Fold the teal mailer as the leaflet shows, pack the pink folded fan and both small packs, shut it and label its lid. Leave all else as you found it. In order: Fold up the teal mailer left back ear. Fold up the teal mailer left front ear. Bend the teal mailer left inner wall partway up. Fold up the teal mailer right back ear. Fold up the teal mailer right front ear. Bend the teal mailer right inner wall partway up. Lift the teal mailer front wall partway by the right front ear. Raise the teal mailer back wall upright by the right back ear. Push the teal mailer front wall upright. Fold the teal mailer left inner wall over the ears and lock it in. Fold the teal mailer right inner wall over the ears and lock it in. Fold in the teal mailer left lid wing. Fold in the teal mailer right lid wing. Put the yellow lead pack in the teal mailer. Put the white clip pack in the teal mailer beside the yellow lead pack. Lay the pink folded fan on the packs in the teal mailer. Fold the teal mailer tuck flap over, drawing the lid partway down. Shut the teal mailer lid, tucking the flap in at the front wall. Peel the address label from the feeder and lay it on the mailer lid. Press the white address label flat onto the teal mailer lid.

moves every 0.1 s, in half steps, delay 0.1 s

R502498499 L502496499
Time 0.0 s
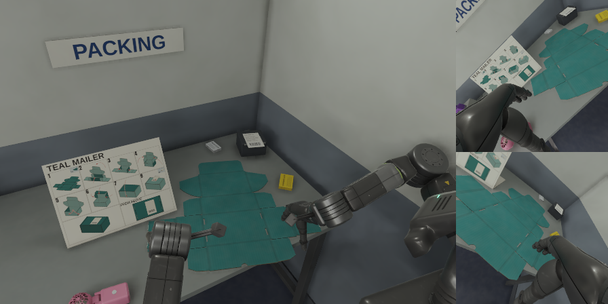C536 R557686404500600500468500595096t515488623i521606624m504606625r487607622l472604602e637628414 L472668367500600500532500405096t515512623i521394624m504394625r487393622l472396602e480646270

Lm500502500
Li498500500m500519499r500511501l500502501
L504498500i496500500m500544485r500542494l502524507
Li495500500m502555462r502563467l506554496
Lm502541456r503551448l507561468
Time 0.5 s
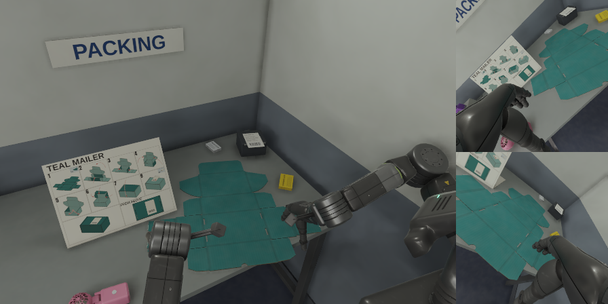C536 R556686404500600500468500595096t515488623i521606624m504606625r487607622l472604602e637628414 L472668367500600500532500405086t515512623i518395624m504428617r487423620l473411608e480646270

Li498500500m502518469l505539455
Ll501511465
Lm500501494l500499484
Lm500500495r500499495l500499494
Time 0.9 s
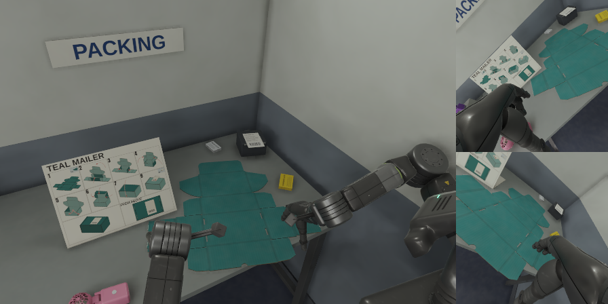C536 R556686404500600500468500595096t515488623i521606624m504606625r487607622l472604602e637628414 L472668367500600500532500405071t515512623i516395624m506457578r490461571l478462564e480646270

hold
Le496514505
Le493526507
hold
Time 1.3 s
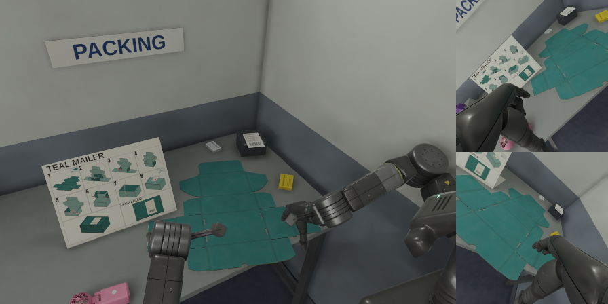C536 R557686404500600500468500595096t515488623i521606624m504606625r487607622l472604602e637628414 L472668367500600500532500405072t515512623i515394624m506457574r490460566l478461560e480647271

Le494522509
hold
hold
hold
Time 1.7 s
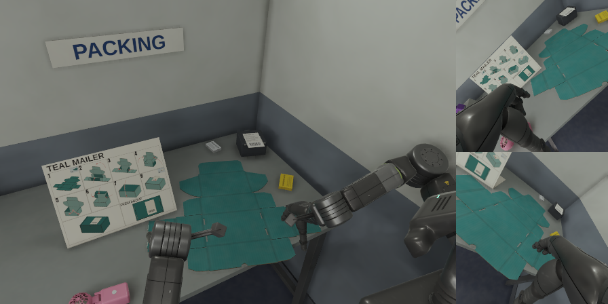C536 R556686404500600500468500595096t515488623i521606624m504606625r487607622l472604602e637628414 L472668367500600500532500405072t515512623i515394624m506457574r490460566l478461560e478651273

hold
R503458498
R503420498
R502394499
R502396499
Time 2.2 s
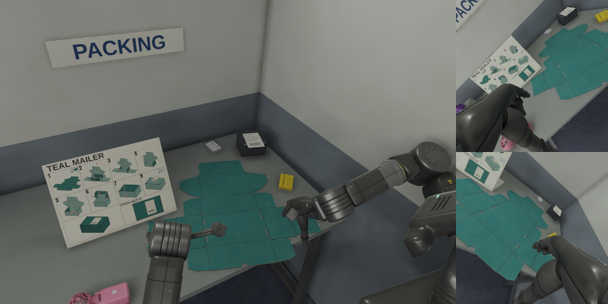C536 R557676404500600500468500595096t515488623i521606624m504606625r487607622l472604602e638622412 L472668367500600500532500405072t515512623i515394624m506457574r490460566l478461560e478651273

R502396499
R503396501
R504398500
R503398498e503446465
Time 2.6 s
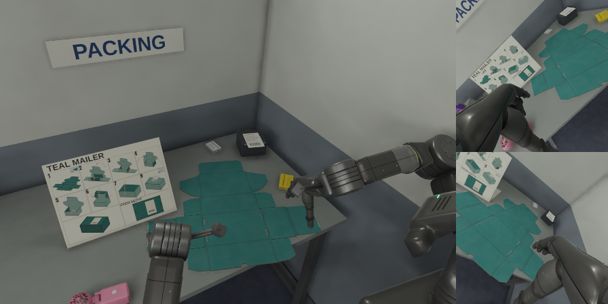C536 R556659404500600500468500595096t515488623i521606624m504606625r487607622l472604602e639616408 L472668367500600500532500405072t515512623i515394624m506457574r490460566l478461560e478651273

R503398498e504438455
R501402497e501446457
R502436499
hold
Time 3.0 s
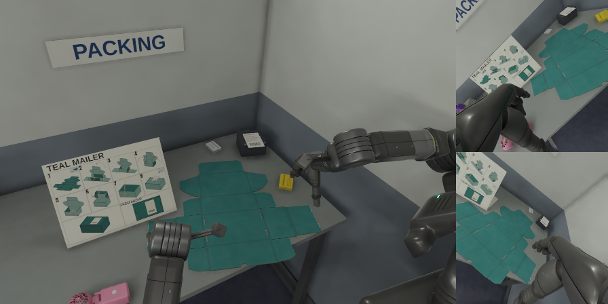C536 R557639404500600500468500595096t515488623i521606624m504606625r487607622l472604602e640605401 L472668367500600500532500405072t515512623i515394624m506457574r490460566l478461560e478651273

hold
hold
hold
hold
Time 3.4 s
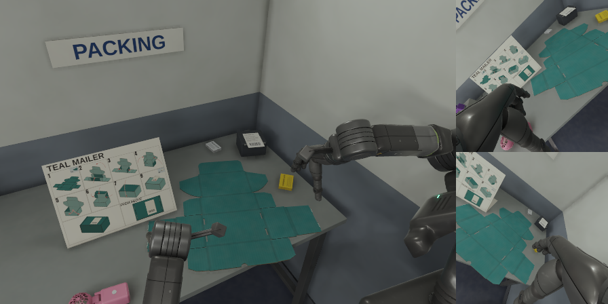C536 R556636404500600500468500595096t515488623i521606624m504606625r487607622l472604602e640604400 L472668367500600500532500405072t515512623i515394624m506457574r490460566l478461560e478651273

R503498498
R506496498
hold
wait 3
B500505499
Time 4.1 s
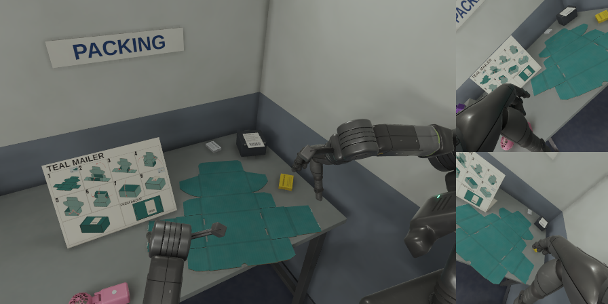C536 R557635404500600500468500595096t515488623i521606624m504606625r487607622l472604602e641604400 L472668367500600500532500405072t515512623i515394624m506457574r490460566l478461560e478651273

B500514498
B501524496
B502533495
B502542493
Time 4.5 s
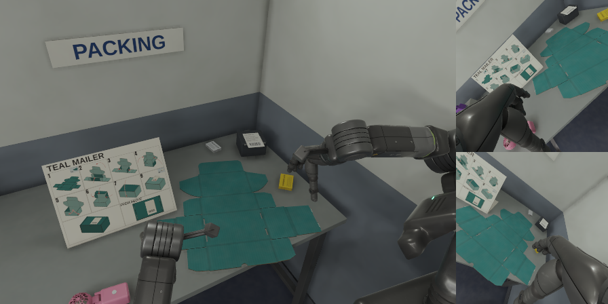C536 R552635402500600500469500595096t515488623i521606624m504606625r487607622l472604602e636604398 L467668366500600500531500405072t515512623i515394624m506457574r490460566l478461560e473651272

B502548492
B502554492
B502557492
B502559491
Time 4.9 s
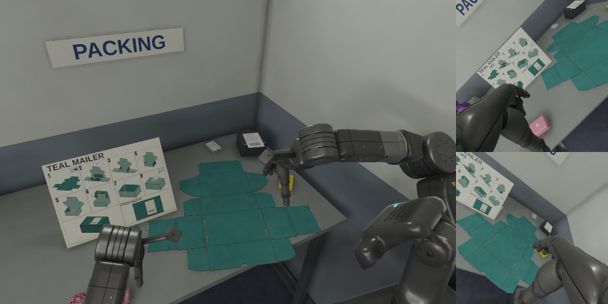C536 R533635398500600500471500596096t515488623i521606624m504606625r487607622l472604602e619604392 L447668363500600500529500404072t515512623i515394624m506457574r490460566l478461560e454651269

B503558490
B503557490
B502554492
B502549493
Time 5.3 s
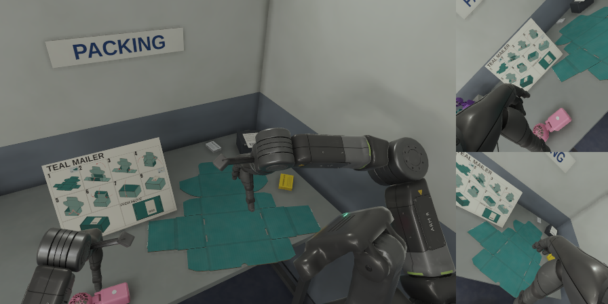C536 R512635393500600500473500596096t515488623i521606624m504606625r487607622l472604602e598604385 L425668361500600500527500404072t515512623i515394624m506457574r490460566l478461560e429651267

B502543493
B501534494
B501526496
B501516498
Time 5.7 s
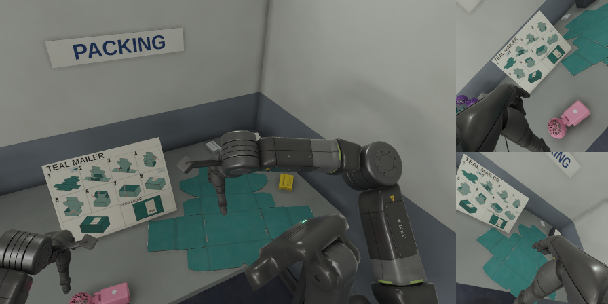C536 R497636390501600500475500597096t515488623i521606624m504606625r487607622l472604602e583604380 L410669360500600500525500403072t515512623i515394624m506457574r490460566l478461560e410651266

hold
hold
hold
hold
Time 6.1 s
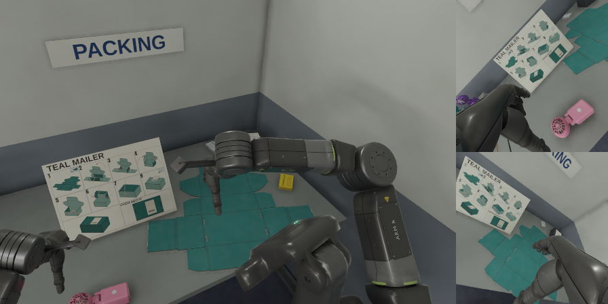C536 R496635390500600500475500597096t515488623i521606624m504606625r487607622l472604602e579604380 L408668360500600500524500403072t515512623i515394624m506457574r490460566l478461560e406651266

hold
hold
hold
hold
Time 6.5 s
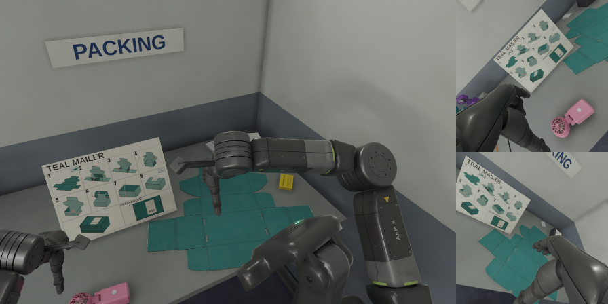C536 R495635390500600500475500597096t515488623i521606624m504606625r487607622l472604602e578604379 L408668360500600500525500403072t515512623i515394624m506457574r490460566l478461560e407651265

R504498500
hold
R498502494497500502500
R494508490491498504500
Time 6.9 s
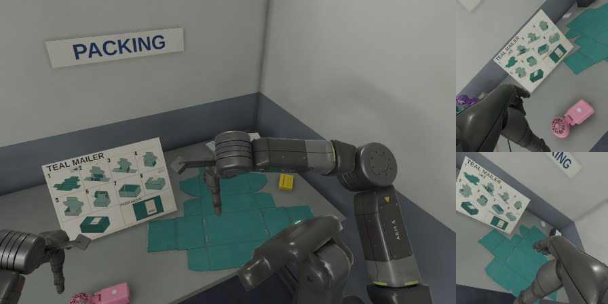C536 R495635390500600500475500597096t515488623i521606624m504606625r487607622l472604602e578604379 L408668360500600500525500403072t515512623i515394624m506457574r490460566l478461560e406651265

R489514483485496507500e497508507 L502498499
R486518478479496511500e498510508
R482522471473496513500e500514512
R476524463465494515500e499522517
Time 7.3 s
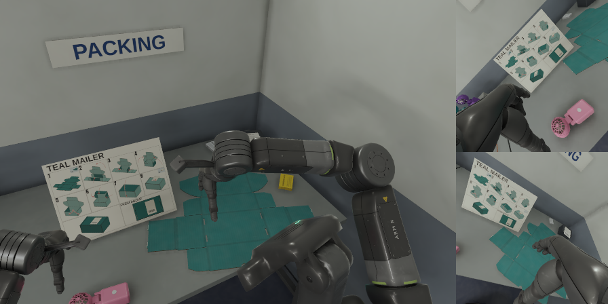C536 R492639386495599488473510596096t515488623i521606624m504606625r487607622l472604602e578605381 L408668360500600500525500403072t515512623i515394624m506457574r490460566l478461560e407651265

R471524455458494520500e499526520
R468522447450496522500e500530522 L502498499
R466514439444498524500e501534523
R465504434438500526500e502538525
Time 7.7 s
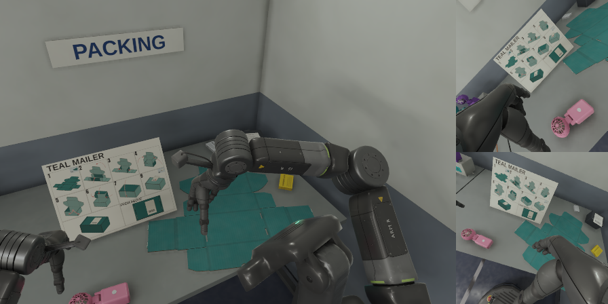C536 R485643374483587454466538586096t515488623i521606624m504606625r487607622l472604602e579612386 L408668360500600500525500403072t515512623i515394624m506457574r490460566l478461560e407651265

R465494430430502528500e503542527
R466480432424504530500e501546528
R466462436417508530500e507552529
R468444447409512528500e504556528
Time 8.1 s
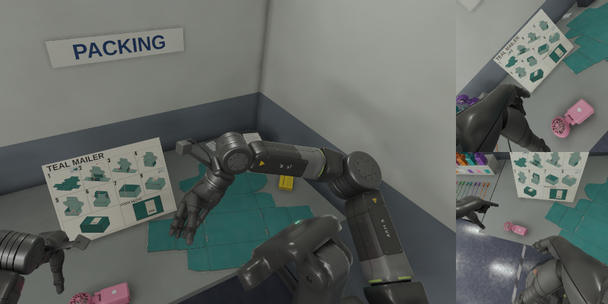C536 R478640360470556423459566564096t515488623i521606624m504606625r487607622l472604602e579618390 L408668360500600500525500403072t515512623i515394624m506457574r490460566l478461560e407651265

R471428462402516525500e506560527
R473416484396520524500e503564527
R476406511390524521500e506566525
R480406543384526515500e508574523
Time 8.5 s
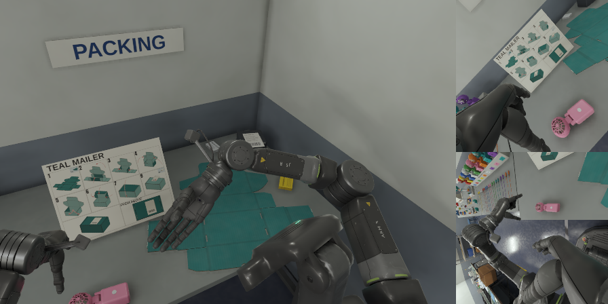C536 R471623354456492411452586516096t515488623i521606624m504606625r487607622l472604602e580629395 L408668360500600500525500403072t515512623i515394624m506457574r490460566l478461560e407651265

R484408575378528509500e506574520
R488426607375528504500e506578517
R493450637372528501500e511580514
R497480661367528497500e514582510
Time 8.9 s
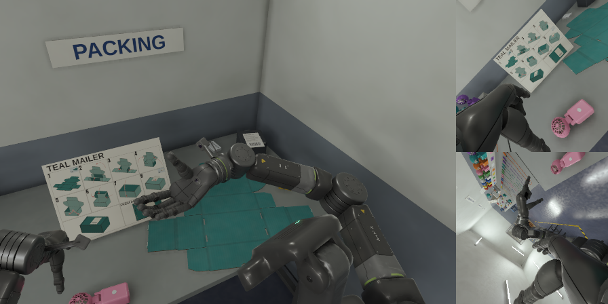C536 R466605372443431456446572456096t515488623i521606624m504606625r487607622l472604602e582643399 L408668360500600500525500403072t515512623i515394624m506457574r490460566l478461560e407651265

R501516675364524492500e513582506
R504554676361520487500e511582502
R502586663358514482500
R497606633351506479500
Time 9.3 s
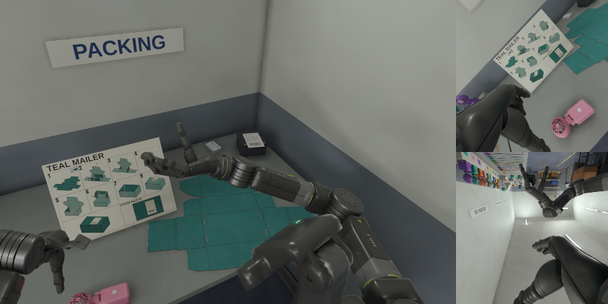C536 R465610409435432535440517421096t515488623i521606624m504606625r487607622l472604602e585659401 L408668360500600500525500403072t515512623i515394624m506457574r490460566l478461560e407651265

R490606587349496480500
R486596545353490482500
R493582523370494483500e471550488
R512574530394502480500e475546487
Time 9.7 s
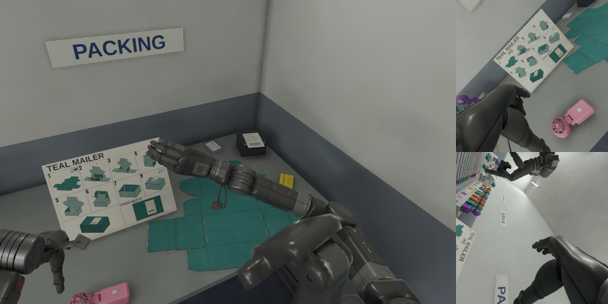C536 R462633427427501569440450438096t515488623i521606624m504606625r487607622l472604602e584671400 L408668360500600500525500403072t515512623i515394624m506457574r490460566l478461560e407651265

R539574553420514475500e489538490
R565576579437522469500e504526495
R586582590447528465500e511522495
R600586586453526464500e517520496
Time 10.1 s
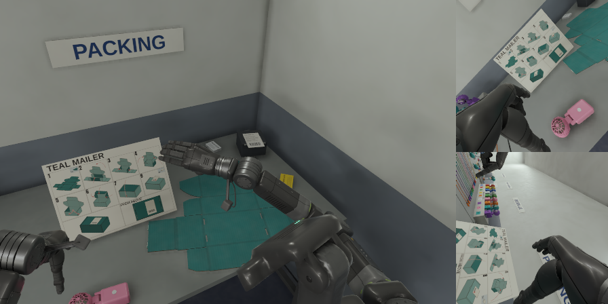C536 R470650438439551562425439476096t515488623i521606624m504606625r487607622l472604602e582679398 L408668360500600500525500403072t515512623i515394624m506457574r490460566l478461560e407651265

R607586571457524463500e518518495
R608584557458522465500e518516495
R605576542459518469500e517514496
R603574527460514471500e517514496
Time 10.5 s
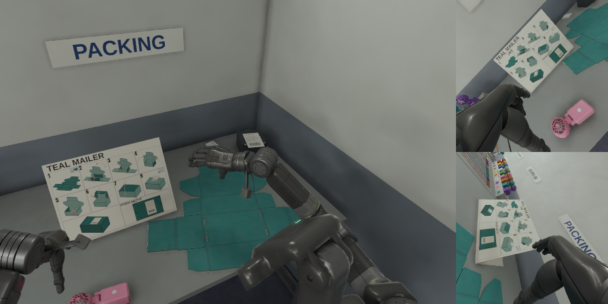C536 R491669452465579550410457505096t515488623i521606624m504606625r487607622l472604602e586683397 L408668360500600500525500403072t515512623i515394624m506457574r490460566l478461560e407651265

R601568516461512473500e516514495
R591560506463510476500e514510496
R586552497464508478500e512510497
R578546493468506480500e511510498
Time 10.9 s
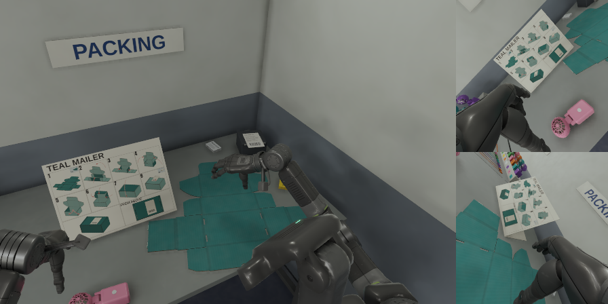C536 R511683455483594529405477521096t515488623i521606624m504606625r487607622l472604602e589686396 L408668360500600500525500403072t515512623i515394624m506457574r490460566l478461560e407651265

R570538491470504483500e509508496
R562532489474502486500e509506496
R552526485478502488500e508504497
R544520486482502490500e505506497
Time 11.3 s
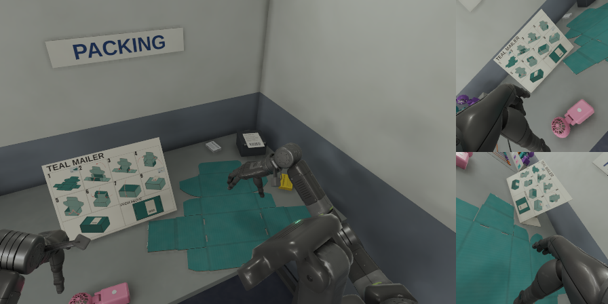C536 R524691453495599511404492526096t515488623i521606624m504606625r487607622l472604602e592688395 L408668360500600500525500403072t515512623i515394624m506457574r490460566l478461560e407651265

R536514489484502494500e503504498
R528510492488500496500e503502498
R519506493493500497500
hold
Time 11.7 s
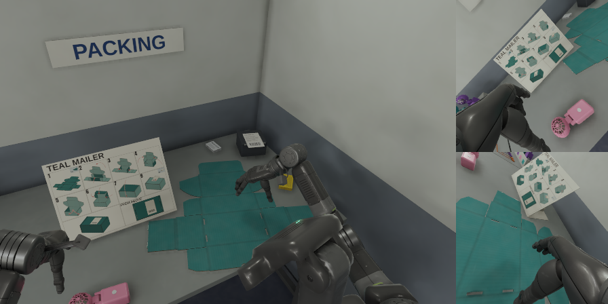C536 R531695450500600500404500527096t515488623i521606624m504606625r487607622l472604602e593689395 L408668360500600500525500403072t515512623i515394624m506457574r490460566l478461560e407651265

hold
hold
R503536501499500498500t500503501i500497501m500497500r500497500l500498501 L536516522503512501500t500497501i500503501
R503568501t500508501i500492501m500491500r500491500l500494503 L571536545506526498500t500491502i500508502
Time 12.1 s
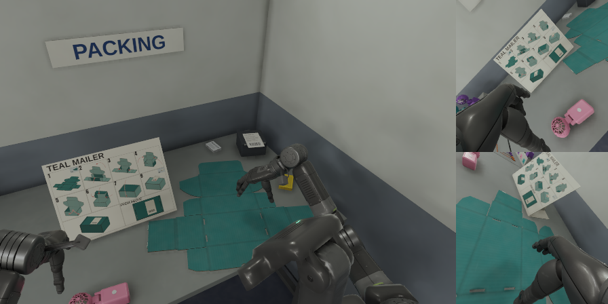C536 R531695450500600500404500527096t515488623i521606624m504606625r487607622l472604602e593689395 L408668360500600500524500403072t515512623i515395624m506457574r490460566l478461560e407651265

R503566501t500512501i500489501m500488500r500488500l500492504 L594552561508534497500t500489501i500511501
Rt500512500i500488500m500488500r500488500 L594550561508536497500t500489500i500513499
Rt500511500i500489500m500488500r500488500l501495502 L593550559508536497500t500491498i500511494
Rt500504500i500499500m500499500r500494500l501494503 L592550558508534497500t500491492i500512486
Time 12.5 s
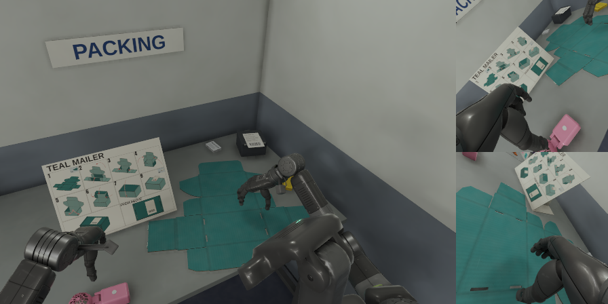C536 R532705451501600500404501527076t515501624i521592625m504593625r488593622l472596606e594694392 L425678372502600504502504400051t515499624i516409625m506457574r490460566l478461560e404654273

Rt500518500i500491500m500494500r500494500l500491503 L592550558511534498500t500488485i500511484
Rt500504500i500496500r500497500l500493502 L593550559511534498500t500490484i499503492
L593550559509534499500t500495491i500503495
Rm500498500 L590548559508534497500t499498498i500501499l500500499
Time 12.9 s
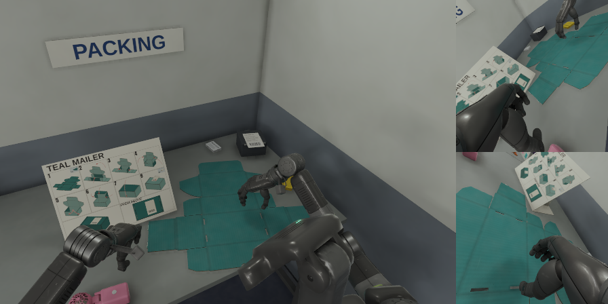C536 R532705450501600500404501527057t515513625i521584626m504586625r488585622l472587609e594694392 L442689385505599509478510403032t516486609i515421610m506457574r490460566l478461560e402662286

Rt500498500 L590548559508534497500t500491500i501510497m500500498r500500498l501499498e512548585
L590550559508534497500t500498500i500501500m500499500r500500499l500500499e519548585
L591548560509534499500t501490496i501508497m500500498r500500498l500500498e525548586
L591550560511534498500t501503498i500496500m500500501r500500501l500500501
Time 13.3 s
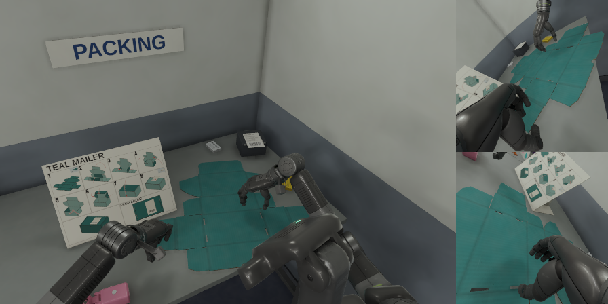C536 R532704450501600500404501527061t515509624i521585626m504585625r488585622l472587609e594694392 L462700399509599513454516413023t516480608i516427607m506456573r490460565l478461559e405674308

L590550559511534498500m500500501
L585546555508532497500
L556528535506520498500
hold
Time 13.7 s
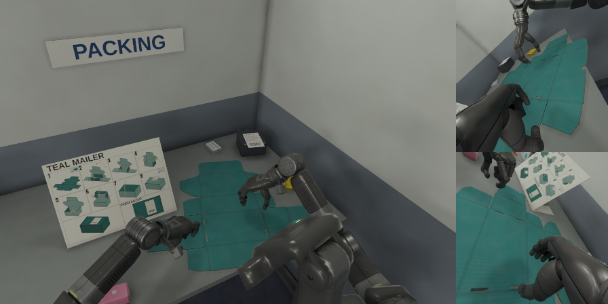C536 R532705450501600500404501527061t515509624i521585626m504585625r488585622l472587609e594694392 L477709410513598515438520424028t516483607i516423608m506456574r490460566l479461560e411681320

L503498501
L501496497500500500500
hold
hold
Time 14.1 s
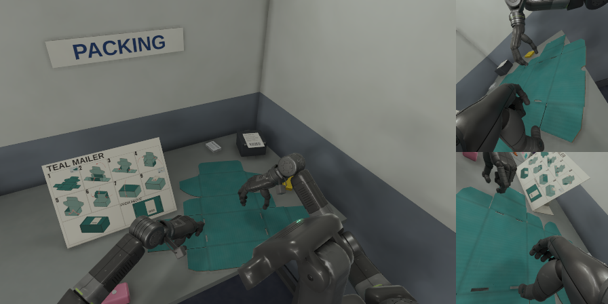C536 R532704450501600500404501527061t515509624i521585626m504585625r488585622l472587609e594694392 L478709410514598516437521425028t516483607i516423608m506456574r490460566l479461560e412683323

L493518500
L488538500
L490552499
L502548499
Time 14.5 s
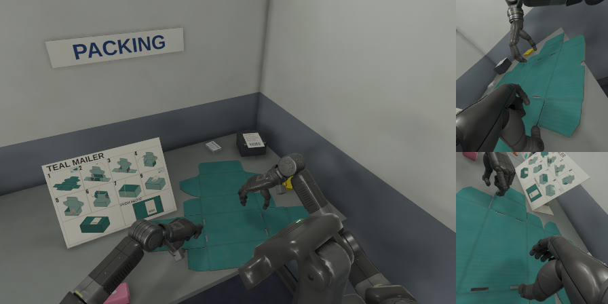C536 R532705450501600500404501527061t515509624i521585626m504585625r488585622l472587609e594694392 L476714411514598516437521425028t516483607i516423608m506456574r490460566l479461560e412684322

L520532501
L535512503
L542498506
L544498505
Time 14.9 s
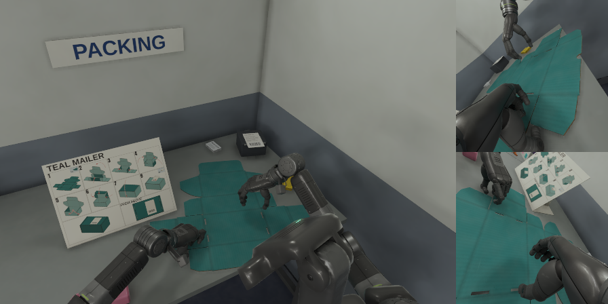C536 R532705450501600500404501527061t515509624i521585626m504585625r488585622l472587609e594694392 L480720411513598516437521425028t516483607i516423608m506456574r490460566l479461560e414687322

L544498505
L540494503
L524478501
L506460498
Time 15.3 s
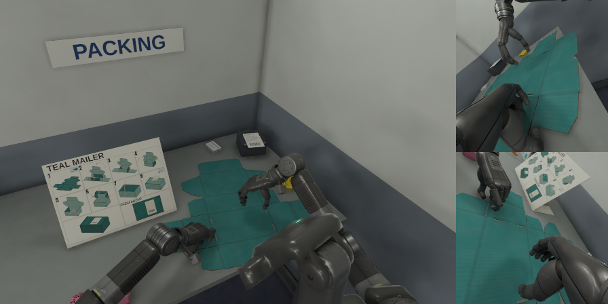C536 R532705450501600500404501527061t515509624i521585626m504585625r488585622l472587609e594694392 L488720413513598516437521425028t516483607i516423608m506456574r490460566l479461560e417689327

L493448497e492474505
L491452497e491472504
L493466497
hold
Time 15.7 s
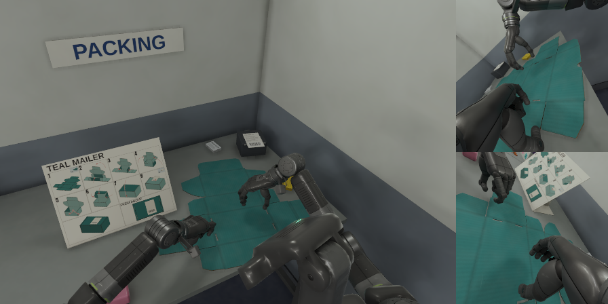C536 R532704450501600500404501527061t515509624i521585626m504585625r488585622l472587609e594694392 L487710412513598516437521425028t516483607i516423608m506456574r490460566l479461560e416685329

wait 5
L503496498
hold
hold
hold
R491512494500498500500 L490488540500502500500
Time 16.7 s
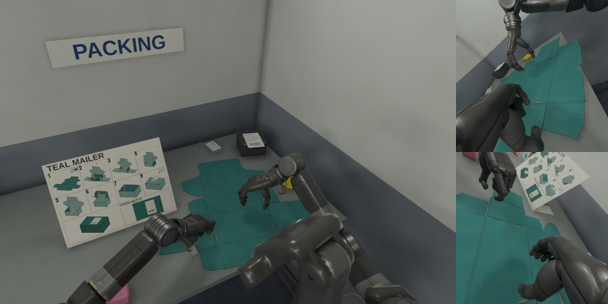C536 R532705450501600500404501527061t515509624i521585626m504585625r488585622l472587609e594694392 L487710412513598516437521425028t516483607i516423608m506456574r490460566l479461560e416685329

R483528492 L478478581
R484544494 L472476608500504500500
R494546499 L472486608501506502500
R501540497 L472498608503508501500
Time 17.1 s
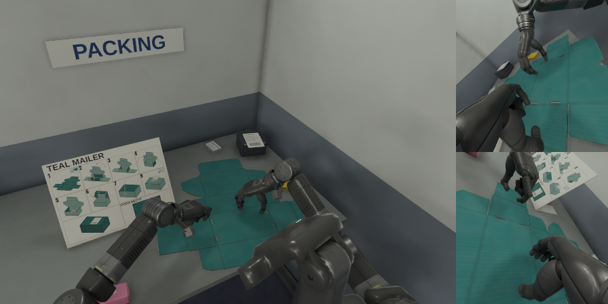C536 R529711449501600500403501526061t515509624i521585626m504585625r488585622l472587609e593696391 L482707428514598515435520426028t516483607i516423608m506456574r490460566l479461560e421683337

R502530496 L471508607503510501500
R502524496 L472512601500510500500
R502524499 L473512596501510502500
R502522499 L482510568501508502500
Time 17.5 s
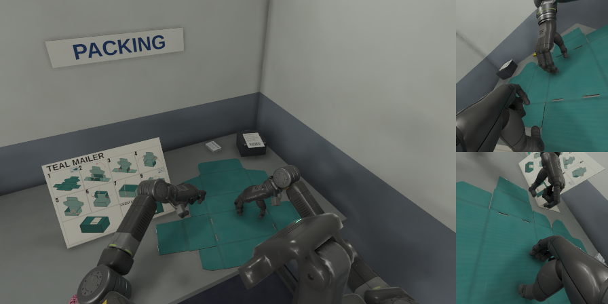C536 R529716449500600500403500526060t515509624i521584625m504584625r488585622l472587609e594700389 L476709449515598514430521431028t516483607i516423608m506456574r490460566l479461560e433681351

L491508534
hold
Ri500501500
hold
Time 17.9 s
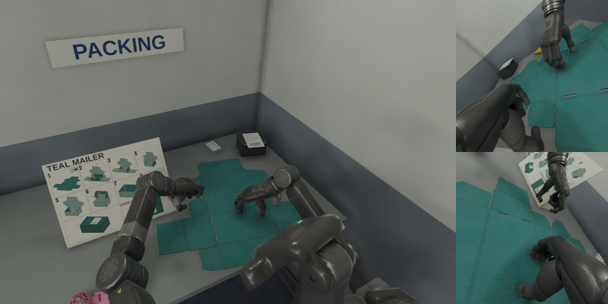C536 R529716449500600500403500526060t515508624i521583625m504584625r488585622l472587609e594700389 L474710455515598514428521433028t516483607i516423608m506456574r490460566l479461560e442678359

hold
Rt499502500i500502500
Rm500502501
hold
Rm499502501 L499498503
hold
Rt499503500i500503500m499503501 L500496500
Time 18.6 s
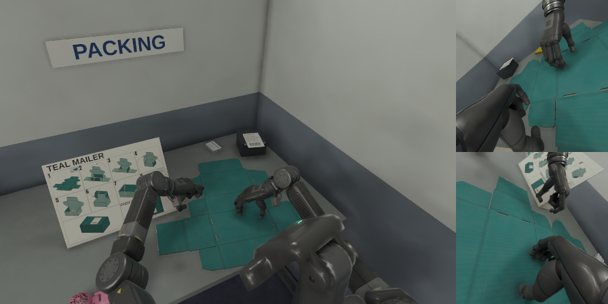C536 R529716449500600500403500526060t515508624i521583625m504583625r488585622l472587609e594700389 L474710455515598514429520433028t516483607i516423608m506456574r490460566l479461560e441678359

L502496499
R503522498 L502502499
R503526498 L503522501
R503528498 L504540502
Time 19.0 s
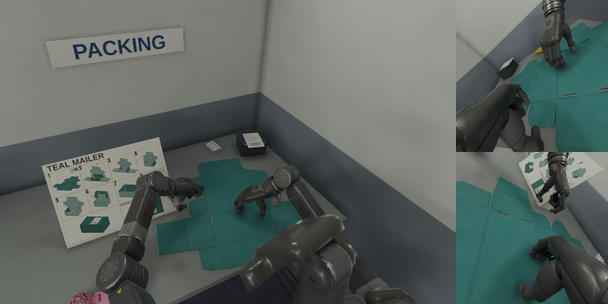C536 R529716449500600500403500526060t515509624i521584625m504584625r488585622l472587609e594700389 L474710455515598514429521433028t516483607i516423608m506456574r490460566l479461560e442678359

R503530498i500503501 L506550501
Rt499503501 L508546502
Rm500503502 L519528504
Rm500503501 L526510507
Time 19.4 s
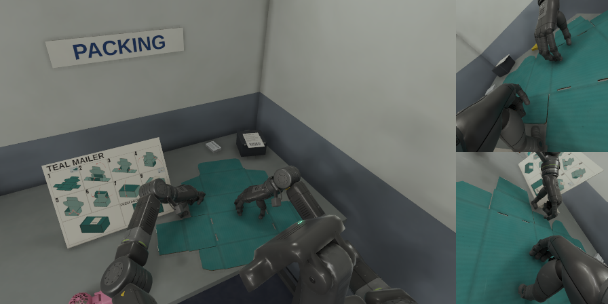C536 R529716449499600501403499526060t515509624i521584626m504584625r488585622l472587609e594700389 L475719456515598514428521433028t516483607i516423608m506456574r490460566l479461560e444682359

Rt499503500m500503501 L523494507
Rt499504500i500504500 L517488504t500499500e500490504
L514478503
Rm500504501 L512470504
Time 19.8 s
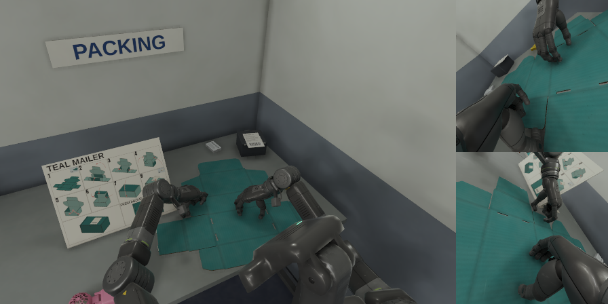C536 R529716449499600501404499526060t515508625i521583626m504584625r488585622l472587609e594700389 L477719456514598514428520433031t515485608i516423608m506456574r490460566l479461560e445682359

L518466505t502497498
L520466506t502496498
Ri500505499 L519476504
Rt499505500m500504501 L511494502t502496498
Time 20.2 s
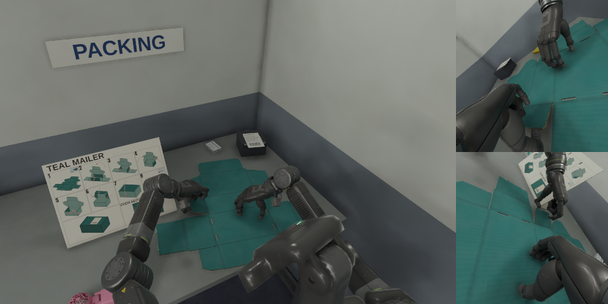C536 R529716449500600501404499526060t515509625i521583626m504584625r488585622l472587609e594700389 L479713456514598514428520433030t515485607i516423608m506456574r490460566l479461560e444679360

L494518499t502496498
R503530498497498499500i500499500 L482536497
Ri500497500 L482542497
L493534500
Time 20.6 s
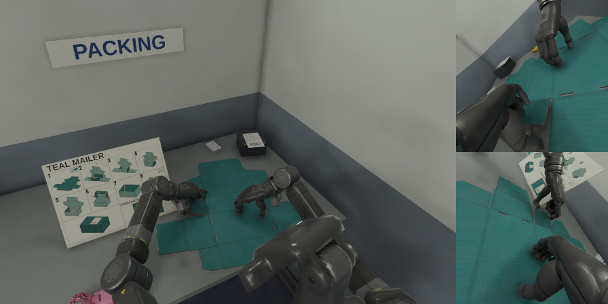C536 R529716449500600501403500526062t515509624i521587625m504584625r488585622l472587609e594700389 L477717456515598514428520433026t517481606i516423608m506456574r490460566l479461560e444680360

Ri500498501 L506518501
L517506504t500501500
L523498507t500502500
Ri500499500m500505501 L528494506
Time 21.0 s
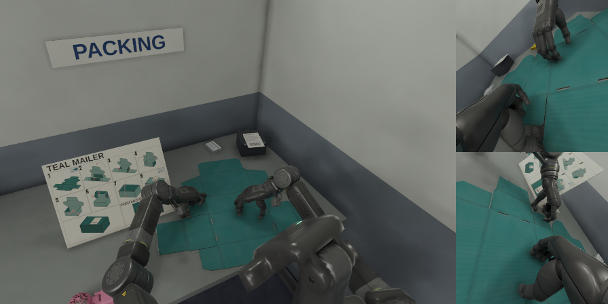C536 R529716449500600501403499526061t515509624i521585626m504584625r488585622l472587609e594700389 L477720456515598514428520433028t515483606i516423608m506456574r490460566l479461560e445682359

Rt499506500 L525484505
Rm501505501 L525468505
R503530498 L533450507t504498499
L546444509
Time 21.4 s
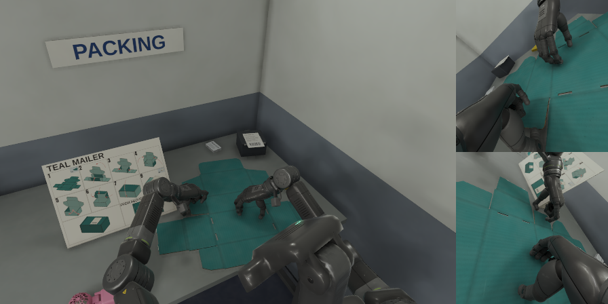C536 R529716449500600501403499526061t515508624i521584625m504584625r488585622l472587609e594700389 L478717457514598514428520433030t514485607i516423608m506456574r490460566l479461560e445681360

Rt499508499i501500500 L562448512t505497499
L574462515e527476520
L580482518
Rt499508500 L577504517t505499499
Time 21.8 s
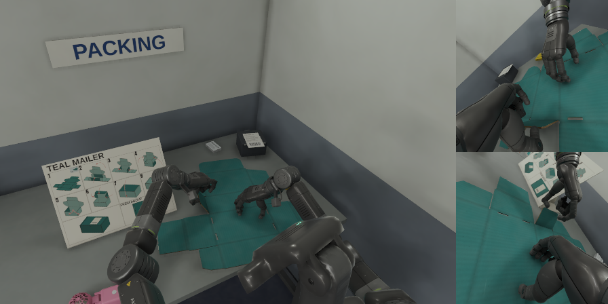C536 R529716449499600501404499526061t515509624i521585625m504585625r488585622l472587609e594700389 L488705459515598515428521433027t515481606i516423608m506456574r490460566l479461560e448675363

L570522517
L562536515t504503501
Rt498506501i500497500m500502502 L554544513t502503501
L545546511502500499500t500503501
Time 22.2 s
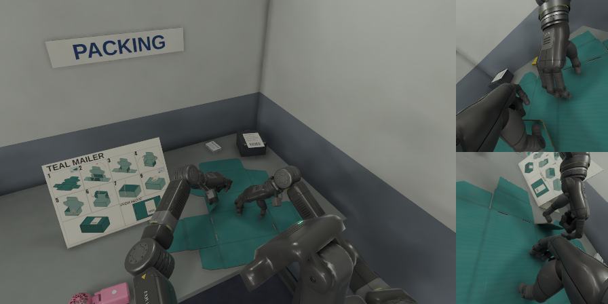C536 R529716450499600501403499526061t515510624i521585625m505586625r488585622l472587609e594700389 L501709462515598514428520433026t519481606i516423608m506456574r490460566l479461560e457675367

Rm499502502 L531550508
L518546505t498502500
Ri500501500 L507530503
L501506502t498501500
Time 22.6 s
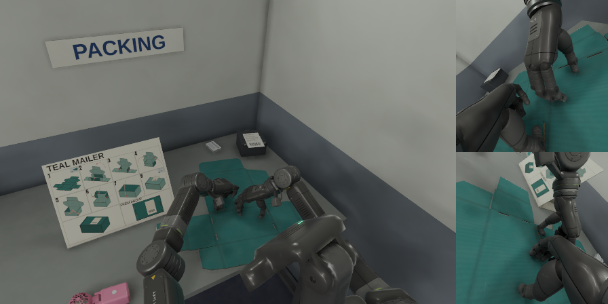C536 R529716449500600501403499526060t515509625i521583625m504585625r488585622l472587609e594700389 L507718464515598514428521433029t519483607i516423608m506456574r490460566l479461560e463678368

Rm500502501 L496476500t498501500
L487446499t498501500
L471422495t498501500
L455418489t498500500e454462494
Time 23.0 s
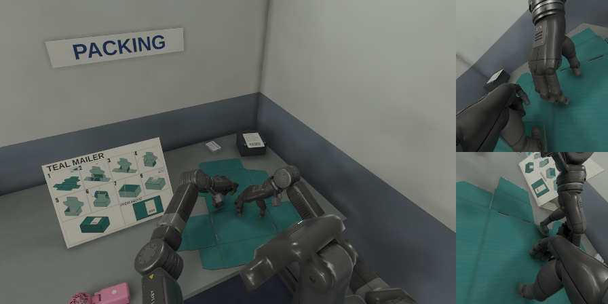C536 R529716449500600501403500526060t515509625i521584625m504585625r488585622l472587609e594700389 L506711464515598514428521433029t516484607i516423608m506456574r490460566l479461560e462677368

Rm500501502 L435430484t500499500
L430448483
L450472489
hold
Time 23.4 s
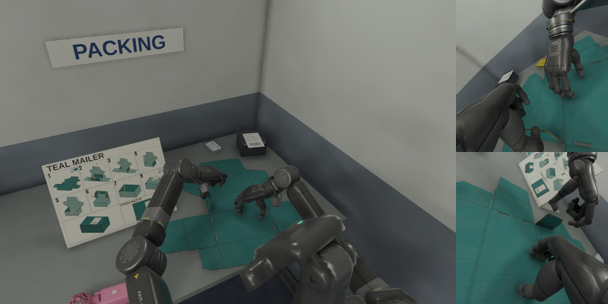C536 R529716449500600501403500526061t515509625i521584625m504584625r488585622l472587609e594700389 L493698460515598515429521433028t516483607i516423608m506456574r490460566l479461560e451671366

hold
hold
hold
hold
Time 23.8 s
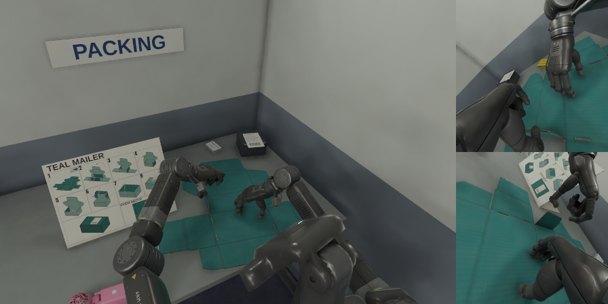C536 R529716449500600501403499526061t515509625i521584625m504584625r488585622l472587609e594700389 L493698460515598514428521433028t516483607i516423608m506456574r490460566l479461560e451671366

Rm500502501 L500502500
hold
Rt498508499
hold
hold
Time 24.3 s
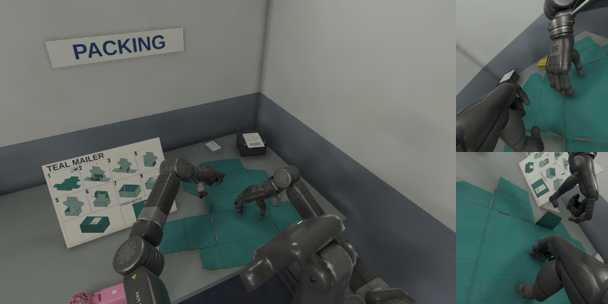C536 R529716449500600501403500526061t515509624i521584625m504585625r488585622l472587609e594700389 L493698460515598514428521433028t516483607i516423608m506456574r490460566l479461560e451671366

R503528498 L497502495
R502516499t498508500 L486502464500498500500
R501502497 L472504427500496500500
R501486497i499500500m500500501 L462506401500494500500
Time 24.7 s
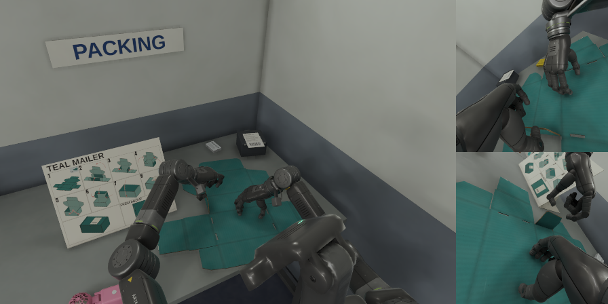C536 R529716450500600500403499526059t515511624i521584625m504585625r488585622l472587609e594700389 L491699456515598515429521433028t516483607i516423608m506456574r490460566l479461560e448672364

R503474493t499503500 L461504392499494498500e400528422
R514474467500490500500t501496500 L465502390499494498500e409518418
R528486437500480500500t502494500m500499499 L468504387
R536498420500472500500t502494500i501500500 L485518391
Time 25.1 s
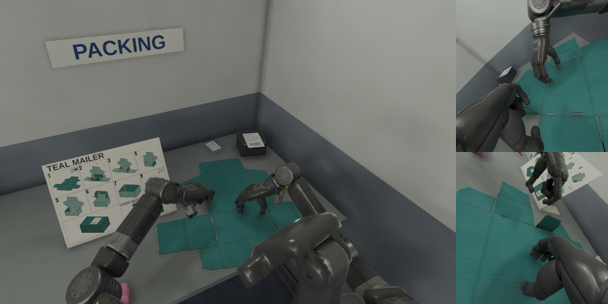C536 R530713446500600500402500522056t514514624i520584625m504585626r488585622l472587609e595699390 L484700436514598515432521430028t516483607i516423608m506456574r490460566l479461560e428678348

R535504421500472500500 L502530396
R525516446500480500500 L516542399500502500500
R513528475 L520546402500504500500
R503534493497498499500 L520550420
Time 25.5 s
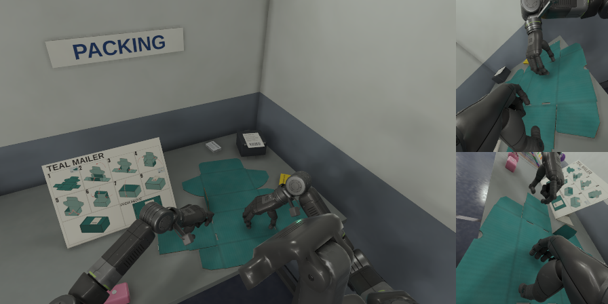C536 R537715433500600501400500506060t515510624i521584625m504584625r488585622l472587609e603705385 L485706415514598516432521430028t516483607i516423608m506456574r490460566l479461560e417682333

R499534498 L515552443497504499500
R502530499 L511556469e495516477
L508556490
Ri500501501 L516540506
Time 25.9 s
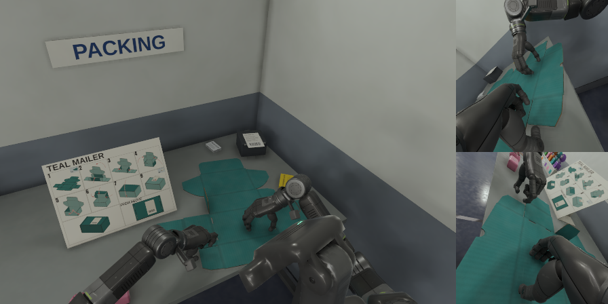C536 R536716433499600501400499506059t515509624i521583625m504583625r488585622l472587609e603706384 L488717405515598515430521432028t516483607i516423608m506456574r490460566l479461560e414686324

Rt500501501m500502501 L528518510
Rt500501501i499502501 L527498509
L518492505
Rm500502501 L514484503t502498499
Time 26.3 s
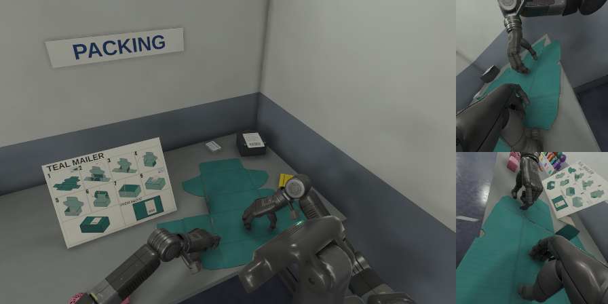C536 R536716433499600501400499506060t514508624i521582625m504583625r488585622l472587609e603706384 L491720406514598515430520431030t514485608i516423608m506456574r490460566l479461560e416688326

Ri500504501 L514474503
Rt501503501i500505500 L517466504t503496498
Rm500503501 L522464505t504496498
Ri500506500 L520474506
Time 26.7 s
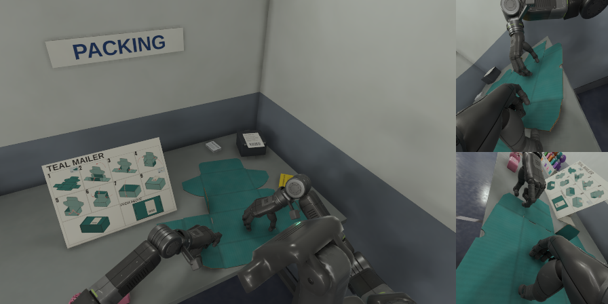C536 R536716433499600501400499506060t515508625i521582626m504584625r488585622l472587609e603706384 L491715406514598515430520432031t514486608i516423608m506456574r490460566l479461560e416687327

Rt501503500 L515490505t505495497
L498514501
Ri500506500 L485532498t505495498
L483542496
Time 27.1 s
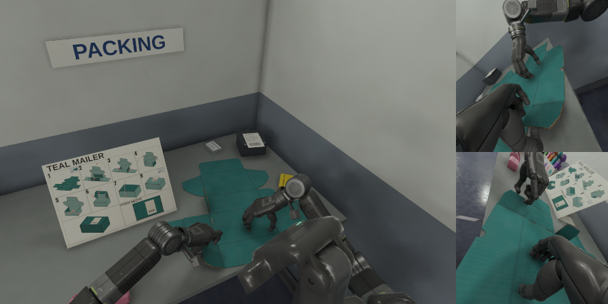C536 R536716433500600501400500506060t515509625i521583626m504585625r488585622l472587609e603706384 L491714406514598514430520432028t515482606i516423608m506456574r490460566l479461560e416686328

Ri501506500m499501501 L492538498
Rt501502500 L506522501t503500499
L517508504
L523500507t502501500
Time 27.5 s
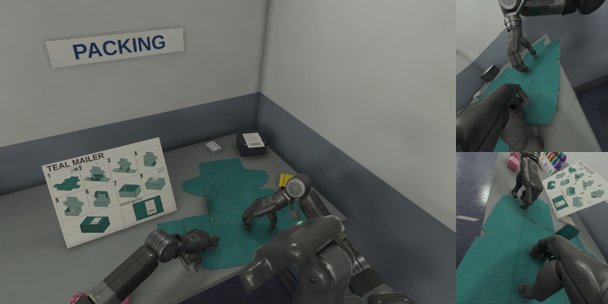C536 R536716433500600501400500506060t515509624i521584625m504585625r488585622l472587609e603706384 L489720405515598515430521432026t517481606i516423608m506456574r490460566l479461560e415689324

Ri500505500 L529498508t502501500
Rm499501501 L529488508
L525474505
Rt504505501 L526456507
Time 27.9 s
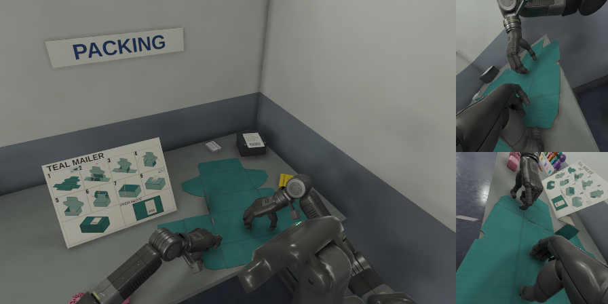C536 R537716434499600501400499506061t512507624i521584625m503583625r488585622l472587609e604706384 L492719406514598514430520432030t517485607i516423608m506456574r490460566l479461560e417689327

Rt506505501m500503501 L534444509
Rt506506501i501506500 L552446514t501496498
Rt507507501m501505501 L566456517
Rt508507500 L576474518t502495498e536494556
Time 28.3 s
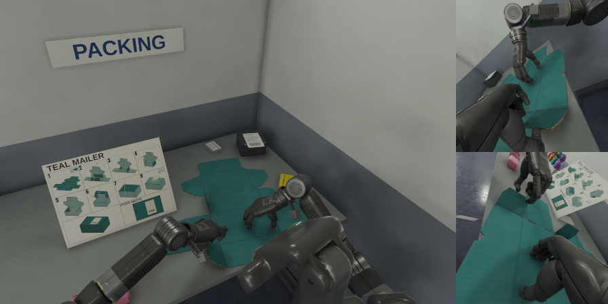C536 R536716434500600501400499506061t512507624i520584625m503582625r488585622l472587609e604706384 L497708407514598515430521432030t517485607i516423608m506456574r490460566l479461560e418686332

Rt508507500i501506500m501505501 L577496520t501496498
Rt504504500i500499500m501501500 L572518520
Rt502507500i500494500m500498500 L565534520t500502501
Ri500493500m500497500 L555546515t499505501
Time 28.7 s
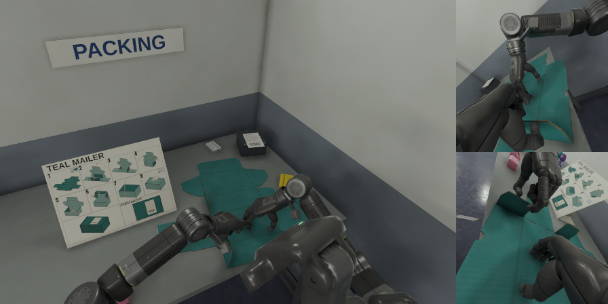C536 R537716434500600501400500506060t514510624i521586625m504584625r488585622l472587609e603706384 L513708411514598514430520432025t518479605i516423608m506456574r490460566l479461560e428687344

Rt501505500i500495500 L548544512t499504501
Rt501504500m500499500 L536548508
Rt501503500i500497500 L522550505t499503500
Ri500498500m500501500 L511534502
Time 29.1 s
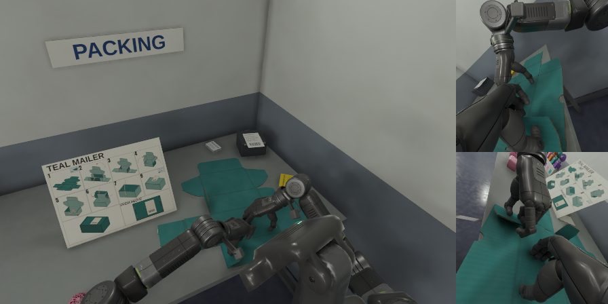C536 R536716434500600501400500506060t514509624i521585625m504583625r488585622l472587609e603706384 L520716413515598514430520432028t517482606i516423608m506456574r490460566l479461560e433691347

Rt501502501
Lt500502500
Ri500499501
Rt501502500
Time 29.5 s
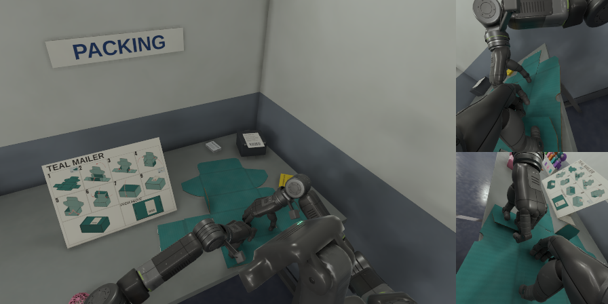C536 R536716433500600501400500506060t514508624i521584625m504583624r488585622l472587609e603706384 L521718413515598515430521432028t516483606i516423608m506456574r490460566l479461560e434693347

Rt501501500m500501501
Rt502504500i501498500
L498494501
Rt502503500i501499500 L493468500
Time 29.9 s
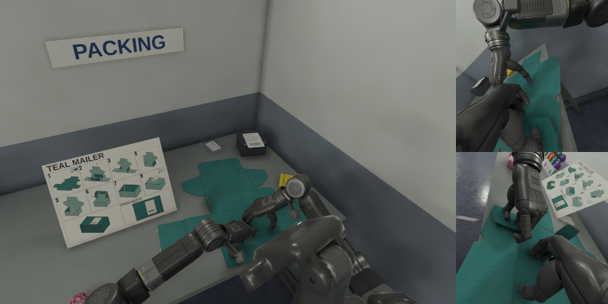C536 R536716433499600501400499506061t514508624i520584625m504584625r488585622l472587609e603706384 L521718413515598515430521432028t516483607i516423608m506456574r490460566l479461560e434693347

Rt501502500 L482438497
L467418493
L450420489
Rt501502501 L431432485t500499500
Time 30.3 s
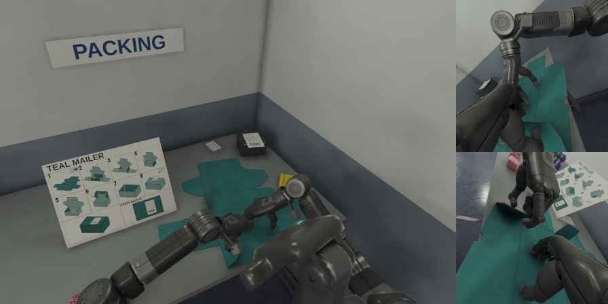C536 R536716433499600501400499506061t514508624i521584625m504584625r488585622l472587609e603706384 L516706412515598515430521432029t516484607i516423608m506456574r490460566l479461560e431688347

L435456484
L461476492
L489494498
Rt501502500
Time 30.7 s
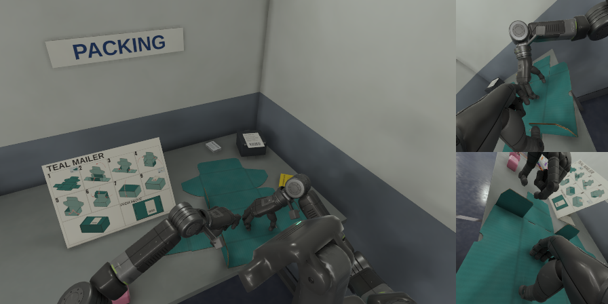C536 R536716433500600501400500506061t514508624i521584625m504583625r488585622l472587609e603706384 L506698409515598515430521432029t516483607i516423608m506456574r490460566l479461560e424683342

hold
hold
hold
L461502513500496500500
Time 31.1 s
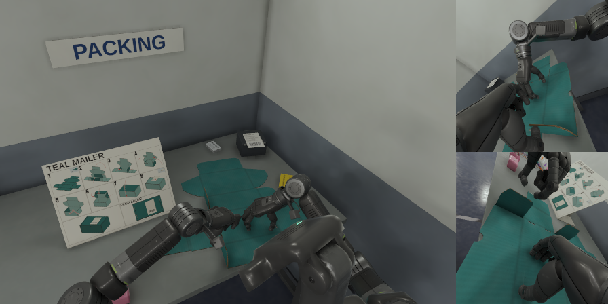C536 R536716433500600501400499506061t514508624i521584625m504583625r488585622l472587609e603706384 L506698409515598515430521432029t516483607i516423608m506456574r490460566l479461560e424683342

L422502526500490500500e467488464
L393502533500486500500
L393502533500488500500
L396508531500488500500
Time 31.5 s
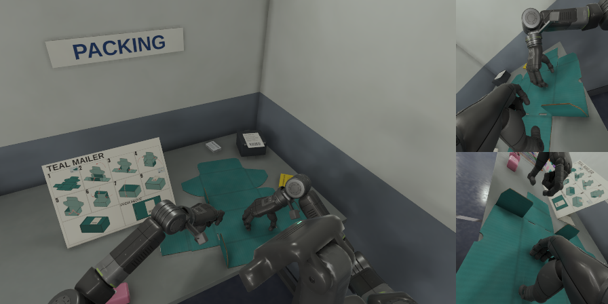C536 R536716433499600501400499506061t514508624i521584625m504583625r488585622l472587609e603706384 L491699414514598516435521427029t516483607i516423608m506456574r490460566l479461560e419681336

L399512531500488500500
L400524529500488500500
L400536526500490500500
L401544523501490502500
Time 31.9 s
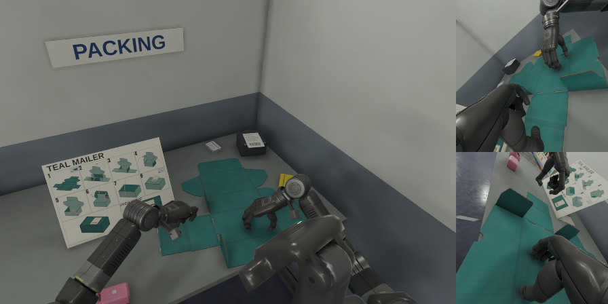C536 R536716433499600501400499506061t514508624i521584625m504583625r488585622l472587609e603706384 L470702419513598517441521422029t516483607i516423608m506456574r490460566l479461560e414680328

L409544521501492502500
L428546518498492501500
L452550514
L477556508e499512491
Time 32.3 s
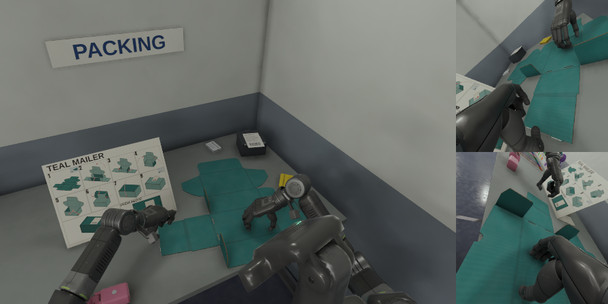C536 R536716433499600501400499506061t514508624i521584625m504583625r488585622l472587609e603706384 L453711422512598517445521419029t516483607i516423608m506456574r490460566l479461560e413683323

L498554504501498502500
L518536505
L531514508
L527496509
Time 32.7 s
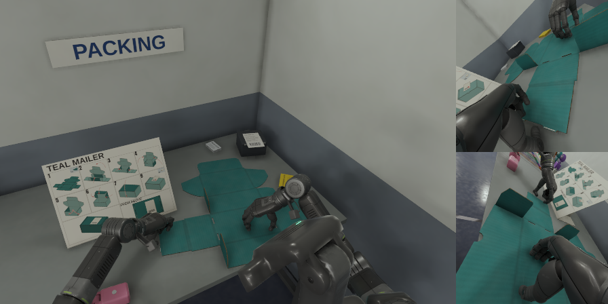C536 R536716433499600501400499506061t514508624i521584625m504583625r488585622l472587609e603706384 L453720423511598518446521419028t516483607i516423608m506456574r490460566l479461560e413685322

L518490505
L515482505
L514472503t503498499
L517464504t503497498
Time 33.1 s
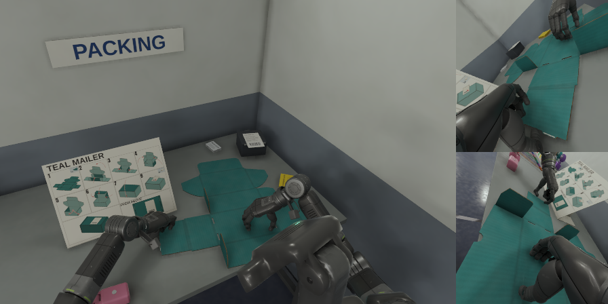C536 R536716433499600501400499506061t514507624i521583625m504582625r488585622l472587609e603706384 L454717424511598517446520418031t513485608i516423608m506456574r490460566l479461560e413685324

L522462505t504496498
L529460508t505496498
L534460509t505496498
L543460511t506496498
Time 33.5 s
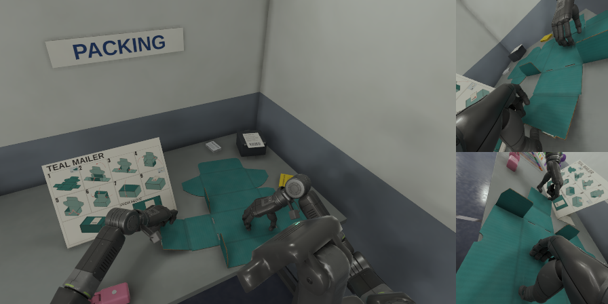C536 R536716433499600501400499506061t514507624i521583625m504582625r488585622l472587609e603706384 L456711424511598518446521419029t513484607i516423608m506456574r490460566l479461560e413683325

L551462513
L562464515t507498498
L562474515
L520500506t506500499
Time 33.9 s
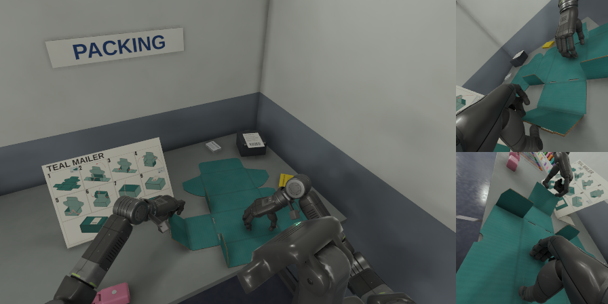C536 R536716433499600501400499507061t514507624i520583625m504582625r488585622l472587609e603706384 L463701426511598518446521419025t516480605i516423608m506456574r490460566l479461560e415680330

L469528492t505502500
L432552482t503504501
L432566482t502505501
L449572487t498504501e486518459
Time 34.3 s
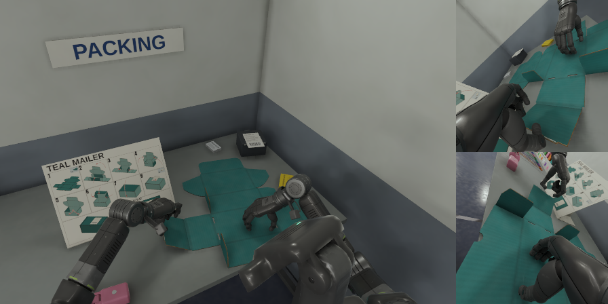C536 R536716433499600501400499506061t514507624i521583625m504583625r488585622l472587609e603706384 L456708424511598517446521419027t520481606i516423608m506456574r490460566l479461560e413682326

L470574493t496502501e494518473
L488550496
hold
Lt499500500
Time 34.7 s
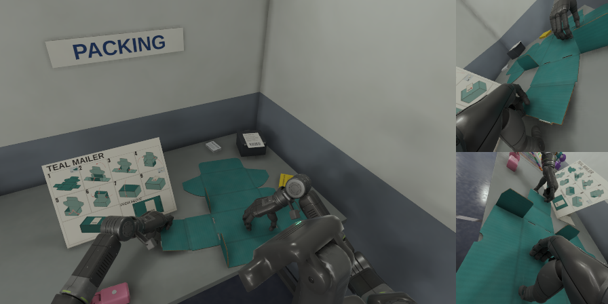C536 R536716433499600501400499506061t514507624i521583625m504582625r488585622l472587609e603706384 L451718423512598518446521419029t517483607i516423608m506456574r490460566l479461560e413685322

L503500501i499500500
hold
L510500505
L525502510500502500500
L537504514
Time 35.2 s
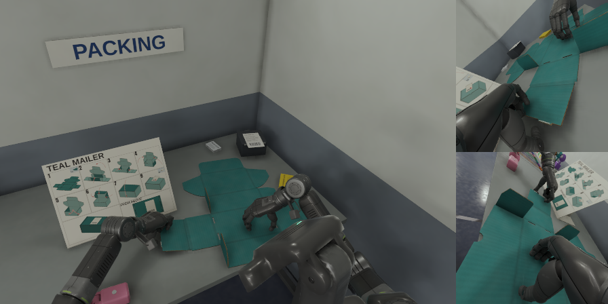C536 R536716433499600501400499506061t514507624i521583625m504582625r488585622l472587609e603706384 L452719423511598518446521419029t516483607i516423608m506456574r490460566l479461560e413685322

L543506515
L539488513
L535458511
L534430509
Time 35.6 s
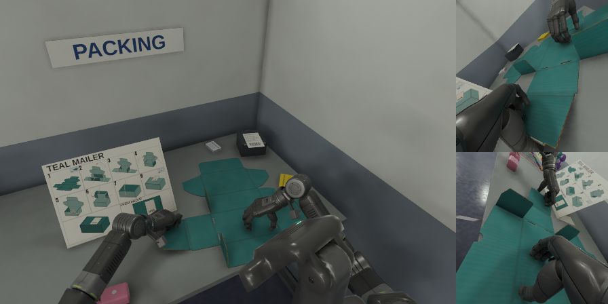C536 R536716433499600501400499506061t514507624i521583625m504582625r488585622l472587609e603706384 L459718426511598518445521419029t515484607i516423608m506456574r490460566l479461560e415686326

L539414508
L543410511
L548410512
L555414515e520462546
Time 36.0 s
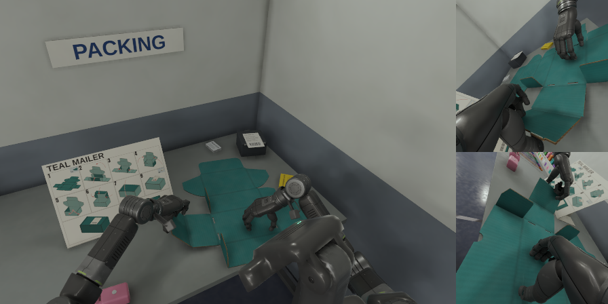C536 R536716433499600501400499506061t514507624i521583625m504582625r488585622l472587609e603706384 L467702428512598518445521419029t516483607i516423608m506456574r490460566l479461560e416681332

L563418517e524460549
L571426518
L577438520t501499499
L582448521
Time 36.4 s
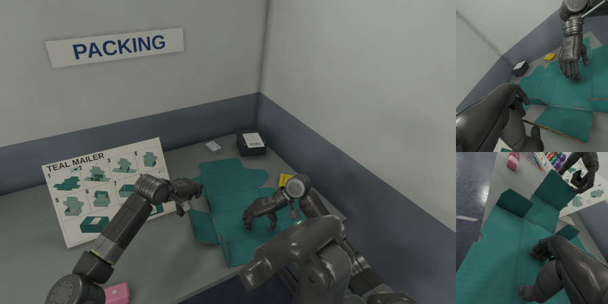C536 R536716433499600501400499506061t514507624i521583625m504582625r488585622l472587609e603706384 L481685432512598518445521419029t516483607i516423608m506456574r490460566l479461560e423672345

L582460521
L548480512
L486506497
L433530484500500500500
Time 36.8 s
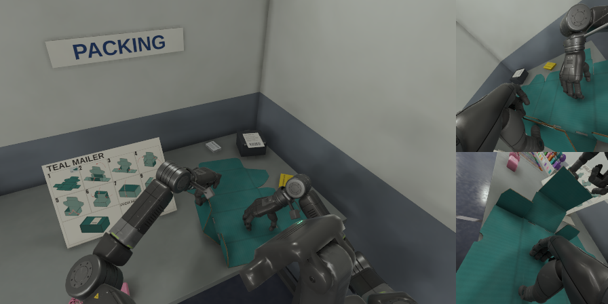C536 R536716433499600501400499506061t514507624i521583625m504583625r488585622l472587609e603706384 L491680435511598517445521419028t517482606i516423608m506456574r490460566l479461560e429669351

L410540479t500501500
L415544479
L424548482e460520445
L432550482e465518449
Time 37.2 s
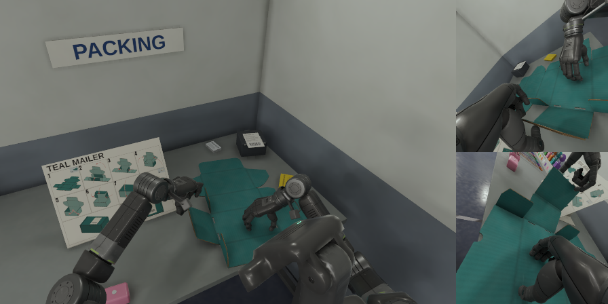C536 R536716433499600501400499506061t514507624i521583625m504582625r488585622l472587609e603706384 L475688430512598518445521419028t517483606i516423608m506456574r490460566l479461560e421674342

L434546483e470516453
L440530484e477510460
L446504487
L464486492
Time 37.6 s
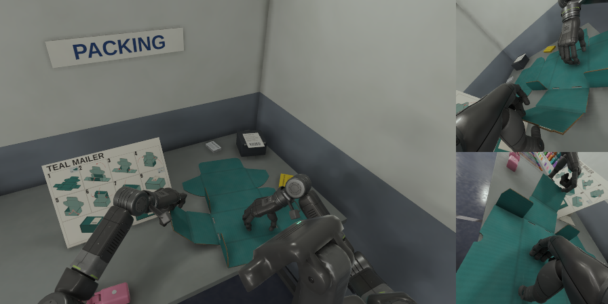C536 R536716433499600501400499506061t514507624i521583625m504582625r488585622l472587609e603706384 L462695427512598518445521419028t517483606i516423608m506456574r490460566l479461560e415677332

L483488496
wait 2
L501500502
R502524496 L504498500500498500500
R502498496 L521484491502488499500
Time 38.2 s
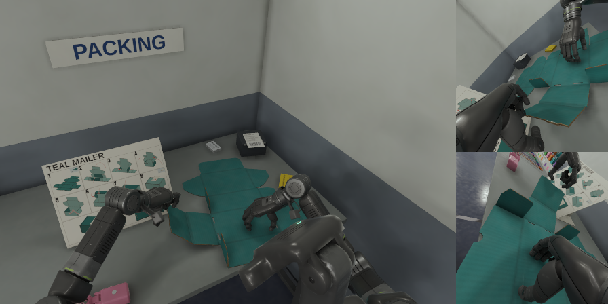C536 R536716433499600501400499506061t514507624i521583625m504582625r488585622l472587609e603706384 L458694426512598518445521419028t517483606i516423608m506456574r490460566l479461560e414676330

R503470498 L540468481502476499500
R505442504500502500500i500501500 L554456473503470498500
R507424515502506503500i500501500 L555454467504468500500
R514436544503518508500 L553456468504468500500
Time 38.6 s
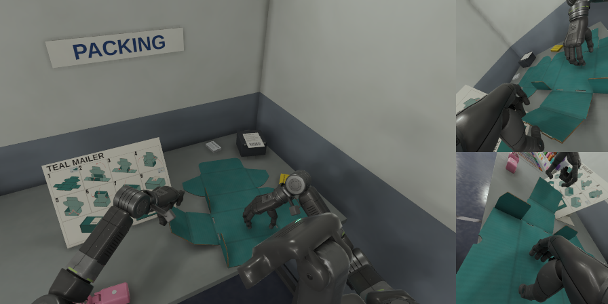C536 R536712434500600500400500507059t515509624i521583625m504584625r488585622l472587609e603704386 L464689423510597520456522413028t517483606i516423608m506456574r490460566l479461560e413674329

R518454576502528511500 L553458471503468498500
R523466595501532513500 L555458474503468498500
R523468592503530512500 L550462475503470498500
R516478559503522508500 L534472483502480499500
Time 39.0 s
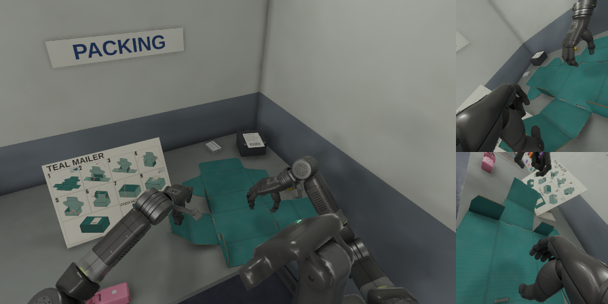C536 R539701447494600501403494522060t515509624i521584625m504584625r488585622l472587609e601696390 L475681418506597525476525406028t517483606i516423608m506456574r490460566l479461560e414671333

R507490522502510503500
hold
hold
hold
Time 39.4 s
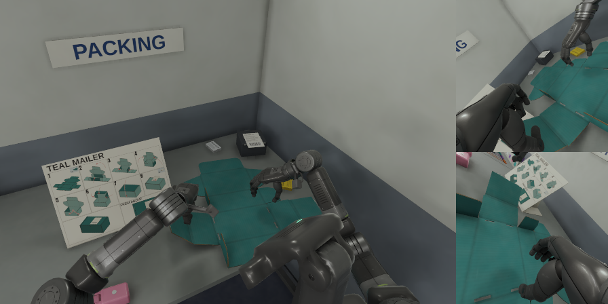C536 R541699454490599503405490531060t515509624i521584625m504584625r488585622l472587609e601694392 L479677416504596526485526405028t517483606i516423608m506456574r490460566l479461560e416670336

hold
hold
L502500496
R499500498
hold
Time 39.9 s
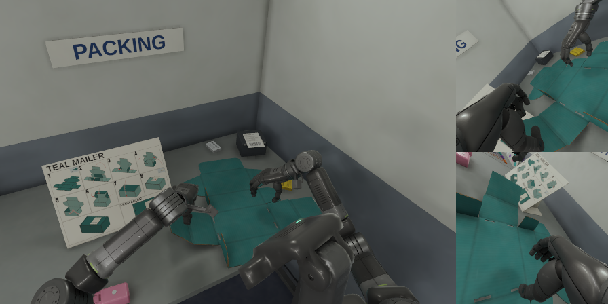C536 R541699454490600503405490531060t515509624i521584625m504584625r488585622l472587609e601694392 L479677416504597526485526405028t517483606i516423608m506456574r490460566l479461560e416670336

L501498497
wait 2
Lt500501501i500499502m500500501
Lt501505508i500493510m500499512r500501505l500501501
Lt502513515i502483516m499486535r499499525l501503513
Lt498523515i503479514m498463546r497473550l499491538
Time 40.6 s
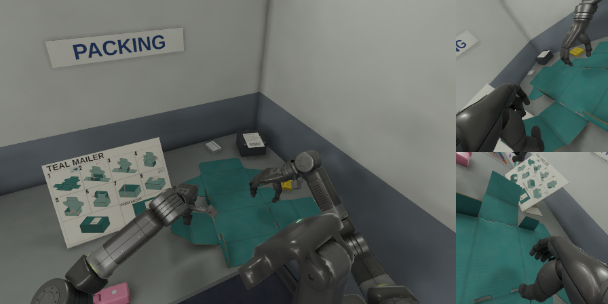C536 R540699455491600503405490531060t515509624i521584625m504584625r488585622l472587609e601694392 L479677416504597526485526405031t517484609i516420612m506457577r490460567l479461560e416670336

Lt498523508i504484506m498443536r497445549l494458546
Lt498514502i504493501m499458516r498437527l491437529
Li503495499m500476502r500465507l494449506
Lt499503499i501496499m500488499r501484498l499474494
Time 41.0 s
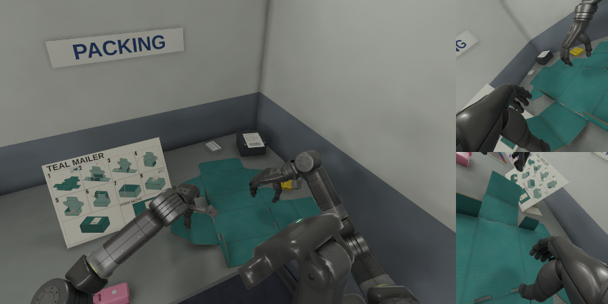C536 R540699455491600503405490531060t515509624i521584625m504584625r488585622l472587609e601694392 L479677416504597526485526405093t516510623i520398625m504405626r487412624l473425610e416670336

Lm500492500r500492499l501490495
Lt500502500l500494497
Rt500498501i499502501m500498499r500499500
Rt500493501i498509501m501483492r500490499l501496500
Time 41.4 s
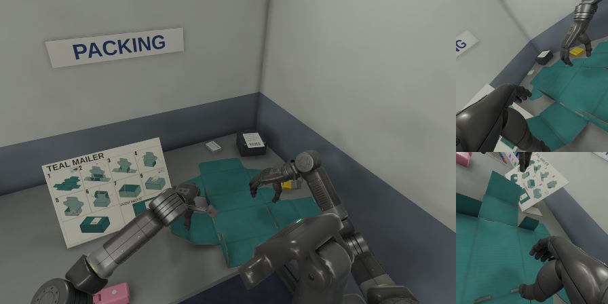C536 R540699455491600503405490531060t515509624i521584625m504584625r488585622l472587609e601694392 L479677416504597526485526405096t515513623i521394624m504393625r487393622l472396602e416670336

Rt501485500i496516500m501467475r501468484l503476497
Rt500482498i495516498m502466459r502457460l506455479
Rt500486498i496512498m503479460r502470453l505460460
Rr501488467l502479459
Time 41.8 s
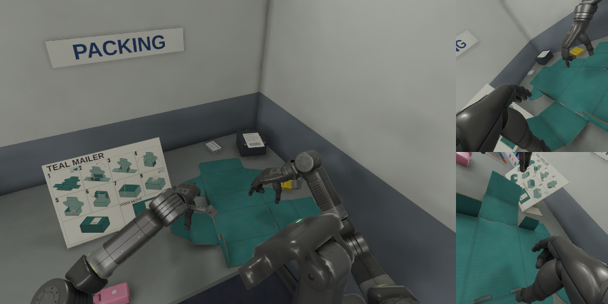C536 R540699455491600503405490531065t515496625i517600625m505551600r488552604l477560605e601694392 L479677416504597526485526405096t515513623i521394624m504393625r487393622l472395602e416670336

Rr501499483l501496472
Rm500499497l501500491
Rr500500495l501500498
Rr500500498l501500498
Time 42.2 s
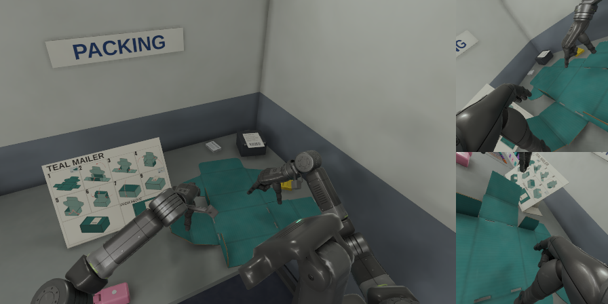C536 R540699455491600503405490531071t515488623i515604624m507544575r490540568l479538562e601694392 L479677416504597526485526405096t515513623i521394624m504393625r487393622l472395602e416670336

hold
hold
R523514533502502503500t501503501i500497501l500501499 L535512525494508502500t500492502i500508502m500504500r500504500l500502501
R545530566503506508500t501508501i500491501 L568526551486514504500t500486502i500514502m500509500r500509500l501506503
R562542589504508509500t500511501i500488501 L591536568482518505500t500484501i500515501m500512500r500511499l501508504e575496587
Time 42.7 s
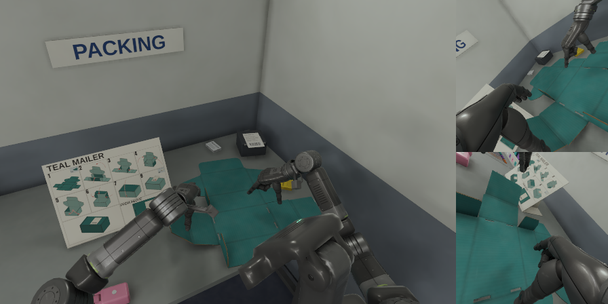C536 R541700456490599503406489531070t515488623i515604624m506543575r490540566l479539560e601693392 L480678417504597525483525405096t515511623i521396624m504394625r487394622l472396602e418670338

R563542590504508509500t500512500i500488497 L591534568483518506500t500488500i500511500m500512500r500510499
R558536586505506508500t500510497i500489491 L585532562484518505500t499491500i500508500m500512500r500511500l500505502
R551532579505506508500t500511491i500488484 L581530560486516504500t499495500i500503500m500506500r500506500l500506503
R535522551504504507500t501512483i501490485 L571548555488514503500i500503500m500505500r500506500l500509503
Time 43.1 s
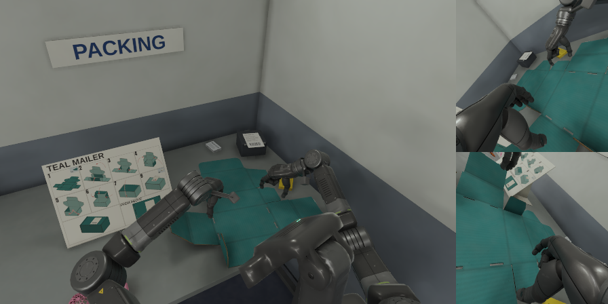C536 R552708475484599505408483535047t515503624i515587622m506543575r490540566l479539560e601688395 L498686431503599511470512405068t515494625i521413626m504409625r487408621l473404607e433669355

R517508522t500509486i500497493 L560570549489512505500t500497500i500500499m500501500r500505500l500507502
Rt499504492i500499497 L551586546491510504500t501486499i500506500m500503500r500504500
Rt499500500 L544590543493510504500t500501500i501500500m500501500
Rt500506500i501492497m500500498r500500498l500500498 L530586528497506502500t500503500m500502500
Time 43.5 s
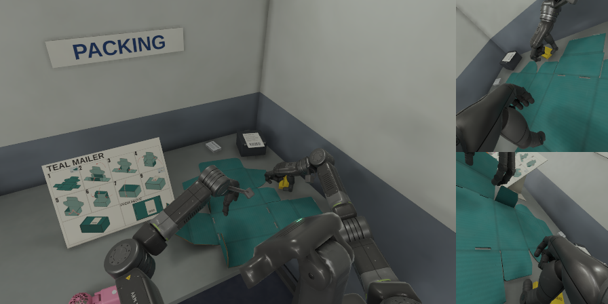C536 R557712482481598507409479537030t516515608i516578609m506543575r490540566l479539560e599681397 L510698441501600502462502408057t515487625i521416625m504414625r487415621l472413609e447672364

Rt500501500i500499500m500500499r500500499l500500499 L512578511t500507500i500498500e519532500
Rt501507498i501494499m500500498r500500498l500500499 L498560501e503526493
R497496495t500499498i499504501m500500501r500500501l500500501 L496542498502500499500
L498530497
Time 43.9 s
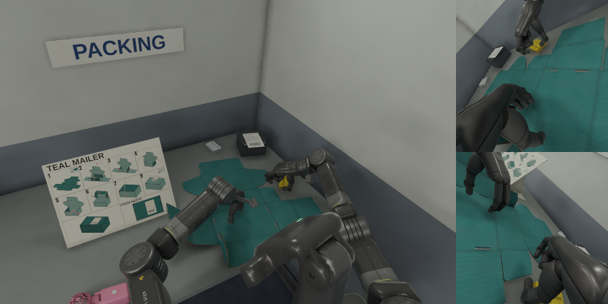C536 R557711482481598507409480537025t516518608i516574607m506543573r490540565l479539559e599681397 L514714446499600500459500409060t515490624i521416626m504415625r487415621l472413609e453678365

L499528498
Rt500498500i500501500 L498526497
Li500499500
hold
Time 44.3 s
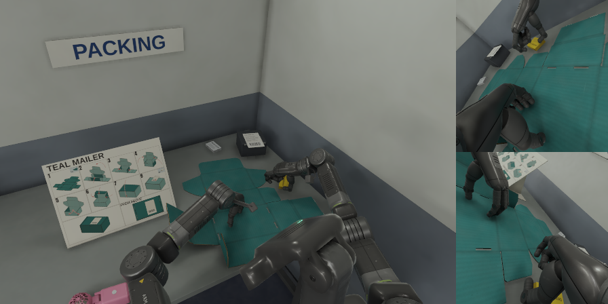C536 R557711481481598507409479537028t516517607i516577608m506543574r490540566l479539560e599681397 L514716446500600501459501409060t515491624i521417625m504416625r487415621l472413609e454679364

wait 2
Lt501498501
Li501498500m501498501
R498494501
Li501497500
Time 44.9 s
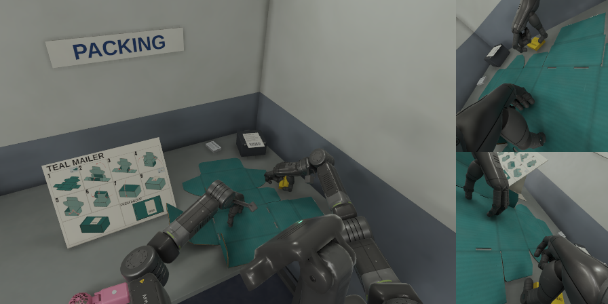C536 R557712481481598507409480537028t516517607i516577608m506543574r490540566l479539560e598681397 L514716446500600500459500409060t515492624i521417625m504416625r487415621l472413609e454679365

Lt500498500i500497500
Lt500497500
Lm500498501
hold
R497504499
R497522499 Lm500497501
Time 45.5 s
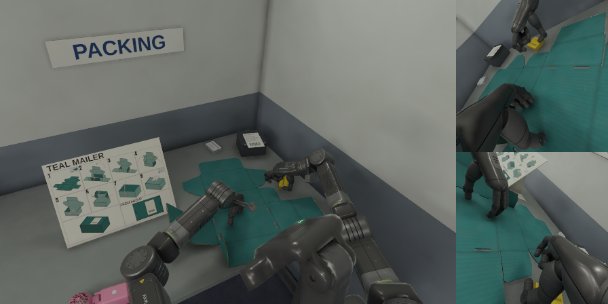C536 R556711482481598507409480537028t516517607i516577608m506543574r490540566l479539560e598680397 L514716446500600501459500409061t515492624i521415625m504416625r487415621l472413609e454679365

R496538498 Li500499500
R498546497 Lt501496500
R492538498 Li499500500
R478522495
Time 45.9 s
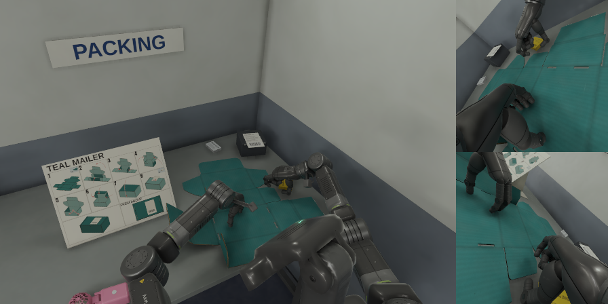C536 R556717481481598507409480537028t516517607i516577608m506543574r490540566l479539560e598683397 L514716446500600500459500409061t515491624i521415625m504416625r487415621l472413609e454679365

R470502493
R477494493 Lt501496501
R485488495
R486480497t504502499 Lt501495501m500496501
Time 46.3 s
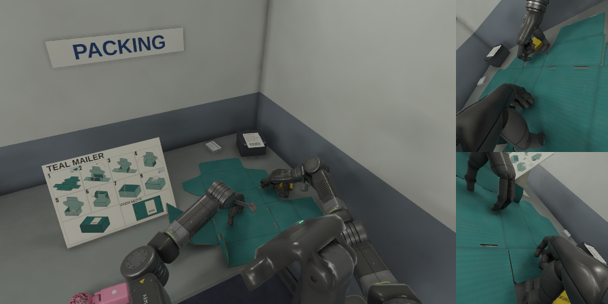C536 R553720481481598507409480537030t513515607i516577608m506543574r490540566l479539560e597685396 L514717446500600501459501409061t515492624i520415625m504416625r487415621l472413609e454679365

R486470497t505503499 Li501500500
R481466496 Lm501496501
R480468494t506504498 Lt502494500m501496501
Rt507504498
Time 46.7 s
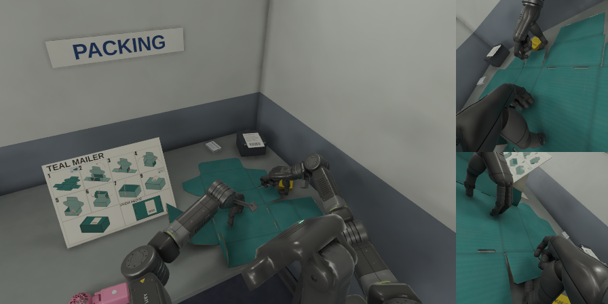C536 R553715481481598507409480537030t513515608i516577608m506543574r490540566l479539560e597684396 L514716446500600500459500409061t514492625i521415625m504416625r487415621l472413609e454679365

R491498497t507504498 Lm501495501
R506522501t507503498 Li500501500
R517538504 Lt502494500
R514542503t506501499 Li500502500
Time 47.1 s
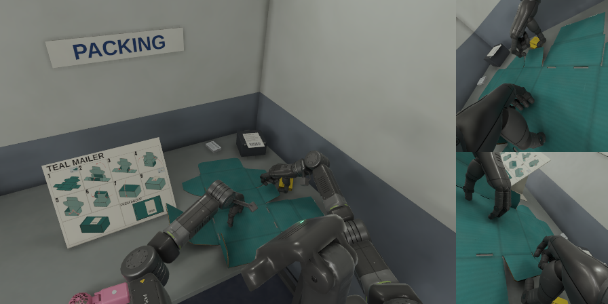C536 R553714481481598507409480536027t515518606i516577608m506543574r490540566l479539560e597683397 L514716446500600500459500409061t515491624i521415625m504416625r487415621l472413609e454679365

R503532501
R489516498t503499500
R480504494 Lm500496502
R471500492t502499500
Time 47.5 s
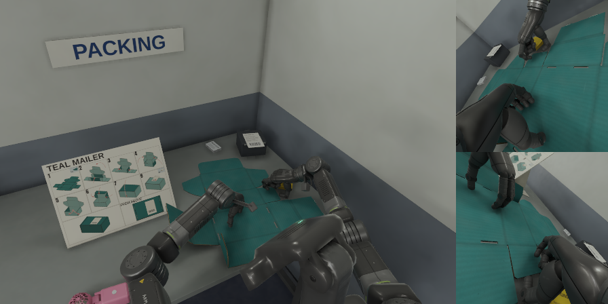C536 R555720481481598507409480536027t518518606i516577608m506543574r490540566l479539560e597684396 L514717446500600500459500409061t515491624i521415625m505416625r487415621l472413609e453679364

R471496492t503499500 Lt501493501m499496502
R474484493 Li500502501
R474468493 Lt502492500i500501500
R466450491t507502498 Li500499500
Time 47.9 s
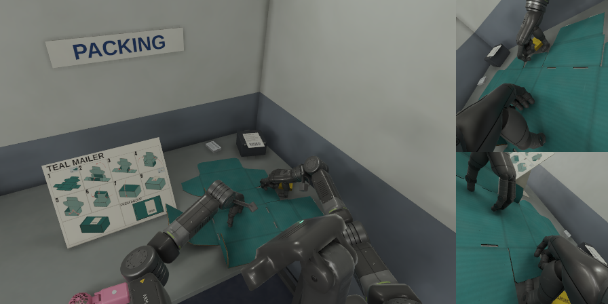C536 R553719481481598507409480536030t513515607i516577608m506543574r490540566l479539560e596685396 L514716446500600501459500409061t514492625i521417625m503417625r487415621l472413609e453679365

R451444486t508503498 Lt502491500m501494502
R439450482 Lm501493501
R443462485t500500499 Lt503491500
R441474486t496499500
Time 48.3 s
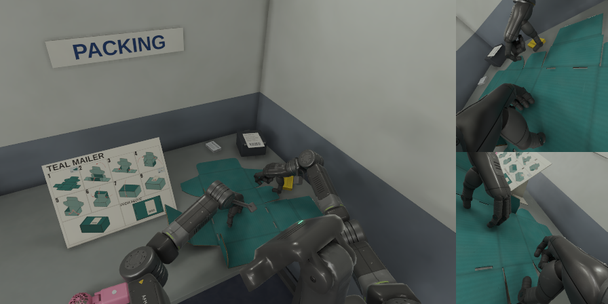C536 R545710478481598507409480536027t521518606i516577608m506543574r490540566l479539560e594684397 L514716445500600501459501409060t515491624i521416625m504416626r487415621l472413609e453680364

R438488485 Lt502492500
R437504483
R443524485t499499500
R448540486
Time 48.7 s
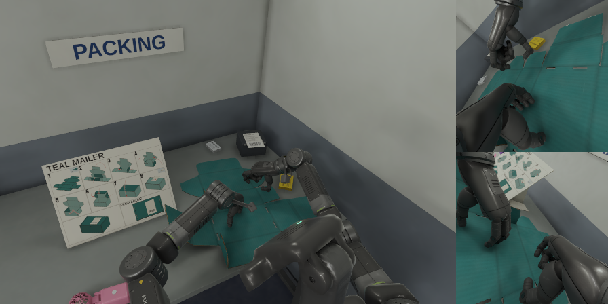C536 R533707475481598507409480537028t517518606i516577608m506543574r490540566l479539560e589685396 L514716445500600501459500409060t515491624i521416625m504415625r487415621l472413609e453679364

R460548490
R471552492
R485544495
R494526499
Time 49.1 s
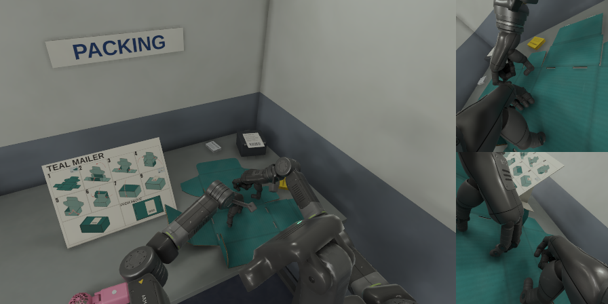C536 R524716473481598507409480537028t516517607i516577608m506543574r490540566l479539560e585690394 L514716446500600501459500409060t515491624i521416625m504415625r487415621l472413609e453679364

R501498502 Li500499500
R508462502
R518434505 Lm501495502
R531420508
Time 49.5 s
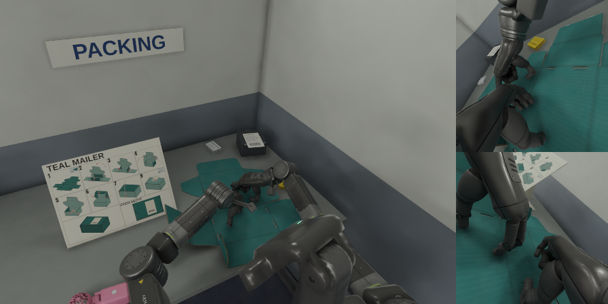C536 R524716472481598507409480537028t516517607i516577608m506543574r490540566l479539560e585690394 L514716446500600501459500409060t515491624i521416625m504415625r487415621l472413609e453679364

R548420512
R567432516 Lt502491500
R568452518
R546476513
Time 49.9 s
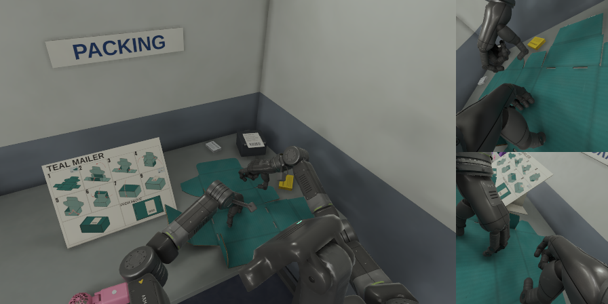C536 R532701475481598507409480537028t516517607i516577608m506543574r490540566l479539560e589683397 L514716446500600501459501409061t515491624i521415625m504416625r487415621l472413609e453679364

R517492504500500500500
hold
hold
Lt502490500m500495501
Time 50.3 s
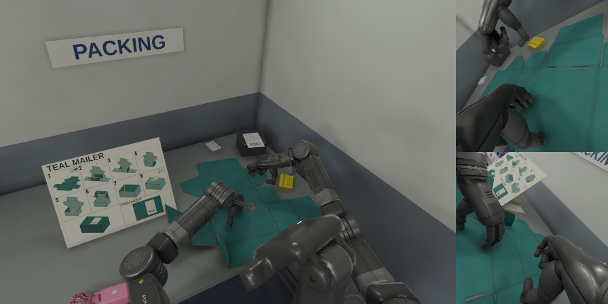C536 R538698476481598508409479537028t516517607i516577608m506543574r490540566l479539560e591681398 L514716446500600501459501409061t515491624i521415625m504416625r487415621l472413609e453679364

hold
R500502500
R500504500
hold
Li500501500
Lt502490499
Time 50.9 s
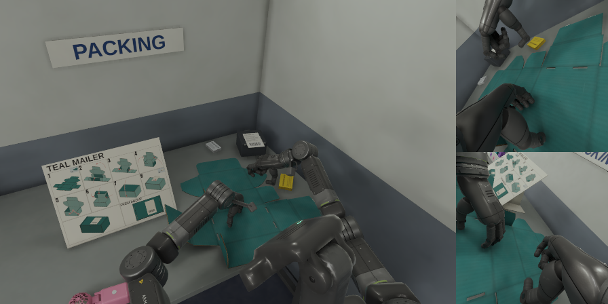C536 R538699476481598507409480537028t516517607i516577608m506543574r490540566l479539560e591681397 L514716446500600501459500409061t515491624i521415625m504416625r487415621l472413609e453679364

hold
R503500501
R524516508 Lt501490500
R554538518500498500500
R574554524
R577556524500498500500 Lt501494500m501494501
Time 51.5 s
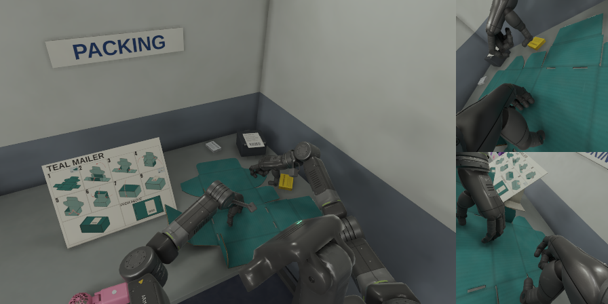C536 R542702478481598507409480536028t516517607i516577608m506543574r490540566l479539560e593681397 L514716446500600501459501409057t515488624i521416625m504416625r487415621l472413609e453680364

R557554515
R534554509
R514554503 Lt501495501
R501552502 Lm501495502
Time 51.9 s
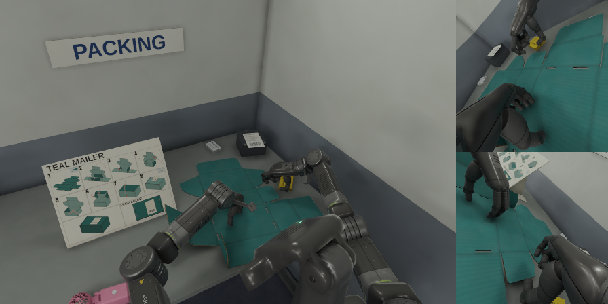C536 R554713482481598507409479536028t516517607i516577608m506543574r490540566l479539560e596680398 L514717446500600501459501409058t515488624i521416625m504415625r487415621l472413609e453679364

R490536499 Lt501496501
R482516495
R478504492 Lt501497500m500496501
R476504492
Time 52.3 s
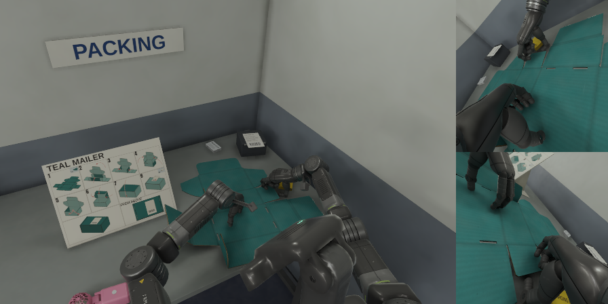C536 R553720482481598507409479536028t516517606i516577608m506543574r490540566l479539560e595682397 L514716446500600501459501409058t515489625i521416625m504415626r487415621l472413609e454679365

R481492496
R483478496 Lt501498500
R481458496t501500500
R473442491
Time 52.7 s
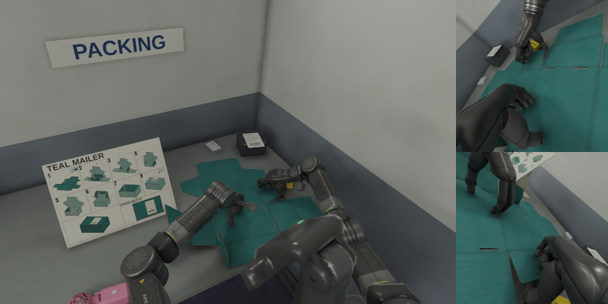C536 R550719481481598507409480536028t516517607i516577608m506543574r490540566l479539560e594684397 L514716446500600501459500409058t515489624i521416625m504415625r487415621l472413609e454679365

R461444487
R450450485 Lt501498501
R441466483
R434480483 Lt502499501
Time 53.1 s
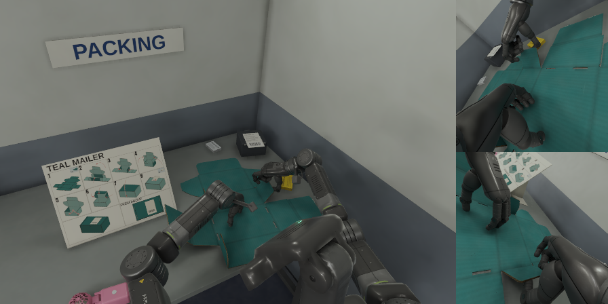C536 R543709479481598507409480536029t516517607i516577608m506543574r490540566l479539560e592683397 L514716446500600501459501409058t515489624i521416625m504415625r487415621l472413609e453679365

R433500481
R433514481 Lt502500500
R441532483 Lm500496501
R451546486 Lt502501500
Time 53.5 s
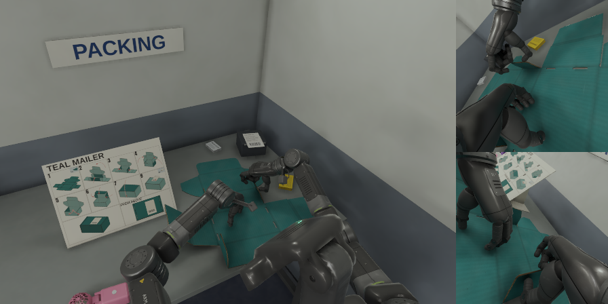C536 R531708475481598507409480536029t516516607i516577608m506543574r490540566l479539560e587686396 L514716446500600500459500409058t515489625i521416625m504415625r487415621l472413609e454679365

R465552489
R477552493
R488536496
Lt502502500
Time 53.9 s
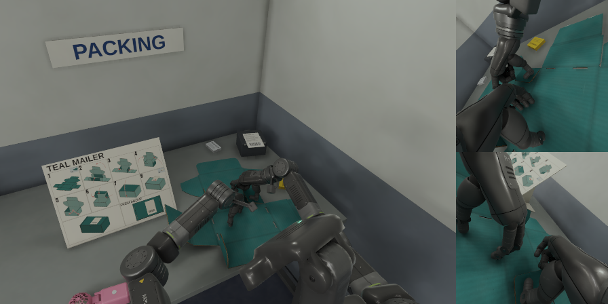C536 R523717473481598507409480536028t516517607i516577608m506543574r490540566l479539560e583690394 L514716446500600501459501409058t515489624i521416625m504415625r487415621l472413609e454679365

R504490500e509494503 Lt502502501
R511460502t501500500e514484510
R524430508 Lt502502501i500499500m500496501
R537416510 Lt502503500m500496501
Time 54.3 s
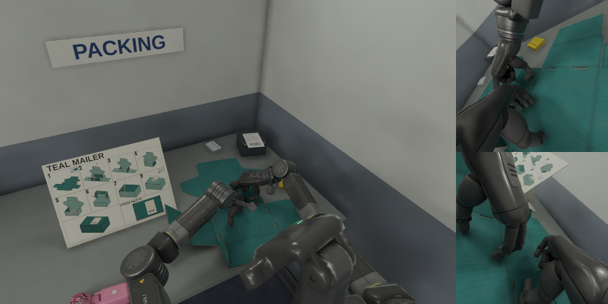C536 R523715473481598507409480536028t516517607i516577608m506543574r490540566l479539560e584689394 L514716446500600501459500409058t515489624i521416625m504416625r487415621l472413609e454679365

R556424514 Lt502503500
R571438518
R557464515
R529484508
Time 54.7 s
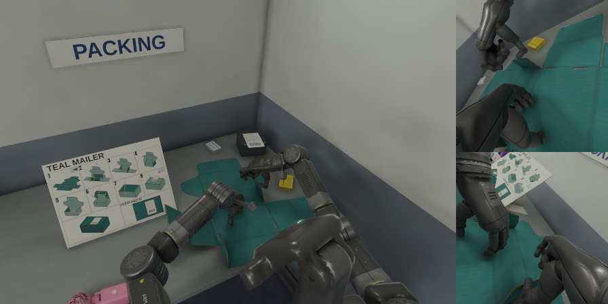C536 R533701476481598507409480536028t516517606i516577608m506543574r490540566l479539560e589682397 L514716446500600501459501409059t515490624i521416625m504416625r487415621l472413609e454679365

R504498500 Lt502503501
Lt502504501
hold
hold
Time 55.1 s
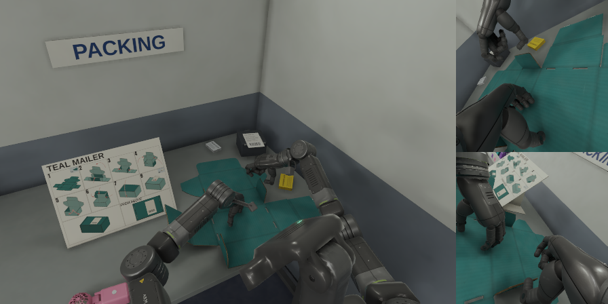C536 R537699477481598507409479536028t516517606i516577608m506543574r490540566l479539560e590680398 L514716446500600501459500409059t515490625i521415625m504416625r487415621l472413609e454679365

R504500495500498500500 L498524494
R528502470500496500500 L498512494t502505500
R556504443500494500500 L498498494
R575504424500492500500 L498484494
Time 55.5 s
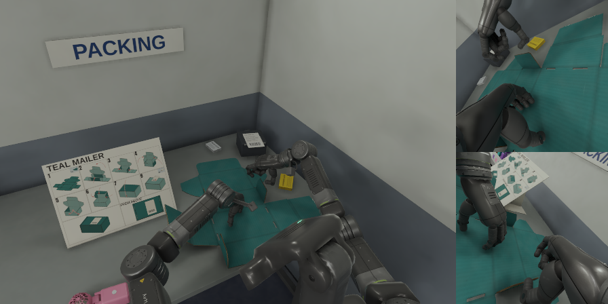C536 R538699475481598507408479534028t516517606i516577608m506543574r490540566l479539560e592682397 L514716446500600500459500409059t515489625i521415625m504415625r487415621l472413609e454679365

R577502420500490500500 L501472490t500501500i500501500m500498501
R576502418500490500500 L502474463500498500500t499487499i500507500m500505499
R573504418498490501500 L507492436500496500500t500472496i500514499m500510498
R565510416499492503500 L503514446t502460490i500520497m500514497
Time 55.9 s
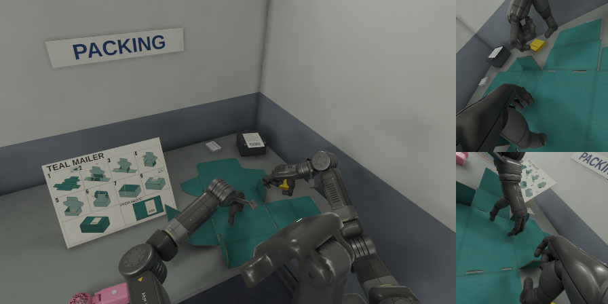C536 R554700461480598507407479529028t516517606i516577608m506543574r490540566l479539560e607696390 L514713443500600500459500409061t516491625i521417625m504414626r487415621l472413609e452678364

R555516412499492506500 L500528474t499509500i500493500m500498500e489514490
R544526405501494509500 L500534496
R534530402501494513500 L500534500
R527534397503496515500 L499528498t499512501
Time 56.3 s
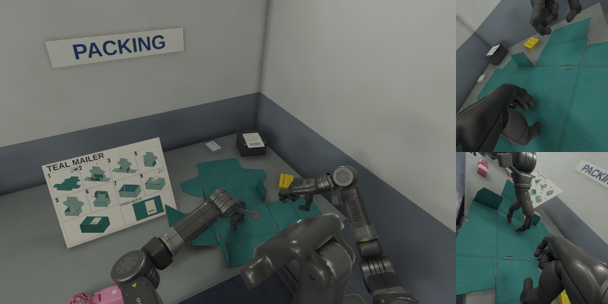C536 R565703444477597507406476525028t517517606i516577608m506543574r490540566l479539560e620706379 L515716437500600501461500408044t516480624i521422625m504419625r487415621l472413609e448681362

R526538403503496515500 Lt500511501i500497500
R517546427501496513500 Lt500512501i500497500
R511556457500498512500 Lt501514501m500498501
R503566482502498511500 Lt501516501
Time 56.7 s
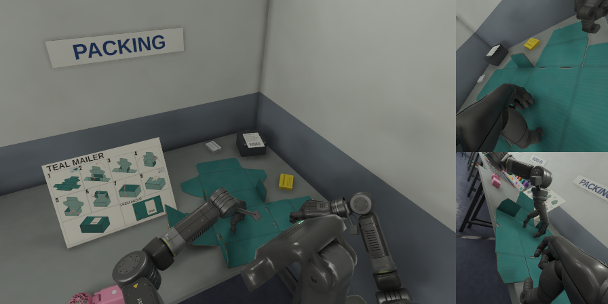C536 R571711426467594508408466522028t517517606i516577608m506543574r490540566l479539560e628718361 L516717437500600501461501408051t515483623i521417625m504417625r487415621l472413609e449681362

R496566493502500511500 Lt501517501m500497501
R484542494 Lt501518501
R471516492 Lt501519500i500501500m500496501
R462500489 Lt501520499
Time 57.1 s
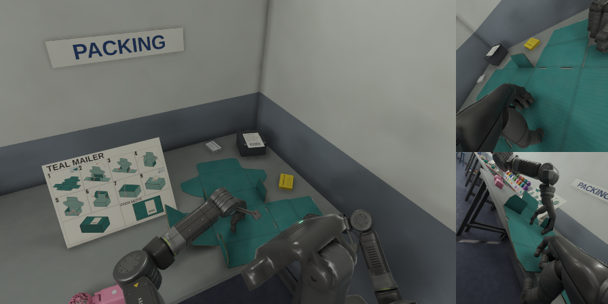C536 R570723424461592509411460521028t517517606i516577608m506543574r490540566l479539560e627724352 L516716438500600500461500408054t515484624i521414625m504417625r487415621l472413609e449681362

R462494489 Lt501521499m500496500
R471470492498500494500 Lt501518499i500501500
R482448497496500486500 Lt501515499
R482440497494498475500 Lm500497501
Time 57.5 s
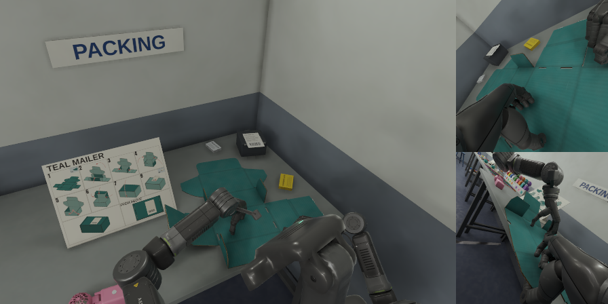C536 R564721422462592509410461521028t517517607i516577608m506543574r490540566l479539560e625725353 L516717438500600500461500408064t515494624i521415625m504415625r487415621l472413609e449681362

R475446495492498469500e494460568 Lt500505499
R463452490494500475500t499500500 Lt500501500
R454458487 Lt500499501i500502501
R443468482500500496500 Lt500497501m500497502
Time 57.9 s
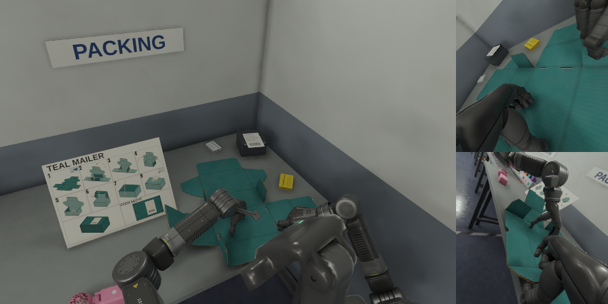C536 R560711421478598505405478522028t516517607i516577608m506543574r490540566l479539560e624718365 L516717437500600501461501408071t516501624i521415625m504415625r487415621l472413609e449681362

R438480481 Lt499495501
R436500482 Lt499494500i500503500
R438518485t501501499 Lt499492500
R448536486 Lt499491500m500498501
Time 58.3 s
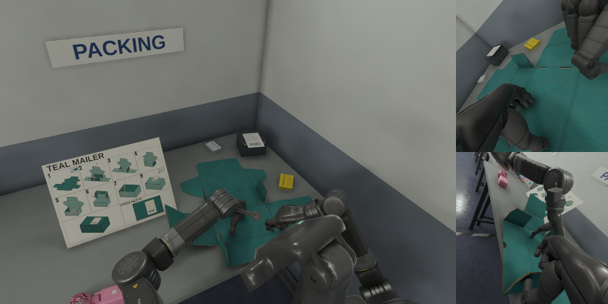C536 R549707417480598504405480522029t515516607i516577608m506543574r490540566l479539560e618717369 L516717437500600501461501408071t516500624i521414626m504415625r487415621l472413609e449681362

R457546489 Lt499489500m500499501
R470550493 Lt499487500i500503500
R481546496 Lt499486500
R492530498 Lt499486500m500501502
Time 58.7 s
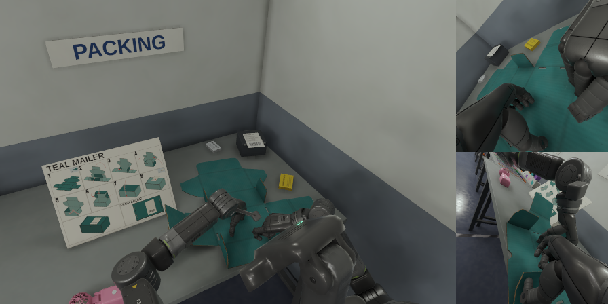C536 R540715414480598504405480522028t516518606i516577608m506543574r490540566l479539560e614721366 L516717437500600501461501408069t515498624i521415625m504414625r487415621l472413609e449682362

R497508499t501499500 Lt500486500i501504500
R501482502 Lt500486500
R510454505e495486522 Li501500500m500502501
R525426510 Lt500488500i500498500
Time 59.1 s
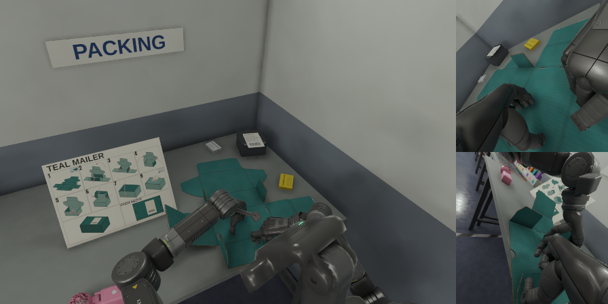C536 R539717414481598504404480522028t516518606i516577608m506543574r490540566l479539560e614721365 L516716437500600502461501408061t514492624i522419625m504413626r487415621l472413609e449682362

R541418512t500499500 Li499497500m500503501
R561428518
R570444520t499500500 Lt501493500
R550468515 Lm500504501
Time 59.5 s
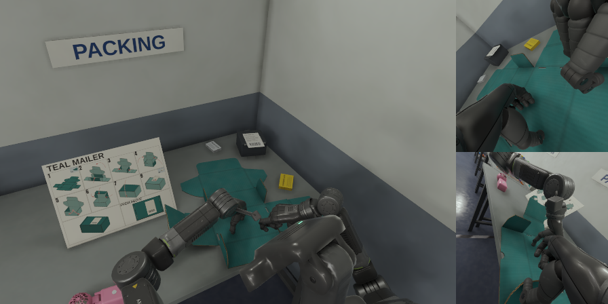C536 R547703416480598505405480522029t517517607i516577608m506543574r490540566l479539560e616715372 L516716437500600501461501408057t514487624i521416625m504414626r487415621l472413609e449681362

Lt501496501
R501500502 Lt501497501
Lm501504500
Lt501498500
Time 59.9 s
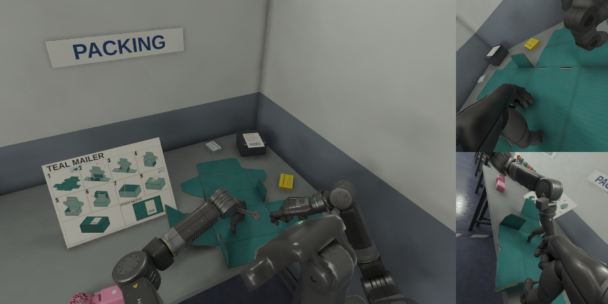C536 R553699418480598505405480522028t516517607i516577608m506543574r490540566l479539560e619712373 L516716437500600501461501408056t515486624i521416625m504415626r487415621l472413609e449681362

Lt501499500
Lt501500500
R497498499 Lt501500500m500504500
R496498500 Lt501501501
Lt501502501
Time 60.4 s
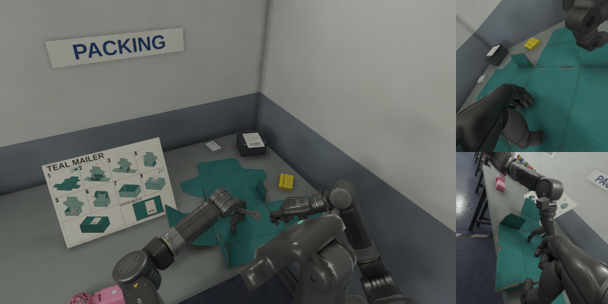C536 R553699419480598504405480522028t516517607i516577608m506543574r490540566l479539560e619712374 L516716437500600501461501408057t515487624i521416625m504415625r487415621l472413609e449681362

hold
Lt501503500
Lt501504500
R512500516500506500500 L496520493
R535500547500516500500 L495506492t501505501
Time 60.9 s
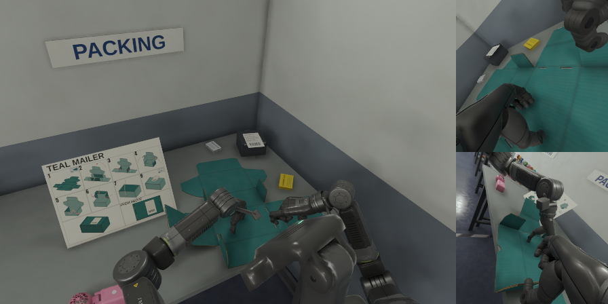C536 R553699419480598504405480522028t516517607i516577608m506543574r490540566l479539560e619712374 L516716437500600501461500408057t515488624i521416625m504416625r487415621l472413609e449681362

R556500573500522500500 L496492493
R562498582500524500500e513484509 L496476493t500506500m499503500
R563498580502526499500 L509470499502504499500t499501500m499501500
R563500580502526499500 L527480504502508499500t499499500m500498500
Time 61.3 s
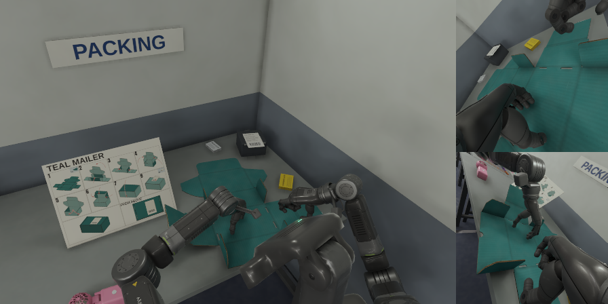C536 R564699434481598507409480536028t516517607i516577608m506543574r490540566l479539560e622710375 L515714437500600500461500408061t516493625i521416625m504419625r487415621l472413609e449680362

R565504579502526499500 L544494510500512500500t500498500m500497500
R566514577502528499500 L550500511500512500500
R569524570505530497500 L539508508500510500500
R569532563507530496500 L519522504
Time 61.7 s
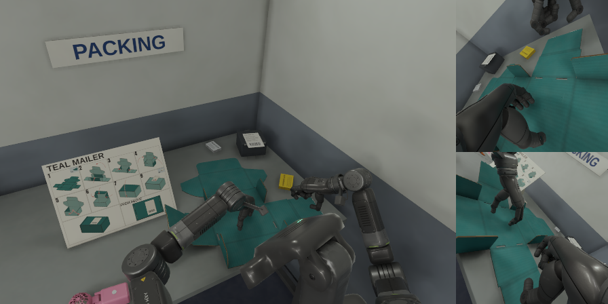C536 R577701450483598511417480552028t516517607i516577608m506543574r490540566l479539560e624706377 L524713439500600500454500411060t515491625i521416625m504416625r487415621l472413609e454679365

R568536558507530496500 L504532500
R568538558506530494500 L498536497
R561542551506528494500 L498528497
R544548539504520495500 Lt500499500
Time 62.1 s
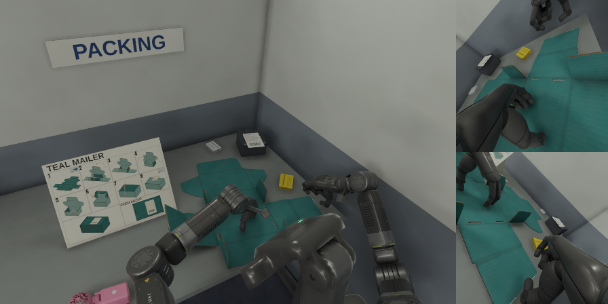C536 R591708463489598517429480567028t516517607i516577608m506543574r490540566l479539560e627705376 L525716440500600501453501412061t515492625i521416625m504416625r487415621l472413609e457681365

R524554523503512498500 Lm501499500
R505554508
R489542498 Lt500498500
R474522493
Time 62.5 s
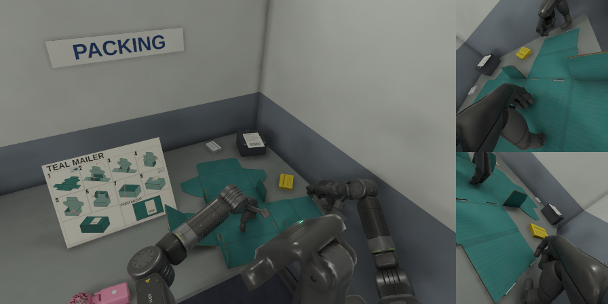C536 R595719467491598520434480572028t516517607i516577608m506543574r490540566l479539560e627708373 L525717440500600500453500412061t515492624i521416625m504416625r487415621l472413609e457681366

R471502492 Lt501497500i501499500m500499501
R478496495
R485486498t504500500 Lt501496500m500499501
R487476499 Lm500498501
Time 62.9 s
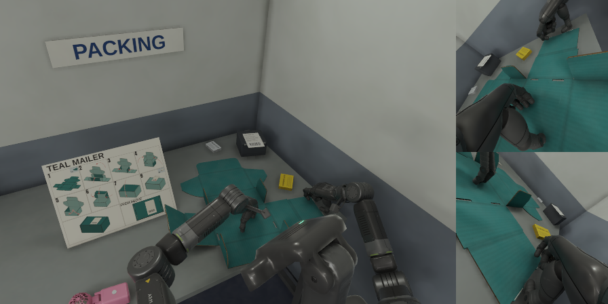C536 R592720466492598520434480572029t512516607i516577608m506543574r490540566l479539560e626710372 L526717440500600501453501412061t514493624i521416625m504417625r487415621l472413609e457681366

R485468495t507501499
R482464495 Lt501494501
R477460493t508501499
R470460493t509501499 Lt501493501i501498500m500497501
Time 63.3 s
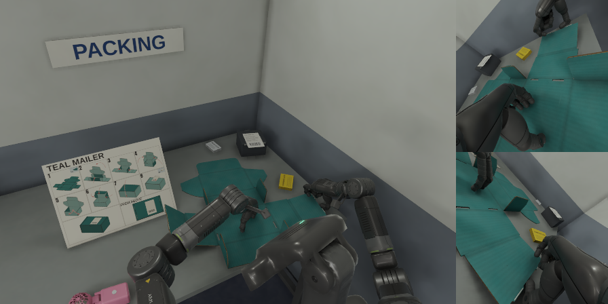C536 R592714466492598520434479572029t512516607i516577608m506543574r490540566l479539560e627708374 L526717440500600501453501412061t514493624i521416625m504416625r487415621l472413609e457681365

R463462490t510501499e484496515
R455462489t511501499 Lt502493500
R444464486t512501499
R430466483
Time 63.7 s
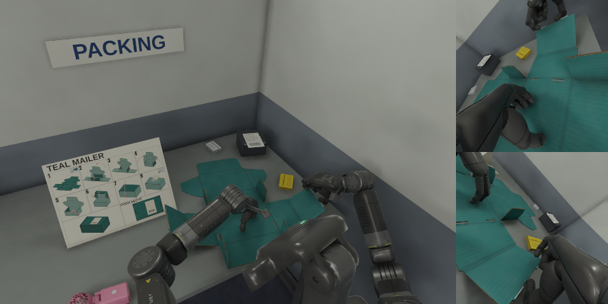C536 R587705464492598521434479572028t512517606i516577608m506543574r490540566l479539560e625706377 L526717440500600500453500412062t514492624i522415625m504416625r487415621l472413609e457681366

R450486489t512500499 Li500500501
R502516503t511499500
R550546518t509497500 Lt502494501i499502501
R569566522t506496501 Li499502500m500500501
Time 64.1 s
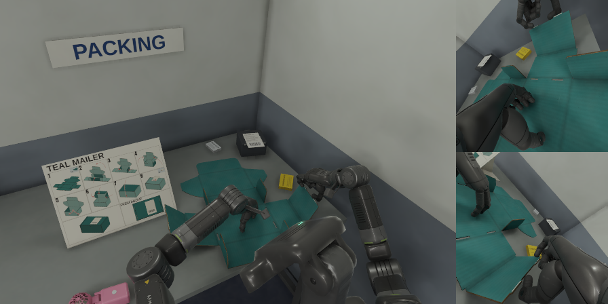C536 R584701463492598520433479572025t520520605i516577608m506543574r490540566l479539560e623704379 L525716439500600501452501412061t515490624i522414626m504414625r487415621l472413609e457681365

R559580517t505496501 Lt502494501
R535584511t504496501
R517568504t503497500 Lt503493500i499501499
R503536501
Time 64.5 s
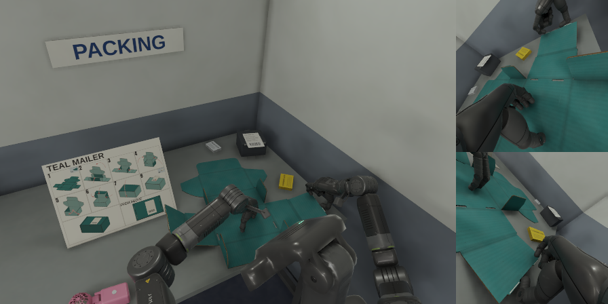C536 R594716467491598520433480572029t522516607i516577608m506543574r490540566l479539560e627707375 L525716440500600500452500412061t514492625i521415626m504416625r487415621l472413609e457681366

R499510498t501498500
Rt496500500 Lt503493500
Rt492501500 Li500499500
hold
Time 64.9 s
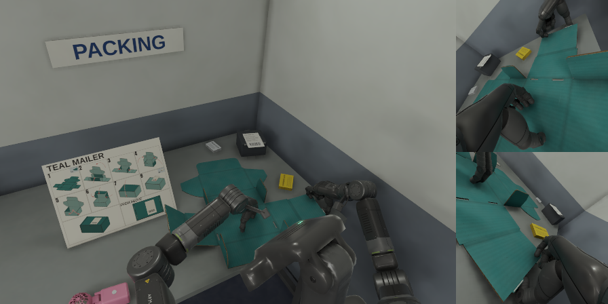C536 R595719467491598520434479572030t522515607i516577607m506543574r490540566l479539560e627709373 L525716440500600501452500412060t515491625i521417625m504415625r487415621l472413609e457681366

Lt503492500
hold
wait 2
R485500495
R470502491 Lm499500502
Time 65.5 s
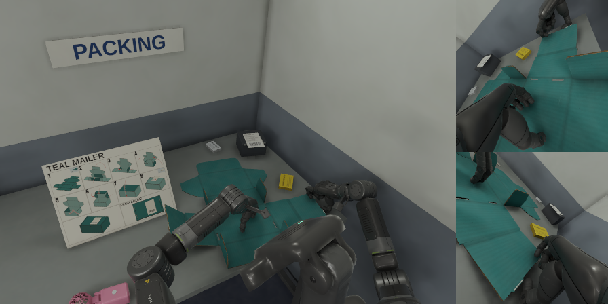C536 R595719467491598520434479572029t517516607i516577607m506543574r490540566l479539560e627709373 L525716440500600501452500412061t515491624i521416625m504415625r487415621l472413609e457681366

R459506488
R459500491 Lt503491500
R460476490 Lm499499501
R459446491t504501500
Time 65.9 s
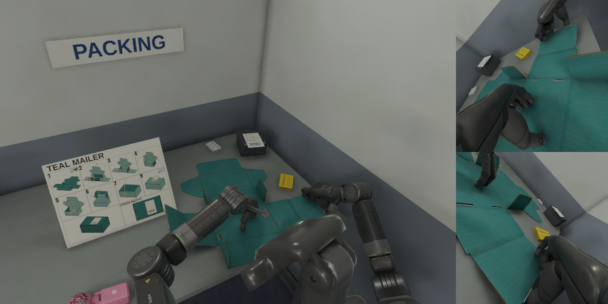C536 R590719465492598520434479572029t512516607i516577607m506543574r490540566l479539560e626710372 L526716440500600501452501412061t514492624i521416625m504416626r487415621l472413609e457681366

R453424490t508502499 Lt503490500m500498501
R453414490 Lt503491500
R452412488t506501499 Lm501498501
R449412487e470470538 Lt502493500
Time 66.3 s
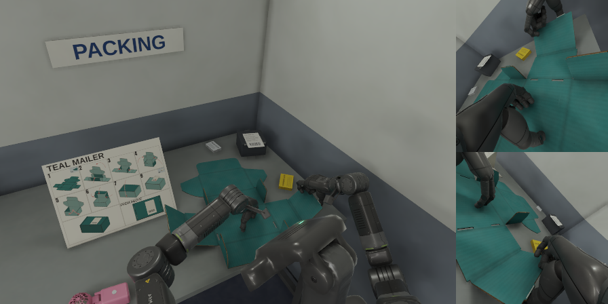C536 R581704462491598520433480571028t516517606i516577607m506543574r490540566l479539560e622705379 L525716440500600501452501412058t516489624i521416625m504415625r487415621l472413609e457681365

R441418486 Lt502494500
R433422484
R428430480t500499500 Lt501494500
R422440479t499499500 Lt501495500
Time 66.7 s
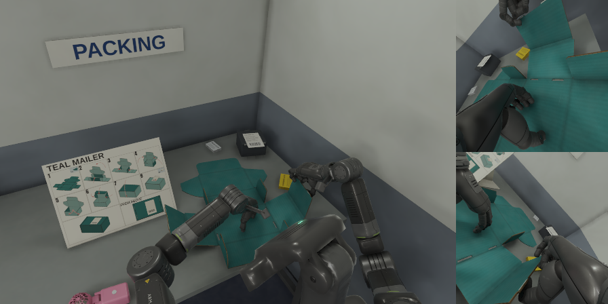C536 R571690460491598520434479572027t519518606i516577607m506543574r490540566l479539560e617701384 L525716440500600501452501412058t516489624i521416625m504415625r487415621l472413609e457681365

R417452477
R426466481t499499500 Lm499499501
R482494495 Lt500495500
R544520512t499500500 Lt500496500
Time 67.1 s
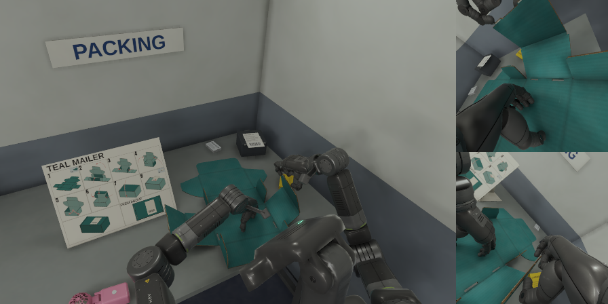C536 R556680455491598520434479572028t518517607i516577607m506543574r490540566l479539560e608696390 L525716440500600501452501412059t516489624i521416625m504416625r487415621l472413609e457681366

R583538523t499500500
R586542523 L496528498
R581546522 Lt500496501
R572548520 Lm500498501
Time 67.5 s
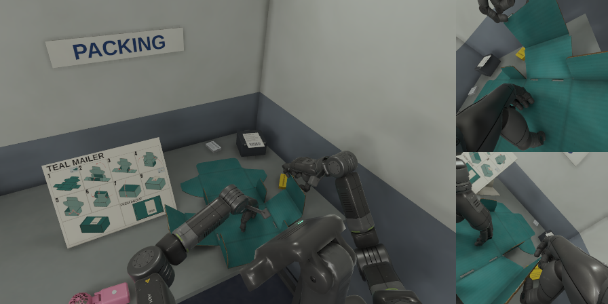C536 R568686459491598520434479572028t516517607i516577607m506543574r490540566l479539560e615698386 L526716440500600501452501412059t515490624i521416625m504416625r487415621l472413609e457681366

R567548519 Lt500496501
R562540519
R556516517 Lt500497500
R546492513
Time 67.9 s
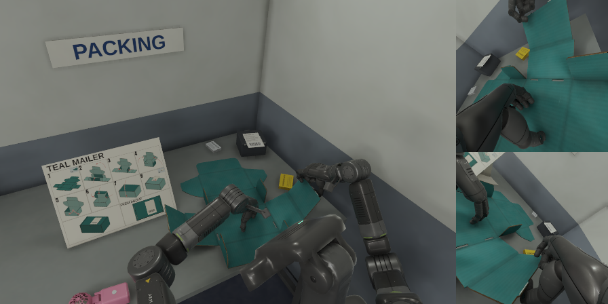C536 R582695463491598520434479572028t516517607i516577607m506543574r490540566l479539560e622701381 L526716440500600500452500412059t515490625i521416625m504416625r487415621l472413609e457681366

R526484507
Lt500497500m501497501
Lt500498500
hold
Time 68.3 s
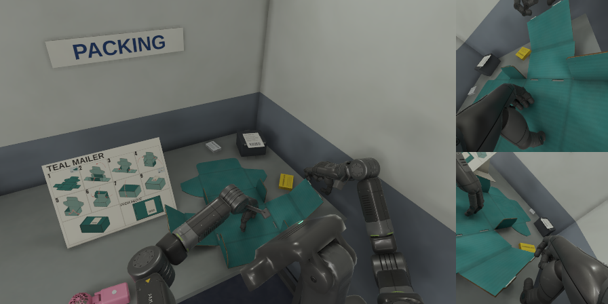C536 R588694465491598520434479572028t516517607i516577607m506543574r490540566l479539560e625699381 L526716440500600500452500412059t516490624i521416625m504416625r487415621l472413609e457681366

hold
hold
Lt499498501
R497498499
Lt499499501
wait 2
R486490478499486498500 Lt498500500m500497502
R474482455495470496500
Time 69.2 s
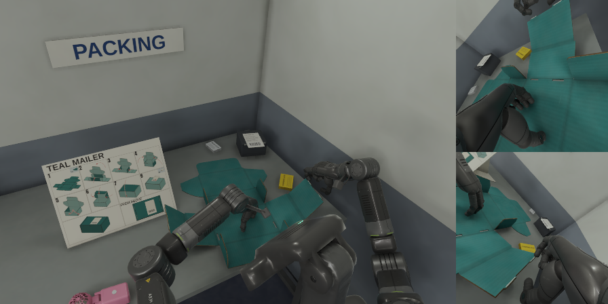C536 R588694464491598520433480572028t516517607i516577607m506543574r490540566l479539560e625699381 L526716440500600500453500412059t516490625i521416625m504416625r487415621l472413609e457681366

R468476442494460494500 Lm500496502
R468476442494460494500
R466478443495460496500e492494510
R466478443495460496500e492492510 Lm500495501
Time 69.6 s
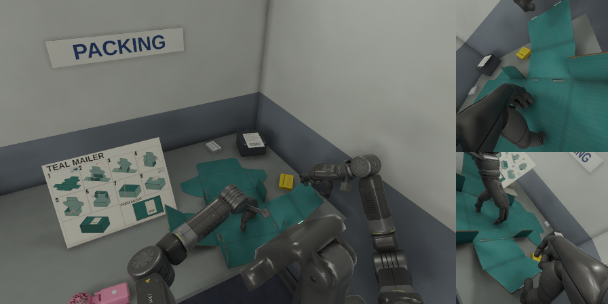C536 R582690453491598514417484553028t516517607i516577607m506543574r490540566l479539560e626697382 L526716440500600501453501412059t515490625i521416625m504416626r487415621l472413609e457681366

R466478443495460496500e507482507 Lt498500500
R467476445496460493500e524468504
R469478444494460494500e531462504
R468478442495462496500e529460505 Lt498501500
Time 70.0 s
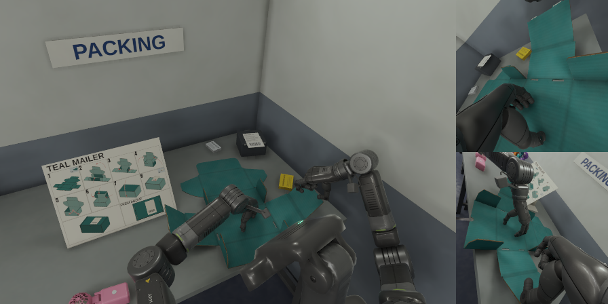C536 R576685442491599510405489528028t516517607i516577607m506543574r490540566l479539560e627694384 L526716440500600501453501412059t515490624i521416625m504416625r487415621l472413609e457681366

R466478443495462496500e527460504 Lm500495501
R468478447495464496500e520460506
R478484466496476498500e510472505
R491494487497490499500e504490502 Lt498501500m500494501
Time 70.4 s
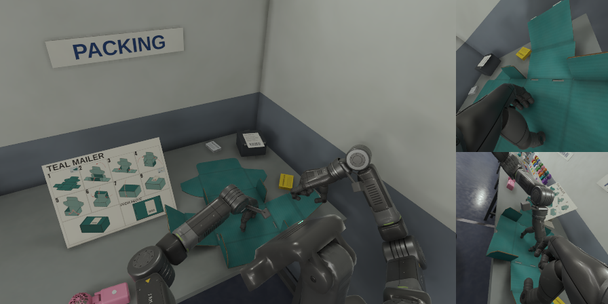C536 R571681431493600504400492504028t516517607i516577607m506543574r490540566l479539560e632686385 L526716440500600501453501412059t515490624i521416625m504416625r487415621l472413609e457681366

hold
hold
Lt498502500
Rt500500501i500501502
R497500499t501496508i500507510m499501511r500499505l501499501
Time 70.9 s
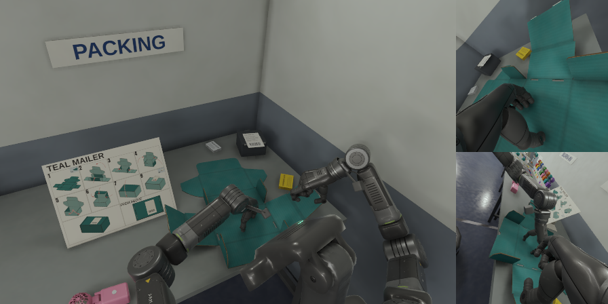C536 R570681430492600504400492502028t516517607i516577607m506543574r490540566l479539560e632685385 L526717440500600500453500412059t515490624i521416625m504416625r487415621l472413609e457681366

Rt502487515i501518516m498512532r499501525l502497513
Rt499477515i503522514m498542547r496526550l499509538
Rt498477508i504516506m498554538r496553550l493541546 Lm501493501
Rt499485502i504507501m500544517r498563528l491565527
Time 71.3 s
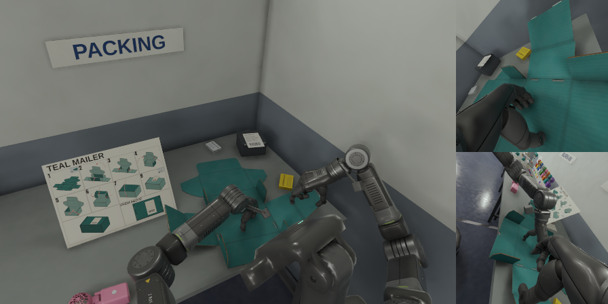C536 R570681430492600504400492502057t517504622i517596624m504556608r489542594l480536577e632685385 L526717440500600501453501412059t515490624i521416625m504416625r487415621l472413609e457681366

Rt499494499i503505499m500527502l494553505 Lm501493502
Rt499497499m500513499r501520497l499528494
Rl501509496 Lt498503501
Rm500502500l500504498
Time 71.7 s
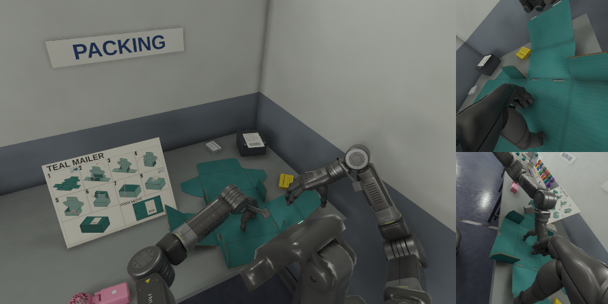C536 R570681430492600504400492502096t515489623i521605624m504604625r487604622l471601604e632685385 L526717440500600501453501412059t515490624i521416625m504416625r487415621l472413609e457681366

Rl500502499
hold
R497500499t500506502i500495501m500498500r500497500l500499501 Lt497503500m500494501
R485512488501492497500t500513502i500488501m500493500r500492500l500495503
R472530475502482496500t500517501i500484501m500488500r500487500l500492504
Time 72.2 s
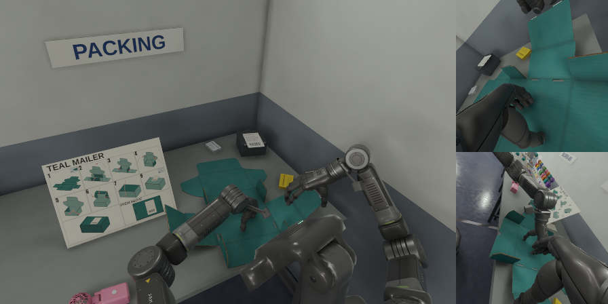C536 R570681430492600504400492502096t515489623i521604624m504606625r487606621l472604602e632685385 L526716440500600500453500412059t515490625i521416625m504416625r487415621l472413609e457681366

R463542464503474493500i500487500m500488500r500487500l501492504 Lt498504500
R460544464503474493500t500510499i500487500m500488500r500487500l501492504
R460542464503474493500t500511500i500487500m500488500r500487500l500493503 L493532497
R463544464504474495500t500514500i500487500m500488500r500487500l500491502e500506496 L493534497
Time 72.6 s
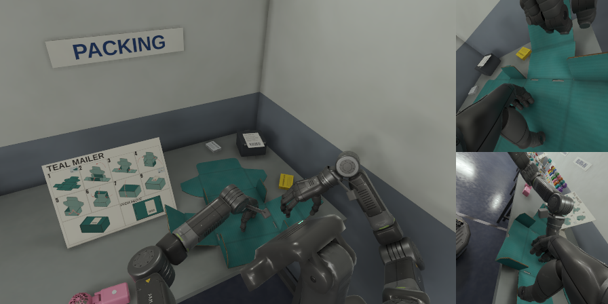C536 R564688424495600505401496487068t515506624i521586625m504592625r487590621l472595607e630689385 L526716440500600500453500412059t515490625i521416625m504416625r487415621l472413609e457681366

R469544470504478495500t500513500i500488500m500488500r500488500l500488501e507502493 L492536495
R479542478502484496500t500510500i500488500m500488500r500488500l500488500e507506493
R485540488t500509500i500495500m500488500r500488500l500489500
R493538497t500508500i500495500m500488500r500494500l500489500
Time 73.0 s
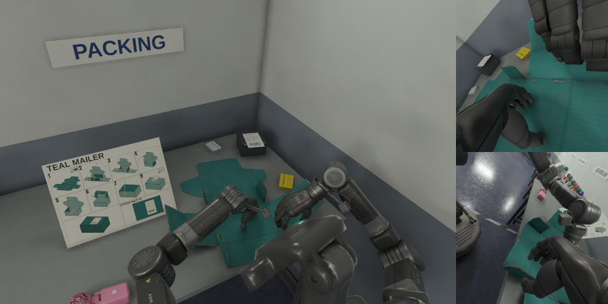C536 R559697418498600507404500473037t515521624i521570625m504576625r487574621l472580609e630690384 L526716440500600500453500412060t515490625i521416625m504415625r487415621l472413609e458681366

R498538501500500500500t501504499i500496499m500499499r500495500l500490500 Lm500494501
R498538501t500499500i500499500m500499500r500499500l500499500
R498538501t501500500i499500500m500499500r500498500l500498500
R498536501t501514496i499493498m500494499l500498500
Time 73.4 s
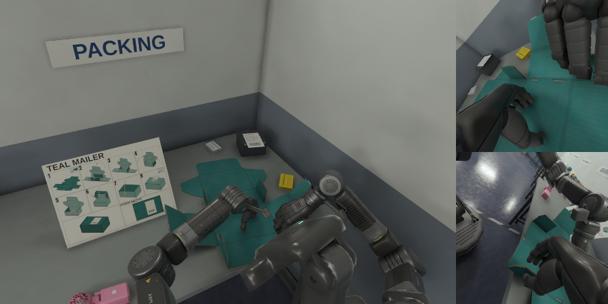C536 R558705417498600507404500472024t515527624i521565625m504569625r487566621l472569609e631694381 L526716440500600500453500412060t515490625i521416625m504415625r487415621l472413609e458681366

R498526501t500499500i500500501m500499500l500499500
R498512501t500501500i501500500m500499500r500499500l500498500 Lt498504499
Rt501511497i500494498m500496499
Rt503527490i499485495m500492498
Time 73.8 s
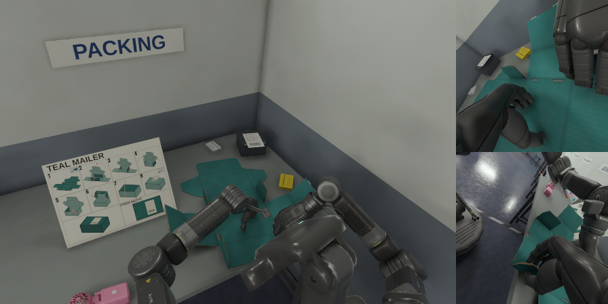C536 R558710417498600507404500472019t515530623i521564625m504566625r487565621l472568609e632696379 L526716440500600500453500412060t515490624i521416625m504415625r487415621l472413609e458681366

Rt499495502i500502501m500500501
Ri500508503 Lt498504501i501500501m500494502
Rt499486504m500499501r500496500l500495500
Rt500495501i500502500m500495500l500494500
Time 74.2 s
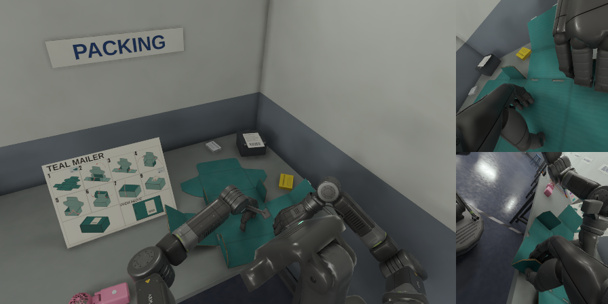C536 R558710417498600507404500472013t515534623i521562625m504563625r487565621l472567609e632696379 L526717440500600501453501412060t515491623i521416625m504415625r487415621l472413609e457681366

Rr500495500l501494500
Rm500495500r500495500l501494500
Ri500501500m500495500r500495500l500494500
Rm500495500r500495500l500494500
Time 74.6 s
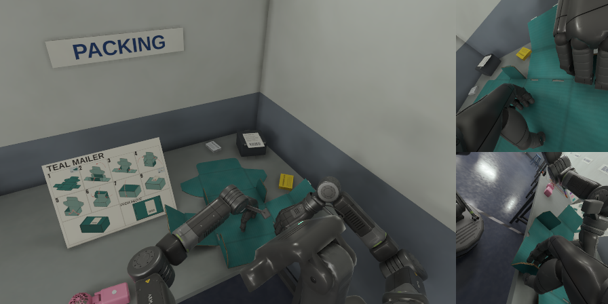C536 R558710417498600507404500472016t515529624i521564625m504558625r487559621l473560609e632696379 L526716440500600501453501412060t515491624i521416626m504415625r487415621l472413609e457681366

Rm500495500r500495500l500495500
Rt500506499i500498500m500499500r500499500l500501500
Rt500502500i501500500m500499500r500499500l500499500
Rt500505500i500496500m500498500r500497500
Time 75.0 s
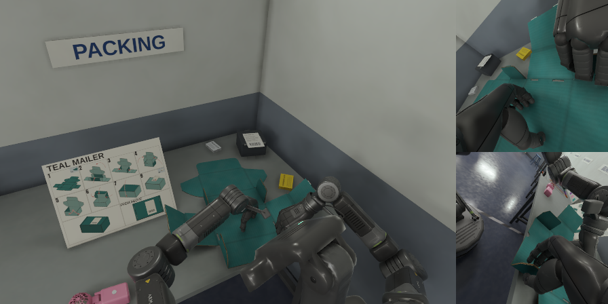C536 R558710417498600507404500472011t515532624i521564625m504552625r487554621l472555610e632696379 L526716440500600501453501412060t515491624i521416626m504415625r487415621l472413609e457681366

Rt500504500i500496500 Lm499494502
Rt500505500 Lt498505501i500499500
Rt500501500i500496500 Li500499499
Ri500496500 L492536495
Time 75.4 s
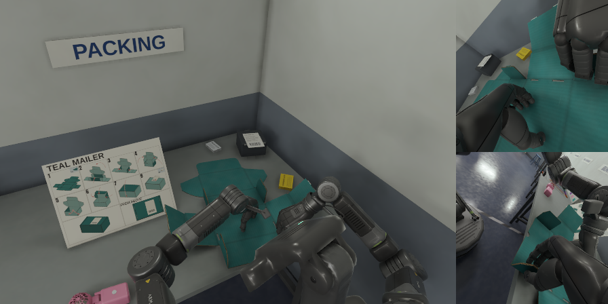C536 R558710417498600507404500472006t515535624i521560625m504551626r487551622l472553610e632696379 L526716440500600501453501412060t515491624i521416626m504416626r487415621l472413609e457681366

Ri500496500 Lm500494501
Ri500495500
Ri500495500 Li500501501
Ri500495500
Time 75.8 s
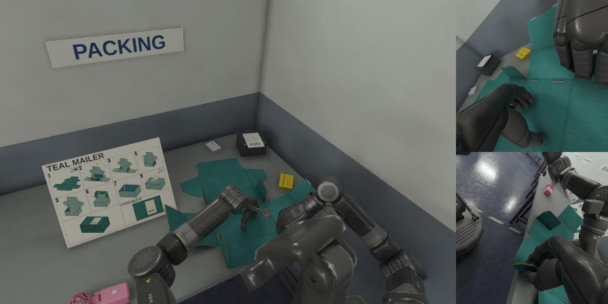C536 R558710417498600507404500472003t515534625i521554625m504551626r487551622l472553610e632696379 L526716440500600501453501412060t514490625i521415625m503416626r487415621l472413609e458681366

Rt501508498i500498499m500497499r500496500l500496500
Rt501516495i500496497m500495498 Lt499505500
Rt502521492i499493496m501494497r501497499 Lm501494501
Rr501495498
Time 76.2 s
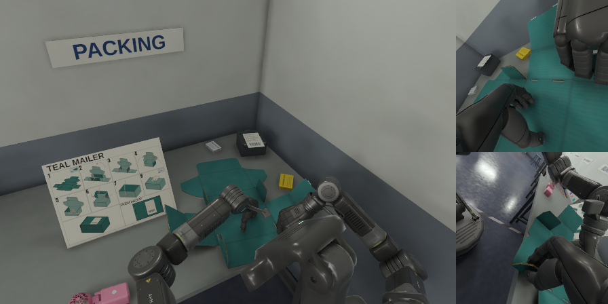C536 R558710417498600507404500471000t515536624i521551624m504550626r487550622l472550610e632696379 L526716440500600500453500412059t514490625i521416626m504416626r487415621l472413609e458681366

Rm501493497 Lt499505499
Rt502519493m500493496
hold
Rr502494497 Lt499505500
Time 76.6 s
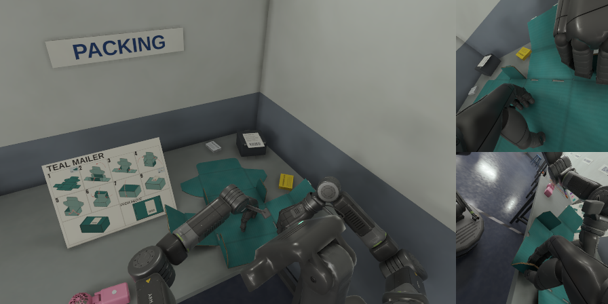C536 R558710417498600507404500471000t515537624i520550624m504550626r487549622l472550610e632696379 L526716440500600501453501412060t515491624i521416626m504416625r487415621l472413609e457681366

Li500499499
R498498501
R495486510508500502500
R492470524517500504500
R487462539523500507500 Li500500501m500494501
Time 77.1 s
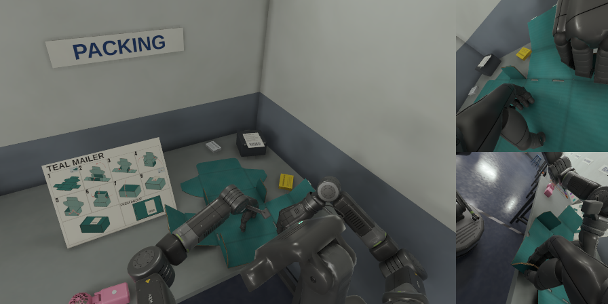C536 R558710418498600508404500471000t515537624i520550624m504550625r487549622l472549610e632696380 L526717440500600501453501412060t515491624i521415625m504416625r487415621l472413609e457681366

R485466547526502507500
R482476554529502508500t498519493i500495498r501495498
R482486557529502508500 Li500501500
R482494557526500507500
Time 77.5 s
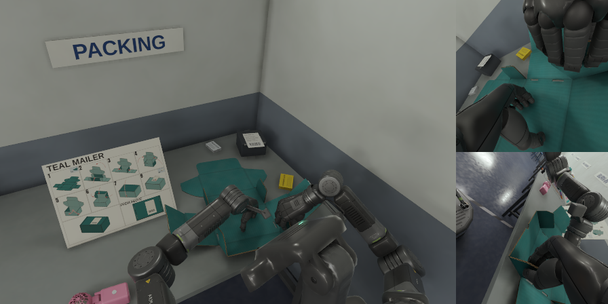C536 R555703427493596526404501471000t518537624i520550624m504550625r488548622l472549610e630694382 L526716440500600501453501412061t515490624i521415626m504415625r487415621l472413609e457681366

R483502551523500507500
R488504536518500505500t496519493m501494497
Lt500505501i500502500
R498500494497502499500
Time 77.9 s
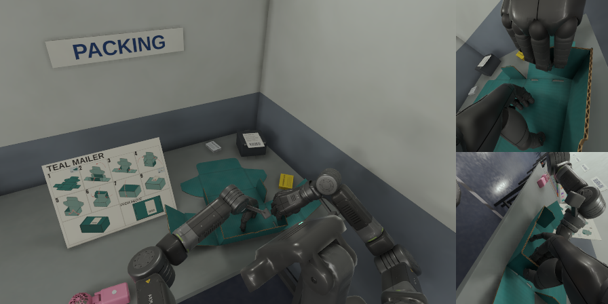C536 R553703435489592537404501471000t518537624i521551624m504550625r488548622l472549610e629695382 L526717440500600501453501412061t515491624i521415625m504415625r487415621l472413609e457681366

R503496475486502497500t495518493r501495497
R507498462481500496500 Lm500496501
R508502457478500495500
R506504468483500496500t497520492i500495498r501497499
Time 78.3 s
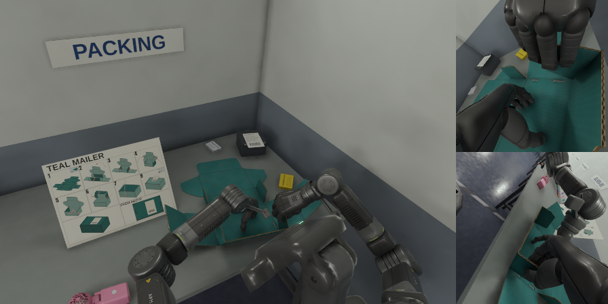C536 R554702431491594532404500471000t516537625i521550624m504549625r488547621l472549610e629694382 L526716440500600500453500412060t515491625i521416625m504415625r487415621l472413609e457681366

L492536495
Lt500505500
hold
R497500499499500498500t501520492i499496498m500495498r500497498
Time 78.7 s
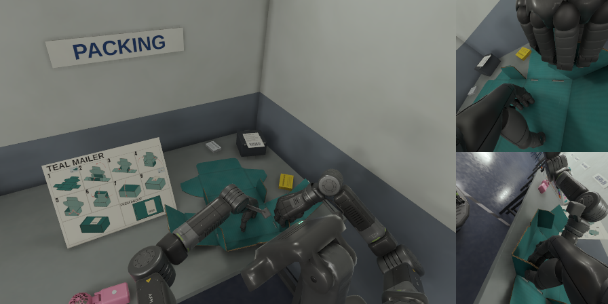C536 R555703427492596525404500471000t514537624i521550624m504549625r488547621l472549610e630694382 L526716440500600500453500412060t515491625i521416625m504415625r487415621l472413609e458681366

Lm500496501
R497500499
Rt500513496i500497499m500497499r501498499 Li500500499
Rt500502500i500499500m500499500r501500500
Rt500499500i500501500m500501500r500501500l500501500 Li500499500
Rt500499500i500502500m500502500r500502500l500502500
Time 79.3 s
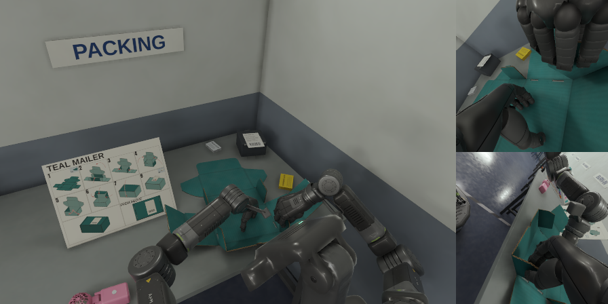C536 R555703427493596525404501471000t514536625i521551624m504549625r488548621l472549610e630694382 L526716440500600500453500412060t515491624i521417625m504415625r487415621l472413609e458681366

Rt500499499i500503500m500503499r500502500l500503500 Lt500504500
Rt500498499i500503500r500503500l500503500
Rt500493499i500508500m500510500r500510500l500511500
Rt501489500i501514501m500513500r500517501l499518500
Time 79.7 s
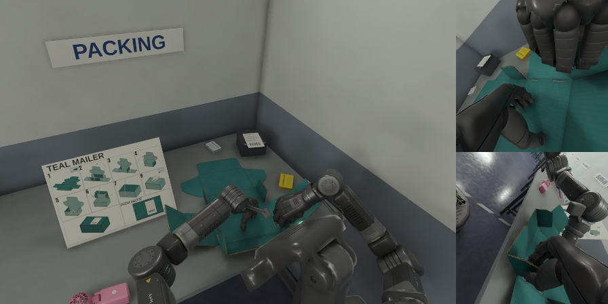C536 R555703427493597525404501471004t514534624i520554624m504552624r488550621l472552610e630694382 L526717440500600500453500412061t515491624i521415625m504415625r487415621l472413609e458681366

Rt501490500i501514501m500514500r500513500l500517500
Rt501495500i500510501m500511501r500510500 Lt501503500
Rr500507500l501505499
Lm500497502
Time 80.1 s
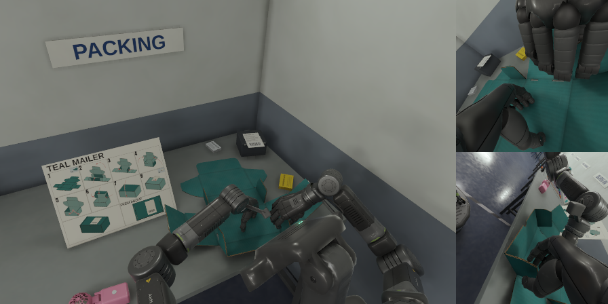C536 R555703427493597525404500471030t515523624i521568625m504567625r488566621l472571610e630694382 L526717440500600501453501412061t515491624i521415625m504415625r487415621l472413609e458681366

R497496499
R499486498
R499474498 Lt500502501
R498464501
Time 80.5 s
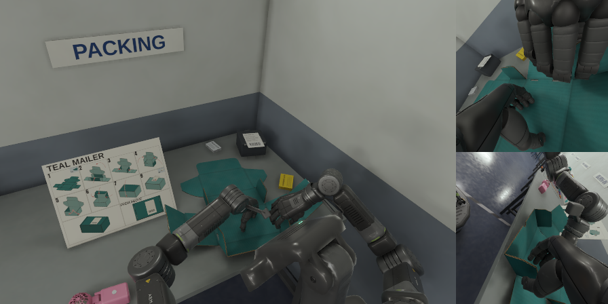C536 R555702427493597525404501471032t515523624i521570625m504570626r488571622l472573609e630694382 L526717440500600501452501412061t515492624i521415625m504416625r487415621l472413609e457681366

R498456504501500502500 Lt500501501
R495446508503500501500
R492446524506500501500
R483466559511500502500
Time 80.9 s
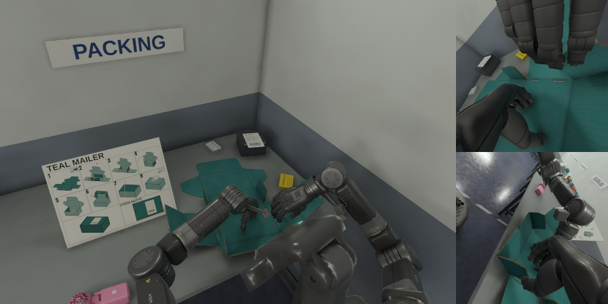C536 R555692428492596527404500471032t515523624i521570625m504570626r488571622l472573609e628688386 L526716440500600501452501412061t515491624i521415625m504415625r487415621l472413609e457681366

R476490589514500503500
R473502603515500505500
R472506604517500504500
R470512602518500505500
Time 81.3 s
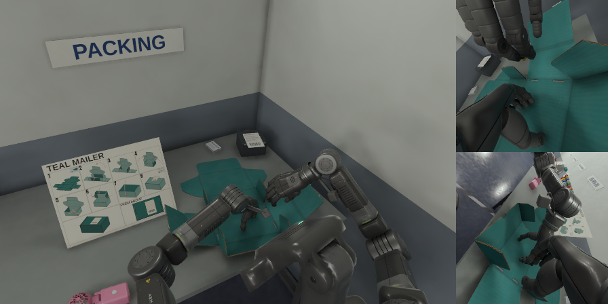C536 R551690442490594533404500471032t515523624i521570625m504570626r488571622l472573609e621686390 L526716440500600501452501412061t515491624i521415625m504415626r487415621l472413609e457681366

R469518600517500504500 Lt501501500
R469524600517500504500
R468526602517500504500 Lm499497501
R467528600517500504500
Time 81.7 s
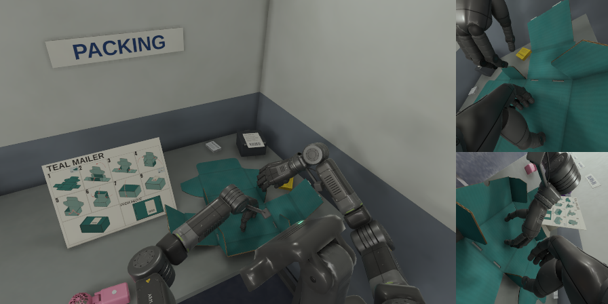C536 R545692462487590543404500471032t515523624i521570625m504570626r488571622l472573609e610682395 L526716440500600501452501412061t515491624i521415625m504416625r487415621l472413609e457681366

R471524585514502503500 Lt500500501
R483516551510502501500
hold
R499500503503500501500
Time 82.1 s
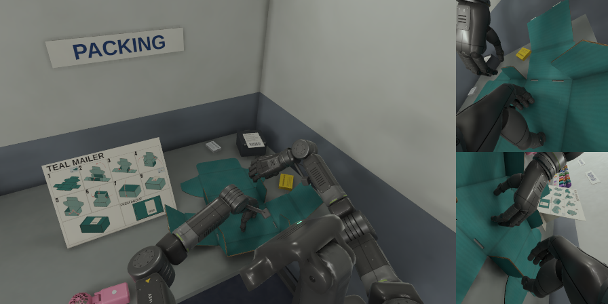C536 R539697478485586550404500471032t515523624i521570625m504570626r488571622l472573609e599677398 L526716440500600501452501412061t515491624i521415625m504416625r487415621l472413609e458681366

hold
R500500500t500502500i500499500m500498500r500498500l500498500 Lt501500500m500497501
R500512500497500499500t500505500i500495500m500495500r500495500l500495500
R498528501493500497500
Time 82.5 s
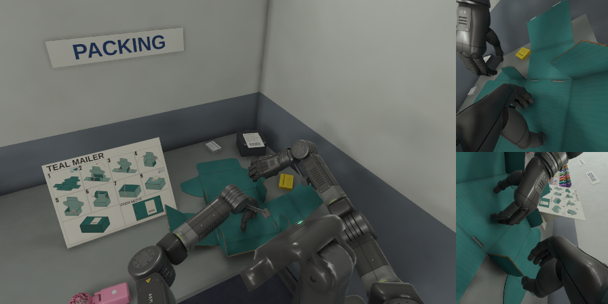C536 R539697479485585551404500471032t515523624i521570625m504570626r488571622l472572609e599677398 L526716440500600500452500412061t515491625i521415625m504415625r487415621l472413609e458681366

R498540501491500497500i500499500m500499500
R498542501491500497500t500499500i500499500m500499500
R498540501490500499500t500502500i500498500
R498540501489500498500t501509498i500494499m500496499
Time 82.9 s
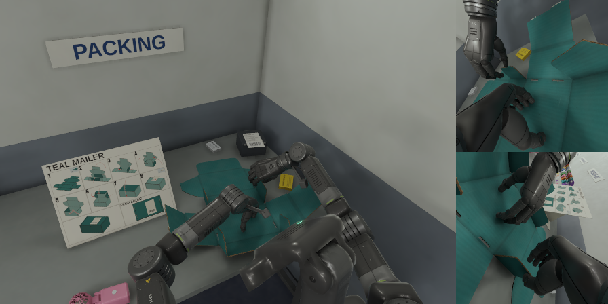C536 R539704479487588546404501471024t515527624i521566625m504566626r488566622l472568609e596678398 L526717440500600501452501412061t515491624i521415625m504415625r487415621l472413609e458681366

R497526499t500500501i501500500m501500500 Lt501499501
R499510498t500498501i500502500m500501500
hold
Rt500499500
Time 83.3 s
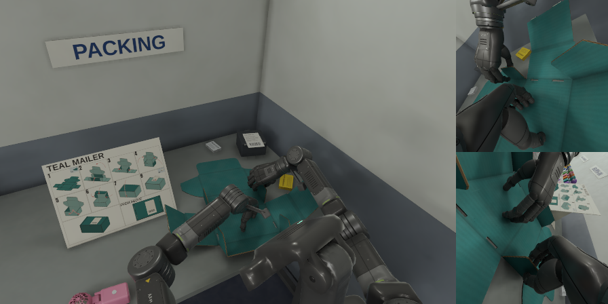C536 R539709478488590542404500471020t515529624i521564625m504565625r488566622l472568609e594678398 L526716440500600500452500412060t515491624i521415625m504415625r487415621l472413609e458681366

Lt500499500m500498501
R498500501t500506500i500496500m500495500r500496500l500496500
Rr500495500
Ri500496500m500495500r500495500l500496500
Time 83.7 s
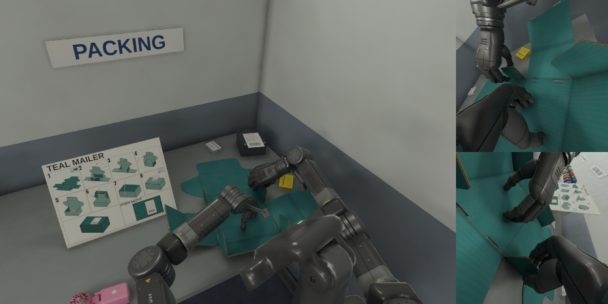C536 R539710479488590542404500471015t515532625i521563625m504562625r488563622l472565609e594678399 L526717440500600501452501412061t515491624i521415625m504415625r487415621l472413609e458681366

Rt500505500i500496500m500495500r500495500l500496500
Rt500506500i500496500m500495500r500495500l500496500
Ri500496500m500494500r500495500l500496500 Lm499499502
Rt500506499i500495500m500494499r500495500l500496500
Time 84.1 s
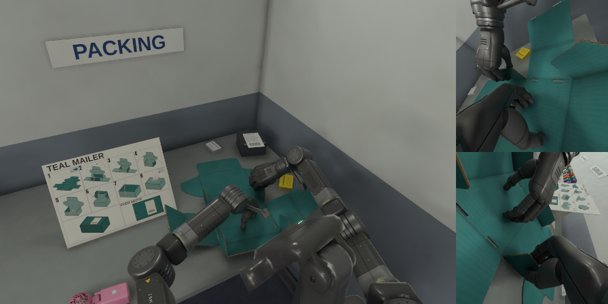C536 R539709479488590542404500471006t515537625i521559625m504557626r488558622l472561609e594678399 L526717440500600501452501412061t515491624i521416625m504415625r487415621l472413609e458681366

Rt500506499i500495500m500494499r500495500l500496500
Rt500502500i500495500m500499500r500495500l500496500 Lt500498501
Ri500496500m500499500r500499500l500495500
Rt501511497i500497499m501498499r500498499l500494500
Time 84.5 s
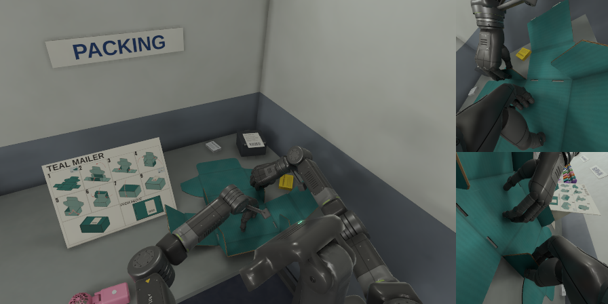C536 R539709479488590542404500471001t515537625i521553626m504553626r488553622l472556609e594678398 L526716440500600501452501412061t515491624i521416625m504416626r487415621l472413609e457681366

Rt502520492i500494496m501495497r500497499
Rt503526489i499491495m501493497r500497498
R499498498i499490495r501496498
R501488487503500501500t502523490m500493497r501495498 Lt501498500m500498501
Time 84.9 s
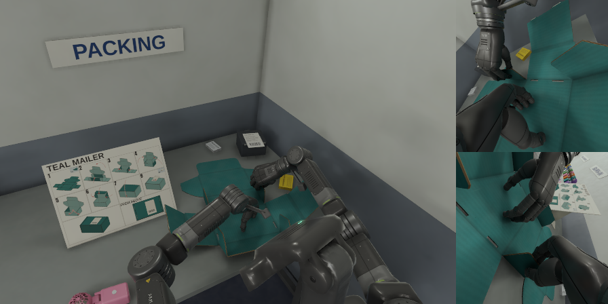C536 R540710479488590542404500471000t515540625i521553625m504553626r487554622l472551609e594678398 L526716440500600501452501412061t515491625i521416625m504416626r487415621l472413609e457681366

R506474472506500501500r501496498
R511472457507500503500 Lt501497500
R513476449507500503500 Lm500498501
R513486442507500503500e564540473
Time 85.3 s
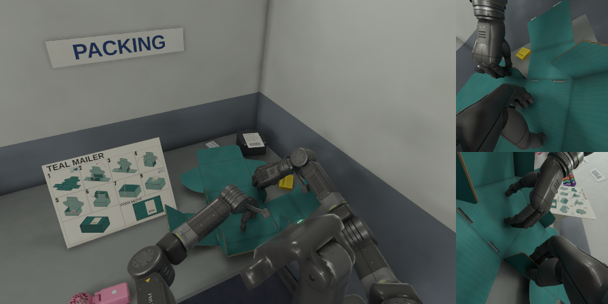C536 R541706474487588546404501471000t513540625i520553624m504553626r488553621l472551609e600682397 L526716440500600501452501412061t515492624i521416625m504416625r487415621l472413609e457681366

R514496441509500503500t506524489r500498499
R510504456507500503500
R504506476t508524490 Lt500497501
R499508491 Lm499499501
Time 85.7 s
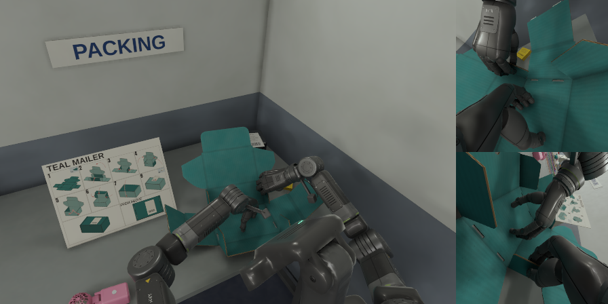C536 R544704466485584552404500471000t511540624i520553625m504553626r488553621l472551609e612690392 L526716440500600501452501412061t515491624i521416625m504415625r487415621l472413609e457681366

Rt509523490
hold
hold
R505514475506500501500t510524490
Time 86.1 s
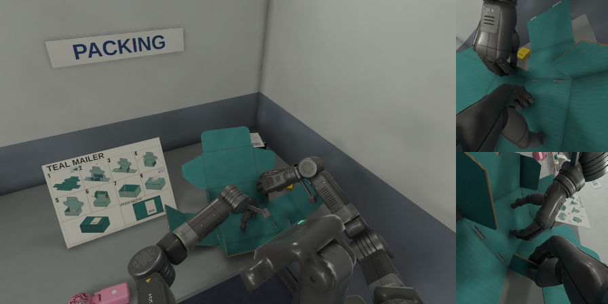C536 R544704465485584552404500471000t512540624i520553625m504553626r488553621l472551609e612690392 L526716440500600500452500412060t515491625i521416625m504415625r487415621l472413609e458681366

R509520459514500503500
R511524450515500502500
R509528459511500502500 Lt501497500
R506528465508500502500 Lm500500501
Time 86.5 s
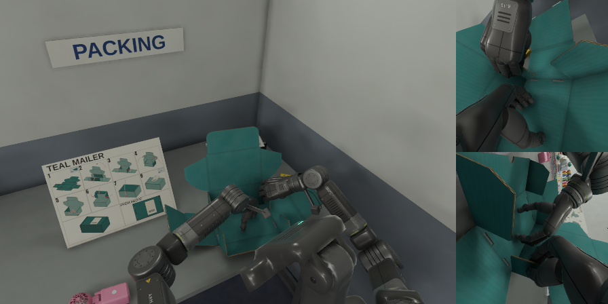C536 R545705459483578560404501472000t514541624i520553625m504553625r488553621l471551609e618695387 L526716440500600500452500412060t515490625i521416625m504415625r487415621l472413609e458681366

R503524472507500503500
R503518482
hold
hold
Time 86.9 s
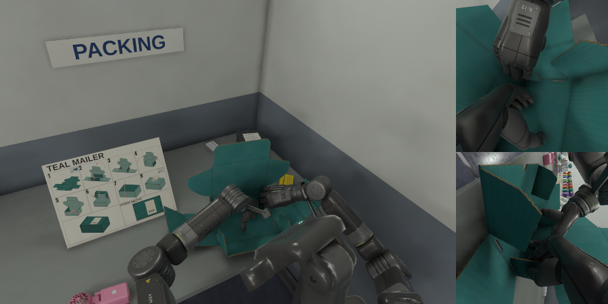C536 R546708455481575564404500472000t515541624i520554625m504553625r488552621l472551609e624700382 L526716440500600501452501412060t515491624i521416625m504415625r487415621l472413609e458681366

Lm500500501
L486524493500498500500t500495500i500504500m500504500r500504500l500504500e483508492
L468488480502492499500t500490500i500510500m500510500r500510500l500509500e461496487
Rt507522490r500499500l501498499 L453452468505486497500t500488500i500512500m500512500r500512500l500512500e442486480
L458418460513484494500t499489500i500512500m500512500r500512500l500511500
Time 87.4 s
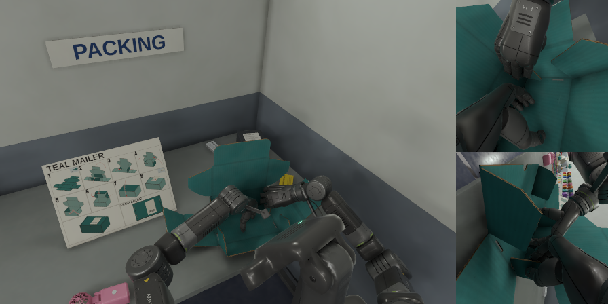C536 R546708455481575563404500471000t515541624i520554625m504553625r488552621l472551609e624700382 L523716438500600500455500411048t515484624i521422625m504421625r487422622l472420609e452680364

L484410449517486494500t500491500i500512500m500512500r500512500l500511500
L526434433522486490500t500491500i500512500m500512500r500512500l500512500
L562452422527484487500t500491500i500505500m500511500r500505500l500505500
L579464416530484488500t500495500i500505500m500505500r500505500l500505500
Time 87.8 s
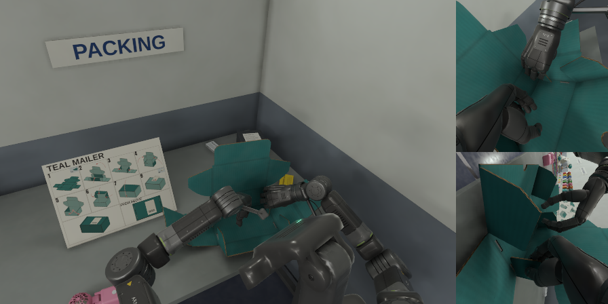C536 R546708455481575563404500471000t516541624i520554625m504553625r488552621l472550609e624700381 L521701430504599512463512408024t515474624i521435625m504434625r487435622l472433609e446678361

L584472415531484489500t500497500i500503500m500503500
L585496417531486489500i500501500e554532513
L585520417532486491500t501483495i499508497m500506498e567544512
L585532417532486491500t500497500i500501500m500501500e582550509
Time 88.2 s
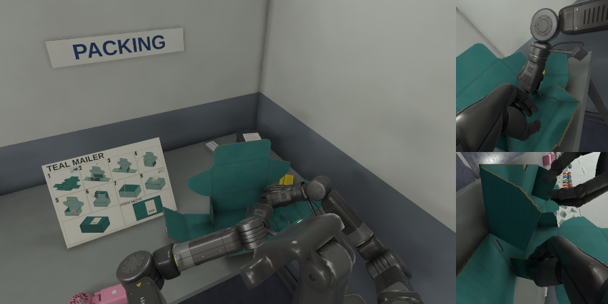C536 R546708455481575563404500471000t516541624i520554625m504553625r487552621l472551609e624700381 L537696415509594533475535410013t515468624i521440625m504440625r487440622l472437609e452683363

L580534425532486491500t501491497i500505498m500502499e589552505
L565542446529488493500t499507502i501497501m500498501e576546496
L553554471525490494500e559542488
L537564495521492496500
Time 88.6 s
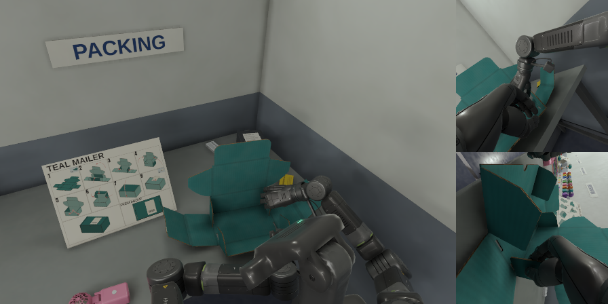C536 R546708455481575563404500471000t516541624i520554625m504553625r487552621l472551609e624700382 L554703402509584554485554417001t516460622i521444624m504442625r487440622l472438609e468693364

L525558513517494496500i500499501e523548476
L505524534511496498500e504534481
L491488549e491506497
L482466557e480480510
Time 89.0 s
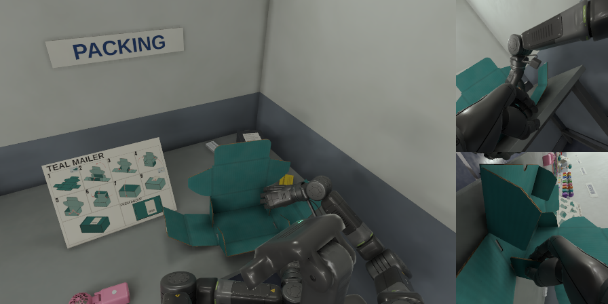C536 R546708455481575563404500471000t516541624i520554625m504553625r487552621l472551609e624700382 L559713404508577563490564424010t515466624i521441626m504441625r487440622l472438609e474701361

L479468563l500499500e478472514
L478476569r499494502e477472512
Rt505521491m501493496 L476488570m500498501r499493503
L478500562r499493503
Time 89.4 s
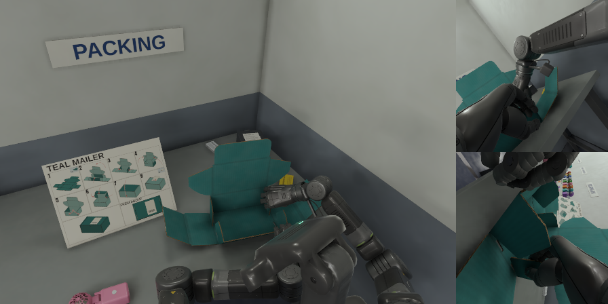C536 R546708455482575563404500472000t516541624i520554625m504553625r487552621l472551609e624700382 L557704414508575566490566426010t515466624i521441626m504441625r488444620l473439609e472696363

L483506547r499495502
L491494523
hold
hold
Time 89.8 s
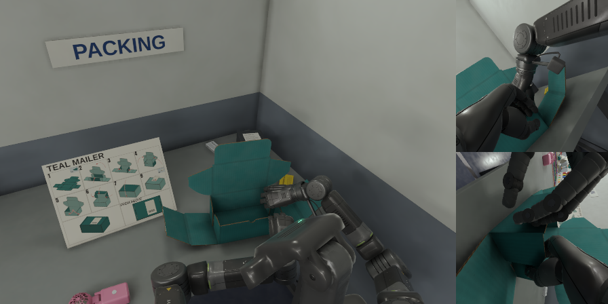C536 R546708455481575563404500472000t516541624i520554625m505553625r488552621l472550609e624700382 L554704423508576564490564424010t515466624i521441626m504440626r487439622l472438609e469694364

hold
R494514490499504498500 Lr500498500
R490520485497506499500t504517494i500492497m500495498l502499500
R489528483493506497500t504513495i500494498m500496498r500500501
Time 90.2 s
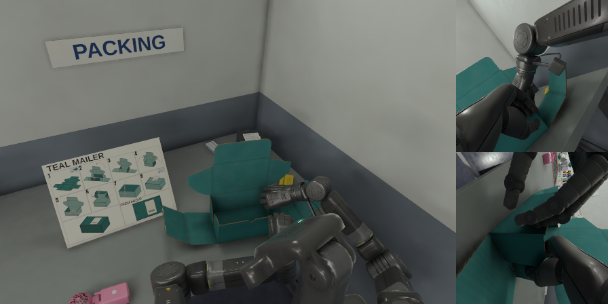C536 R546708455482575564404500473000t515541624i520554625m505553625r488552621l472550608e624700381 L553704423508577564490564424010t515466624i521441626m504440626r487440622l472438609e469694364

R492534484489502498500t505511496i500495498m500497498r500499500
R492534488485500495500t505510497i500496499m500497499l499500500
R494532494482500495500t504509497m500498499l499501500
R495528496481500496500t502508498i500496499
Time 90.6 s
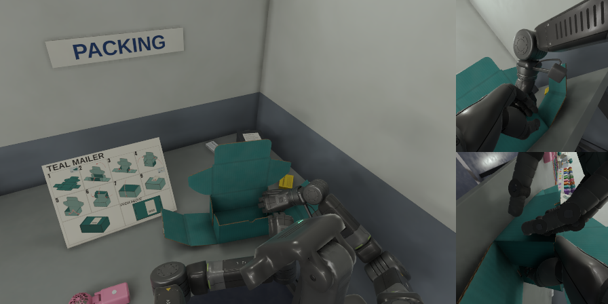C536 R545713453485579559403500475000t517541624i521556626m504553625r488551621l473550609e623701381 L553704423508576564490564424010t515466624i521441626m504440626r487440622l472438609e469694364

R496526498482500495500t501506498
R498520497t500506498m500499499
Rm500499500l500501500 Lr500501500
Rt500506498i500496499 Lr500502499
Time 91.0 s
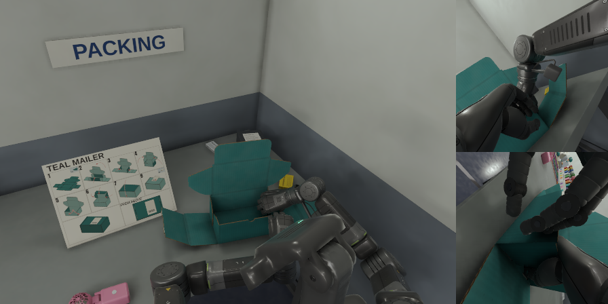C536 R544715453487584552403500475000t517540624i521555626m504552625r488551621l473551609e621700383 L553704423508577564490564424010t515466624i521441626m504440626r487438622l472438609e469694364

hold
R499514498
Rl500501500
hold
Rt500505499 L482490483498500501500t500505500i500494499m500495499r500495500l500494500
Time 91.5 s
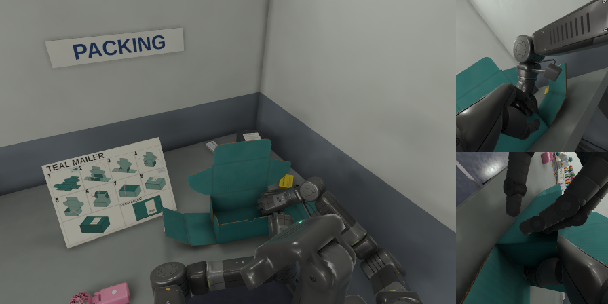C536 R544715453487584552403500475000t517540624i521555626m504553625r488551621l472552609e621700383 L553704423508577564490564424010t515466624i521441626m504440626r487440621l472438609e469694364

L455474455491498501500t500511500i500489499m500489499r500489500l500490500e463490498
L426460443487494501500t500516500i500484500m500486500r500486500l499485500e444484493
L403458453484490501500t500515500i500485500m500485500r501488500l500487500e434480490
L392460465484486501500r500490500l500491500e429480486
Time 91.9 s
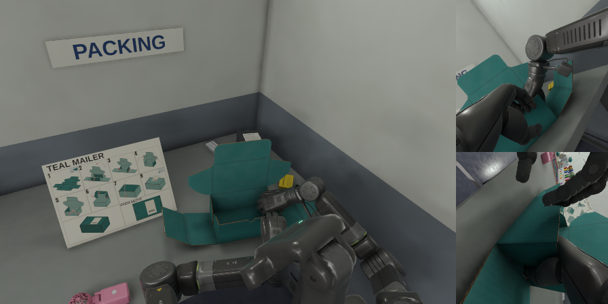C536 R544715453487584552403500475000t517540625i521555626m504552625r488551621l472552609e620700383 L544699415506580559492560420036t515478624i521428625m504428625r487428621l472425609e463693363

Rt499506498l500501500 L388462470482484502500i500495500m500495500l501495500e430478483
L389460471482482502500l500498500e432476479
L390460473482482502500e433476477
R501514497499498498500 L388464477481484500500e429476472
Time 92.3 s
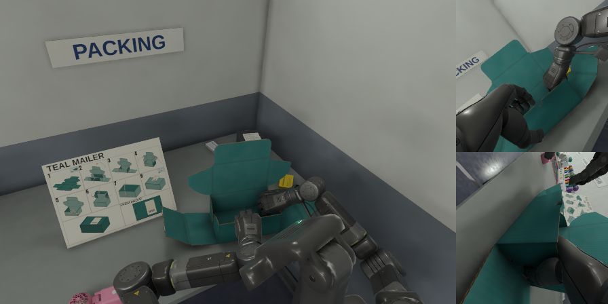C536 R544715453487584552403500475000t517540625i521555626m504552625r488551621l472553609e621700383 L522692408500587550501550413050t515485624i521421625m504421625r487420621l473418609e449689359

L388470484481484500500e428476465
L385474498481484500500e425476458
R501514497499500498500 L386480511483486499500e429478453
Rt498506498m500501500l500501500 L385488521482486497500e433480448
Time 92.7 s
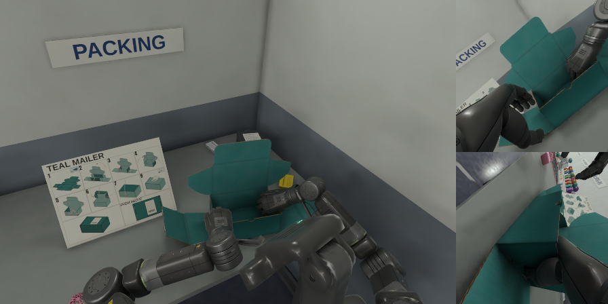C536 R544715453486585552403500475000t517540625i521555626m504552625r488551621l472553609e620700383 L500687405496592539510539408050t515485624i521420625m504421625r487420621l472418609e435684352

L383490525482484497500
L384490527482484497500
Rm500498499 L381492526482486497500
L387500535482488497500
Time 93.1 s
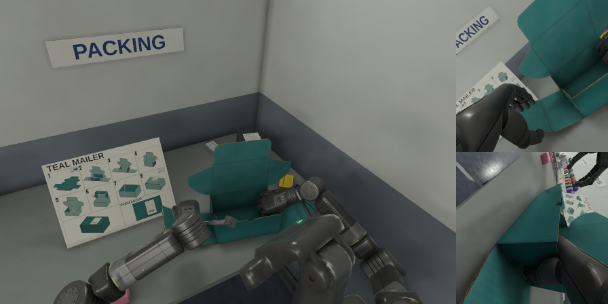C536 R544715453486585552403500475000t516540625i521555626m504553625r488551621l472554609e621700383 L474685410495597524522525406050t515485624i521420625m504421625r487420621l472418609e420679339

L394514546480492499500
L405528559479498497500
L406536565481500496500
L425530553485500495500e497492499
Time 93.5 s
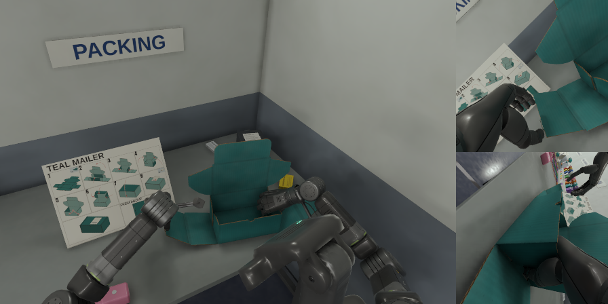C536 R544715453486585551403500475000t516539625i521555626m504552625r488551621l472554609e621700383 L456689418497599512525512404050t515485624i521420625m504421625r487420621l472418609e417678335

L461516528
hold
L503498498
L502498499
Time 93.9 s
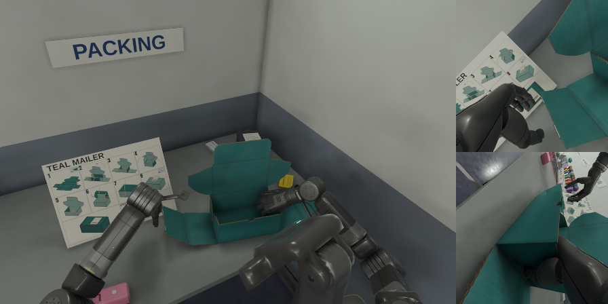C536 R544715453486585551403500475000t516539625i521555626m504552625r488551621l472554609e621700383 L448692423499600507525507403050t515485624i521420625m504421625r487420621l472418609e417677335

L502502499
L504518502
Rt497506498l500501500 L508534505
L508548505
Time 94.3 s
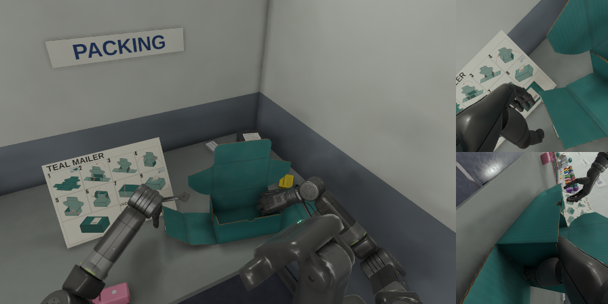C536 R544715453486585551403500475000t516539625i521555626m504552625r488551621l472554609e621700383 L448695423498600507525507403050t515485624i521420625m504421625r487420621l472418609e417678334

L508548502
L522518500506506501500
L538480500509510503500
L549456499514514503500
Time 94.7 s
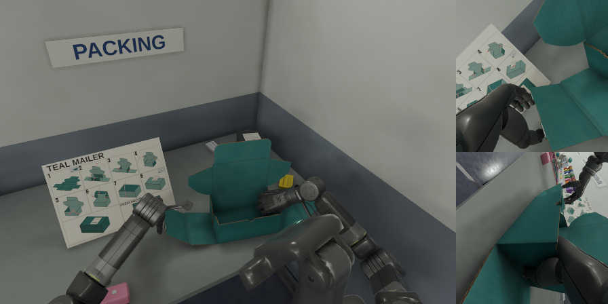C536 R544716453486585551403500475000t516539625i521554626m504552625r488551621l472555609e621700383 L451701424498600509523509403050t515485624i521420625m504421625r487420621l472418609e418682333

L553454497515516502500
L550460492517522501500i500501500
L548462486522526500500
L546466483523530502500
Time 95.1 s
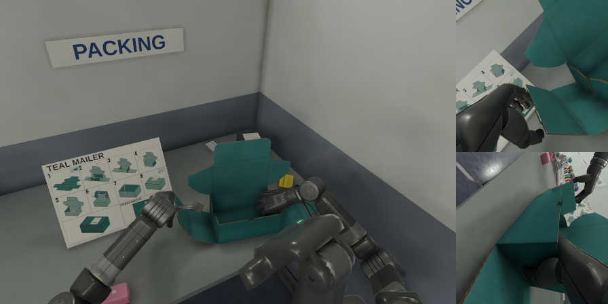C536 R544715453486585551403500475000t515539625i521555626m504552625r488551621l472555609e621700383 L461693424498598520511520403050t515485624i521421625m504421625r487420621l472418609e418681335

L546468483523532499500
L548470486521534499500
L550472489519534497500i500500501e490500485
L552478495517536496500
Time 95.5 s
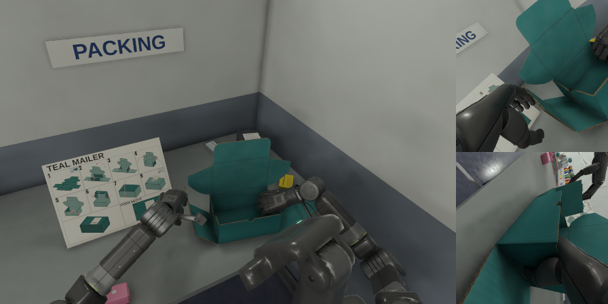C536 R544715453486585551403500475000t515539625i521555626m504552625r488551621l472555609e621700383 L470686422504594535489535407050t515486624i521421625m504421625r487420621l472418609e416682331

L549482502514536496500
L549488506511538495500
L547490510509538496500
L544496512508540497500i500500499
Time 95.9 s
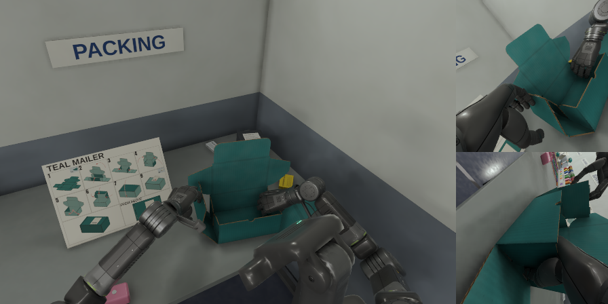C536 R544715453486585551403500475000t515539625i521555626m504552625r488551621l472555609e621700383 L481683423516590541468544416050t515486624i521421626m504421625r487420621l472418609e416683330

L537500514503540498500
L534504516502540499500i500499499
L532506517502538499500i501499500
L531510516502538499500
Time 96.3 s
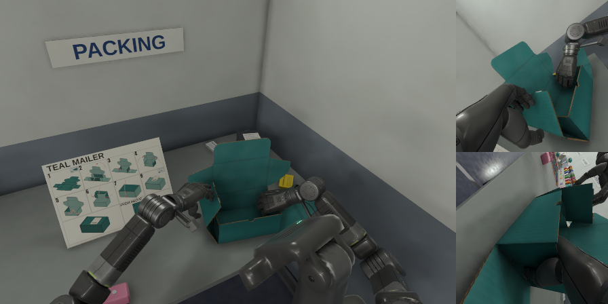C536 R544715453486585551403500475000t515539625i521555626m504552625r488551621l472555609e621700383 L488684426527589537447546429050t515486624i521421625m504421625r487420621l472418609e418682334

L530510517502540499500
L530512517500540500500
L530512517500540500500
L530512517500540500500
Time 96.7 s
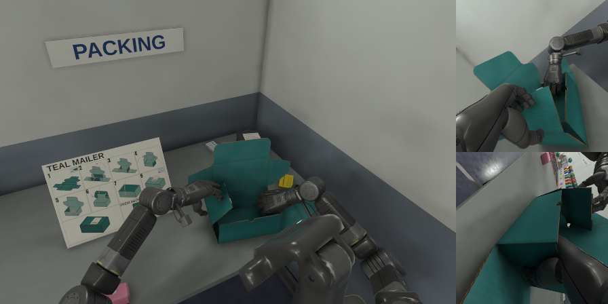C536 R544715453486585551403500475000t515539625i521555626m504552625r488551621l472555609e621700383 L495686430538588527429547448050t515486624i521420625m504421625r487420621l472418609e426684343

Rm500500501 L528514518501538502500
L525524517499538506500
L522534516497536509500
L516540514496532512500
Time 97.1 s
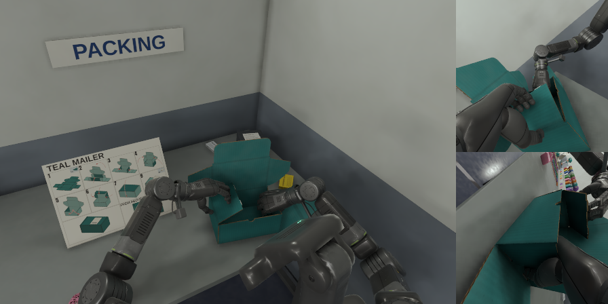C536 R544715453486585551403500475000t515539625i521555626m504552626r488551621l472555609e621700383 L500690432542589518418545466050t515486624i521420625m504421625r487420621l472418609e433685350

L511544510495524515500i500501500
L505544504496514517500
L500544500496504517500t501498500e506492506
L499530498498500511500e497496499
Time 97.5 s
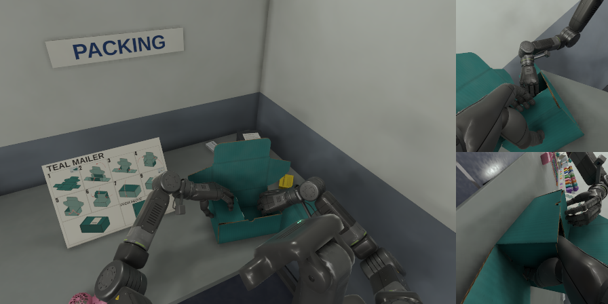C536 R544715453486585551403500475000t515539625i521555626m504552626r488551621l472555609e621700383 L501698434535593509410536477052t515487624i521421625m504421625r487420621l472418609e440683357

Rm500499498 Lt501497500
hold
Li499500500
hold
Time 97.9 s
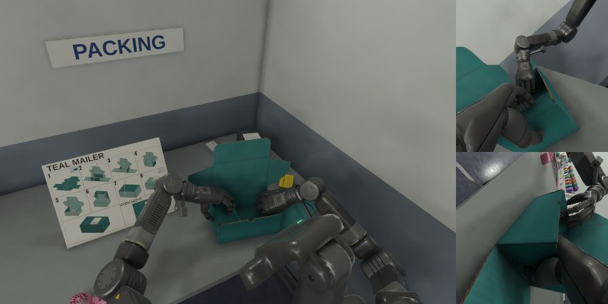C536 R544715453486585551403500475000t515539625i521555626m504552624r488551621l472555609e621700383 L501701434532594508409533477051t515486624i521421625m504420625r487420621l472418609e440682357

L500506500503500508500t500492500i500504500m500502500r500505500l500505500
L498516501505498518500r500506500
Rm500500501 L499526503508498528500i500504500m500502500l500505500
L500530504508498531500t500494499i500505500m500503500r500504500l500503500
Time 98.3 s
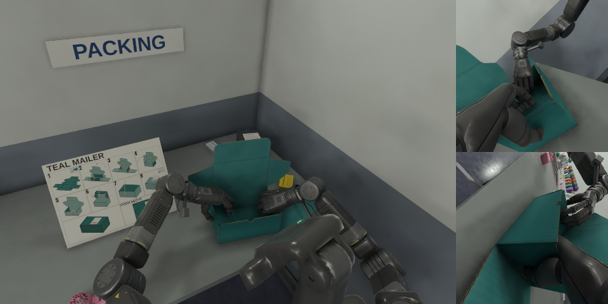C536 R544715453486585551403500475000t515539625i521555626m504552624r488551621l472555609e621700383 L500703434525596510406526476045t515482625i521423625m504422625r487425621l472423609e440681357

L502530506508498531500t500495499i500505500m500503500r500503500l500503500
L502526503507498529500t500494499i500505499m500503499r500503500l500503500
L501526502505496530500t500493499i500505499m500503499r500503500l500503500
L499526503502496529500t500492499i500505500m500503500l500503500
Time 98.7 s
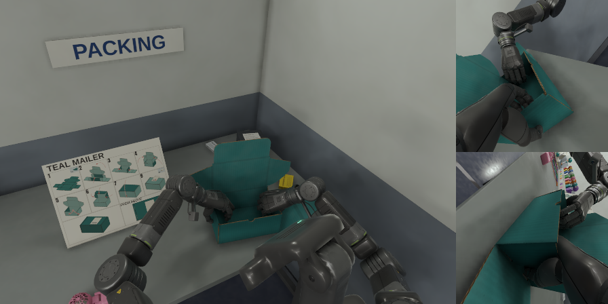C536 R544715453486585551403500475000t515539625i521555626m504553625r488551621l472555609e621700383 L499709435504599515403507476037t515478624i521427625m504425625r487429621l472427609e440679358

L499520503502496522500t500492499i500504500m500503500r500502500
L498512501501498513500t500491498i500506499m500503500r500502500l500502500
Lt500489498i500507499m500503500r500503500l500502500
Lt500488498i499508499m500503500
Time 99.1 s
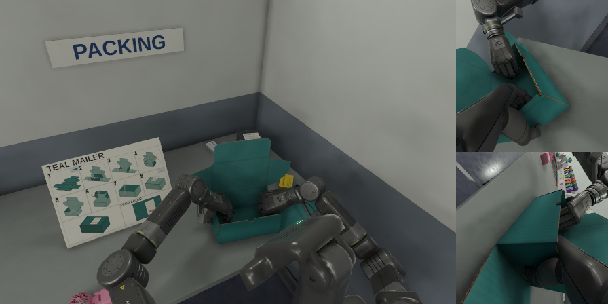C536 R544715453486585551403500475000t515539625i521555626m504553625r488551621l472555609e621700383 L499712436490598516404495474031t515475623i521429625m504429625r487431621l472429609e442677359

Lt500488498i499508499m500503500l500502500
L500502500t501486497i499509498m500504499r500502500l500502500
Lt501484496i500510498m500504499r500502500l500502500
Lt501483496i500510498m500504499r500502500l500502500
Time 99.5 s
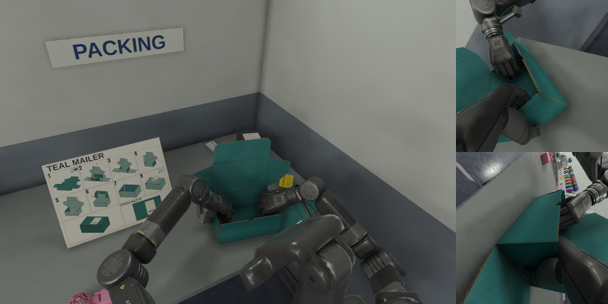C536 R544715453486585551403500475000t515539625i521555626m504553625r488551621l472555609e621700383 L498712435490598516404494474028t515474624i521431625m504431625r487433621l472432609e442677359

Lt501483496i500510498m500504499r500502500
Lt501485496i499509498m500503499
L503502501501500497500t502482495i499510497m500503499
L500500500t502480494i499511497m500504499r501503499
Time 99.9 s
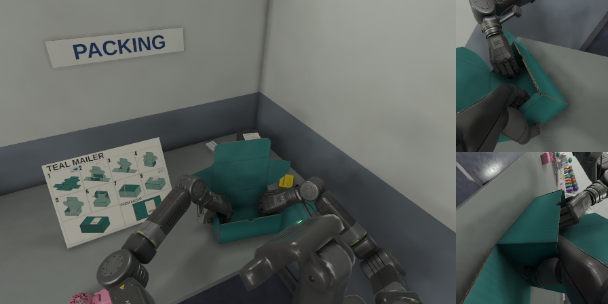C536 R544715453486585551403500475000t515539625i521555626m504553625r488551621l472555609e621700383 L498712435490598516404494474025t515473624i521433625m504433624r487435622l472433609e442677359

L497500499500502496500t502478493i500513497m500505499l500502500
L497500499501502494500t502477493r500504499
L499500498502502492500t502477492i500513496m500505498
L499500498503502491500t502476492i499514495m500506498l500502500
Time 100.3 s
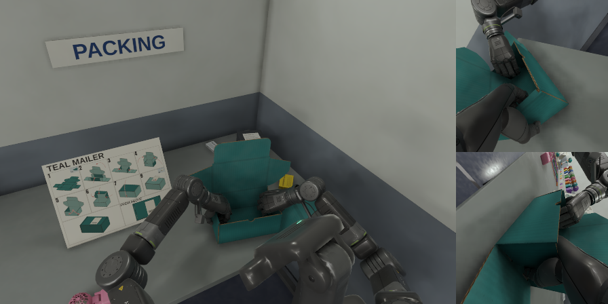C536 R544715453486585551403500475000t515539625i521555626m504553625r488551621l472555609e621700383 L497712435492598516403496474020t516469623i522435625m504435624r488437621l472435609e441677359

L499500498501502490500t502476491i499515495m500506498r500503499
L499498498501502490500t502476491r501504499
L502498499501502490500t502476491i499514495m500506498
L502498499503502491500t502476491i499514495
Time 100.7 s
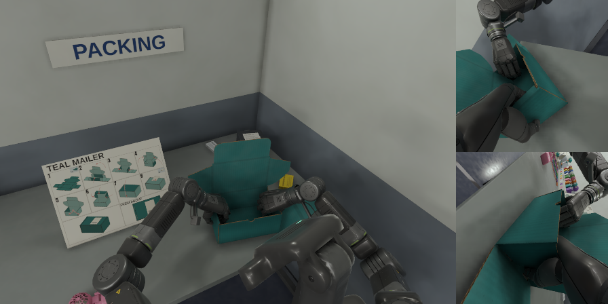C536 R544715453486585551403500475000t515539625i521555626m504553625r488551621l472555609e621700383 L497712435497598517403502476014t515466622i521437625m504437624r488438621l472436609e440679357

L502498499503500491500t503474490i499516494m500507498r500504499l500501500
L500498500502500489500t503473489
L500498500502502489500i499516494r500505499l500501500
L500498500502502489500t503473488i499516494m501507497r500505498
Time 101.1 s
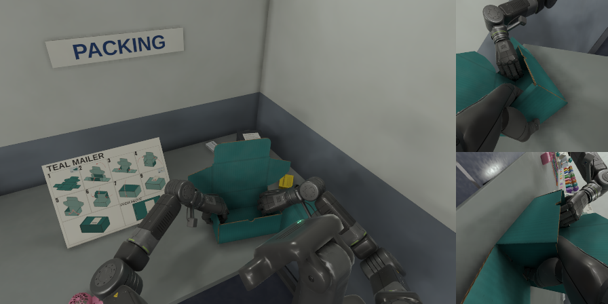C536 R544715453486585551403500475000t515539625i521555626m504553625r488551621l472555609e621700383 L496712435502598519403507476011t515465622i521438624m504438624r488438621l473437609e438681356

L502498499502502492500t503473488i499517494r501506498
Lt503473487i500517493
Lt504472487i500518493m500508497
Lr500506498
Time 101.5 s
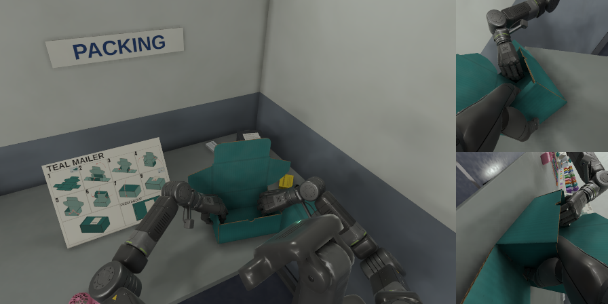C536 R544715453486585551403500475000t515539625i521555626m504553625r488551621l472555609e621700383 L496712435506598520403510477009t515463622i521439624m505439624r488439621l473438609e438682355

hold
Rt499505498i500496498m500499499 L504496500501500497500
Li498516493
Lr501506498
L506498498500500500500
L507500500499498503500
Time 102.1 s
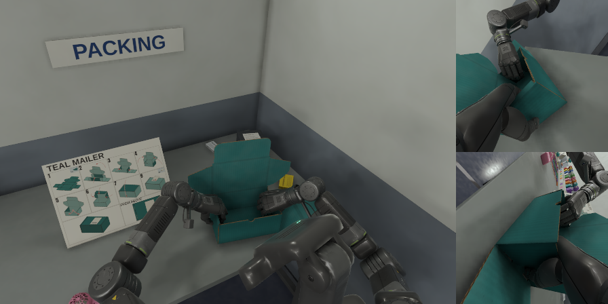C536 R544716453487585551403500475000t515539624i521555625m504552625r488551621l472555609e621700383 L496712435506598520403511477008t515463622i521440624m504440624r488440621l473438609e438682355

L507502500498498508500
L507502500498498508500
L508504502497498509500t504474488
L508506502497498509500m500506497r500506498
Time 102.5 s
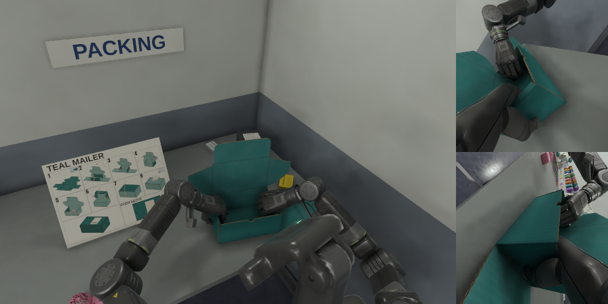C536 R544716453487585551403500475000t515539624i521555625m504552625r488551621l472555609e621700383 L496712435500598519403505476007t515462622i521441624m504440624r488441621l473438609e438681356

L508508502497498509500
L507510500498498511500
L507510500
hold
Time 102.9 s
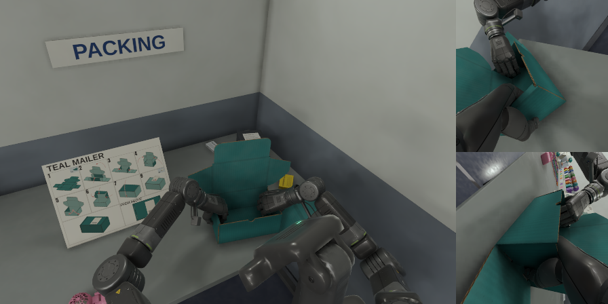C536 R544716453487585551403500475000t515539624i521555625m504552625r488551621l472555609e620700383 L496713435493598517403497475005t515462622i521443623m504442623r487443620l473438609e440679358

Li499512495
Lm500503498
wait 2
L504508500502502489500t503476489i500511495m501502499r500503499
L503508501503504479500t503480491i500509496m501501499e488520484
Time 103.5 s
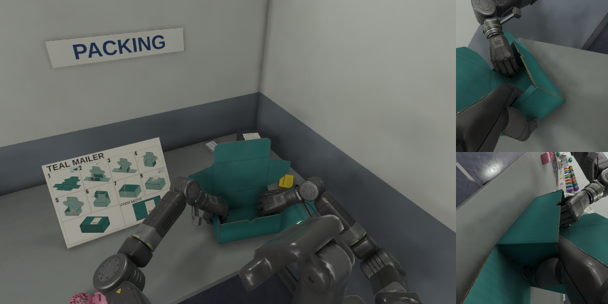C536 R544716453487585551403500475000t515539624i521555625m504552625r488551621l472555609e620700383 L496713435492598517403497475004t515462622i520443623m504442622r487443620l473438609e440678358

L503514501503502482500t503482493i500507497m500501500r501502499
L504522500501502490500t503484494r501502499
L507530500t502486495i500506497m500501500r501503499
L507532500t502487495i500505498m501500500
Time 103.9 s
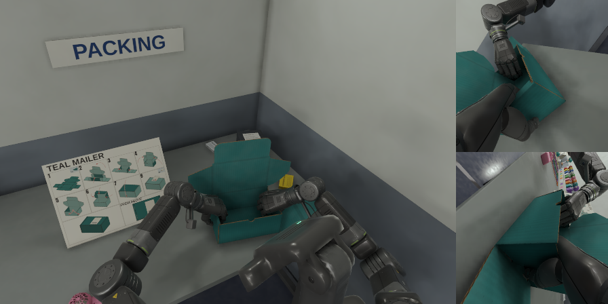C536 R544716452487585551403500475000t515539624i521555625m504552625r488551621l472555609e620700383 L496714435502598519403506476005t515462622i520444623m504442623r488443620l473438609e438681356

L507524500t502486495i500504499m500499500
L504522500t503483493r500500501
Lr500499501
Lt503483494
Lt503484494r500499500
Lt502487496i500502499m500499501
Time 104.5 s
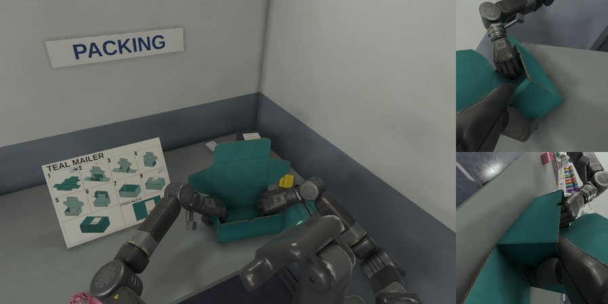C536 R544716452487585551403500475000t515539624i521555625m504552625r488551621l472555609e620700383 L496715435502598519403506476006t515463622i520443623m504441623r488442621l473438609e438682356

Lt502490497i500501500m500498501
L506524498t502491498i501500500
L504526500t502492498m500498501
L504528500t502493498i500499500
hold
Lt501493498m500499500
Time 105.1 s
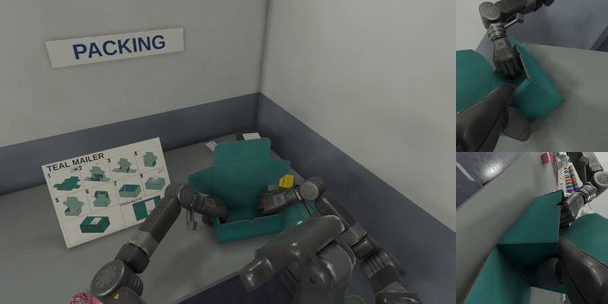C536 R544716452487585551403500475000t515539624i521555625m504552625r488551621l472555609e620700383 L496715435502598519403507476010t515465623i521442623m504439624r488442621l473438609e439682356

Rt501506499i500497499m500499500
hold
hold
hold
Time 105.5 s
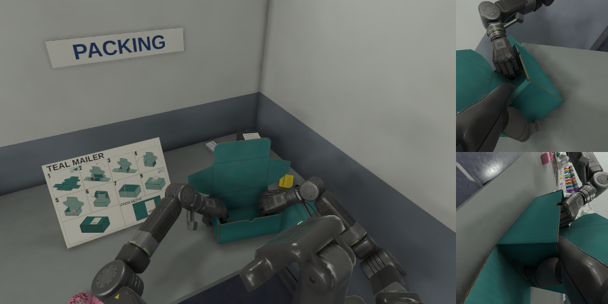C536 R544716452487585551403500475000t515539625i520555625m504552625r488551621l472555609e620700383 L496716435502598519403507476012t514467623i521441623m504438624r488442621l473438609e439682356

L503514498499498506500t502493498i500499500
L504502500498498511500t501495499i500498501
L508490502499498513500t501496499m500499500
L510480501498498511500t501497500
L509480499500498507500t501497499i500499500
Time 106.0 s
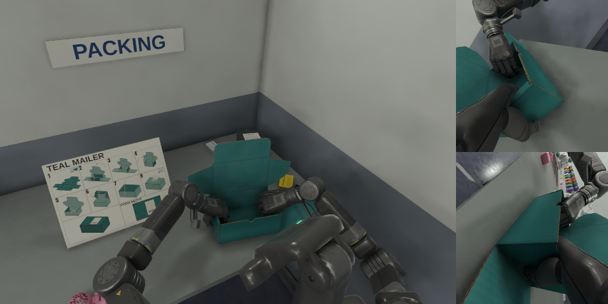C536 R544716452487585551403500475000t515539625i520555625m504552625r488551621l472555609e620700383 L497716435495599517403500475014t515467623i521440624m504438624r488441621l473438609e440680357

Lm500499501r499500500
Lt501494499i500501500m500501501l500502500
hold
Lt501494499
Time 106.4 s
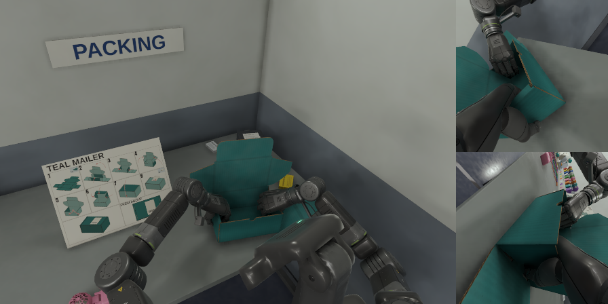C536 R544715452486585551403500475000t515539625i520555625m504552625r488551621l472555609e621700383 L497713435492598516404496474017t515469624i521439624m504437625r487440621l473438609e441678358

L503496501t502485496i500505499m500503499r501502500
L506492501499500503500t503472489i500512496m500506497r501503499
L507492500498500501500t505462481i499517493m500509496r501505498
L506492498501502497500
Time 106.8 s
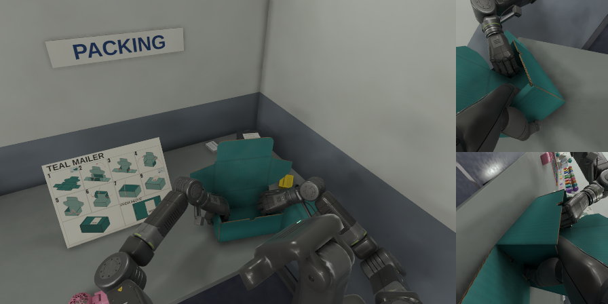C536 R544715453486585551403500475000t515538625i520554625m504552625r488551621l472555609e621700383 L497713436491598516404496474009t516466624i521443624m504440624r488442621l473440609e441678358

Rt499508498l500501500 L506494498502502492500t504466482i499515494m500506498l500502500
L503494498503502491500
L503496498502502489500l500502500
L502494499502502489500i500515493
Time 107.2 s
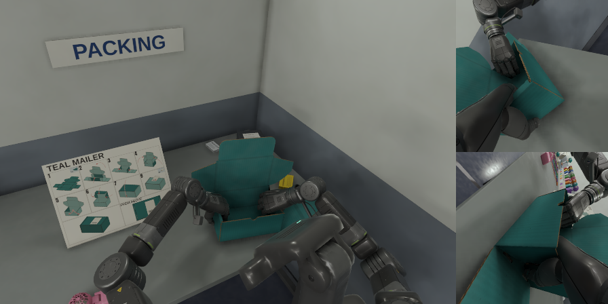C536 R545715453486585552403500475000t515538625i520553625m504551625r488551621l472556609e621700383 L497713435494598517403498474004t515463623i520445624m504444623r488443620l473441609e440678358

L500494500502502489500
L499494498503502491500
L499494498504502488500
L499492498504502488500
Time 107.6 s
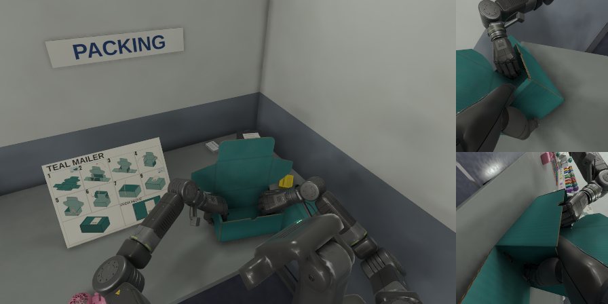C536 R545715453486585551403500475000t515538625i520554625m504551625r488551621l472556609e621700383 L497713435498598517403503475004t515463623i521445624m504444623r488443620l473442609e439680357

L498492497504502488500t504466482
L496492498504504488500
L496492498504504488500
hold
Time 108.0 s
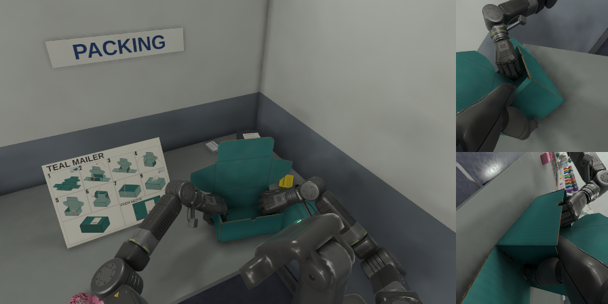C536 R545715453486585551403500475000t515539625i520554625m504552625r488551621l472556609e621700383 L497713435502598518403507476004t515464623i521446624m504444623r488444620l473442609e438681356

L498490497503502491500i499513494
hold
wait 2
L501500497502502496500t503469485i500511495m501504498r500501500
L502506499500500500500t502472487i501509496m501503498
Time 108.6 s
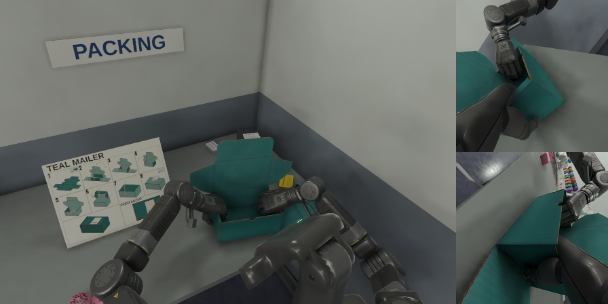C536 R544715453486585551403499475000t515539625i520555625m504552625r488551621l472556609e621700383 L496713435503598518403507476004t515464623i520446623m504445623r488444620l473442609e438681356

Ri501498500 L502512499502500499500t502474489i501508497
L503518498t501476490i500508497m500502499
L502522496t501477491i499507497
L503520498t501478491
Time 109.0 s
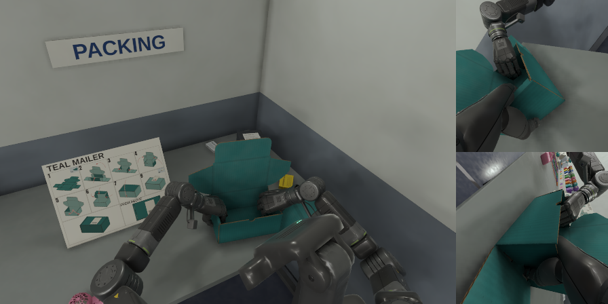C536 R544716453487585551403500475000t515539625i521554625m504552625r488551621l472556609e621700383 L496715435501598519403506475004t515463623i521445624m504444623r488443621l473442609e438682355

L503522498t501479491r500501500
Li500506498
L502520499498502501500t501479492
hold
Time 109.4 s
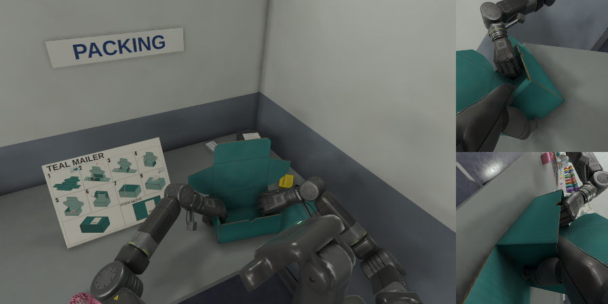C536 R544715453487585551403500475000t515539625i521554625m504552625r488551621l472556609e620700383 L496715435503598519403507475005t515464624i520445624m504444623r488444621l473442609e439683355

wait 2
Lt500483494i500504499m500501500
Lt500486495i500502499
L503524498t499487496m500500499
L503528498t499488496i500501499m500500499
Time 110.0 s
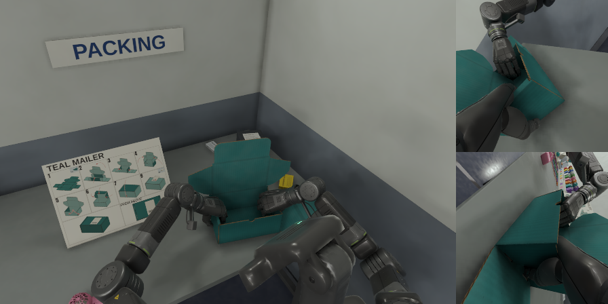C536 R544715453487585551403500475000t515539625i521554625m504552625r488551621l472556609e620700383 L496715435502598519403507476005t515464624i521445624m504444623r488444621l473442609e439683356

L502528499t501488496i500502499m500498501
L502528499t502488496
Lt502489496i500501500
hold
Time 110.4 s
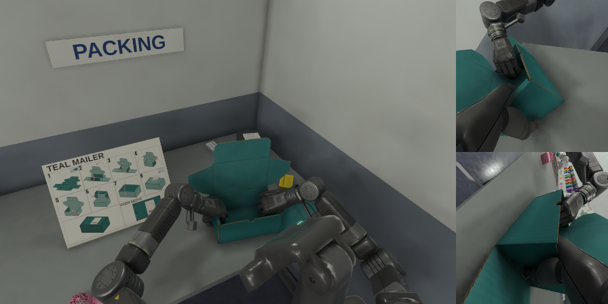C536 R544715453487585552403500475000t515539625i521555625m504552625r488551621l472556609e620700383 L496715435502598519403507476007t515465624i521445623m504442624r488444621l473442609e439683356

Lt501489497
hold
Lt501490497
hold
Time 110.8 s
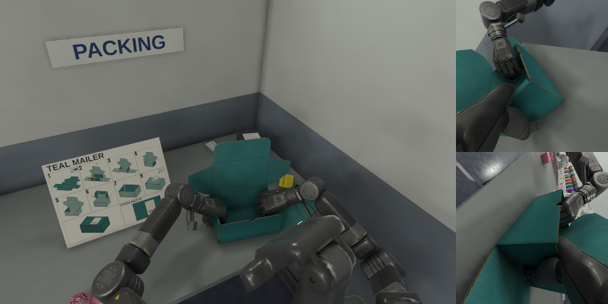C536 R544715453487585552403500475000t515539625i521555625m504552625r488551621l472556609e620700383 L496716435502598519403507476007t515465624i521445624m504442624r488444621l473442609e439683356

hold
Rt500507497
hold
Lt501492498
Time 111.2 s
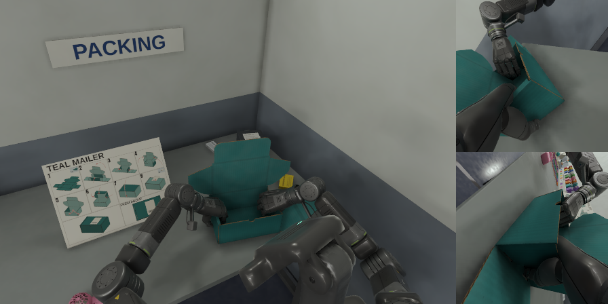C536 R544715453487585552403500475000t515539625i521554625m504552625r488551621l472556609e620700383 L496716435502598519403507476007t515465624i521445624m504442624r488444621l473442609e439683356

Lt500497499i500501500
Lt500501500i500499500r500499500
Lt500501500i500498500m500498500r500498500l500498500
Lt500501500i500497500m500497500r500497500l500497500
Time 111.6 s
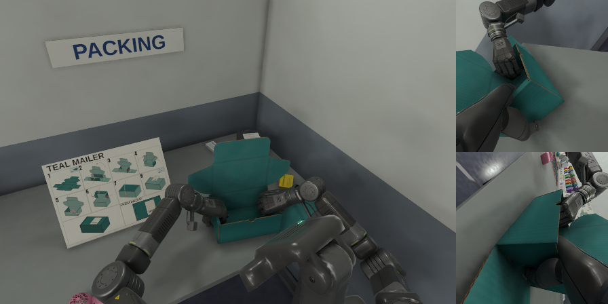C536 R544715453486585552403500475000t515539625i521554625m504552625r488551621l472556609e620700383 L497716435503598519403507476010t515468624i521444624m504442624r488444621l473442609e439683356

Lt500501500i500497500m500497500r500497500l500497500
Lt500504499i500494500m500495500r500494500l500494500
Lt501507500i500491501m500492501r500490501l500491500
Lt501507500i500491501r500491501l500491500
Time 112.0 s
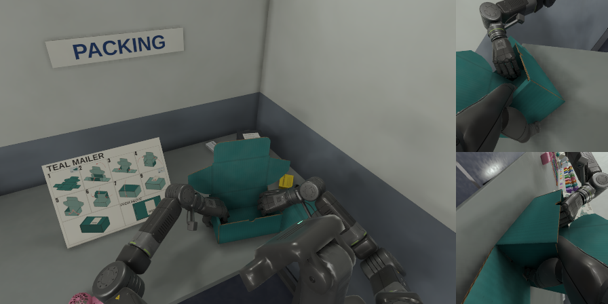C536 R544715453486585552403500475000t515539625i521555625m504552625r488551621l472556609e620700383 L497716435503598519403508476021t515472624i521437624m504436624r488436621l473435609e439683356

Lt500504501i500494501l500494500
L496522498t500501501l500497500
L496514498501500502500t500499500m500499500r500499500
L498504497e493496497
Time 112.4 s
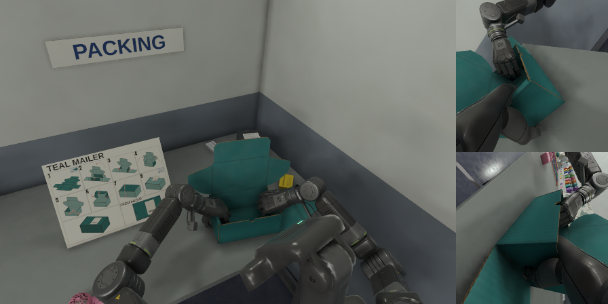C536 R544715453486585552403500475000t515539625i521555625m504552625r488551621l472556609e620700383 L497716435504598519403508476030t515477625i521432625m504432625r488431622l473429609e439683356

L498496497500500500500
Rt501507498m500498499 L501486497
L501480497501500497500
L503478498501500497500
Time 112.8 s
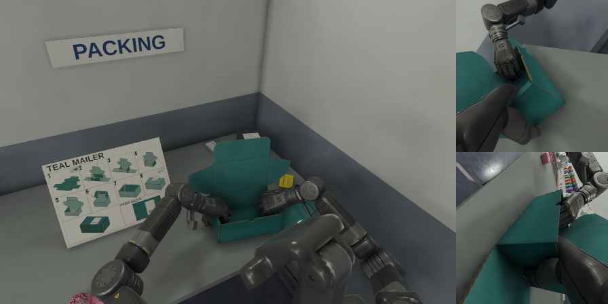C536 R544715453486585551403500475000t515539625i521554625m504551625r488551621l472556609e621700383 L497714435504598518403508476029t515475624i521432625m504431625r488431622l473428609e439682356

L501484497498500497500
L503480498498500497500
L500460496491500497500
L500434493482500495500
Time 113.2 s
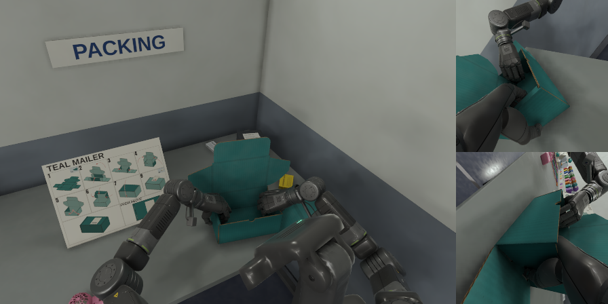C536 R544715453486585551403500475000t515539625i521554625m504551625r488551621l472556609e621700383 L498710435506598518403510476029t515475624i521432625m504431625r488431622l473428609e438681356

L495418492477500491500
L489422490481500489500
L476442489490500485500
L467462490498500482500
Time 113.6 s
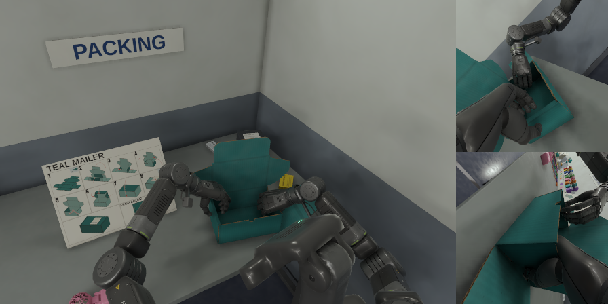C536 R544715453486585551403500475000t515539625i521554625m504551625r488551621l472556609e621700383 L497695433513599505404514475029t515475624i521432625m504431625r488431622l473428609e440674359

L474484493501500487500
L488494496
hold
hold
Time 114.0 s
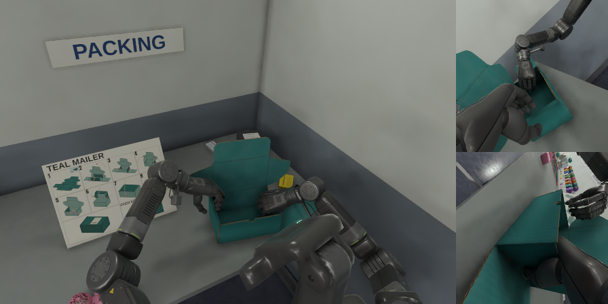C536 R544715453486585551403500475000t515539625i521554625m504551625r488551621l472556609e621700383 L493692432520598505405521475029t515475624i521432625m504431625r488431622l473428609e437674357

hold
L496504498
L493508497
L493514497
L497518499e494504494
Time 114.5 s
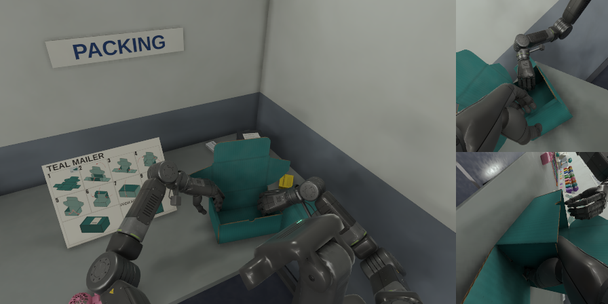C536 R544715453486585551403500475000t515539625i521554625m504551625r488551621l472556609e621700383 L492693431520598505405521475029t515475624i521432625m504431625r488431622l473428609e437675357

L499520498
L499522498
L499528498i500499500m500499501
L499534498i500499501m500499502
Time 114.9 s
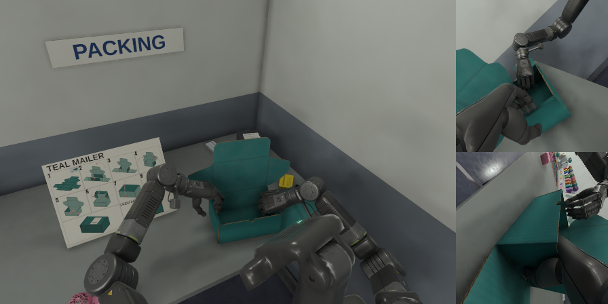C536 R544715453486585552403500475000t515539625i521554625m504551625r488551621l472556609e621700383 L492695431521598506406522475029t515475624i521432625m504431624r488431622l473428609e436675356

L497534499
Li500499501m500499503
Lm500499504
hold
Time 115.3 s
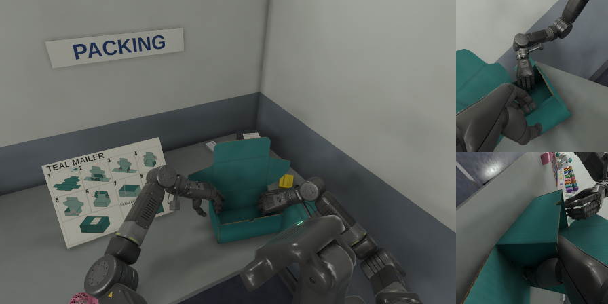C536 R544715453486585552403500475000t515539625i521554625m504551625r488551621l472556609e620700383 L492696431522597507406523476030t515475624i521430625m504431623r488431622l473428609e436676356

hold
L496524498m499499504
L494516499m499498505
L494510499i501501500
L494506499i501502500m500498504
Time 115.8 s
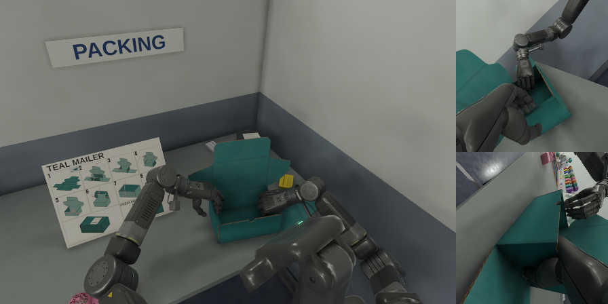C536 R544715453486585552403500475000t515539625i521554625m504551625r488551621l472556609e620700383 L492695431522597507406523476030t515475624i521429626m504431625r488431622l473428609e436676356

L497506499i500501500
hold
hold
R502510499502500499500t500505498 Lm500499501
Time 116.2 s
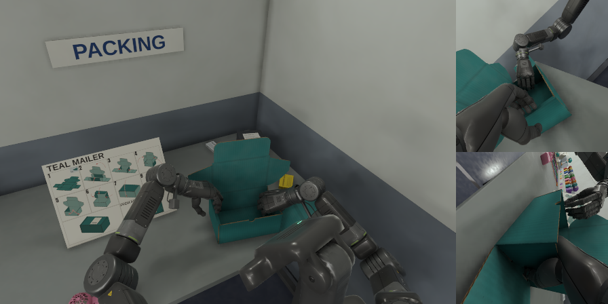C536 R544715453486585551403500475000t515539625i521554625m504551625r488551621l472556609e620700383 L492694431521598506406522475030t515475624i521431626m504430627r488431622l473428609e436675356

R504506500t500502500i500499500m500499500
R506500498504500500500t500499500i500501500m500501500r500501500 Lm500499500
R508494497507498500500t500499500i500501500m500502500r500502500l500502500
R512472492511498502500t500498500i500502500m500502500r500503500l500503500 Lm500499500
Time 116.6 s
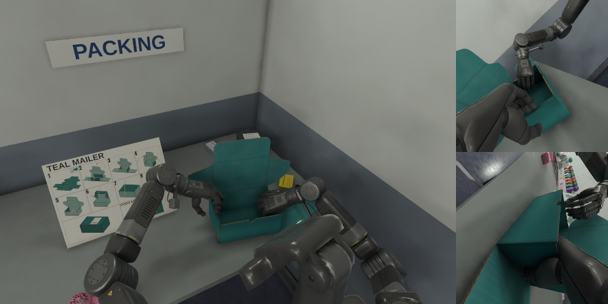C536 R545715453487584553403500475001t516537625i521555626m503552625r488551621l472556609e621700383 L492695431521598506406522475030t515475624i521431626m504430627r488431622l473428609e436675356

R517450482512500504500t500498500i500503500m500503500r500503500l500503500 Lm500499500
R518430476506508506500t500495500i500506500m500507500r500507500l500506500
R517426475497516509500t500490500i500510500m500512500r500509500l500509500
R515420476484524512500t500486500i500514500m500514500r500513500l500514501 Li500500499
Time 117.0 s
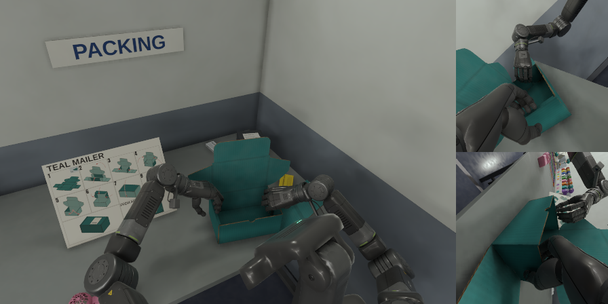C536 R548705450485581557403498477010t515534625i521560626m504558625r488557621l472561609e626699381 L492695431520598506405521475030t515475624i521431626m504430626r488431622l473428609e436675356

R514422474478528514500t500483500i500517500m500515501r500515501l498517501
R520430483478532514500i500513500m500515501r500512501l500514500 Lm499500500
R525448491479534516500t500492499r500512500
R532464501481534515500
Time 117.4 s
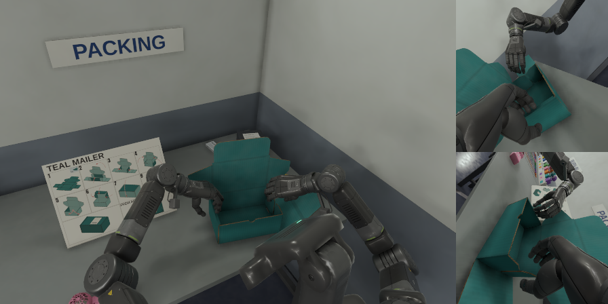C536 R552691446488587549401488498046t515516625i521578626m503576626r487574622l471580609e628695383 L492695431520598506405521475030t515475624i521431625m504430625r488431622l473428609e436675356

R536474508481534515500l501501500 Li500500501
R540480510481536512500
R540480510481536512500 Lm500500501
R540480510481536512500
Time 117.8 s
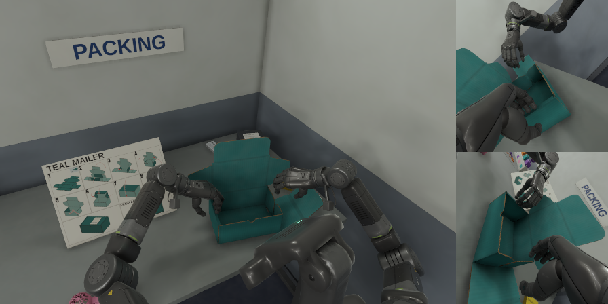C536 R559686447490592539405480524050t515514624i521579626m503580626r487580621l472582609e631693382 L492695431520598506405521475030t515475624i521431626m504430625r488431622l473428609e436675356

R541480512483536514500 Lm500501501
R541480512483536514500
R538482511483536514500
R539486513483536511500 Li500499500
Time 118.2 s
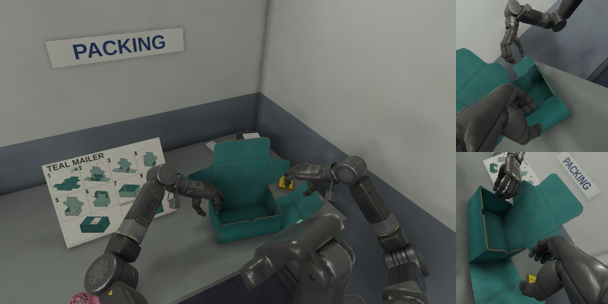C536 R567683449490595530416476549050t515514624i521579626m503580626r487580621l472582609e634691381 L492695431520598506405521475029t515475624i521431626m504431625r488431622l473428609e436675356

R541494516484536508500
R545502521484538505500 Lm501500501
R546510523485538503500
R547514525486540500500
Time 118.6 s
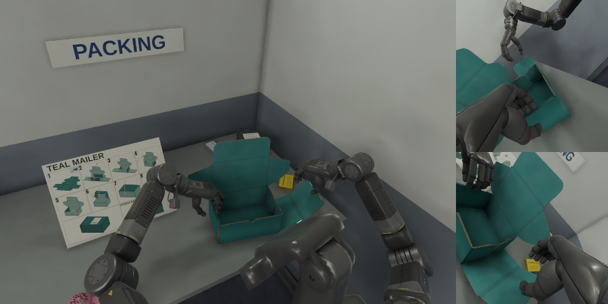C536 R576682453491597521433479571050t515514624i521579626m503580626r487580621l472582609e635689381 L492695431520598506405521475030t515475624i521431626m504431625r488431622l473428609e436675356

R547514525487540499500
R547514525487540499500
R547514525487540501500 Lm499500500
R547514525487540501500
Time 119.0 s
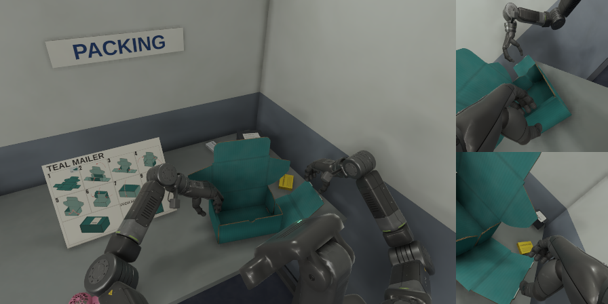C536 R586686458496599513455487588050t515514624i521579626m503580626r487580621l472582609e636688381 L492695431520598506405521475030t515475624i521430626m505431625r488431622l473428609e436675356

R544514524488536500500 Li500500499
R529508515492524498500 Lm500500501
R510502505
hold
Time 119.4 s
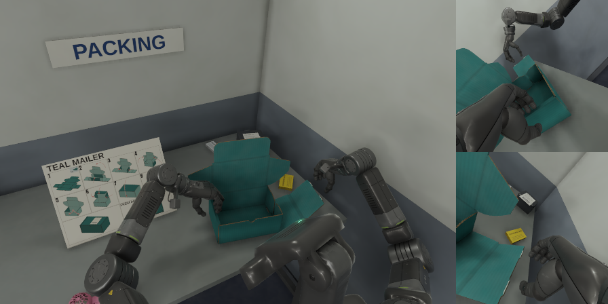C536 R593688462498600506474494596050t515514624i521579626m503580626r487580621l472582609e636687382 L492695431520598506405521475030t515475624i521431625m504431625r488431622l473428609e436675356

Li500500501
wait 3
R500498496
hold
hold
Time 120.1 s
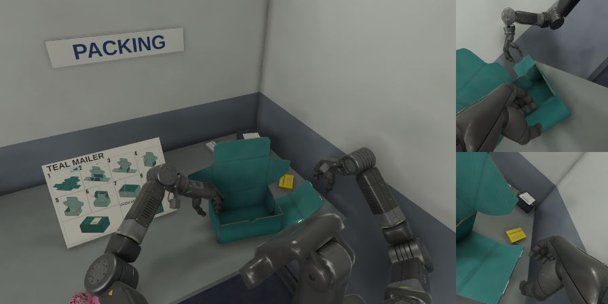C536 R593688462498600506474494596050t515514624i521579626m503580626r487580621l472582609e636686382 L492695431520598506405521475030t515475624i521430626m504431625r488431622l473428609e436675356

hold
R499516498
R498536497
R498550497 Li500501499
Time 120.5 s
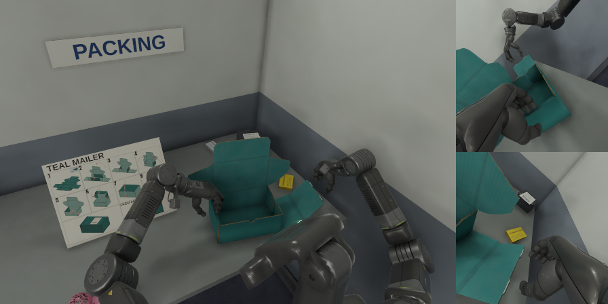C536 R593691462498600506474494596050t515514624i521579626m503580626r487580621l472582609e636687382 L492695431520598506405521475030t515475624i521430626m504431625r488431622l473428609e436675356

R492546495503500501500
R477520486508494502500
R460488475515484505500
R453464468520476506500
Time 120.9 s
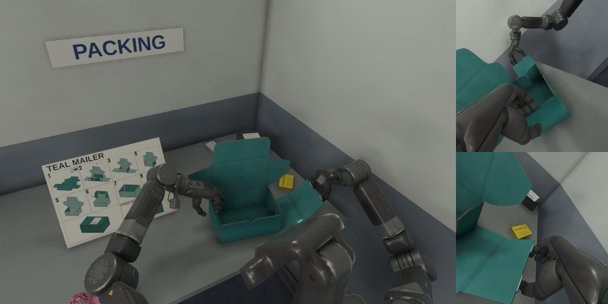C536 R591697461497600509472490595050t515514624i521579626m503580626r487580621l472582609e637692378 L492695431520598506405521475029t515475624i521431625m504431625r488431622l473428609e436675356

R458462465522472508500 Li500499500
R462462463523470509500 Lm499499501
R465464463521468510500
R463468464519468511500
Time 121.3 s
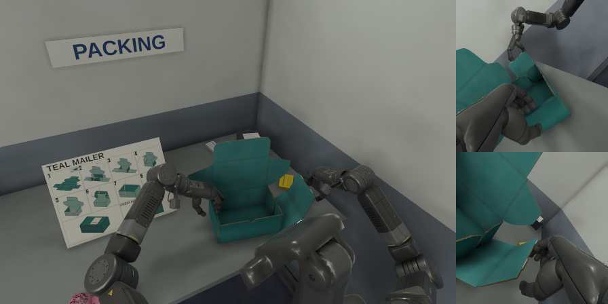C536 R582689453487596524453472584050t515514624i521579626m503580626r487580621l472582609e641694373 L492695431520598506405521475030t515475624i521431625m504431625r488431622l473428609e436675356

R460470467516466511500
R454474470515464512500
R452478474512462511500 Li500500501m500499502
R449484480511462510500
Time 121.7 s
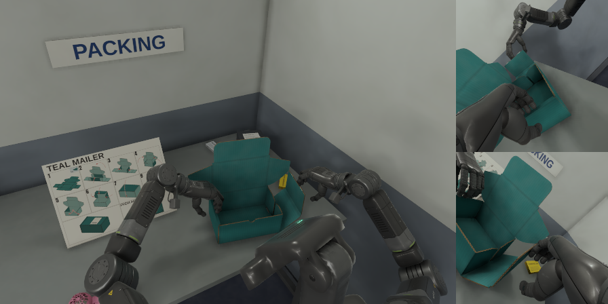C536 R574685448475592529439461570050t515514624i521579626m503580626r487580621l472582609e642696371 L492695431520598506405521475030t515475624i521430625m503431625r488431622l473428609e436675356

R450486485508462509500i500500499
R450494489504460507500 Lm500499501
R458500494502460503500
R460506497502458503500i500501500
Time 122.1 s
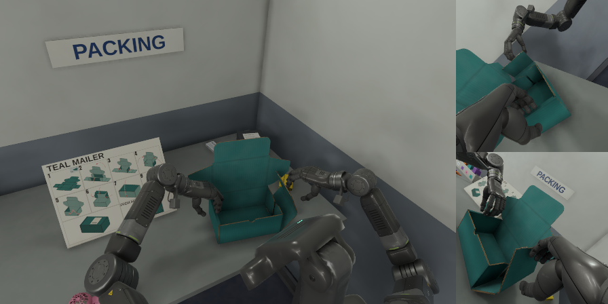C536 R565683445462589525426455550050t515514624i521579625m503580626r487580621l472582609e639698373 L492695431520598506405521475030t515475624i521430626m504431626r488431622l473428609e436675356

R462506500502460503500 Lm500499501
R462508500501460502500
R463508502500460500500i500500501
R463510502500458500500
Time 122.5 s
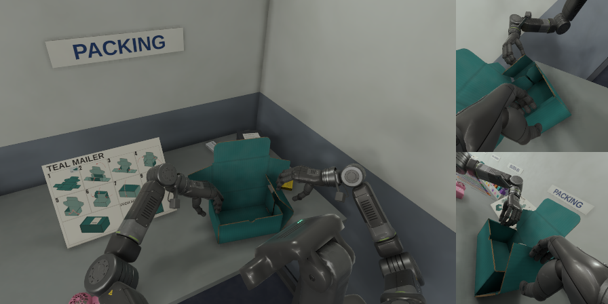C536 R557684445455588514416453527050t515514624i521580625m503580626r487580621l472582609e632698379 L492695431520598506405521475030t515475624i521430626m504431626r488431622l473428609e436675356

R465512501500460500500
R465512501500460500500 Lm500499501
R466514503501460497500i501499500
R467522504500460493500
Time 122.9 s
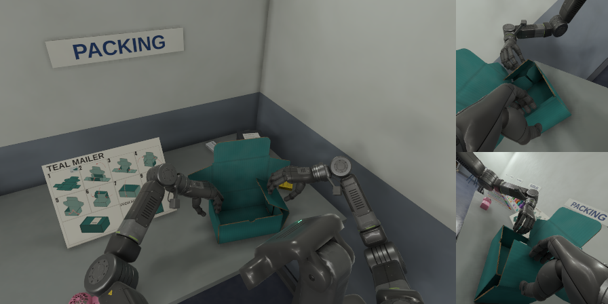C536 R550687445453588501412453503051t515514624i520580626m503580626r487580621l472582609e622695386 L492695431520598506405521475030t515475624i521430626m504431626r488431622l473428609e436675356

R470534505502462489500
R476544503503468486500 Lm500499500
R483554504502476485500t495493501
R491568504501486483500t493489503
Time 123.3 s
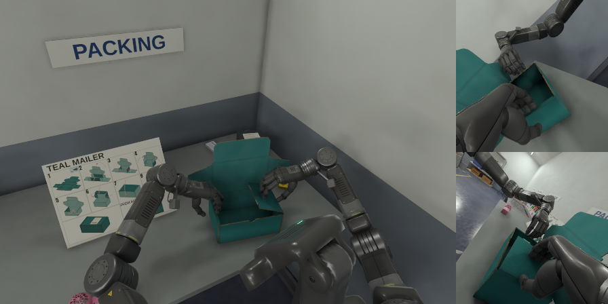C536 R546690445459591492411459480040t521524622i521579626m503580626r487580621l472582609e612689392 L492695431520598506405521475030t515475624i521430626m504430625r488431622l473428609e436675356

R493578504501492483500t491484504
R492576503501496487500t488478505
Rt487469505
R497552502t486460505 Li500502499m500501500
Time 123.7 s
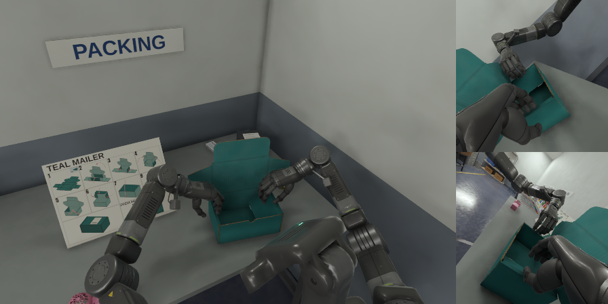C536 R545695445469595492409468475025t520540619i521579626m503580626r487580621l472582609e608686394 L492695431520598506405521475031t515475624i521429626m504429626r488431622l473428609e436676356

Rt488453503
Rt490450500 Li500504499m500504499
Rt496450497 Lm500507499
Rt499450495 Li500506499m501508498
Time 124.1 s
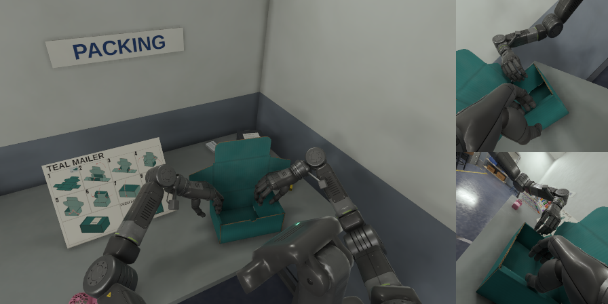C536 R543696445469595493409468473035t509530624i521579626m503580626r487580621l472582609e607687394 L492695431521598506406522475035t515475624i521427626m504425626r488431622l473428609e436676356

Rt503454495 Li500508499m501511498
Rt505458495 Li500509499m500512498
Rt508462496 Li499511498m500514497
Rt510464496 Li499512498m500515496
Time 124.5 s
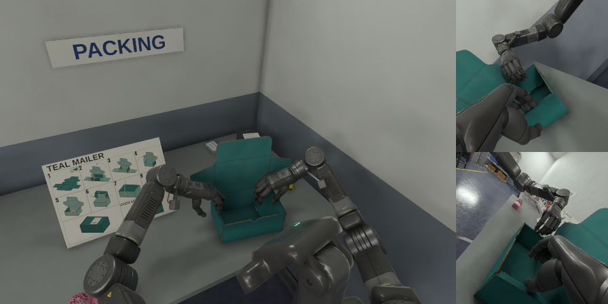C536 R542696445469595494409469473041t508523625i521579626m503580626r487580621l472582609e607687394 L492695431521598506406522476036t515475624i521426626m504424627r488431622l473428609e437676356

Rt512467497 Li499512498m500515496
Rt513468497 Li500512497m500516495
Rt514469497 Li500512497m501516495
Rt514470497 Li500512497m501517495
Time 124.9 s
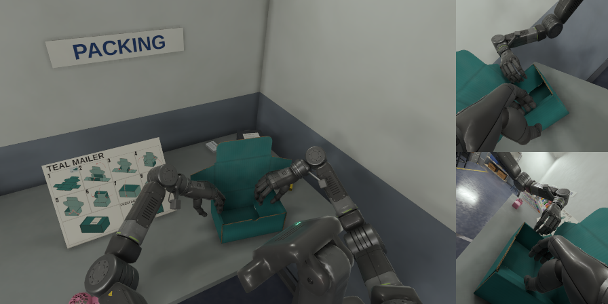C536 R543696445470595494409469473037t511527624i521579626m503580626r487580621l472582609e608686394 L493695431521598506406522476033t515475624i521428626m504426627r488431622l473428609e437676357

Rt514470498 Li500512497m501517494
Rt512471499 Li499513497m500518494
Rt511472499
Rt510473499 Lm500519493
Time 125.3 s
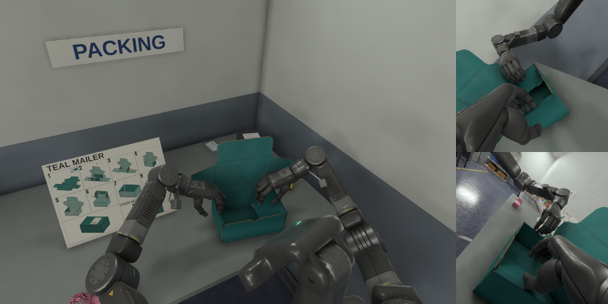C536 R543696446470595494409470473034t516530622i521579626m503580626r487580621l472582609e607686395 L493695431521597506406522476033t515475624i521429626m504427627r488431622l473428609e437676357

Rt509472500 Li500514496m501520492
hold
Rt506471502i500499500m501499500 Lm501521492
R509534499493504497500t500484504i500495500m501494500r500494500l500494500 Li499514496
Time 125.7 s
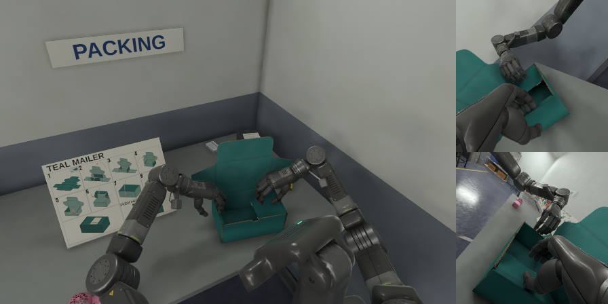C536 R544696446470595494409470473033t517532621i521579626m503580626r487580621l472582609e607686395 L494695431522597506406522476032t515476624i521429625m504427626r488431622l473428609e437676357

R498522497495504489500t498491504r500490500l500490500 Lm500521491
R487508494499504484500t499489503i500494500m500494500r500495500l500495500 Li499514496m501521491
R477492493503502482500t500493502i500494500m500494500r500495500l500496500 Li499513497m501520491
R478486495507502477500t500494501i500497499m500498499 Li500508498
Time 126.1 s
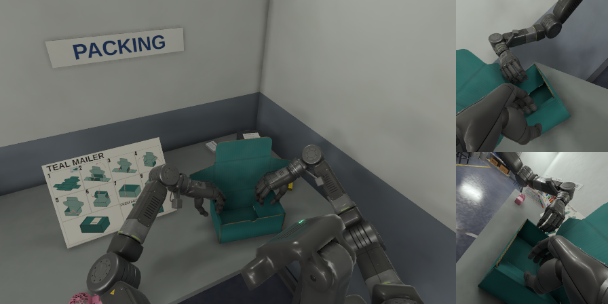C536 R542697445479598494406478474026t515532623i521573626m504573626r487572621l472574609e606685395 L494695432521598506405522476025t515475624i521437623m504435624r488431622l473428609e437676357

R485490495508502469500t500502500i499494499m500496499 Li500504499m500513494
R494500494510502463500t500492502i500499500m500499500 Li500499501m500508496
R495504496510502460500t500489502 Li500495502m500505497
R495508496510502460500t500486502 Li500492503m500503498
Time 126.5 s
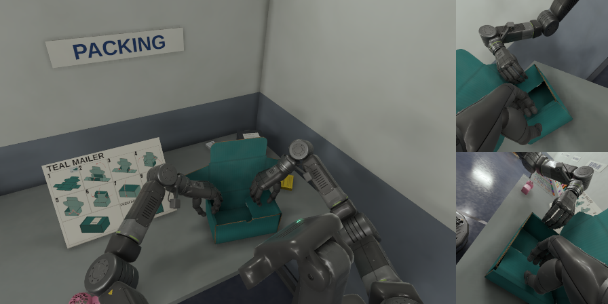C536 R540695445500600500404500473021t515533623i521568625m504569625r487570621l472572609e602679398 L492695431520598505405521475018t515475624i521443622m505441622r488431622l473428609e436675356

R496512498509502459500t500485502 Li500490503m500501499
R499514498509500459500t500486502 Li500489504m500501500
R500514500511500457500t500486502 Li500488503m499500500
R502516499512500459500t500486502e471474507 Li501490502m499500500
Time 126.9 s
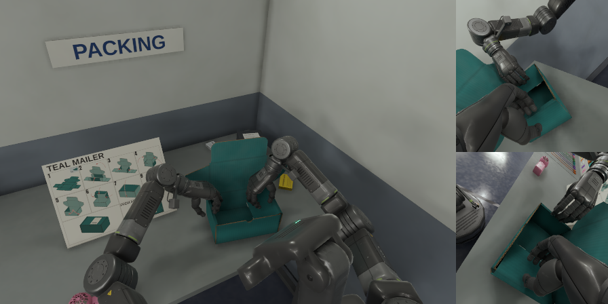C536 R539696444528596507408529474027t515528623i521569625m504570626r487570621l472572609e596674399 L492695431520598506405521475025t515475624i520434625m504437623r488431622l473428609e436675356

R503516501512502459500e475466506 Li501498500m499499501
R504514500508502469500t500488502e483470504 Li500501499m500499501
Li500503499m500500501
R507506500t500506499i499497499m500498499 Lm501499501
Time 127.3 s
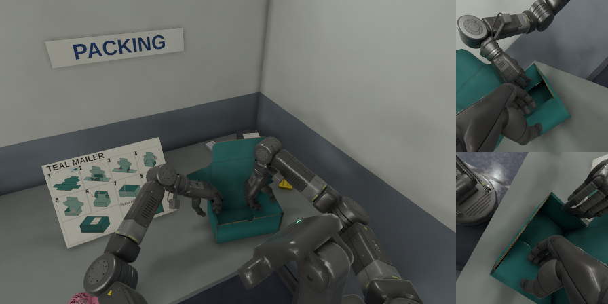C536 R539698445550586514418552477037t515517625i521570625m504570626r487570621l472572609e591667400 L492695431520598506405521475029t515475624i521430625m504434624r488431622l473428609e436675356

Rt501517497i499494499m500497499 Lm500499501
Rt501522495i500491498m500496498 Lm500498501
Rt501519496m500497499 Lm500497502
Rt501508498i500498500m499500500r500502500l500501500
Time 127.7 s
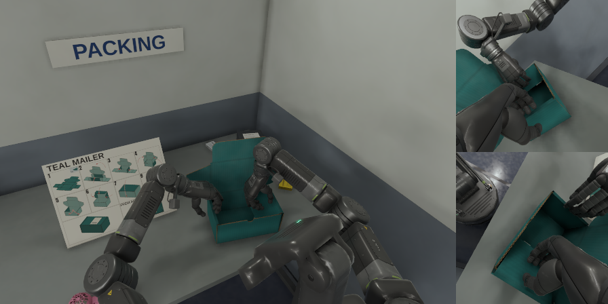C536 R540698445550585514418552477017t516533622i521563624m504566624r487570621l472572609e591667400 L492695431520598506405521475028t515476624i521431625m504434624r488431622l473428609e436675356

R506500501t500487503i500513502m500512502r500511501l500510501 Lm500496502
R508498502t499467504i500526502m500524502r500517502l500519499 Lm500496502
R508498502t499462503i500530501m500527501r500521500l500520497 Lm500496502
R510498501t499465499i500524499m500520499r500516499l501513497 Lm500498502
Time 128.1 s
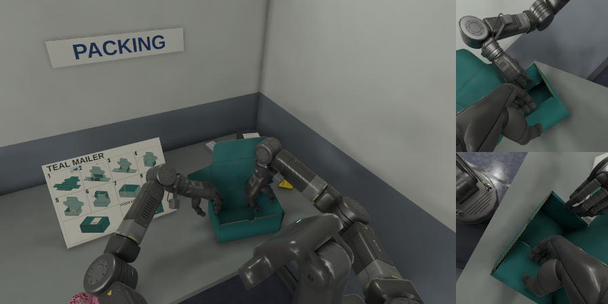C536 R540698445550586514418552477046t516520625i521581626m504582626r487583623l472587610e591667400 L492695431520598506405521475030t515476624i521431625m504430625r488431622l473428609e436675356

R510498501499500503500t500478498i500512499m500513499r500511498l500507497 Lm500499502
R507496500t500494499i500504500m500508499r500505499
R507496500t500502500
R507496500t500504501 Lm500499501
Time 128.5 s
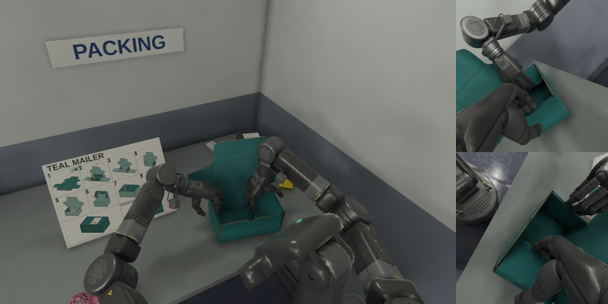C536 R542698445549586513417551477090t515494624i521597625m504599625r487597621l473594607e593667400 L492695431520598506405521475030t515476624i521431625m504430626r488431622l473428609e436675356

R507496500
R507496500m500499500
R507496500499500503500m500498501
R507496500m500497501 Lm500500501
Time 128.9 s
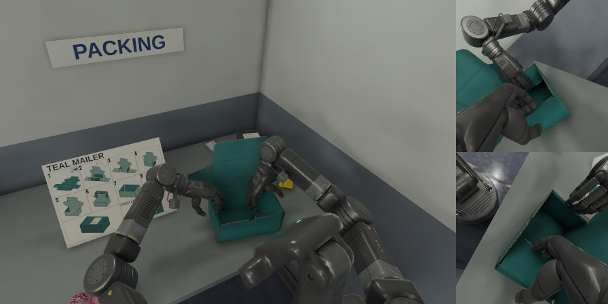C536 R543697446549586513417551477088t515496625i521597626m504601624r487597621l473594607e593667400 L492695431521598506406521475030t515476624i521431625m504430626r488431622l473428609e436675356

R507496500m500496501e507492500
R507496500m500496500e507490500
R510496501m500496500e508486502
R510496501m500497500e507490500
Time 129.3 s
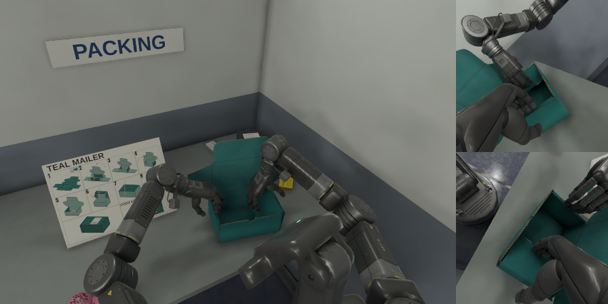C536 R544696446548587513416550477086t515497625i521597626m504598625r487597621l473594607e595666400 L492695431521598506406521475030t515476624i521431625m504430626r488431622l473428609e436675356

Re504494500
R507496500 Lm499500500
R507496500498500501500
R507496500
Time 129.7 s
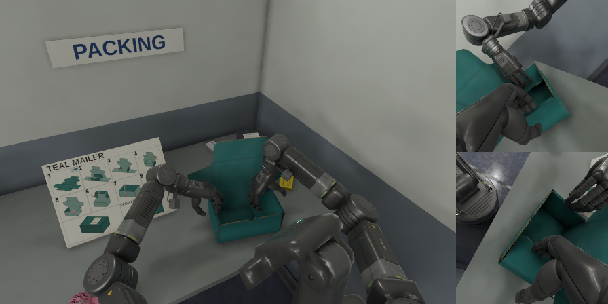C536 R546696446548587513416549477086t515497625i521597626m504597625r487597621l473594607e596664401 L492695431521598506406521475030t515476624i521431625m504430625r488431622l473428609e436675356

hold
Rm500498501
Li500500501
hold
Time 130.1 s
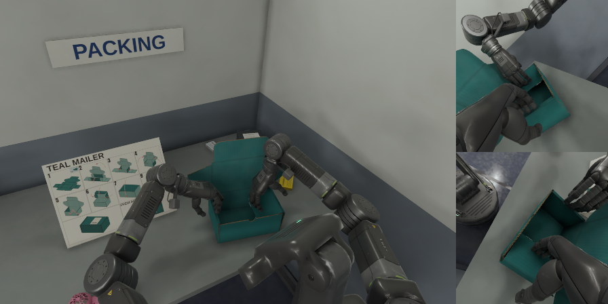C536 R546696446547587512416549476085t515497625i521597626m504597626r487597621l473594607e597664401 L492695431521598506405521475030t515476624i521431625m504430625r488431622l473428609e436675356

Lm500501501
R502500499501500502500t500501500i500499500m500498500r500497500l500497501
R503502501499500510500t500507500i500493500m500493500r500491500l500491502
R504506502496502519500t500511500i500489500m500489500r500487500l500491501
R504510502495502525500t500510500i500489500m500489500r500487500l499498500 Li500499500
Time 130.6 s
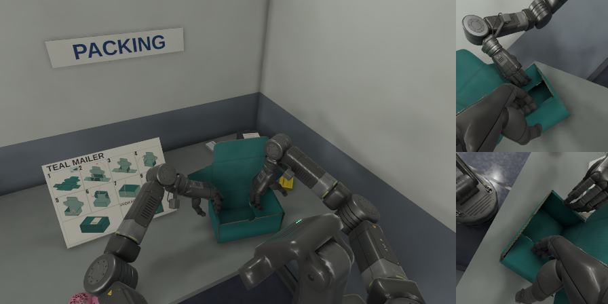C536 R546696446545588512415547476081t515499625i521595626m504595626r487593621l473588609e598665400 L492695431521598506405521475030t515476624i521431626m504430625r488431622l473428609e436675356

R504512502493500526500t500510500i500489500m500488500r500495500
R504512502493500526500t500501500i500500499m500499500r500498500l499501499
R503512501493500526500t500507499i500497499m500497499r500498500l500497500
R503512501494500528500t501516498i500492499m500495499 Li500499499
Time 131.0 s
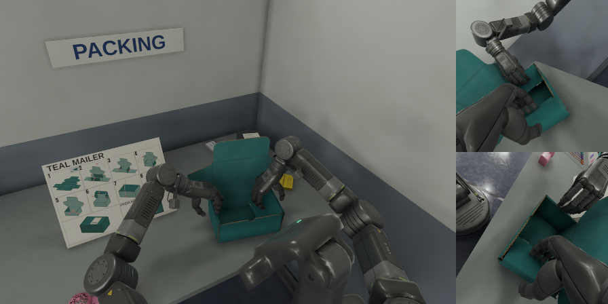C536 R546698447529595508408530475058t515510625i521582625m504584626r487583621l472585609e602669399 L492695431521598506405521475030t515476624i521431626m504430625r488431622l473428609e436675356

R502512499494500528500t501522497i500488500m500493499l500498500 Lm501501500
R499512498494500528500t501520497i500488499m500491499
R498510497494500528500t499492501i500503501m500499501
R495510496494500528500t499488501m500502501 Lm500500501
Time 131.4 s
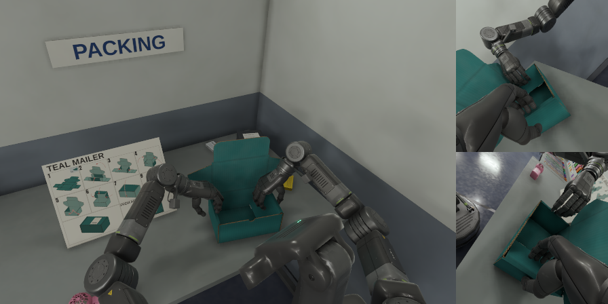C536 R546701447511599503404511474037t516524623i521574625m504578625r487580621l472582609e607675398 L492695431520598506405521475030t515476624i521430625m504431625r488431622l473428609e436675356

R495512496493500526500t499487501i500508501 Li500501501
R499508498495500518500t500492500i500505500
Rt500499500i500501500 Lm500499501
Rt500503500i500499500 Lm499499502
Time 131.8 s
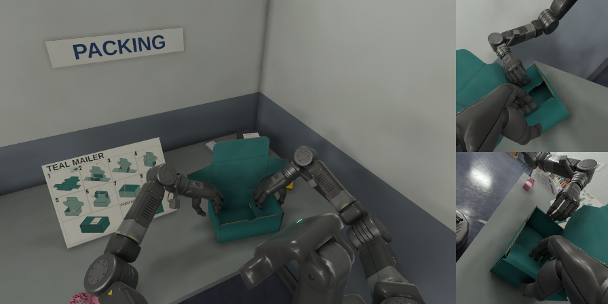C536 R545703447494600498404494474054t515511624i521581626m504580625r487580621l472582609e609680396 L492695431520598506405521475030t515476624i521430626m504431625r488431622l473428609e436675356

R499498498i500498500
hold
R500502500504500502500t500505500i500495500r500495500l500495500
R504512502508498509500t500510500i500490500r500490500l500490500
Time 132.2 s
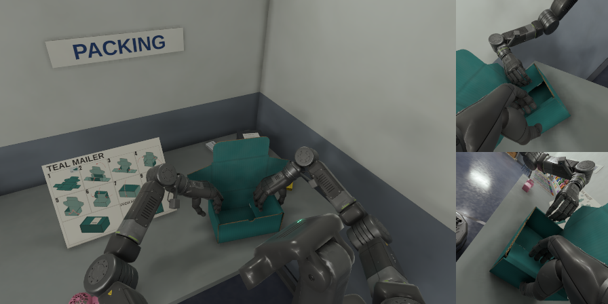C536 R545703447493600498404493474052t515513624i521580626m504580625r487580621l472582609e609680396 L492695431520598506405521475030t515476624i521431626m504431626r488431622l473428609e436675356

R505520504512498511500t500504500i500498500m500498500r500495500l500495500 Lm500498501
R505524504515500509500t500507499i500498499m500497499
R502524503514502500500t501506499e520514490
R502524503515502490500t501510498i500494499m500495499r500497500l500497500
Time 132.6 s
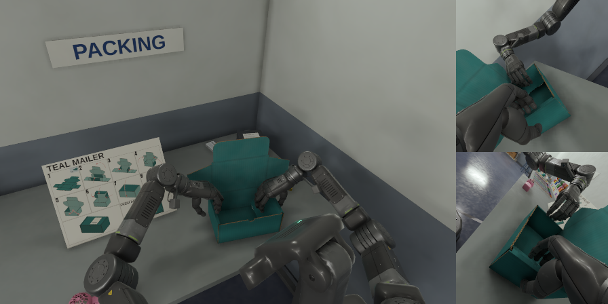C536 R545706448487599505404489473044t515518625i521576626m504578625r487574621l472575609e613684394 L492695431520598506405521475030t515476624i521431626m504431625r488431622l473428609e436675356

R499522503515502483500i500493499m500495500
R498522504515502479500t500509499i500492499m500495500r500496500 Lm500498501
R498518501511502484500t500509499i499493499m500496500r500497500l500498500 Li500500499
R497508499506502491500t500510498i499494499m500496499r500497500l500497500
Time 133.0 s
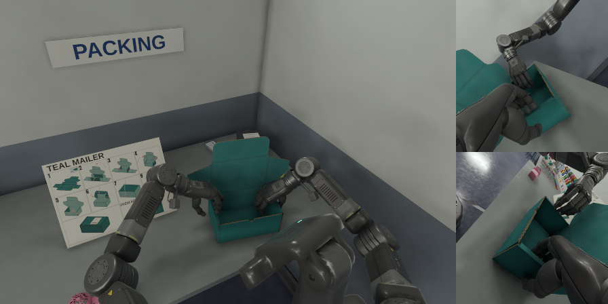C536 R546711449497599515403501474032t516524623i521571624m504573625r487571621l472572609e615684393 L492695431520598506405521475030t515476624i521431626m504431625r488431622l473428609e436675356

Rt500512497i500494499m500496499r500497500l500496500
Rt500513497i500494500m500496500r500497500
Rt501514497i500494499m500497500
Rt501515497i500492499m500497500r500498500l501498500
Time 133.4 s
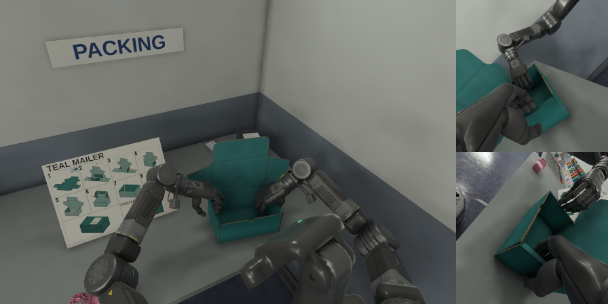C536 R546712450501598518403505475025t515527623i521567624m504568624r487567621l472569609e615684393 L492695431520598506405521475030t515476624i521431625m504431625r488431622l473428609e436675356

Rt501516496i500492498m500496499r500497500l501497500
Rt500513497i500494499m500497500
Rt500509498i500496499m500499500l500499500
hold
R499502498t501521493i499490497m500496498r500497499
R502502499t502524492i499489497m500495498 Li500500501m500498502
R504500500498498504500t502526491i499487496m500494498l500499500
R504500500497498507500i500486496m500494498r501497499
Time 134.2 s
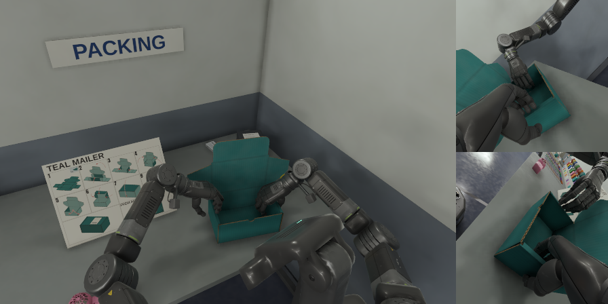C536 R546712449501598518403505475023t515528623i521566625m504566624r487564621l473566609e615684393 L492695431520598506405521475030t515476624i521430625m504430625r488431622l473428609e436675356

R503500501498498508500t502526491m500493498r501496499
R502500499498500508500t502526491i500485496m501492498l500498500
R502498499498500508500t502526490i499485496m501492498r500496499
R499498498498498508500t502526490i499485496m500492498r500496499l500498500
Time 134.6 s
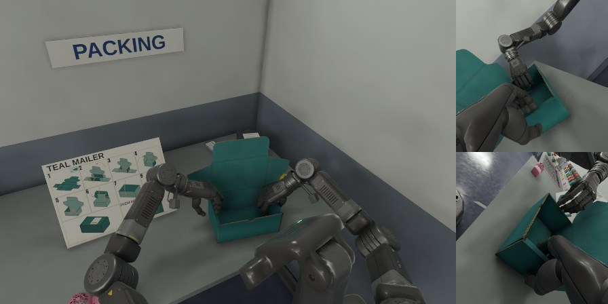C536 R547712450496598517404501474016t515532623i521563624m504563624r488563621l473564609e616685393 L492695431520598506405521475030t515476624i521431626m504431625r488431622l473428609e436675356

R498498497498498508500t502526489i499485495m500492497r500496499l500497500 Li500500499
R498496497498498508500t502523490i500486495m500492497r500498500 Lm499498500
R503494498498498508500t503522491i500484494m500491497r500497499l500497500 Lm500501499
R506496498498498508500t503523490i500483493m500490496r500496499
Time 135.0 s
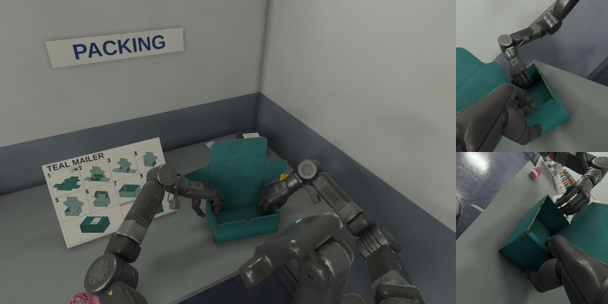C536 R547712450491598515404495473004t515540621i520559624m504560623r488560621l472561609e617686392 L491696432520598505405521475031t515476624i521431625m504429627r488431622l473428609e436676356

R506498498498500508500t503525489i499481493m501489496l500497500 Lm500501499
R504498500498500508500t503526487i498480492m501488495r501496499l501497499 L499498498
Rt503528486r501496498 Li500500501
hold
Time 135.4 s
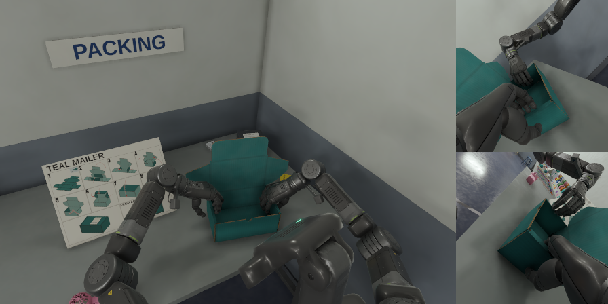C536 R548712450485598514405489472003t515540622i521559625m504558624r488559621l472559609e617687391 L492696431520598505405520475030t515476624i521431625m504430625r488431622l473428609e436676356

Ri502479490r500497499l500499500
Rt503527486i503478490r500499500
hold
hold
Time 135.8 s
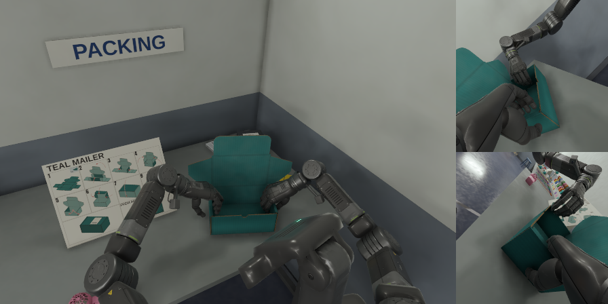C536 R548712450484598514405489472003t515541622i518559625m504558624r488557620l473557609e617687391 L492696431520598505405521475030t515476624i521431626m504430625r488431622l473428609e436675356

R498504497501500494500t500525488i499482493l500499500
R498512497501502490500t499522490i498484493m501491495
R498520497502500492500t499519492
R498526497t499517493m500492496
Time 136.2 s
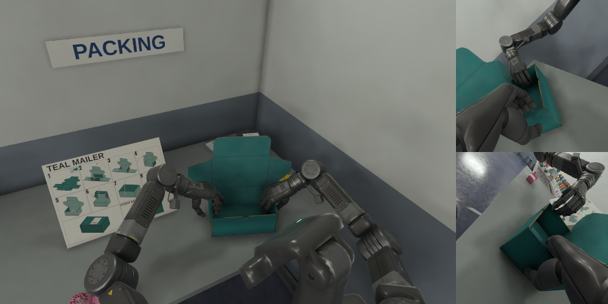C536 R548712450487598515404491473003t516540622i521559625m504557624r488557620l473556609e617687391 L492696431520598505405520475030t515476624i521431626m504430625r488431622l473428609e436675356

R499534498t498516493i500485494r499500500
R499540498498500497500t498516494i500486495m500493497
R502536499t502519492i499488496m500497500
Ri499489496r500500501
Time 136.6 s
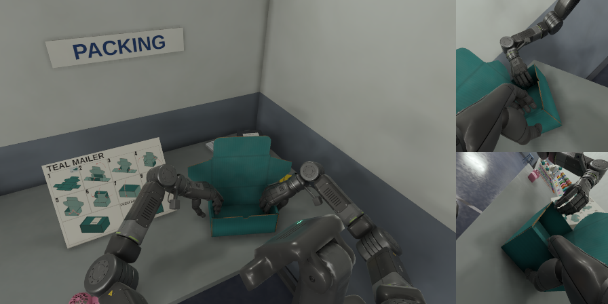C536 R548714450488598515404492473004t515539623i522558625m504556623r487556620l473556609e617687391 L492696431520598505405521475030t515476624i521431626m504430625r488431622l473428609e436675356

R502530499i499489496m500497499
Rt503518493
Rr500499500
Rt502515495i499491497m500497499
Rt502512495i500492497m500498499
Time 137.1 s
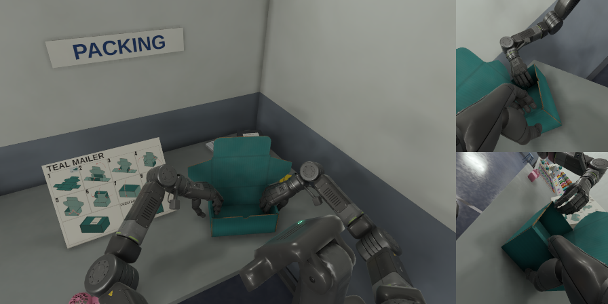C536 R548714450488598515404493473004t515539622i521559625m504557624r487556621l473556609e617687391 L492696431520598505405521475030t515476624i521431626m504430625r488431622l473428609e436676356

R501532497t501511496i500493497
R502536499t501510497i500493498m501499500
R502536499t501509497i500494498
hold
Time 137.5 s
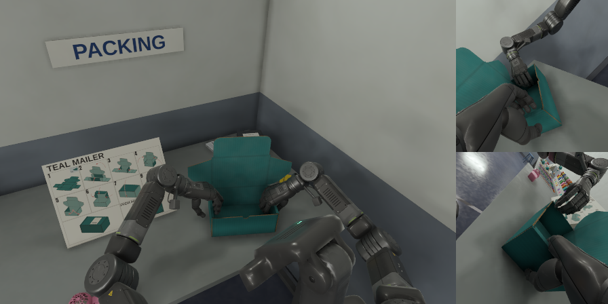C536 R548714450488598515404493473005t515538623i521558625m504557624r487556621l473556609e616688391 L491696431520598505405521475030t515476624i521431626m504430625r488431622l473428609e436676356

Rt501509498
Rt501509497i499496499
Lm500501500
hold
hold
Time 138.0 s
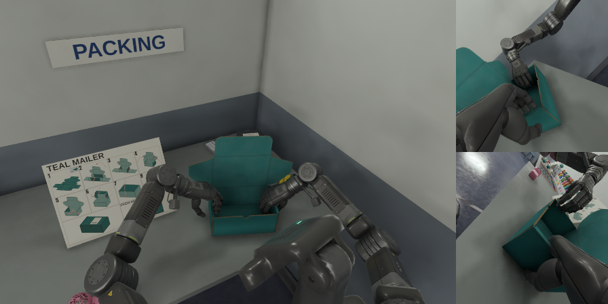C536 R547716450490598515404494473006t516536623i520558625m505557624r487556621l473556609e616688391 L491696431520598506405521475030t515476624i521431626m504430625r488430622l473428609e436675356

Rt500505499i500498499 Lm501502500
Rt500500501i501500500
Rt500499500i500501500m500501500r500501500l500501500
Rt500499499i500502500m500502500r500502500l500502500
Rt500499499i500503500m500503500r500503500l500503500 Lr499501500
Rt500498499i500503500m500504500r500504500l500504500
Rt500491501i500508501m500509501r500510500l500508500 Lr500502500
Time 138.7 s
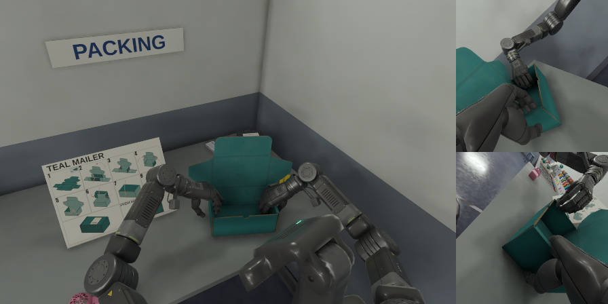C536 R547716450489598514404494473011t515533623i521560624m505559624r487558621l473558609e616688391 L491696431520598505405521475030t515476624i521431626m505431626r487430622l473428609e436676356

Rt500491501i500508501m500509501r500510501l500509500 Lm499501499
Rr500508501l500510500
Ri500503500m499503500l499507500
hold
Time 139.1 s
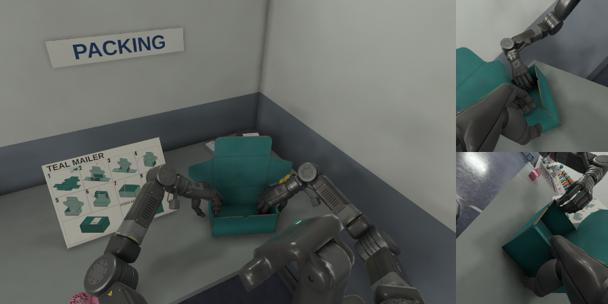C536 R547716450489598514404494473028t515525624i521568625m505568625r487569622l473569609e616688391 L491696431520598505405521475030t515476624i521431626m504431625r487430622l473428609e436675356

Lm500501500r500501499
R506520498501504502500
R503510498501512502500
R501500497501518502500
R498490497502518503500
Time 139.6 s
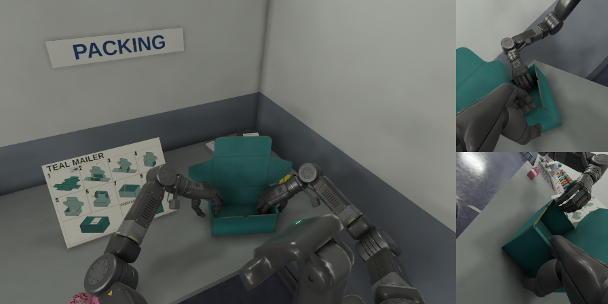C536 R547716450489598514403493476030t515524624i521569625m504569625r487569622l472572609e617688391 L491696431520598505405521475030t515476624i521431626m504431625r487431621l473428609e436676356

R497484495500516504500 Lr500499501
R497480495 Lm500499500
R497478495499502503500
R496480498497500502500
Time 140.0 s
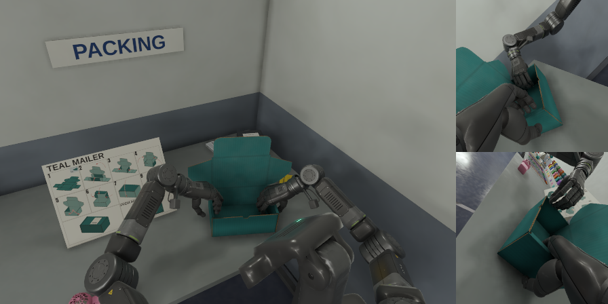C536 R547713449489598515401491486030t515524624i521569625m504569625r487569622l472572609e619689390 L492696431520598505405520475029t515476624i521431626m504431625r487430622l473428609e436675356

R498466497491500501500
R501442494483500499500e484462520
R505422492479500501500e482452524
R509418492479500504500e484454522
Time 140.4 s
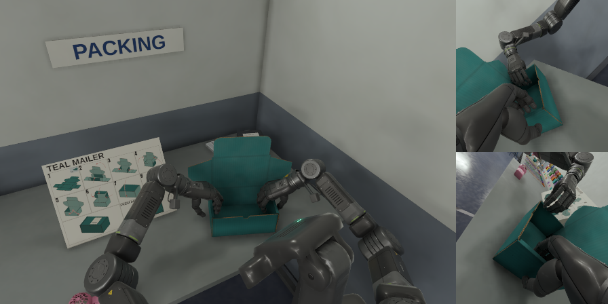C536 R547705449489599508401490487030t515524624i521569625m504569625r487569622l472572609e617683393 L492696431520598505405520475030t515476624i521431626m504430625r487430622l473428609e436675356

R520432494482500509500
R532454498490500514500
R532476501495500515500
R519490500
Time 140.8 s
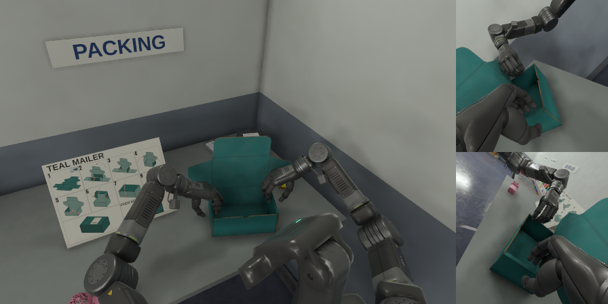C536 R550693448484599498402484488030t515524624i521569625m504569625r487569622l472572609e617679394 L491696431520598505405521475030t515476624i521431626m504430625r487430622l473428609e436676356

hold
hold
hold
R499502498
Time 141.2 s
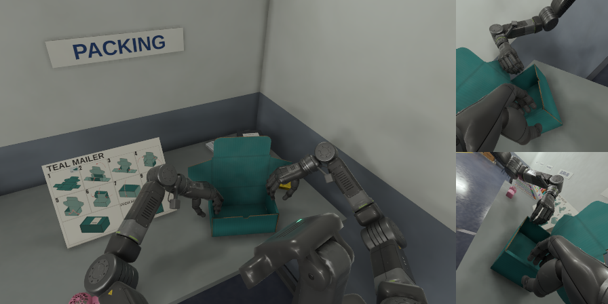C536 R552692448480598497403479488030t515524624i521569625m504569625r487569622l472572609e619679394 L492696431520598505405520475030t515476624i521431626m504430625r487430622l473428609e436676356

R502508499500498500500
R502514499
R501518497
R498518497
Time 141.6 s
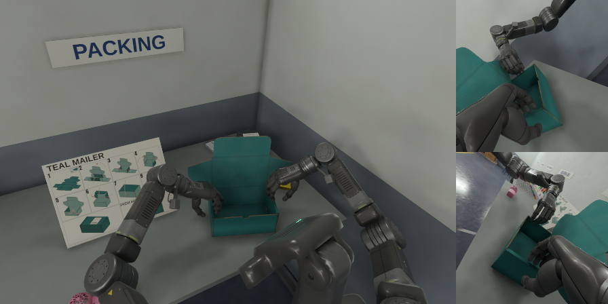C536 R552694448480598497403480487030t515524624i521569625m504569625r487569622l472572609e619680393 L492696431520598505405520475030t515476624i521431626m504430625r487430622l473428609e436676356

R499520498m500501501
R501526497
R502532499
R502532499m501502503
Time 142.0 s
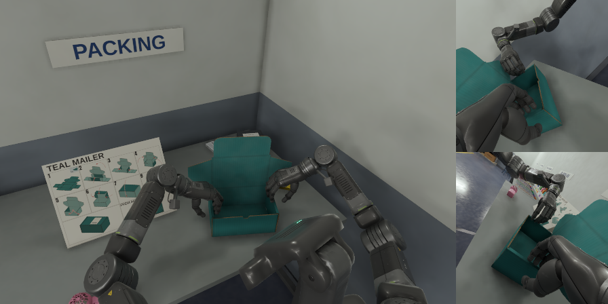C536 R552695448478598498403478487029t515524624i521569625m504568623r487569622l472572609e619681393 L491696431520598506405521475030t515476624i521431626m504430625r487430622l473428609e436675356

Rm501503504
R503530498
Rm500504505
hold
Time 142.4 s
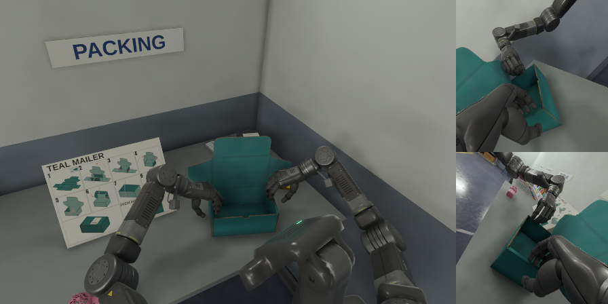C536 R552696448477597498404477487030t515524624i521570625m504567622r487569622l472572609e619682393 L491696431520598505405521475030t515476624i521431626m504430625r487430622l473428609e436676356

Rm500505506
hold
R503526498m500506507
R503520498m500507507
R503514498
R503510498m499507506
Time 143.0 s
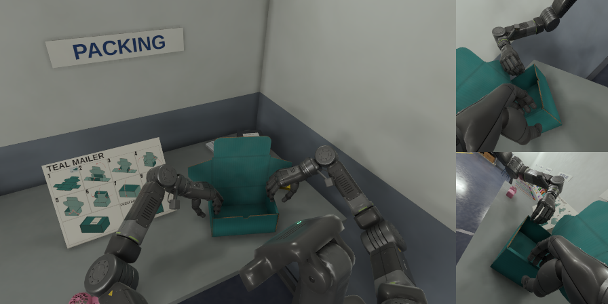C536 R552695448477597498404477487030t515524624i521570625m504568625r487569622l472572609e619681393 L491696431520598505405521475030t515476624i521431626m504430625r487430622l473428609e436676356

R502508496m499507505
hold
Rm499506502
R499512498
Rm500506501
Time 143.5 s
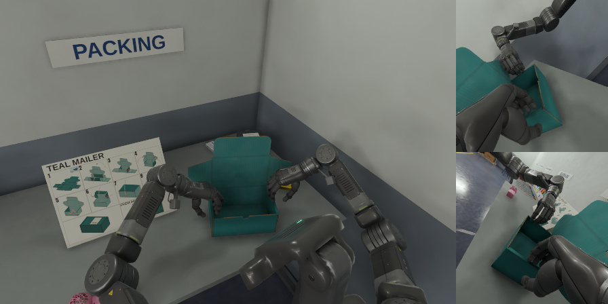C536 R553694448478598498403478487031t515524624i521569625m504570628r487569622l472572609e619681393 L492696431520598505405520475030t515476624i521431626m504430625r487430622l473428609e436676356

hold
R498506497t500498500i500502500m500507501r500503500l500502500 L497496502t500503500i500497499m500497500r500497500l500497500
R493484497t500492500i500508500m500514500r500508500l500508500 L487482520500508500500t500509500i500491499m500492500r500492500l500491500
R488464496500502496500t500487500i500513500m500520499r500512500l500513500 L477466538500516500500t500514500i500486500m500487500r500488500l500489500
R478456495500516496500t500488500i500513500m500510498r500512500l501510500 L475454540502514499500t500512500i500488500m500488500r500488500l500488500
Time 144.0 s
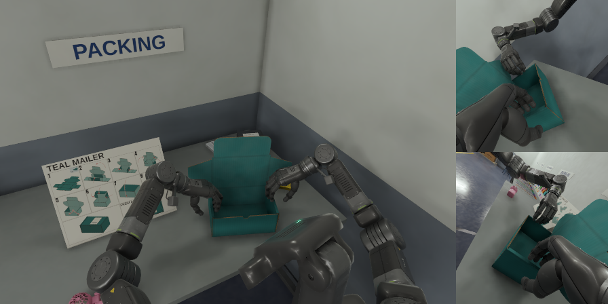C536 R552693448479598497403479488043t515520624i521574625m504580628r487575622l472577609e618681393 L490694434520598505405520478041t515481624i521425625m504425625r487425622l473422610e437674357

R470476491500528493500i500508500m500502498 L478456526502504499500
R465490489500538493500i500503500m500497499l500502500 L485458510501486497500i500498500
R462492489499540491500l499502500e509498496 L487462499502470496500
R463492490499540491500m500498500 L489466490502460496500
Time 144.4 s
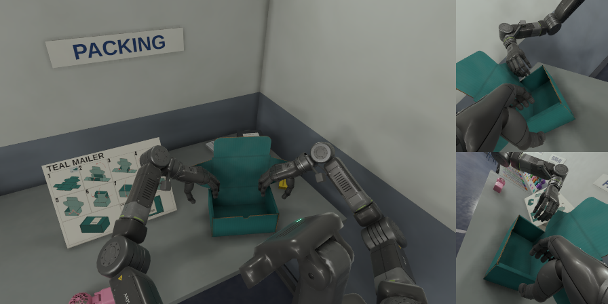C536 R546689447484599500402484507060t515510624i521584625m504586625r487584622l473585609e619679394 L486686439521598505405522477060t515490624i521416625m504416625r487415622l473413609e443666362

R461490492500538493500m500499500l500501500 L491466489502460496500
R461494492498538494500 L494464490501460494500
R465498494498538494500 L494464490501460494500e458494468
R471502495496538493500 L494464490502460496500
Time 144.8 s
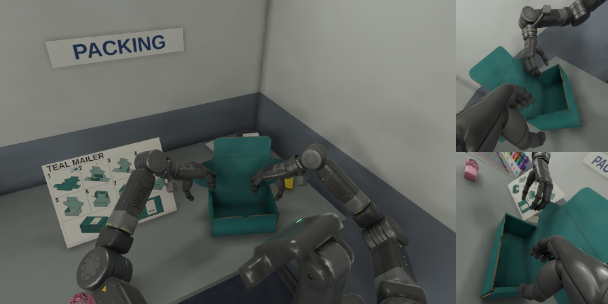C536 R539688446490599503406489533060t515510624i521584625m504585625r487584622l473587609e619678394 L484679438522597513416525452060t515491624i521416625m504415625r487415622l473413609e434668356

R473504496496538493500 L494464490502460496500
R473506496496538493500 L493466500502460496500
R473508498496540493500 L488468510502460496500
R473508498497540495500 L485468517502460499500
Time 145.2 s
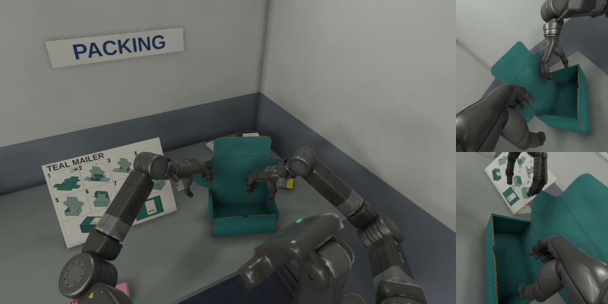C536 R534689445495600502417495556060t515509624i521584625m504585625r487584622l473587609e616677395 L483672438519596520433528431060t515491624i521416625m504415625r487415622l473413609e427666350

R476512499497538495500 L483468518502460499500
R479522497497532495500 L487468518502460499500
R485536498497526495500 L487470518502460499500
R491562497 L487470520502460499500
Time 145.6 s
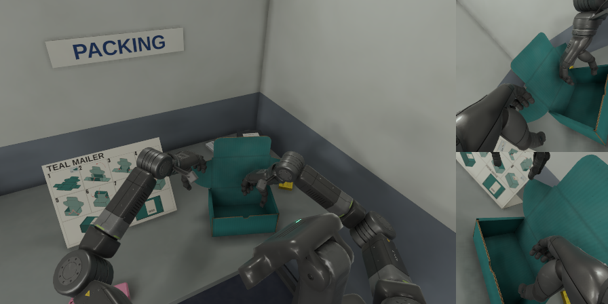C536 R529692445499600500434499575060t515509624i521584625m504585625r487584622l473587609e611677396 L479666442514596525454529416060t515491624i521416625m504415625r487415622l473413609e425662349

R497582499 L486474523500462500500
R502594499500500500500e513542482 L490484533500460500500
R502590499e511538484 L491494541501460502500
R502568496 L491502546501460502500
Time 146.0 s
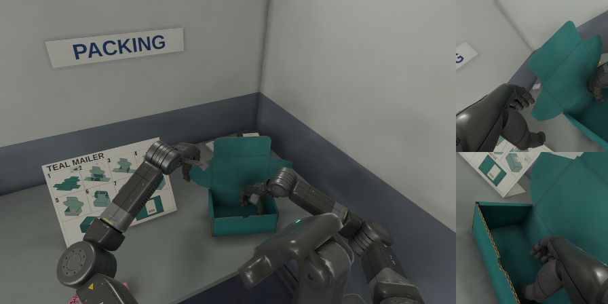C536 R528709445500600500437501577060t515510624i521584625m504585625r487584622l473587609e611683394 L476662448507596529479529407060t515491624i521416625m504415625r487415622l473413609e428657351

R501544497 L492500543501462502500e534482528
R502526499 L496498527500476500500e524484518
R501522497 L499498510500490500500
R502522496
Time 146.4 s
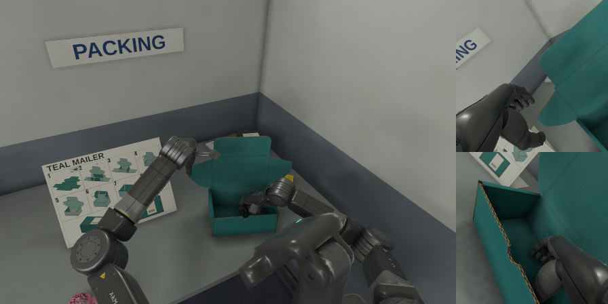C536 R529716445499600501437499577059t515509624i521584625m504584625r487584622l473587609e613688392 L474663455501596529499529404060t515491624i521416625m504415625r487415622l473413609e433654356

R501522497 L500502500
hold
Rt500500501
Rm500502501
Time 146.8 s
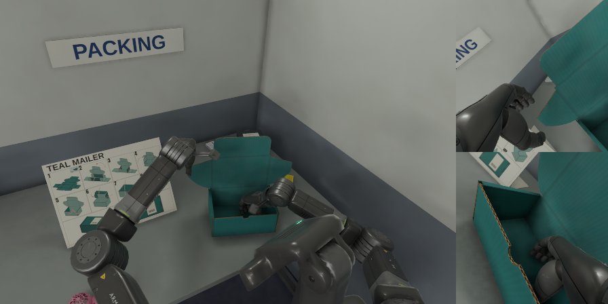C536 R528716445499600501437499577059t515509624i521583625m504583625r487584622l473587609e612688392 L474663455500596529499529404060t515491624i521416625m504415625r487415622l473413609e434654356

Ri500502500
hold
Rm501503501 L500496500
hold
Ri501502500
Rm501504501
hold
Rm500504501
Rt500501500 L501504502
Rm500505501 L500518504
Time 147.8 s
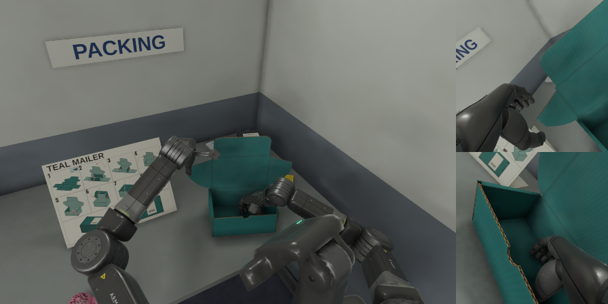C536 R528716446500600500437500578060t515509625i522585625m504583625r487584622l473587609e612688393 L474663455500596529498529404060t515491624i521416625m504415625r487415622l473413609e434654356

L500534504
Ri499501500 L502542499
L501544494
Ri499500501 L502546492
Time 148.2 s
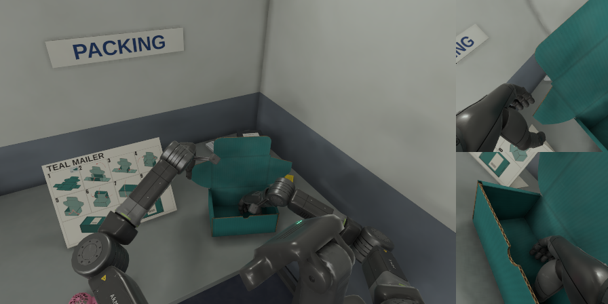C536 R528716445500600500437500577060t515509624i521585625m504583625r487584622l473587609e612688393 L474669456500596529498529404060t515491624i521416625m504415625r487415622l473413609e433657356

Rm500506502 L501536476500504500500
L504520447503514501500
Rm500505501 L513504428504522500500
L527500423504530500500e455510455
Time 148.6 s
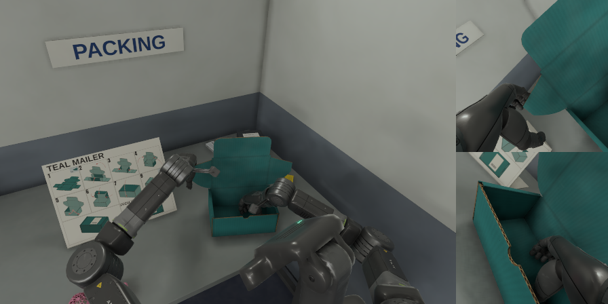C536 R528716445499600501437499577061t515509624i521585626m504584625r487584622l473587609e612688392 L475676451501595530495530405060t515491624i521416625m504415625r487415622l473413609e429662352

L547504436504530500500e472508471
Ri501500500 L564510452503526498500
L579518471505520497500
Rt501505500m500500501 L583522489508518497500i501501500
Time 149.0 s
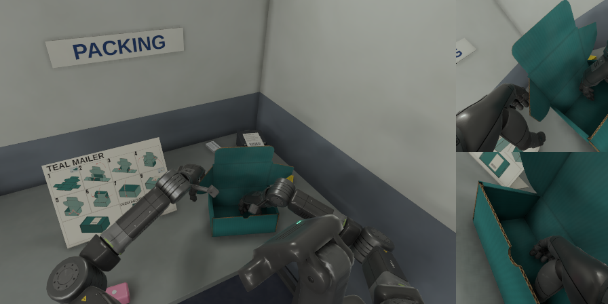C536 R528716445499600501437499577061t514509624i520585626m504585625r487584622l473587609e612688392 L483677438507594533478534408060t515491624i520415625m504415625r487415622l473413609e423664346

Rt501511500i500497500m500497500 L583524506508516497500
Rt501516499i500495499m500496499 L579520523508516497500i501501500
Rt501515499 L569518537508514497500
Rt501513500 L559518548508512497500e543510534
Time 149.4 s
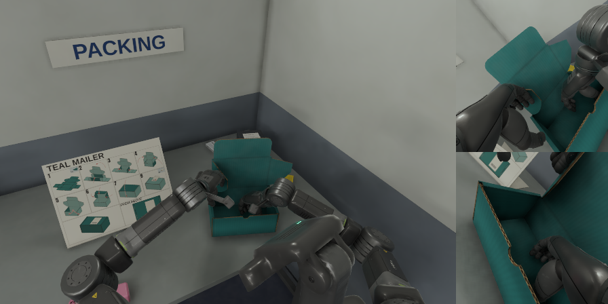C536 R528716445499600501437499577060t514509624i521584626m504584625r487584622l473587609e612688392 L499681439513592536469539413060t515491624i521417625m504415625r487415622l473413609e428669351

Rt501509500 L545516552507510496500i500499500
Rt501506500i500497500m500501500 L529510553505508497500m501499500
Rt501505500i500498501m500501501 L515506538503506498500
Rt501503500i500499501m500502501 L506502520
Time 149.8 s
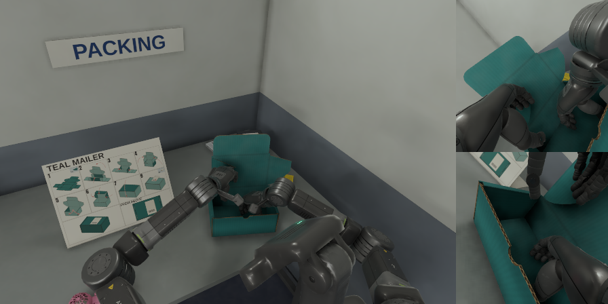C536 R528716445500600500437500577057t514510624i521583625m504582624r487584622l473587609e612688393 L508684449518590539463543418060t515491624i521416625m504416625r487415622l473413609e436671357

hold
Rt501503500i500501500 Ll499498499
Rt501502500
Lr500500499
hold
Rt501502500
hold
Rt501501500m500502500 L500498500
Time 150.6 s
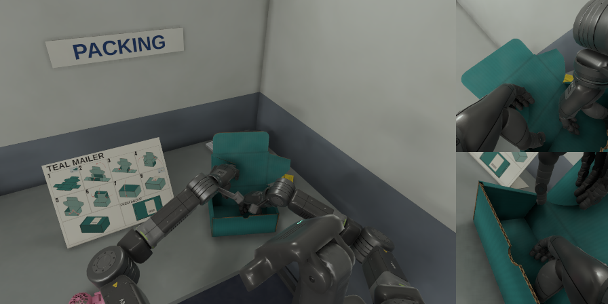C536 R528716445499600501436499577059t514509624i521582625m504583625r487584622l473587609e612688392 L509684451519590540463544418060t515491624i521416625m504415625r487415621l473413609e438671358

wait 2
L491494482498498501500
L474488452495492503500
Ri500502500 L452478433493488504500r500500501
L437468436491486504500l500501500
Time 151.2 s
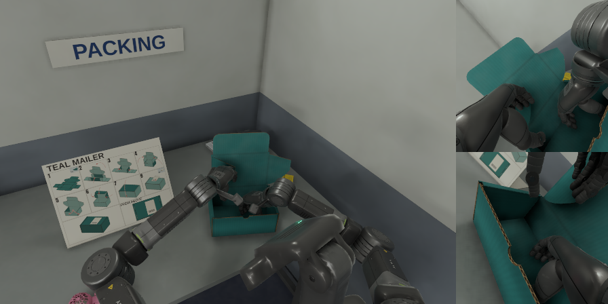C536 R528716445499600500436499577059t515509624i521582625m504583625r487584622l473587609e612688392 L506683446516591539465542416060t515491624i521416625m504415625r487415621l472412609e435671356

L432458453491486504500
L435452473491488504500m499500500
L446440487492490503500e479454485
L462422493494494502500e490446495
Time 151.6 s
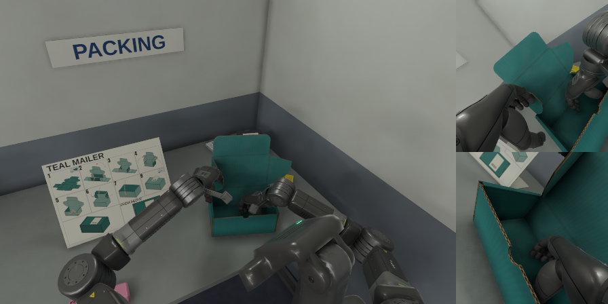C536 R528716445499600500436499577059t515509624i521582625m504583625r487584622l473587609e612688392 L493675437511593535472537411060t515491624i521416625m504415625r487415622l472413609e426666350

L479428497497496502500
L490458499498498501500
Lm501500500
hold
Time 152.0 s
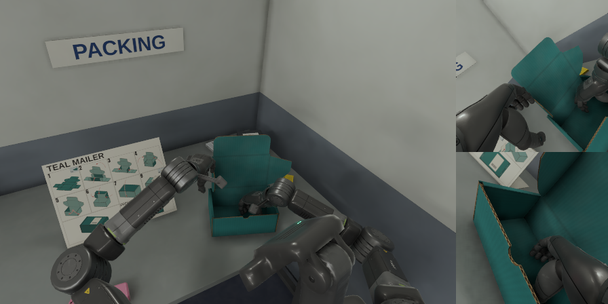C536 R528716445499600500436499577059t515509624i521582625m504583625r487584622l473587609e612688392 L489664436510594533474535410060t515491624i521416625m504415625r487415622l472413609e425658349

hold
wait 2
L503500501
hold
hold
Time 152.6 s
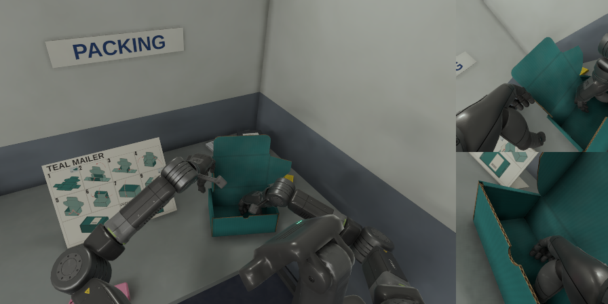C536 R528716445499600500436499577059t515509624i521582625m504583625r487584622l473587609e612688392 L489664436510594533474535410060t515491624i521416625m504415625r487415622l472413609e425658349

hold
R502482496 L524494497494502502500
R503442498 L548488493489504505500
R500402500t500500501 L565482489484506505500
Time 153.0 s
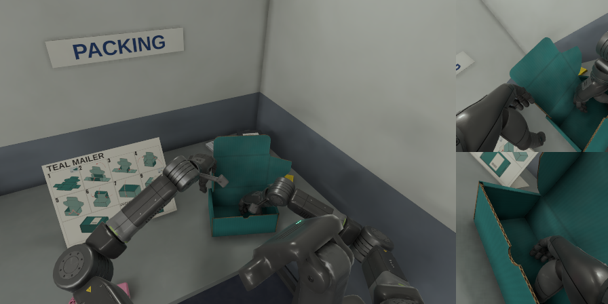C536 R528715445500600499437501577059t515510624i521584625m504584625r487584622l473587609e612688393 L492664436510595531473532409060t515491624i521416625m504415625r487415622l472413609e426658350

R501390497 L565482489483506506500
R500392496 L560504497481510507500
R505394497501502502500e491444515 L556532509479512509500
R534408495506508506500 L550564523476516511500
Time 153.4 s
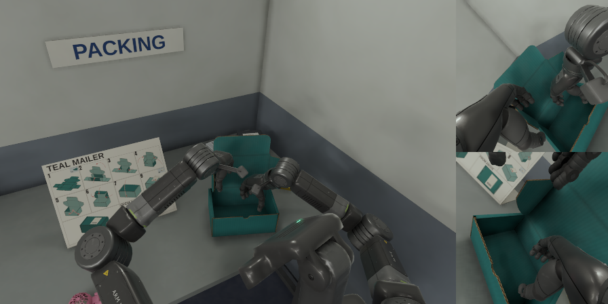C536 R529694445500600500437500577060t515509625i521584625m504584625r487584622l473587609e610679396 L504663436506598518467519408060t515491624i521416625m504415625r487415622l472413609e435652358

R567420490514514510500 L544584529476516511500
R590430488518518513500 L532598527482510509500
R591428489519520511500 L518602524487504506500e529538515
R582430509518522510500 L505600518
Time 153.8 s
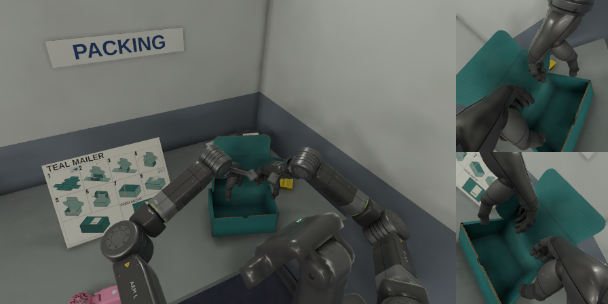C536 R541679445493599509445488583060t515509625i521584625m504584625r487584622l473587609e619673395 L511680441501600503458503409060t515491624i521416625m504415625r487415622l472413609e446656364

R573432532517526508500 L499598513497500502500
R565436553516528506500 L497594507498500501500
R560442564514528507500 L498590501
R548466579510528505500 L499588498
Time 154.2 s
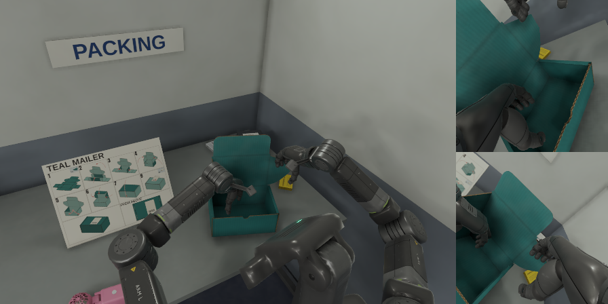C536 R556666453490597522461476589060t515509625i521584625m504584625r487584622l473587609e628670392 L512700443500600500458500409060t515491624i521416625m504415625r487415622l472413609e448665365

R536488586508526502500 L498586497
R516502561504518500500 L496564498e501530494
R505502526 L496542498e501516497
L499526498
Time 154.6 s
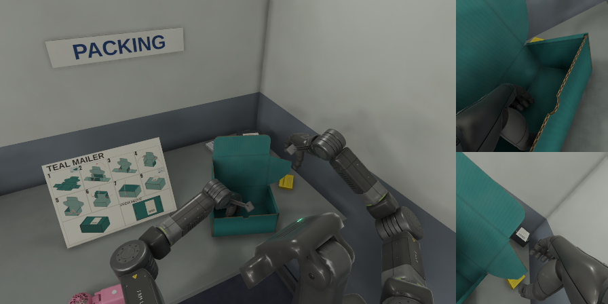C536 R562663467492596527475471593060t515509625i521584625m504584625r487584622l473587609e626667393 L512715444500600500458500409060t515491624i521416625m504415625r487415622l472413609e448673364

L500524496
L500520496
hold
hold
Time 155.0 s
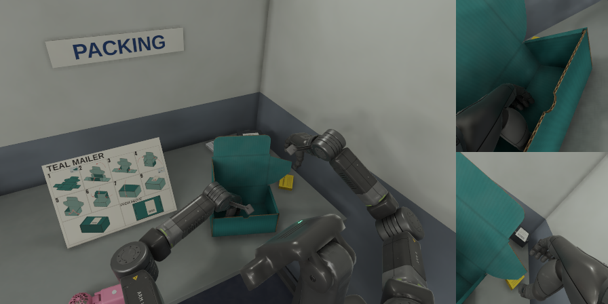C536 R562663467492596528475471592060t515509625i521584625m504584625r487584622l473587609e626667393 L512717443500600501458501409060t514491624i521416625m504416625r487415622l472413609e448674364

L498520497t501499501m500500501
hold
R500504500 Li500499501m499500501
R502518503 Lm499499501
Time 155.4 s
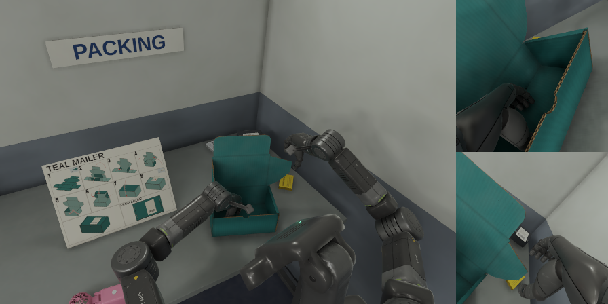C536 R562663467492596528475471592060t515509625i521584625m504584625r487584622l473587609e625668393 L512716444500600500458500409060t514492624i521416625m504416625r487415622l472413609e448674364

R502532503e512512492 Lt502498501
R501542497 Li500498500
R500544493
R499546491 Lt502499500m500499500
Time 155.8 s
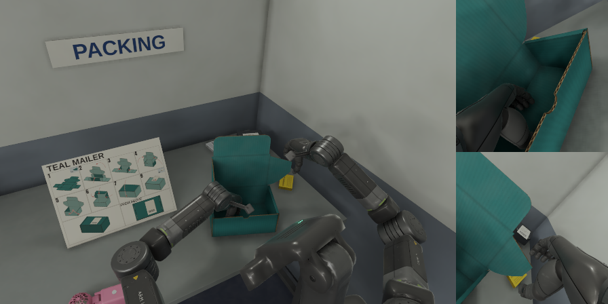C536 R562670467492596528475471592060t515509625i521584625m504584625r487584622l473587609e627670392 L512716444500600500458501409060t514492625i521416626m504417625r487415622l472413609e448674364

R501536476500494500500 Lt501492500i500503500m500501500
R504518447502488499500 Lt502485498i500508499m500504499
R501504423503478501500 Lt502479498i500510499m500505499
R489498417504472502500 Lt502480498
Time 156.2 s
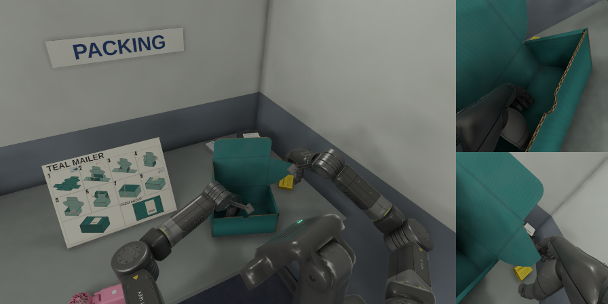C536 R563676460491595529471470591060t515509625i521584625m504584625r487584622l473587609e632675388 L512716444500600500458500409057t514490624i521418625m504419625r487415622l472413609e449674364

R469504425504470502500 Lt501488499i500504500m501500500
R448510438504474502500i501498500 Lt501496500i500499501m500498501
R430516454505478504500e492514503 Lt501501501i500497501m500497501
R418520469507480503500 Lt501503501i500495501m500497501
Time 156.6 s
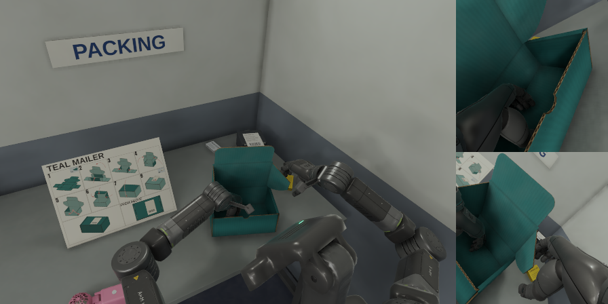C536 R557677447484594529455467583060t515509625i520585625m504584625r487584622l473587609e639677383 L512716444500600501458501409044t515481624i521424625m504420625r487415622l472413609e448674364

R416522487507482503500i502499501 Lt500505501
R415520505508484505500 Lt500506501i500494500m500498500
R423518521508486505500 Lt500507501
R432518534508488505500i501501500 Lm500498500
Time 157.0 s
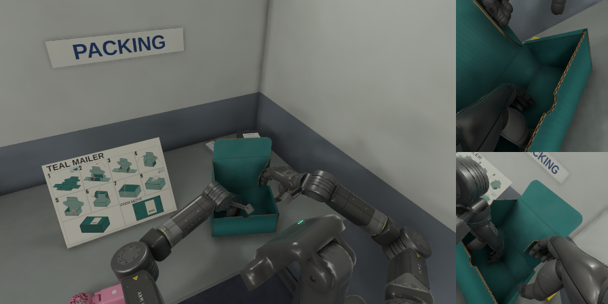C536 R541682445478592532447461576059t515509625i522583626m504583625r487584622l473587609e632681387 L512716444500600501458501409047t515481624i521420625m504418625r487415622l472413609e448674364

R446514542506490506500i500501500 Lt500507500i500497500
R459512543505492504500m500502501
R474506533i499501500
R487500518503498501500i499500499m500501500r500501500 Lt500507501
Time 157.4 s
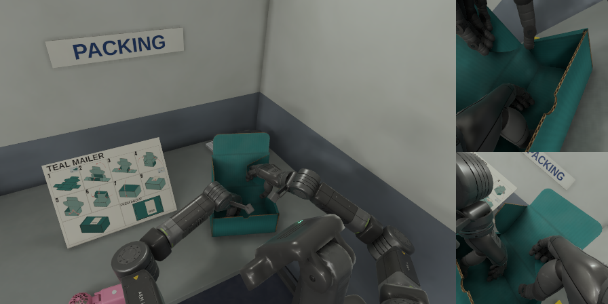C536 R531685452473590533444457571060t515509625i522584626m504584625r487584622l473587609e624684390 L512717444500600501458501409049t515482623i521419625m504418625r487415622l472413609e449674364

hold
hold
hold
Rr500501500 Lt500508501
Rr500502500l499502500
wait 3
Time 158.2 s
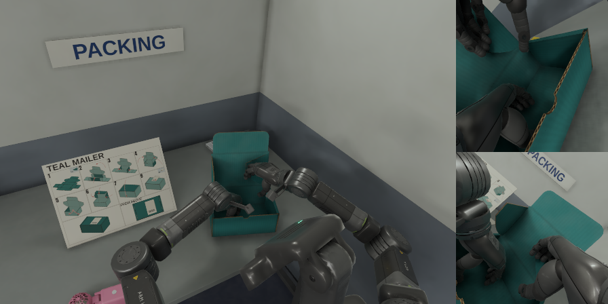C536 R530685454472590534444456570060t515509625i521584625m504585625r488585622l473587609e622684391 L512717444500600501458501409049t515482624i521419625m504417625r487415622l472413609e448674364

hold
Rl499502500
R511496484499502498500r500501499
R535488458495508496500r500500499
R559476443492512495500r500499500l499500500
R574466448491514494500l500499500e557470478
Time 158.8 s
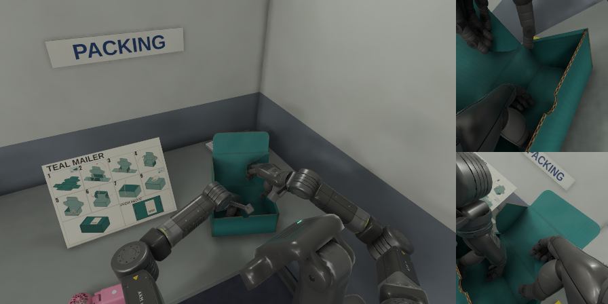C536 R533684451474591534445458572060t515509625i521584625m504585625r488586621l472588609e625684389 L512717444501600501458501409049t515482624i521419625m504417625r487415622l472413609e449674364

R574458467491512494500e550462482
R567452486492512495500
R550442496493510497500
R536422501495508496500
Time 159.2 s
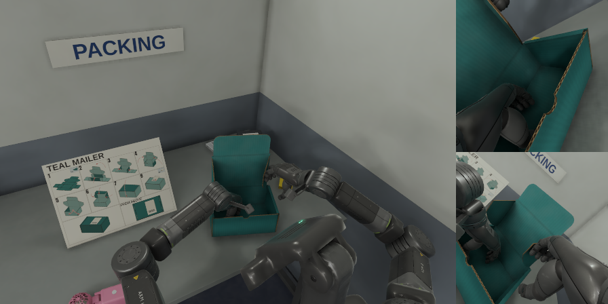C536 R547677444480593531450463578060t515509625i521584625m504585625r488585621l472587609e634678386 L512717444500600501458501409049t515482624i521419625m504417625r487415622l472413609e449674364

R520428501
R507456500
Rl500499500
hold
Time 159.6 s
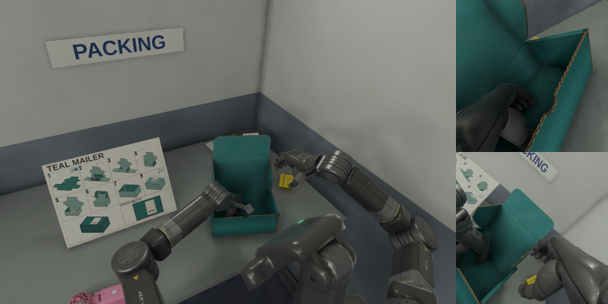C536 R553665444482594530452466581060t515509625i521584625m504585625r488585621l472587609e634671388 L512717444500600501458501409049t515482624i521418625m504417625r487415622l472413609e449674364

hold
hold
R507516526502490492500t500497499i500504500m500503500r500503500l500504500 L496486493
R516534554506478484500t500494499i500506500m500505500r500506500l501503500 L496452493
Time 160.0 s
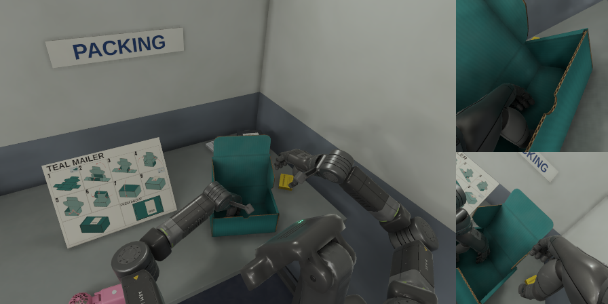C536 R553665444483594529452466581060t515509625i521584625m504585625r488585621l472586609e634671388 L512717444500600501458501409049t515482624i521418625m504417625r487415622l472413609e449674364

R522546571509472477500t500495500r500505500 L496418498
R523542569510470479500l500502499 L501404497t500502500i500499500m500499500
R523542566510470479500 L500406496
R523544566509470477500 L501406494e505448508
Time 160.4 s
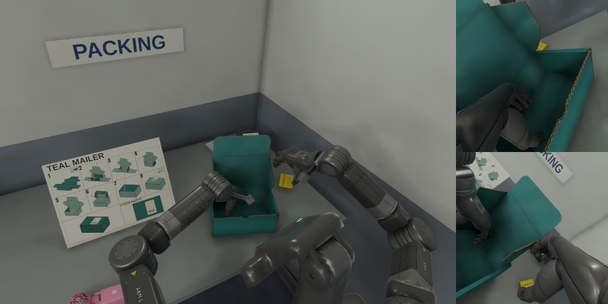C536 R557673459490594532433470568071t515504624i521590625m504589625r488590622l473589609e634673388 L512702443500600500458500409059t515490624i521416625m504416625r487415622l472413609e448666365

R522546567509472477500 L499414484502498499500
R520544568510472479500 L498424468503494498500
R522546567512470478500 L483440437508486497500
R520546565511470476500 L465456416511480498500
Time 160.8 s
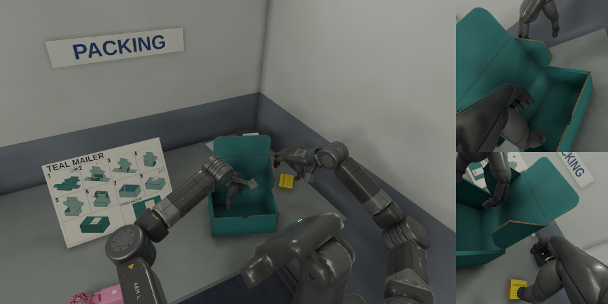C536 R561682471496593536419476553071t515504625i521590625m504589625r488590622l473588609e630674390 L512688441501600502459502409060t515490624i521416625m504416625r487415622l472413609e447660365

R520548565511470476500 L433472414512478497500
R519550564509472477500 L409484432512478497500e411504436
R520554561509472477500 L390498454512478497500e410510427
R518554555510472479500 L383506470512478497500
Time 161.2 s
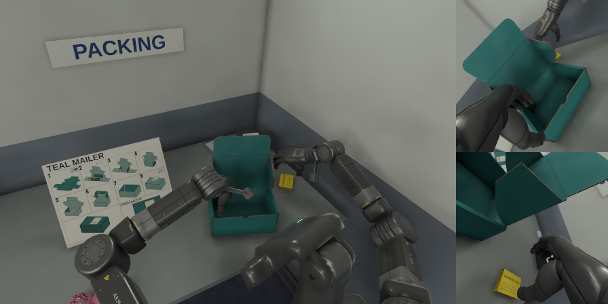C536 R565691485502591542407486534071t515504625i521590625m504589625r488590622l473588609e622673394 L501681426501599510473510404060t515490624i521416625m504415625r487415622l472413609e431659355

R513538535507482486500 L381512481514476496500
L381514488514476496500
L386524492514478496500
R501496494502500499500 L394530494512480497500
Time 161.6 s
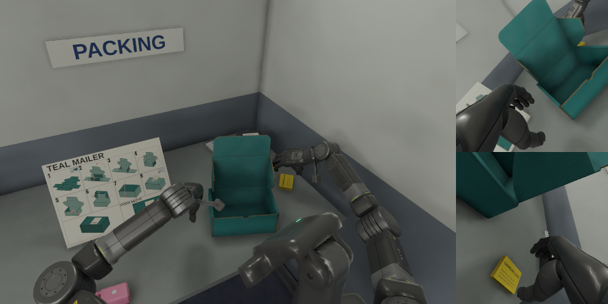C536 R568699493505588546403494522071t515504625i521590625m504589625r488590622l473588609e614672397 L478683422501598520489520403060t515490624i521416625m504415625r487415622l472413609e417663339

L433524495508486497500e473510451
L472510497e490500480
hold
hold
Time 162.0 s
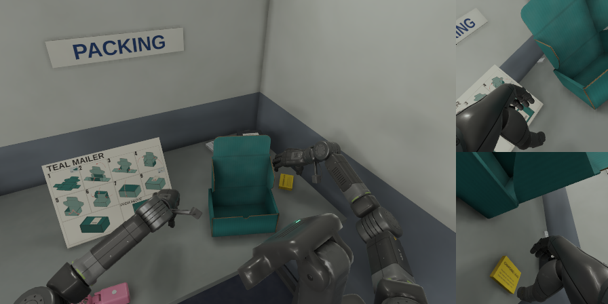C536 R568699492505588547402494521071t515504625i521590625m504589625r488590622l473588609e615672396 L464687421501596526499526404060t515490624i521416625m504415625r487415622l472413609e411665328

L502496499
hold
hold
L501496497
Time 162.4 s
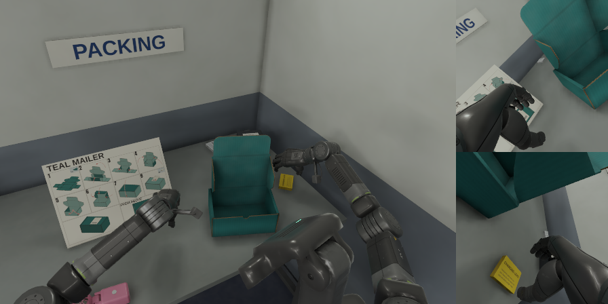C536 R568699493505588547403494522071t515504625i521590625m504589625r488590622l473588609e615672396 L464687421501597526499526403060t515490624i521416625m504415625r487415622l472413609e411665328

L501496497
hold
hold
R502518496 L499498498
R502536496500498500500
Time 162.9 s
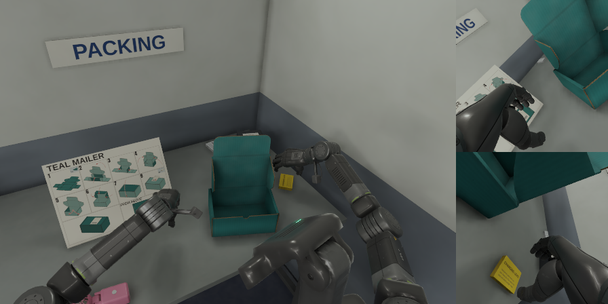C536 R568699493505588547403494522071t515504625i521590625m504589625r488590622l473588609e615672396 L464687421501597526498526403060t515490624i521416625m504415625r487415622l472413609e411665328

R502550496
R501546497
R502548496
R501542497
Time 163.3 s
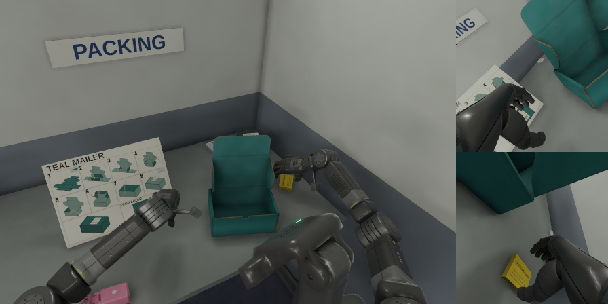C536 R568709492505588547402494521071t515504625i521590625m504589625r488590622l473588609e615677396 L464687421501597526499526403060t515490624i521416625m504415625r487415622l472413609e411665328

R501538497
R501528497
R501516497e497500499
R501504497
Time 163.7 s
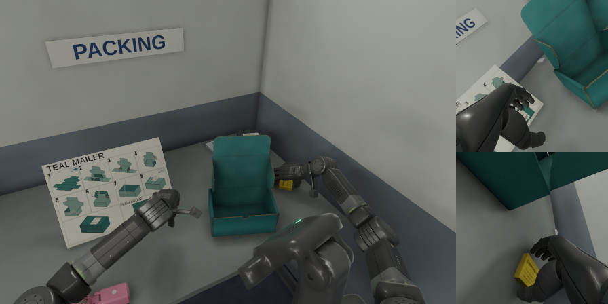C536 R568716492505588547402494521071t515504625i521590625m504589625r488590622l473588609e614681395 L464687421501597526499526403060t515490624i521416625m504415625r487415622l472413609e411665328

hold
hold
hold
Rt500505500i500493500m500494500r500494500l499497500
Rt500511500i500487500m500489500r500489500l499491500
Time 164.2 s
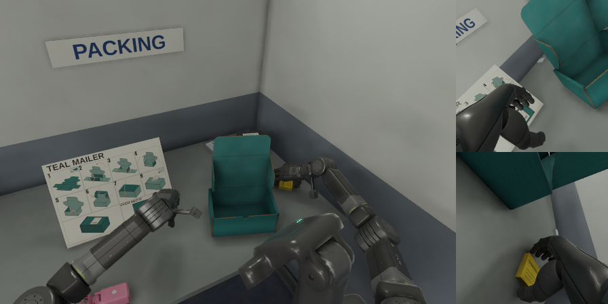C536 R568717492505588547402494521071t515504625i521590625m504589625r488590622l473588609e615680394 L464687421501597526499526403060t515490624i521416625m504415625r487415622l472413609e411665328

Rt500511500i500487500m500488500r500488500
Rt500510500i500495500m500495500r500495500l499495498
Rt500499500i500500501m500501500r500495500l500501499
Rt501504500i500497500m500501500r500496500l500498500
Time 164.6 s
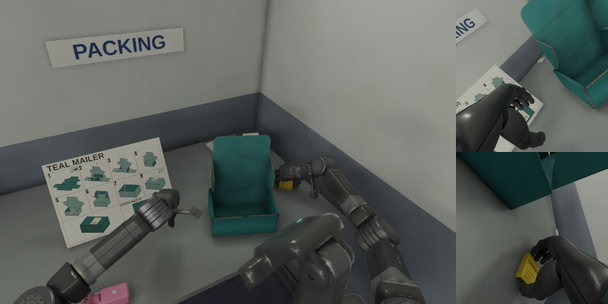C536 R568716492505588547402494521052t514512625i521579625m504579625r488579622l472579609e615680394 L464687421501597526499526403060t515490624i521416625m504415625r487415622l472413609e411665328

Rt501509499i500493499m500498499
Rt501514498i500492498m500496499
Ri500493499
Rt501514498i499489499m500495500r500497500l500497500
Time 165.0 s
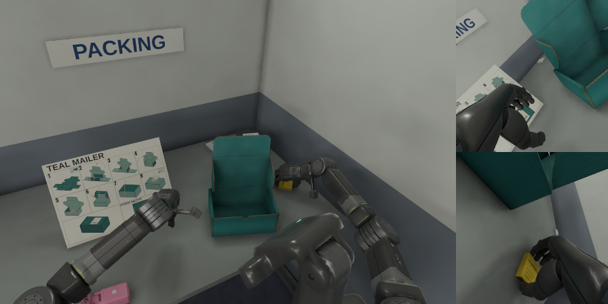C536 R568717492505588547402494521050t515514624i521579625m504579625r488575622l473577609e615680394 L464687421501597526498526403060t515490624i521416625m504415625r487415622l472413609e411665328

hold
hold
Rl500499500
hold
hold
R502498499
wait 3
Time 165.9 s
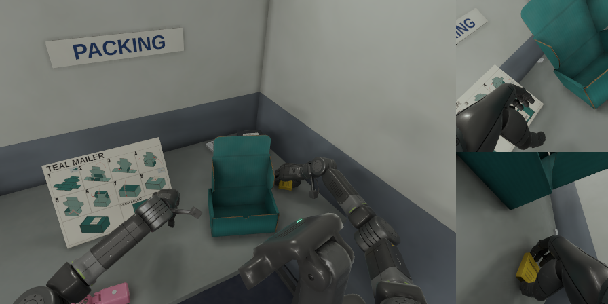C536 R568716492505588547402494521049t515514624i521579625m504577625r488572622l473574609e615680394 L464687421501597526499526403060t515490624i521416625m504415625r487415622l472413609e411665328

R500464500 L501468497
R501434494 L501440497
R504428469500510500500 L501424497501500502500
R509454437500520500500 L501432497
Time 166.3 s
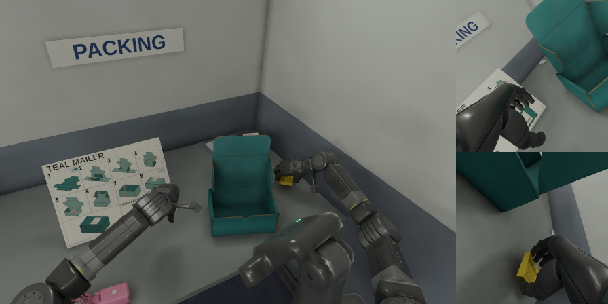C536 R568709492505588547402494521048t515514624i521579626m504576625r488572622l473574609e615678395 L464680421501597526498526403060t515490624i521416625m504415625r487415622l472413609e411663329

R510470413500530500500 L501450497
R505470397501534502500 L502472499
R494468387498538501500
R485464384498540501500
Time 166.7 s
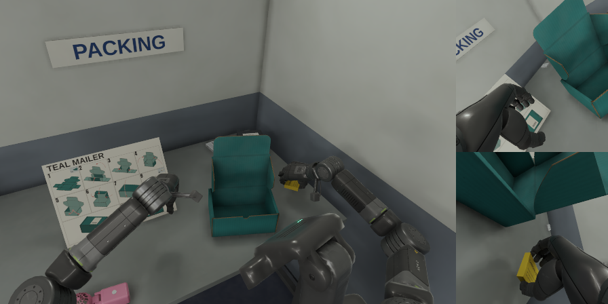C536 R571702475515588546409494540048t515514624i521579626m504576625r488572622l473574609e631679388 L464672421500597526498526403060t515490624i521416625m504415625r487415622l472413609e412659331

R475460387498540501500
R468458390500540500500e509486499
R459456396500540500500e485488517
R451454398500540500500 L501498497
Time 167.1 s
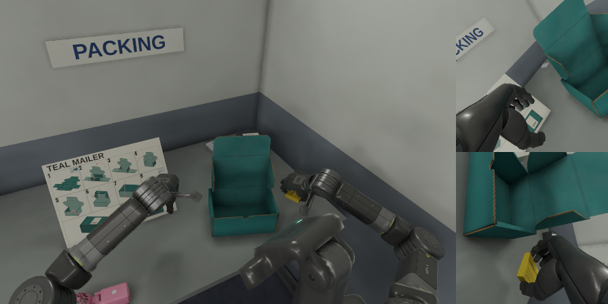C536 R567695452526588540423494564048t515514624i521579626m504576625r488572622l473574609e639678383 L464672421500597526498526403060t515490624i521416625m504415625r487415622l472413609e412659331

R440454403498540501500
R432452408497540499500
R421454418497540499500e388466562
R410456427497540499500e380430561
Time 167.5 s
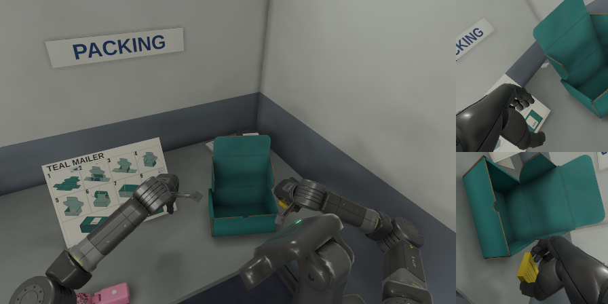C536 R556687434535588531443494582048t515514624i521579626m504576625r488572622l473574609e628676390 L464672421500597526498526403060t515490624i521416625m504415625r487415622l472413609e412659331

R398462444499540498500e377384553
R391470468499540498500e375362538
R399490505500540500500e379376518
R416514547500540500500e393414504
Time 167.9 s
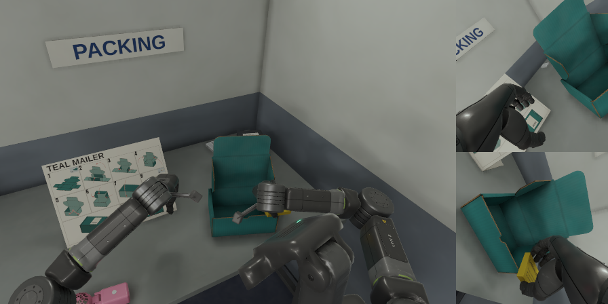C536 R537681424543588520467494594048t515514624i521579626m504576625r488572622l473574609e605657400 L464672421500597526498526403060t515490624i521416625m504415625r487415622l472413609e412659331

R448524560501532502500e422452498 L502496499
R477516538501518502500e460480497
hold
hold
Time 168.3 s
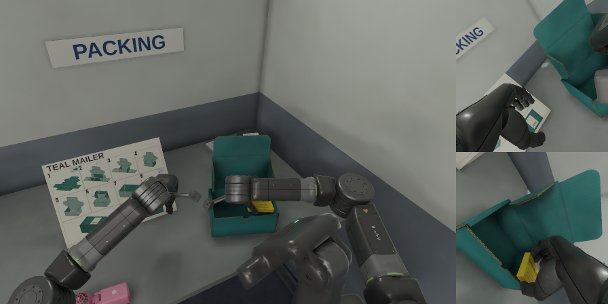C536 R527684432546588512485494599048t515514624i521579626m504576625r488572622l473574609e588645400 L463672421500597526498526403060t515490624i521416625m504415625r487415622l472413609e412659331

hold
Rt500514498i500488498
hold
R500498500
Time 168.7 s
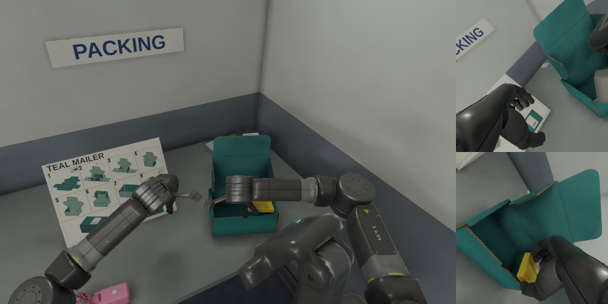C536 R527684432546588512485494599048t514514624i521579625m504576625r488572622l473574609e588645400 L463672421500597526498526403060t515490624i521416625m504415625r487415622l472413609e412659331

L504498500
R502498499
hold
L502498499
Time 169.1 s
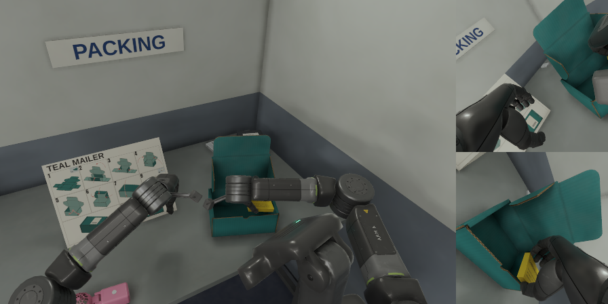C536 R527684432546588512485494599048t514514624i521578625m504576625r488572622l473574609e588645400 L464672421500597526498526403060t515490624i521416625m504415625r487415622l472413609e412659331

hold
R502498503
R500500522e499490498
R498504542e495478496
R497506554t502514499
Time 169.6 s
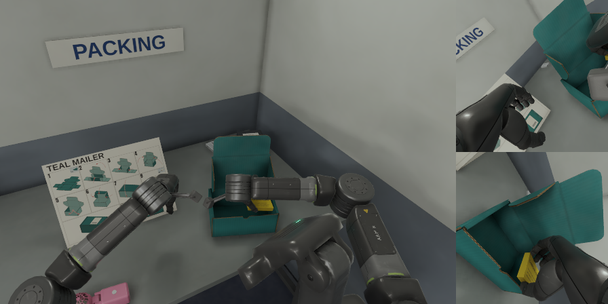C536 R527685435546588512485494599048t514514624i521578625m504576625r488572622l473574609e588644400 L464672421500597526498526403060t515490624i521416625m504415625r487415622l472413609e412659331

R497508554
R497518547
R499530536
R500550522
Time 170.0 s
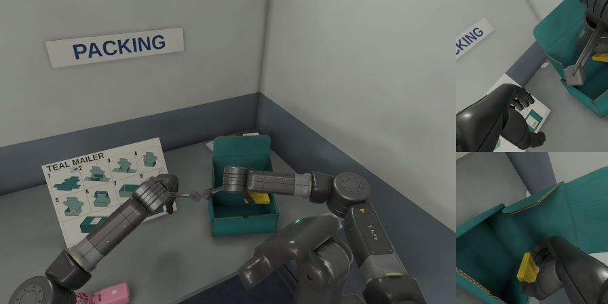C536 R525688445546588512485494599048t514514625i521578625m504576625r488572622l473574609e586644400 L464672421500597526498526403060t515490624i521416625m504415625r487415622l472413609e412659331

R500564507
R502572499e498536504
R503572498e499534503
R503572498e501542502
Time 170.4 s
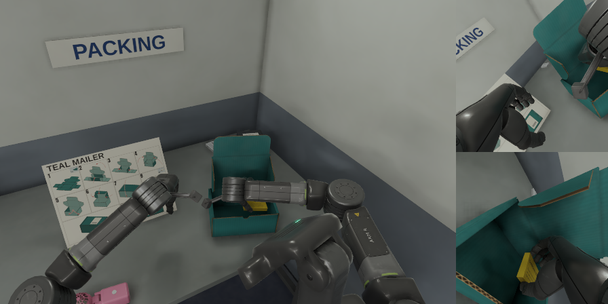C536 R525701447546588512485494599048t514514625i521578625m504576625r488572622l473574609e584650400 L464672421500597526498526403060t515490624i521416625m504415625r487415622l472413609e412659331

R503570498e498550501
R502550499
R501532497t503514498
R501518497
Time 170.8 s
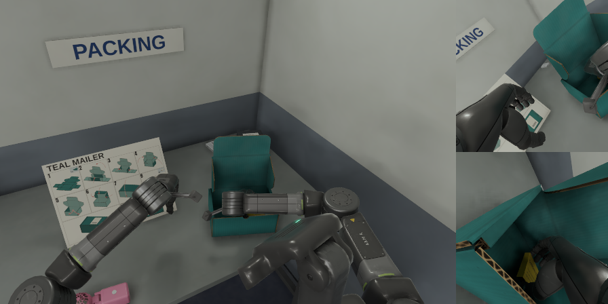C536 R525713447546588512485494599048t514514625i521578625m504576625r488572622l473574609e584658401 L464672421500597526498526403060t515490624i521416625m504415625r487415622l472413609e412659331

R503516498
R504510500
hold
R504504500498500501500
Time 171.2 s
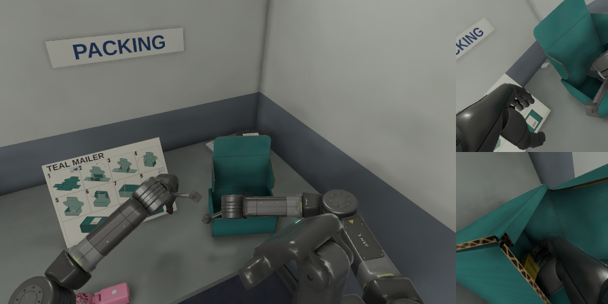C536 R525715447546588513485493599048t515514625i522578625m504575624r488572622l473574609e584660401 L464672421500597526498526403060t515490624i521416625m504415625r487415622l472413609e412659331

hold
hold
Rt500508499i499495499m500500501 L502466499
Rt500501500i500501500m500500501 L502436499
R503502498t500499500m500501500r500501500l500501500 L503418498
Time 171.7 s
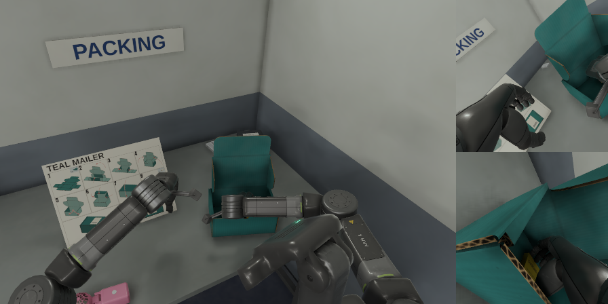C536 R525716447546588513485493599049t515513624i521578625m503575624r488572622l473574609e584660401 L463669421500597526499526403060t515490624i521416625m504415625r487415622l472413609e412659331

R503498498t500499500i500502500m500502500r500502500l500502500 L503428498e511460514
R503470498t500498500i500502500m500503500r500503500l500503500 L503454498
R503436498t500498500i500503500m500504501r500504500l500504500 L502478499
R502410499t500493500i500508500m500510501r500513500l500513500
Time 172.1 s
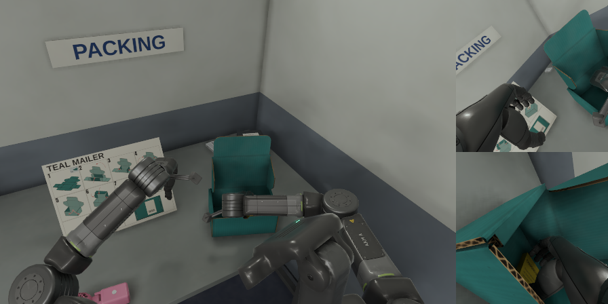C536 R525713447546588512485494599053t515511625i521581625m503577624r488574622l473576609e584659400 L464657421500597526498526403060t515490624i521416625m504415625r487415622l472413609e414652334

R501406497t500494500i500506500m501509501r500513500l500513499
R502408499t500496500m501507501r500510500e501450497
R503410498e500448496
R503410498499496503500
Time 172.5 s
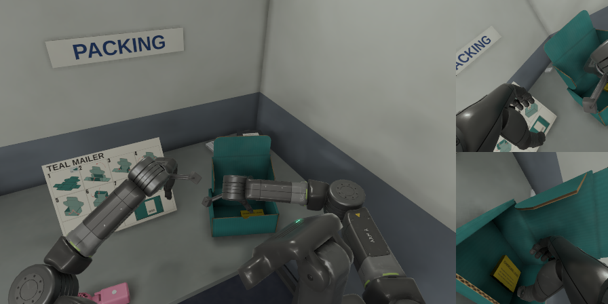C536 R525695447545588512485494599067t515505625i521587625m504587625r488588622l473587610e585651400 L464657421500597526498526403060t515490624i521416625m504415625r487415622l472413609e414652334

R505410497499490506500t500501500
R507412493498480511500
R511414491497472514500
R510412489496466517500
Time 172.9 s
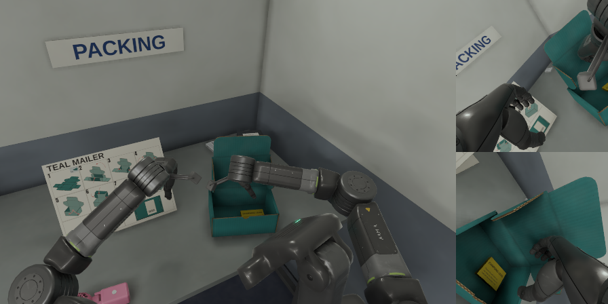C536 R525678446540590515476494597067t515506625i521587625m504587626r488588622l474587610e589642399 L463657421500597526498526403060t515490624i521416625m504415625r487415622l472413609e414652334

R511412488496464519500e560472490
R511412488496464519500e561474487
R514412489496464519500
R513412487496464519500
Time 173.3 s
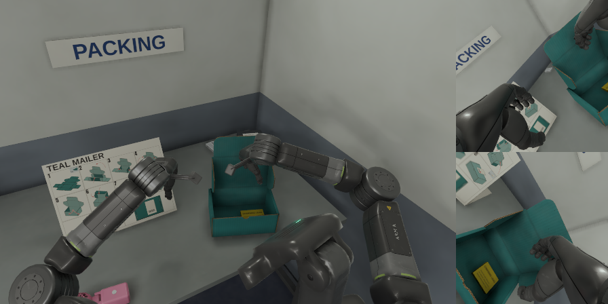C536 R527661445524595520454493588067t515506625i521587625m504587626r488588622l474587610e601637398 L464657421500597526498526403060t515490624i521416625m504415625r487415622l472413609e414652334

R513414487496464519500
R513414487496464519500
R512414490496466519500
R514414489495466518500
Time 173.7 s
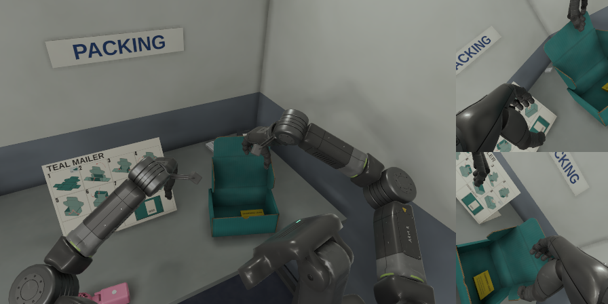C536 R528644443506598521435488575067t515506625i521587625m504587626r488588622l474587610e609635396 L464657421500597526498526403060t515490624i521416625m504415625r487415622l472413609e414652334

R513414487495464518500
R513416487496464519500e507486496
R513416487496464519500e500484493
R515416486496466519500
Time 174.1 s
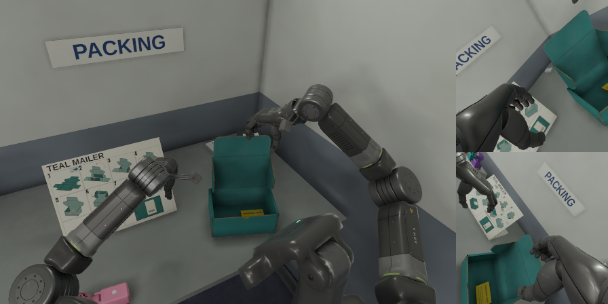C536 R530626440487598516419480555067t515506625i521587625m504587626r488588622l474587610e612631394 L464657421500597526498526403060t515490624i521416625m504415625r487415622l472413609e414652334

R512422485495468518500
R508448490496478512500
hold
hold
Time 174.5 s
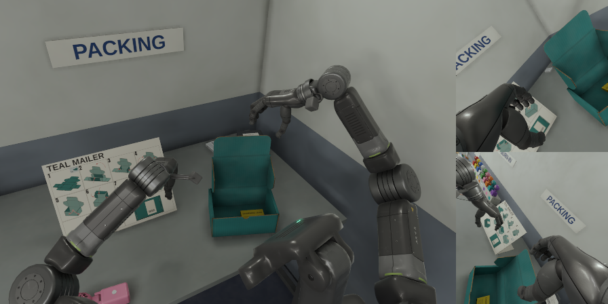C536 R531615438477597511413475542067t515506625i521587625m504587626r488588622l474587610e610629394 L464657421500597526498526403060t515490624i521416625m504415625r487415622l472413609e414652334

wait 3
R502498496
L502498496
hold
hold
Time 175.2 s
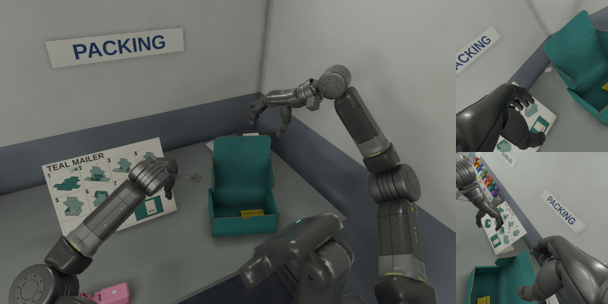C536 R531615438477597511413475542067t515506625i521587625m504587626r488588622l474587610e610629394 L464657421500597526498526403060t515490624i521416625m504415625r487415622l472413609e414652334

hold
B502498503
B508493511
B516486522
B525478534
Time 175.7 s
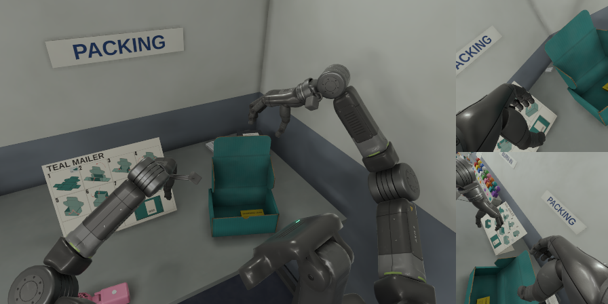C536 R529614439477597511412475540067t515506625i521587625m504587626r488588622l474587610e608629400 L462657421500596527500527404060t515490624i521416625m504415625r487415622l472413609e414652334

B533471545
B541466555
B547462562
B550460566
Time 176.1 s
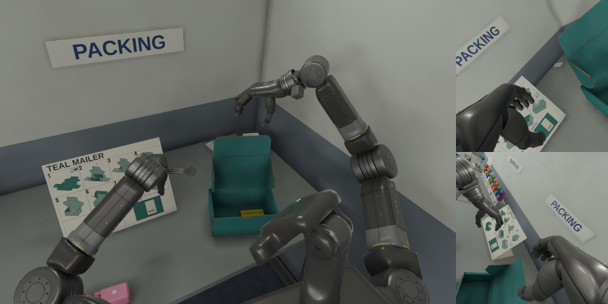C536 R520615452476597508408475530067t515506625i521587625m504587626r488588622l474587610e603629419 L455657426497597526512526404060t515490624i521416625m504415625r487415622l472413609e417652334

B552458570
L501496497 B553457572
R502496496 B553458571
B550460566
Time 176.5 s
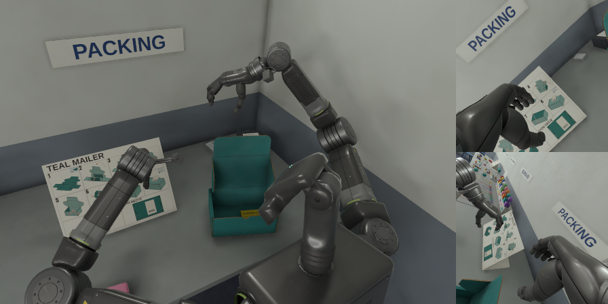C536 R498615470475597502404475511067t515506625i521587625m504587626r488588622l474587610e586629455 L440657432492597525531526408060t515490624i521416625m504415625r487415622l472413609e422652333

B545463560
B539467553
B532473544
B525479534
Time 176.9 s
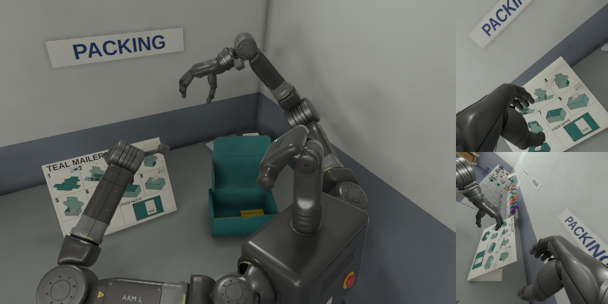C536 R477615484475597497403475494067t515506625i521587625m504587626r488588622l474587610e567629483 L427657435487597522546526415060t515490624i521416625m504415625r487415622l472413609e426652334

B515487522
B507494509
hold
hold
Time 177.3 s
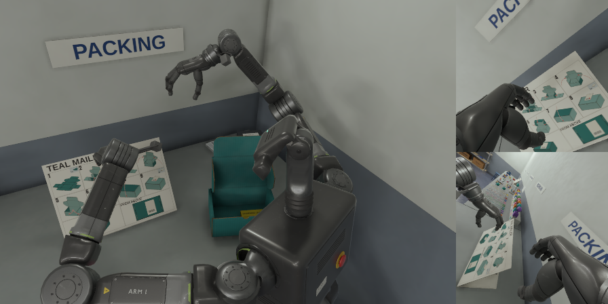C536 R467615487475597496404475487067t515506625i521587625m504587626r488588622l474587610e557629493 L421657435486597522552526419060t515490624i521416625m504415625r487415622l472413609e428652334

hold
hold
hold
hold
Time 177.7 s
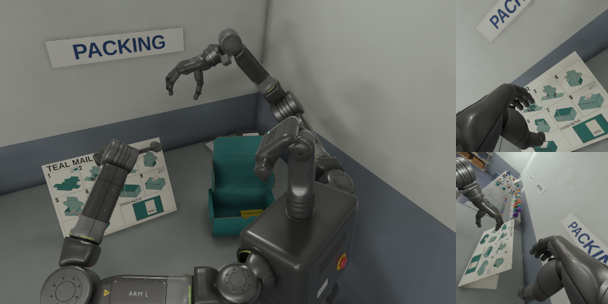C536 R468615486475597496404475487067t515506625i521587625m504587626r488588622l474587610e557629493 L421657434486597522552526419060t515490624i521416625m504415625r487415622l472413609e428652334

hold
hold
R512530526501512497500t500495500i500505500m500505500r500505500l499507498
R520562556500524496500t500490500i500510500m500510500r500510500l499509497
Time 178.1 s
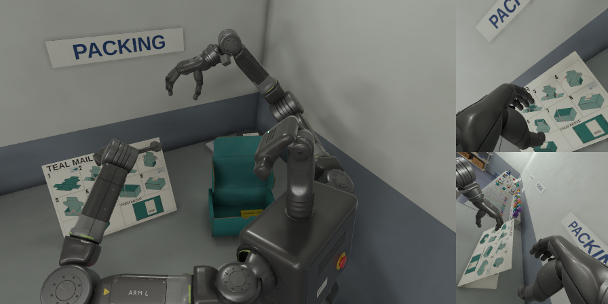C536 R468615486475597496404475487067t515506625i521587625m504587626r488588622l474587610e557629493 L421657434486597522552526419060t515490624i521416625m504415625r487415622l472413609e428652334

R527584575498532494500t500491500
R528580573500530496500l499506497
R526580571501530494500
R525580569500530493500
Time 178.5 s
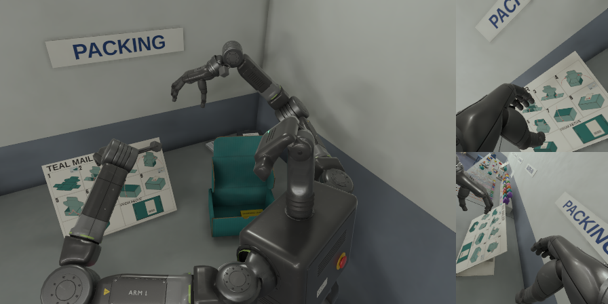C536 R471629499478598500403478505086t515496625i521597625m504597626r487598622l473595607e565637498 L421657435486597522552526419060t515490624i521416625m504415625r487415622l472413609e428652334

R525580569500532493500e539532513
R525582572500532493500e540530510
R525580572500530496500
R525580572500530496500
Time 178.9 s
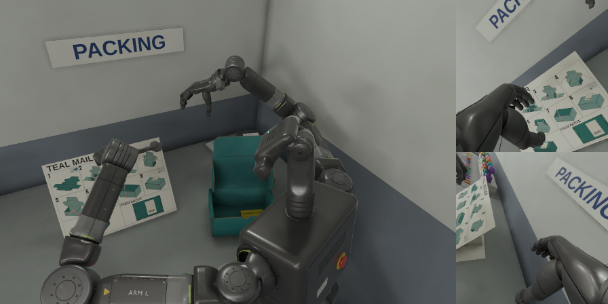C536 R476646514483598505405482526086t515496625i521597625m504597626r487598622l473594607e573644501 L421657435486597522552526419060t515490624i521416625m504415625r487415622l472413609e428652334

R525578569500530493500
R524580568500532493500
R523580569501532494500
R524582570501532494500
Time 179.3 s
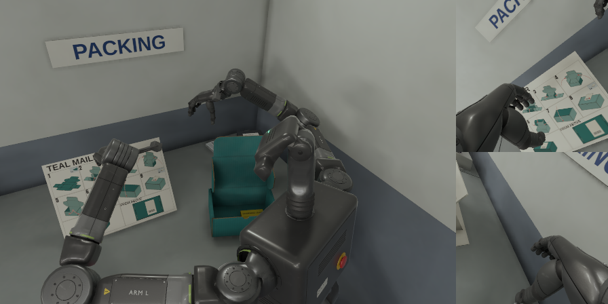C536 R481664530489599507413487547086t515496625i521597625m504597626r487598622l473594607e579652503 L421657435486597522552526419060t515490624i521416625m504415625r487415622l472413609e428652334

R524582570501530494500 L502498499
R524582570500530493500
R524584570500530493500e497520499
R523582566501530494500
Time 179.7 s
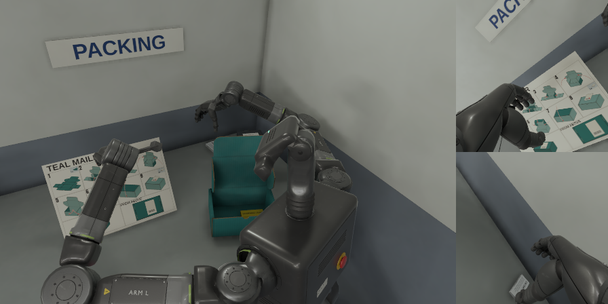C536 R485679543494599509423490563086t515496625i521597625m504597626r487598622l473594607e579657503 L421657435486597522552526419060t515490624i521416625m504415625r487415622l472413609e428652334

R522584564501532494500
R520580556501530494500
R511554536502520496500
R506520513502508499500
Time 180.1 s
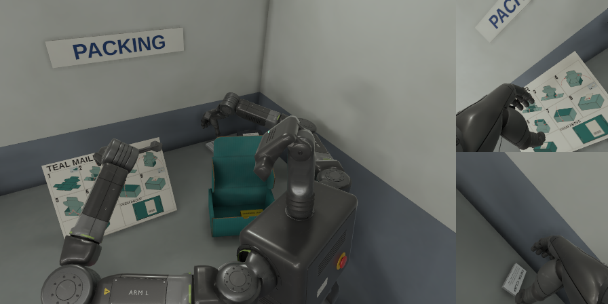C536 R489696556500600509437493577086t515496625i521597625m504597626r487598622l473594607e577661503 L421657435486597522552526419060t515490624i521416625m504415625r487415622l472413609e428652335

hold
hold
hold
hold
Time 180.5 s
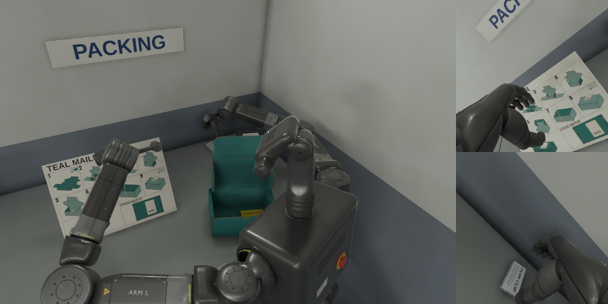C536 R490699558501599510440493580086t515496625i521597625m504597626r487598622l473594607e576662502 L421657435486597522552526419060t515490624i521416625m504415625r487415622l472413609e428652334

hold
R499498498
hold
hold
R501496497
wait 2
R502516496500502500500
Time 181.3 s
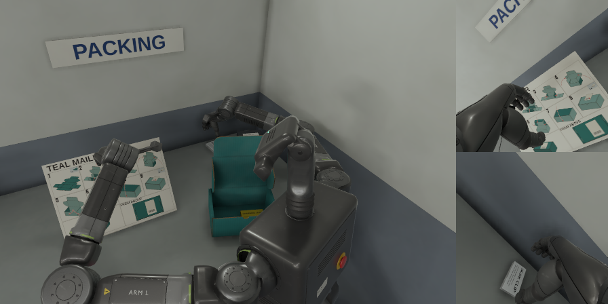C536 R489699558501599510440493580086t515496625i521597625m504597626r487598622l473594607e576662502 L421657435486597522552526419060t515490624i521416625m504415625r487415622l472413609e428652335

R505536497500506500500
R506550498500506500500
R504548500500506500500
R503546498
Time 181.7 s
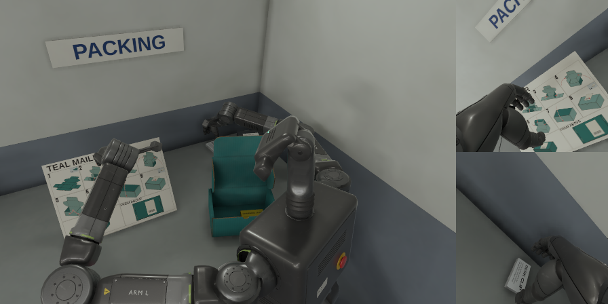C536 R490706558502600510442493581086t515496625i521597625m504597626r487598622l473594607e576665502 L421657435486597522552526419060t515490624i521416625m504415625r487415622l472413609e428652335

R502542496
R501536497
R501530497e499508498
R502516499
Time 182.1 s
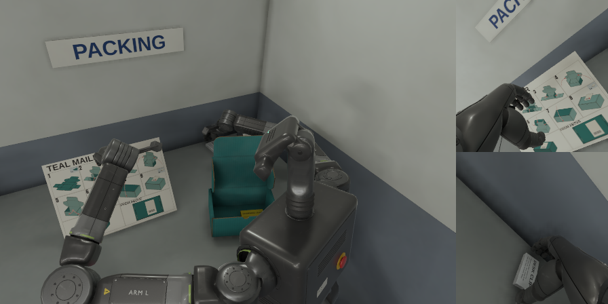C536 R490715557502600509443493582086t515496625i521597625m504597626r487598622l473594607e577669502 L421657435486597522552526419060t515490624i521416625m504415625r487415622l472413609e428652335

hold
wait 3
Rt500502500i500497500m500498500r500498500l500496502
Rt500508500i500491500m500492500r500492500l500494502
Rt500511500i500488500m500489500r500489500
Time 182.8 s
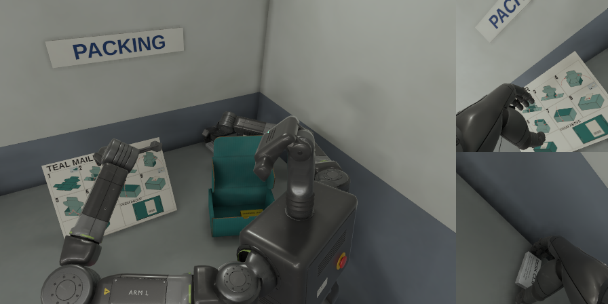C536 R490716558502600510443493582085t515496625i521596625m504597626r487598622l473594608e577669502 L421657435486597522552526419060t515490624i521416625m504415625r487415622l472413609e428652335

Rt500511500i500490500m500489500r500489500l500495501
R501498497t500503500m500495500r500495500
Ri500499500m500500499r500495500l499496500
Rt500508500i499497500m500499499
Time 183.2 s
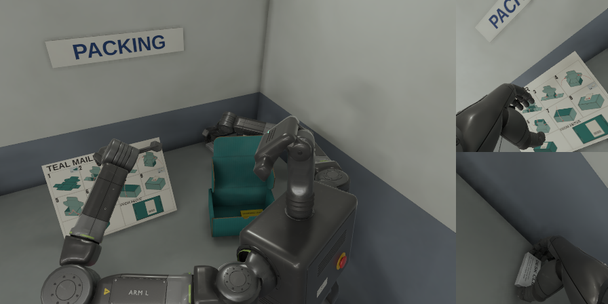C536 R490716558502600510443493582067t515504625i521586625m504587626r488585622l473586610e577669502 L421657435486597522552526419060t515490624i521416625m504415625r487415622l472413609e428652335

Rt500514500i499494500m500498499
Rt500515500i500493500m500497500
Rt500515500i500491500m500495500r500497500l500499500
hold
hold
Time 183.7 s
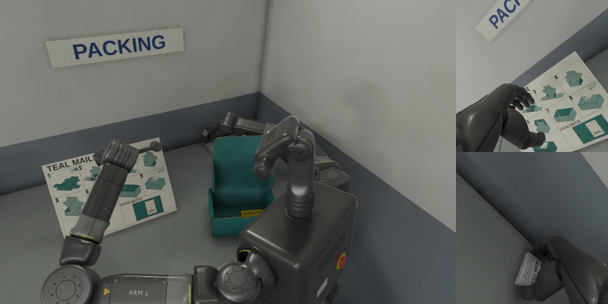C536 R490716557502600510443493582065t515506625i521586625m504587625r487583622l472583609e577669502 L421657435486597522552526419060t515490624i521416625m504415625r487415622l472413609e428652335

R502464499
R501430497500498500500
R501400487501490502500
R503396475500478500500
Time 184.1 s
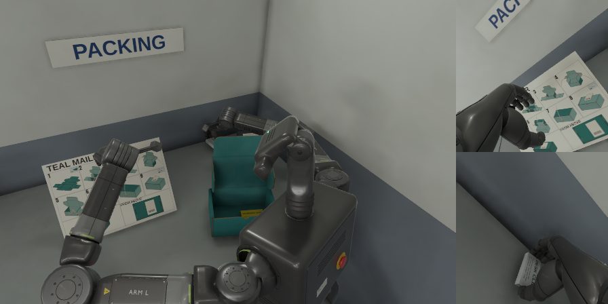C536 R490708557502600510442493582065t515506625i521585625m504587625r487582622l472583609e577667502 L421657435486597522552526419060t515490624i521416625m504415625r487415622l472413609e428652335

R504390466500470500500e517458504
R503388460500468500500e515458502
R505390456500468500500e513460501
R505392452500466500500e512462500
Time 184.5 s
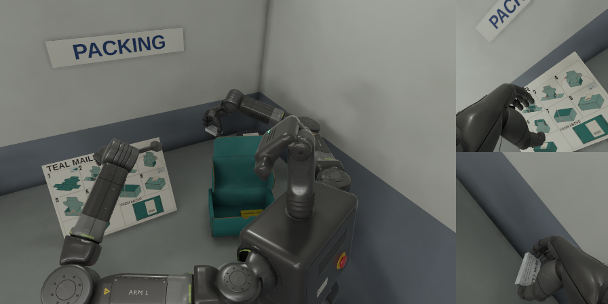C536 R491687551500599510428493569065t515506625i521585625m504587625r487582622l472583609e581659503 L421657435486597522552526419060t515490624i521416625m504415625r487415622l472413609e428652334

R505392452500466500500
R505390452500466500500
R504392450499466498500
R504394450497466499500
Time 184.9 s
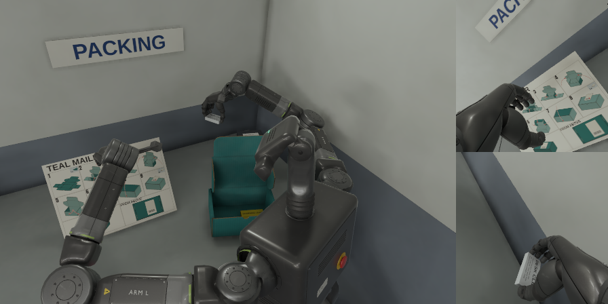C536 R492666542497599510414493550065t515506625i521585625m504587625r487582622l472583609e582652503 L421657435486597522552526419060t515490624i521416625m504415625r487415622l472413609e428652334

R504394450498466501500
R505394449500468500500
R504394447500468500500e476448489
R503392446500466500500e470444486
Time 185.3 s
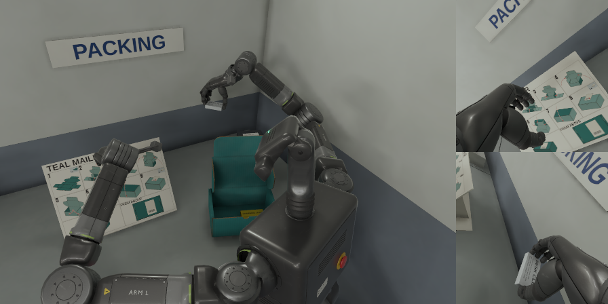C536 R493645532495599509405493529065t515506625i521585625m504587625r487582622l472583609e579644502 L421657435486597522552526419060t515490624i521416625m504415625r487415622l472413609e428652334

R504394447500466500500e468440480
R505398445500468500500
R505398442500468500500
R505408445500470500500
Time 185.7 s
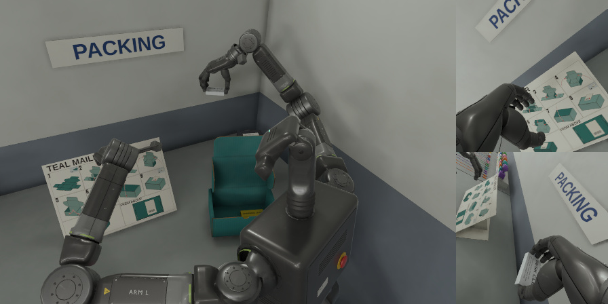C536 R493625522493599508401493507065t515506625i521585625m504587625r487582622l472583609e574632498 L421657435486597522552526419060t515490624i521416625m504415625r487415622l472413609e428651334

R504436462500478500500
hold
hold
hold
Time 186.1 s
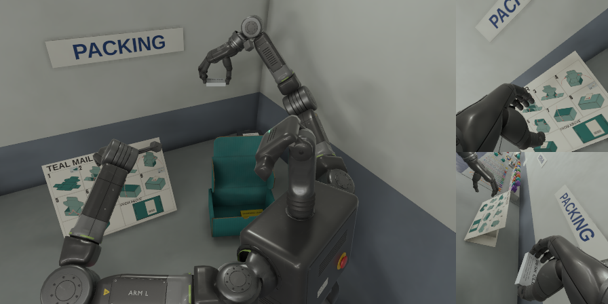C536 R494615515493599507400493494065t515506625i521585625m504587625r487582622l472583609e568624494 L421657434486597522552526419060t515490624i521416625m504415625r487415622l472413609e428652334

R502498499
B498501497
B492506487
B482512473
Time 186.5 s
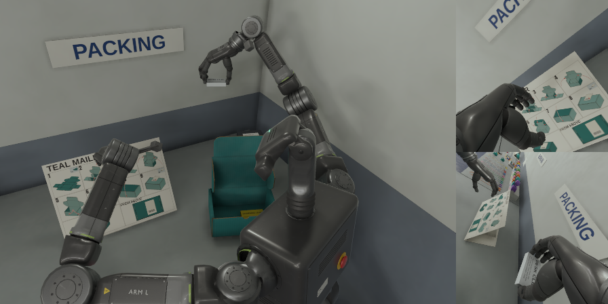C536 R496615516493600507400493496065t515506625i521585625m504587625r487582622l472583609e570624493 L422657436486597522551526418060t515490624i521416625m504415625r487415622l472413609e428651335

B473518459
B465524447
B459529437
B455533430
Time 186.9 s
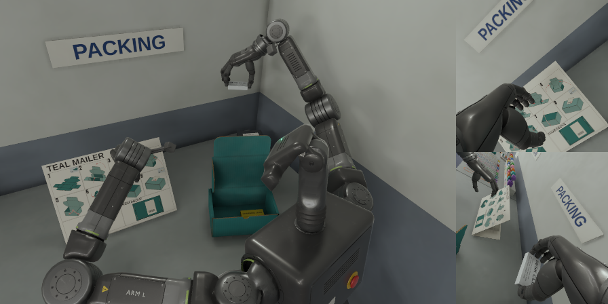C536 R518615508493599508401493508065t515506625i521585625m504587625r487582622l472583609e585624480 L435657438489597524541526413060t515490624i521416625m504415625r487415622l472413609e427651336

B452536425
B451536423
B452536424
B454534426
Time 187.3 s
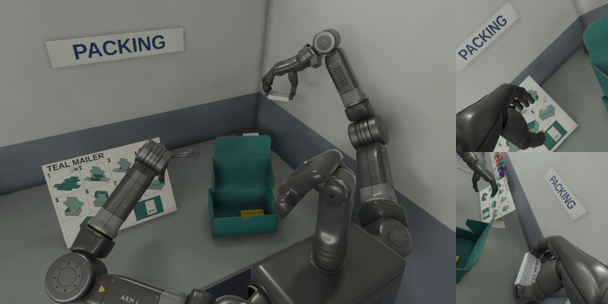C536 R552615489495599509405493529065t515506625i521585625m504587625r487582622l472583609e612624448 L456657438494597525521526406060t515490624i521416625m504415625r487415622l472413609e427651341

B458530434
B463526443
B470521454
B479515467
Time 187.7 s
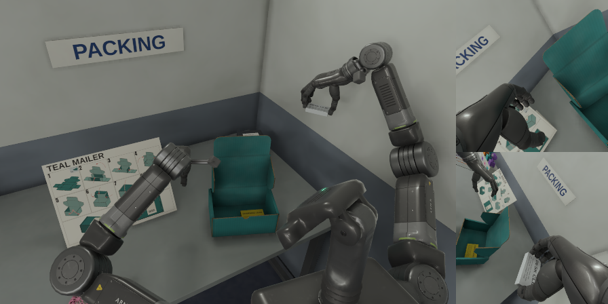C536 R578615467497599510412493546065t515506625i521585625m504587625r487582622l472583609e629625414 L474657435499597526503526404060t515490624i521416625m504415625r487415622l472413609e428652345

B488508482
hold
hold
hold
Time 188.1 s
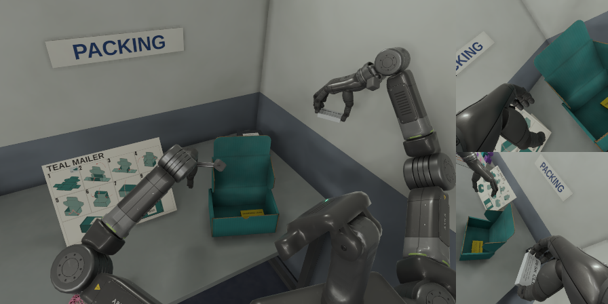C536 R583615461498599510414493551065t515506625i521585625m504587625r487582622l472583609e634625402 L478657433500597526499526403060t515490624i521416625m504415625r487415622l472413609e428652347

hold
hold
hold
hold
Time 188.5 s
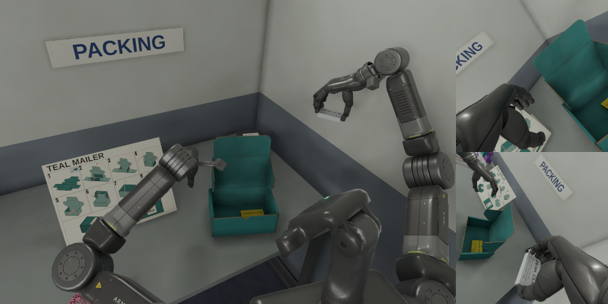C536 R583615461498599510414493550065t515506625i521585625m504587625r487582622l472583609e634625402 L478657434500597526499526403060t515490624i521416625m504415625r487415622l472413609e428651346

hold
hold
hold
hold
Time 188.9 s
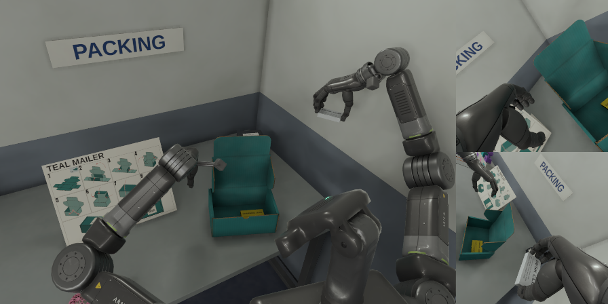C536 R583615461498599510414493550065t515506625i521585625m504587625r487582622l472583609e634625402 L478657434500597526499526403060t515490624i521416625m504415625r487415622l472413609e428651346

R466524484500512500500 L460488490
R431552470500522500500 L420480482
R409570461500528500500 L392474479
R406566458500530500500 L400476481
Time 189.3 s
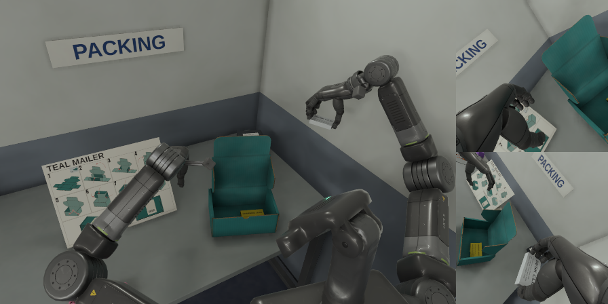C536 R575622458499600510419493558065t515506625i521585625m504587625r487582622l472583609e636628403 L469655432500597526499526403060t515490624i521416625m504415625r487415622l472413609e426652342

R408568460500530500500 L435484487
R409568461500530500500e480514513 L477492493
R412568463498530501500e471510514
R414570462498530501500e459506517 L503496498
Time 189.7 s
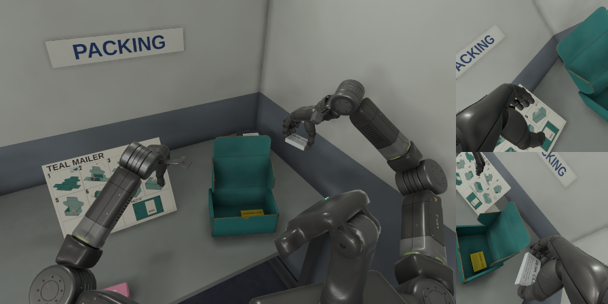C536 R557635450501599510433493574065t515506625i521585625m504587625r487582622l472583609e634634406 L457653429500597526499526403060t515490624i521416625m504415625r487415622l472413609e423653335

R411568462501528502500e448506519
R410570460501530502500 L501498497
R411570462501530502500
R415572464498530501500
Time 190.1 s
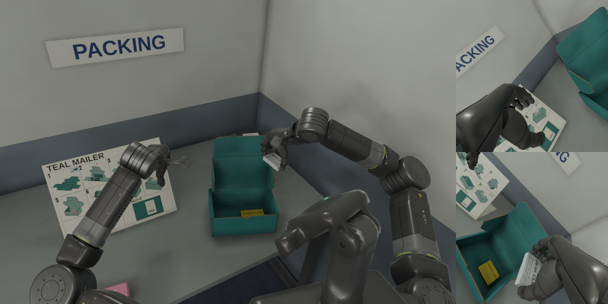C536 R539650442503599510449493586065t515506625i521585625m504587625r487582622l472583609e625635409 L457652429500597526499526403060t515490624i521416625m504415625r487415622l472413609e423652335

R418574465498528501500
R420578464500530500500
R423580466500530500500e409514506
R425584468500530500500
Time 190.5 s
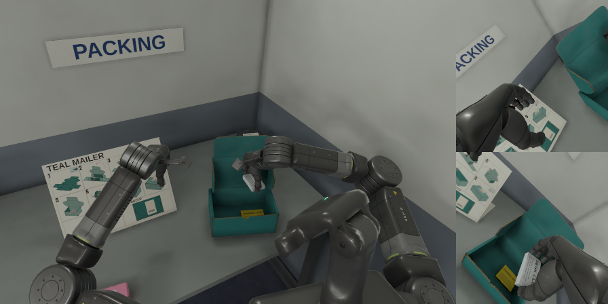C536 R521667434505600509470493595065t515506625i521585625m504587625r487582622l472583609e604638412 L457653429500597526499526403060t515490624i521416625m504415625r487415622l472413609e423652335

R432590472500530500500
R443590475501528502500
R469558484501518502500
R490522492
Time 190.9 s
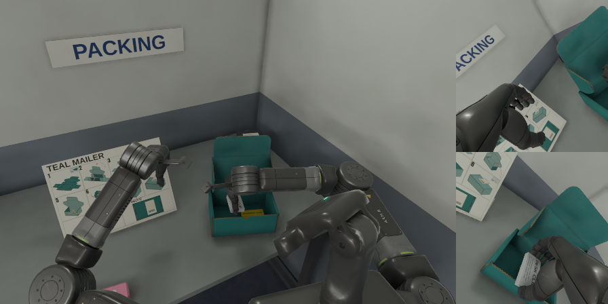C536 R510683429506600508486493599065t515506625i521585625m504587625r487582622l472583609e591643411 L457653429500597526499526403060t515490624i521416625m504415625r487415622l472413609e423652335

hold
hold
hold
hold
hold
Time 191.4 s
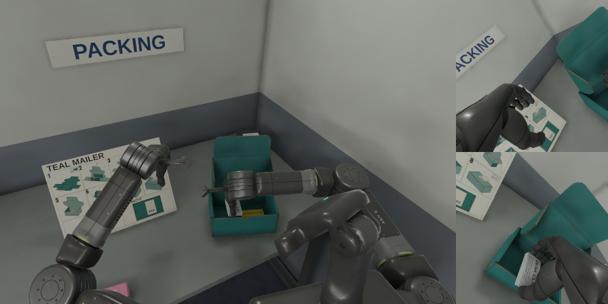C536 R509684429506600508488493599065t515506625i521585625m504587625r487582622l472583609e588645411 L457653429500597526499526403060t515490624i521416625m504415625r487415622l472413609e423652335

R503498501
hold
hold
hold
R501500521
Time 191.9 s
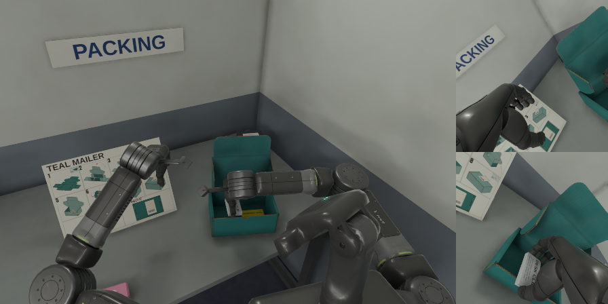C536 R509684429506600508487493599065t515506625i521585625m504587625r487582622l472583609e589645411 L457653429500597526499526403060t515490624i521416625m504415625r487415622l472413609e423652335

R500502545
R501506557
R500510555
R500520548e496508500
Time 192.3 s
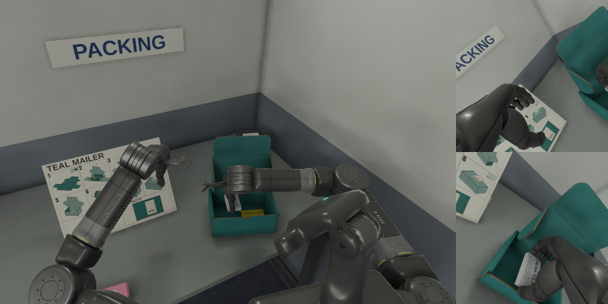C536 R509685436506600508487493599065t515506625i521585625m504587625r487582622l472583609e589646411 L457653429500597526499526403060t515490624i521416625m504415625r487415622l472413609e423652335

R499530539
R500546522
R500564507
R502572499
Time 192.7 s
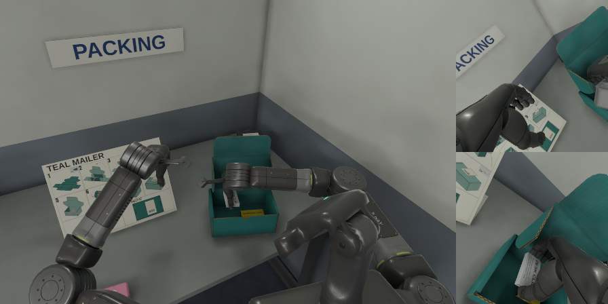C536 R508691445506600508487493599065t515506625i521585625m504587625r487582622l472583609e588649412 L457653429500597526499526403060t515490624i521416625m504415625r487415622l472413609e423652335

R503572498
R503572498t500514499i501492500r499499500e497536499
R503568498e497532499
R502550499
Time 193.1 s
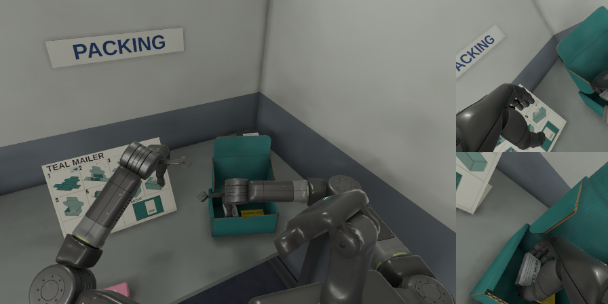C536 R508706445506600508487493599065t515506625i521586625m504587625r487582622l472583609e588657412 L457653429500597526499526403060t515490624i521416625m504415625r487415622l472413609e423652335

R502532499
R502518499
R503516498
R503508498
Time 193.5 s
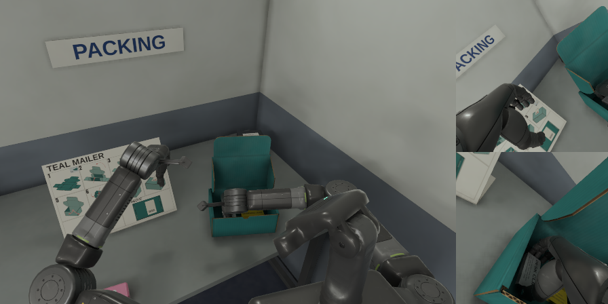C536 R508714445506600508487493599065t515506624i522586626m504587625r486582622l472583609e588661412 L457653429500597526499526403060t515490624i521416625m504415625r487415622l472413609e423652335

R502502499
hold
hold
Rt500507500i500496500m500498500 L485520465495494503500t500505500i500495500m500495500r500495500l501498500
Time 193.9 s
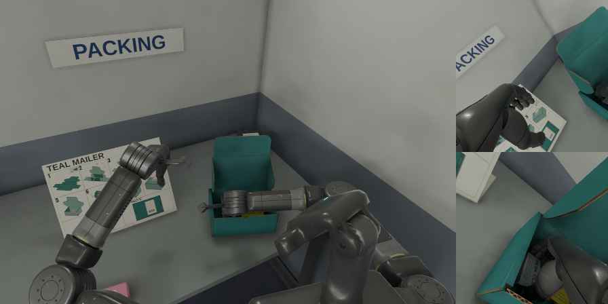C536 R508715445506599508487493599065t515506624i522585626m504587625r486582622l472583609e588662412 L457653429500597526499526403060t515490624i521416625m504415625r487415622l472413609e423652335

Rt500501500i500501500m500500501r500500501 L465542430491488508500
Rt500499500m500501500r500501500l500501500 L451554405488482510500
R503496498t500499500i500502500m500502500r500503500l500502500 L452552407486482511500e477506415
R503468498t500498500i500502500m500502499r500503500l500503500 L455554408486482511500e482502412
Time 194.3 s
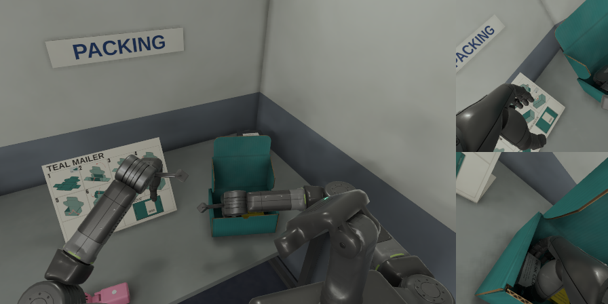C536 R508715445506599508487492599068t515505624i522587626m504588626r486582622l472583609e588662412 L451659418495598521504522402069t514495624i521411625m504411625r487411622l473411609e419654325

R504434500t500497500i500503500m500503500r500504500l500503500 L455554408486484511500
R502410499t500494500i500507500m500507500r500511500l500510498 L455554408486484511500
R502408499i499506500m500506500r501511500l500510497e496450498 L452556407486482511500
R501408497t500497500e495448496 L453558409487482513500
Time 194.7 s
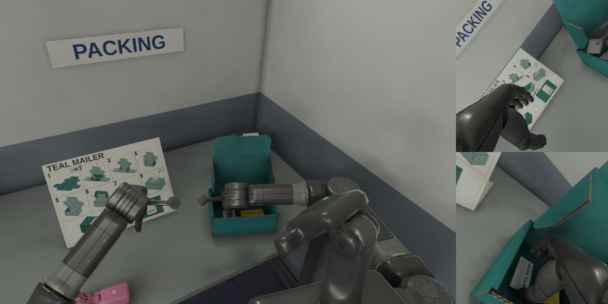C536 R508706445506599508488493599075t515501624i522591626m504592626r486588622l472589609e589657412 L442671400486598511515513402069t514495624i521411625m504411625r487411622l473411609e416655307

R503410498e495450496 L454558410486482511500
R505412490e500454496 L454560410486484511500
R510412482 L454560413486484511500
R522410464 L456564417486484511500
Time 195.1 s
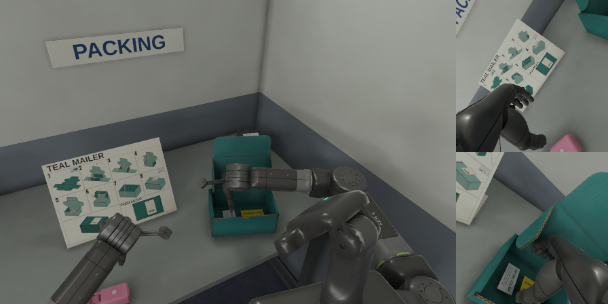C536 R508688444506600508487493599082t515498624i521595626m504596625r487596622l473593608e589647411 L432683381477597500526506404069t514495624i521411625m504411625r487411622l473411609e418655288

R538410452 L462566422488484510500
R556410457e543440494 L478544450493488507500
R570410472e559428488 L493516478
R581412493e566440488
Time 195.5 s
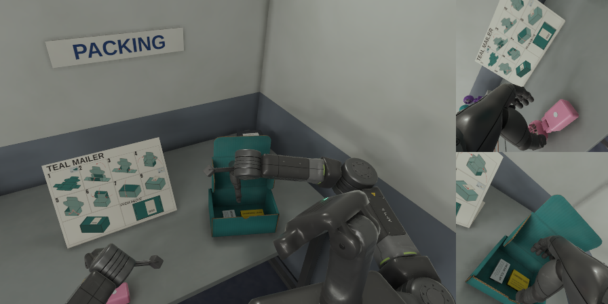C536 R515671436506599508487493599082t515498624i521595626m504596625r487596622l473593608e594638411 L425695366472595489535500407069t514495624i521411625m504411625r487411622l473411609e423653273

R584418508e570456486
R587424520
R588428529
R590434537
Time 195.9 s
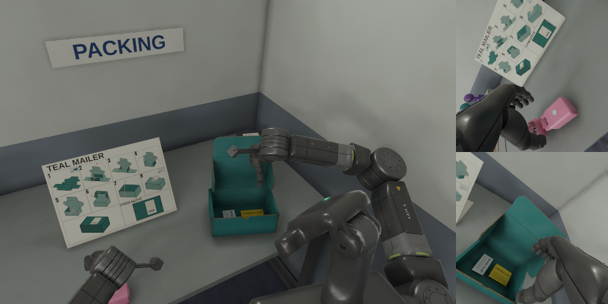C536 R530654438506600508487493599082t515498624i521595626m504596625r487596622l473593608e608628409 L425695366471595489536500407069t514495624i521411625m504411625r487411622l473411609e423653273

R592438543
R592442548
R592448550
R596454553e553492483
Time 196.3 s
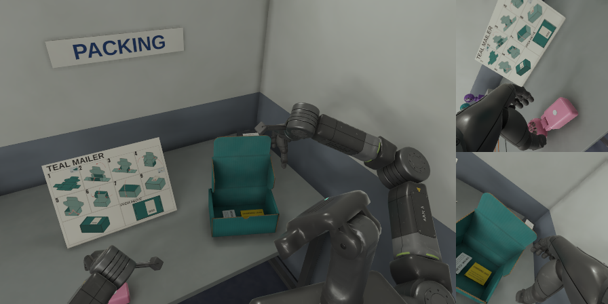C536 R548642446506600508487493599082t515498624i521595626m504596625r487596622l473593608e621626407 L425695366471595489536500407069t514495624i521411625m504411625r487411622l473411609e423653273

R592462550
R561476532
R526490512
hold
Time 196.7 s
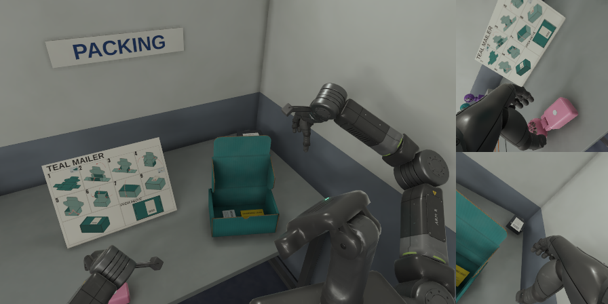C536 R564635456506600507487493599082t515498624i521595626m504596625r487596622l473593608e630625404 L425695366471595489536500407069t514495624i521411625m504411625r487411622l473411609e423653273

hold
R502498499
L502508499
L504528500500502500500
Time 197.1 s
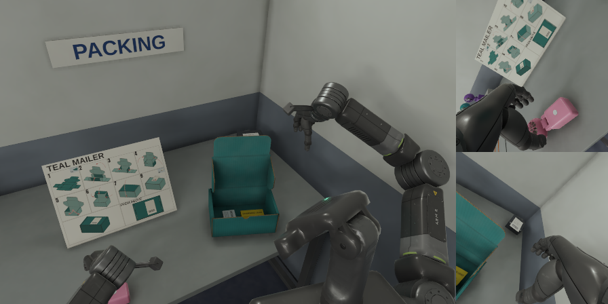C536 R564635456506600508487493599082t515498624i521595626m504596625r487596622l473593608e630625404 L425695366471595489536500407069t514495624i521411625m504411625r487411622l473411609e423653273

L504544500500504500500
L504548500
L503544498500504500500
L503544498
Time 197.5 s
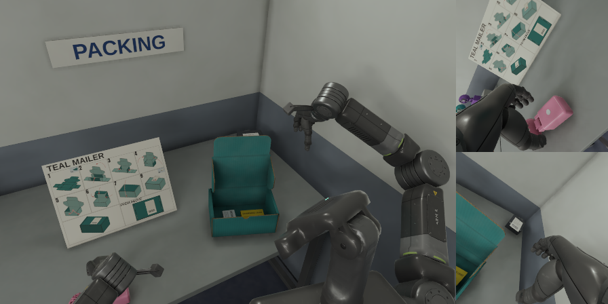C536 R564635456506600508487493599082t515498624i521595626m504596625r487596622l473593608e630625404 L425703366471595489534500406069t514495624i521411625m504411625r487411622l473411609e423653273

L503540498
L504534500
L503522501
L502510499
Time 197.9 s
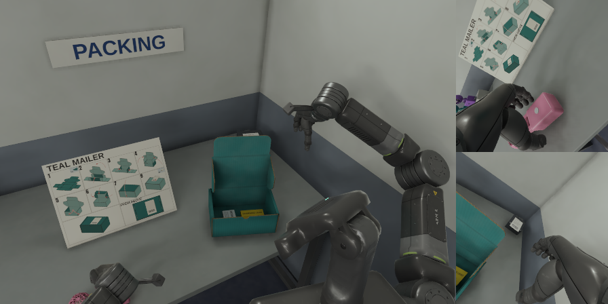C536 R564635456506600508487493599082t515498624i521595626m504596625r487596622l473593608e630625404 L425712366471595490533500406069t514495624i521411625m504411625r487411622l473411609e422652274

hold
hold
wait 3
L503496501
hold
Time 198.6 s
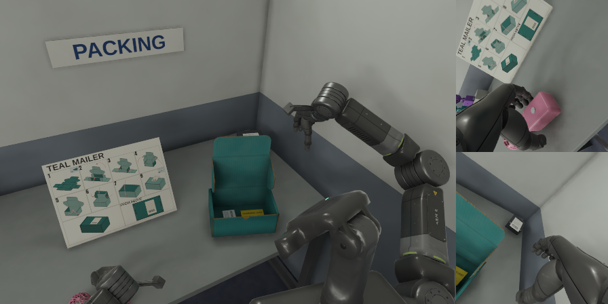C536 R564635456506600508487493599082t515498624i521595626m504596625r487596622l473593608e630625404 L425713366471595490533500406069t514495624i521411625m504411625r487411622l473411609e422652274

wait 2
L502496499t501494500i500505500m500506500r500505500l499507500
Lt501489500i500511500m500511500r500510500l499512500
Lt500488500i500512500m500512500r500511500l499512500
Lt500489500i500512500m500512500r500512500l500505500
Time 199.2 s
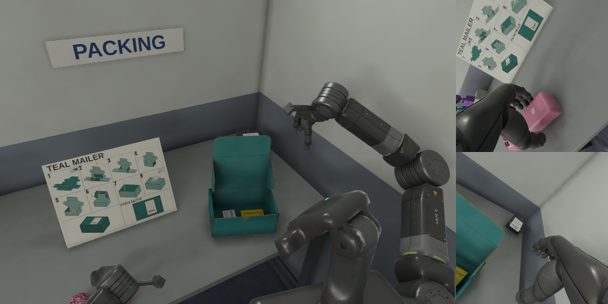C536 R564635456506600508487493599082t515498624i521595626m504596625r487596622l473593608e630625404 L425713366471595490533500406059t515490624i521416625m504416625r487415622l473418609e422652274

Lt500499500i501500500m500503500r500506500
Lt500497500i500501500m500498500
Lt501488498i500504499m500499499
Lt501480496i500510498m500503499r500503499
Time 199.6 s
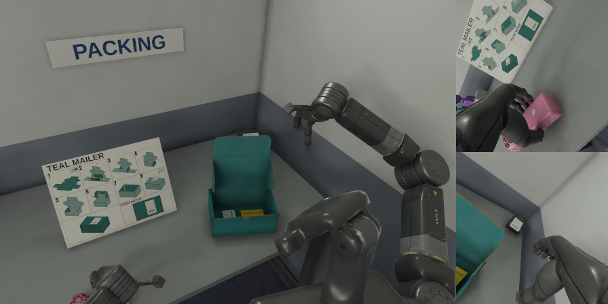C536 R564635456506600508487493599082t515498624i521595626m504596625r487596622l473593608e630625404 L425713366471595490533500406047t515485625i521422626m504423625r487425622l473423609e422652274

Lt501482496
Lt501480496i500514498m500508499r500505499l500503500
Lm500508499l500505500
Lr501504499
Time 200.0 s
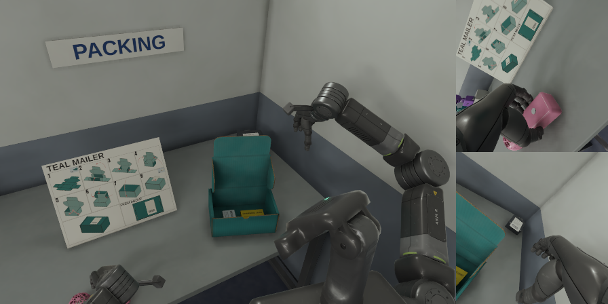C536 R564635456506600508487493599082t515498624i521595626m504596625r487596622l473593608e630625404 L425713366471595490533500406043t516481624i522423625m504423625r487426622l473425609e422652274

hold
L502492499
L502464499
L507434503
L531422516501502502500
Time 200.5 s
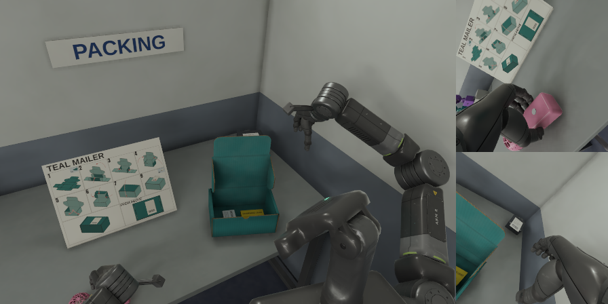C536 R564635456506600508487493599082t515498624i521595626m504596625r487596622l473593608e630625404 L425711366472595490533500406043t516482624i522424625m504424625r487426621l473428609e423652274

L561432532501506502500
L584446546498510501500
L594458554498510501500
L598466556500510500500e481522629
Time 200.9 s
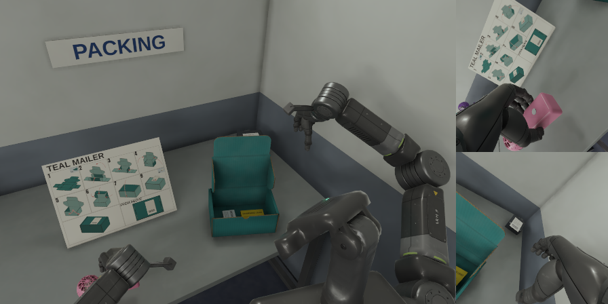C536 R564635456506600508487493599082t515498624i521595626m504596625r487596622l473593608e630625404 L434698372471595491530500405043t516482624i522424625m504424625r487426621l473428609e419655283

L601472557500512500500t500479496i499513498e491516639
L602472556500512500500e505510644
L602476556500510500500e516508647
L601476557501510502500e531502644
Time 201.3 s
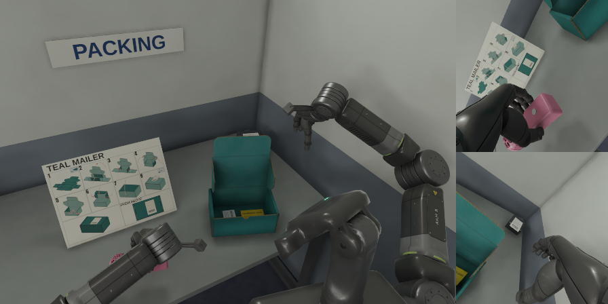C536 R564635456506600508487493599082t515498624i521595626m504596625r487596622l473593608e630625404 L453692384470595493523500403043t516482625i521424625m504424625r487427621l473428609e417659310

L602480556501512502500e541500638
L601478557500512500500e552496629
L602480556500510500500e558480620
L602482556500510500500e562452605
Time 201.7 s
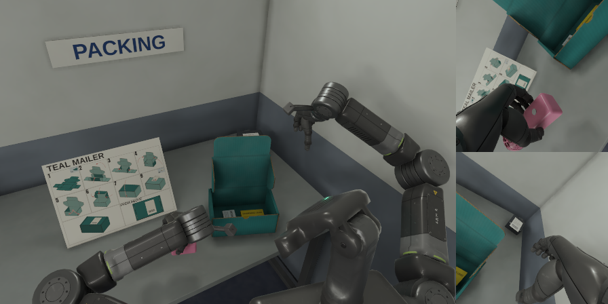C536 R564635456506600508487493599082t515498624i521595626m504596625r487596622l473593608e630625404 L473688396469595495515500401043t516482625i521424626m504424625r487427621l473428609e423659337

L601482557500510500500e564446592
L599482555502512499500e569456582
L599484555502512499500e574454574
L601484557502512499500t499478495e580458570
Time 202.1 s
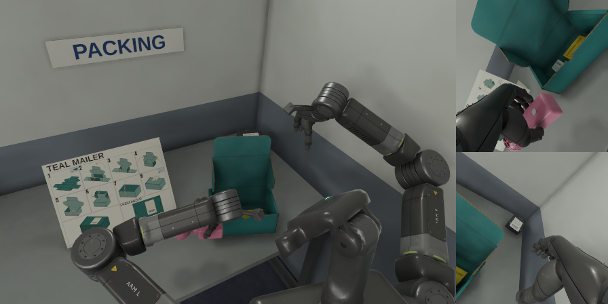C536 R564635457506600508487493599082t515498624i521595626m504596625r487596622l473593608e630625404 L492685408469595497509499400043t516482625i521424626m504424625r487427621l473428609e436650357

L601484557500510500500
L601484554500510500500
L599484555502510499500
L601482557502512499500
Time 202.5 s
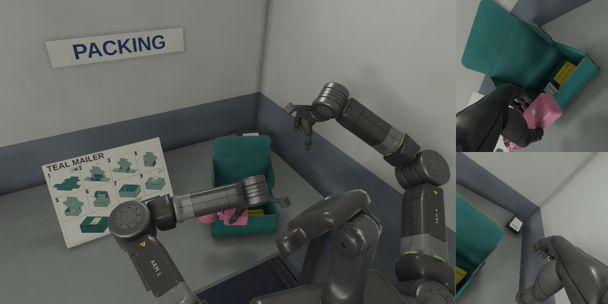C536 R564635457506600508487493599082t515498624i521595626m504596625r487596622l473593608e630625404 L514682422469595499500499400043t515482624i521425626m504424625r487426621l473428609e457643374

L593484552503512501500
L561488532e557490523
L522494512
hold
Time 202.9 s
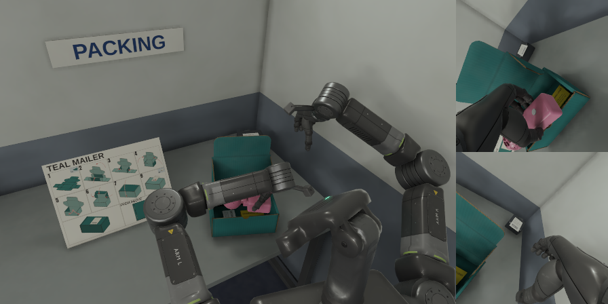C536 R565635457506600508487493599082t515498624i521595626m504596625r487596622l473593608e630625404 L529680431469595502494500400043t515482624i521425626m504424625r487426621l473428609e468642379

hold
hold
hold
hold
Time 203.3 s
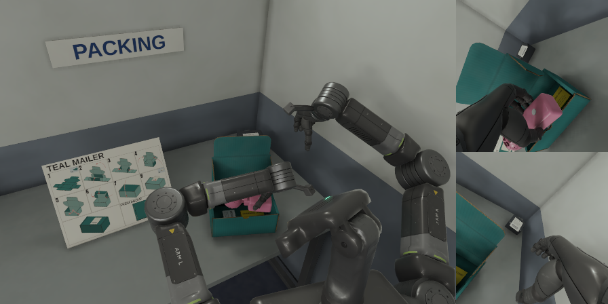C536 R564635456506600508487493599082t515498624i521595626m504596625r487596622l473593608e630625404 L529680431469595502494500400043t515482624i521425626m504424625r487426621l473428609e468642379

L500498496t501479495r500502500
hold
hold
hold
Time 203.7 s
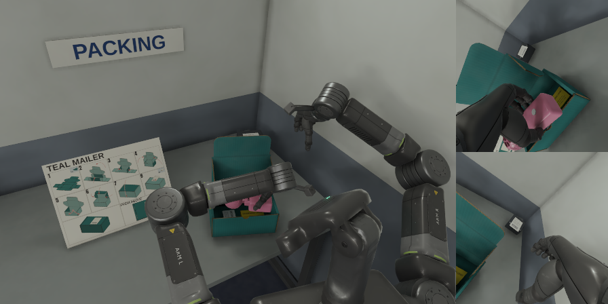C536 R565635457506600508487493599082t515498624i521595626m504596625r487596622l473593608e630625404 L529681431469595502494500400043t515482624i521425626m504424625r487426622l473428609e468642379

L496500519
L494502542
L492506555
L493510552500500500500
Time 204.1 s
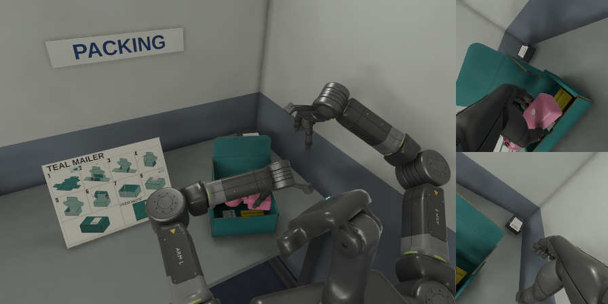C536 R565635456506600508487493599082t515498624i521595626m504596625r487596622l473593608e630625404 L529681435469595502494500400043t515482624i521425626m504424625r487426622l473428609e469643380

L491518546
L494528535
L496542519
L497554507e499526503
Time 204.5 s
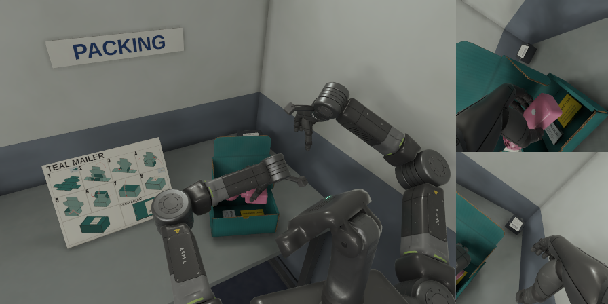C536 R565635457506600508487493599082t515498624i521595626m504596625r487596622l473593608e630625404 L527685444469595501494500400043t515482624i521425626m504424625r487426622l473428609e471646381

L499560498e497528502
L498560497e497530502
L501560497e499534503
L499556498e501532502
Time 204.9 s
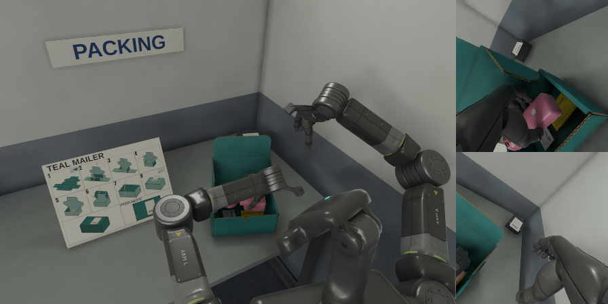C536 R565635457506600508487493599082t515498624i521595626m504596625r487596622l473593608e630625404 L527697446469595502494500400043t515482624i521425626m504424625r487426622l473428609e471651382

L499544498e500524500
L498528497
L498518497
L499516498
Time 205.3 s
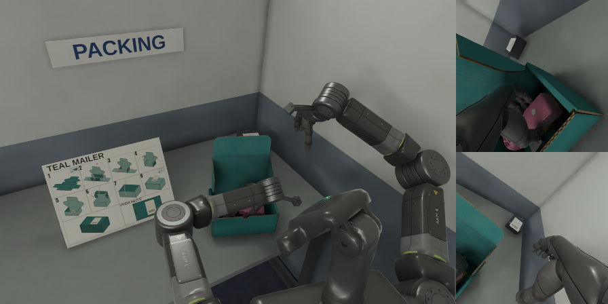C536 R565635457506600508487493599082t515498624i521595626m504596625r487596622l473593608e630625404 L527706446469595502494500400043t515482624i521425626m504424625r487426622l473428609e471656382

L499510498
Lt502479496m500507498r501503500
hold
hold
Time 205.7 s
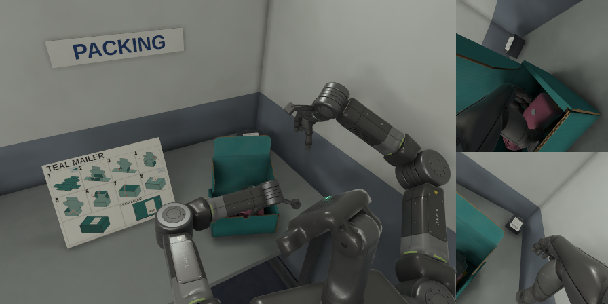C536 R565635457506600508487493599082t515498624i521595626m504596625r487596622l473593608e630625404 L527709446469595502494500400043t515482624i521425626m504424625r487426622l473428609e471657382

Rt500506500i500495500m500494500r500495500l500494502 Lt501489498i499506499m500503499r500502500
Rt500511500i500490500m500489500r500489500l500488502 Lt499500500i500499500m500500501r499500500
Rt500512500i500489500m500488500r500488500l499487501 Lt500501500m500499500r500499500l500499500
Rt500511500i500489500m500488500r500488500 Lt500501500i500498500m500498500r500498500l500498500
Rt500511500i500489500m500488500r500488500l499493499 Lt500502500i500498500m500498500r501497500l500497500
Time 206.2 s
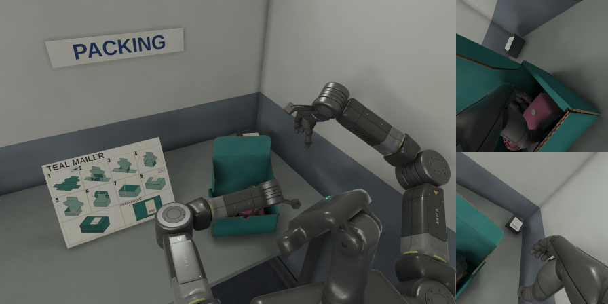C536 R565635457506600508487493599063t515508624i521586626m504586625r487586622l473581610e630625404 L527709446469595502494500400046t515484624i521423626m504423626r487426622l473428609e471657382

Rt500510500i500488500m500488500r500488500l500497500 Lt500502500i500497500m500497500r500497500l500496500
Rt500510500i500489500m500493500r500493500l500496500 Lt500505500i500495500m500495500r500492499l500490500
Rt500508500i500494500m500495500r500494500l500495500 Li500496500m500496500r500494499l500492500
Rt500503500i500497500m500496500 Li500498500m500498500l500494500
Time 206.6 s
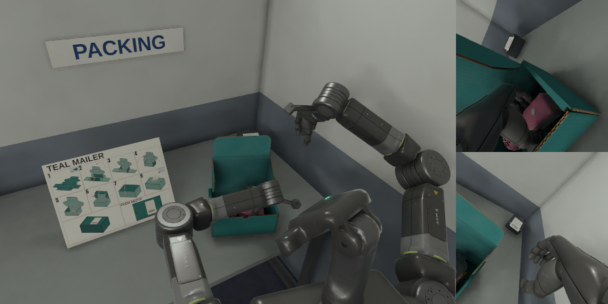C536 R565635457506600508487493599037t515520625i521572626m504572625r487572622l472575609e630625404 L527709446469595502494500400052t515486624i521420626m504420626r487421622l473422609e471658382

Rt500499500i500498500m500499500 Lt500501500l500497500
Rt500504499i500496499m500498499
Rt500502500i500500499m500499500
Rt500505499i500499499
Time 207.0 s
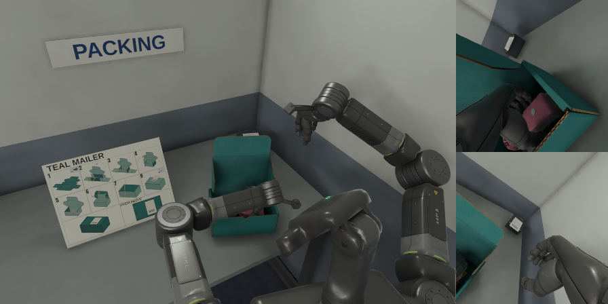C536 R565635457506600508487493599030t515523624i521567625m504569625r487569622l472571609e630625404 L527709446469595502494500400057t514489624i521418626m504418626r487417621l473415609e471658382

Rt500500501i500502500 Lt501499500
Rt500499500i500501501 L499480498
L499448498
R480498499503498505500 L499420498
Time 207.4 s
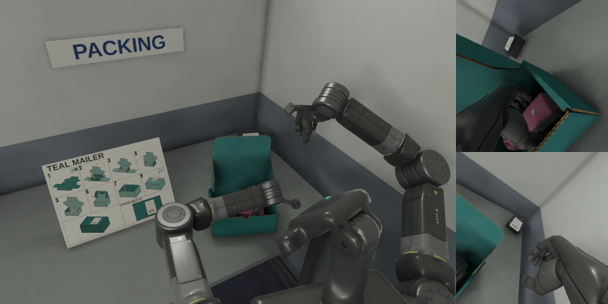C536 R565635457506600508487493599027t515526625i521568625m504568625r487569622l472571609e630625404 L527708446469595502494500400056t515489624i521418626m504418626r487417621l473415609e471657382

R447498503512496516500 L498410497
R420498509520494523500 L498410497e502448496
R409500511522494526500 L498410497
R408500512523494528500 L500418488501506497500
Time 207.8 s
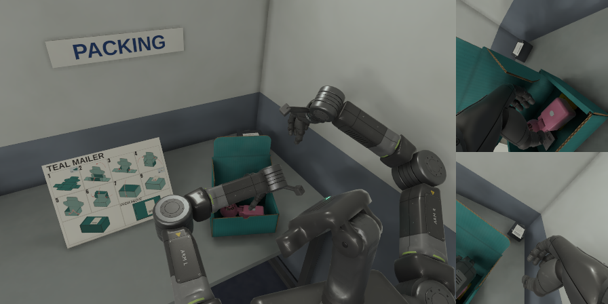C536 R556635458497599514486485598028t515525624i521568626m504568625r487569622l472571609e628627405 L527692446469595502494500400056t515489624i521418626m504418626r487417621l473415609e471649381

R409500511521492529500 L501436471503514493500
R410500512521492529500e474520515 L497456454505524490500
R409500511523492528500 L491472442507532488500
R409502511523494528500 L481484436507536486500
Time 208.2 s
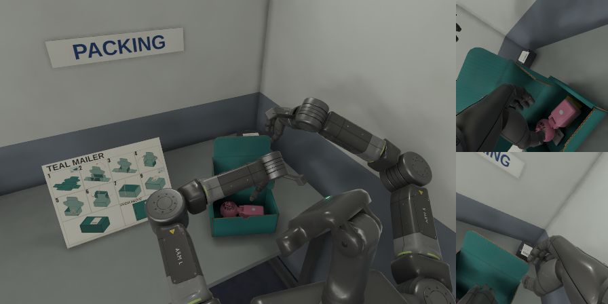C536 R538635461477593527486469594028t515525624i521568626m504568625r487569622l472571609e623631408 L528679441473596506486503401056t515489624i521418626m504418626r487417621l473415609e467643379

R409502511523494528500 L471492436509536485500
R429502508517494522500 L461498442507536486500
R462500503 L453502449507536486500
L449504457506538484500e408536423
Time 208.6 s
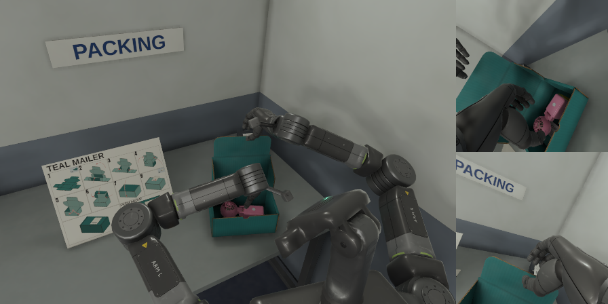C536 R520636463460583538489454588028t515525624i521568626m504568625r487569622l472571609e615636411 L523677430485597518463511408056t515489624i521418626m504418626r487417621l473415609e449648370

R502496499501500502500 L444508460506538484500
L439510468507538486500
L436514474507536486500
L436516482506536484500
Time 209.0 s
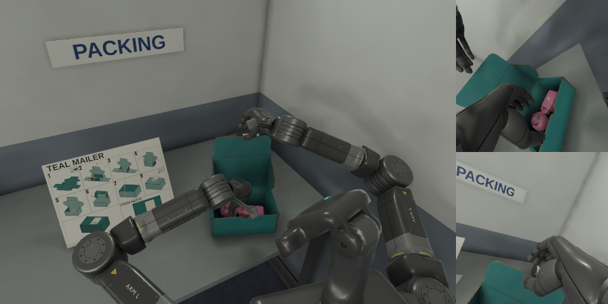C536 R518635463458582539489453588028t515525624i521568626m504568625r487569622l472571609e615636411 L513679422500597525442521421056t515489624i521418626m504418626r487417621l473415609e432655353

L435516487506536484500
L435516494509538485500
L433516500510538486500
L435518506509538485500
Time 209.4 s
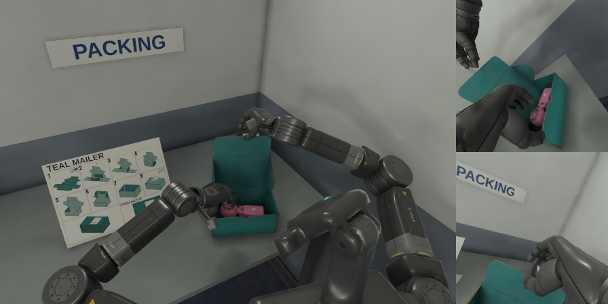C536 R518636463458582539489453588028t515525624i521568626m504568625r487569622l472571609e615637411 L499683419519594529426533442056t515489624i521418626m504418626r487417621l473415609e422665334

R503498498 L438518511507536486500
L440516517507538486500
L444514524510538486500
L448512533510538486500
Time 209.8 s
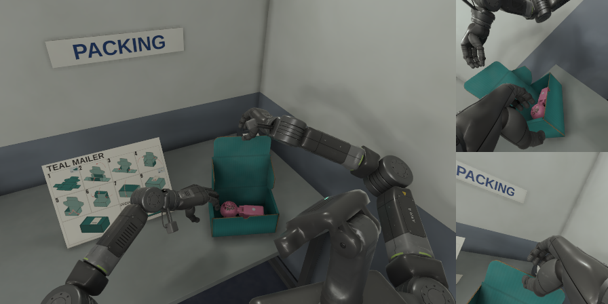C536 R518636463458582539489453588028t515525624i521568626m504568625r487569622l472571609e615637411 L486686422535590527418543464056t515489624i521418626m504418626r487417621l473415609e423672333

L453512542510538486500e535522563
L460508549507538486500e547510581
L467506557507536486500
L478504547507530488500
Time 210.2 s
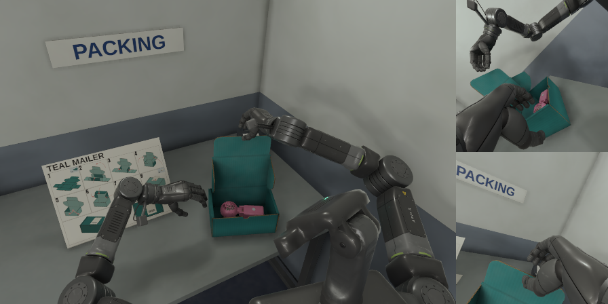C536 R518636463458582539489453588028t515525624i521568626m504568625r487569622l472571609e615636411 L478688429549584522416553485056t515489624i521418626m504418626r487417621l473415609e429675343

L492500524
hold
hold
hold
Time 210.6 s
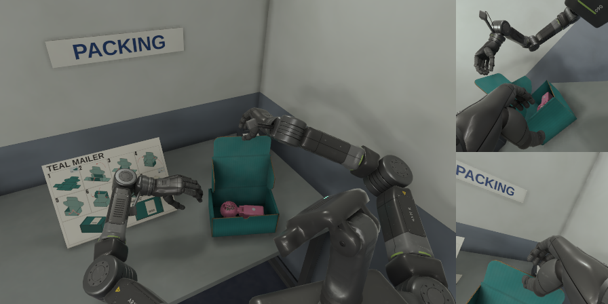C536 R518636464458582539489453588028t515525624i521568626m504568625r487569622l472571609e615636411 L475689435556581518418558498056t515489624i521418626m504418626r487417621l473415609e436675354

hold
hold
R503500501 L504498500
R504500500 L504498500
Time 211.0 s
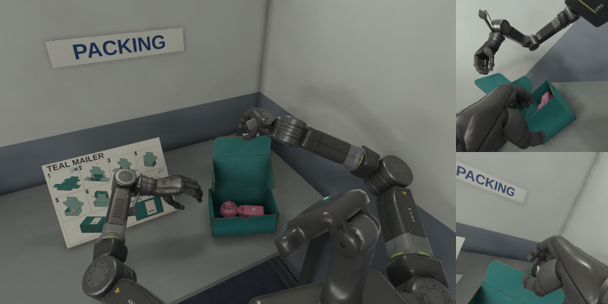C536 R518636463458582539489453588028t515525624i521568626m504568625r487569622l472571609e615636411 L475689435556581518418557498056t515489624i521418626m504418626r487417621l473415609e436675354

L504498500
hold
hold
hold
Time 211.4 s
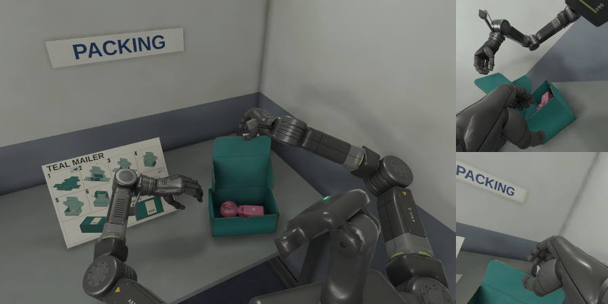C536 R518636464458582539489453588028t515525624i521568626m504568625r487569622l472571609e615637411 L476689435556581518418557498056t515489624i521418626m504418626r487417621l473415609e436675355

R501514502 L519504500t500494500i500505500m500506500r500506500l500505500
R500532507 L537510502t500489500i500511500m500512500r500511500l500511500
R501542509 L550516504t500488500i500512500m500512500r500512500l500512500
R502536506e502516503 L548516505t500497500i500502500m500501500r500506500l500506500
R502532503 L542520502t500490498i500505499m500502499r500503500l500503500
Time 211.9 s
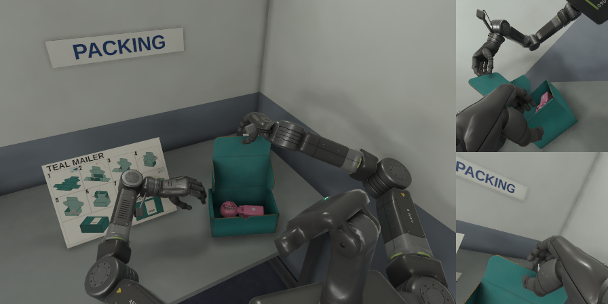C536 R518641465458582539489453588028t515525624i521568626m504568625r487569622l472571609e615640412 L481691436556581518418557498037t515480624i521427626m504428626r487427621l473425609e437677355

R503528501 L531520499t500498500i500502500m500502500
R503520501 L518522498t500496499i500504499m500503499
L509520499t501490498i500507499m500505499
L503518498t500501500i500500501m500501500
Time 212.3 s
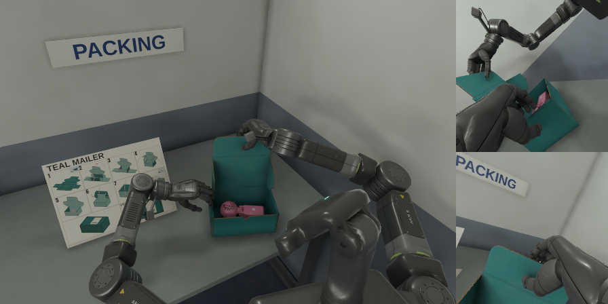C536 R518647466458582539489453588028t515525624i521568626m504568625r487569622l472571609e616643412 L487695436556581518418557498029t515474624i521431625m504430625r487430621l473428609e438680355

L501516497i500499501
hold
L504514500i500501500
hold
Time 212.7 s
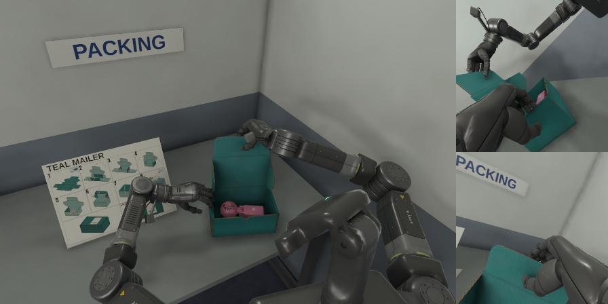C536 R518647466458582539489453588028t515525624i521568626m504568625r487569622l472571609e616643412 L487697436557580519419558498030t515474624i521429626m504431625r487430621l473428609e439681355

Li500503499
hold
hold
Li500504500
R503496498
hold
R503496498 Li501505499m500500501
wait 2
Li500506499m500499501
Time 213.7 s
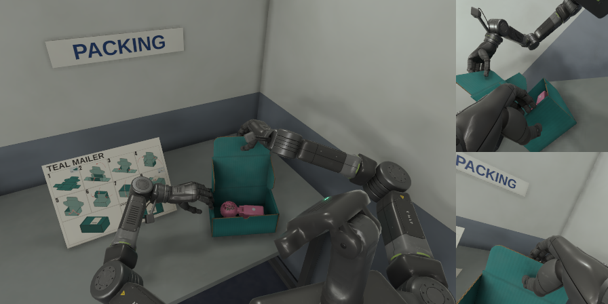C536 R518647466458582539489453588028t515525624i521568626m504568625r487569622l472571609e616643412 L487697436557580519419558498030t515475624i521429625m504431625r487430621l473428609e439681355

Rt500505500i500494500m500495500r500494500l500495500
hold
Ri500494500m500495500r500494500l500495500
Rt500504500i500494500m500495500r500494500l500494500 Li500506499
Ri500494500m500495500r500494500l500494500 Lm500498502
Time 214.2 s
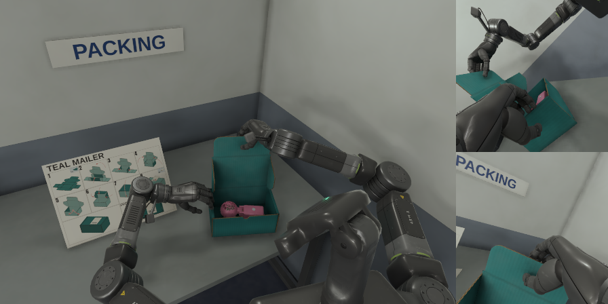C536 R518647466458582539489453588019t515529624i521562626m504563625r487563622l472566609e616643412 L487697436557580519419558498030t515475624i521429625m504432625r487430621l473428609e439681355

Rt500504500i500493500m500495500r500494500l500494500 Li500507499
Rt500504500i500493499m500495499r500494500l500494500 Lm500497502
Rt500504500i500493499m500495500r500494500l500494500
Rt500502500i500498500m500495500l500495500 Li500507499
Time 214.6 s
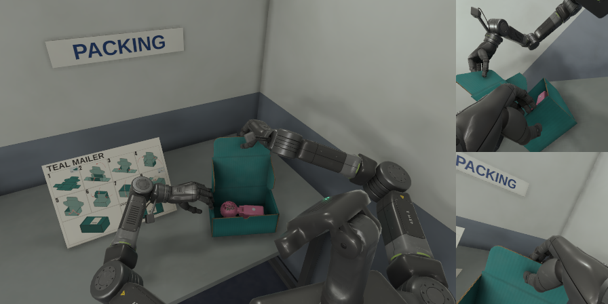C536 R518647465458582539489453588007t515534624i521554626m504556625r487555622l472557609e616643412 L487697436557580519419558498030t515475624i521430626m504432625r487430621l473428609e439681355

Rt500499500m500496500 Li500508499m499497502
Rt500505499i500497499m500500499r500496499l500495500
Rt501511497i499493497m500500499 Lm499496502
Rt501518494i499490496m500498498
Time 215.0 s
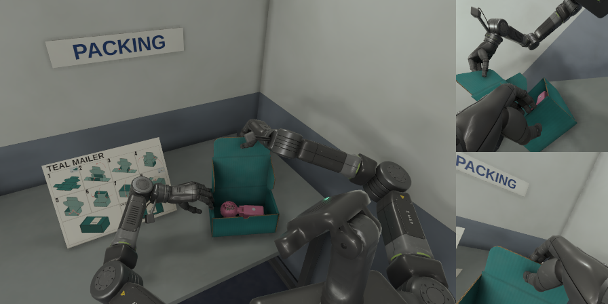C536 R518647465458582539489453588005t515533625i521554626m504552625r487551622l472553610e616643412 L487697436557580519419558498030t515475624i521430626m504431625r487430621l473428609e439681355

Rt502518494i499490496 Li500508498
Rr500499500l501499499
Li500509498
Rt501516494 Lm500496501
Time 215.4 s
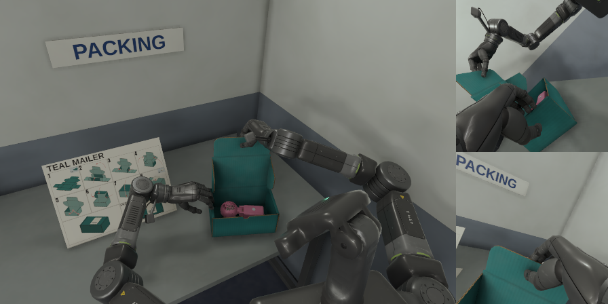C536 R518647465458582538489454588000t515536624i521552625m504551623r487548621l472550609e616643412 L487697436557580519419558498030t515475624i521430626m504431625r487430621l473428609e439681355

Ri499490496l500499500
L503514498i500509498m501500500
R503498498503502501500 Lm500503499
R505502485513502501500 Lm500503499
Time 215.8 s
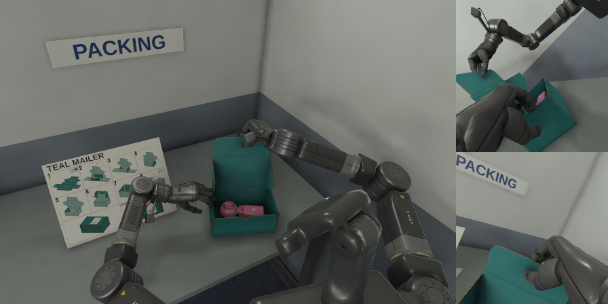C536 R518647465458582538489453588000t515536624i521552625m504551623r487548621l472550609e616643412 L487697436557580518419559498031t515475624i521430625m504428626r487430621l473428609e439681355

R505508471523500502500
R506514461528500503500r501497499
R507518460530500502500
R507520462533500503500e514526500 Li500509498
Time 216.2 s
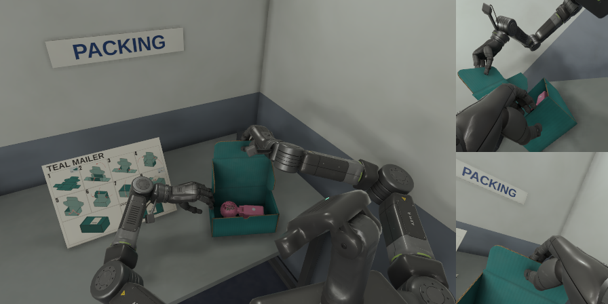C536 R519648460456575550490441580000t516537624i521552625m504551623r487548622l472550609e619645412 L487697436557580519419558498030t515475624i521430625m504430626r487430621l473428609e439681355

R506524468537502502500e513532501
R505530471540502503500e508538502 Li500510498
R505536471541500505500t499514495m500498499e508546502
R504546476538500504500e506552501 Le498496501
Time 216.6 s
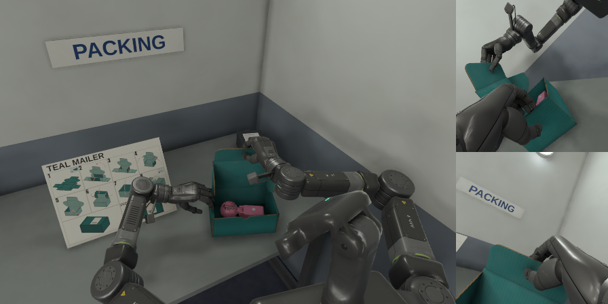C536 R519650454455558567492422562000t516538623i521552625m504552624r487548622l472550610e622650412 L487697436557580519419559498030t515475624i521430625m504430626r487430621l473428609e439681355

R504556483537500505500t499512496i499489496m500497499r501496498l500498499e503558501
R503562493531502504500e497556499
R501566502527502504500t498510496m500496498r502493497e497554499
R501560509523502502500
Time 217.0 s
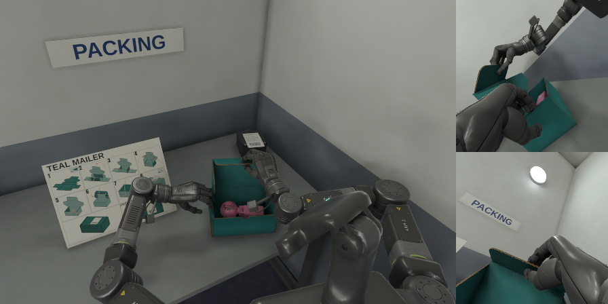C536 R520657450453539579495409541000t516537624i520550625m504552624r487551623l472550609e623659412 L487697436557580519419559498030t515475624i521431625m504430626r487430621l473428609e439681355

R501554513518500503500t500515495i500494498m500497499r501492496
R500540512510500501500i500496498r501493496 Li501510498
R500530504
R503524486496500500500
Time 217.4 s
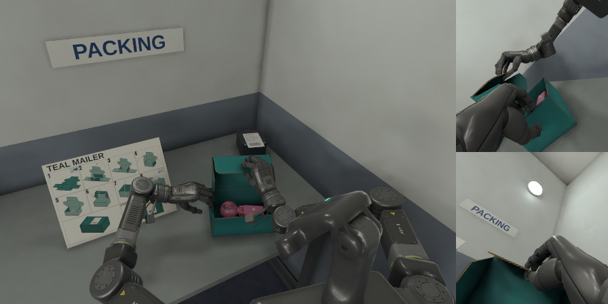C536 R520663452453526584496404527001t514536624i520551625m504554625r487555623l472551610e622667412 L487697436557580519419559498030t515475624i521431625m504430626r487430621l473428609e439681355

R506524465t501515495i500494497m501494497r502489495
R508524452494500502500e499514498
R507526448494500502500i500494498r501492496e497514499
R507530448494498502500e494516499
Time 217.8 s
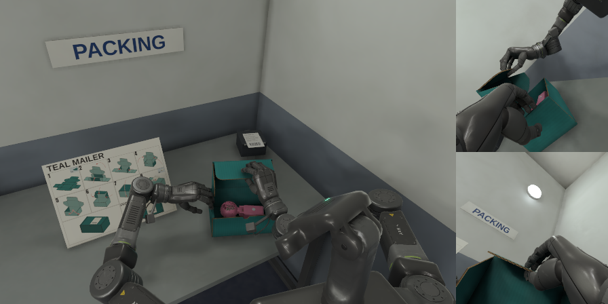C536 R521664444453524585496403526001t514536624i521551625m505554624r487555623l472551610e622668412 L487697436557580519419559498030t515475624i521431625m504430626r487430621l473428609e439681355

R508534445494498502500t501514495r501490495e495524496
R506538446496498500500e492528495
R506542451e490532495 Li500510498
R508546452497500502500e488534496
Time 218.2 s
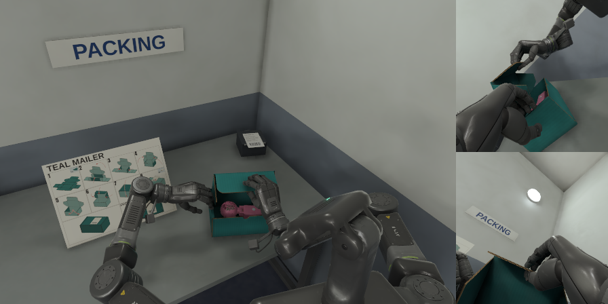C536 R522668433453523585496403524001t514536624i521550625m505553624r486554622l472551609e621671411 L487697436557580519419559498029t515475624i521431625m504431625r487430621l473428609e439680355

R507544460
R502514489488500500500
R500478519478500500500
R499454539473500498500e512460507
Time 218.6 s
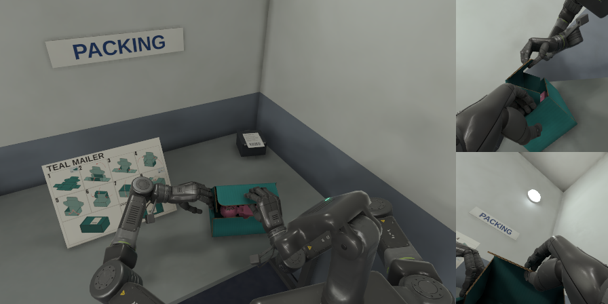C536 R522672427453525584496404527000t514536624i521550625m505552624r486553622l472550609e619676411 L487697436557580519419559498029t515475624i521431625m504431625r487430621l473428609e439681355

R499452539473500498500t502515495i499496498r502491496l500499500e512456507
R500468526
R502488511491500501500
Ri500496499
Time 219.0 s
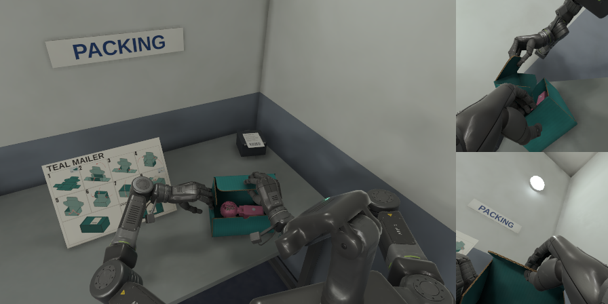C536 R522664433453537580495408539000t515536624i521550624m505551623r487552622l472550609e620669412 L487697436557580518419559498030t515475624i521431625m504431625r487430621l473428609e439680355

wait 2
R502500499t501508498i500498499m500498499r501496498
R502498499t500501500i499500500m500499500r500500501l499500500
R502496496497500499500t500499500i500501500m500501500r500501500l500501500
R502494496t500499500i500502500m500502500r500502500l500502500
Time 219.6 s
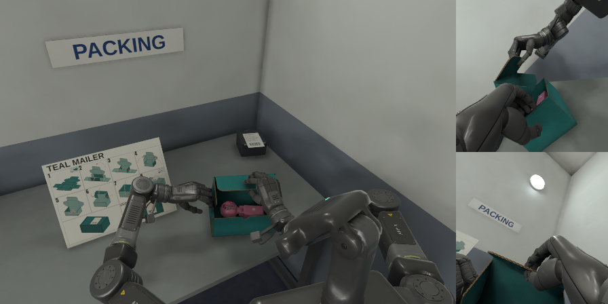C536 R522664433453538580495409540001t515535624i521550625m505552624r487552622l472550609e620668412 L487697436557580518419559498029t515475624i521431625m504431625r487430621l473428609e439680355

R502494496498500501500t500498500i500503500m500503500r500503499l500502500
R501494494497500502500t500498500i500503500m500503500l500504500
R502490485496500500500t500492500i500513500m500510501r500508499l500510500
R503482475493500500500t500487500i500516500m500514501r501513500l500521500
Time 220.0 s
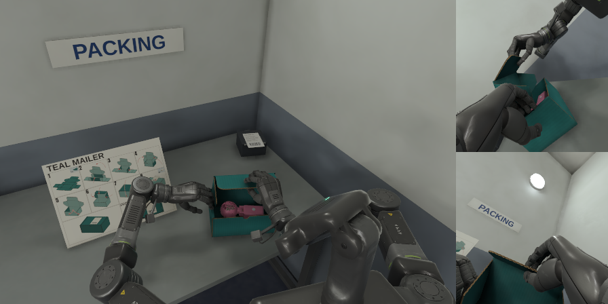C536 R522663432453540579495410542007t515532624i521554625m505555624r487556621l472554609e620668412 L487697436557580518419559498029t515475624i521431625m504431625r487430621l473428609e439680355

R504474466489500498500t500483500i500521500m500518501r501517500l500519500
R504470462485500495500t500482500i500520500m499516501r500518501l500520500e481474507
R505464459481500493500i500515501m499515501r500513500l501513500e477464508 Li499510498
R504460462477500491500t501495500i500508500r500510500
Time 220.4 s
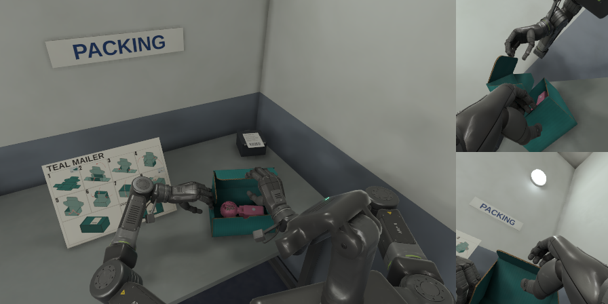C536 R523659426454545576493413548044t514516625i521575625m505574625r488573622l472576610e618665413 L487697436557580518419559498029t515475624i521431625m504431625r487430621l473428609e439681355

R503446479472498490500l500505499
R501432502466496488500
R500422514464496488500e496440500
R500428519464494488500r500501500e495440496
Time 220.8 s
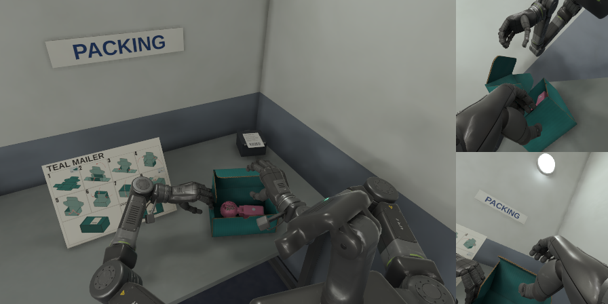C536 R523650421457562566487423563058t515510625i521583625m504583626r488583622l473585609e614657414 L487697436557580518419559498030t515475624i520431625m504431625r487430621l473428609e439681355

R500458538464494488500 Li501511498
R498490560464492488500
R498512578465492489500
R497516580465494489500
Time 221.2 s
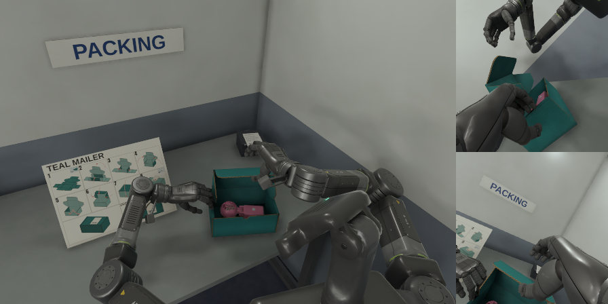C536 R522642428461580546477443579058t515510625i521583625m504583626r488584622l472586609e614650413 L487697436557580519419559498029t515475624i521431626m504431625r487430621l473428609e439680355

R497516580465494489500
R497516573467494490500
R498510549478496495500
R500504519492498498500 Li500510497
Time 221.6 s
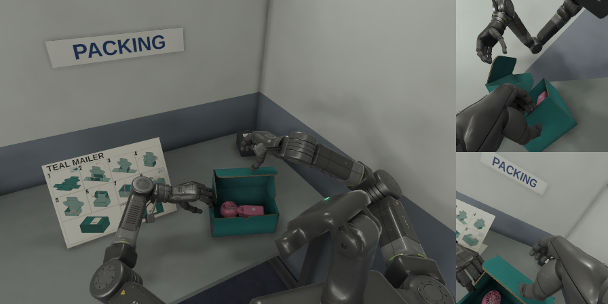C536 R521646443467591523469466589058t515510625i521583625m504583626r488584622l472586609e613651414 L487697437557580518419559498029t515475624i521431626m504431625r487430621l473428609e439681355

hold
hold
hold
Li499510498
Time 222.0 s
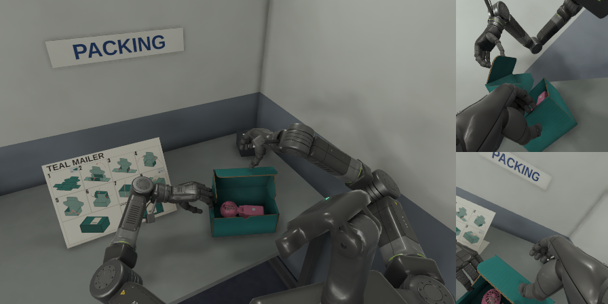C536 R521646445467592520468470590058t515510625i521583625m504583626r488584622l472586609e613651414 L487697437557580518419559498029t515475624i521431625m504431625r487430621l473428609e439681355

hold
R500500500
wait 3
R502518499496500500500
R502536496493500500500e507516500
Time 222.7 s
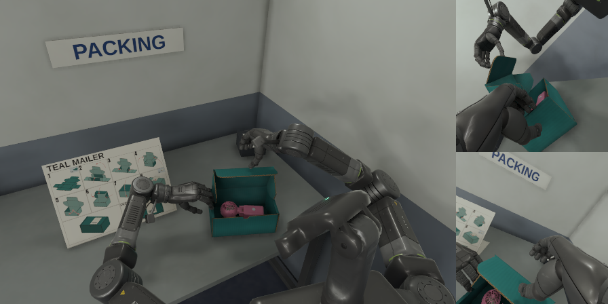C536 R521647445467592520468470590058t515510625i521583625m504583626r488584622l472586609e612651414 L487697436557580518419559498030t515475624i521431625m504431625r487430621l473428609e439681355

R504550495490500499500e512522500
R506548491492500498500
R505546485492500498500
R503544482492500498500t499500500 Li501511499
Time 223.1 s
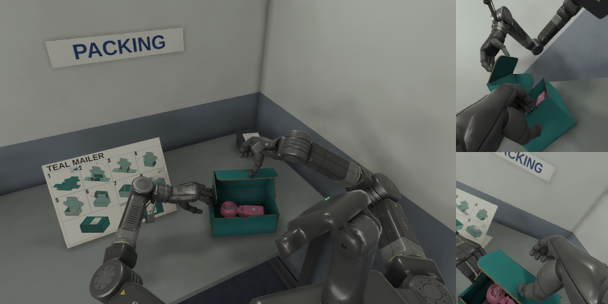C536 R521655444468594515468475591058t516511625i521583625m504583626r488584622l472586609e614655414 L487697436557580518419559498030t515475624i520431625m504431625r487430621l473428609e439680355

R502544485490500499500
R503548491490500499500
R502550496490500499500
R501550502490500499500 Li500510497
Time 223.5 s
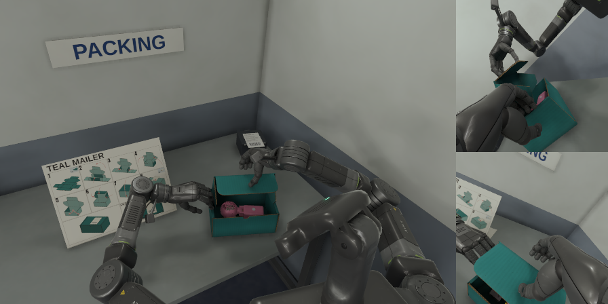C536 R522664441469595509468481593058t515510625i521583625m504583626r488584622l472586609e615660413 L487697436557580519419559498029t515475624i521431626m504431625r487430621l473428609e439680355

R502550506487500499500
R501548509487500499500
R500546504496500500500 Li500510497
R502544499508500502500
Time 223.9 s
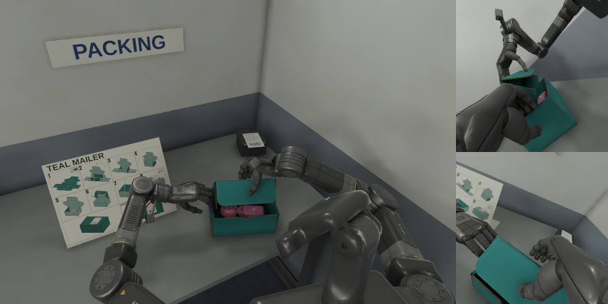C536 R522674442470595501468489594060t516508625i521583625m504583626r488584622l472586609e616666413 L487697436557580519419559498029t515475624i521431626m504431625r487430621l473428609e439680355

R503542491525500503500t498503499e523528492
R504538483537500502500t498504499
R504536476543500504500t497505499
R504532473543500504500t497505500
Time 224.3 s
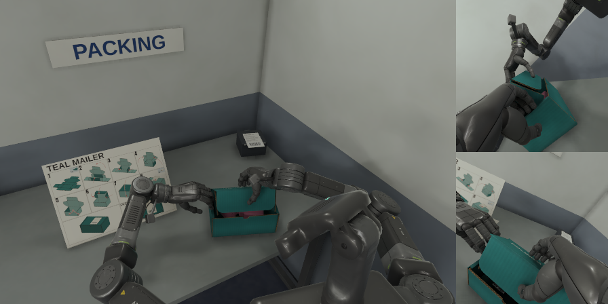C536 R522682441468594513468477592060t516508624i521583625m504583626r488584622l472586609e619671412 L487697436557580519419559498029t515475624i521431625m504431625r487430621l473428609e439681355

R503526472544500505500
R503518472539500506500m500500499
R503510472518500503500t498503500 Lm501499500
R503504475494500499500t498503500 L501512497
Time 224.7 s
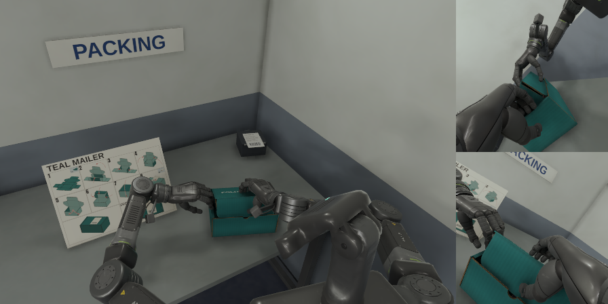C536 R522687436465586538470452582058t515511624i521584625m504584626r488584622l472586609e623679409 L487697436557580519419559498029t515475624i521431625m504431625r487430621l473428609e439681355

R502502477479498497500t499502501i500498500e496488505 L489496498
R501504476476498499500t501499501m500497500e496486505 L476476496i499510498m500498500
R503514479478500500500t502497500i500496500 L462456496
R504528481483500499500m500496500 L455444493i500498501m499500500
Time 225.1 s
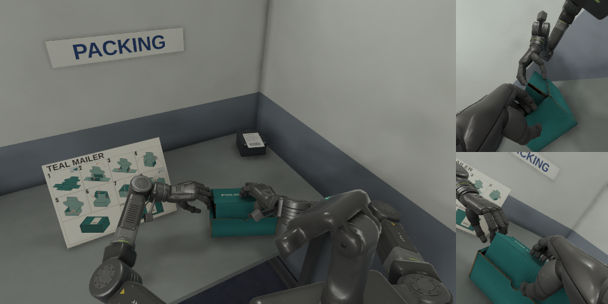C536 R523688432466589530469459586057t513513624i521585625m504586625r488584622l472586609e622678410 L485696436556581518418558498026t515475624i521438624m505430625r487430621l473428609e438679355

R504534483490500499500t501498500 L450444492i500492502
R502532489494500499500i500501500m501494500 L450448492i500492502
R501528494 L465464494i500495501
R502526496
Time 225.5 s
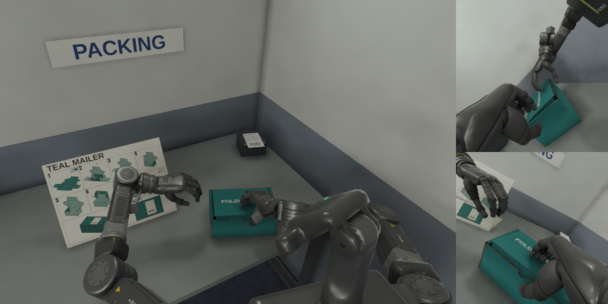C536 R523694429467591523469466589058t515510624i521582625m504584625r488584622l472586609e623680409 L475685435556581518418557498028t515475624i521433625m504430625r487430621l473428609e436674355

R503518498
Rm499497500 Li500499500
R502510499m499497500r500499500 L503500501
hold
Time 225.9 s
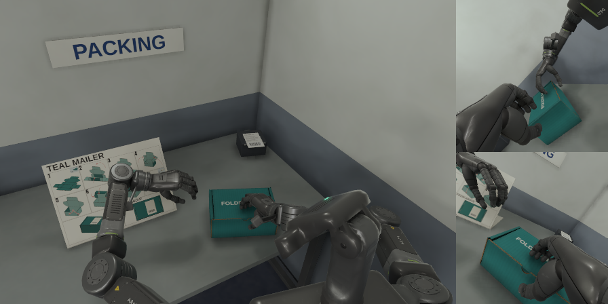C536 R523697428467591524469465588058t515510624i521583625m505584625r488585622l472586609e623682408 L473684435556581518418557498029t515475624i521431625m504430625r487430621l473428609e436673355

hold
hold
R502480499m498497501
R503448501r500498500 L502498499
R501416502r500499500e486450516
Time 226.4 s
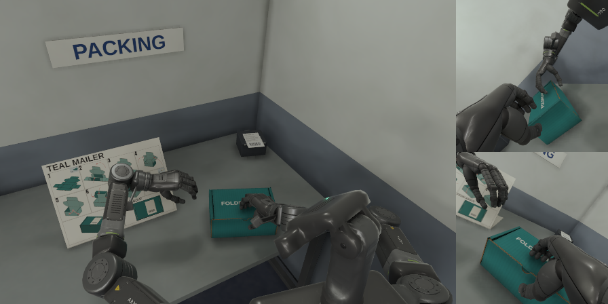C536 R523696428467592523468466589058t515510624i521583625m504583625r488584622l472586609e623682408 L473684435556581518418557498030t515475624i521431625m504430625r487430621l473428609e436673356

R502406499m501502500e485442517
R502406496e484444515
R502418496e484454512
R502446499
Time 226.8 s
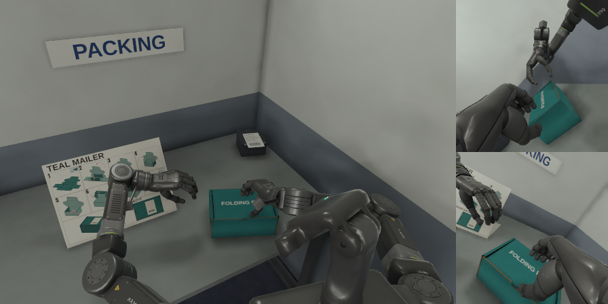C536 R523680428467592523469467589058t515510625i521583625m504582626r488583622l472586609e620672412 L473684435556581518418557498030t515475624i521431625m504430625r487430621l473428609e436673355

hold
hold
hold
B500499504
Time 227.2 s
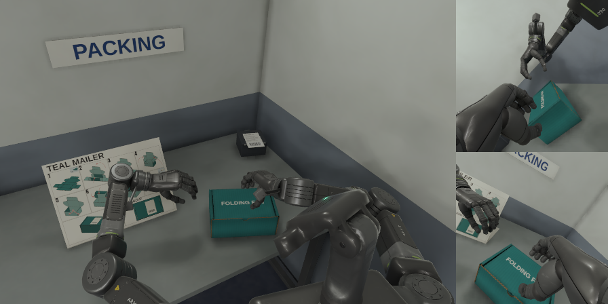C536 R523673429467592523469467589058t515510625i521583625m504583626r488583622l472586609e618668412 L473684435556581518418557498030t515475624i521431625m504430625r487430621l473428609e436673355

B499496516
B498491533
B498486550
B498483562
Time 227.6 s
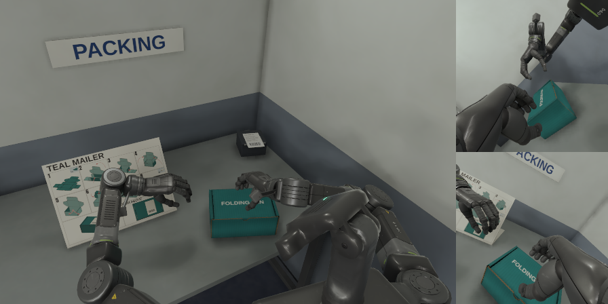C536 R516673425465592520461467586058t515510625i521583625m504583626r488583622l472586609e612668418 L465684428554581523418557491030t515475624i521431625m504430625r487430621l473428609e435673345

B498481568
B498481569
B498483564
B498485555
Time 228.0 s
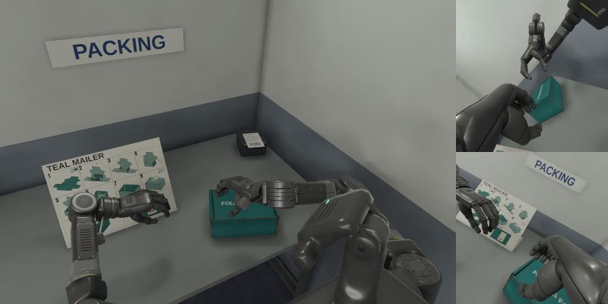C536 R503673418462592513447467578058t515510625i521583625m504583626r488583622l472586609e601668426 L453684411549581532421557477030t515475624i521431625m504430625r487430621l473428609e437673328

B498489543
B499493525
hold
hold
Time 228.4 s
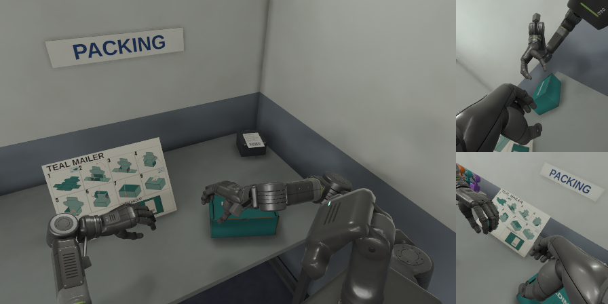C536 R495673412461592509439467572058t515510625i521583625m504583626r488583622l472586609e589668431 L446684400546581537424557469030t515475624i521431625m504430625r487430621l473428609e440673313

hold
hold
hold
hold
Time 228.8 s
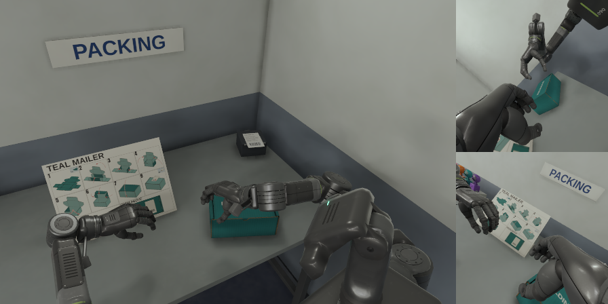C536 R495673412461592509439467572058t515510625i521583625m504583626r488583622l472586609e589668431 L446684400546581537424557469030t515475624i521431625m504430625r487430621l473428609e440673313

hold
R520484535506506501500t500502500i500498500m500498500r500498500l500497500
R536472572510512501500t500507500i500492500m500492500r500493500l500492500
R548474597514518500500t500512500i500488500m500488500r500488500l500487500
R549488599514518500500t500511500i500489500m500489500r500489500l500494500
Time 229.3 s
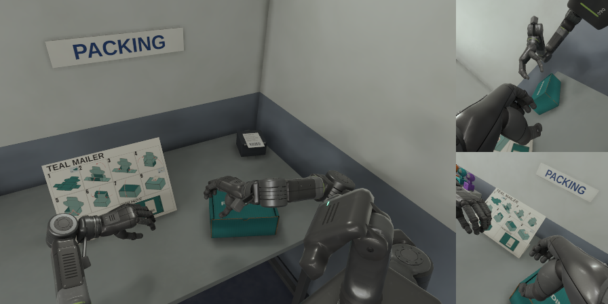C536 R498671419461591514442464573053t515512625i521580625m504580626r488581622l472582609e594667432 L446684400546581537424557469030t515475624i521431625m504430625r487430621l473428609e440673313

R548498600515518502500t500504500i500495500m500494500r500495500l500494500e564500504
R548504600515516502500t500503500i500497500r500497500
R549508599515516502500t500501500i500499500m500499500r500499500
R548510597514518500500t500507498i500496499m500497499
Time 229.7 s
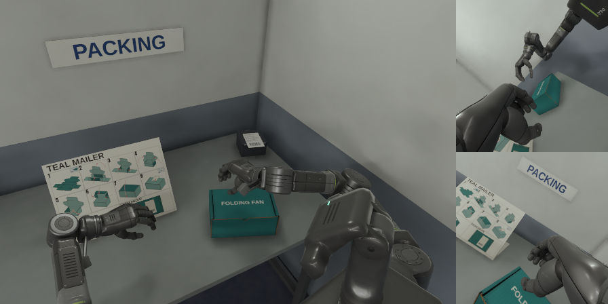C536 R506670439463589527451456575034t515521625i521570625m504570626r488571622l472573609e606667433 L446684400546581537424557469030t515475624i521431625m504430625r487430621l473428609e440673313

R547512598514518500500t500501500i500499500m500499500
R545514597514518500500t500501500e543506494
R545518597514516500500m500501500e543508494
R548518597515518502500i500501500e536508493
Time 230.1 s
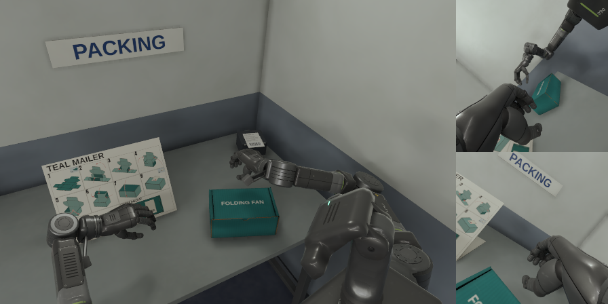C536 R515672460467586540460449576029t515524624i521568625m504569625r488570622l472572609e616669433 L446684400546581537424557469030t515475624i521431625m504430625r487430621l473428609e440673313

R547520598515518502500
R545518597515518502500
R545520597514516500500
R545520597514516500500
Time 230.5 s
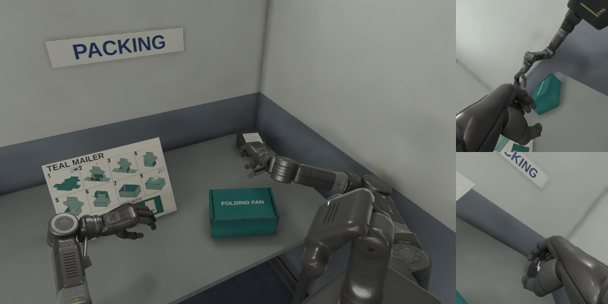C536 R525677483472580553470440575030t515524624i521569625m504569625r488570622l472572609e623672431 L446684400546581537424557469030t515475624i521431625m504430625r487430621l473428609e440673313

R547522598514518500500e507512496
R545522597515518502500e501510497
R544522595515516502500e494512499
R544522595517516501500e486516500
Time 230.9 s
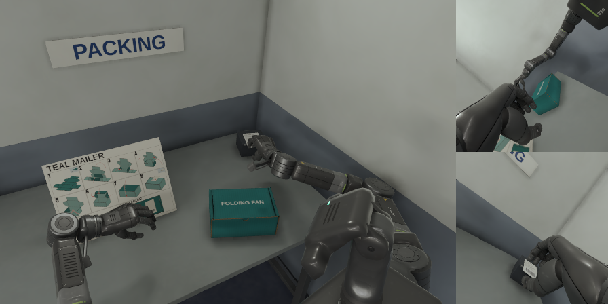C536 R532681500478575562478434572030t515524624i521569625m504569625r488570622l472572609e624673430 L446684400546581537424557469030t515475624i521431625m504430625r487430621l473428609e440673313

R545522597516518499500e477516501
R540520588514516500500e471514502
R527512557510510501500
R512502523
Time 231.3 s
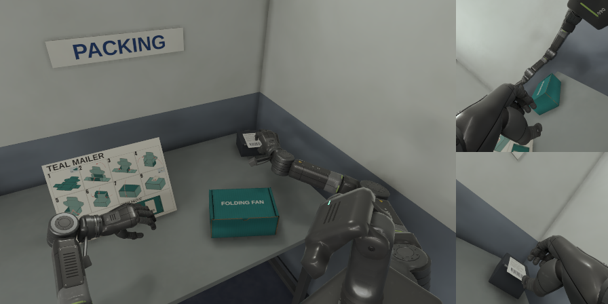C536 R541686522486568572487426566030t515524624i521569625m504569625r488570622l472572609e620677430 L446684400546581537424557469030t515475624i521431625m504430625r487430621l473428609e440673313

R503496501501502502500
hold
hold
R504522502510500501500
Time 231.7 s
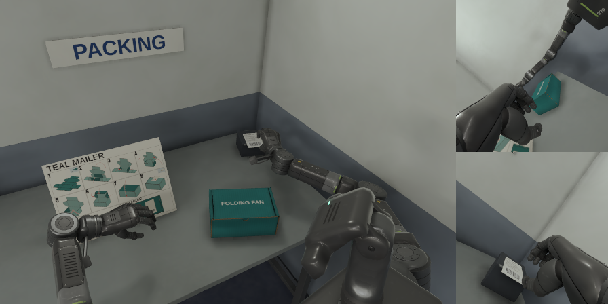C536 R542686523486567573488426566030t515524624i521569625m504569625r488570622l472572609e620677430 L446684400546581537424557469030t515475624i521431625m504430625r487430621l473428609e440673313

R507546507519500504500
R506566513527500504500
R500562519527500504500
R494552528524498504500
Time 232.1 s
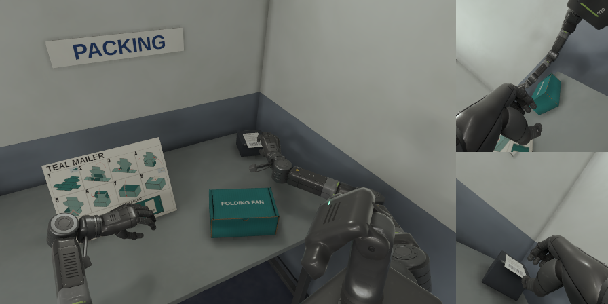C536 R543693525485559580490419558030t515524624i521569625m504569625r488570622l472572609e619683429 L446684400546581537424557469030t515475624i521431625m504430625r487430621l473428609e440673313

R493536538521498503500
R494516539
R495506537
R496494534
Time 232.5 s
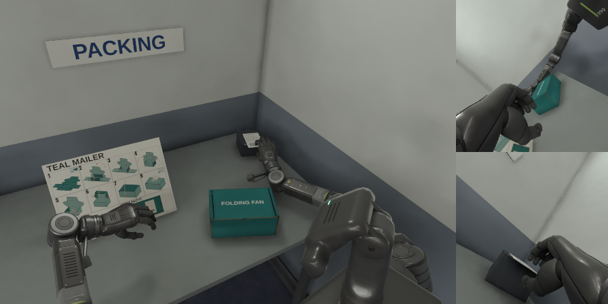C536 R541702533483547586491412546030t515524624i521569625m504569625r488570622l472572609e611689427 L446684400546581537424557469030t515475624i521431625m504430625r487430621l473428609e440673313

R496496531
R496496519
hold
R502496499
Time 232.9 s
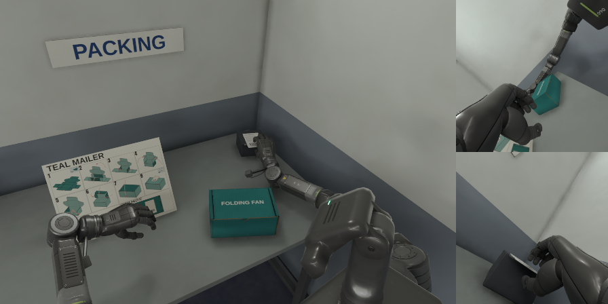C536 R540701539483547587491412546030t515524624i521569625m504569625r488570622l472572609e603687428 L446684400546581537424557469030t515475624i521431625m504430625r487430621l473428609e440673313

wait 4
R501496497
R501494497
hold
hold
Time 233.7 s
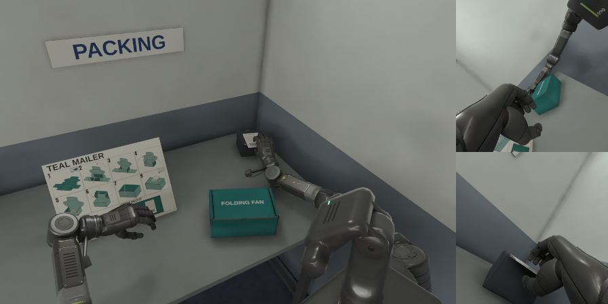C536 R540701539483547587491412546030t515524624i521569625m504569625r488570622l472572609e603687428 L446684400546581537424557469030t515475624i521431625m504430625r487430621l473428609e440673313

hold
Rt500502500i500498500m500497500r500497500l500497500
Rt500505500i500496500m500495500r500495500l500495500
Rr500495500l500495500
Rt500504500i500496500m500495500r500495500l500495500
Rt500504500i500496500m500495500r500495500l500495500
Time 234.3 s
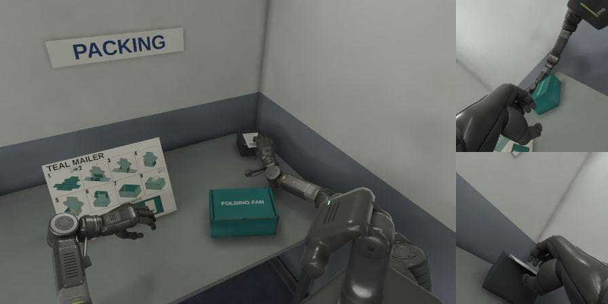C536 R540701539483547587491412546022t515528624i521566625m504565625r488566622l472568609e603687428 L446684400546581537424557469030t515475624i521431625m504430625r487430621l473428609e440673313

Rt500504500i500496500m500495500r500495500l500495500
Rt500504500i500496500m500495500r500495500l500495500
Rt500504500i500496500m500495500r500495500l500495500
Rt500504500i500496500m500495500r500495500l500495500
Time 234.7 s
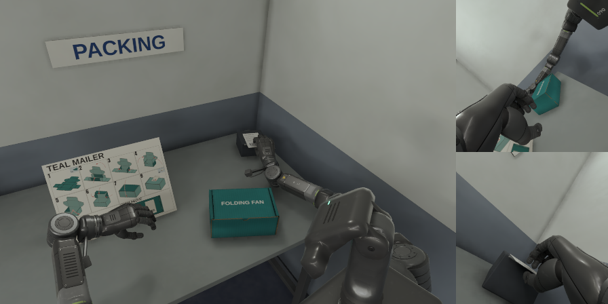C536 R540701539483547587491412546013t515533624i521562625m504559625r488560622l472562609e603687428 L446684400546581537424557469030t515475624i521431625m504430625r487430621l473428609e440673313

Rt500504500i500495500m500495500r500495500l500495500
Rt500504500i500495500m500495500r500495500l500495500
Rt500504500i500495500m500498500r500496500l500496500
Rt500499500i500495500m500500499
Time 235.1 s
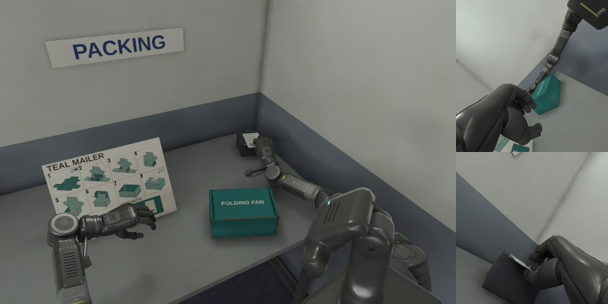C536 R540701539483547587491412546003t515537625i521556625m504554626r488553622l472555609e603687428 L446684400546581537424557469030t515475624i521431625m504430625r487430621l473428609e440673313

Rt500503499i500499500m500497499r500496500l500496500
Rt501509497i500497498m500496498
Rt501515495i500496497m500495498r500498499
Rt501515495i500494498m500495498r501496498
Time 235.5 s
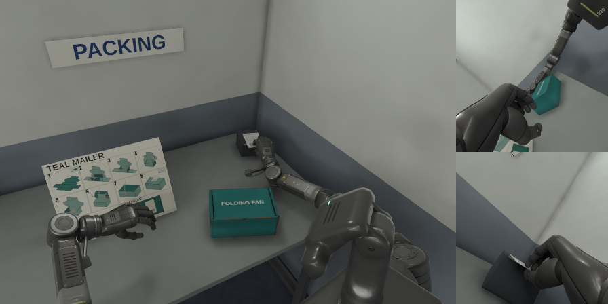C536 R540701539483547587491412546001t515537624i521553625m504553626r487551623l472551609e603687428 L446684400546581537424557469030t515475624i521431625m504430625r487430621l473428609e440673313

Ri499495498
Rt501512496m501494497
hold
hold
R503486493e508492505
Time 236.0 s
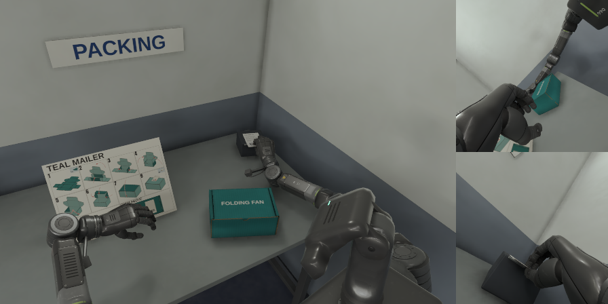C536 R540701539483547587491412546000t515540624i520553625m504553626r487551622l472550609e603687428 L446684400546581537424557469030t515475624i521431625m504430625r487430621l473428609e440673313

R503470491e516488506
R503454486e523486507
R504444483e525486505
R504438481i500494498m500496499e528482506
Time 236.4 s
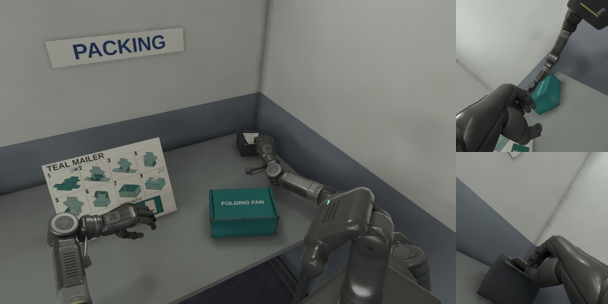C536 R540695537483547587491412546000t515541624i520553625m505551625r488547621l472550609e608685429 L446684400546581537424557469030t515475624i521431625m504430625r487430621l473428609e440673312

R505434478e528480506
R505428475e529476505
R506426472e528476506
R505422471e527474504
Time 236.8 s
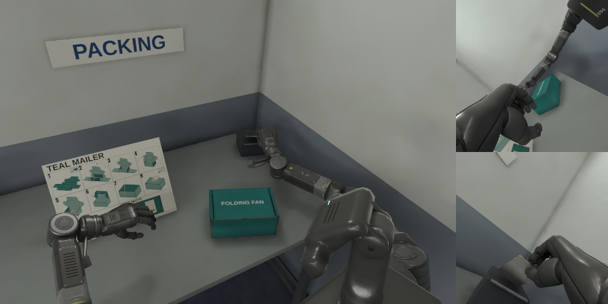C536 R541682533483547587491412546000t515541624i521553625m505551626r488547621l472550609e614680430 L446684400546581537424557469030t515475624i521431625m504430625r487430621l473428609e440673313

R505430471e524476504
R504450481e514482503
hold
hold
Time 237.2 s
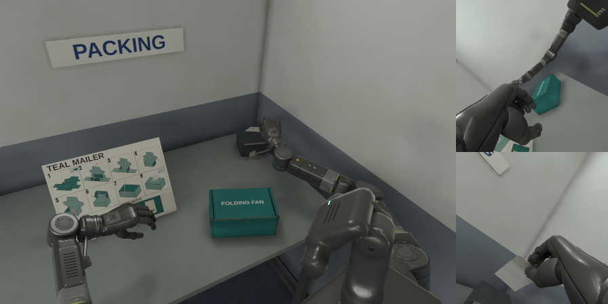C536 R542671529483547587491412546000t515541624i521553625m505551626r488547621l472550609e618677431 L446684400546581537424557469030t515475624i521431625m504430625r487430621l473428609e440673313

hold
R501496497
R501496490 L507496503498498501500t500499501i500503500m500503500r500503500l500503500
R492496455500502500500 L528492529491490508500t500493501i500505500m500508500r500508500l500508500
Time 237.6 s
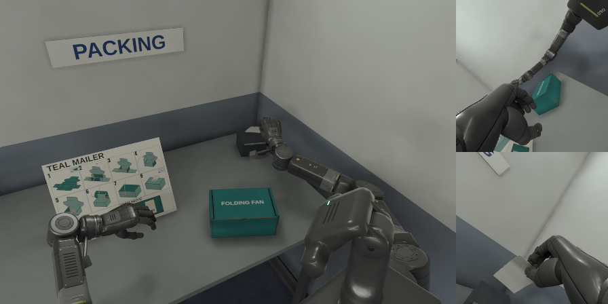C536 R542671529483547587491412546000t515541624i521553625m505551626r488547621l473550609e618677431 L446684400546581537424557469030t515475624i521431625m504430625r487430621l473428609e440673313

R484498415500504500500 L553486561481482515500t500491500i500505500m500505500l500505500
R476498389 L569480582477478520500t500494500i500505500m500505500l500505500
R479500385498504501500e515510493 L571480585475476521500t500496500i500505500m500504500r500504500l500504500e519456559
R477498386e505508497 L569482586477474520500t500499500i500501500m500501500e524450563
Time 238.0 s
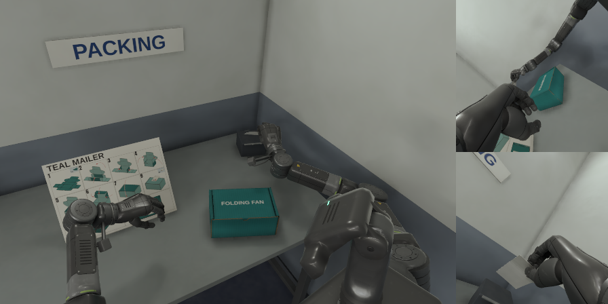C536 R539671516484547587492412546000t515541624i521553625m505551626r488547621l472550609e622679430 L454682410536588531424547456016t515468624i521436625m504437625r487437621l473434609e441670318

R474498386497504499500e496510498 L569482586477474520500t501491497i500505498m500502499
R473498384499504498500e487516499 L569484586475474521500t500497499i500502500m500501500
R474498386499504498500e478516500 L569482586475474521500t500491497i500505499m500503499
R476498385e471518499 L569482586475474521500t501487496i500507498m500505499
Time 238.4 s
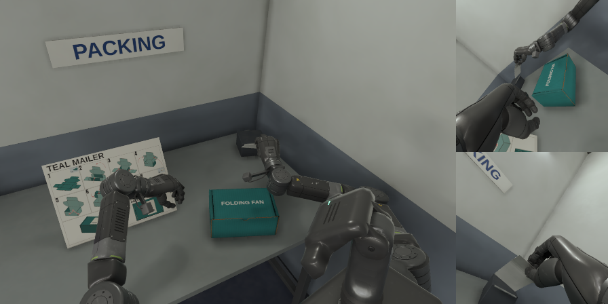C536 R535671493486548587493412547000t515541624i521553625m505551626r488547621l472550609e622681429 L466680428519596520428528437007t516462623i521441624m504440625r487440621l473438609e447659331

R476498385498504501500e462518500 L565484579477476520500t499504501i500499500m500499500
R476498385498504501500e451520501 L544488550487484513500t499509503m500499501
R473498384497504499500e441520500
R472498382499504498500e433524495 Li500499501
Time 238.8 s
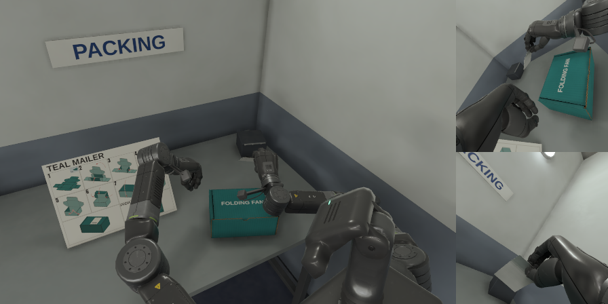C536 R532671471488549587494413548000t515541624i521553625m505551626r488547621l472550609e616684429 L478677443506600507436509424005t515462623i521442625m504441625r487440621l473438609e461649348

R469496382499504498500e421544484 L497498495500500500500
R473498384e413566468
R478500391497504499500e410576456
R487500428e438552466
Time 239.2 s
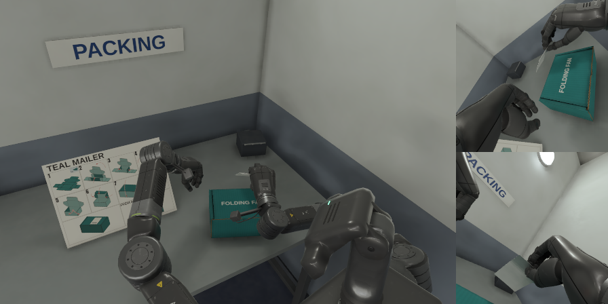C536 R527671449490550586494413549000t515541624i521553625m505551626r488547621l472550609e602692426 L477678443505600506437508423010t515466624i521441626m504441625r487440621l473438609e462648348

R494498468
hold
hold
hold
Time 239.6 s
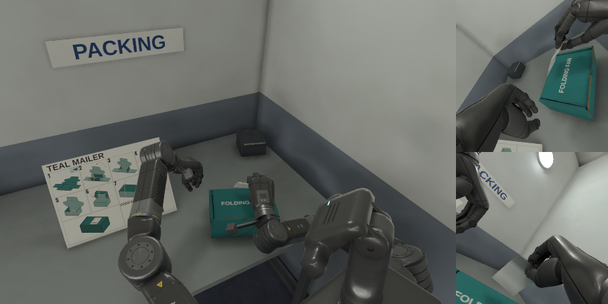C536 R525671440492550586495414550000t515541624i521553625m505551626r488547621l472550609e594699421 L477678443505600506437508423010t515466624i521441626m504441625r487440621l473438609e462648348

hold
hold
R499498498t500510496i500493497 L498498494
hold
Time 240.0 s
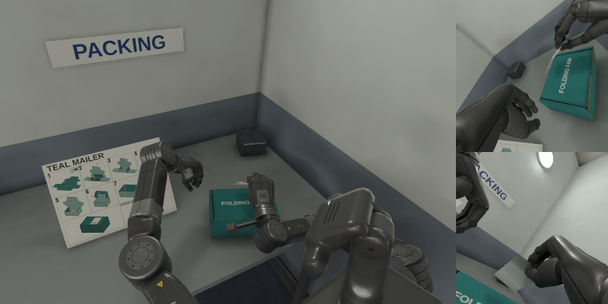C536 R525671440492550586495414550000t515541624i521553625m505551626r488547621l472550609e594699421 L477677443505600507437508423010t515466624i521441626m504441625r487440621l473438609e462648348

hold
hold
hold
R503516493e505522485 L520504506
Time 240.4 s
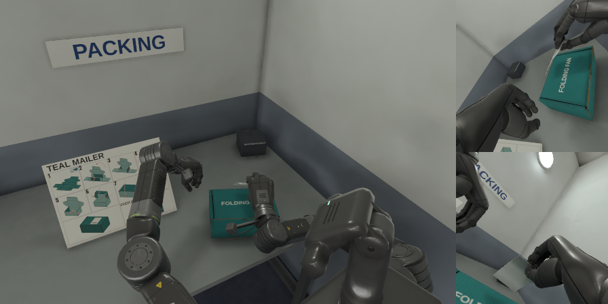C536 R525671440492550586495414550000t515541624i521552625m504551626r488547621l472550609e594699421 L477678442505600507437508423010t515466624i521441626m504441625r487440621l473438609e461648348

R502534489e508544471 L540510515
R503546486e511556462 L553514520500502500500
R504546488e512554459 L553514520
R504542488e512552459 L551514520
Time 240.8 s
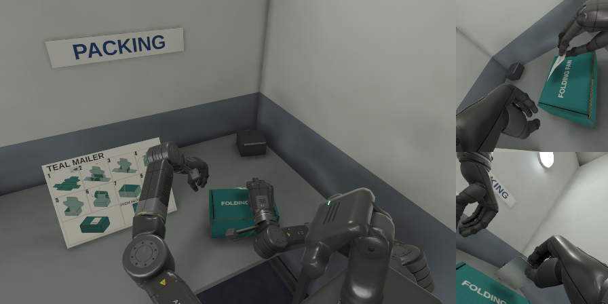C536 R525677438492550586495414550000t515541624i521552625m504551626r488547621l472550609e595706417 L483679445506600506436508423010t515466624i521441626m504441625r487440621l473438609e464649350

R501536487e509548459 L546514516
R500532488e507544460 L530508509
R500530488e507538460
R502520492e504524473
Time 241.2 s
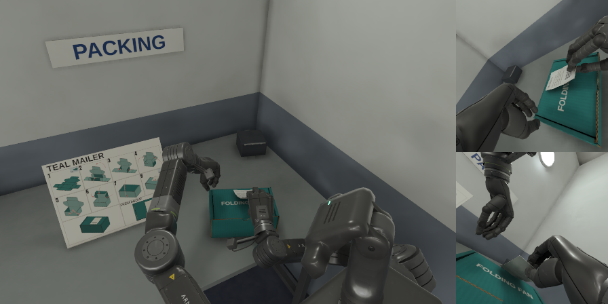C536 R526685436492550586495414550000t515541624i521552625m504551626r488547621l472550609e597715409 L492682449505600506436508424010t515466624i521441626m504441625r487440621l473438609e468650354

Ri499495498m500495497
hold
R499496498
hold
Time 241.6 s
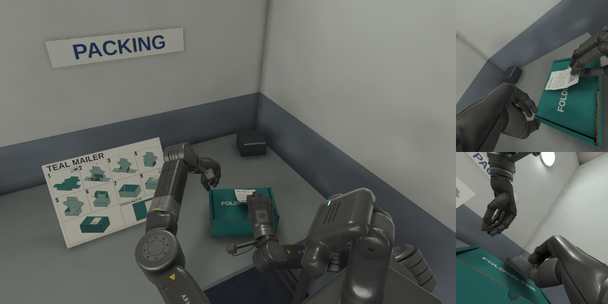C536 R526687436492550586495414550000t515541624i521553625m504551625r488547621l472550609e598719406 L492683449505600506436508423010t515466624i521441626m504441625r487440621l473438609e468650354

R503498498500498500500 L518498498
R508498497500492500500e520506494 L547502503
R511498498501492502500e525508491 L574506507
Re517506494 L584508508
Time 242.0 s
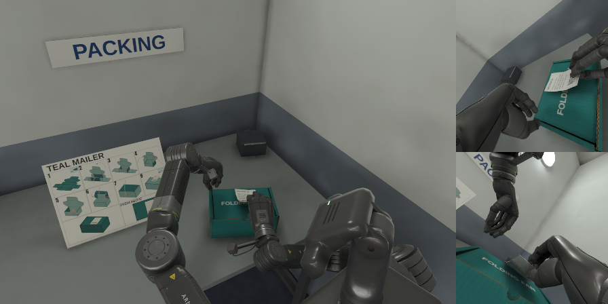C536 R526687436490550586494414550000t515541624i520553625m504551625r488547621l472550609e600719405 L495683450506600507436509423010t515466624i521441626m504441625r487440621l473438609e469650354

R503496498500498500500 L584508508
R499498498 L581508508e532494517
L579506509e535486518
L578506507e538488518
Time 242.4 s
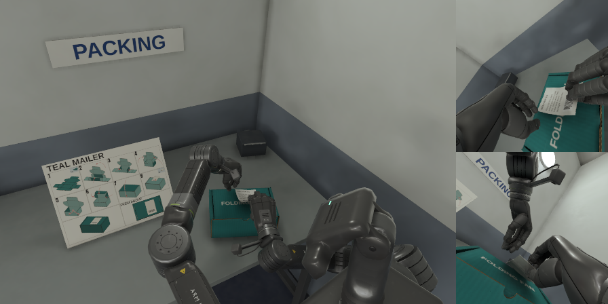C536 R527687436488550585493414550000t515541624i520553625m504551625r488547621l472550609e602719405 L512685452505600506436508424010t515466624i521441626m504441625r487440621l473438609e475650358

L564516504
L536532501
L509540499
L498532497
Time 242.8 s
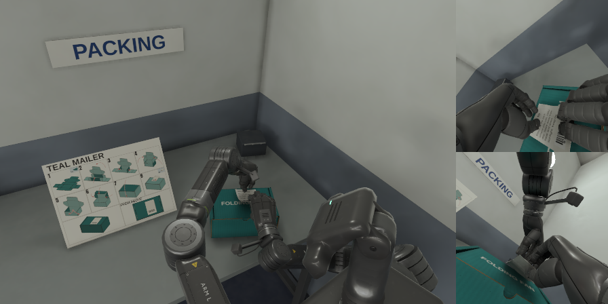C536 R527687436488550586493414550000t515541624i520553625m504551625r488547621l472550609e602719405 L524688454505600506436508424010t515466624i521441626m504441625r487440621l473438609e480650361

L496520498
L501516497
L501514497
hold
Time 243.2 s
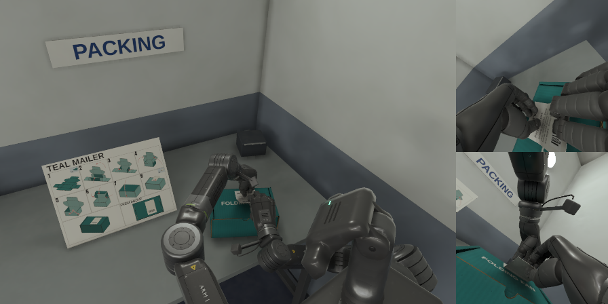C536 R527687436488550586493414550000t515541624i520552624m504552625r488547621l472550609e602719405 L524693454506600507436509423010t516466624i521441626m504441625r487440621l473438609e480652361

L499514498
hold
hold
Rt500505498i500497499m500497498
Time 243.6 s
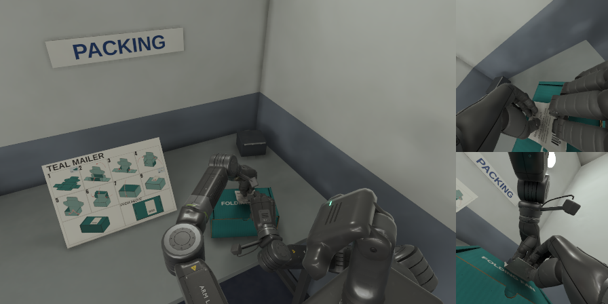C536 R527687436488550586493414550000t515541624i520552624m504552625r488547621l472550609e602719405 L524693454506600507436509423009t516465624i521441626m504441625r487440621l473438609e480653361

Rt501500500i500499500m500499500
Rt500499500i500501500m500501500r500501500l500501500
Rt500499500i500502500m500502500r500502500l500502500 Lt499502501
Rt500498500i500503500m500503500r500503500l500503500
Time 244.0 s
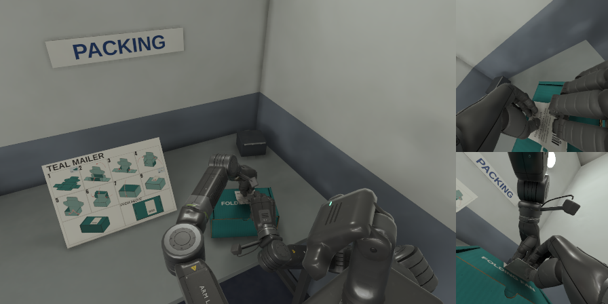C536 R527687436488550586493414550000t515539624i520552625m504552626r488547621l473550609e602719405 L524693454506600506436509423009t516465624i521441626m504441625r487440621l473438609e480653361

Rt500498500i500504500m500503500r500504500l500504500 Lt498502501
Rt500490500i500510501m500511500r500511500l500510500
Rt500488500i500509501r500515501l500512500
Rt500488500i500507501m500508500 Lt498503500
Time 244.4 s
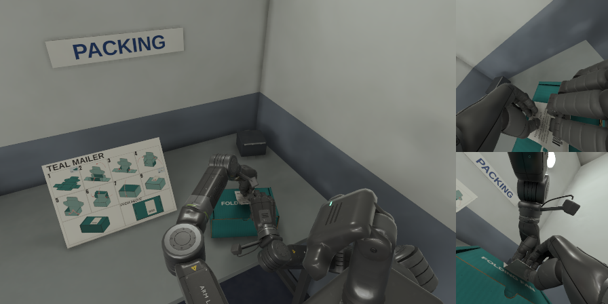C536 R527687436488550586493414550007t515535624i520558625m504557625r488552621l473556609e602719405 L524693454506600506436509423009t515465624i521441626m504441625r487440621l473438609e480653361

Rt500492500r499507501l500508500
Rr499503500l500504500
Ri501501500
Rr500501500
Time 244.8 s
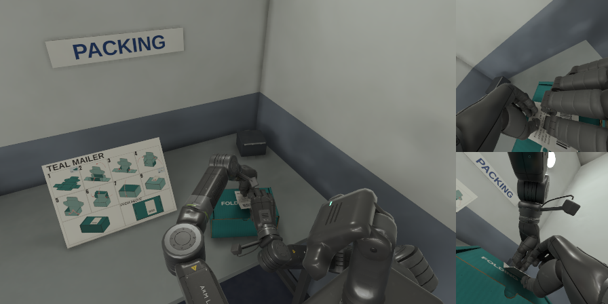C536 R527687436488550586493414550027t515523624i520564626m504565625r487565622l473567609e602719405 L524693454506600506436508423010t515465624i521441626m504441625r487440621l473438609e480653361

Rt500501500i500501500 Lt498503501
R501498494t500502500
R501498487t500503500e496512486
R501498476t500504500e490524473
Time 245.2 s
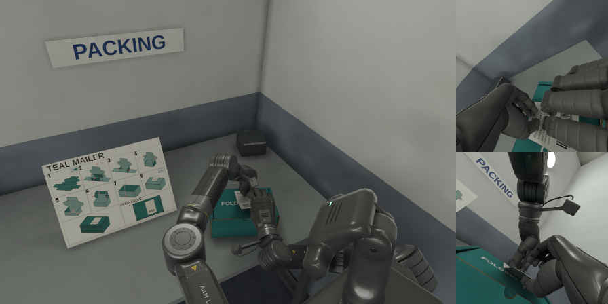C536 R527687436488550586493414550027t515523624i521565626m504565625r487566622l473568609e602719405 L524693454506600506436509423010t515466624i521441626m504441625r487440621l473438609e480653361

R502494463e485532458
R502490451t499503499e479534449 Lt497501501
R504490443t499503499e477536441
R503492446t500502500e477532446 Lt495500501
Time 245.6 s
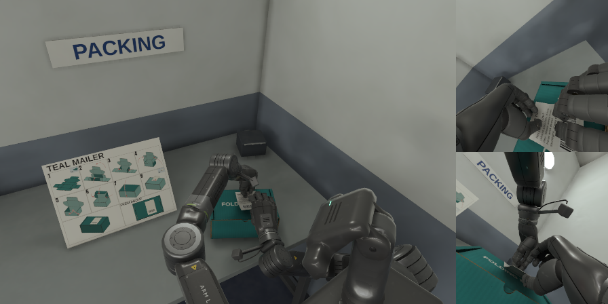C536 R527687430488550586493413550024t515527624i521565626m504565625r487566622l473568609e600725398 L524693454506600506436508423012t518467625i521441626m504441625r487440621l473438609e480653361

R504490443e474528445 Lt495500501
R503484438e470520453 Lt494501500
R505482433
R505476430
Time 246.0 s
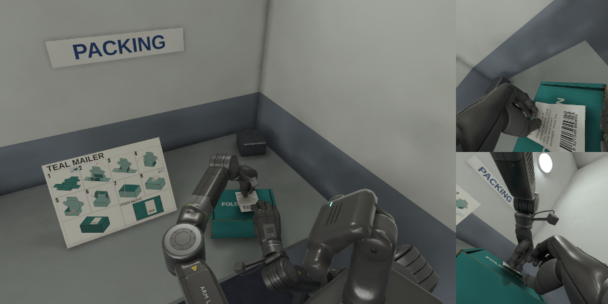C536 R528685418488550586493414550022t515529624i521565626m504565625r487566622l473568609e595730387 L524693453506600506436508423010t517466625i521441626m504441625r487440621l473438609e480653361

R506472427 Lt493500500
R503476441
R502486470 Lt493500499
hold
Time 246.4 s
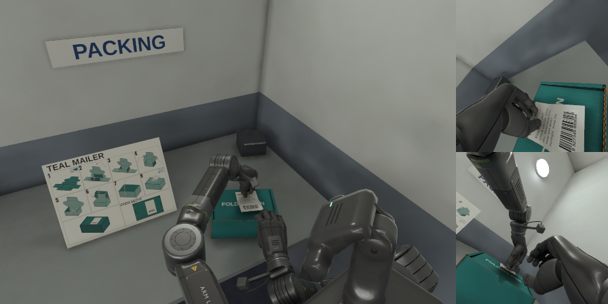C536 R530680404487550586493413550022t515529624i521565626m504565625r487566622l473568609e587732379 L524693453506600506436508423010t516466625i521441626m504441625r487440621l473438609e480653361

hold
R499500503 Lt493500499
hold
hold
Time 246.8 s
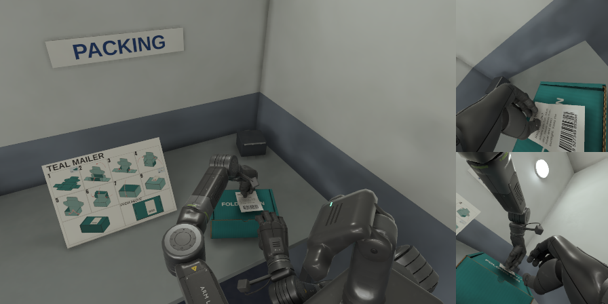C536 R530680404488550586493414550022t515529624i521565626m504565625r487566622l473568609e586732378 L524693453506600506436508423010t515466624i521441626m504441625r487440621l473438609e480653361

R499500503
hold
R499500503 Lt497502501
L498512501
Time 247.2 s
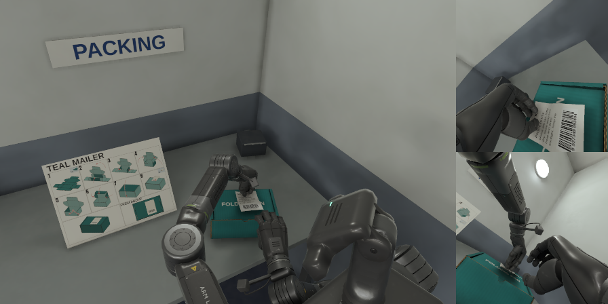C536 R530680404488550586493414550022t515529624i521565626m504565625r487566622l473568609e586732379 L524693454506600506436509423009t512465623i521441626m504441625r487440621l473438609e480653361

Lt498502501
Lt499503501
L500510500
L501498494500502500500
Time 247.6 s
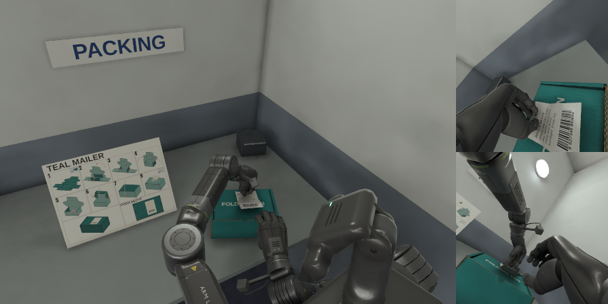C536 R530680404488550586493414550022t515529624i521565626m504565625r487566622l473568609e586732379 L524693454506600507436509423008t513464624i521441626m504441625r487440621l473438609e480653361

R500500500 L501484487500504500500t500504502
L503482475
L503486460t502501500e461484480
Re501498509 L503496453t502498499
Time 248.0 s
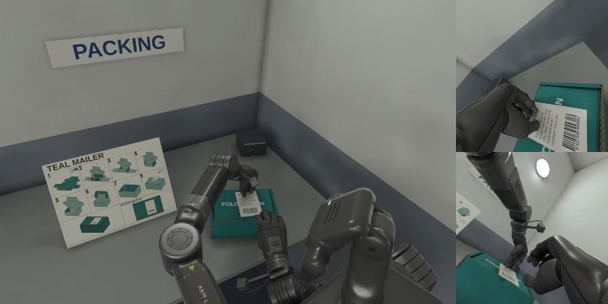C536 R530680405488550585493414550022t515529624i521565626m504565625r487566622l473568609e586732379 L524692452506600506435508424012t512468625i521441626m504441625r487440621l473438609e478652360

R501498497 L501500454t502498499
L502506470
L501514487
L501518497
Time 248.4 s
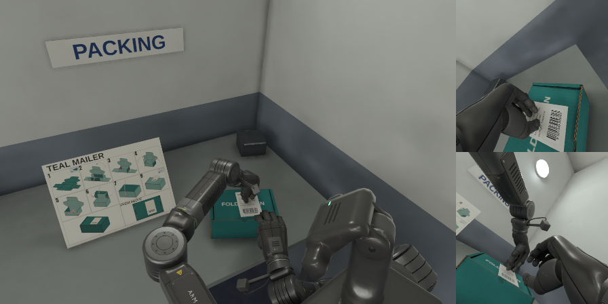C536 R530680404488550586493414550022t515529624i521565626m504565625r487566622l473568609e586731380 L525692444506600507435509424010t514466624i521441626m504441625r487440621l473438609e470650355

L500516500
L501512497
L502508499
L502496499
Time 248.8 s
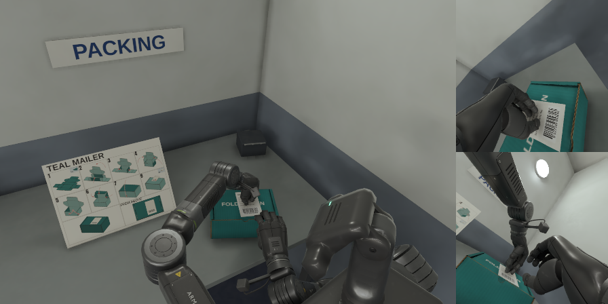C536 R530680404488550586493414550022t515529624i521565626m504565625r487566622l473568609e586731380 L525693444506600507435509424009t515465624i521441626m504441625r487440621l473438609e470651355

L502484496
L503482479
L503488460
L503496448
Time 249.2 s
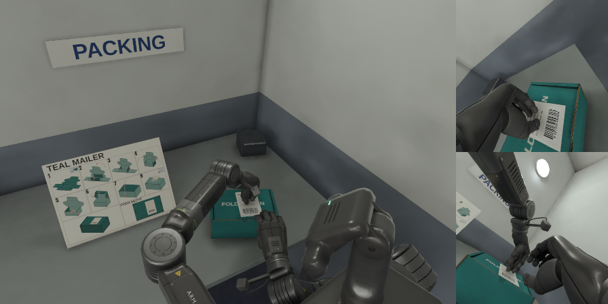C536 R530680405488550585493414550022t515529624i521565626m504565625r487566622l473568609e586731380 L525692443506600506435508425010t515466624i521441626m504441625r487440621l473438609e469650354

L502500451
L503506467e479494482
L500514486e491500494
L501518497
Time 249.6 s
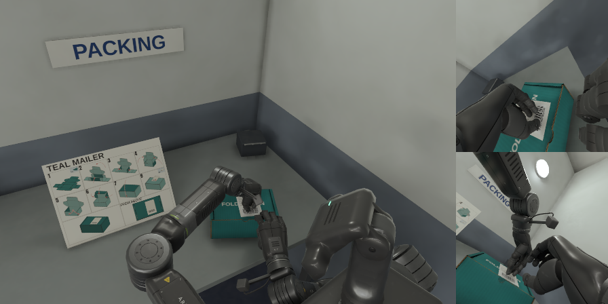C536 R530680404488550586493414550022t515529624i521565626m504565625r487566622l473568609e586731380 L526692434506600507435509424010t515466624i521441626m504441625r487440621l473438609e463648349

L500516500
L502510499
hold
hold
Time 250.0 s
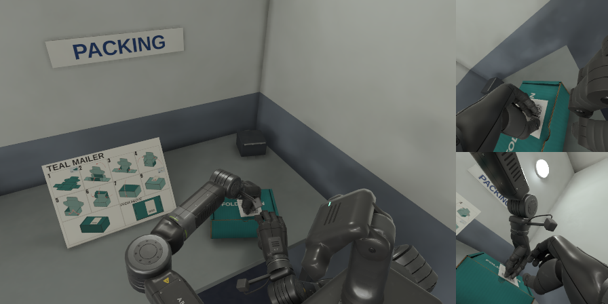C536 R530680404488550586493414550022t515529624i521565626m504565625r487566622l473568609e586731380 L526694434506600507435509424010t515465624i521441626m504441625r487440621l473438609e463649349

L503494501t501503500i500497500m500497500r500497500l500497500
L499476498t501510500i500491500m500491500r500491500l500492500
L485456491500498500500t501517500i500486500m500486500r500487500l500487500
L467444478500494500500t500513500i500488500m500488500r500489500
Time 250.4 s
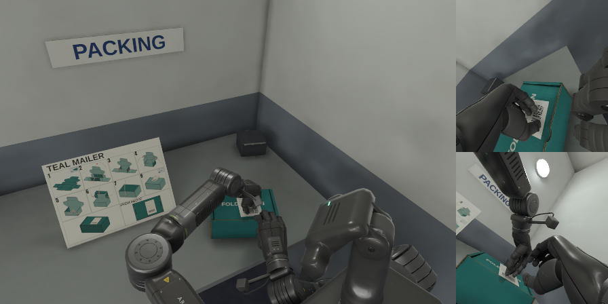C536 R530680405488550585493414550022t515529624i521565626m504565625r487566622l473568609e586732380 L525692434506600506435508424021t516471624i521435626m504435625r487435622l473432609e463648349

L448438467502490499500r500493500l500493500e463462457
L435436461500486500500t499502500
L425436458500486500500
L425438458500486500500
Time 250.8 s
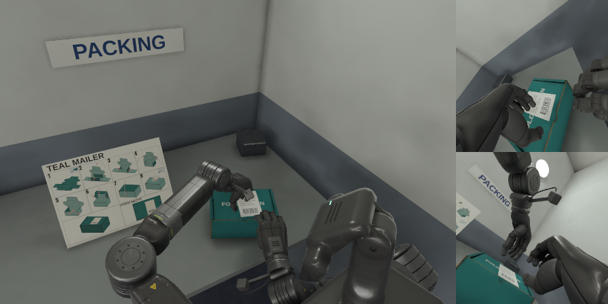C536 R530680404488550586493414550022t515529624i521565626m504565625r487566622l473568609e586731380 L515680427505600507441509420041t515481624i521426626m504426625r487425622l473423609e457641342

L425436458500486500500t500499500
L432440461500486500500
L457462473
hold
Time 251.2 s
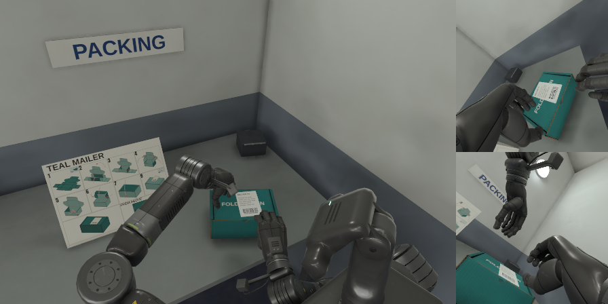C536 R529680404488550586493414550022t515529624i521565626m504565625r487566622l473568609e586731380 L500668419505600508449509415040t515481624i521426626m504426625r487425622l473423609e449637330

L502496499498500501500
hold
hold
hold
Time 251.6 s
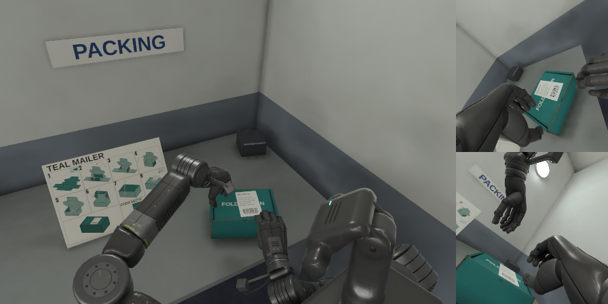C536 R529680404488550586493414550022t515529624i521565626m504565625r487566622l473568609e586731380 L500667419505600507449509414040t515481624i521426626m504426625r487425622l473423609e448636328

hold
hold
hold
hold
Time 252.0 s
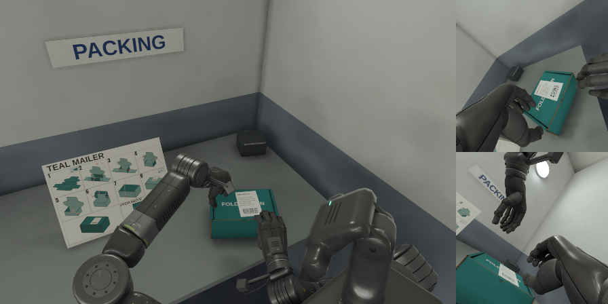C536 R529680404488550586493414550022t515529624i521565626m504565625r487566622l473568609e586731380 L499667419505600507449509414040t515481624i521426626m504426625r487425622l473423609e448636328

hold
hold
hold
hold
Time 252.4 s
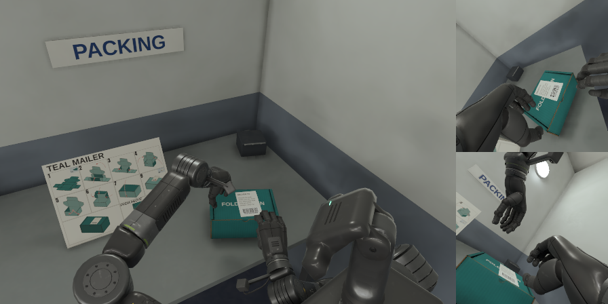C536 R529680404488550586493414550022t515529624i521565626m504565625r487566622l473568609e586731380 L500667419505600507449509414040t515481624i521426626m504426625r487425622l473423609e448636328

done
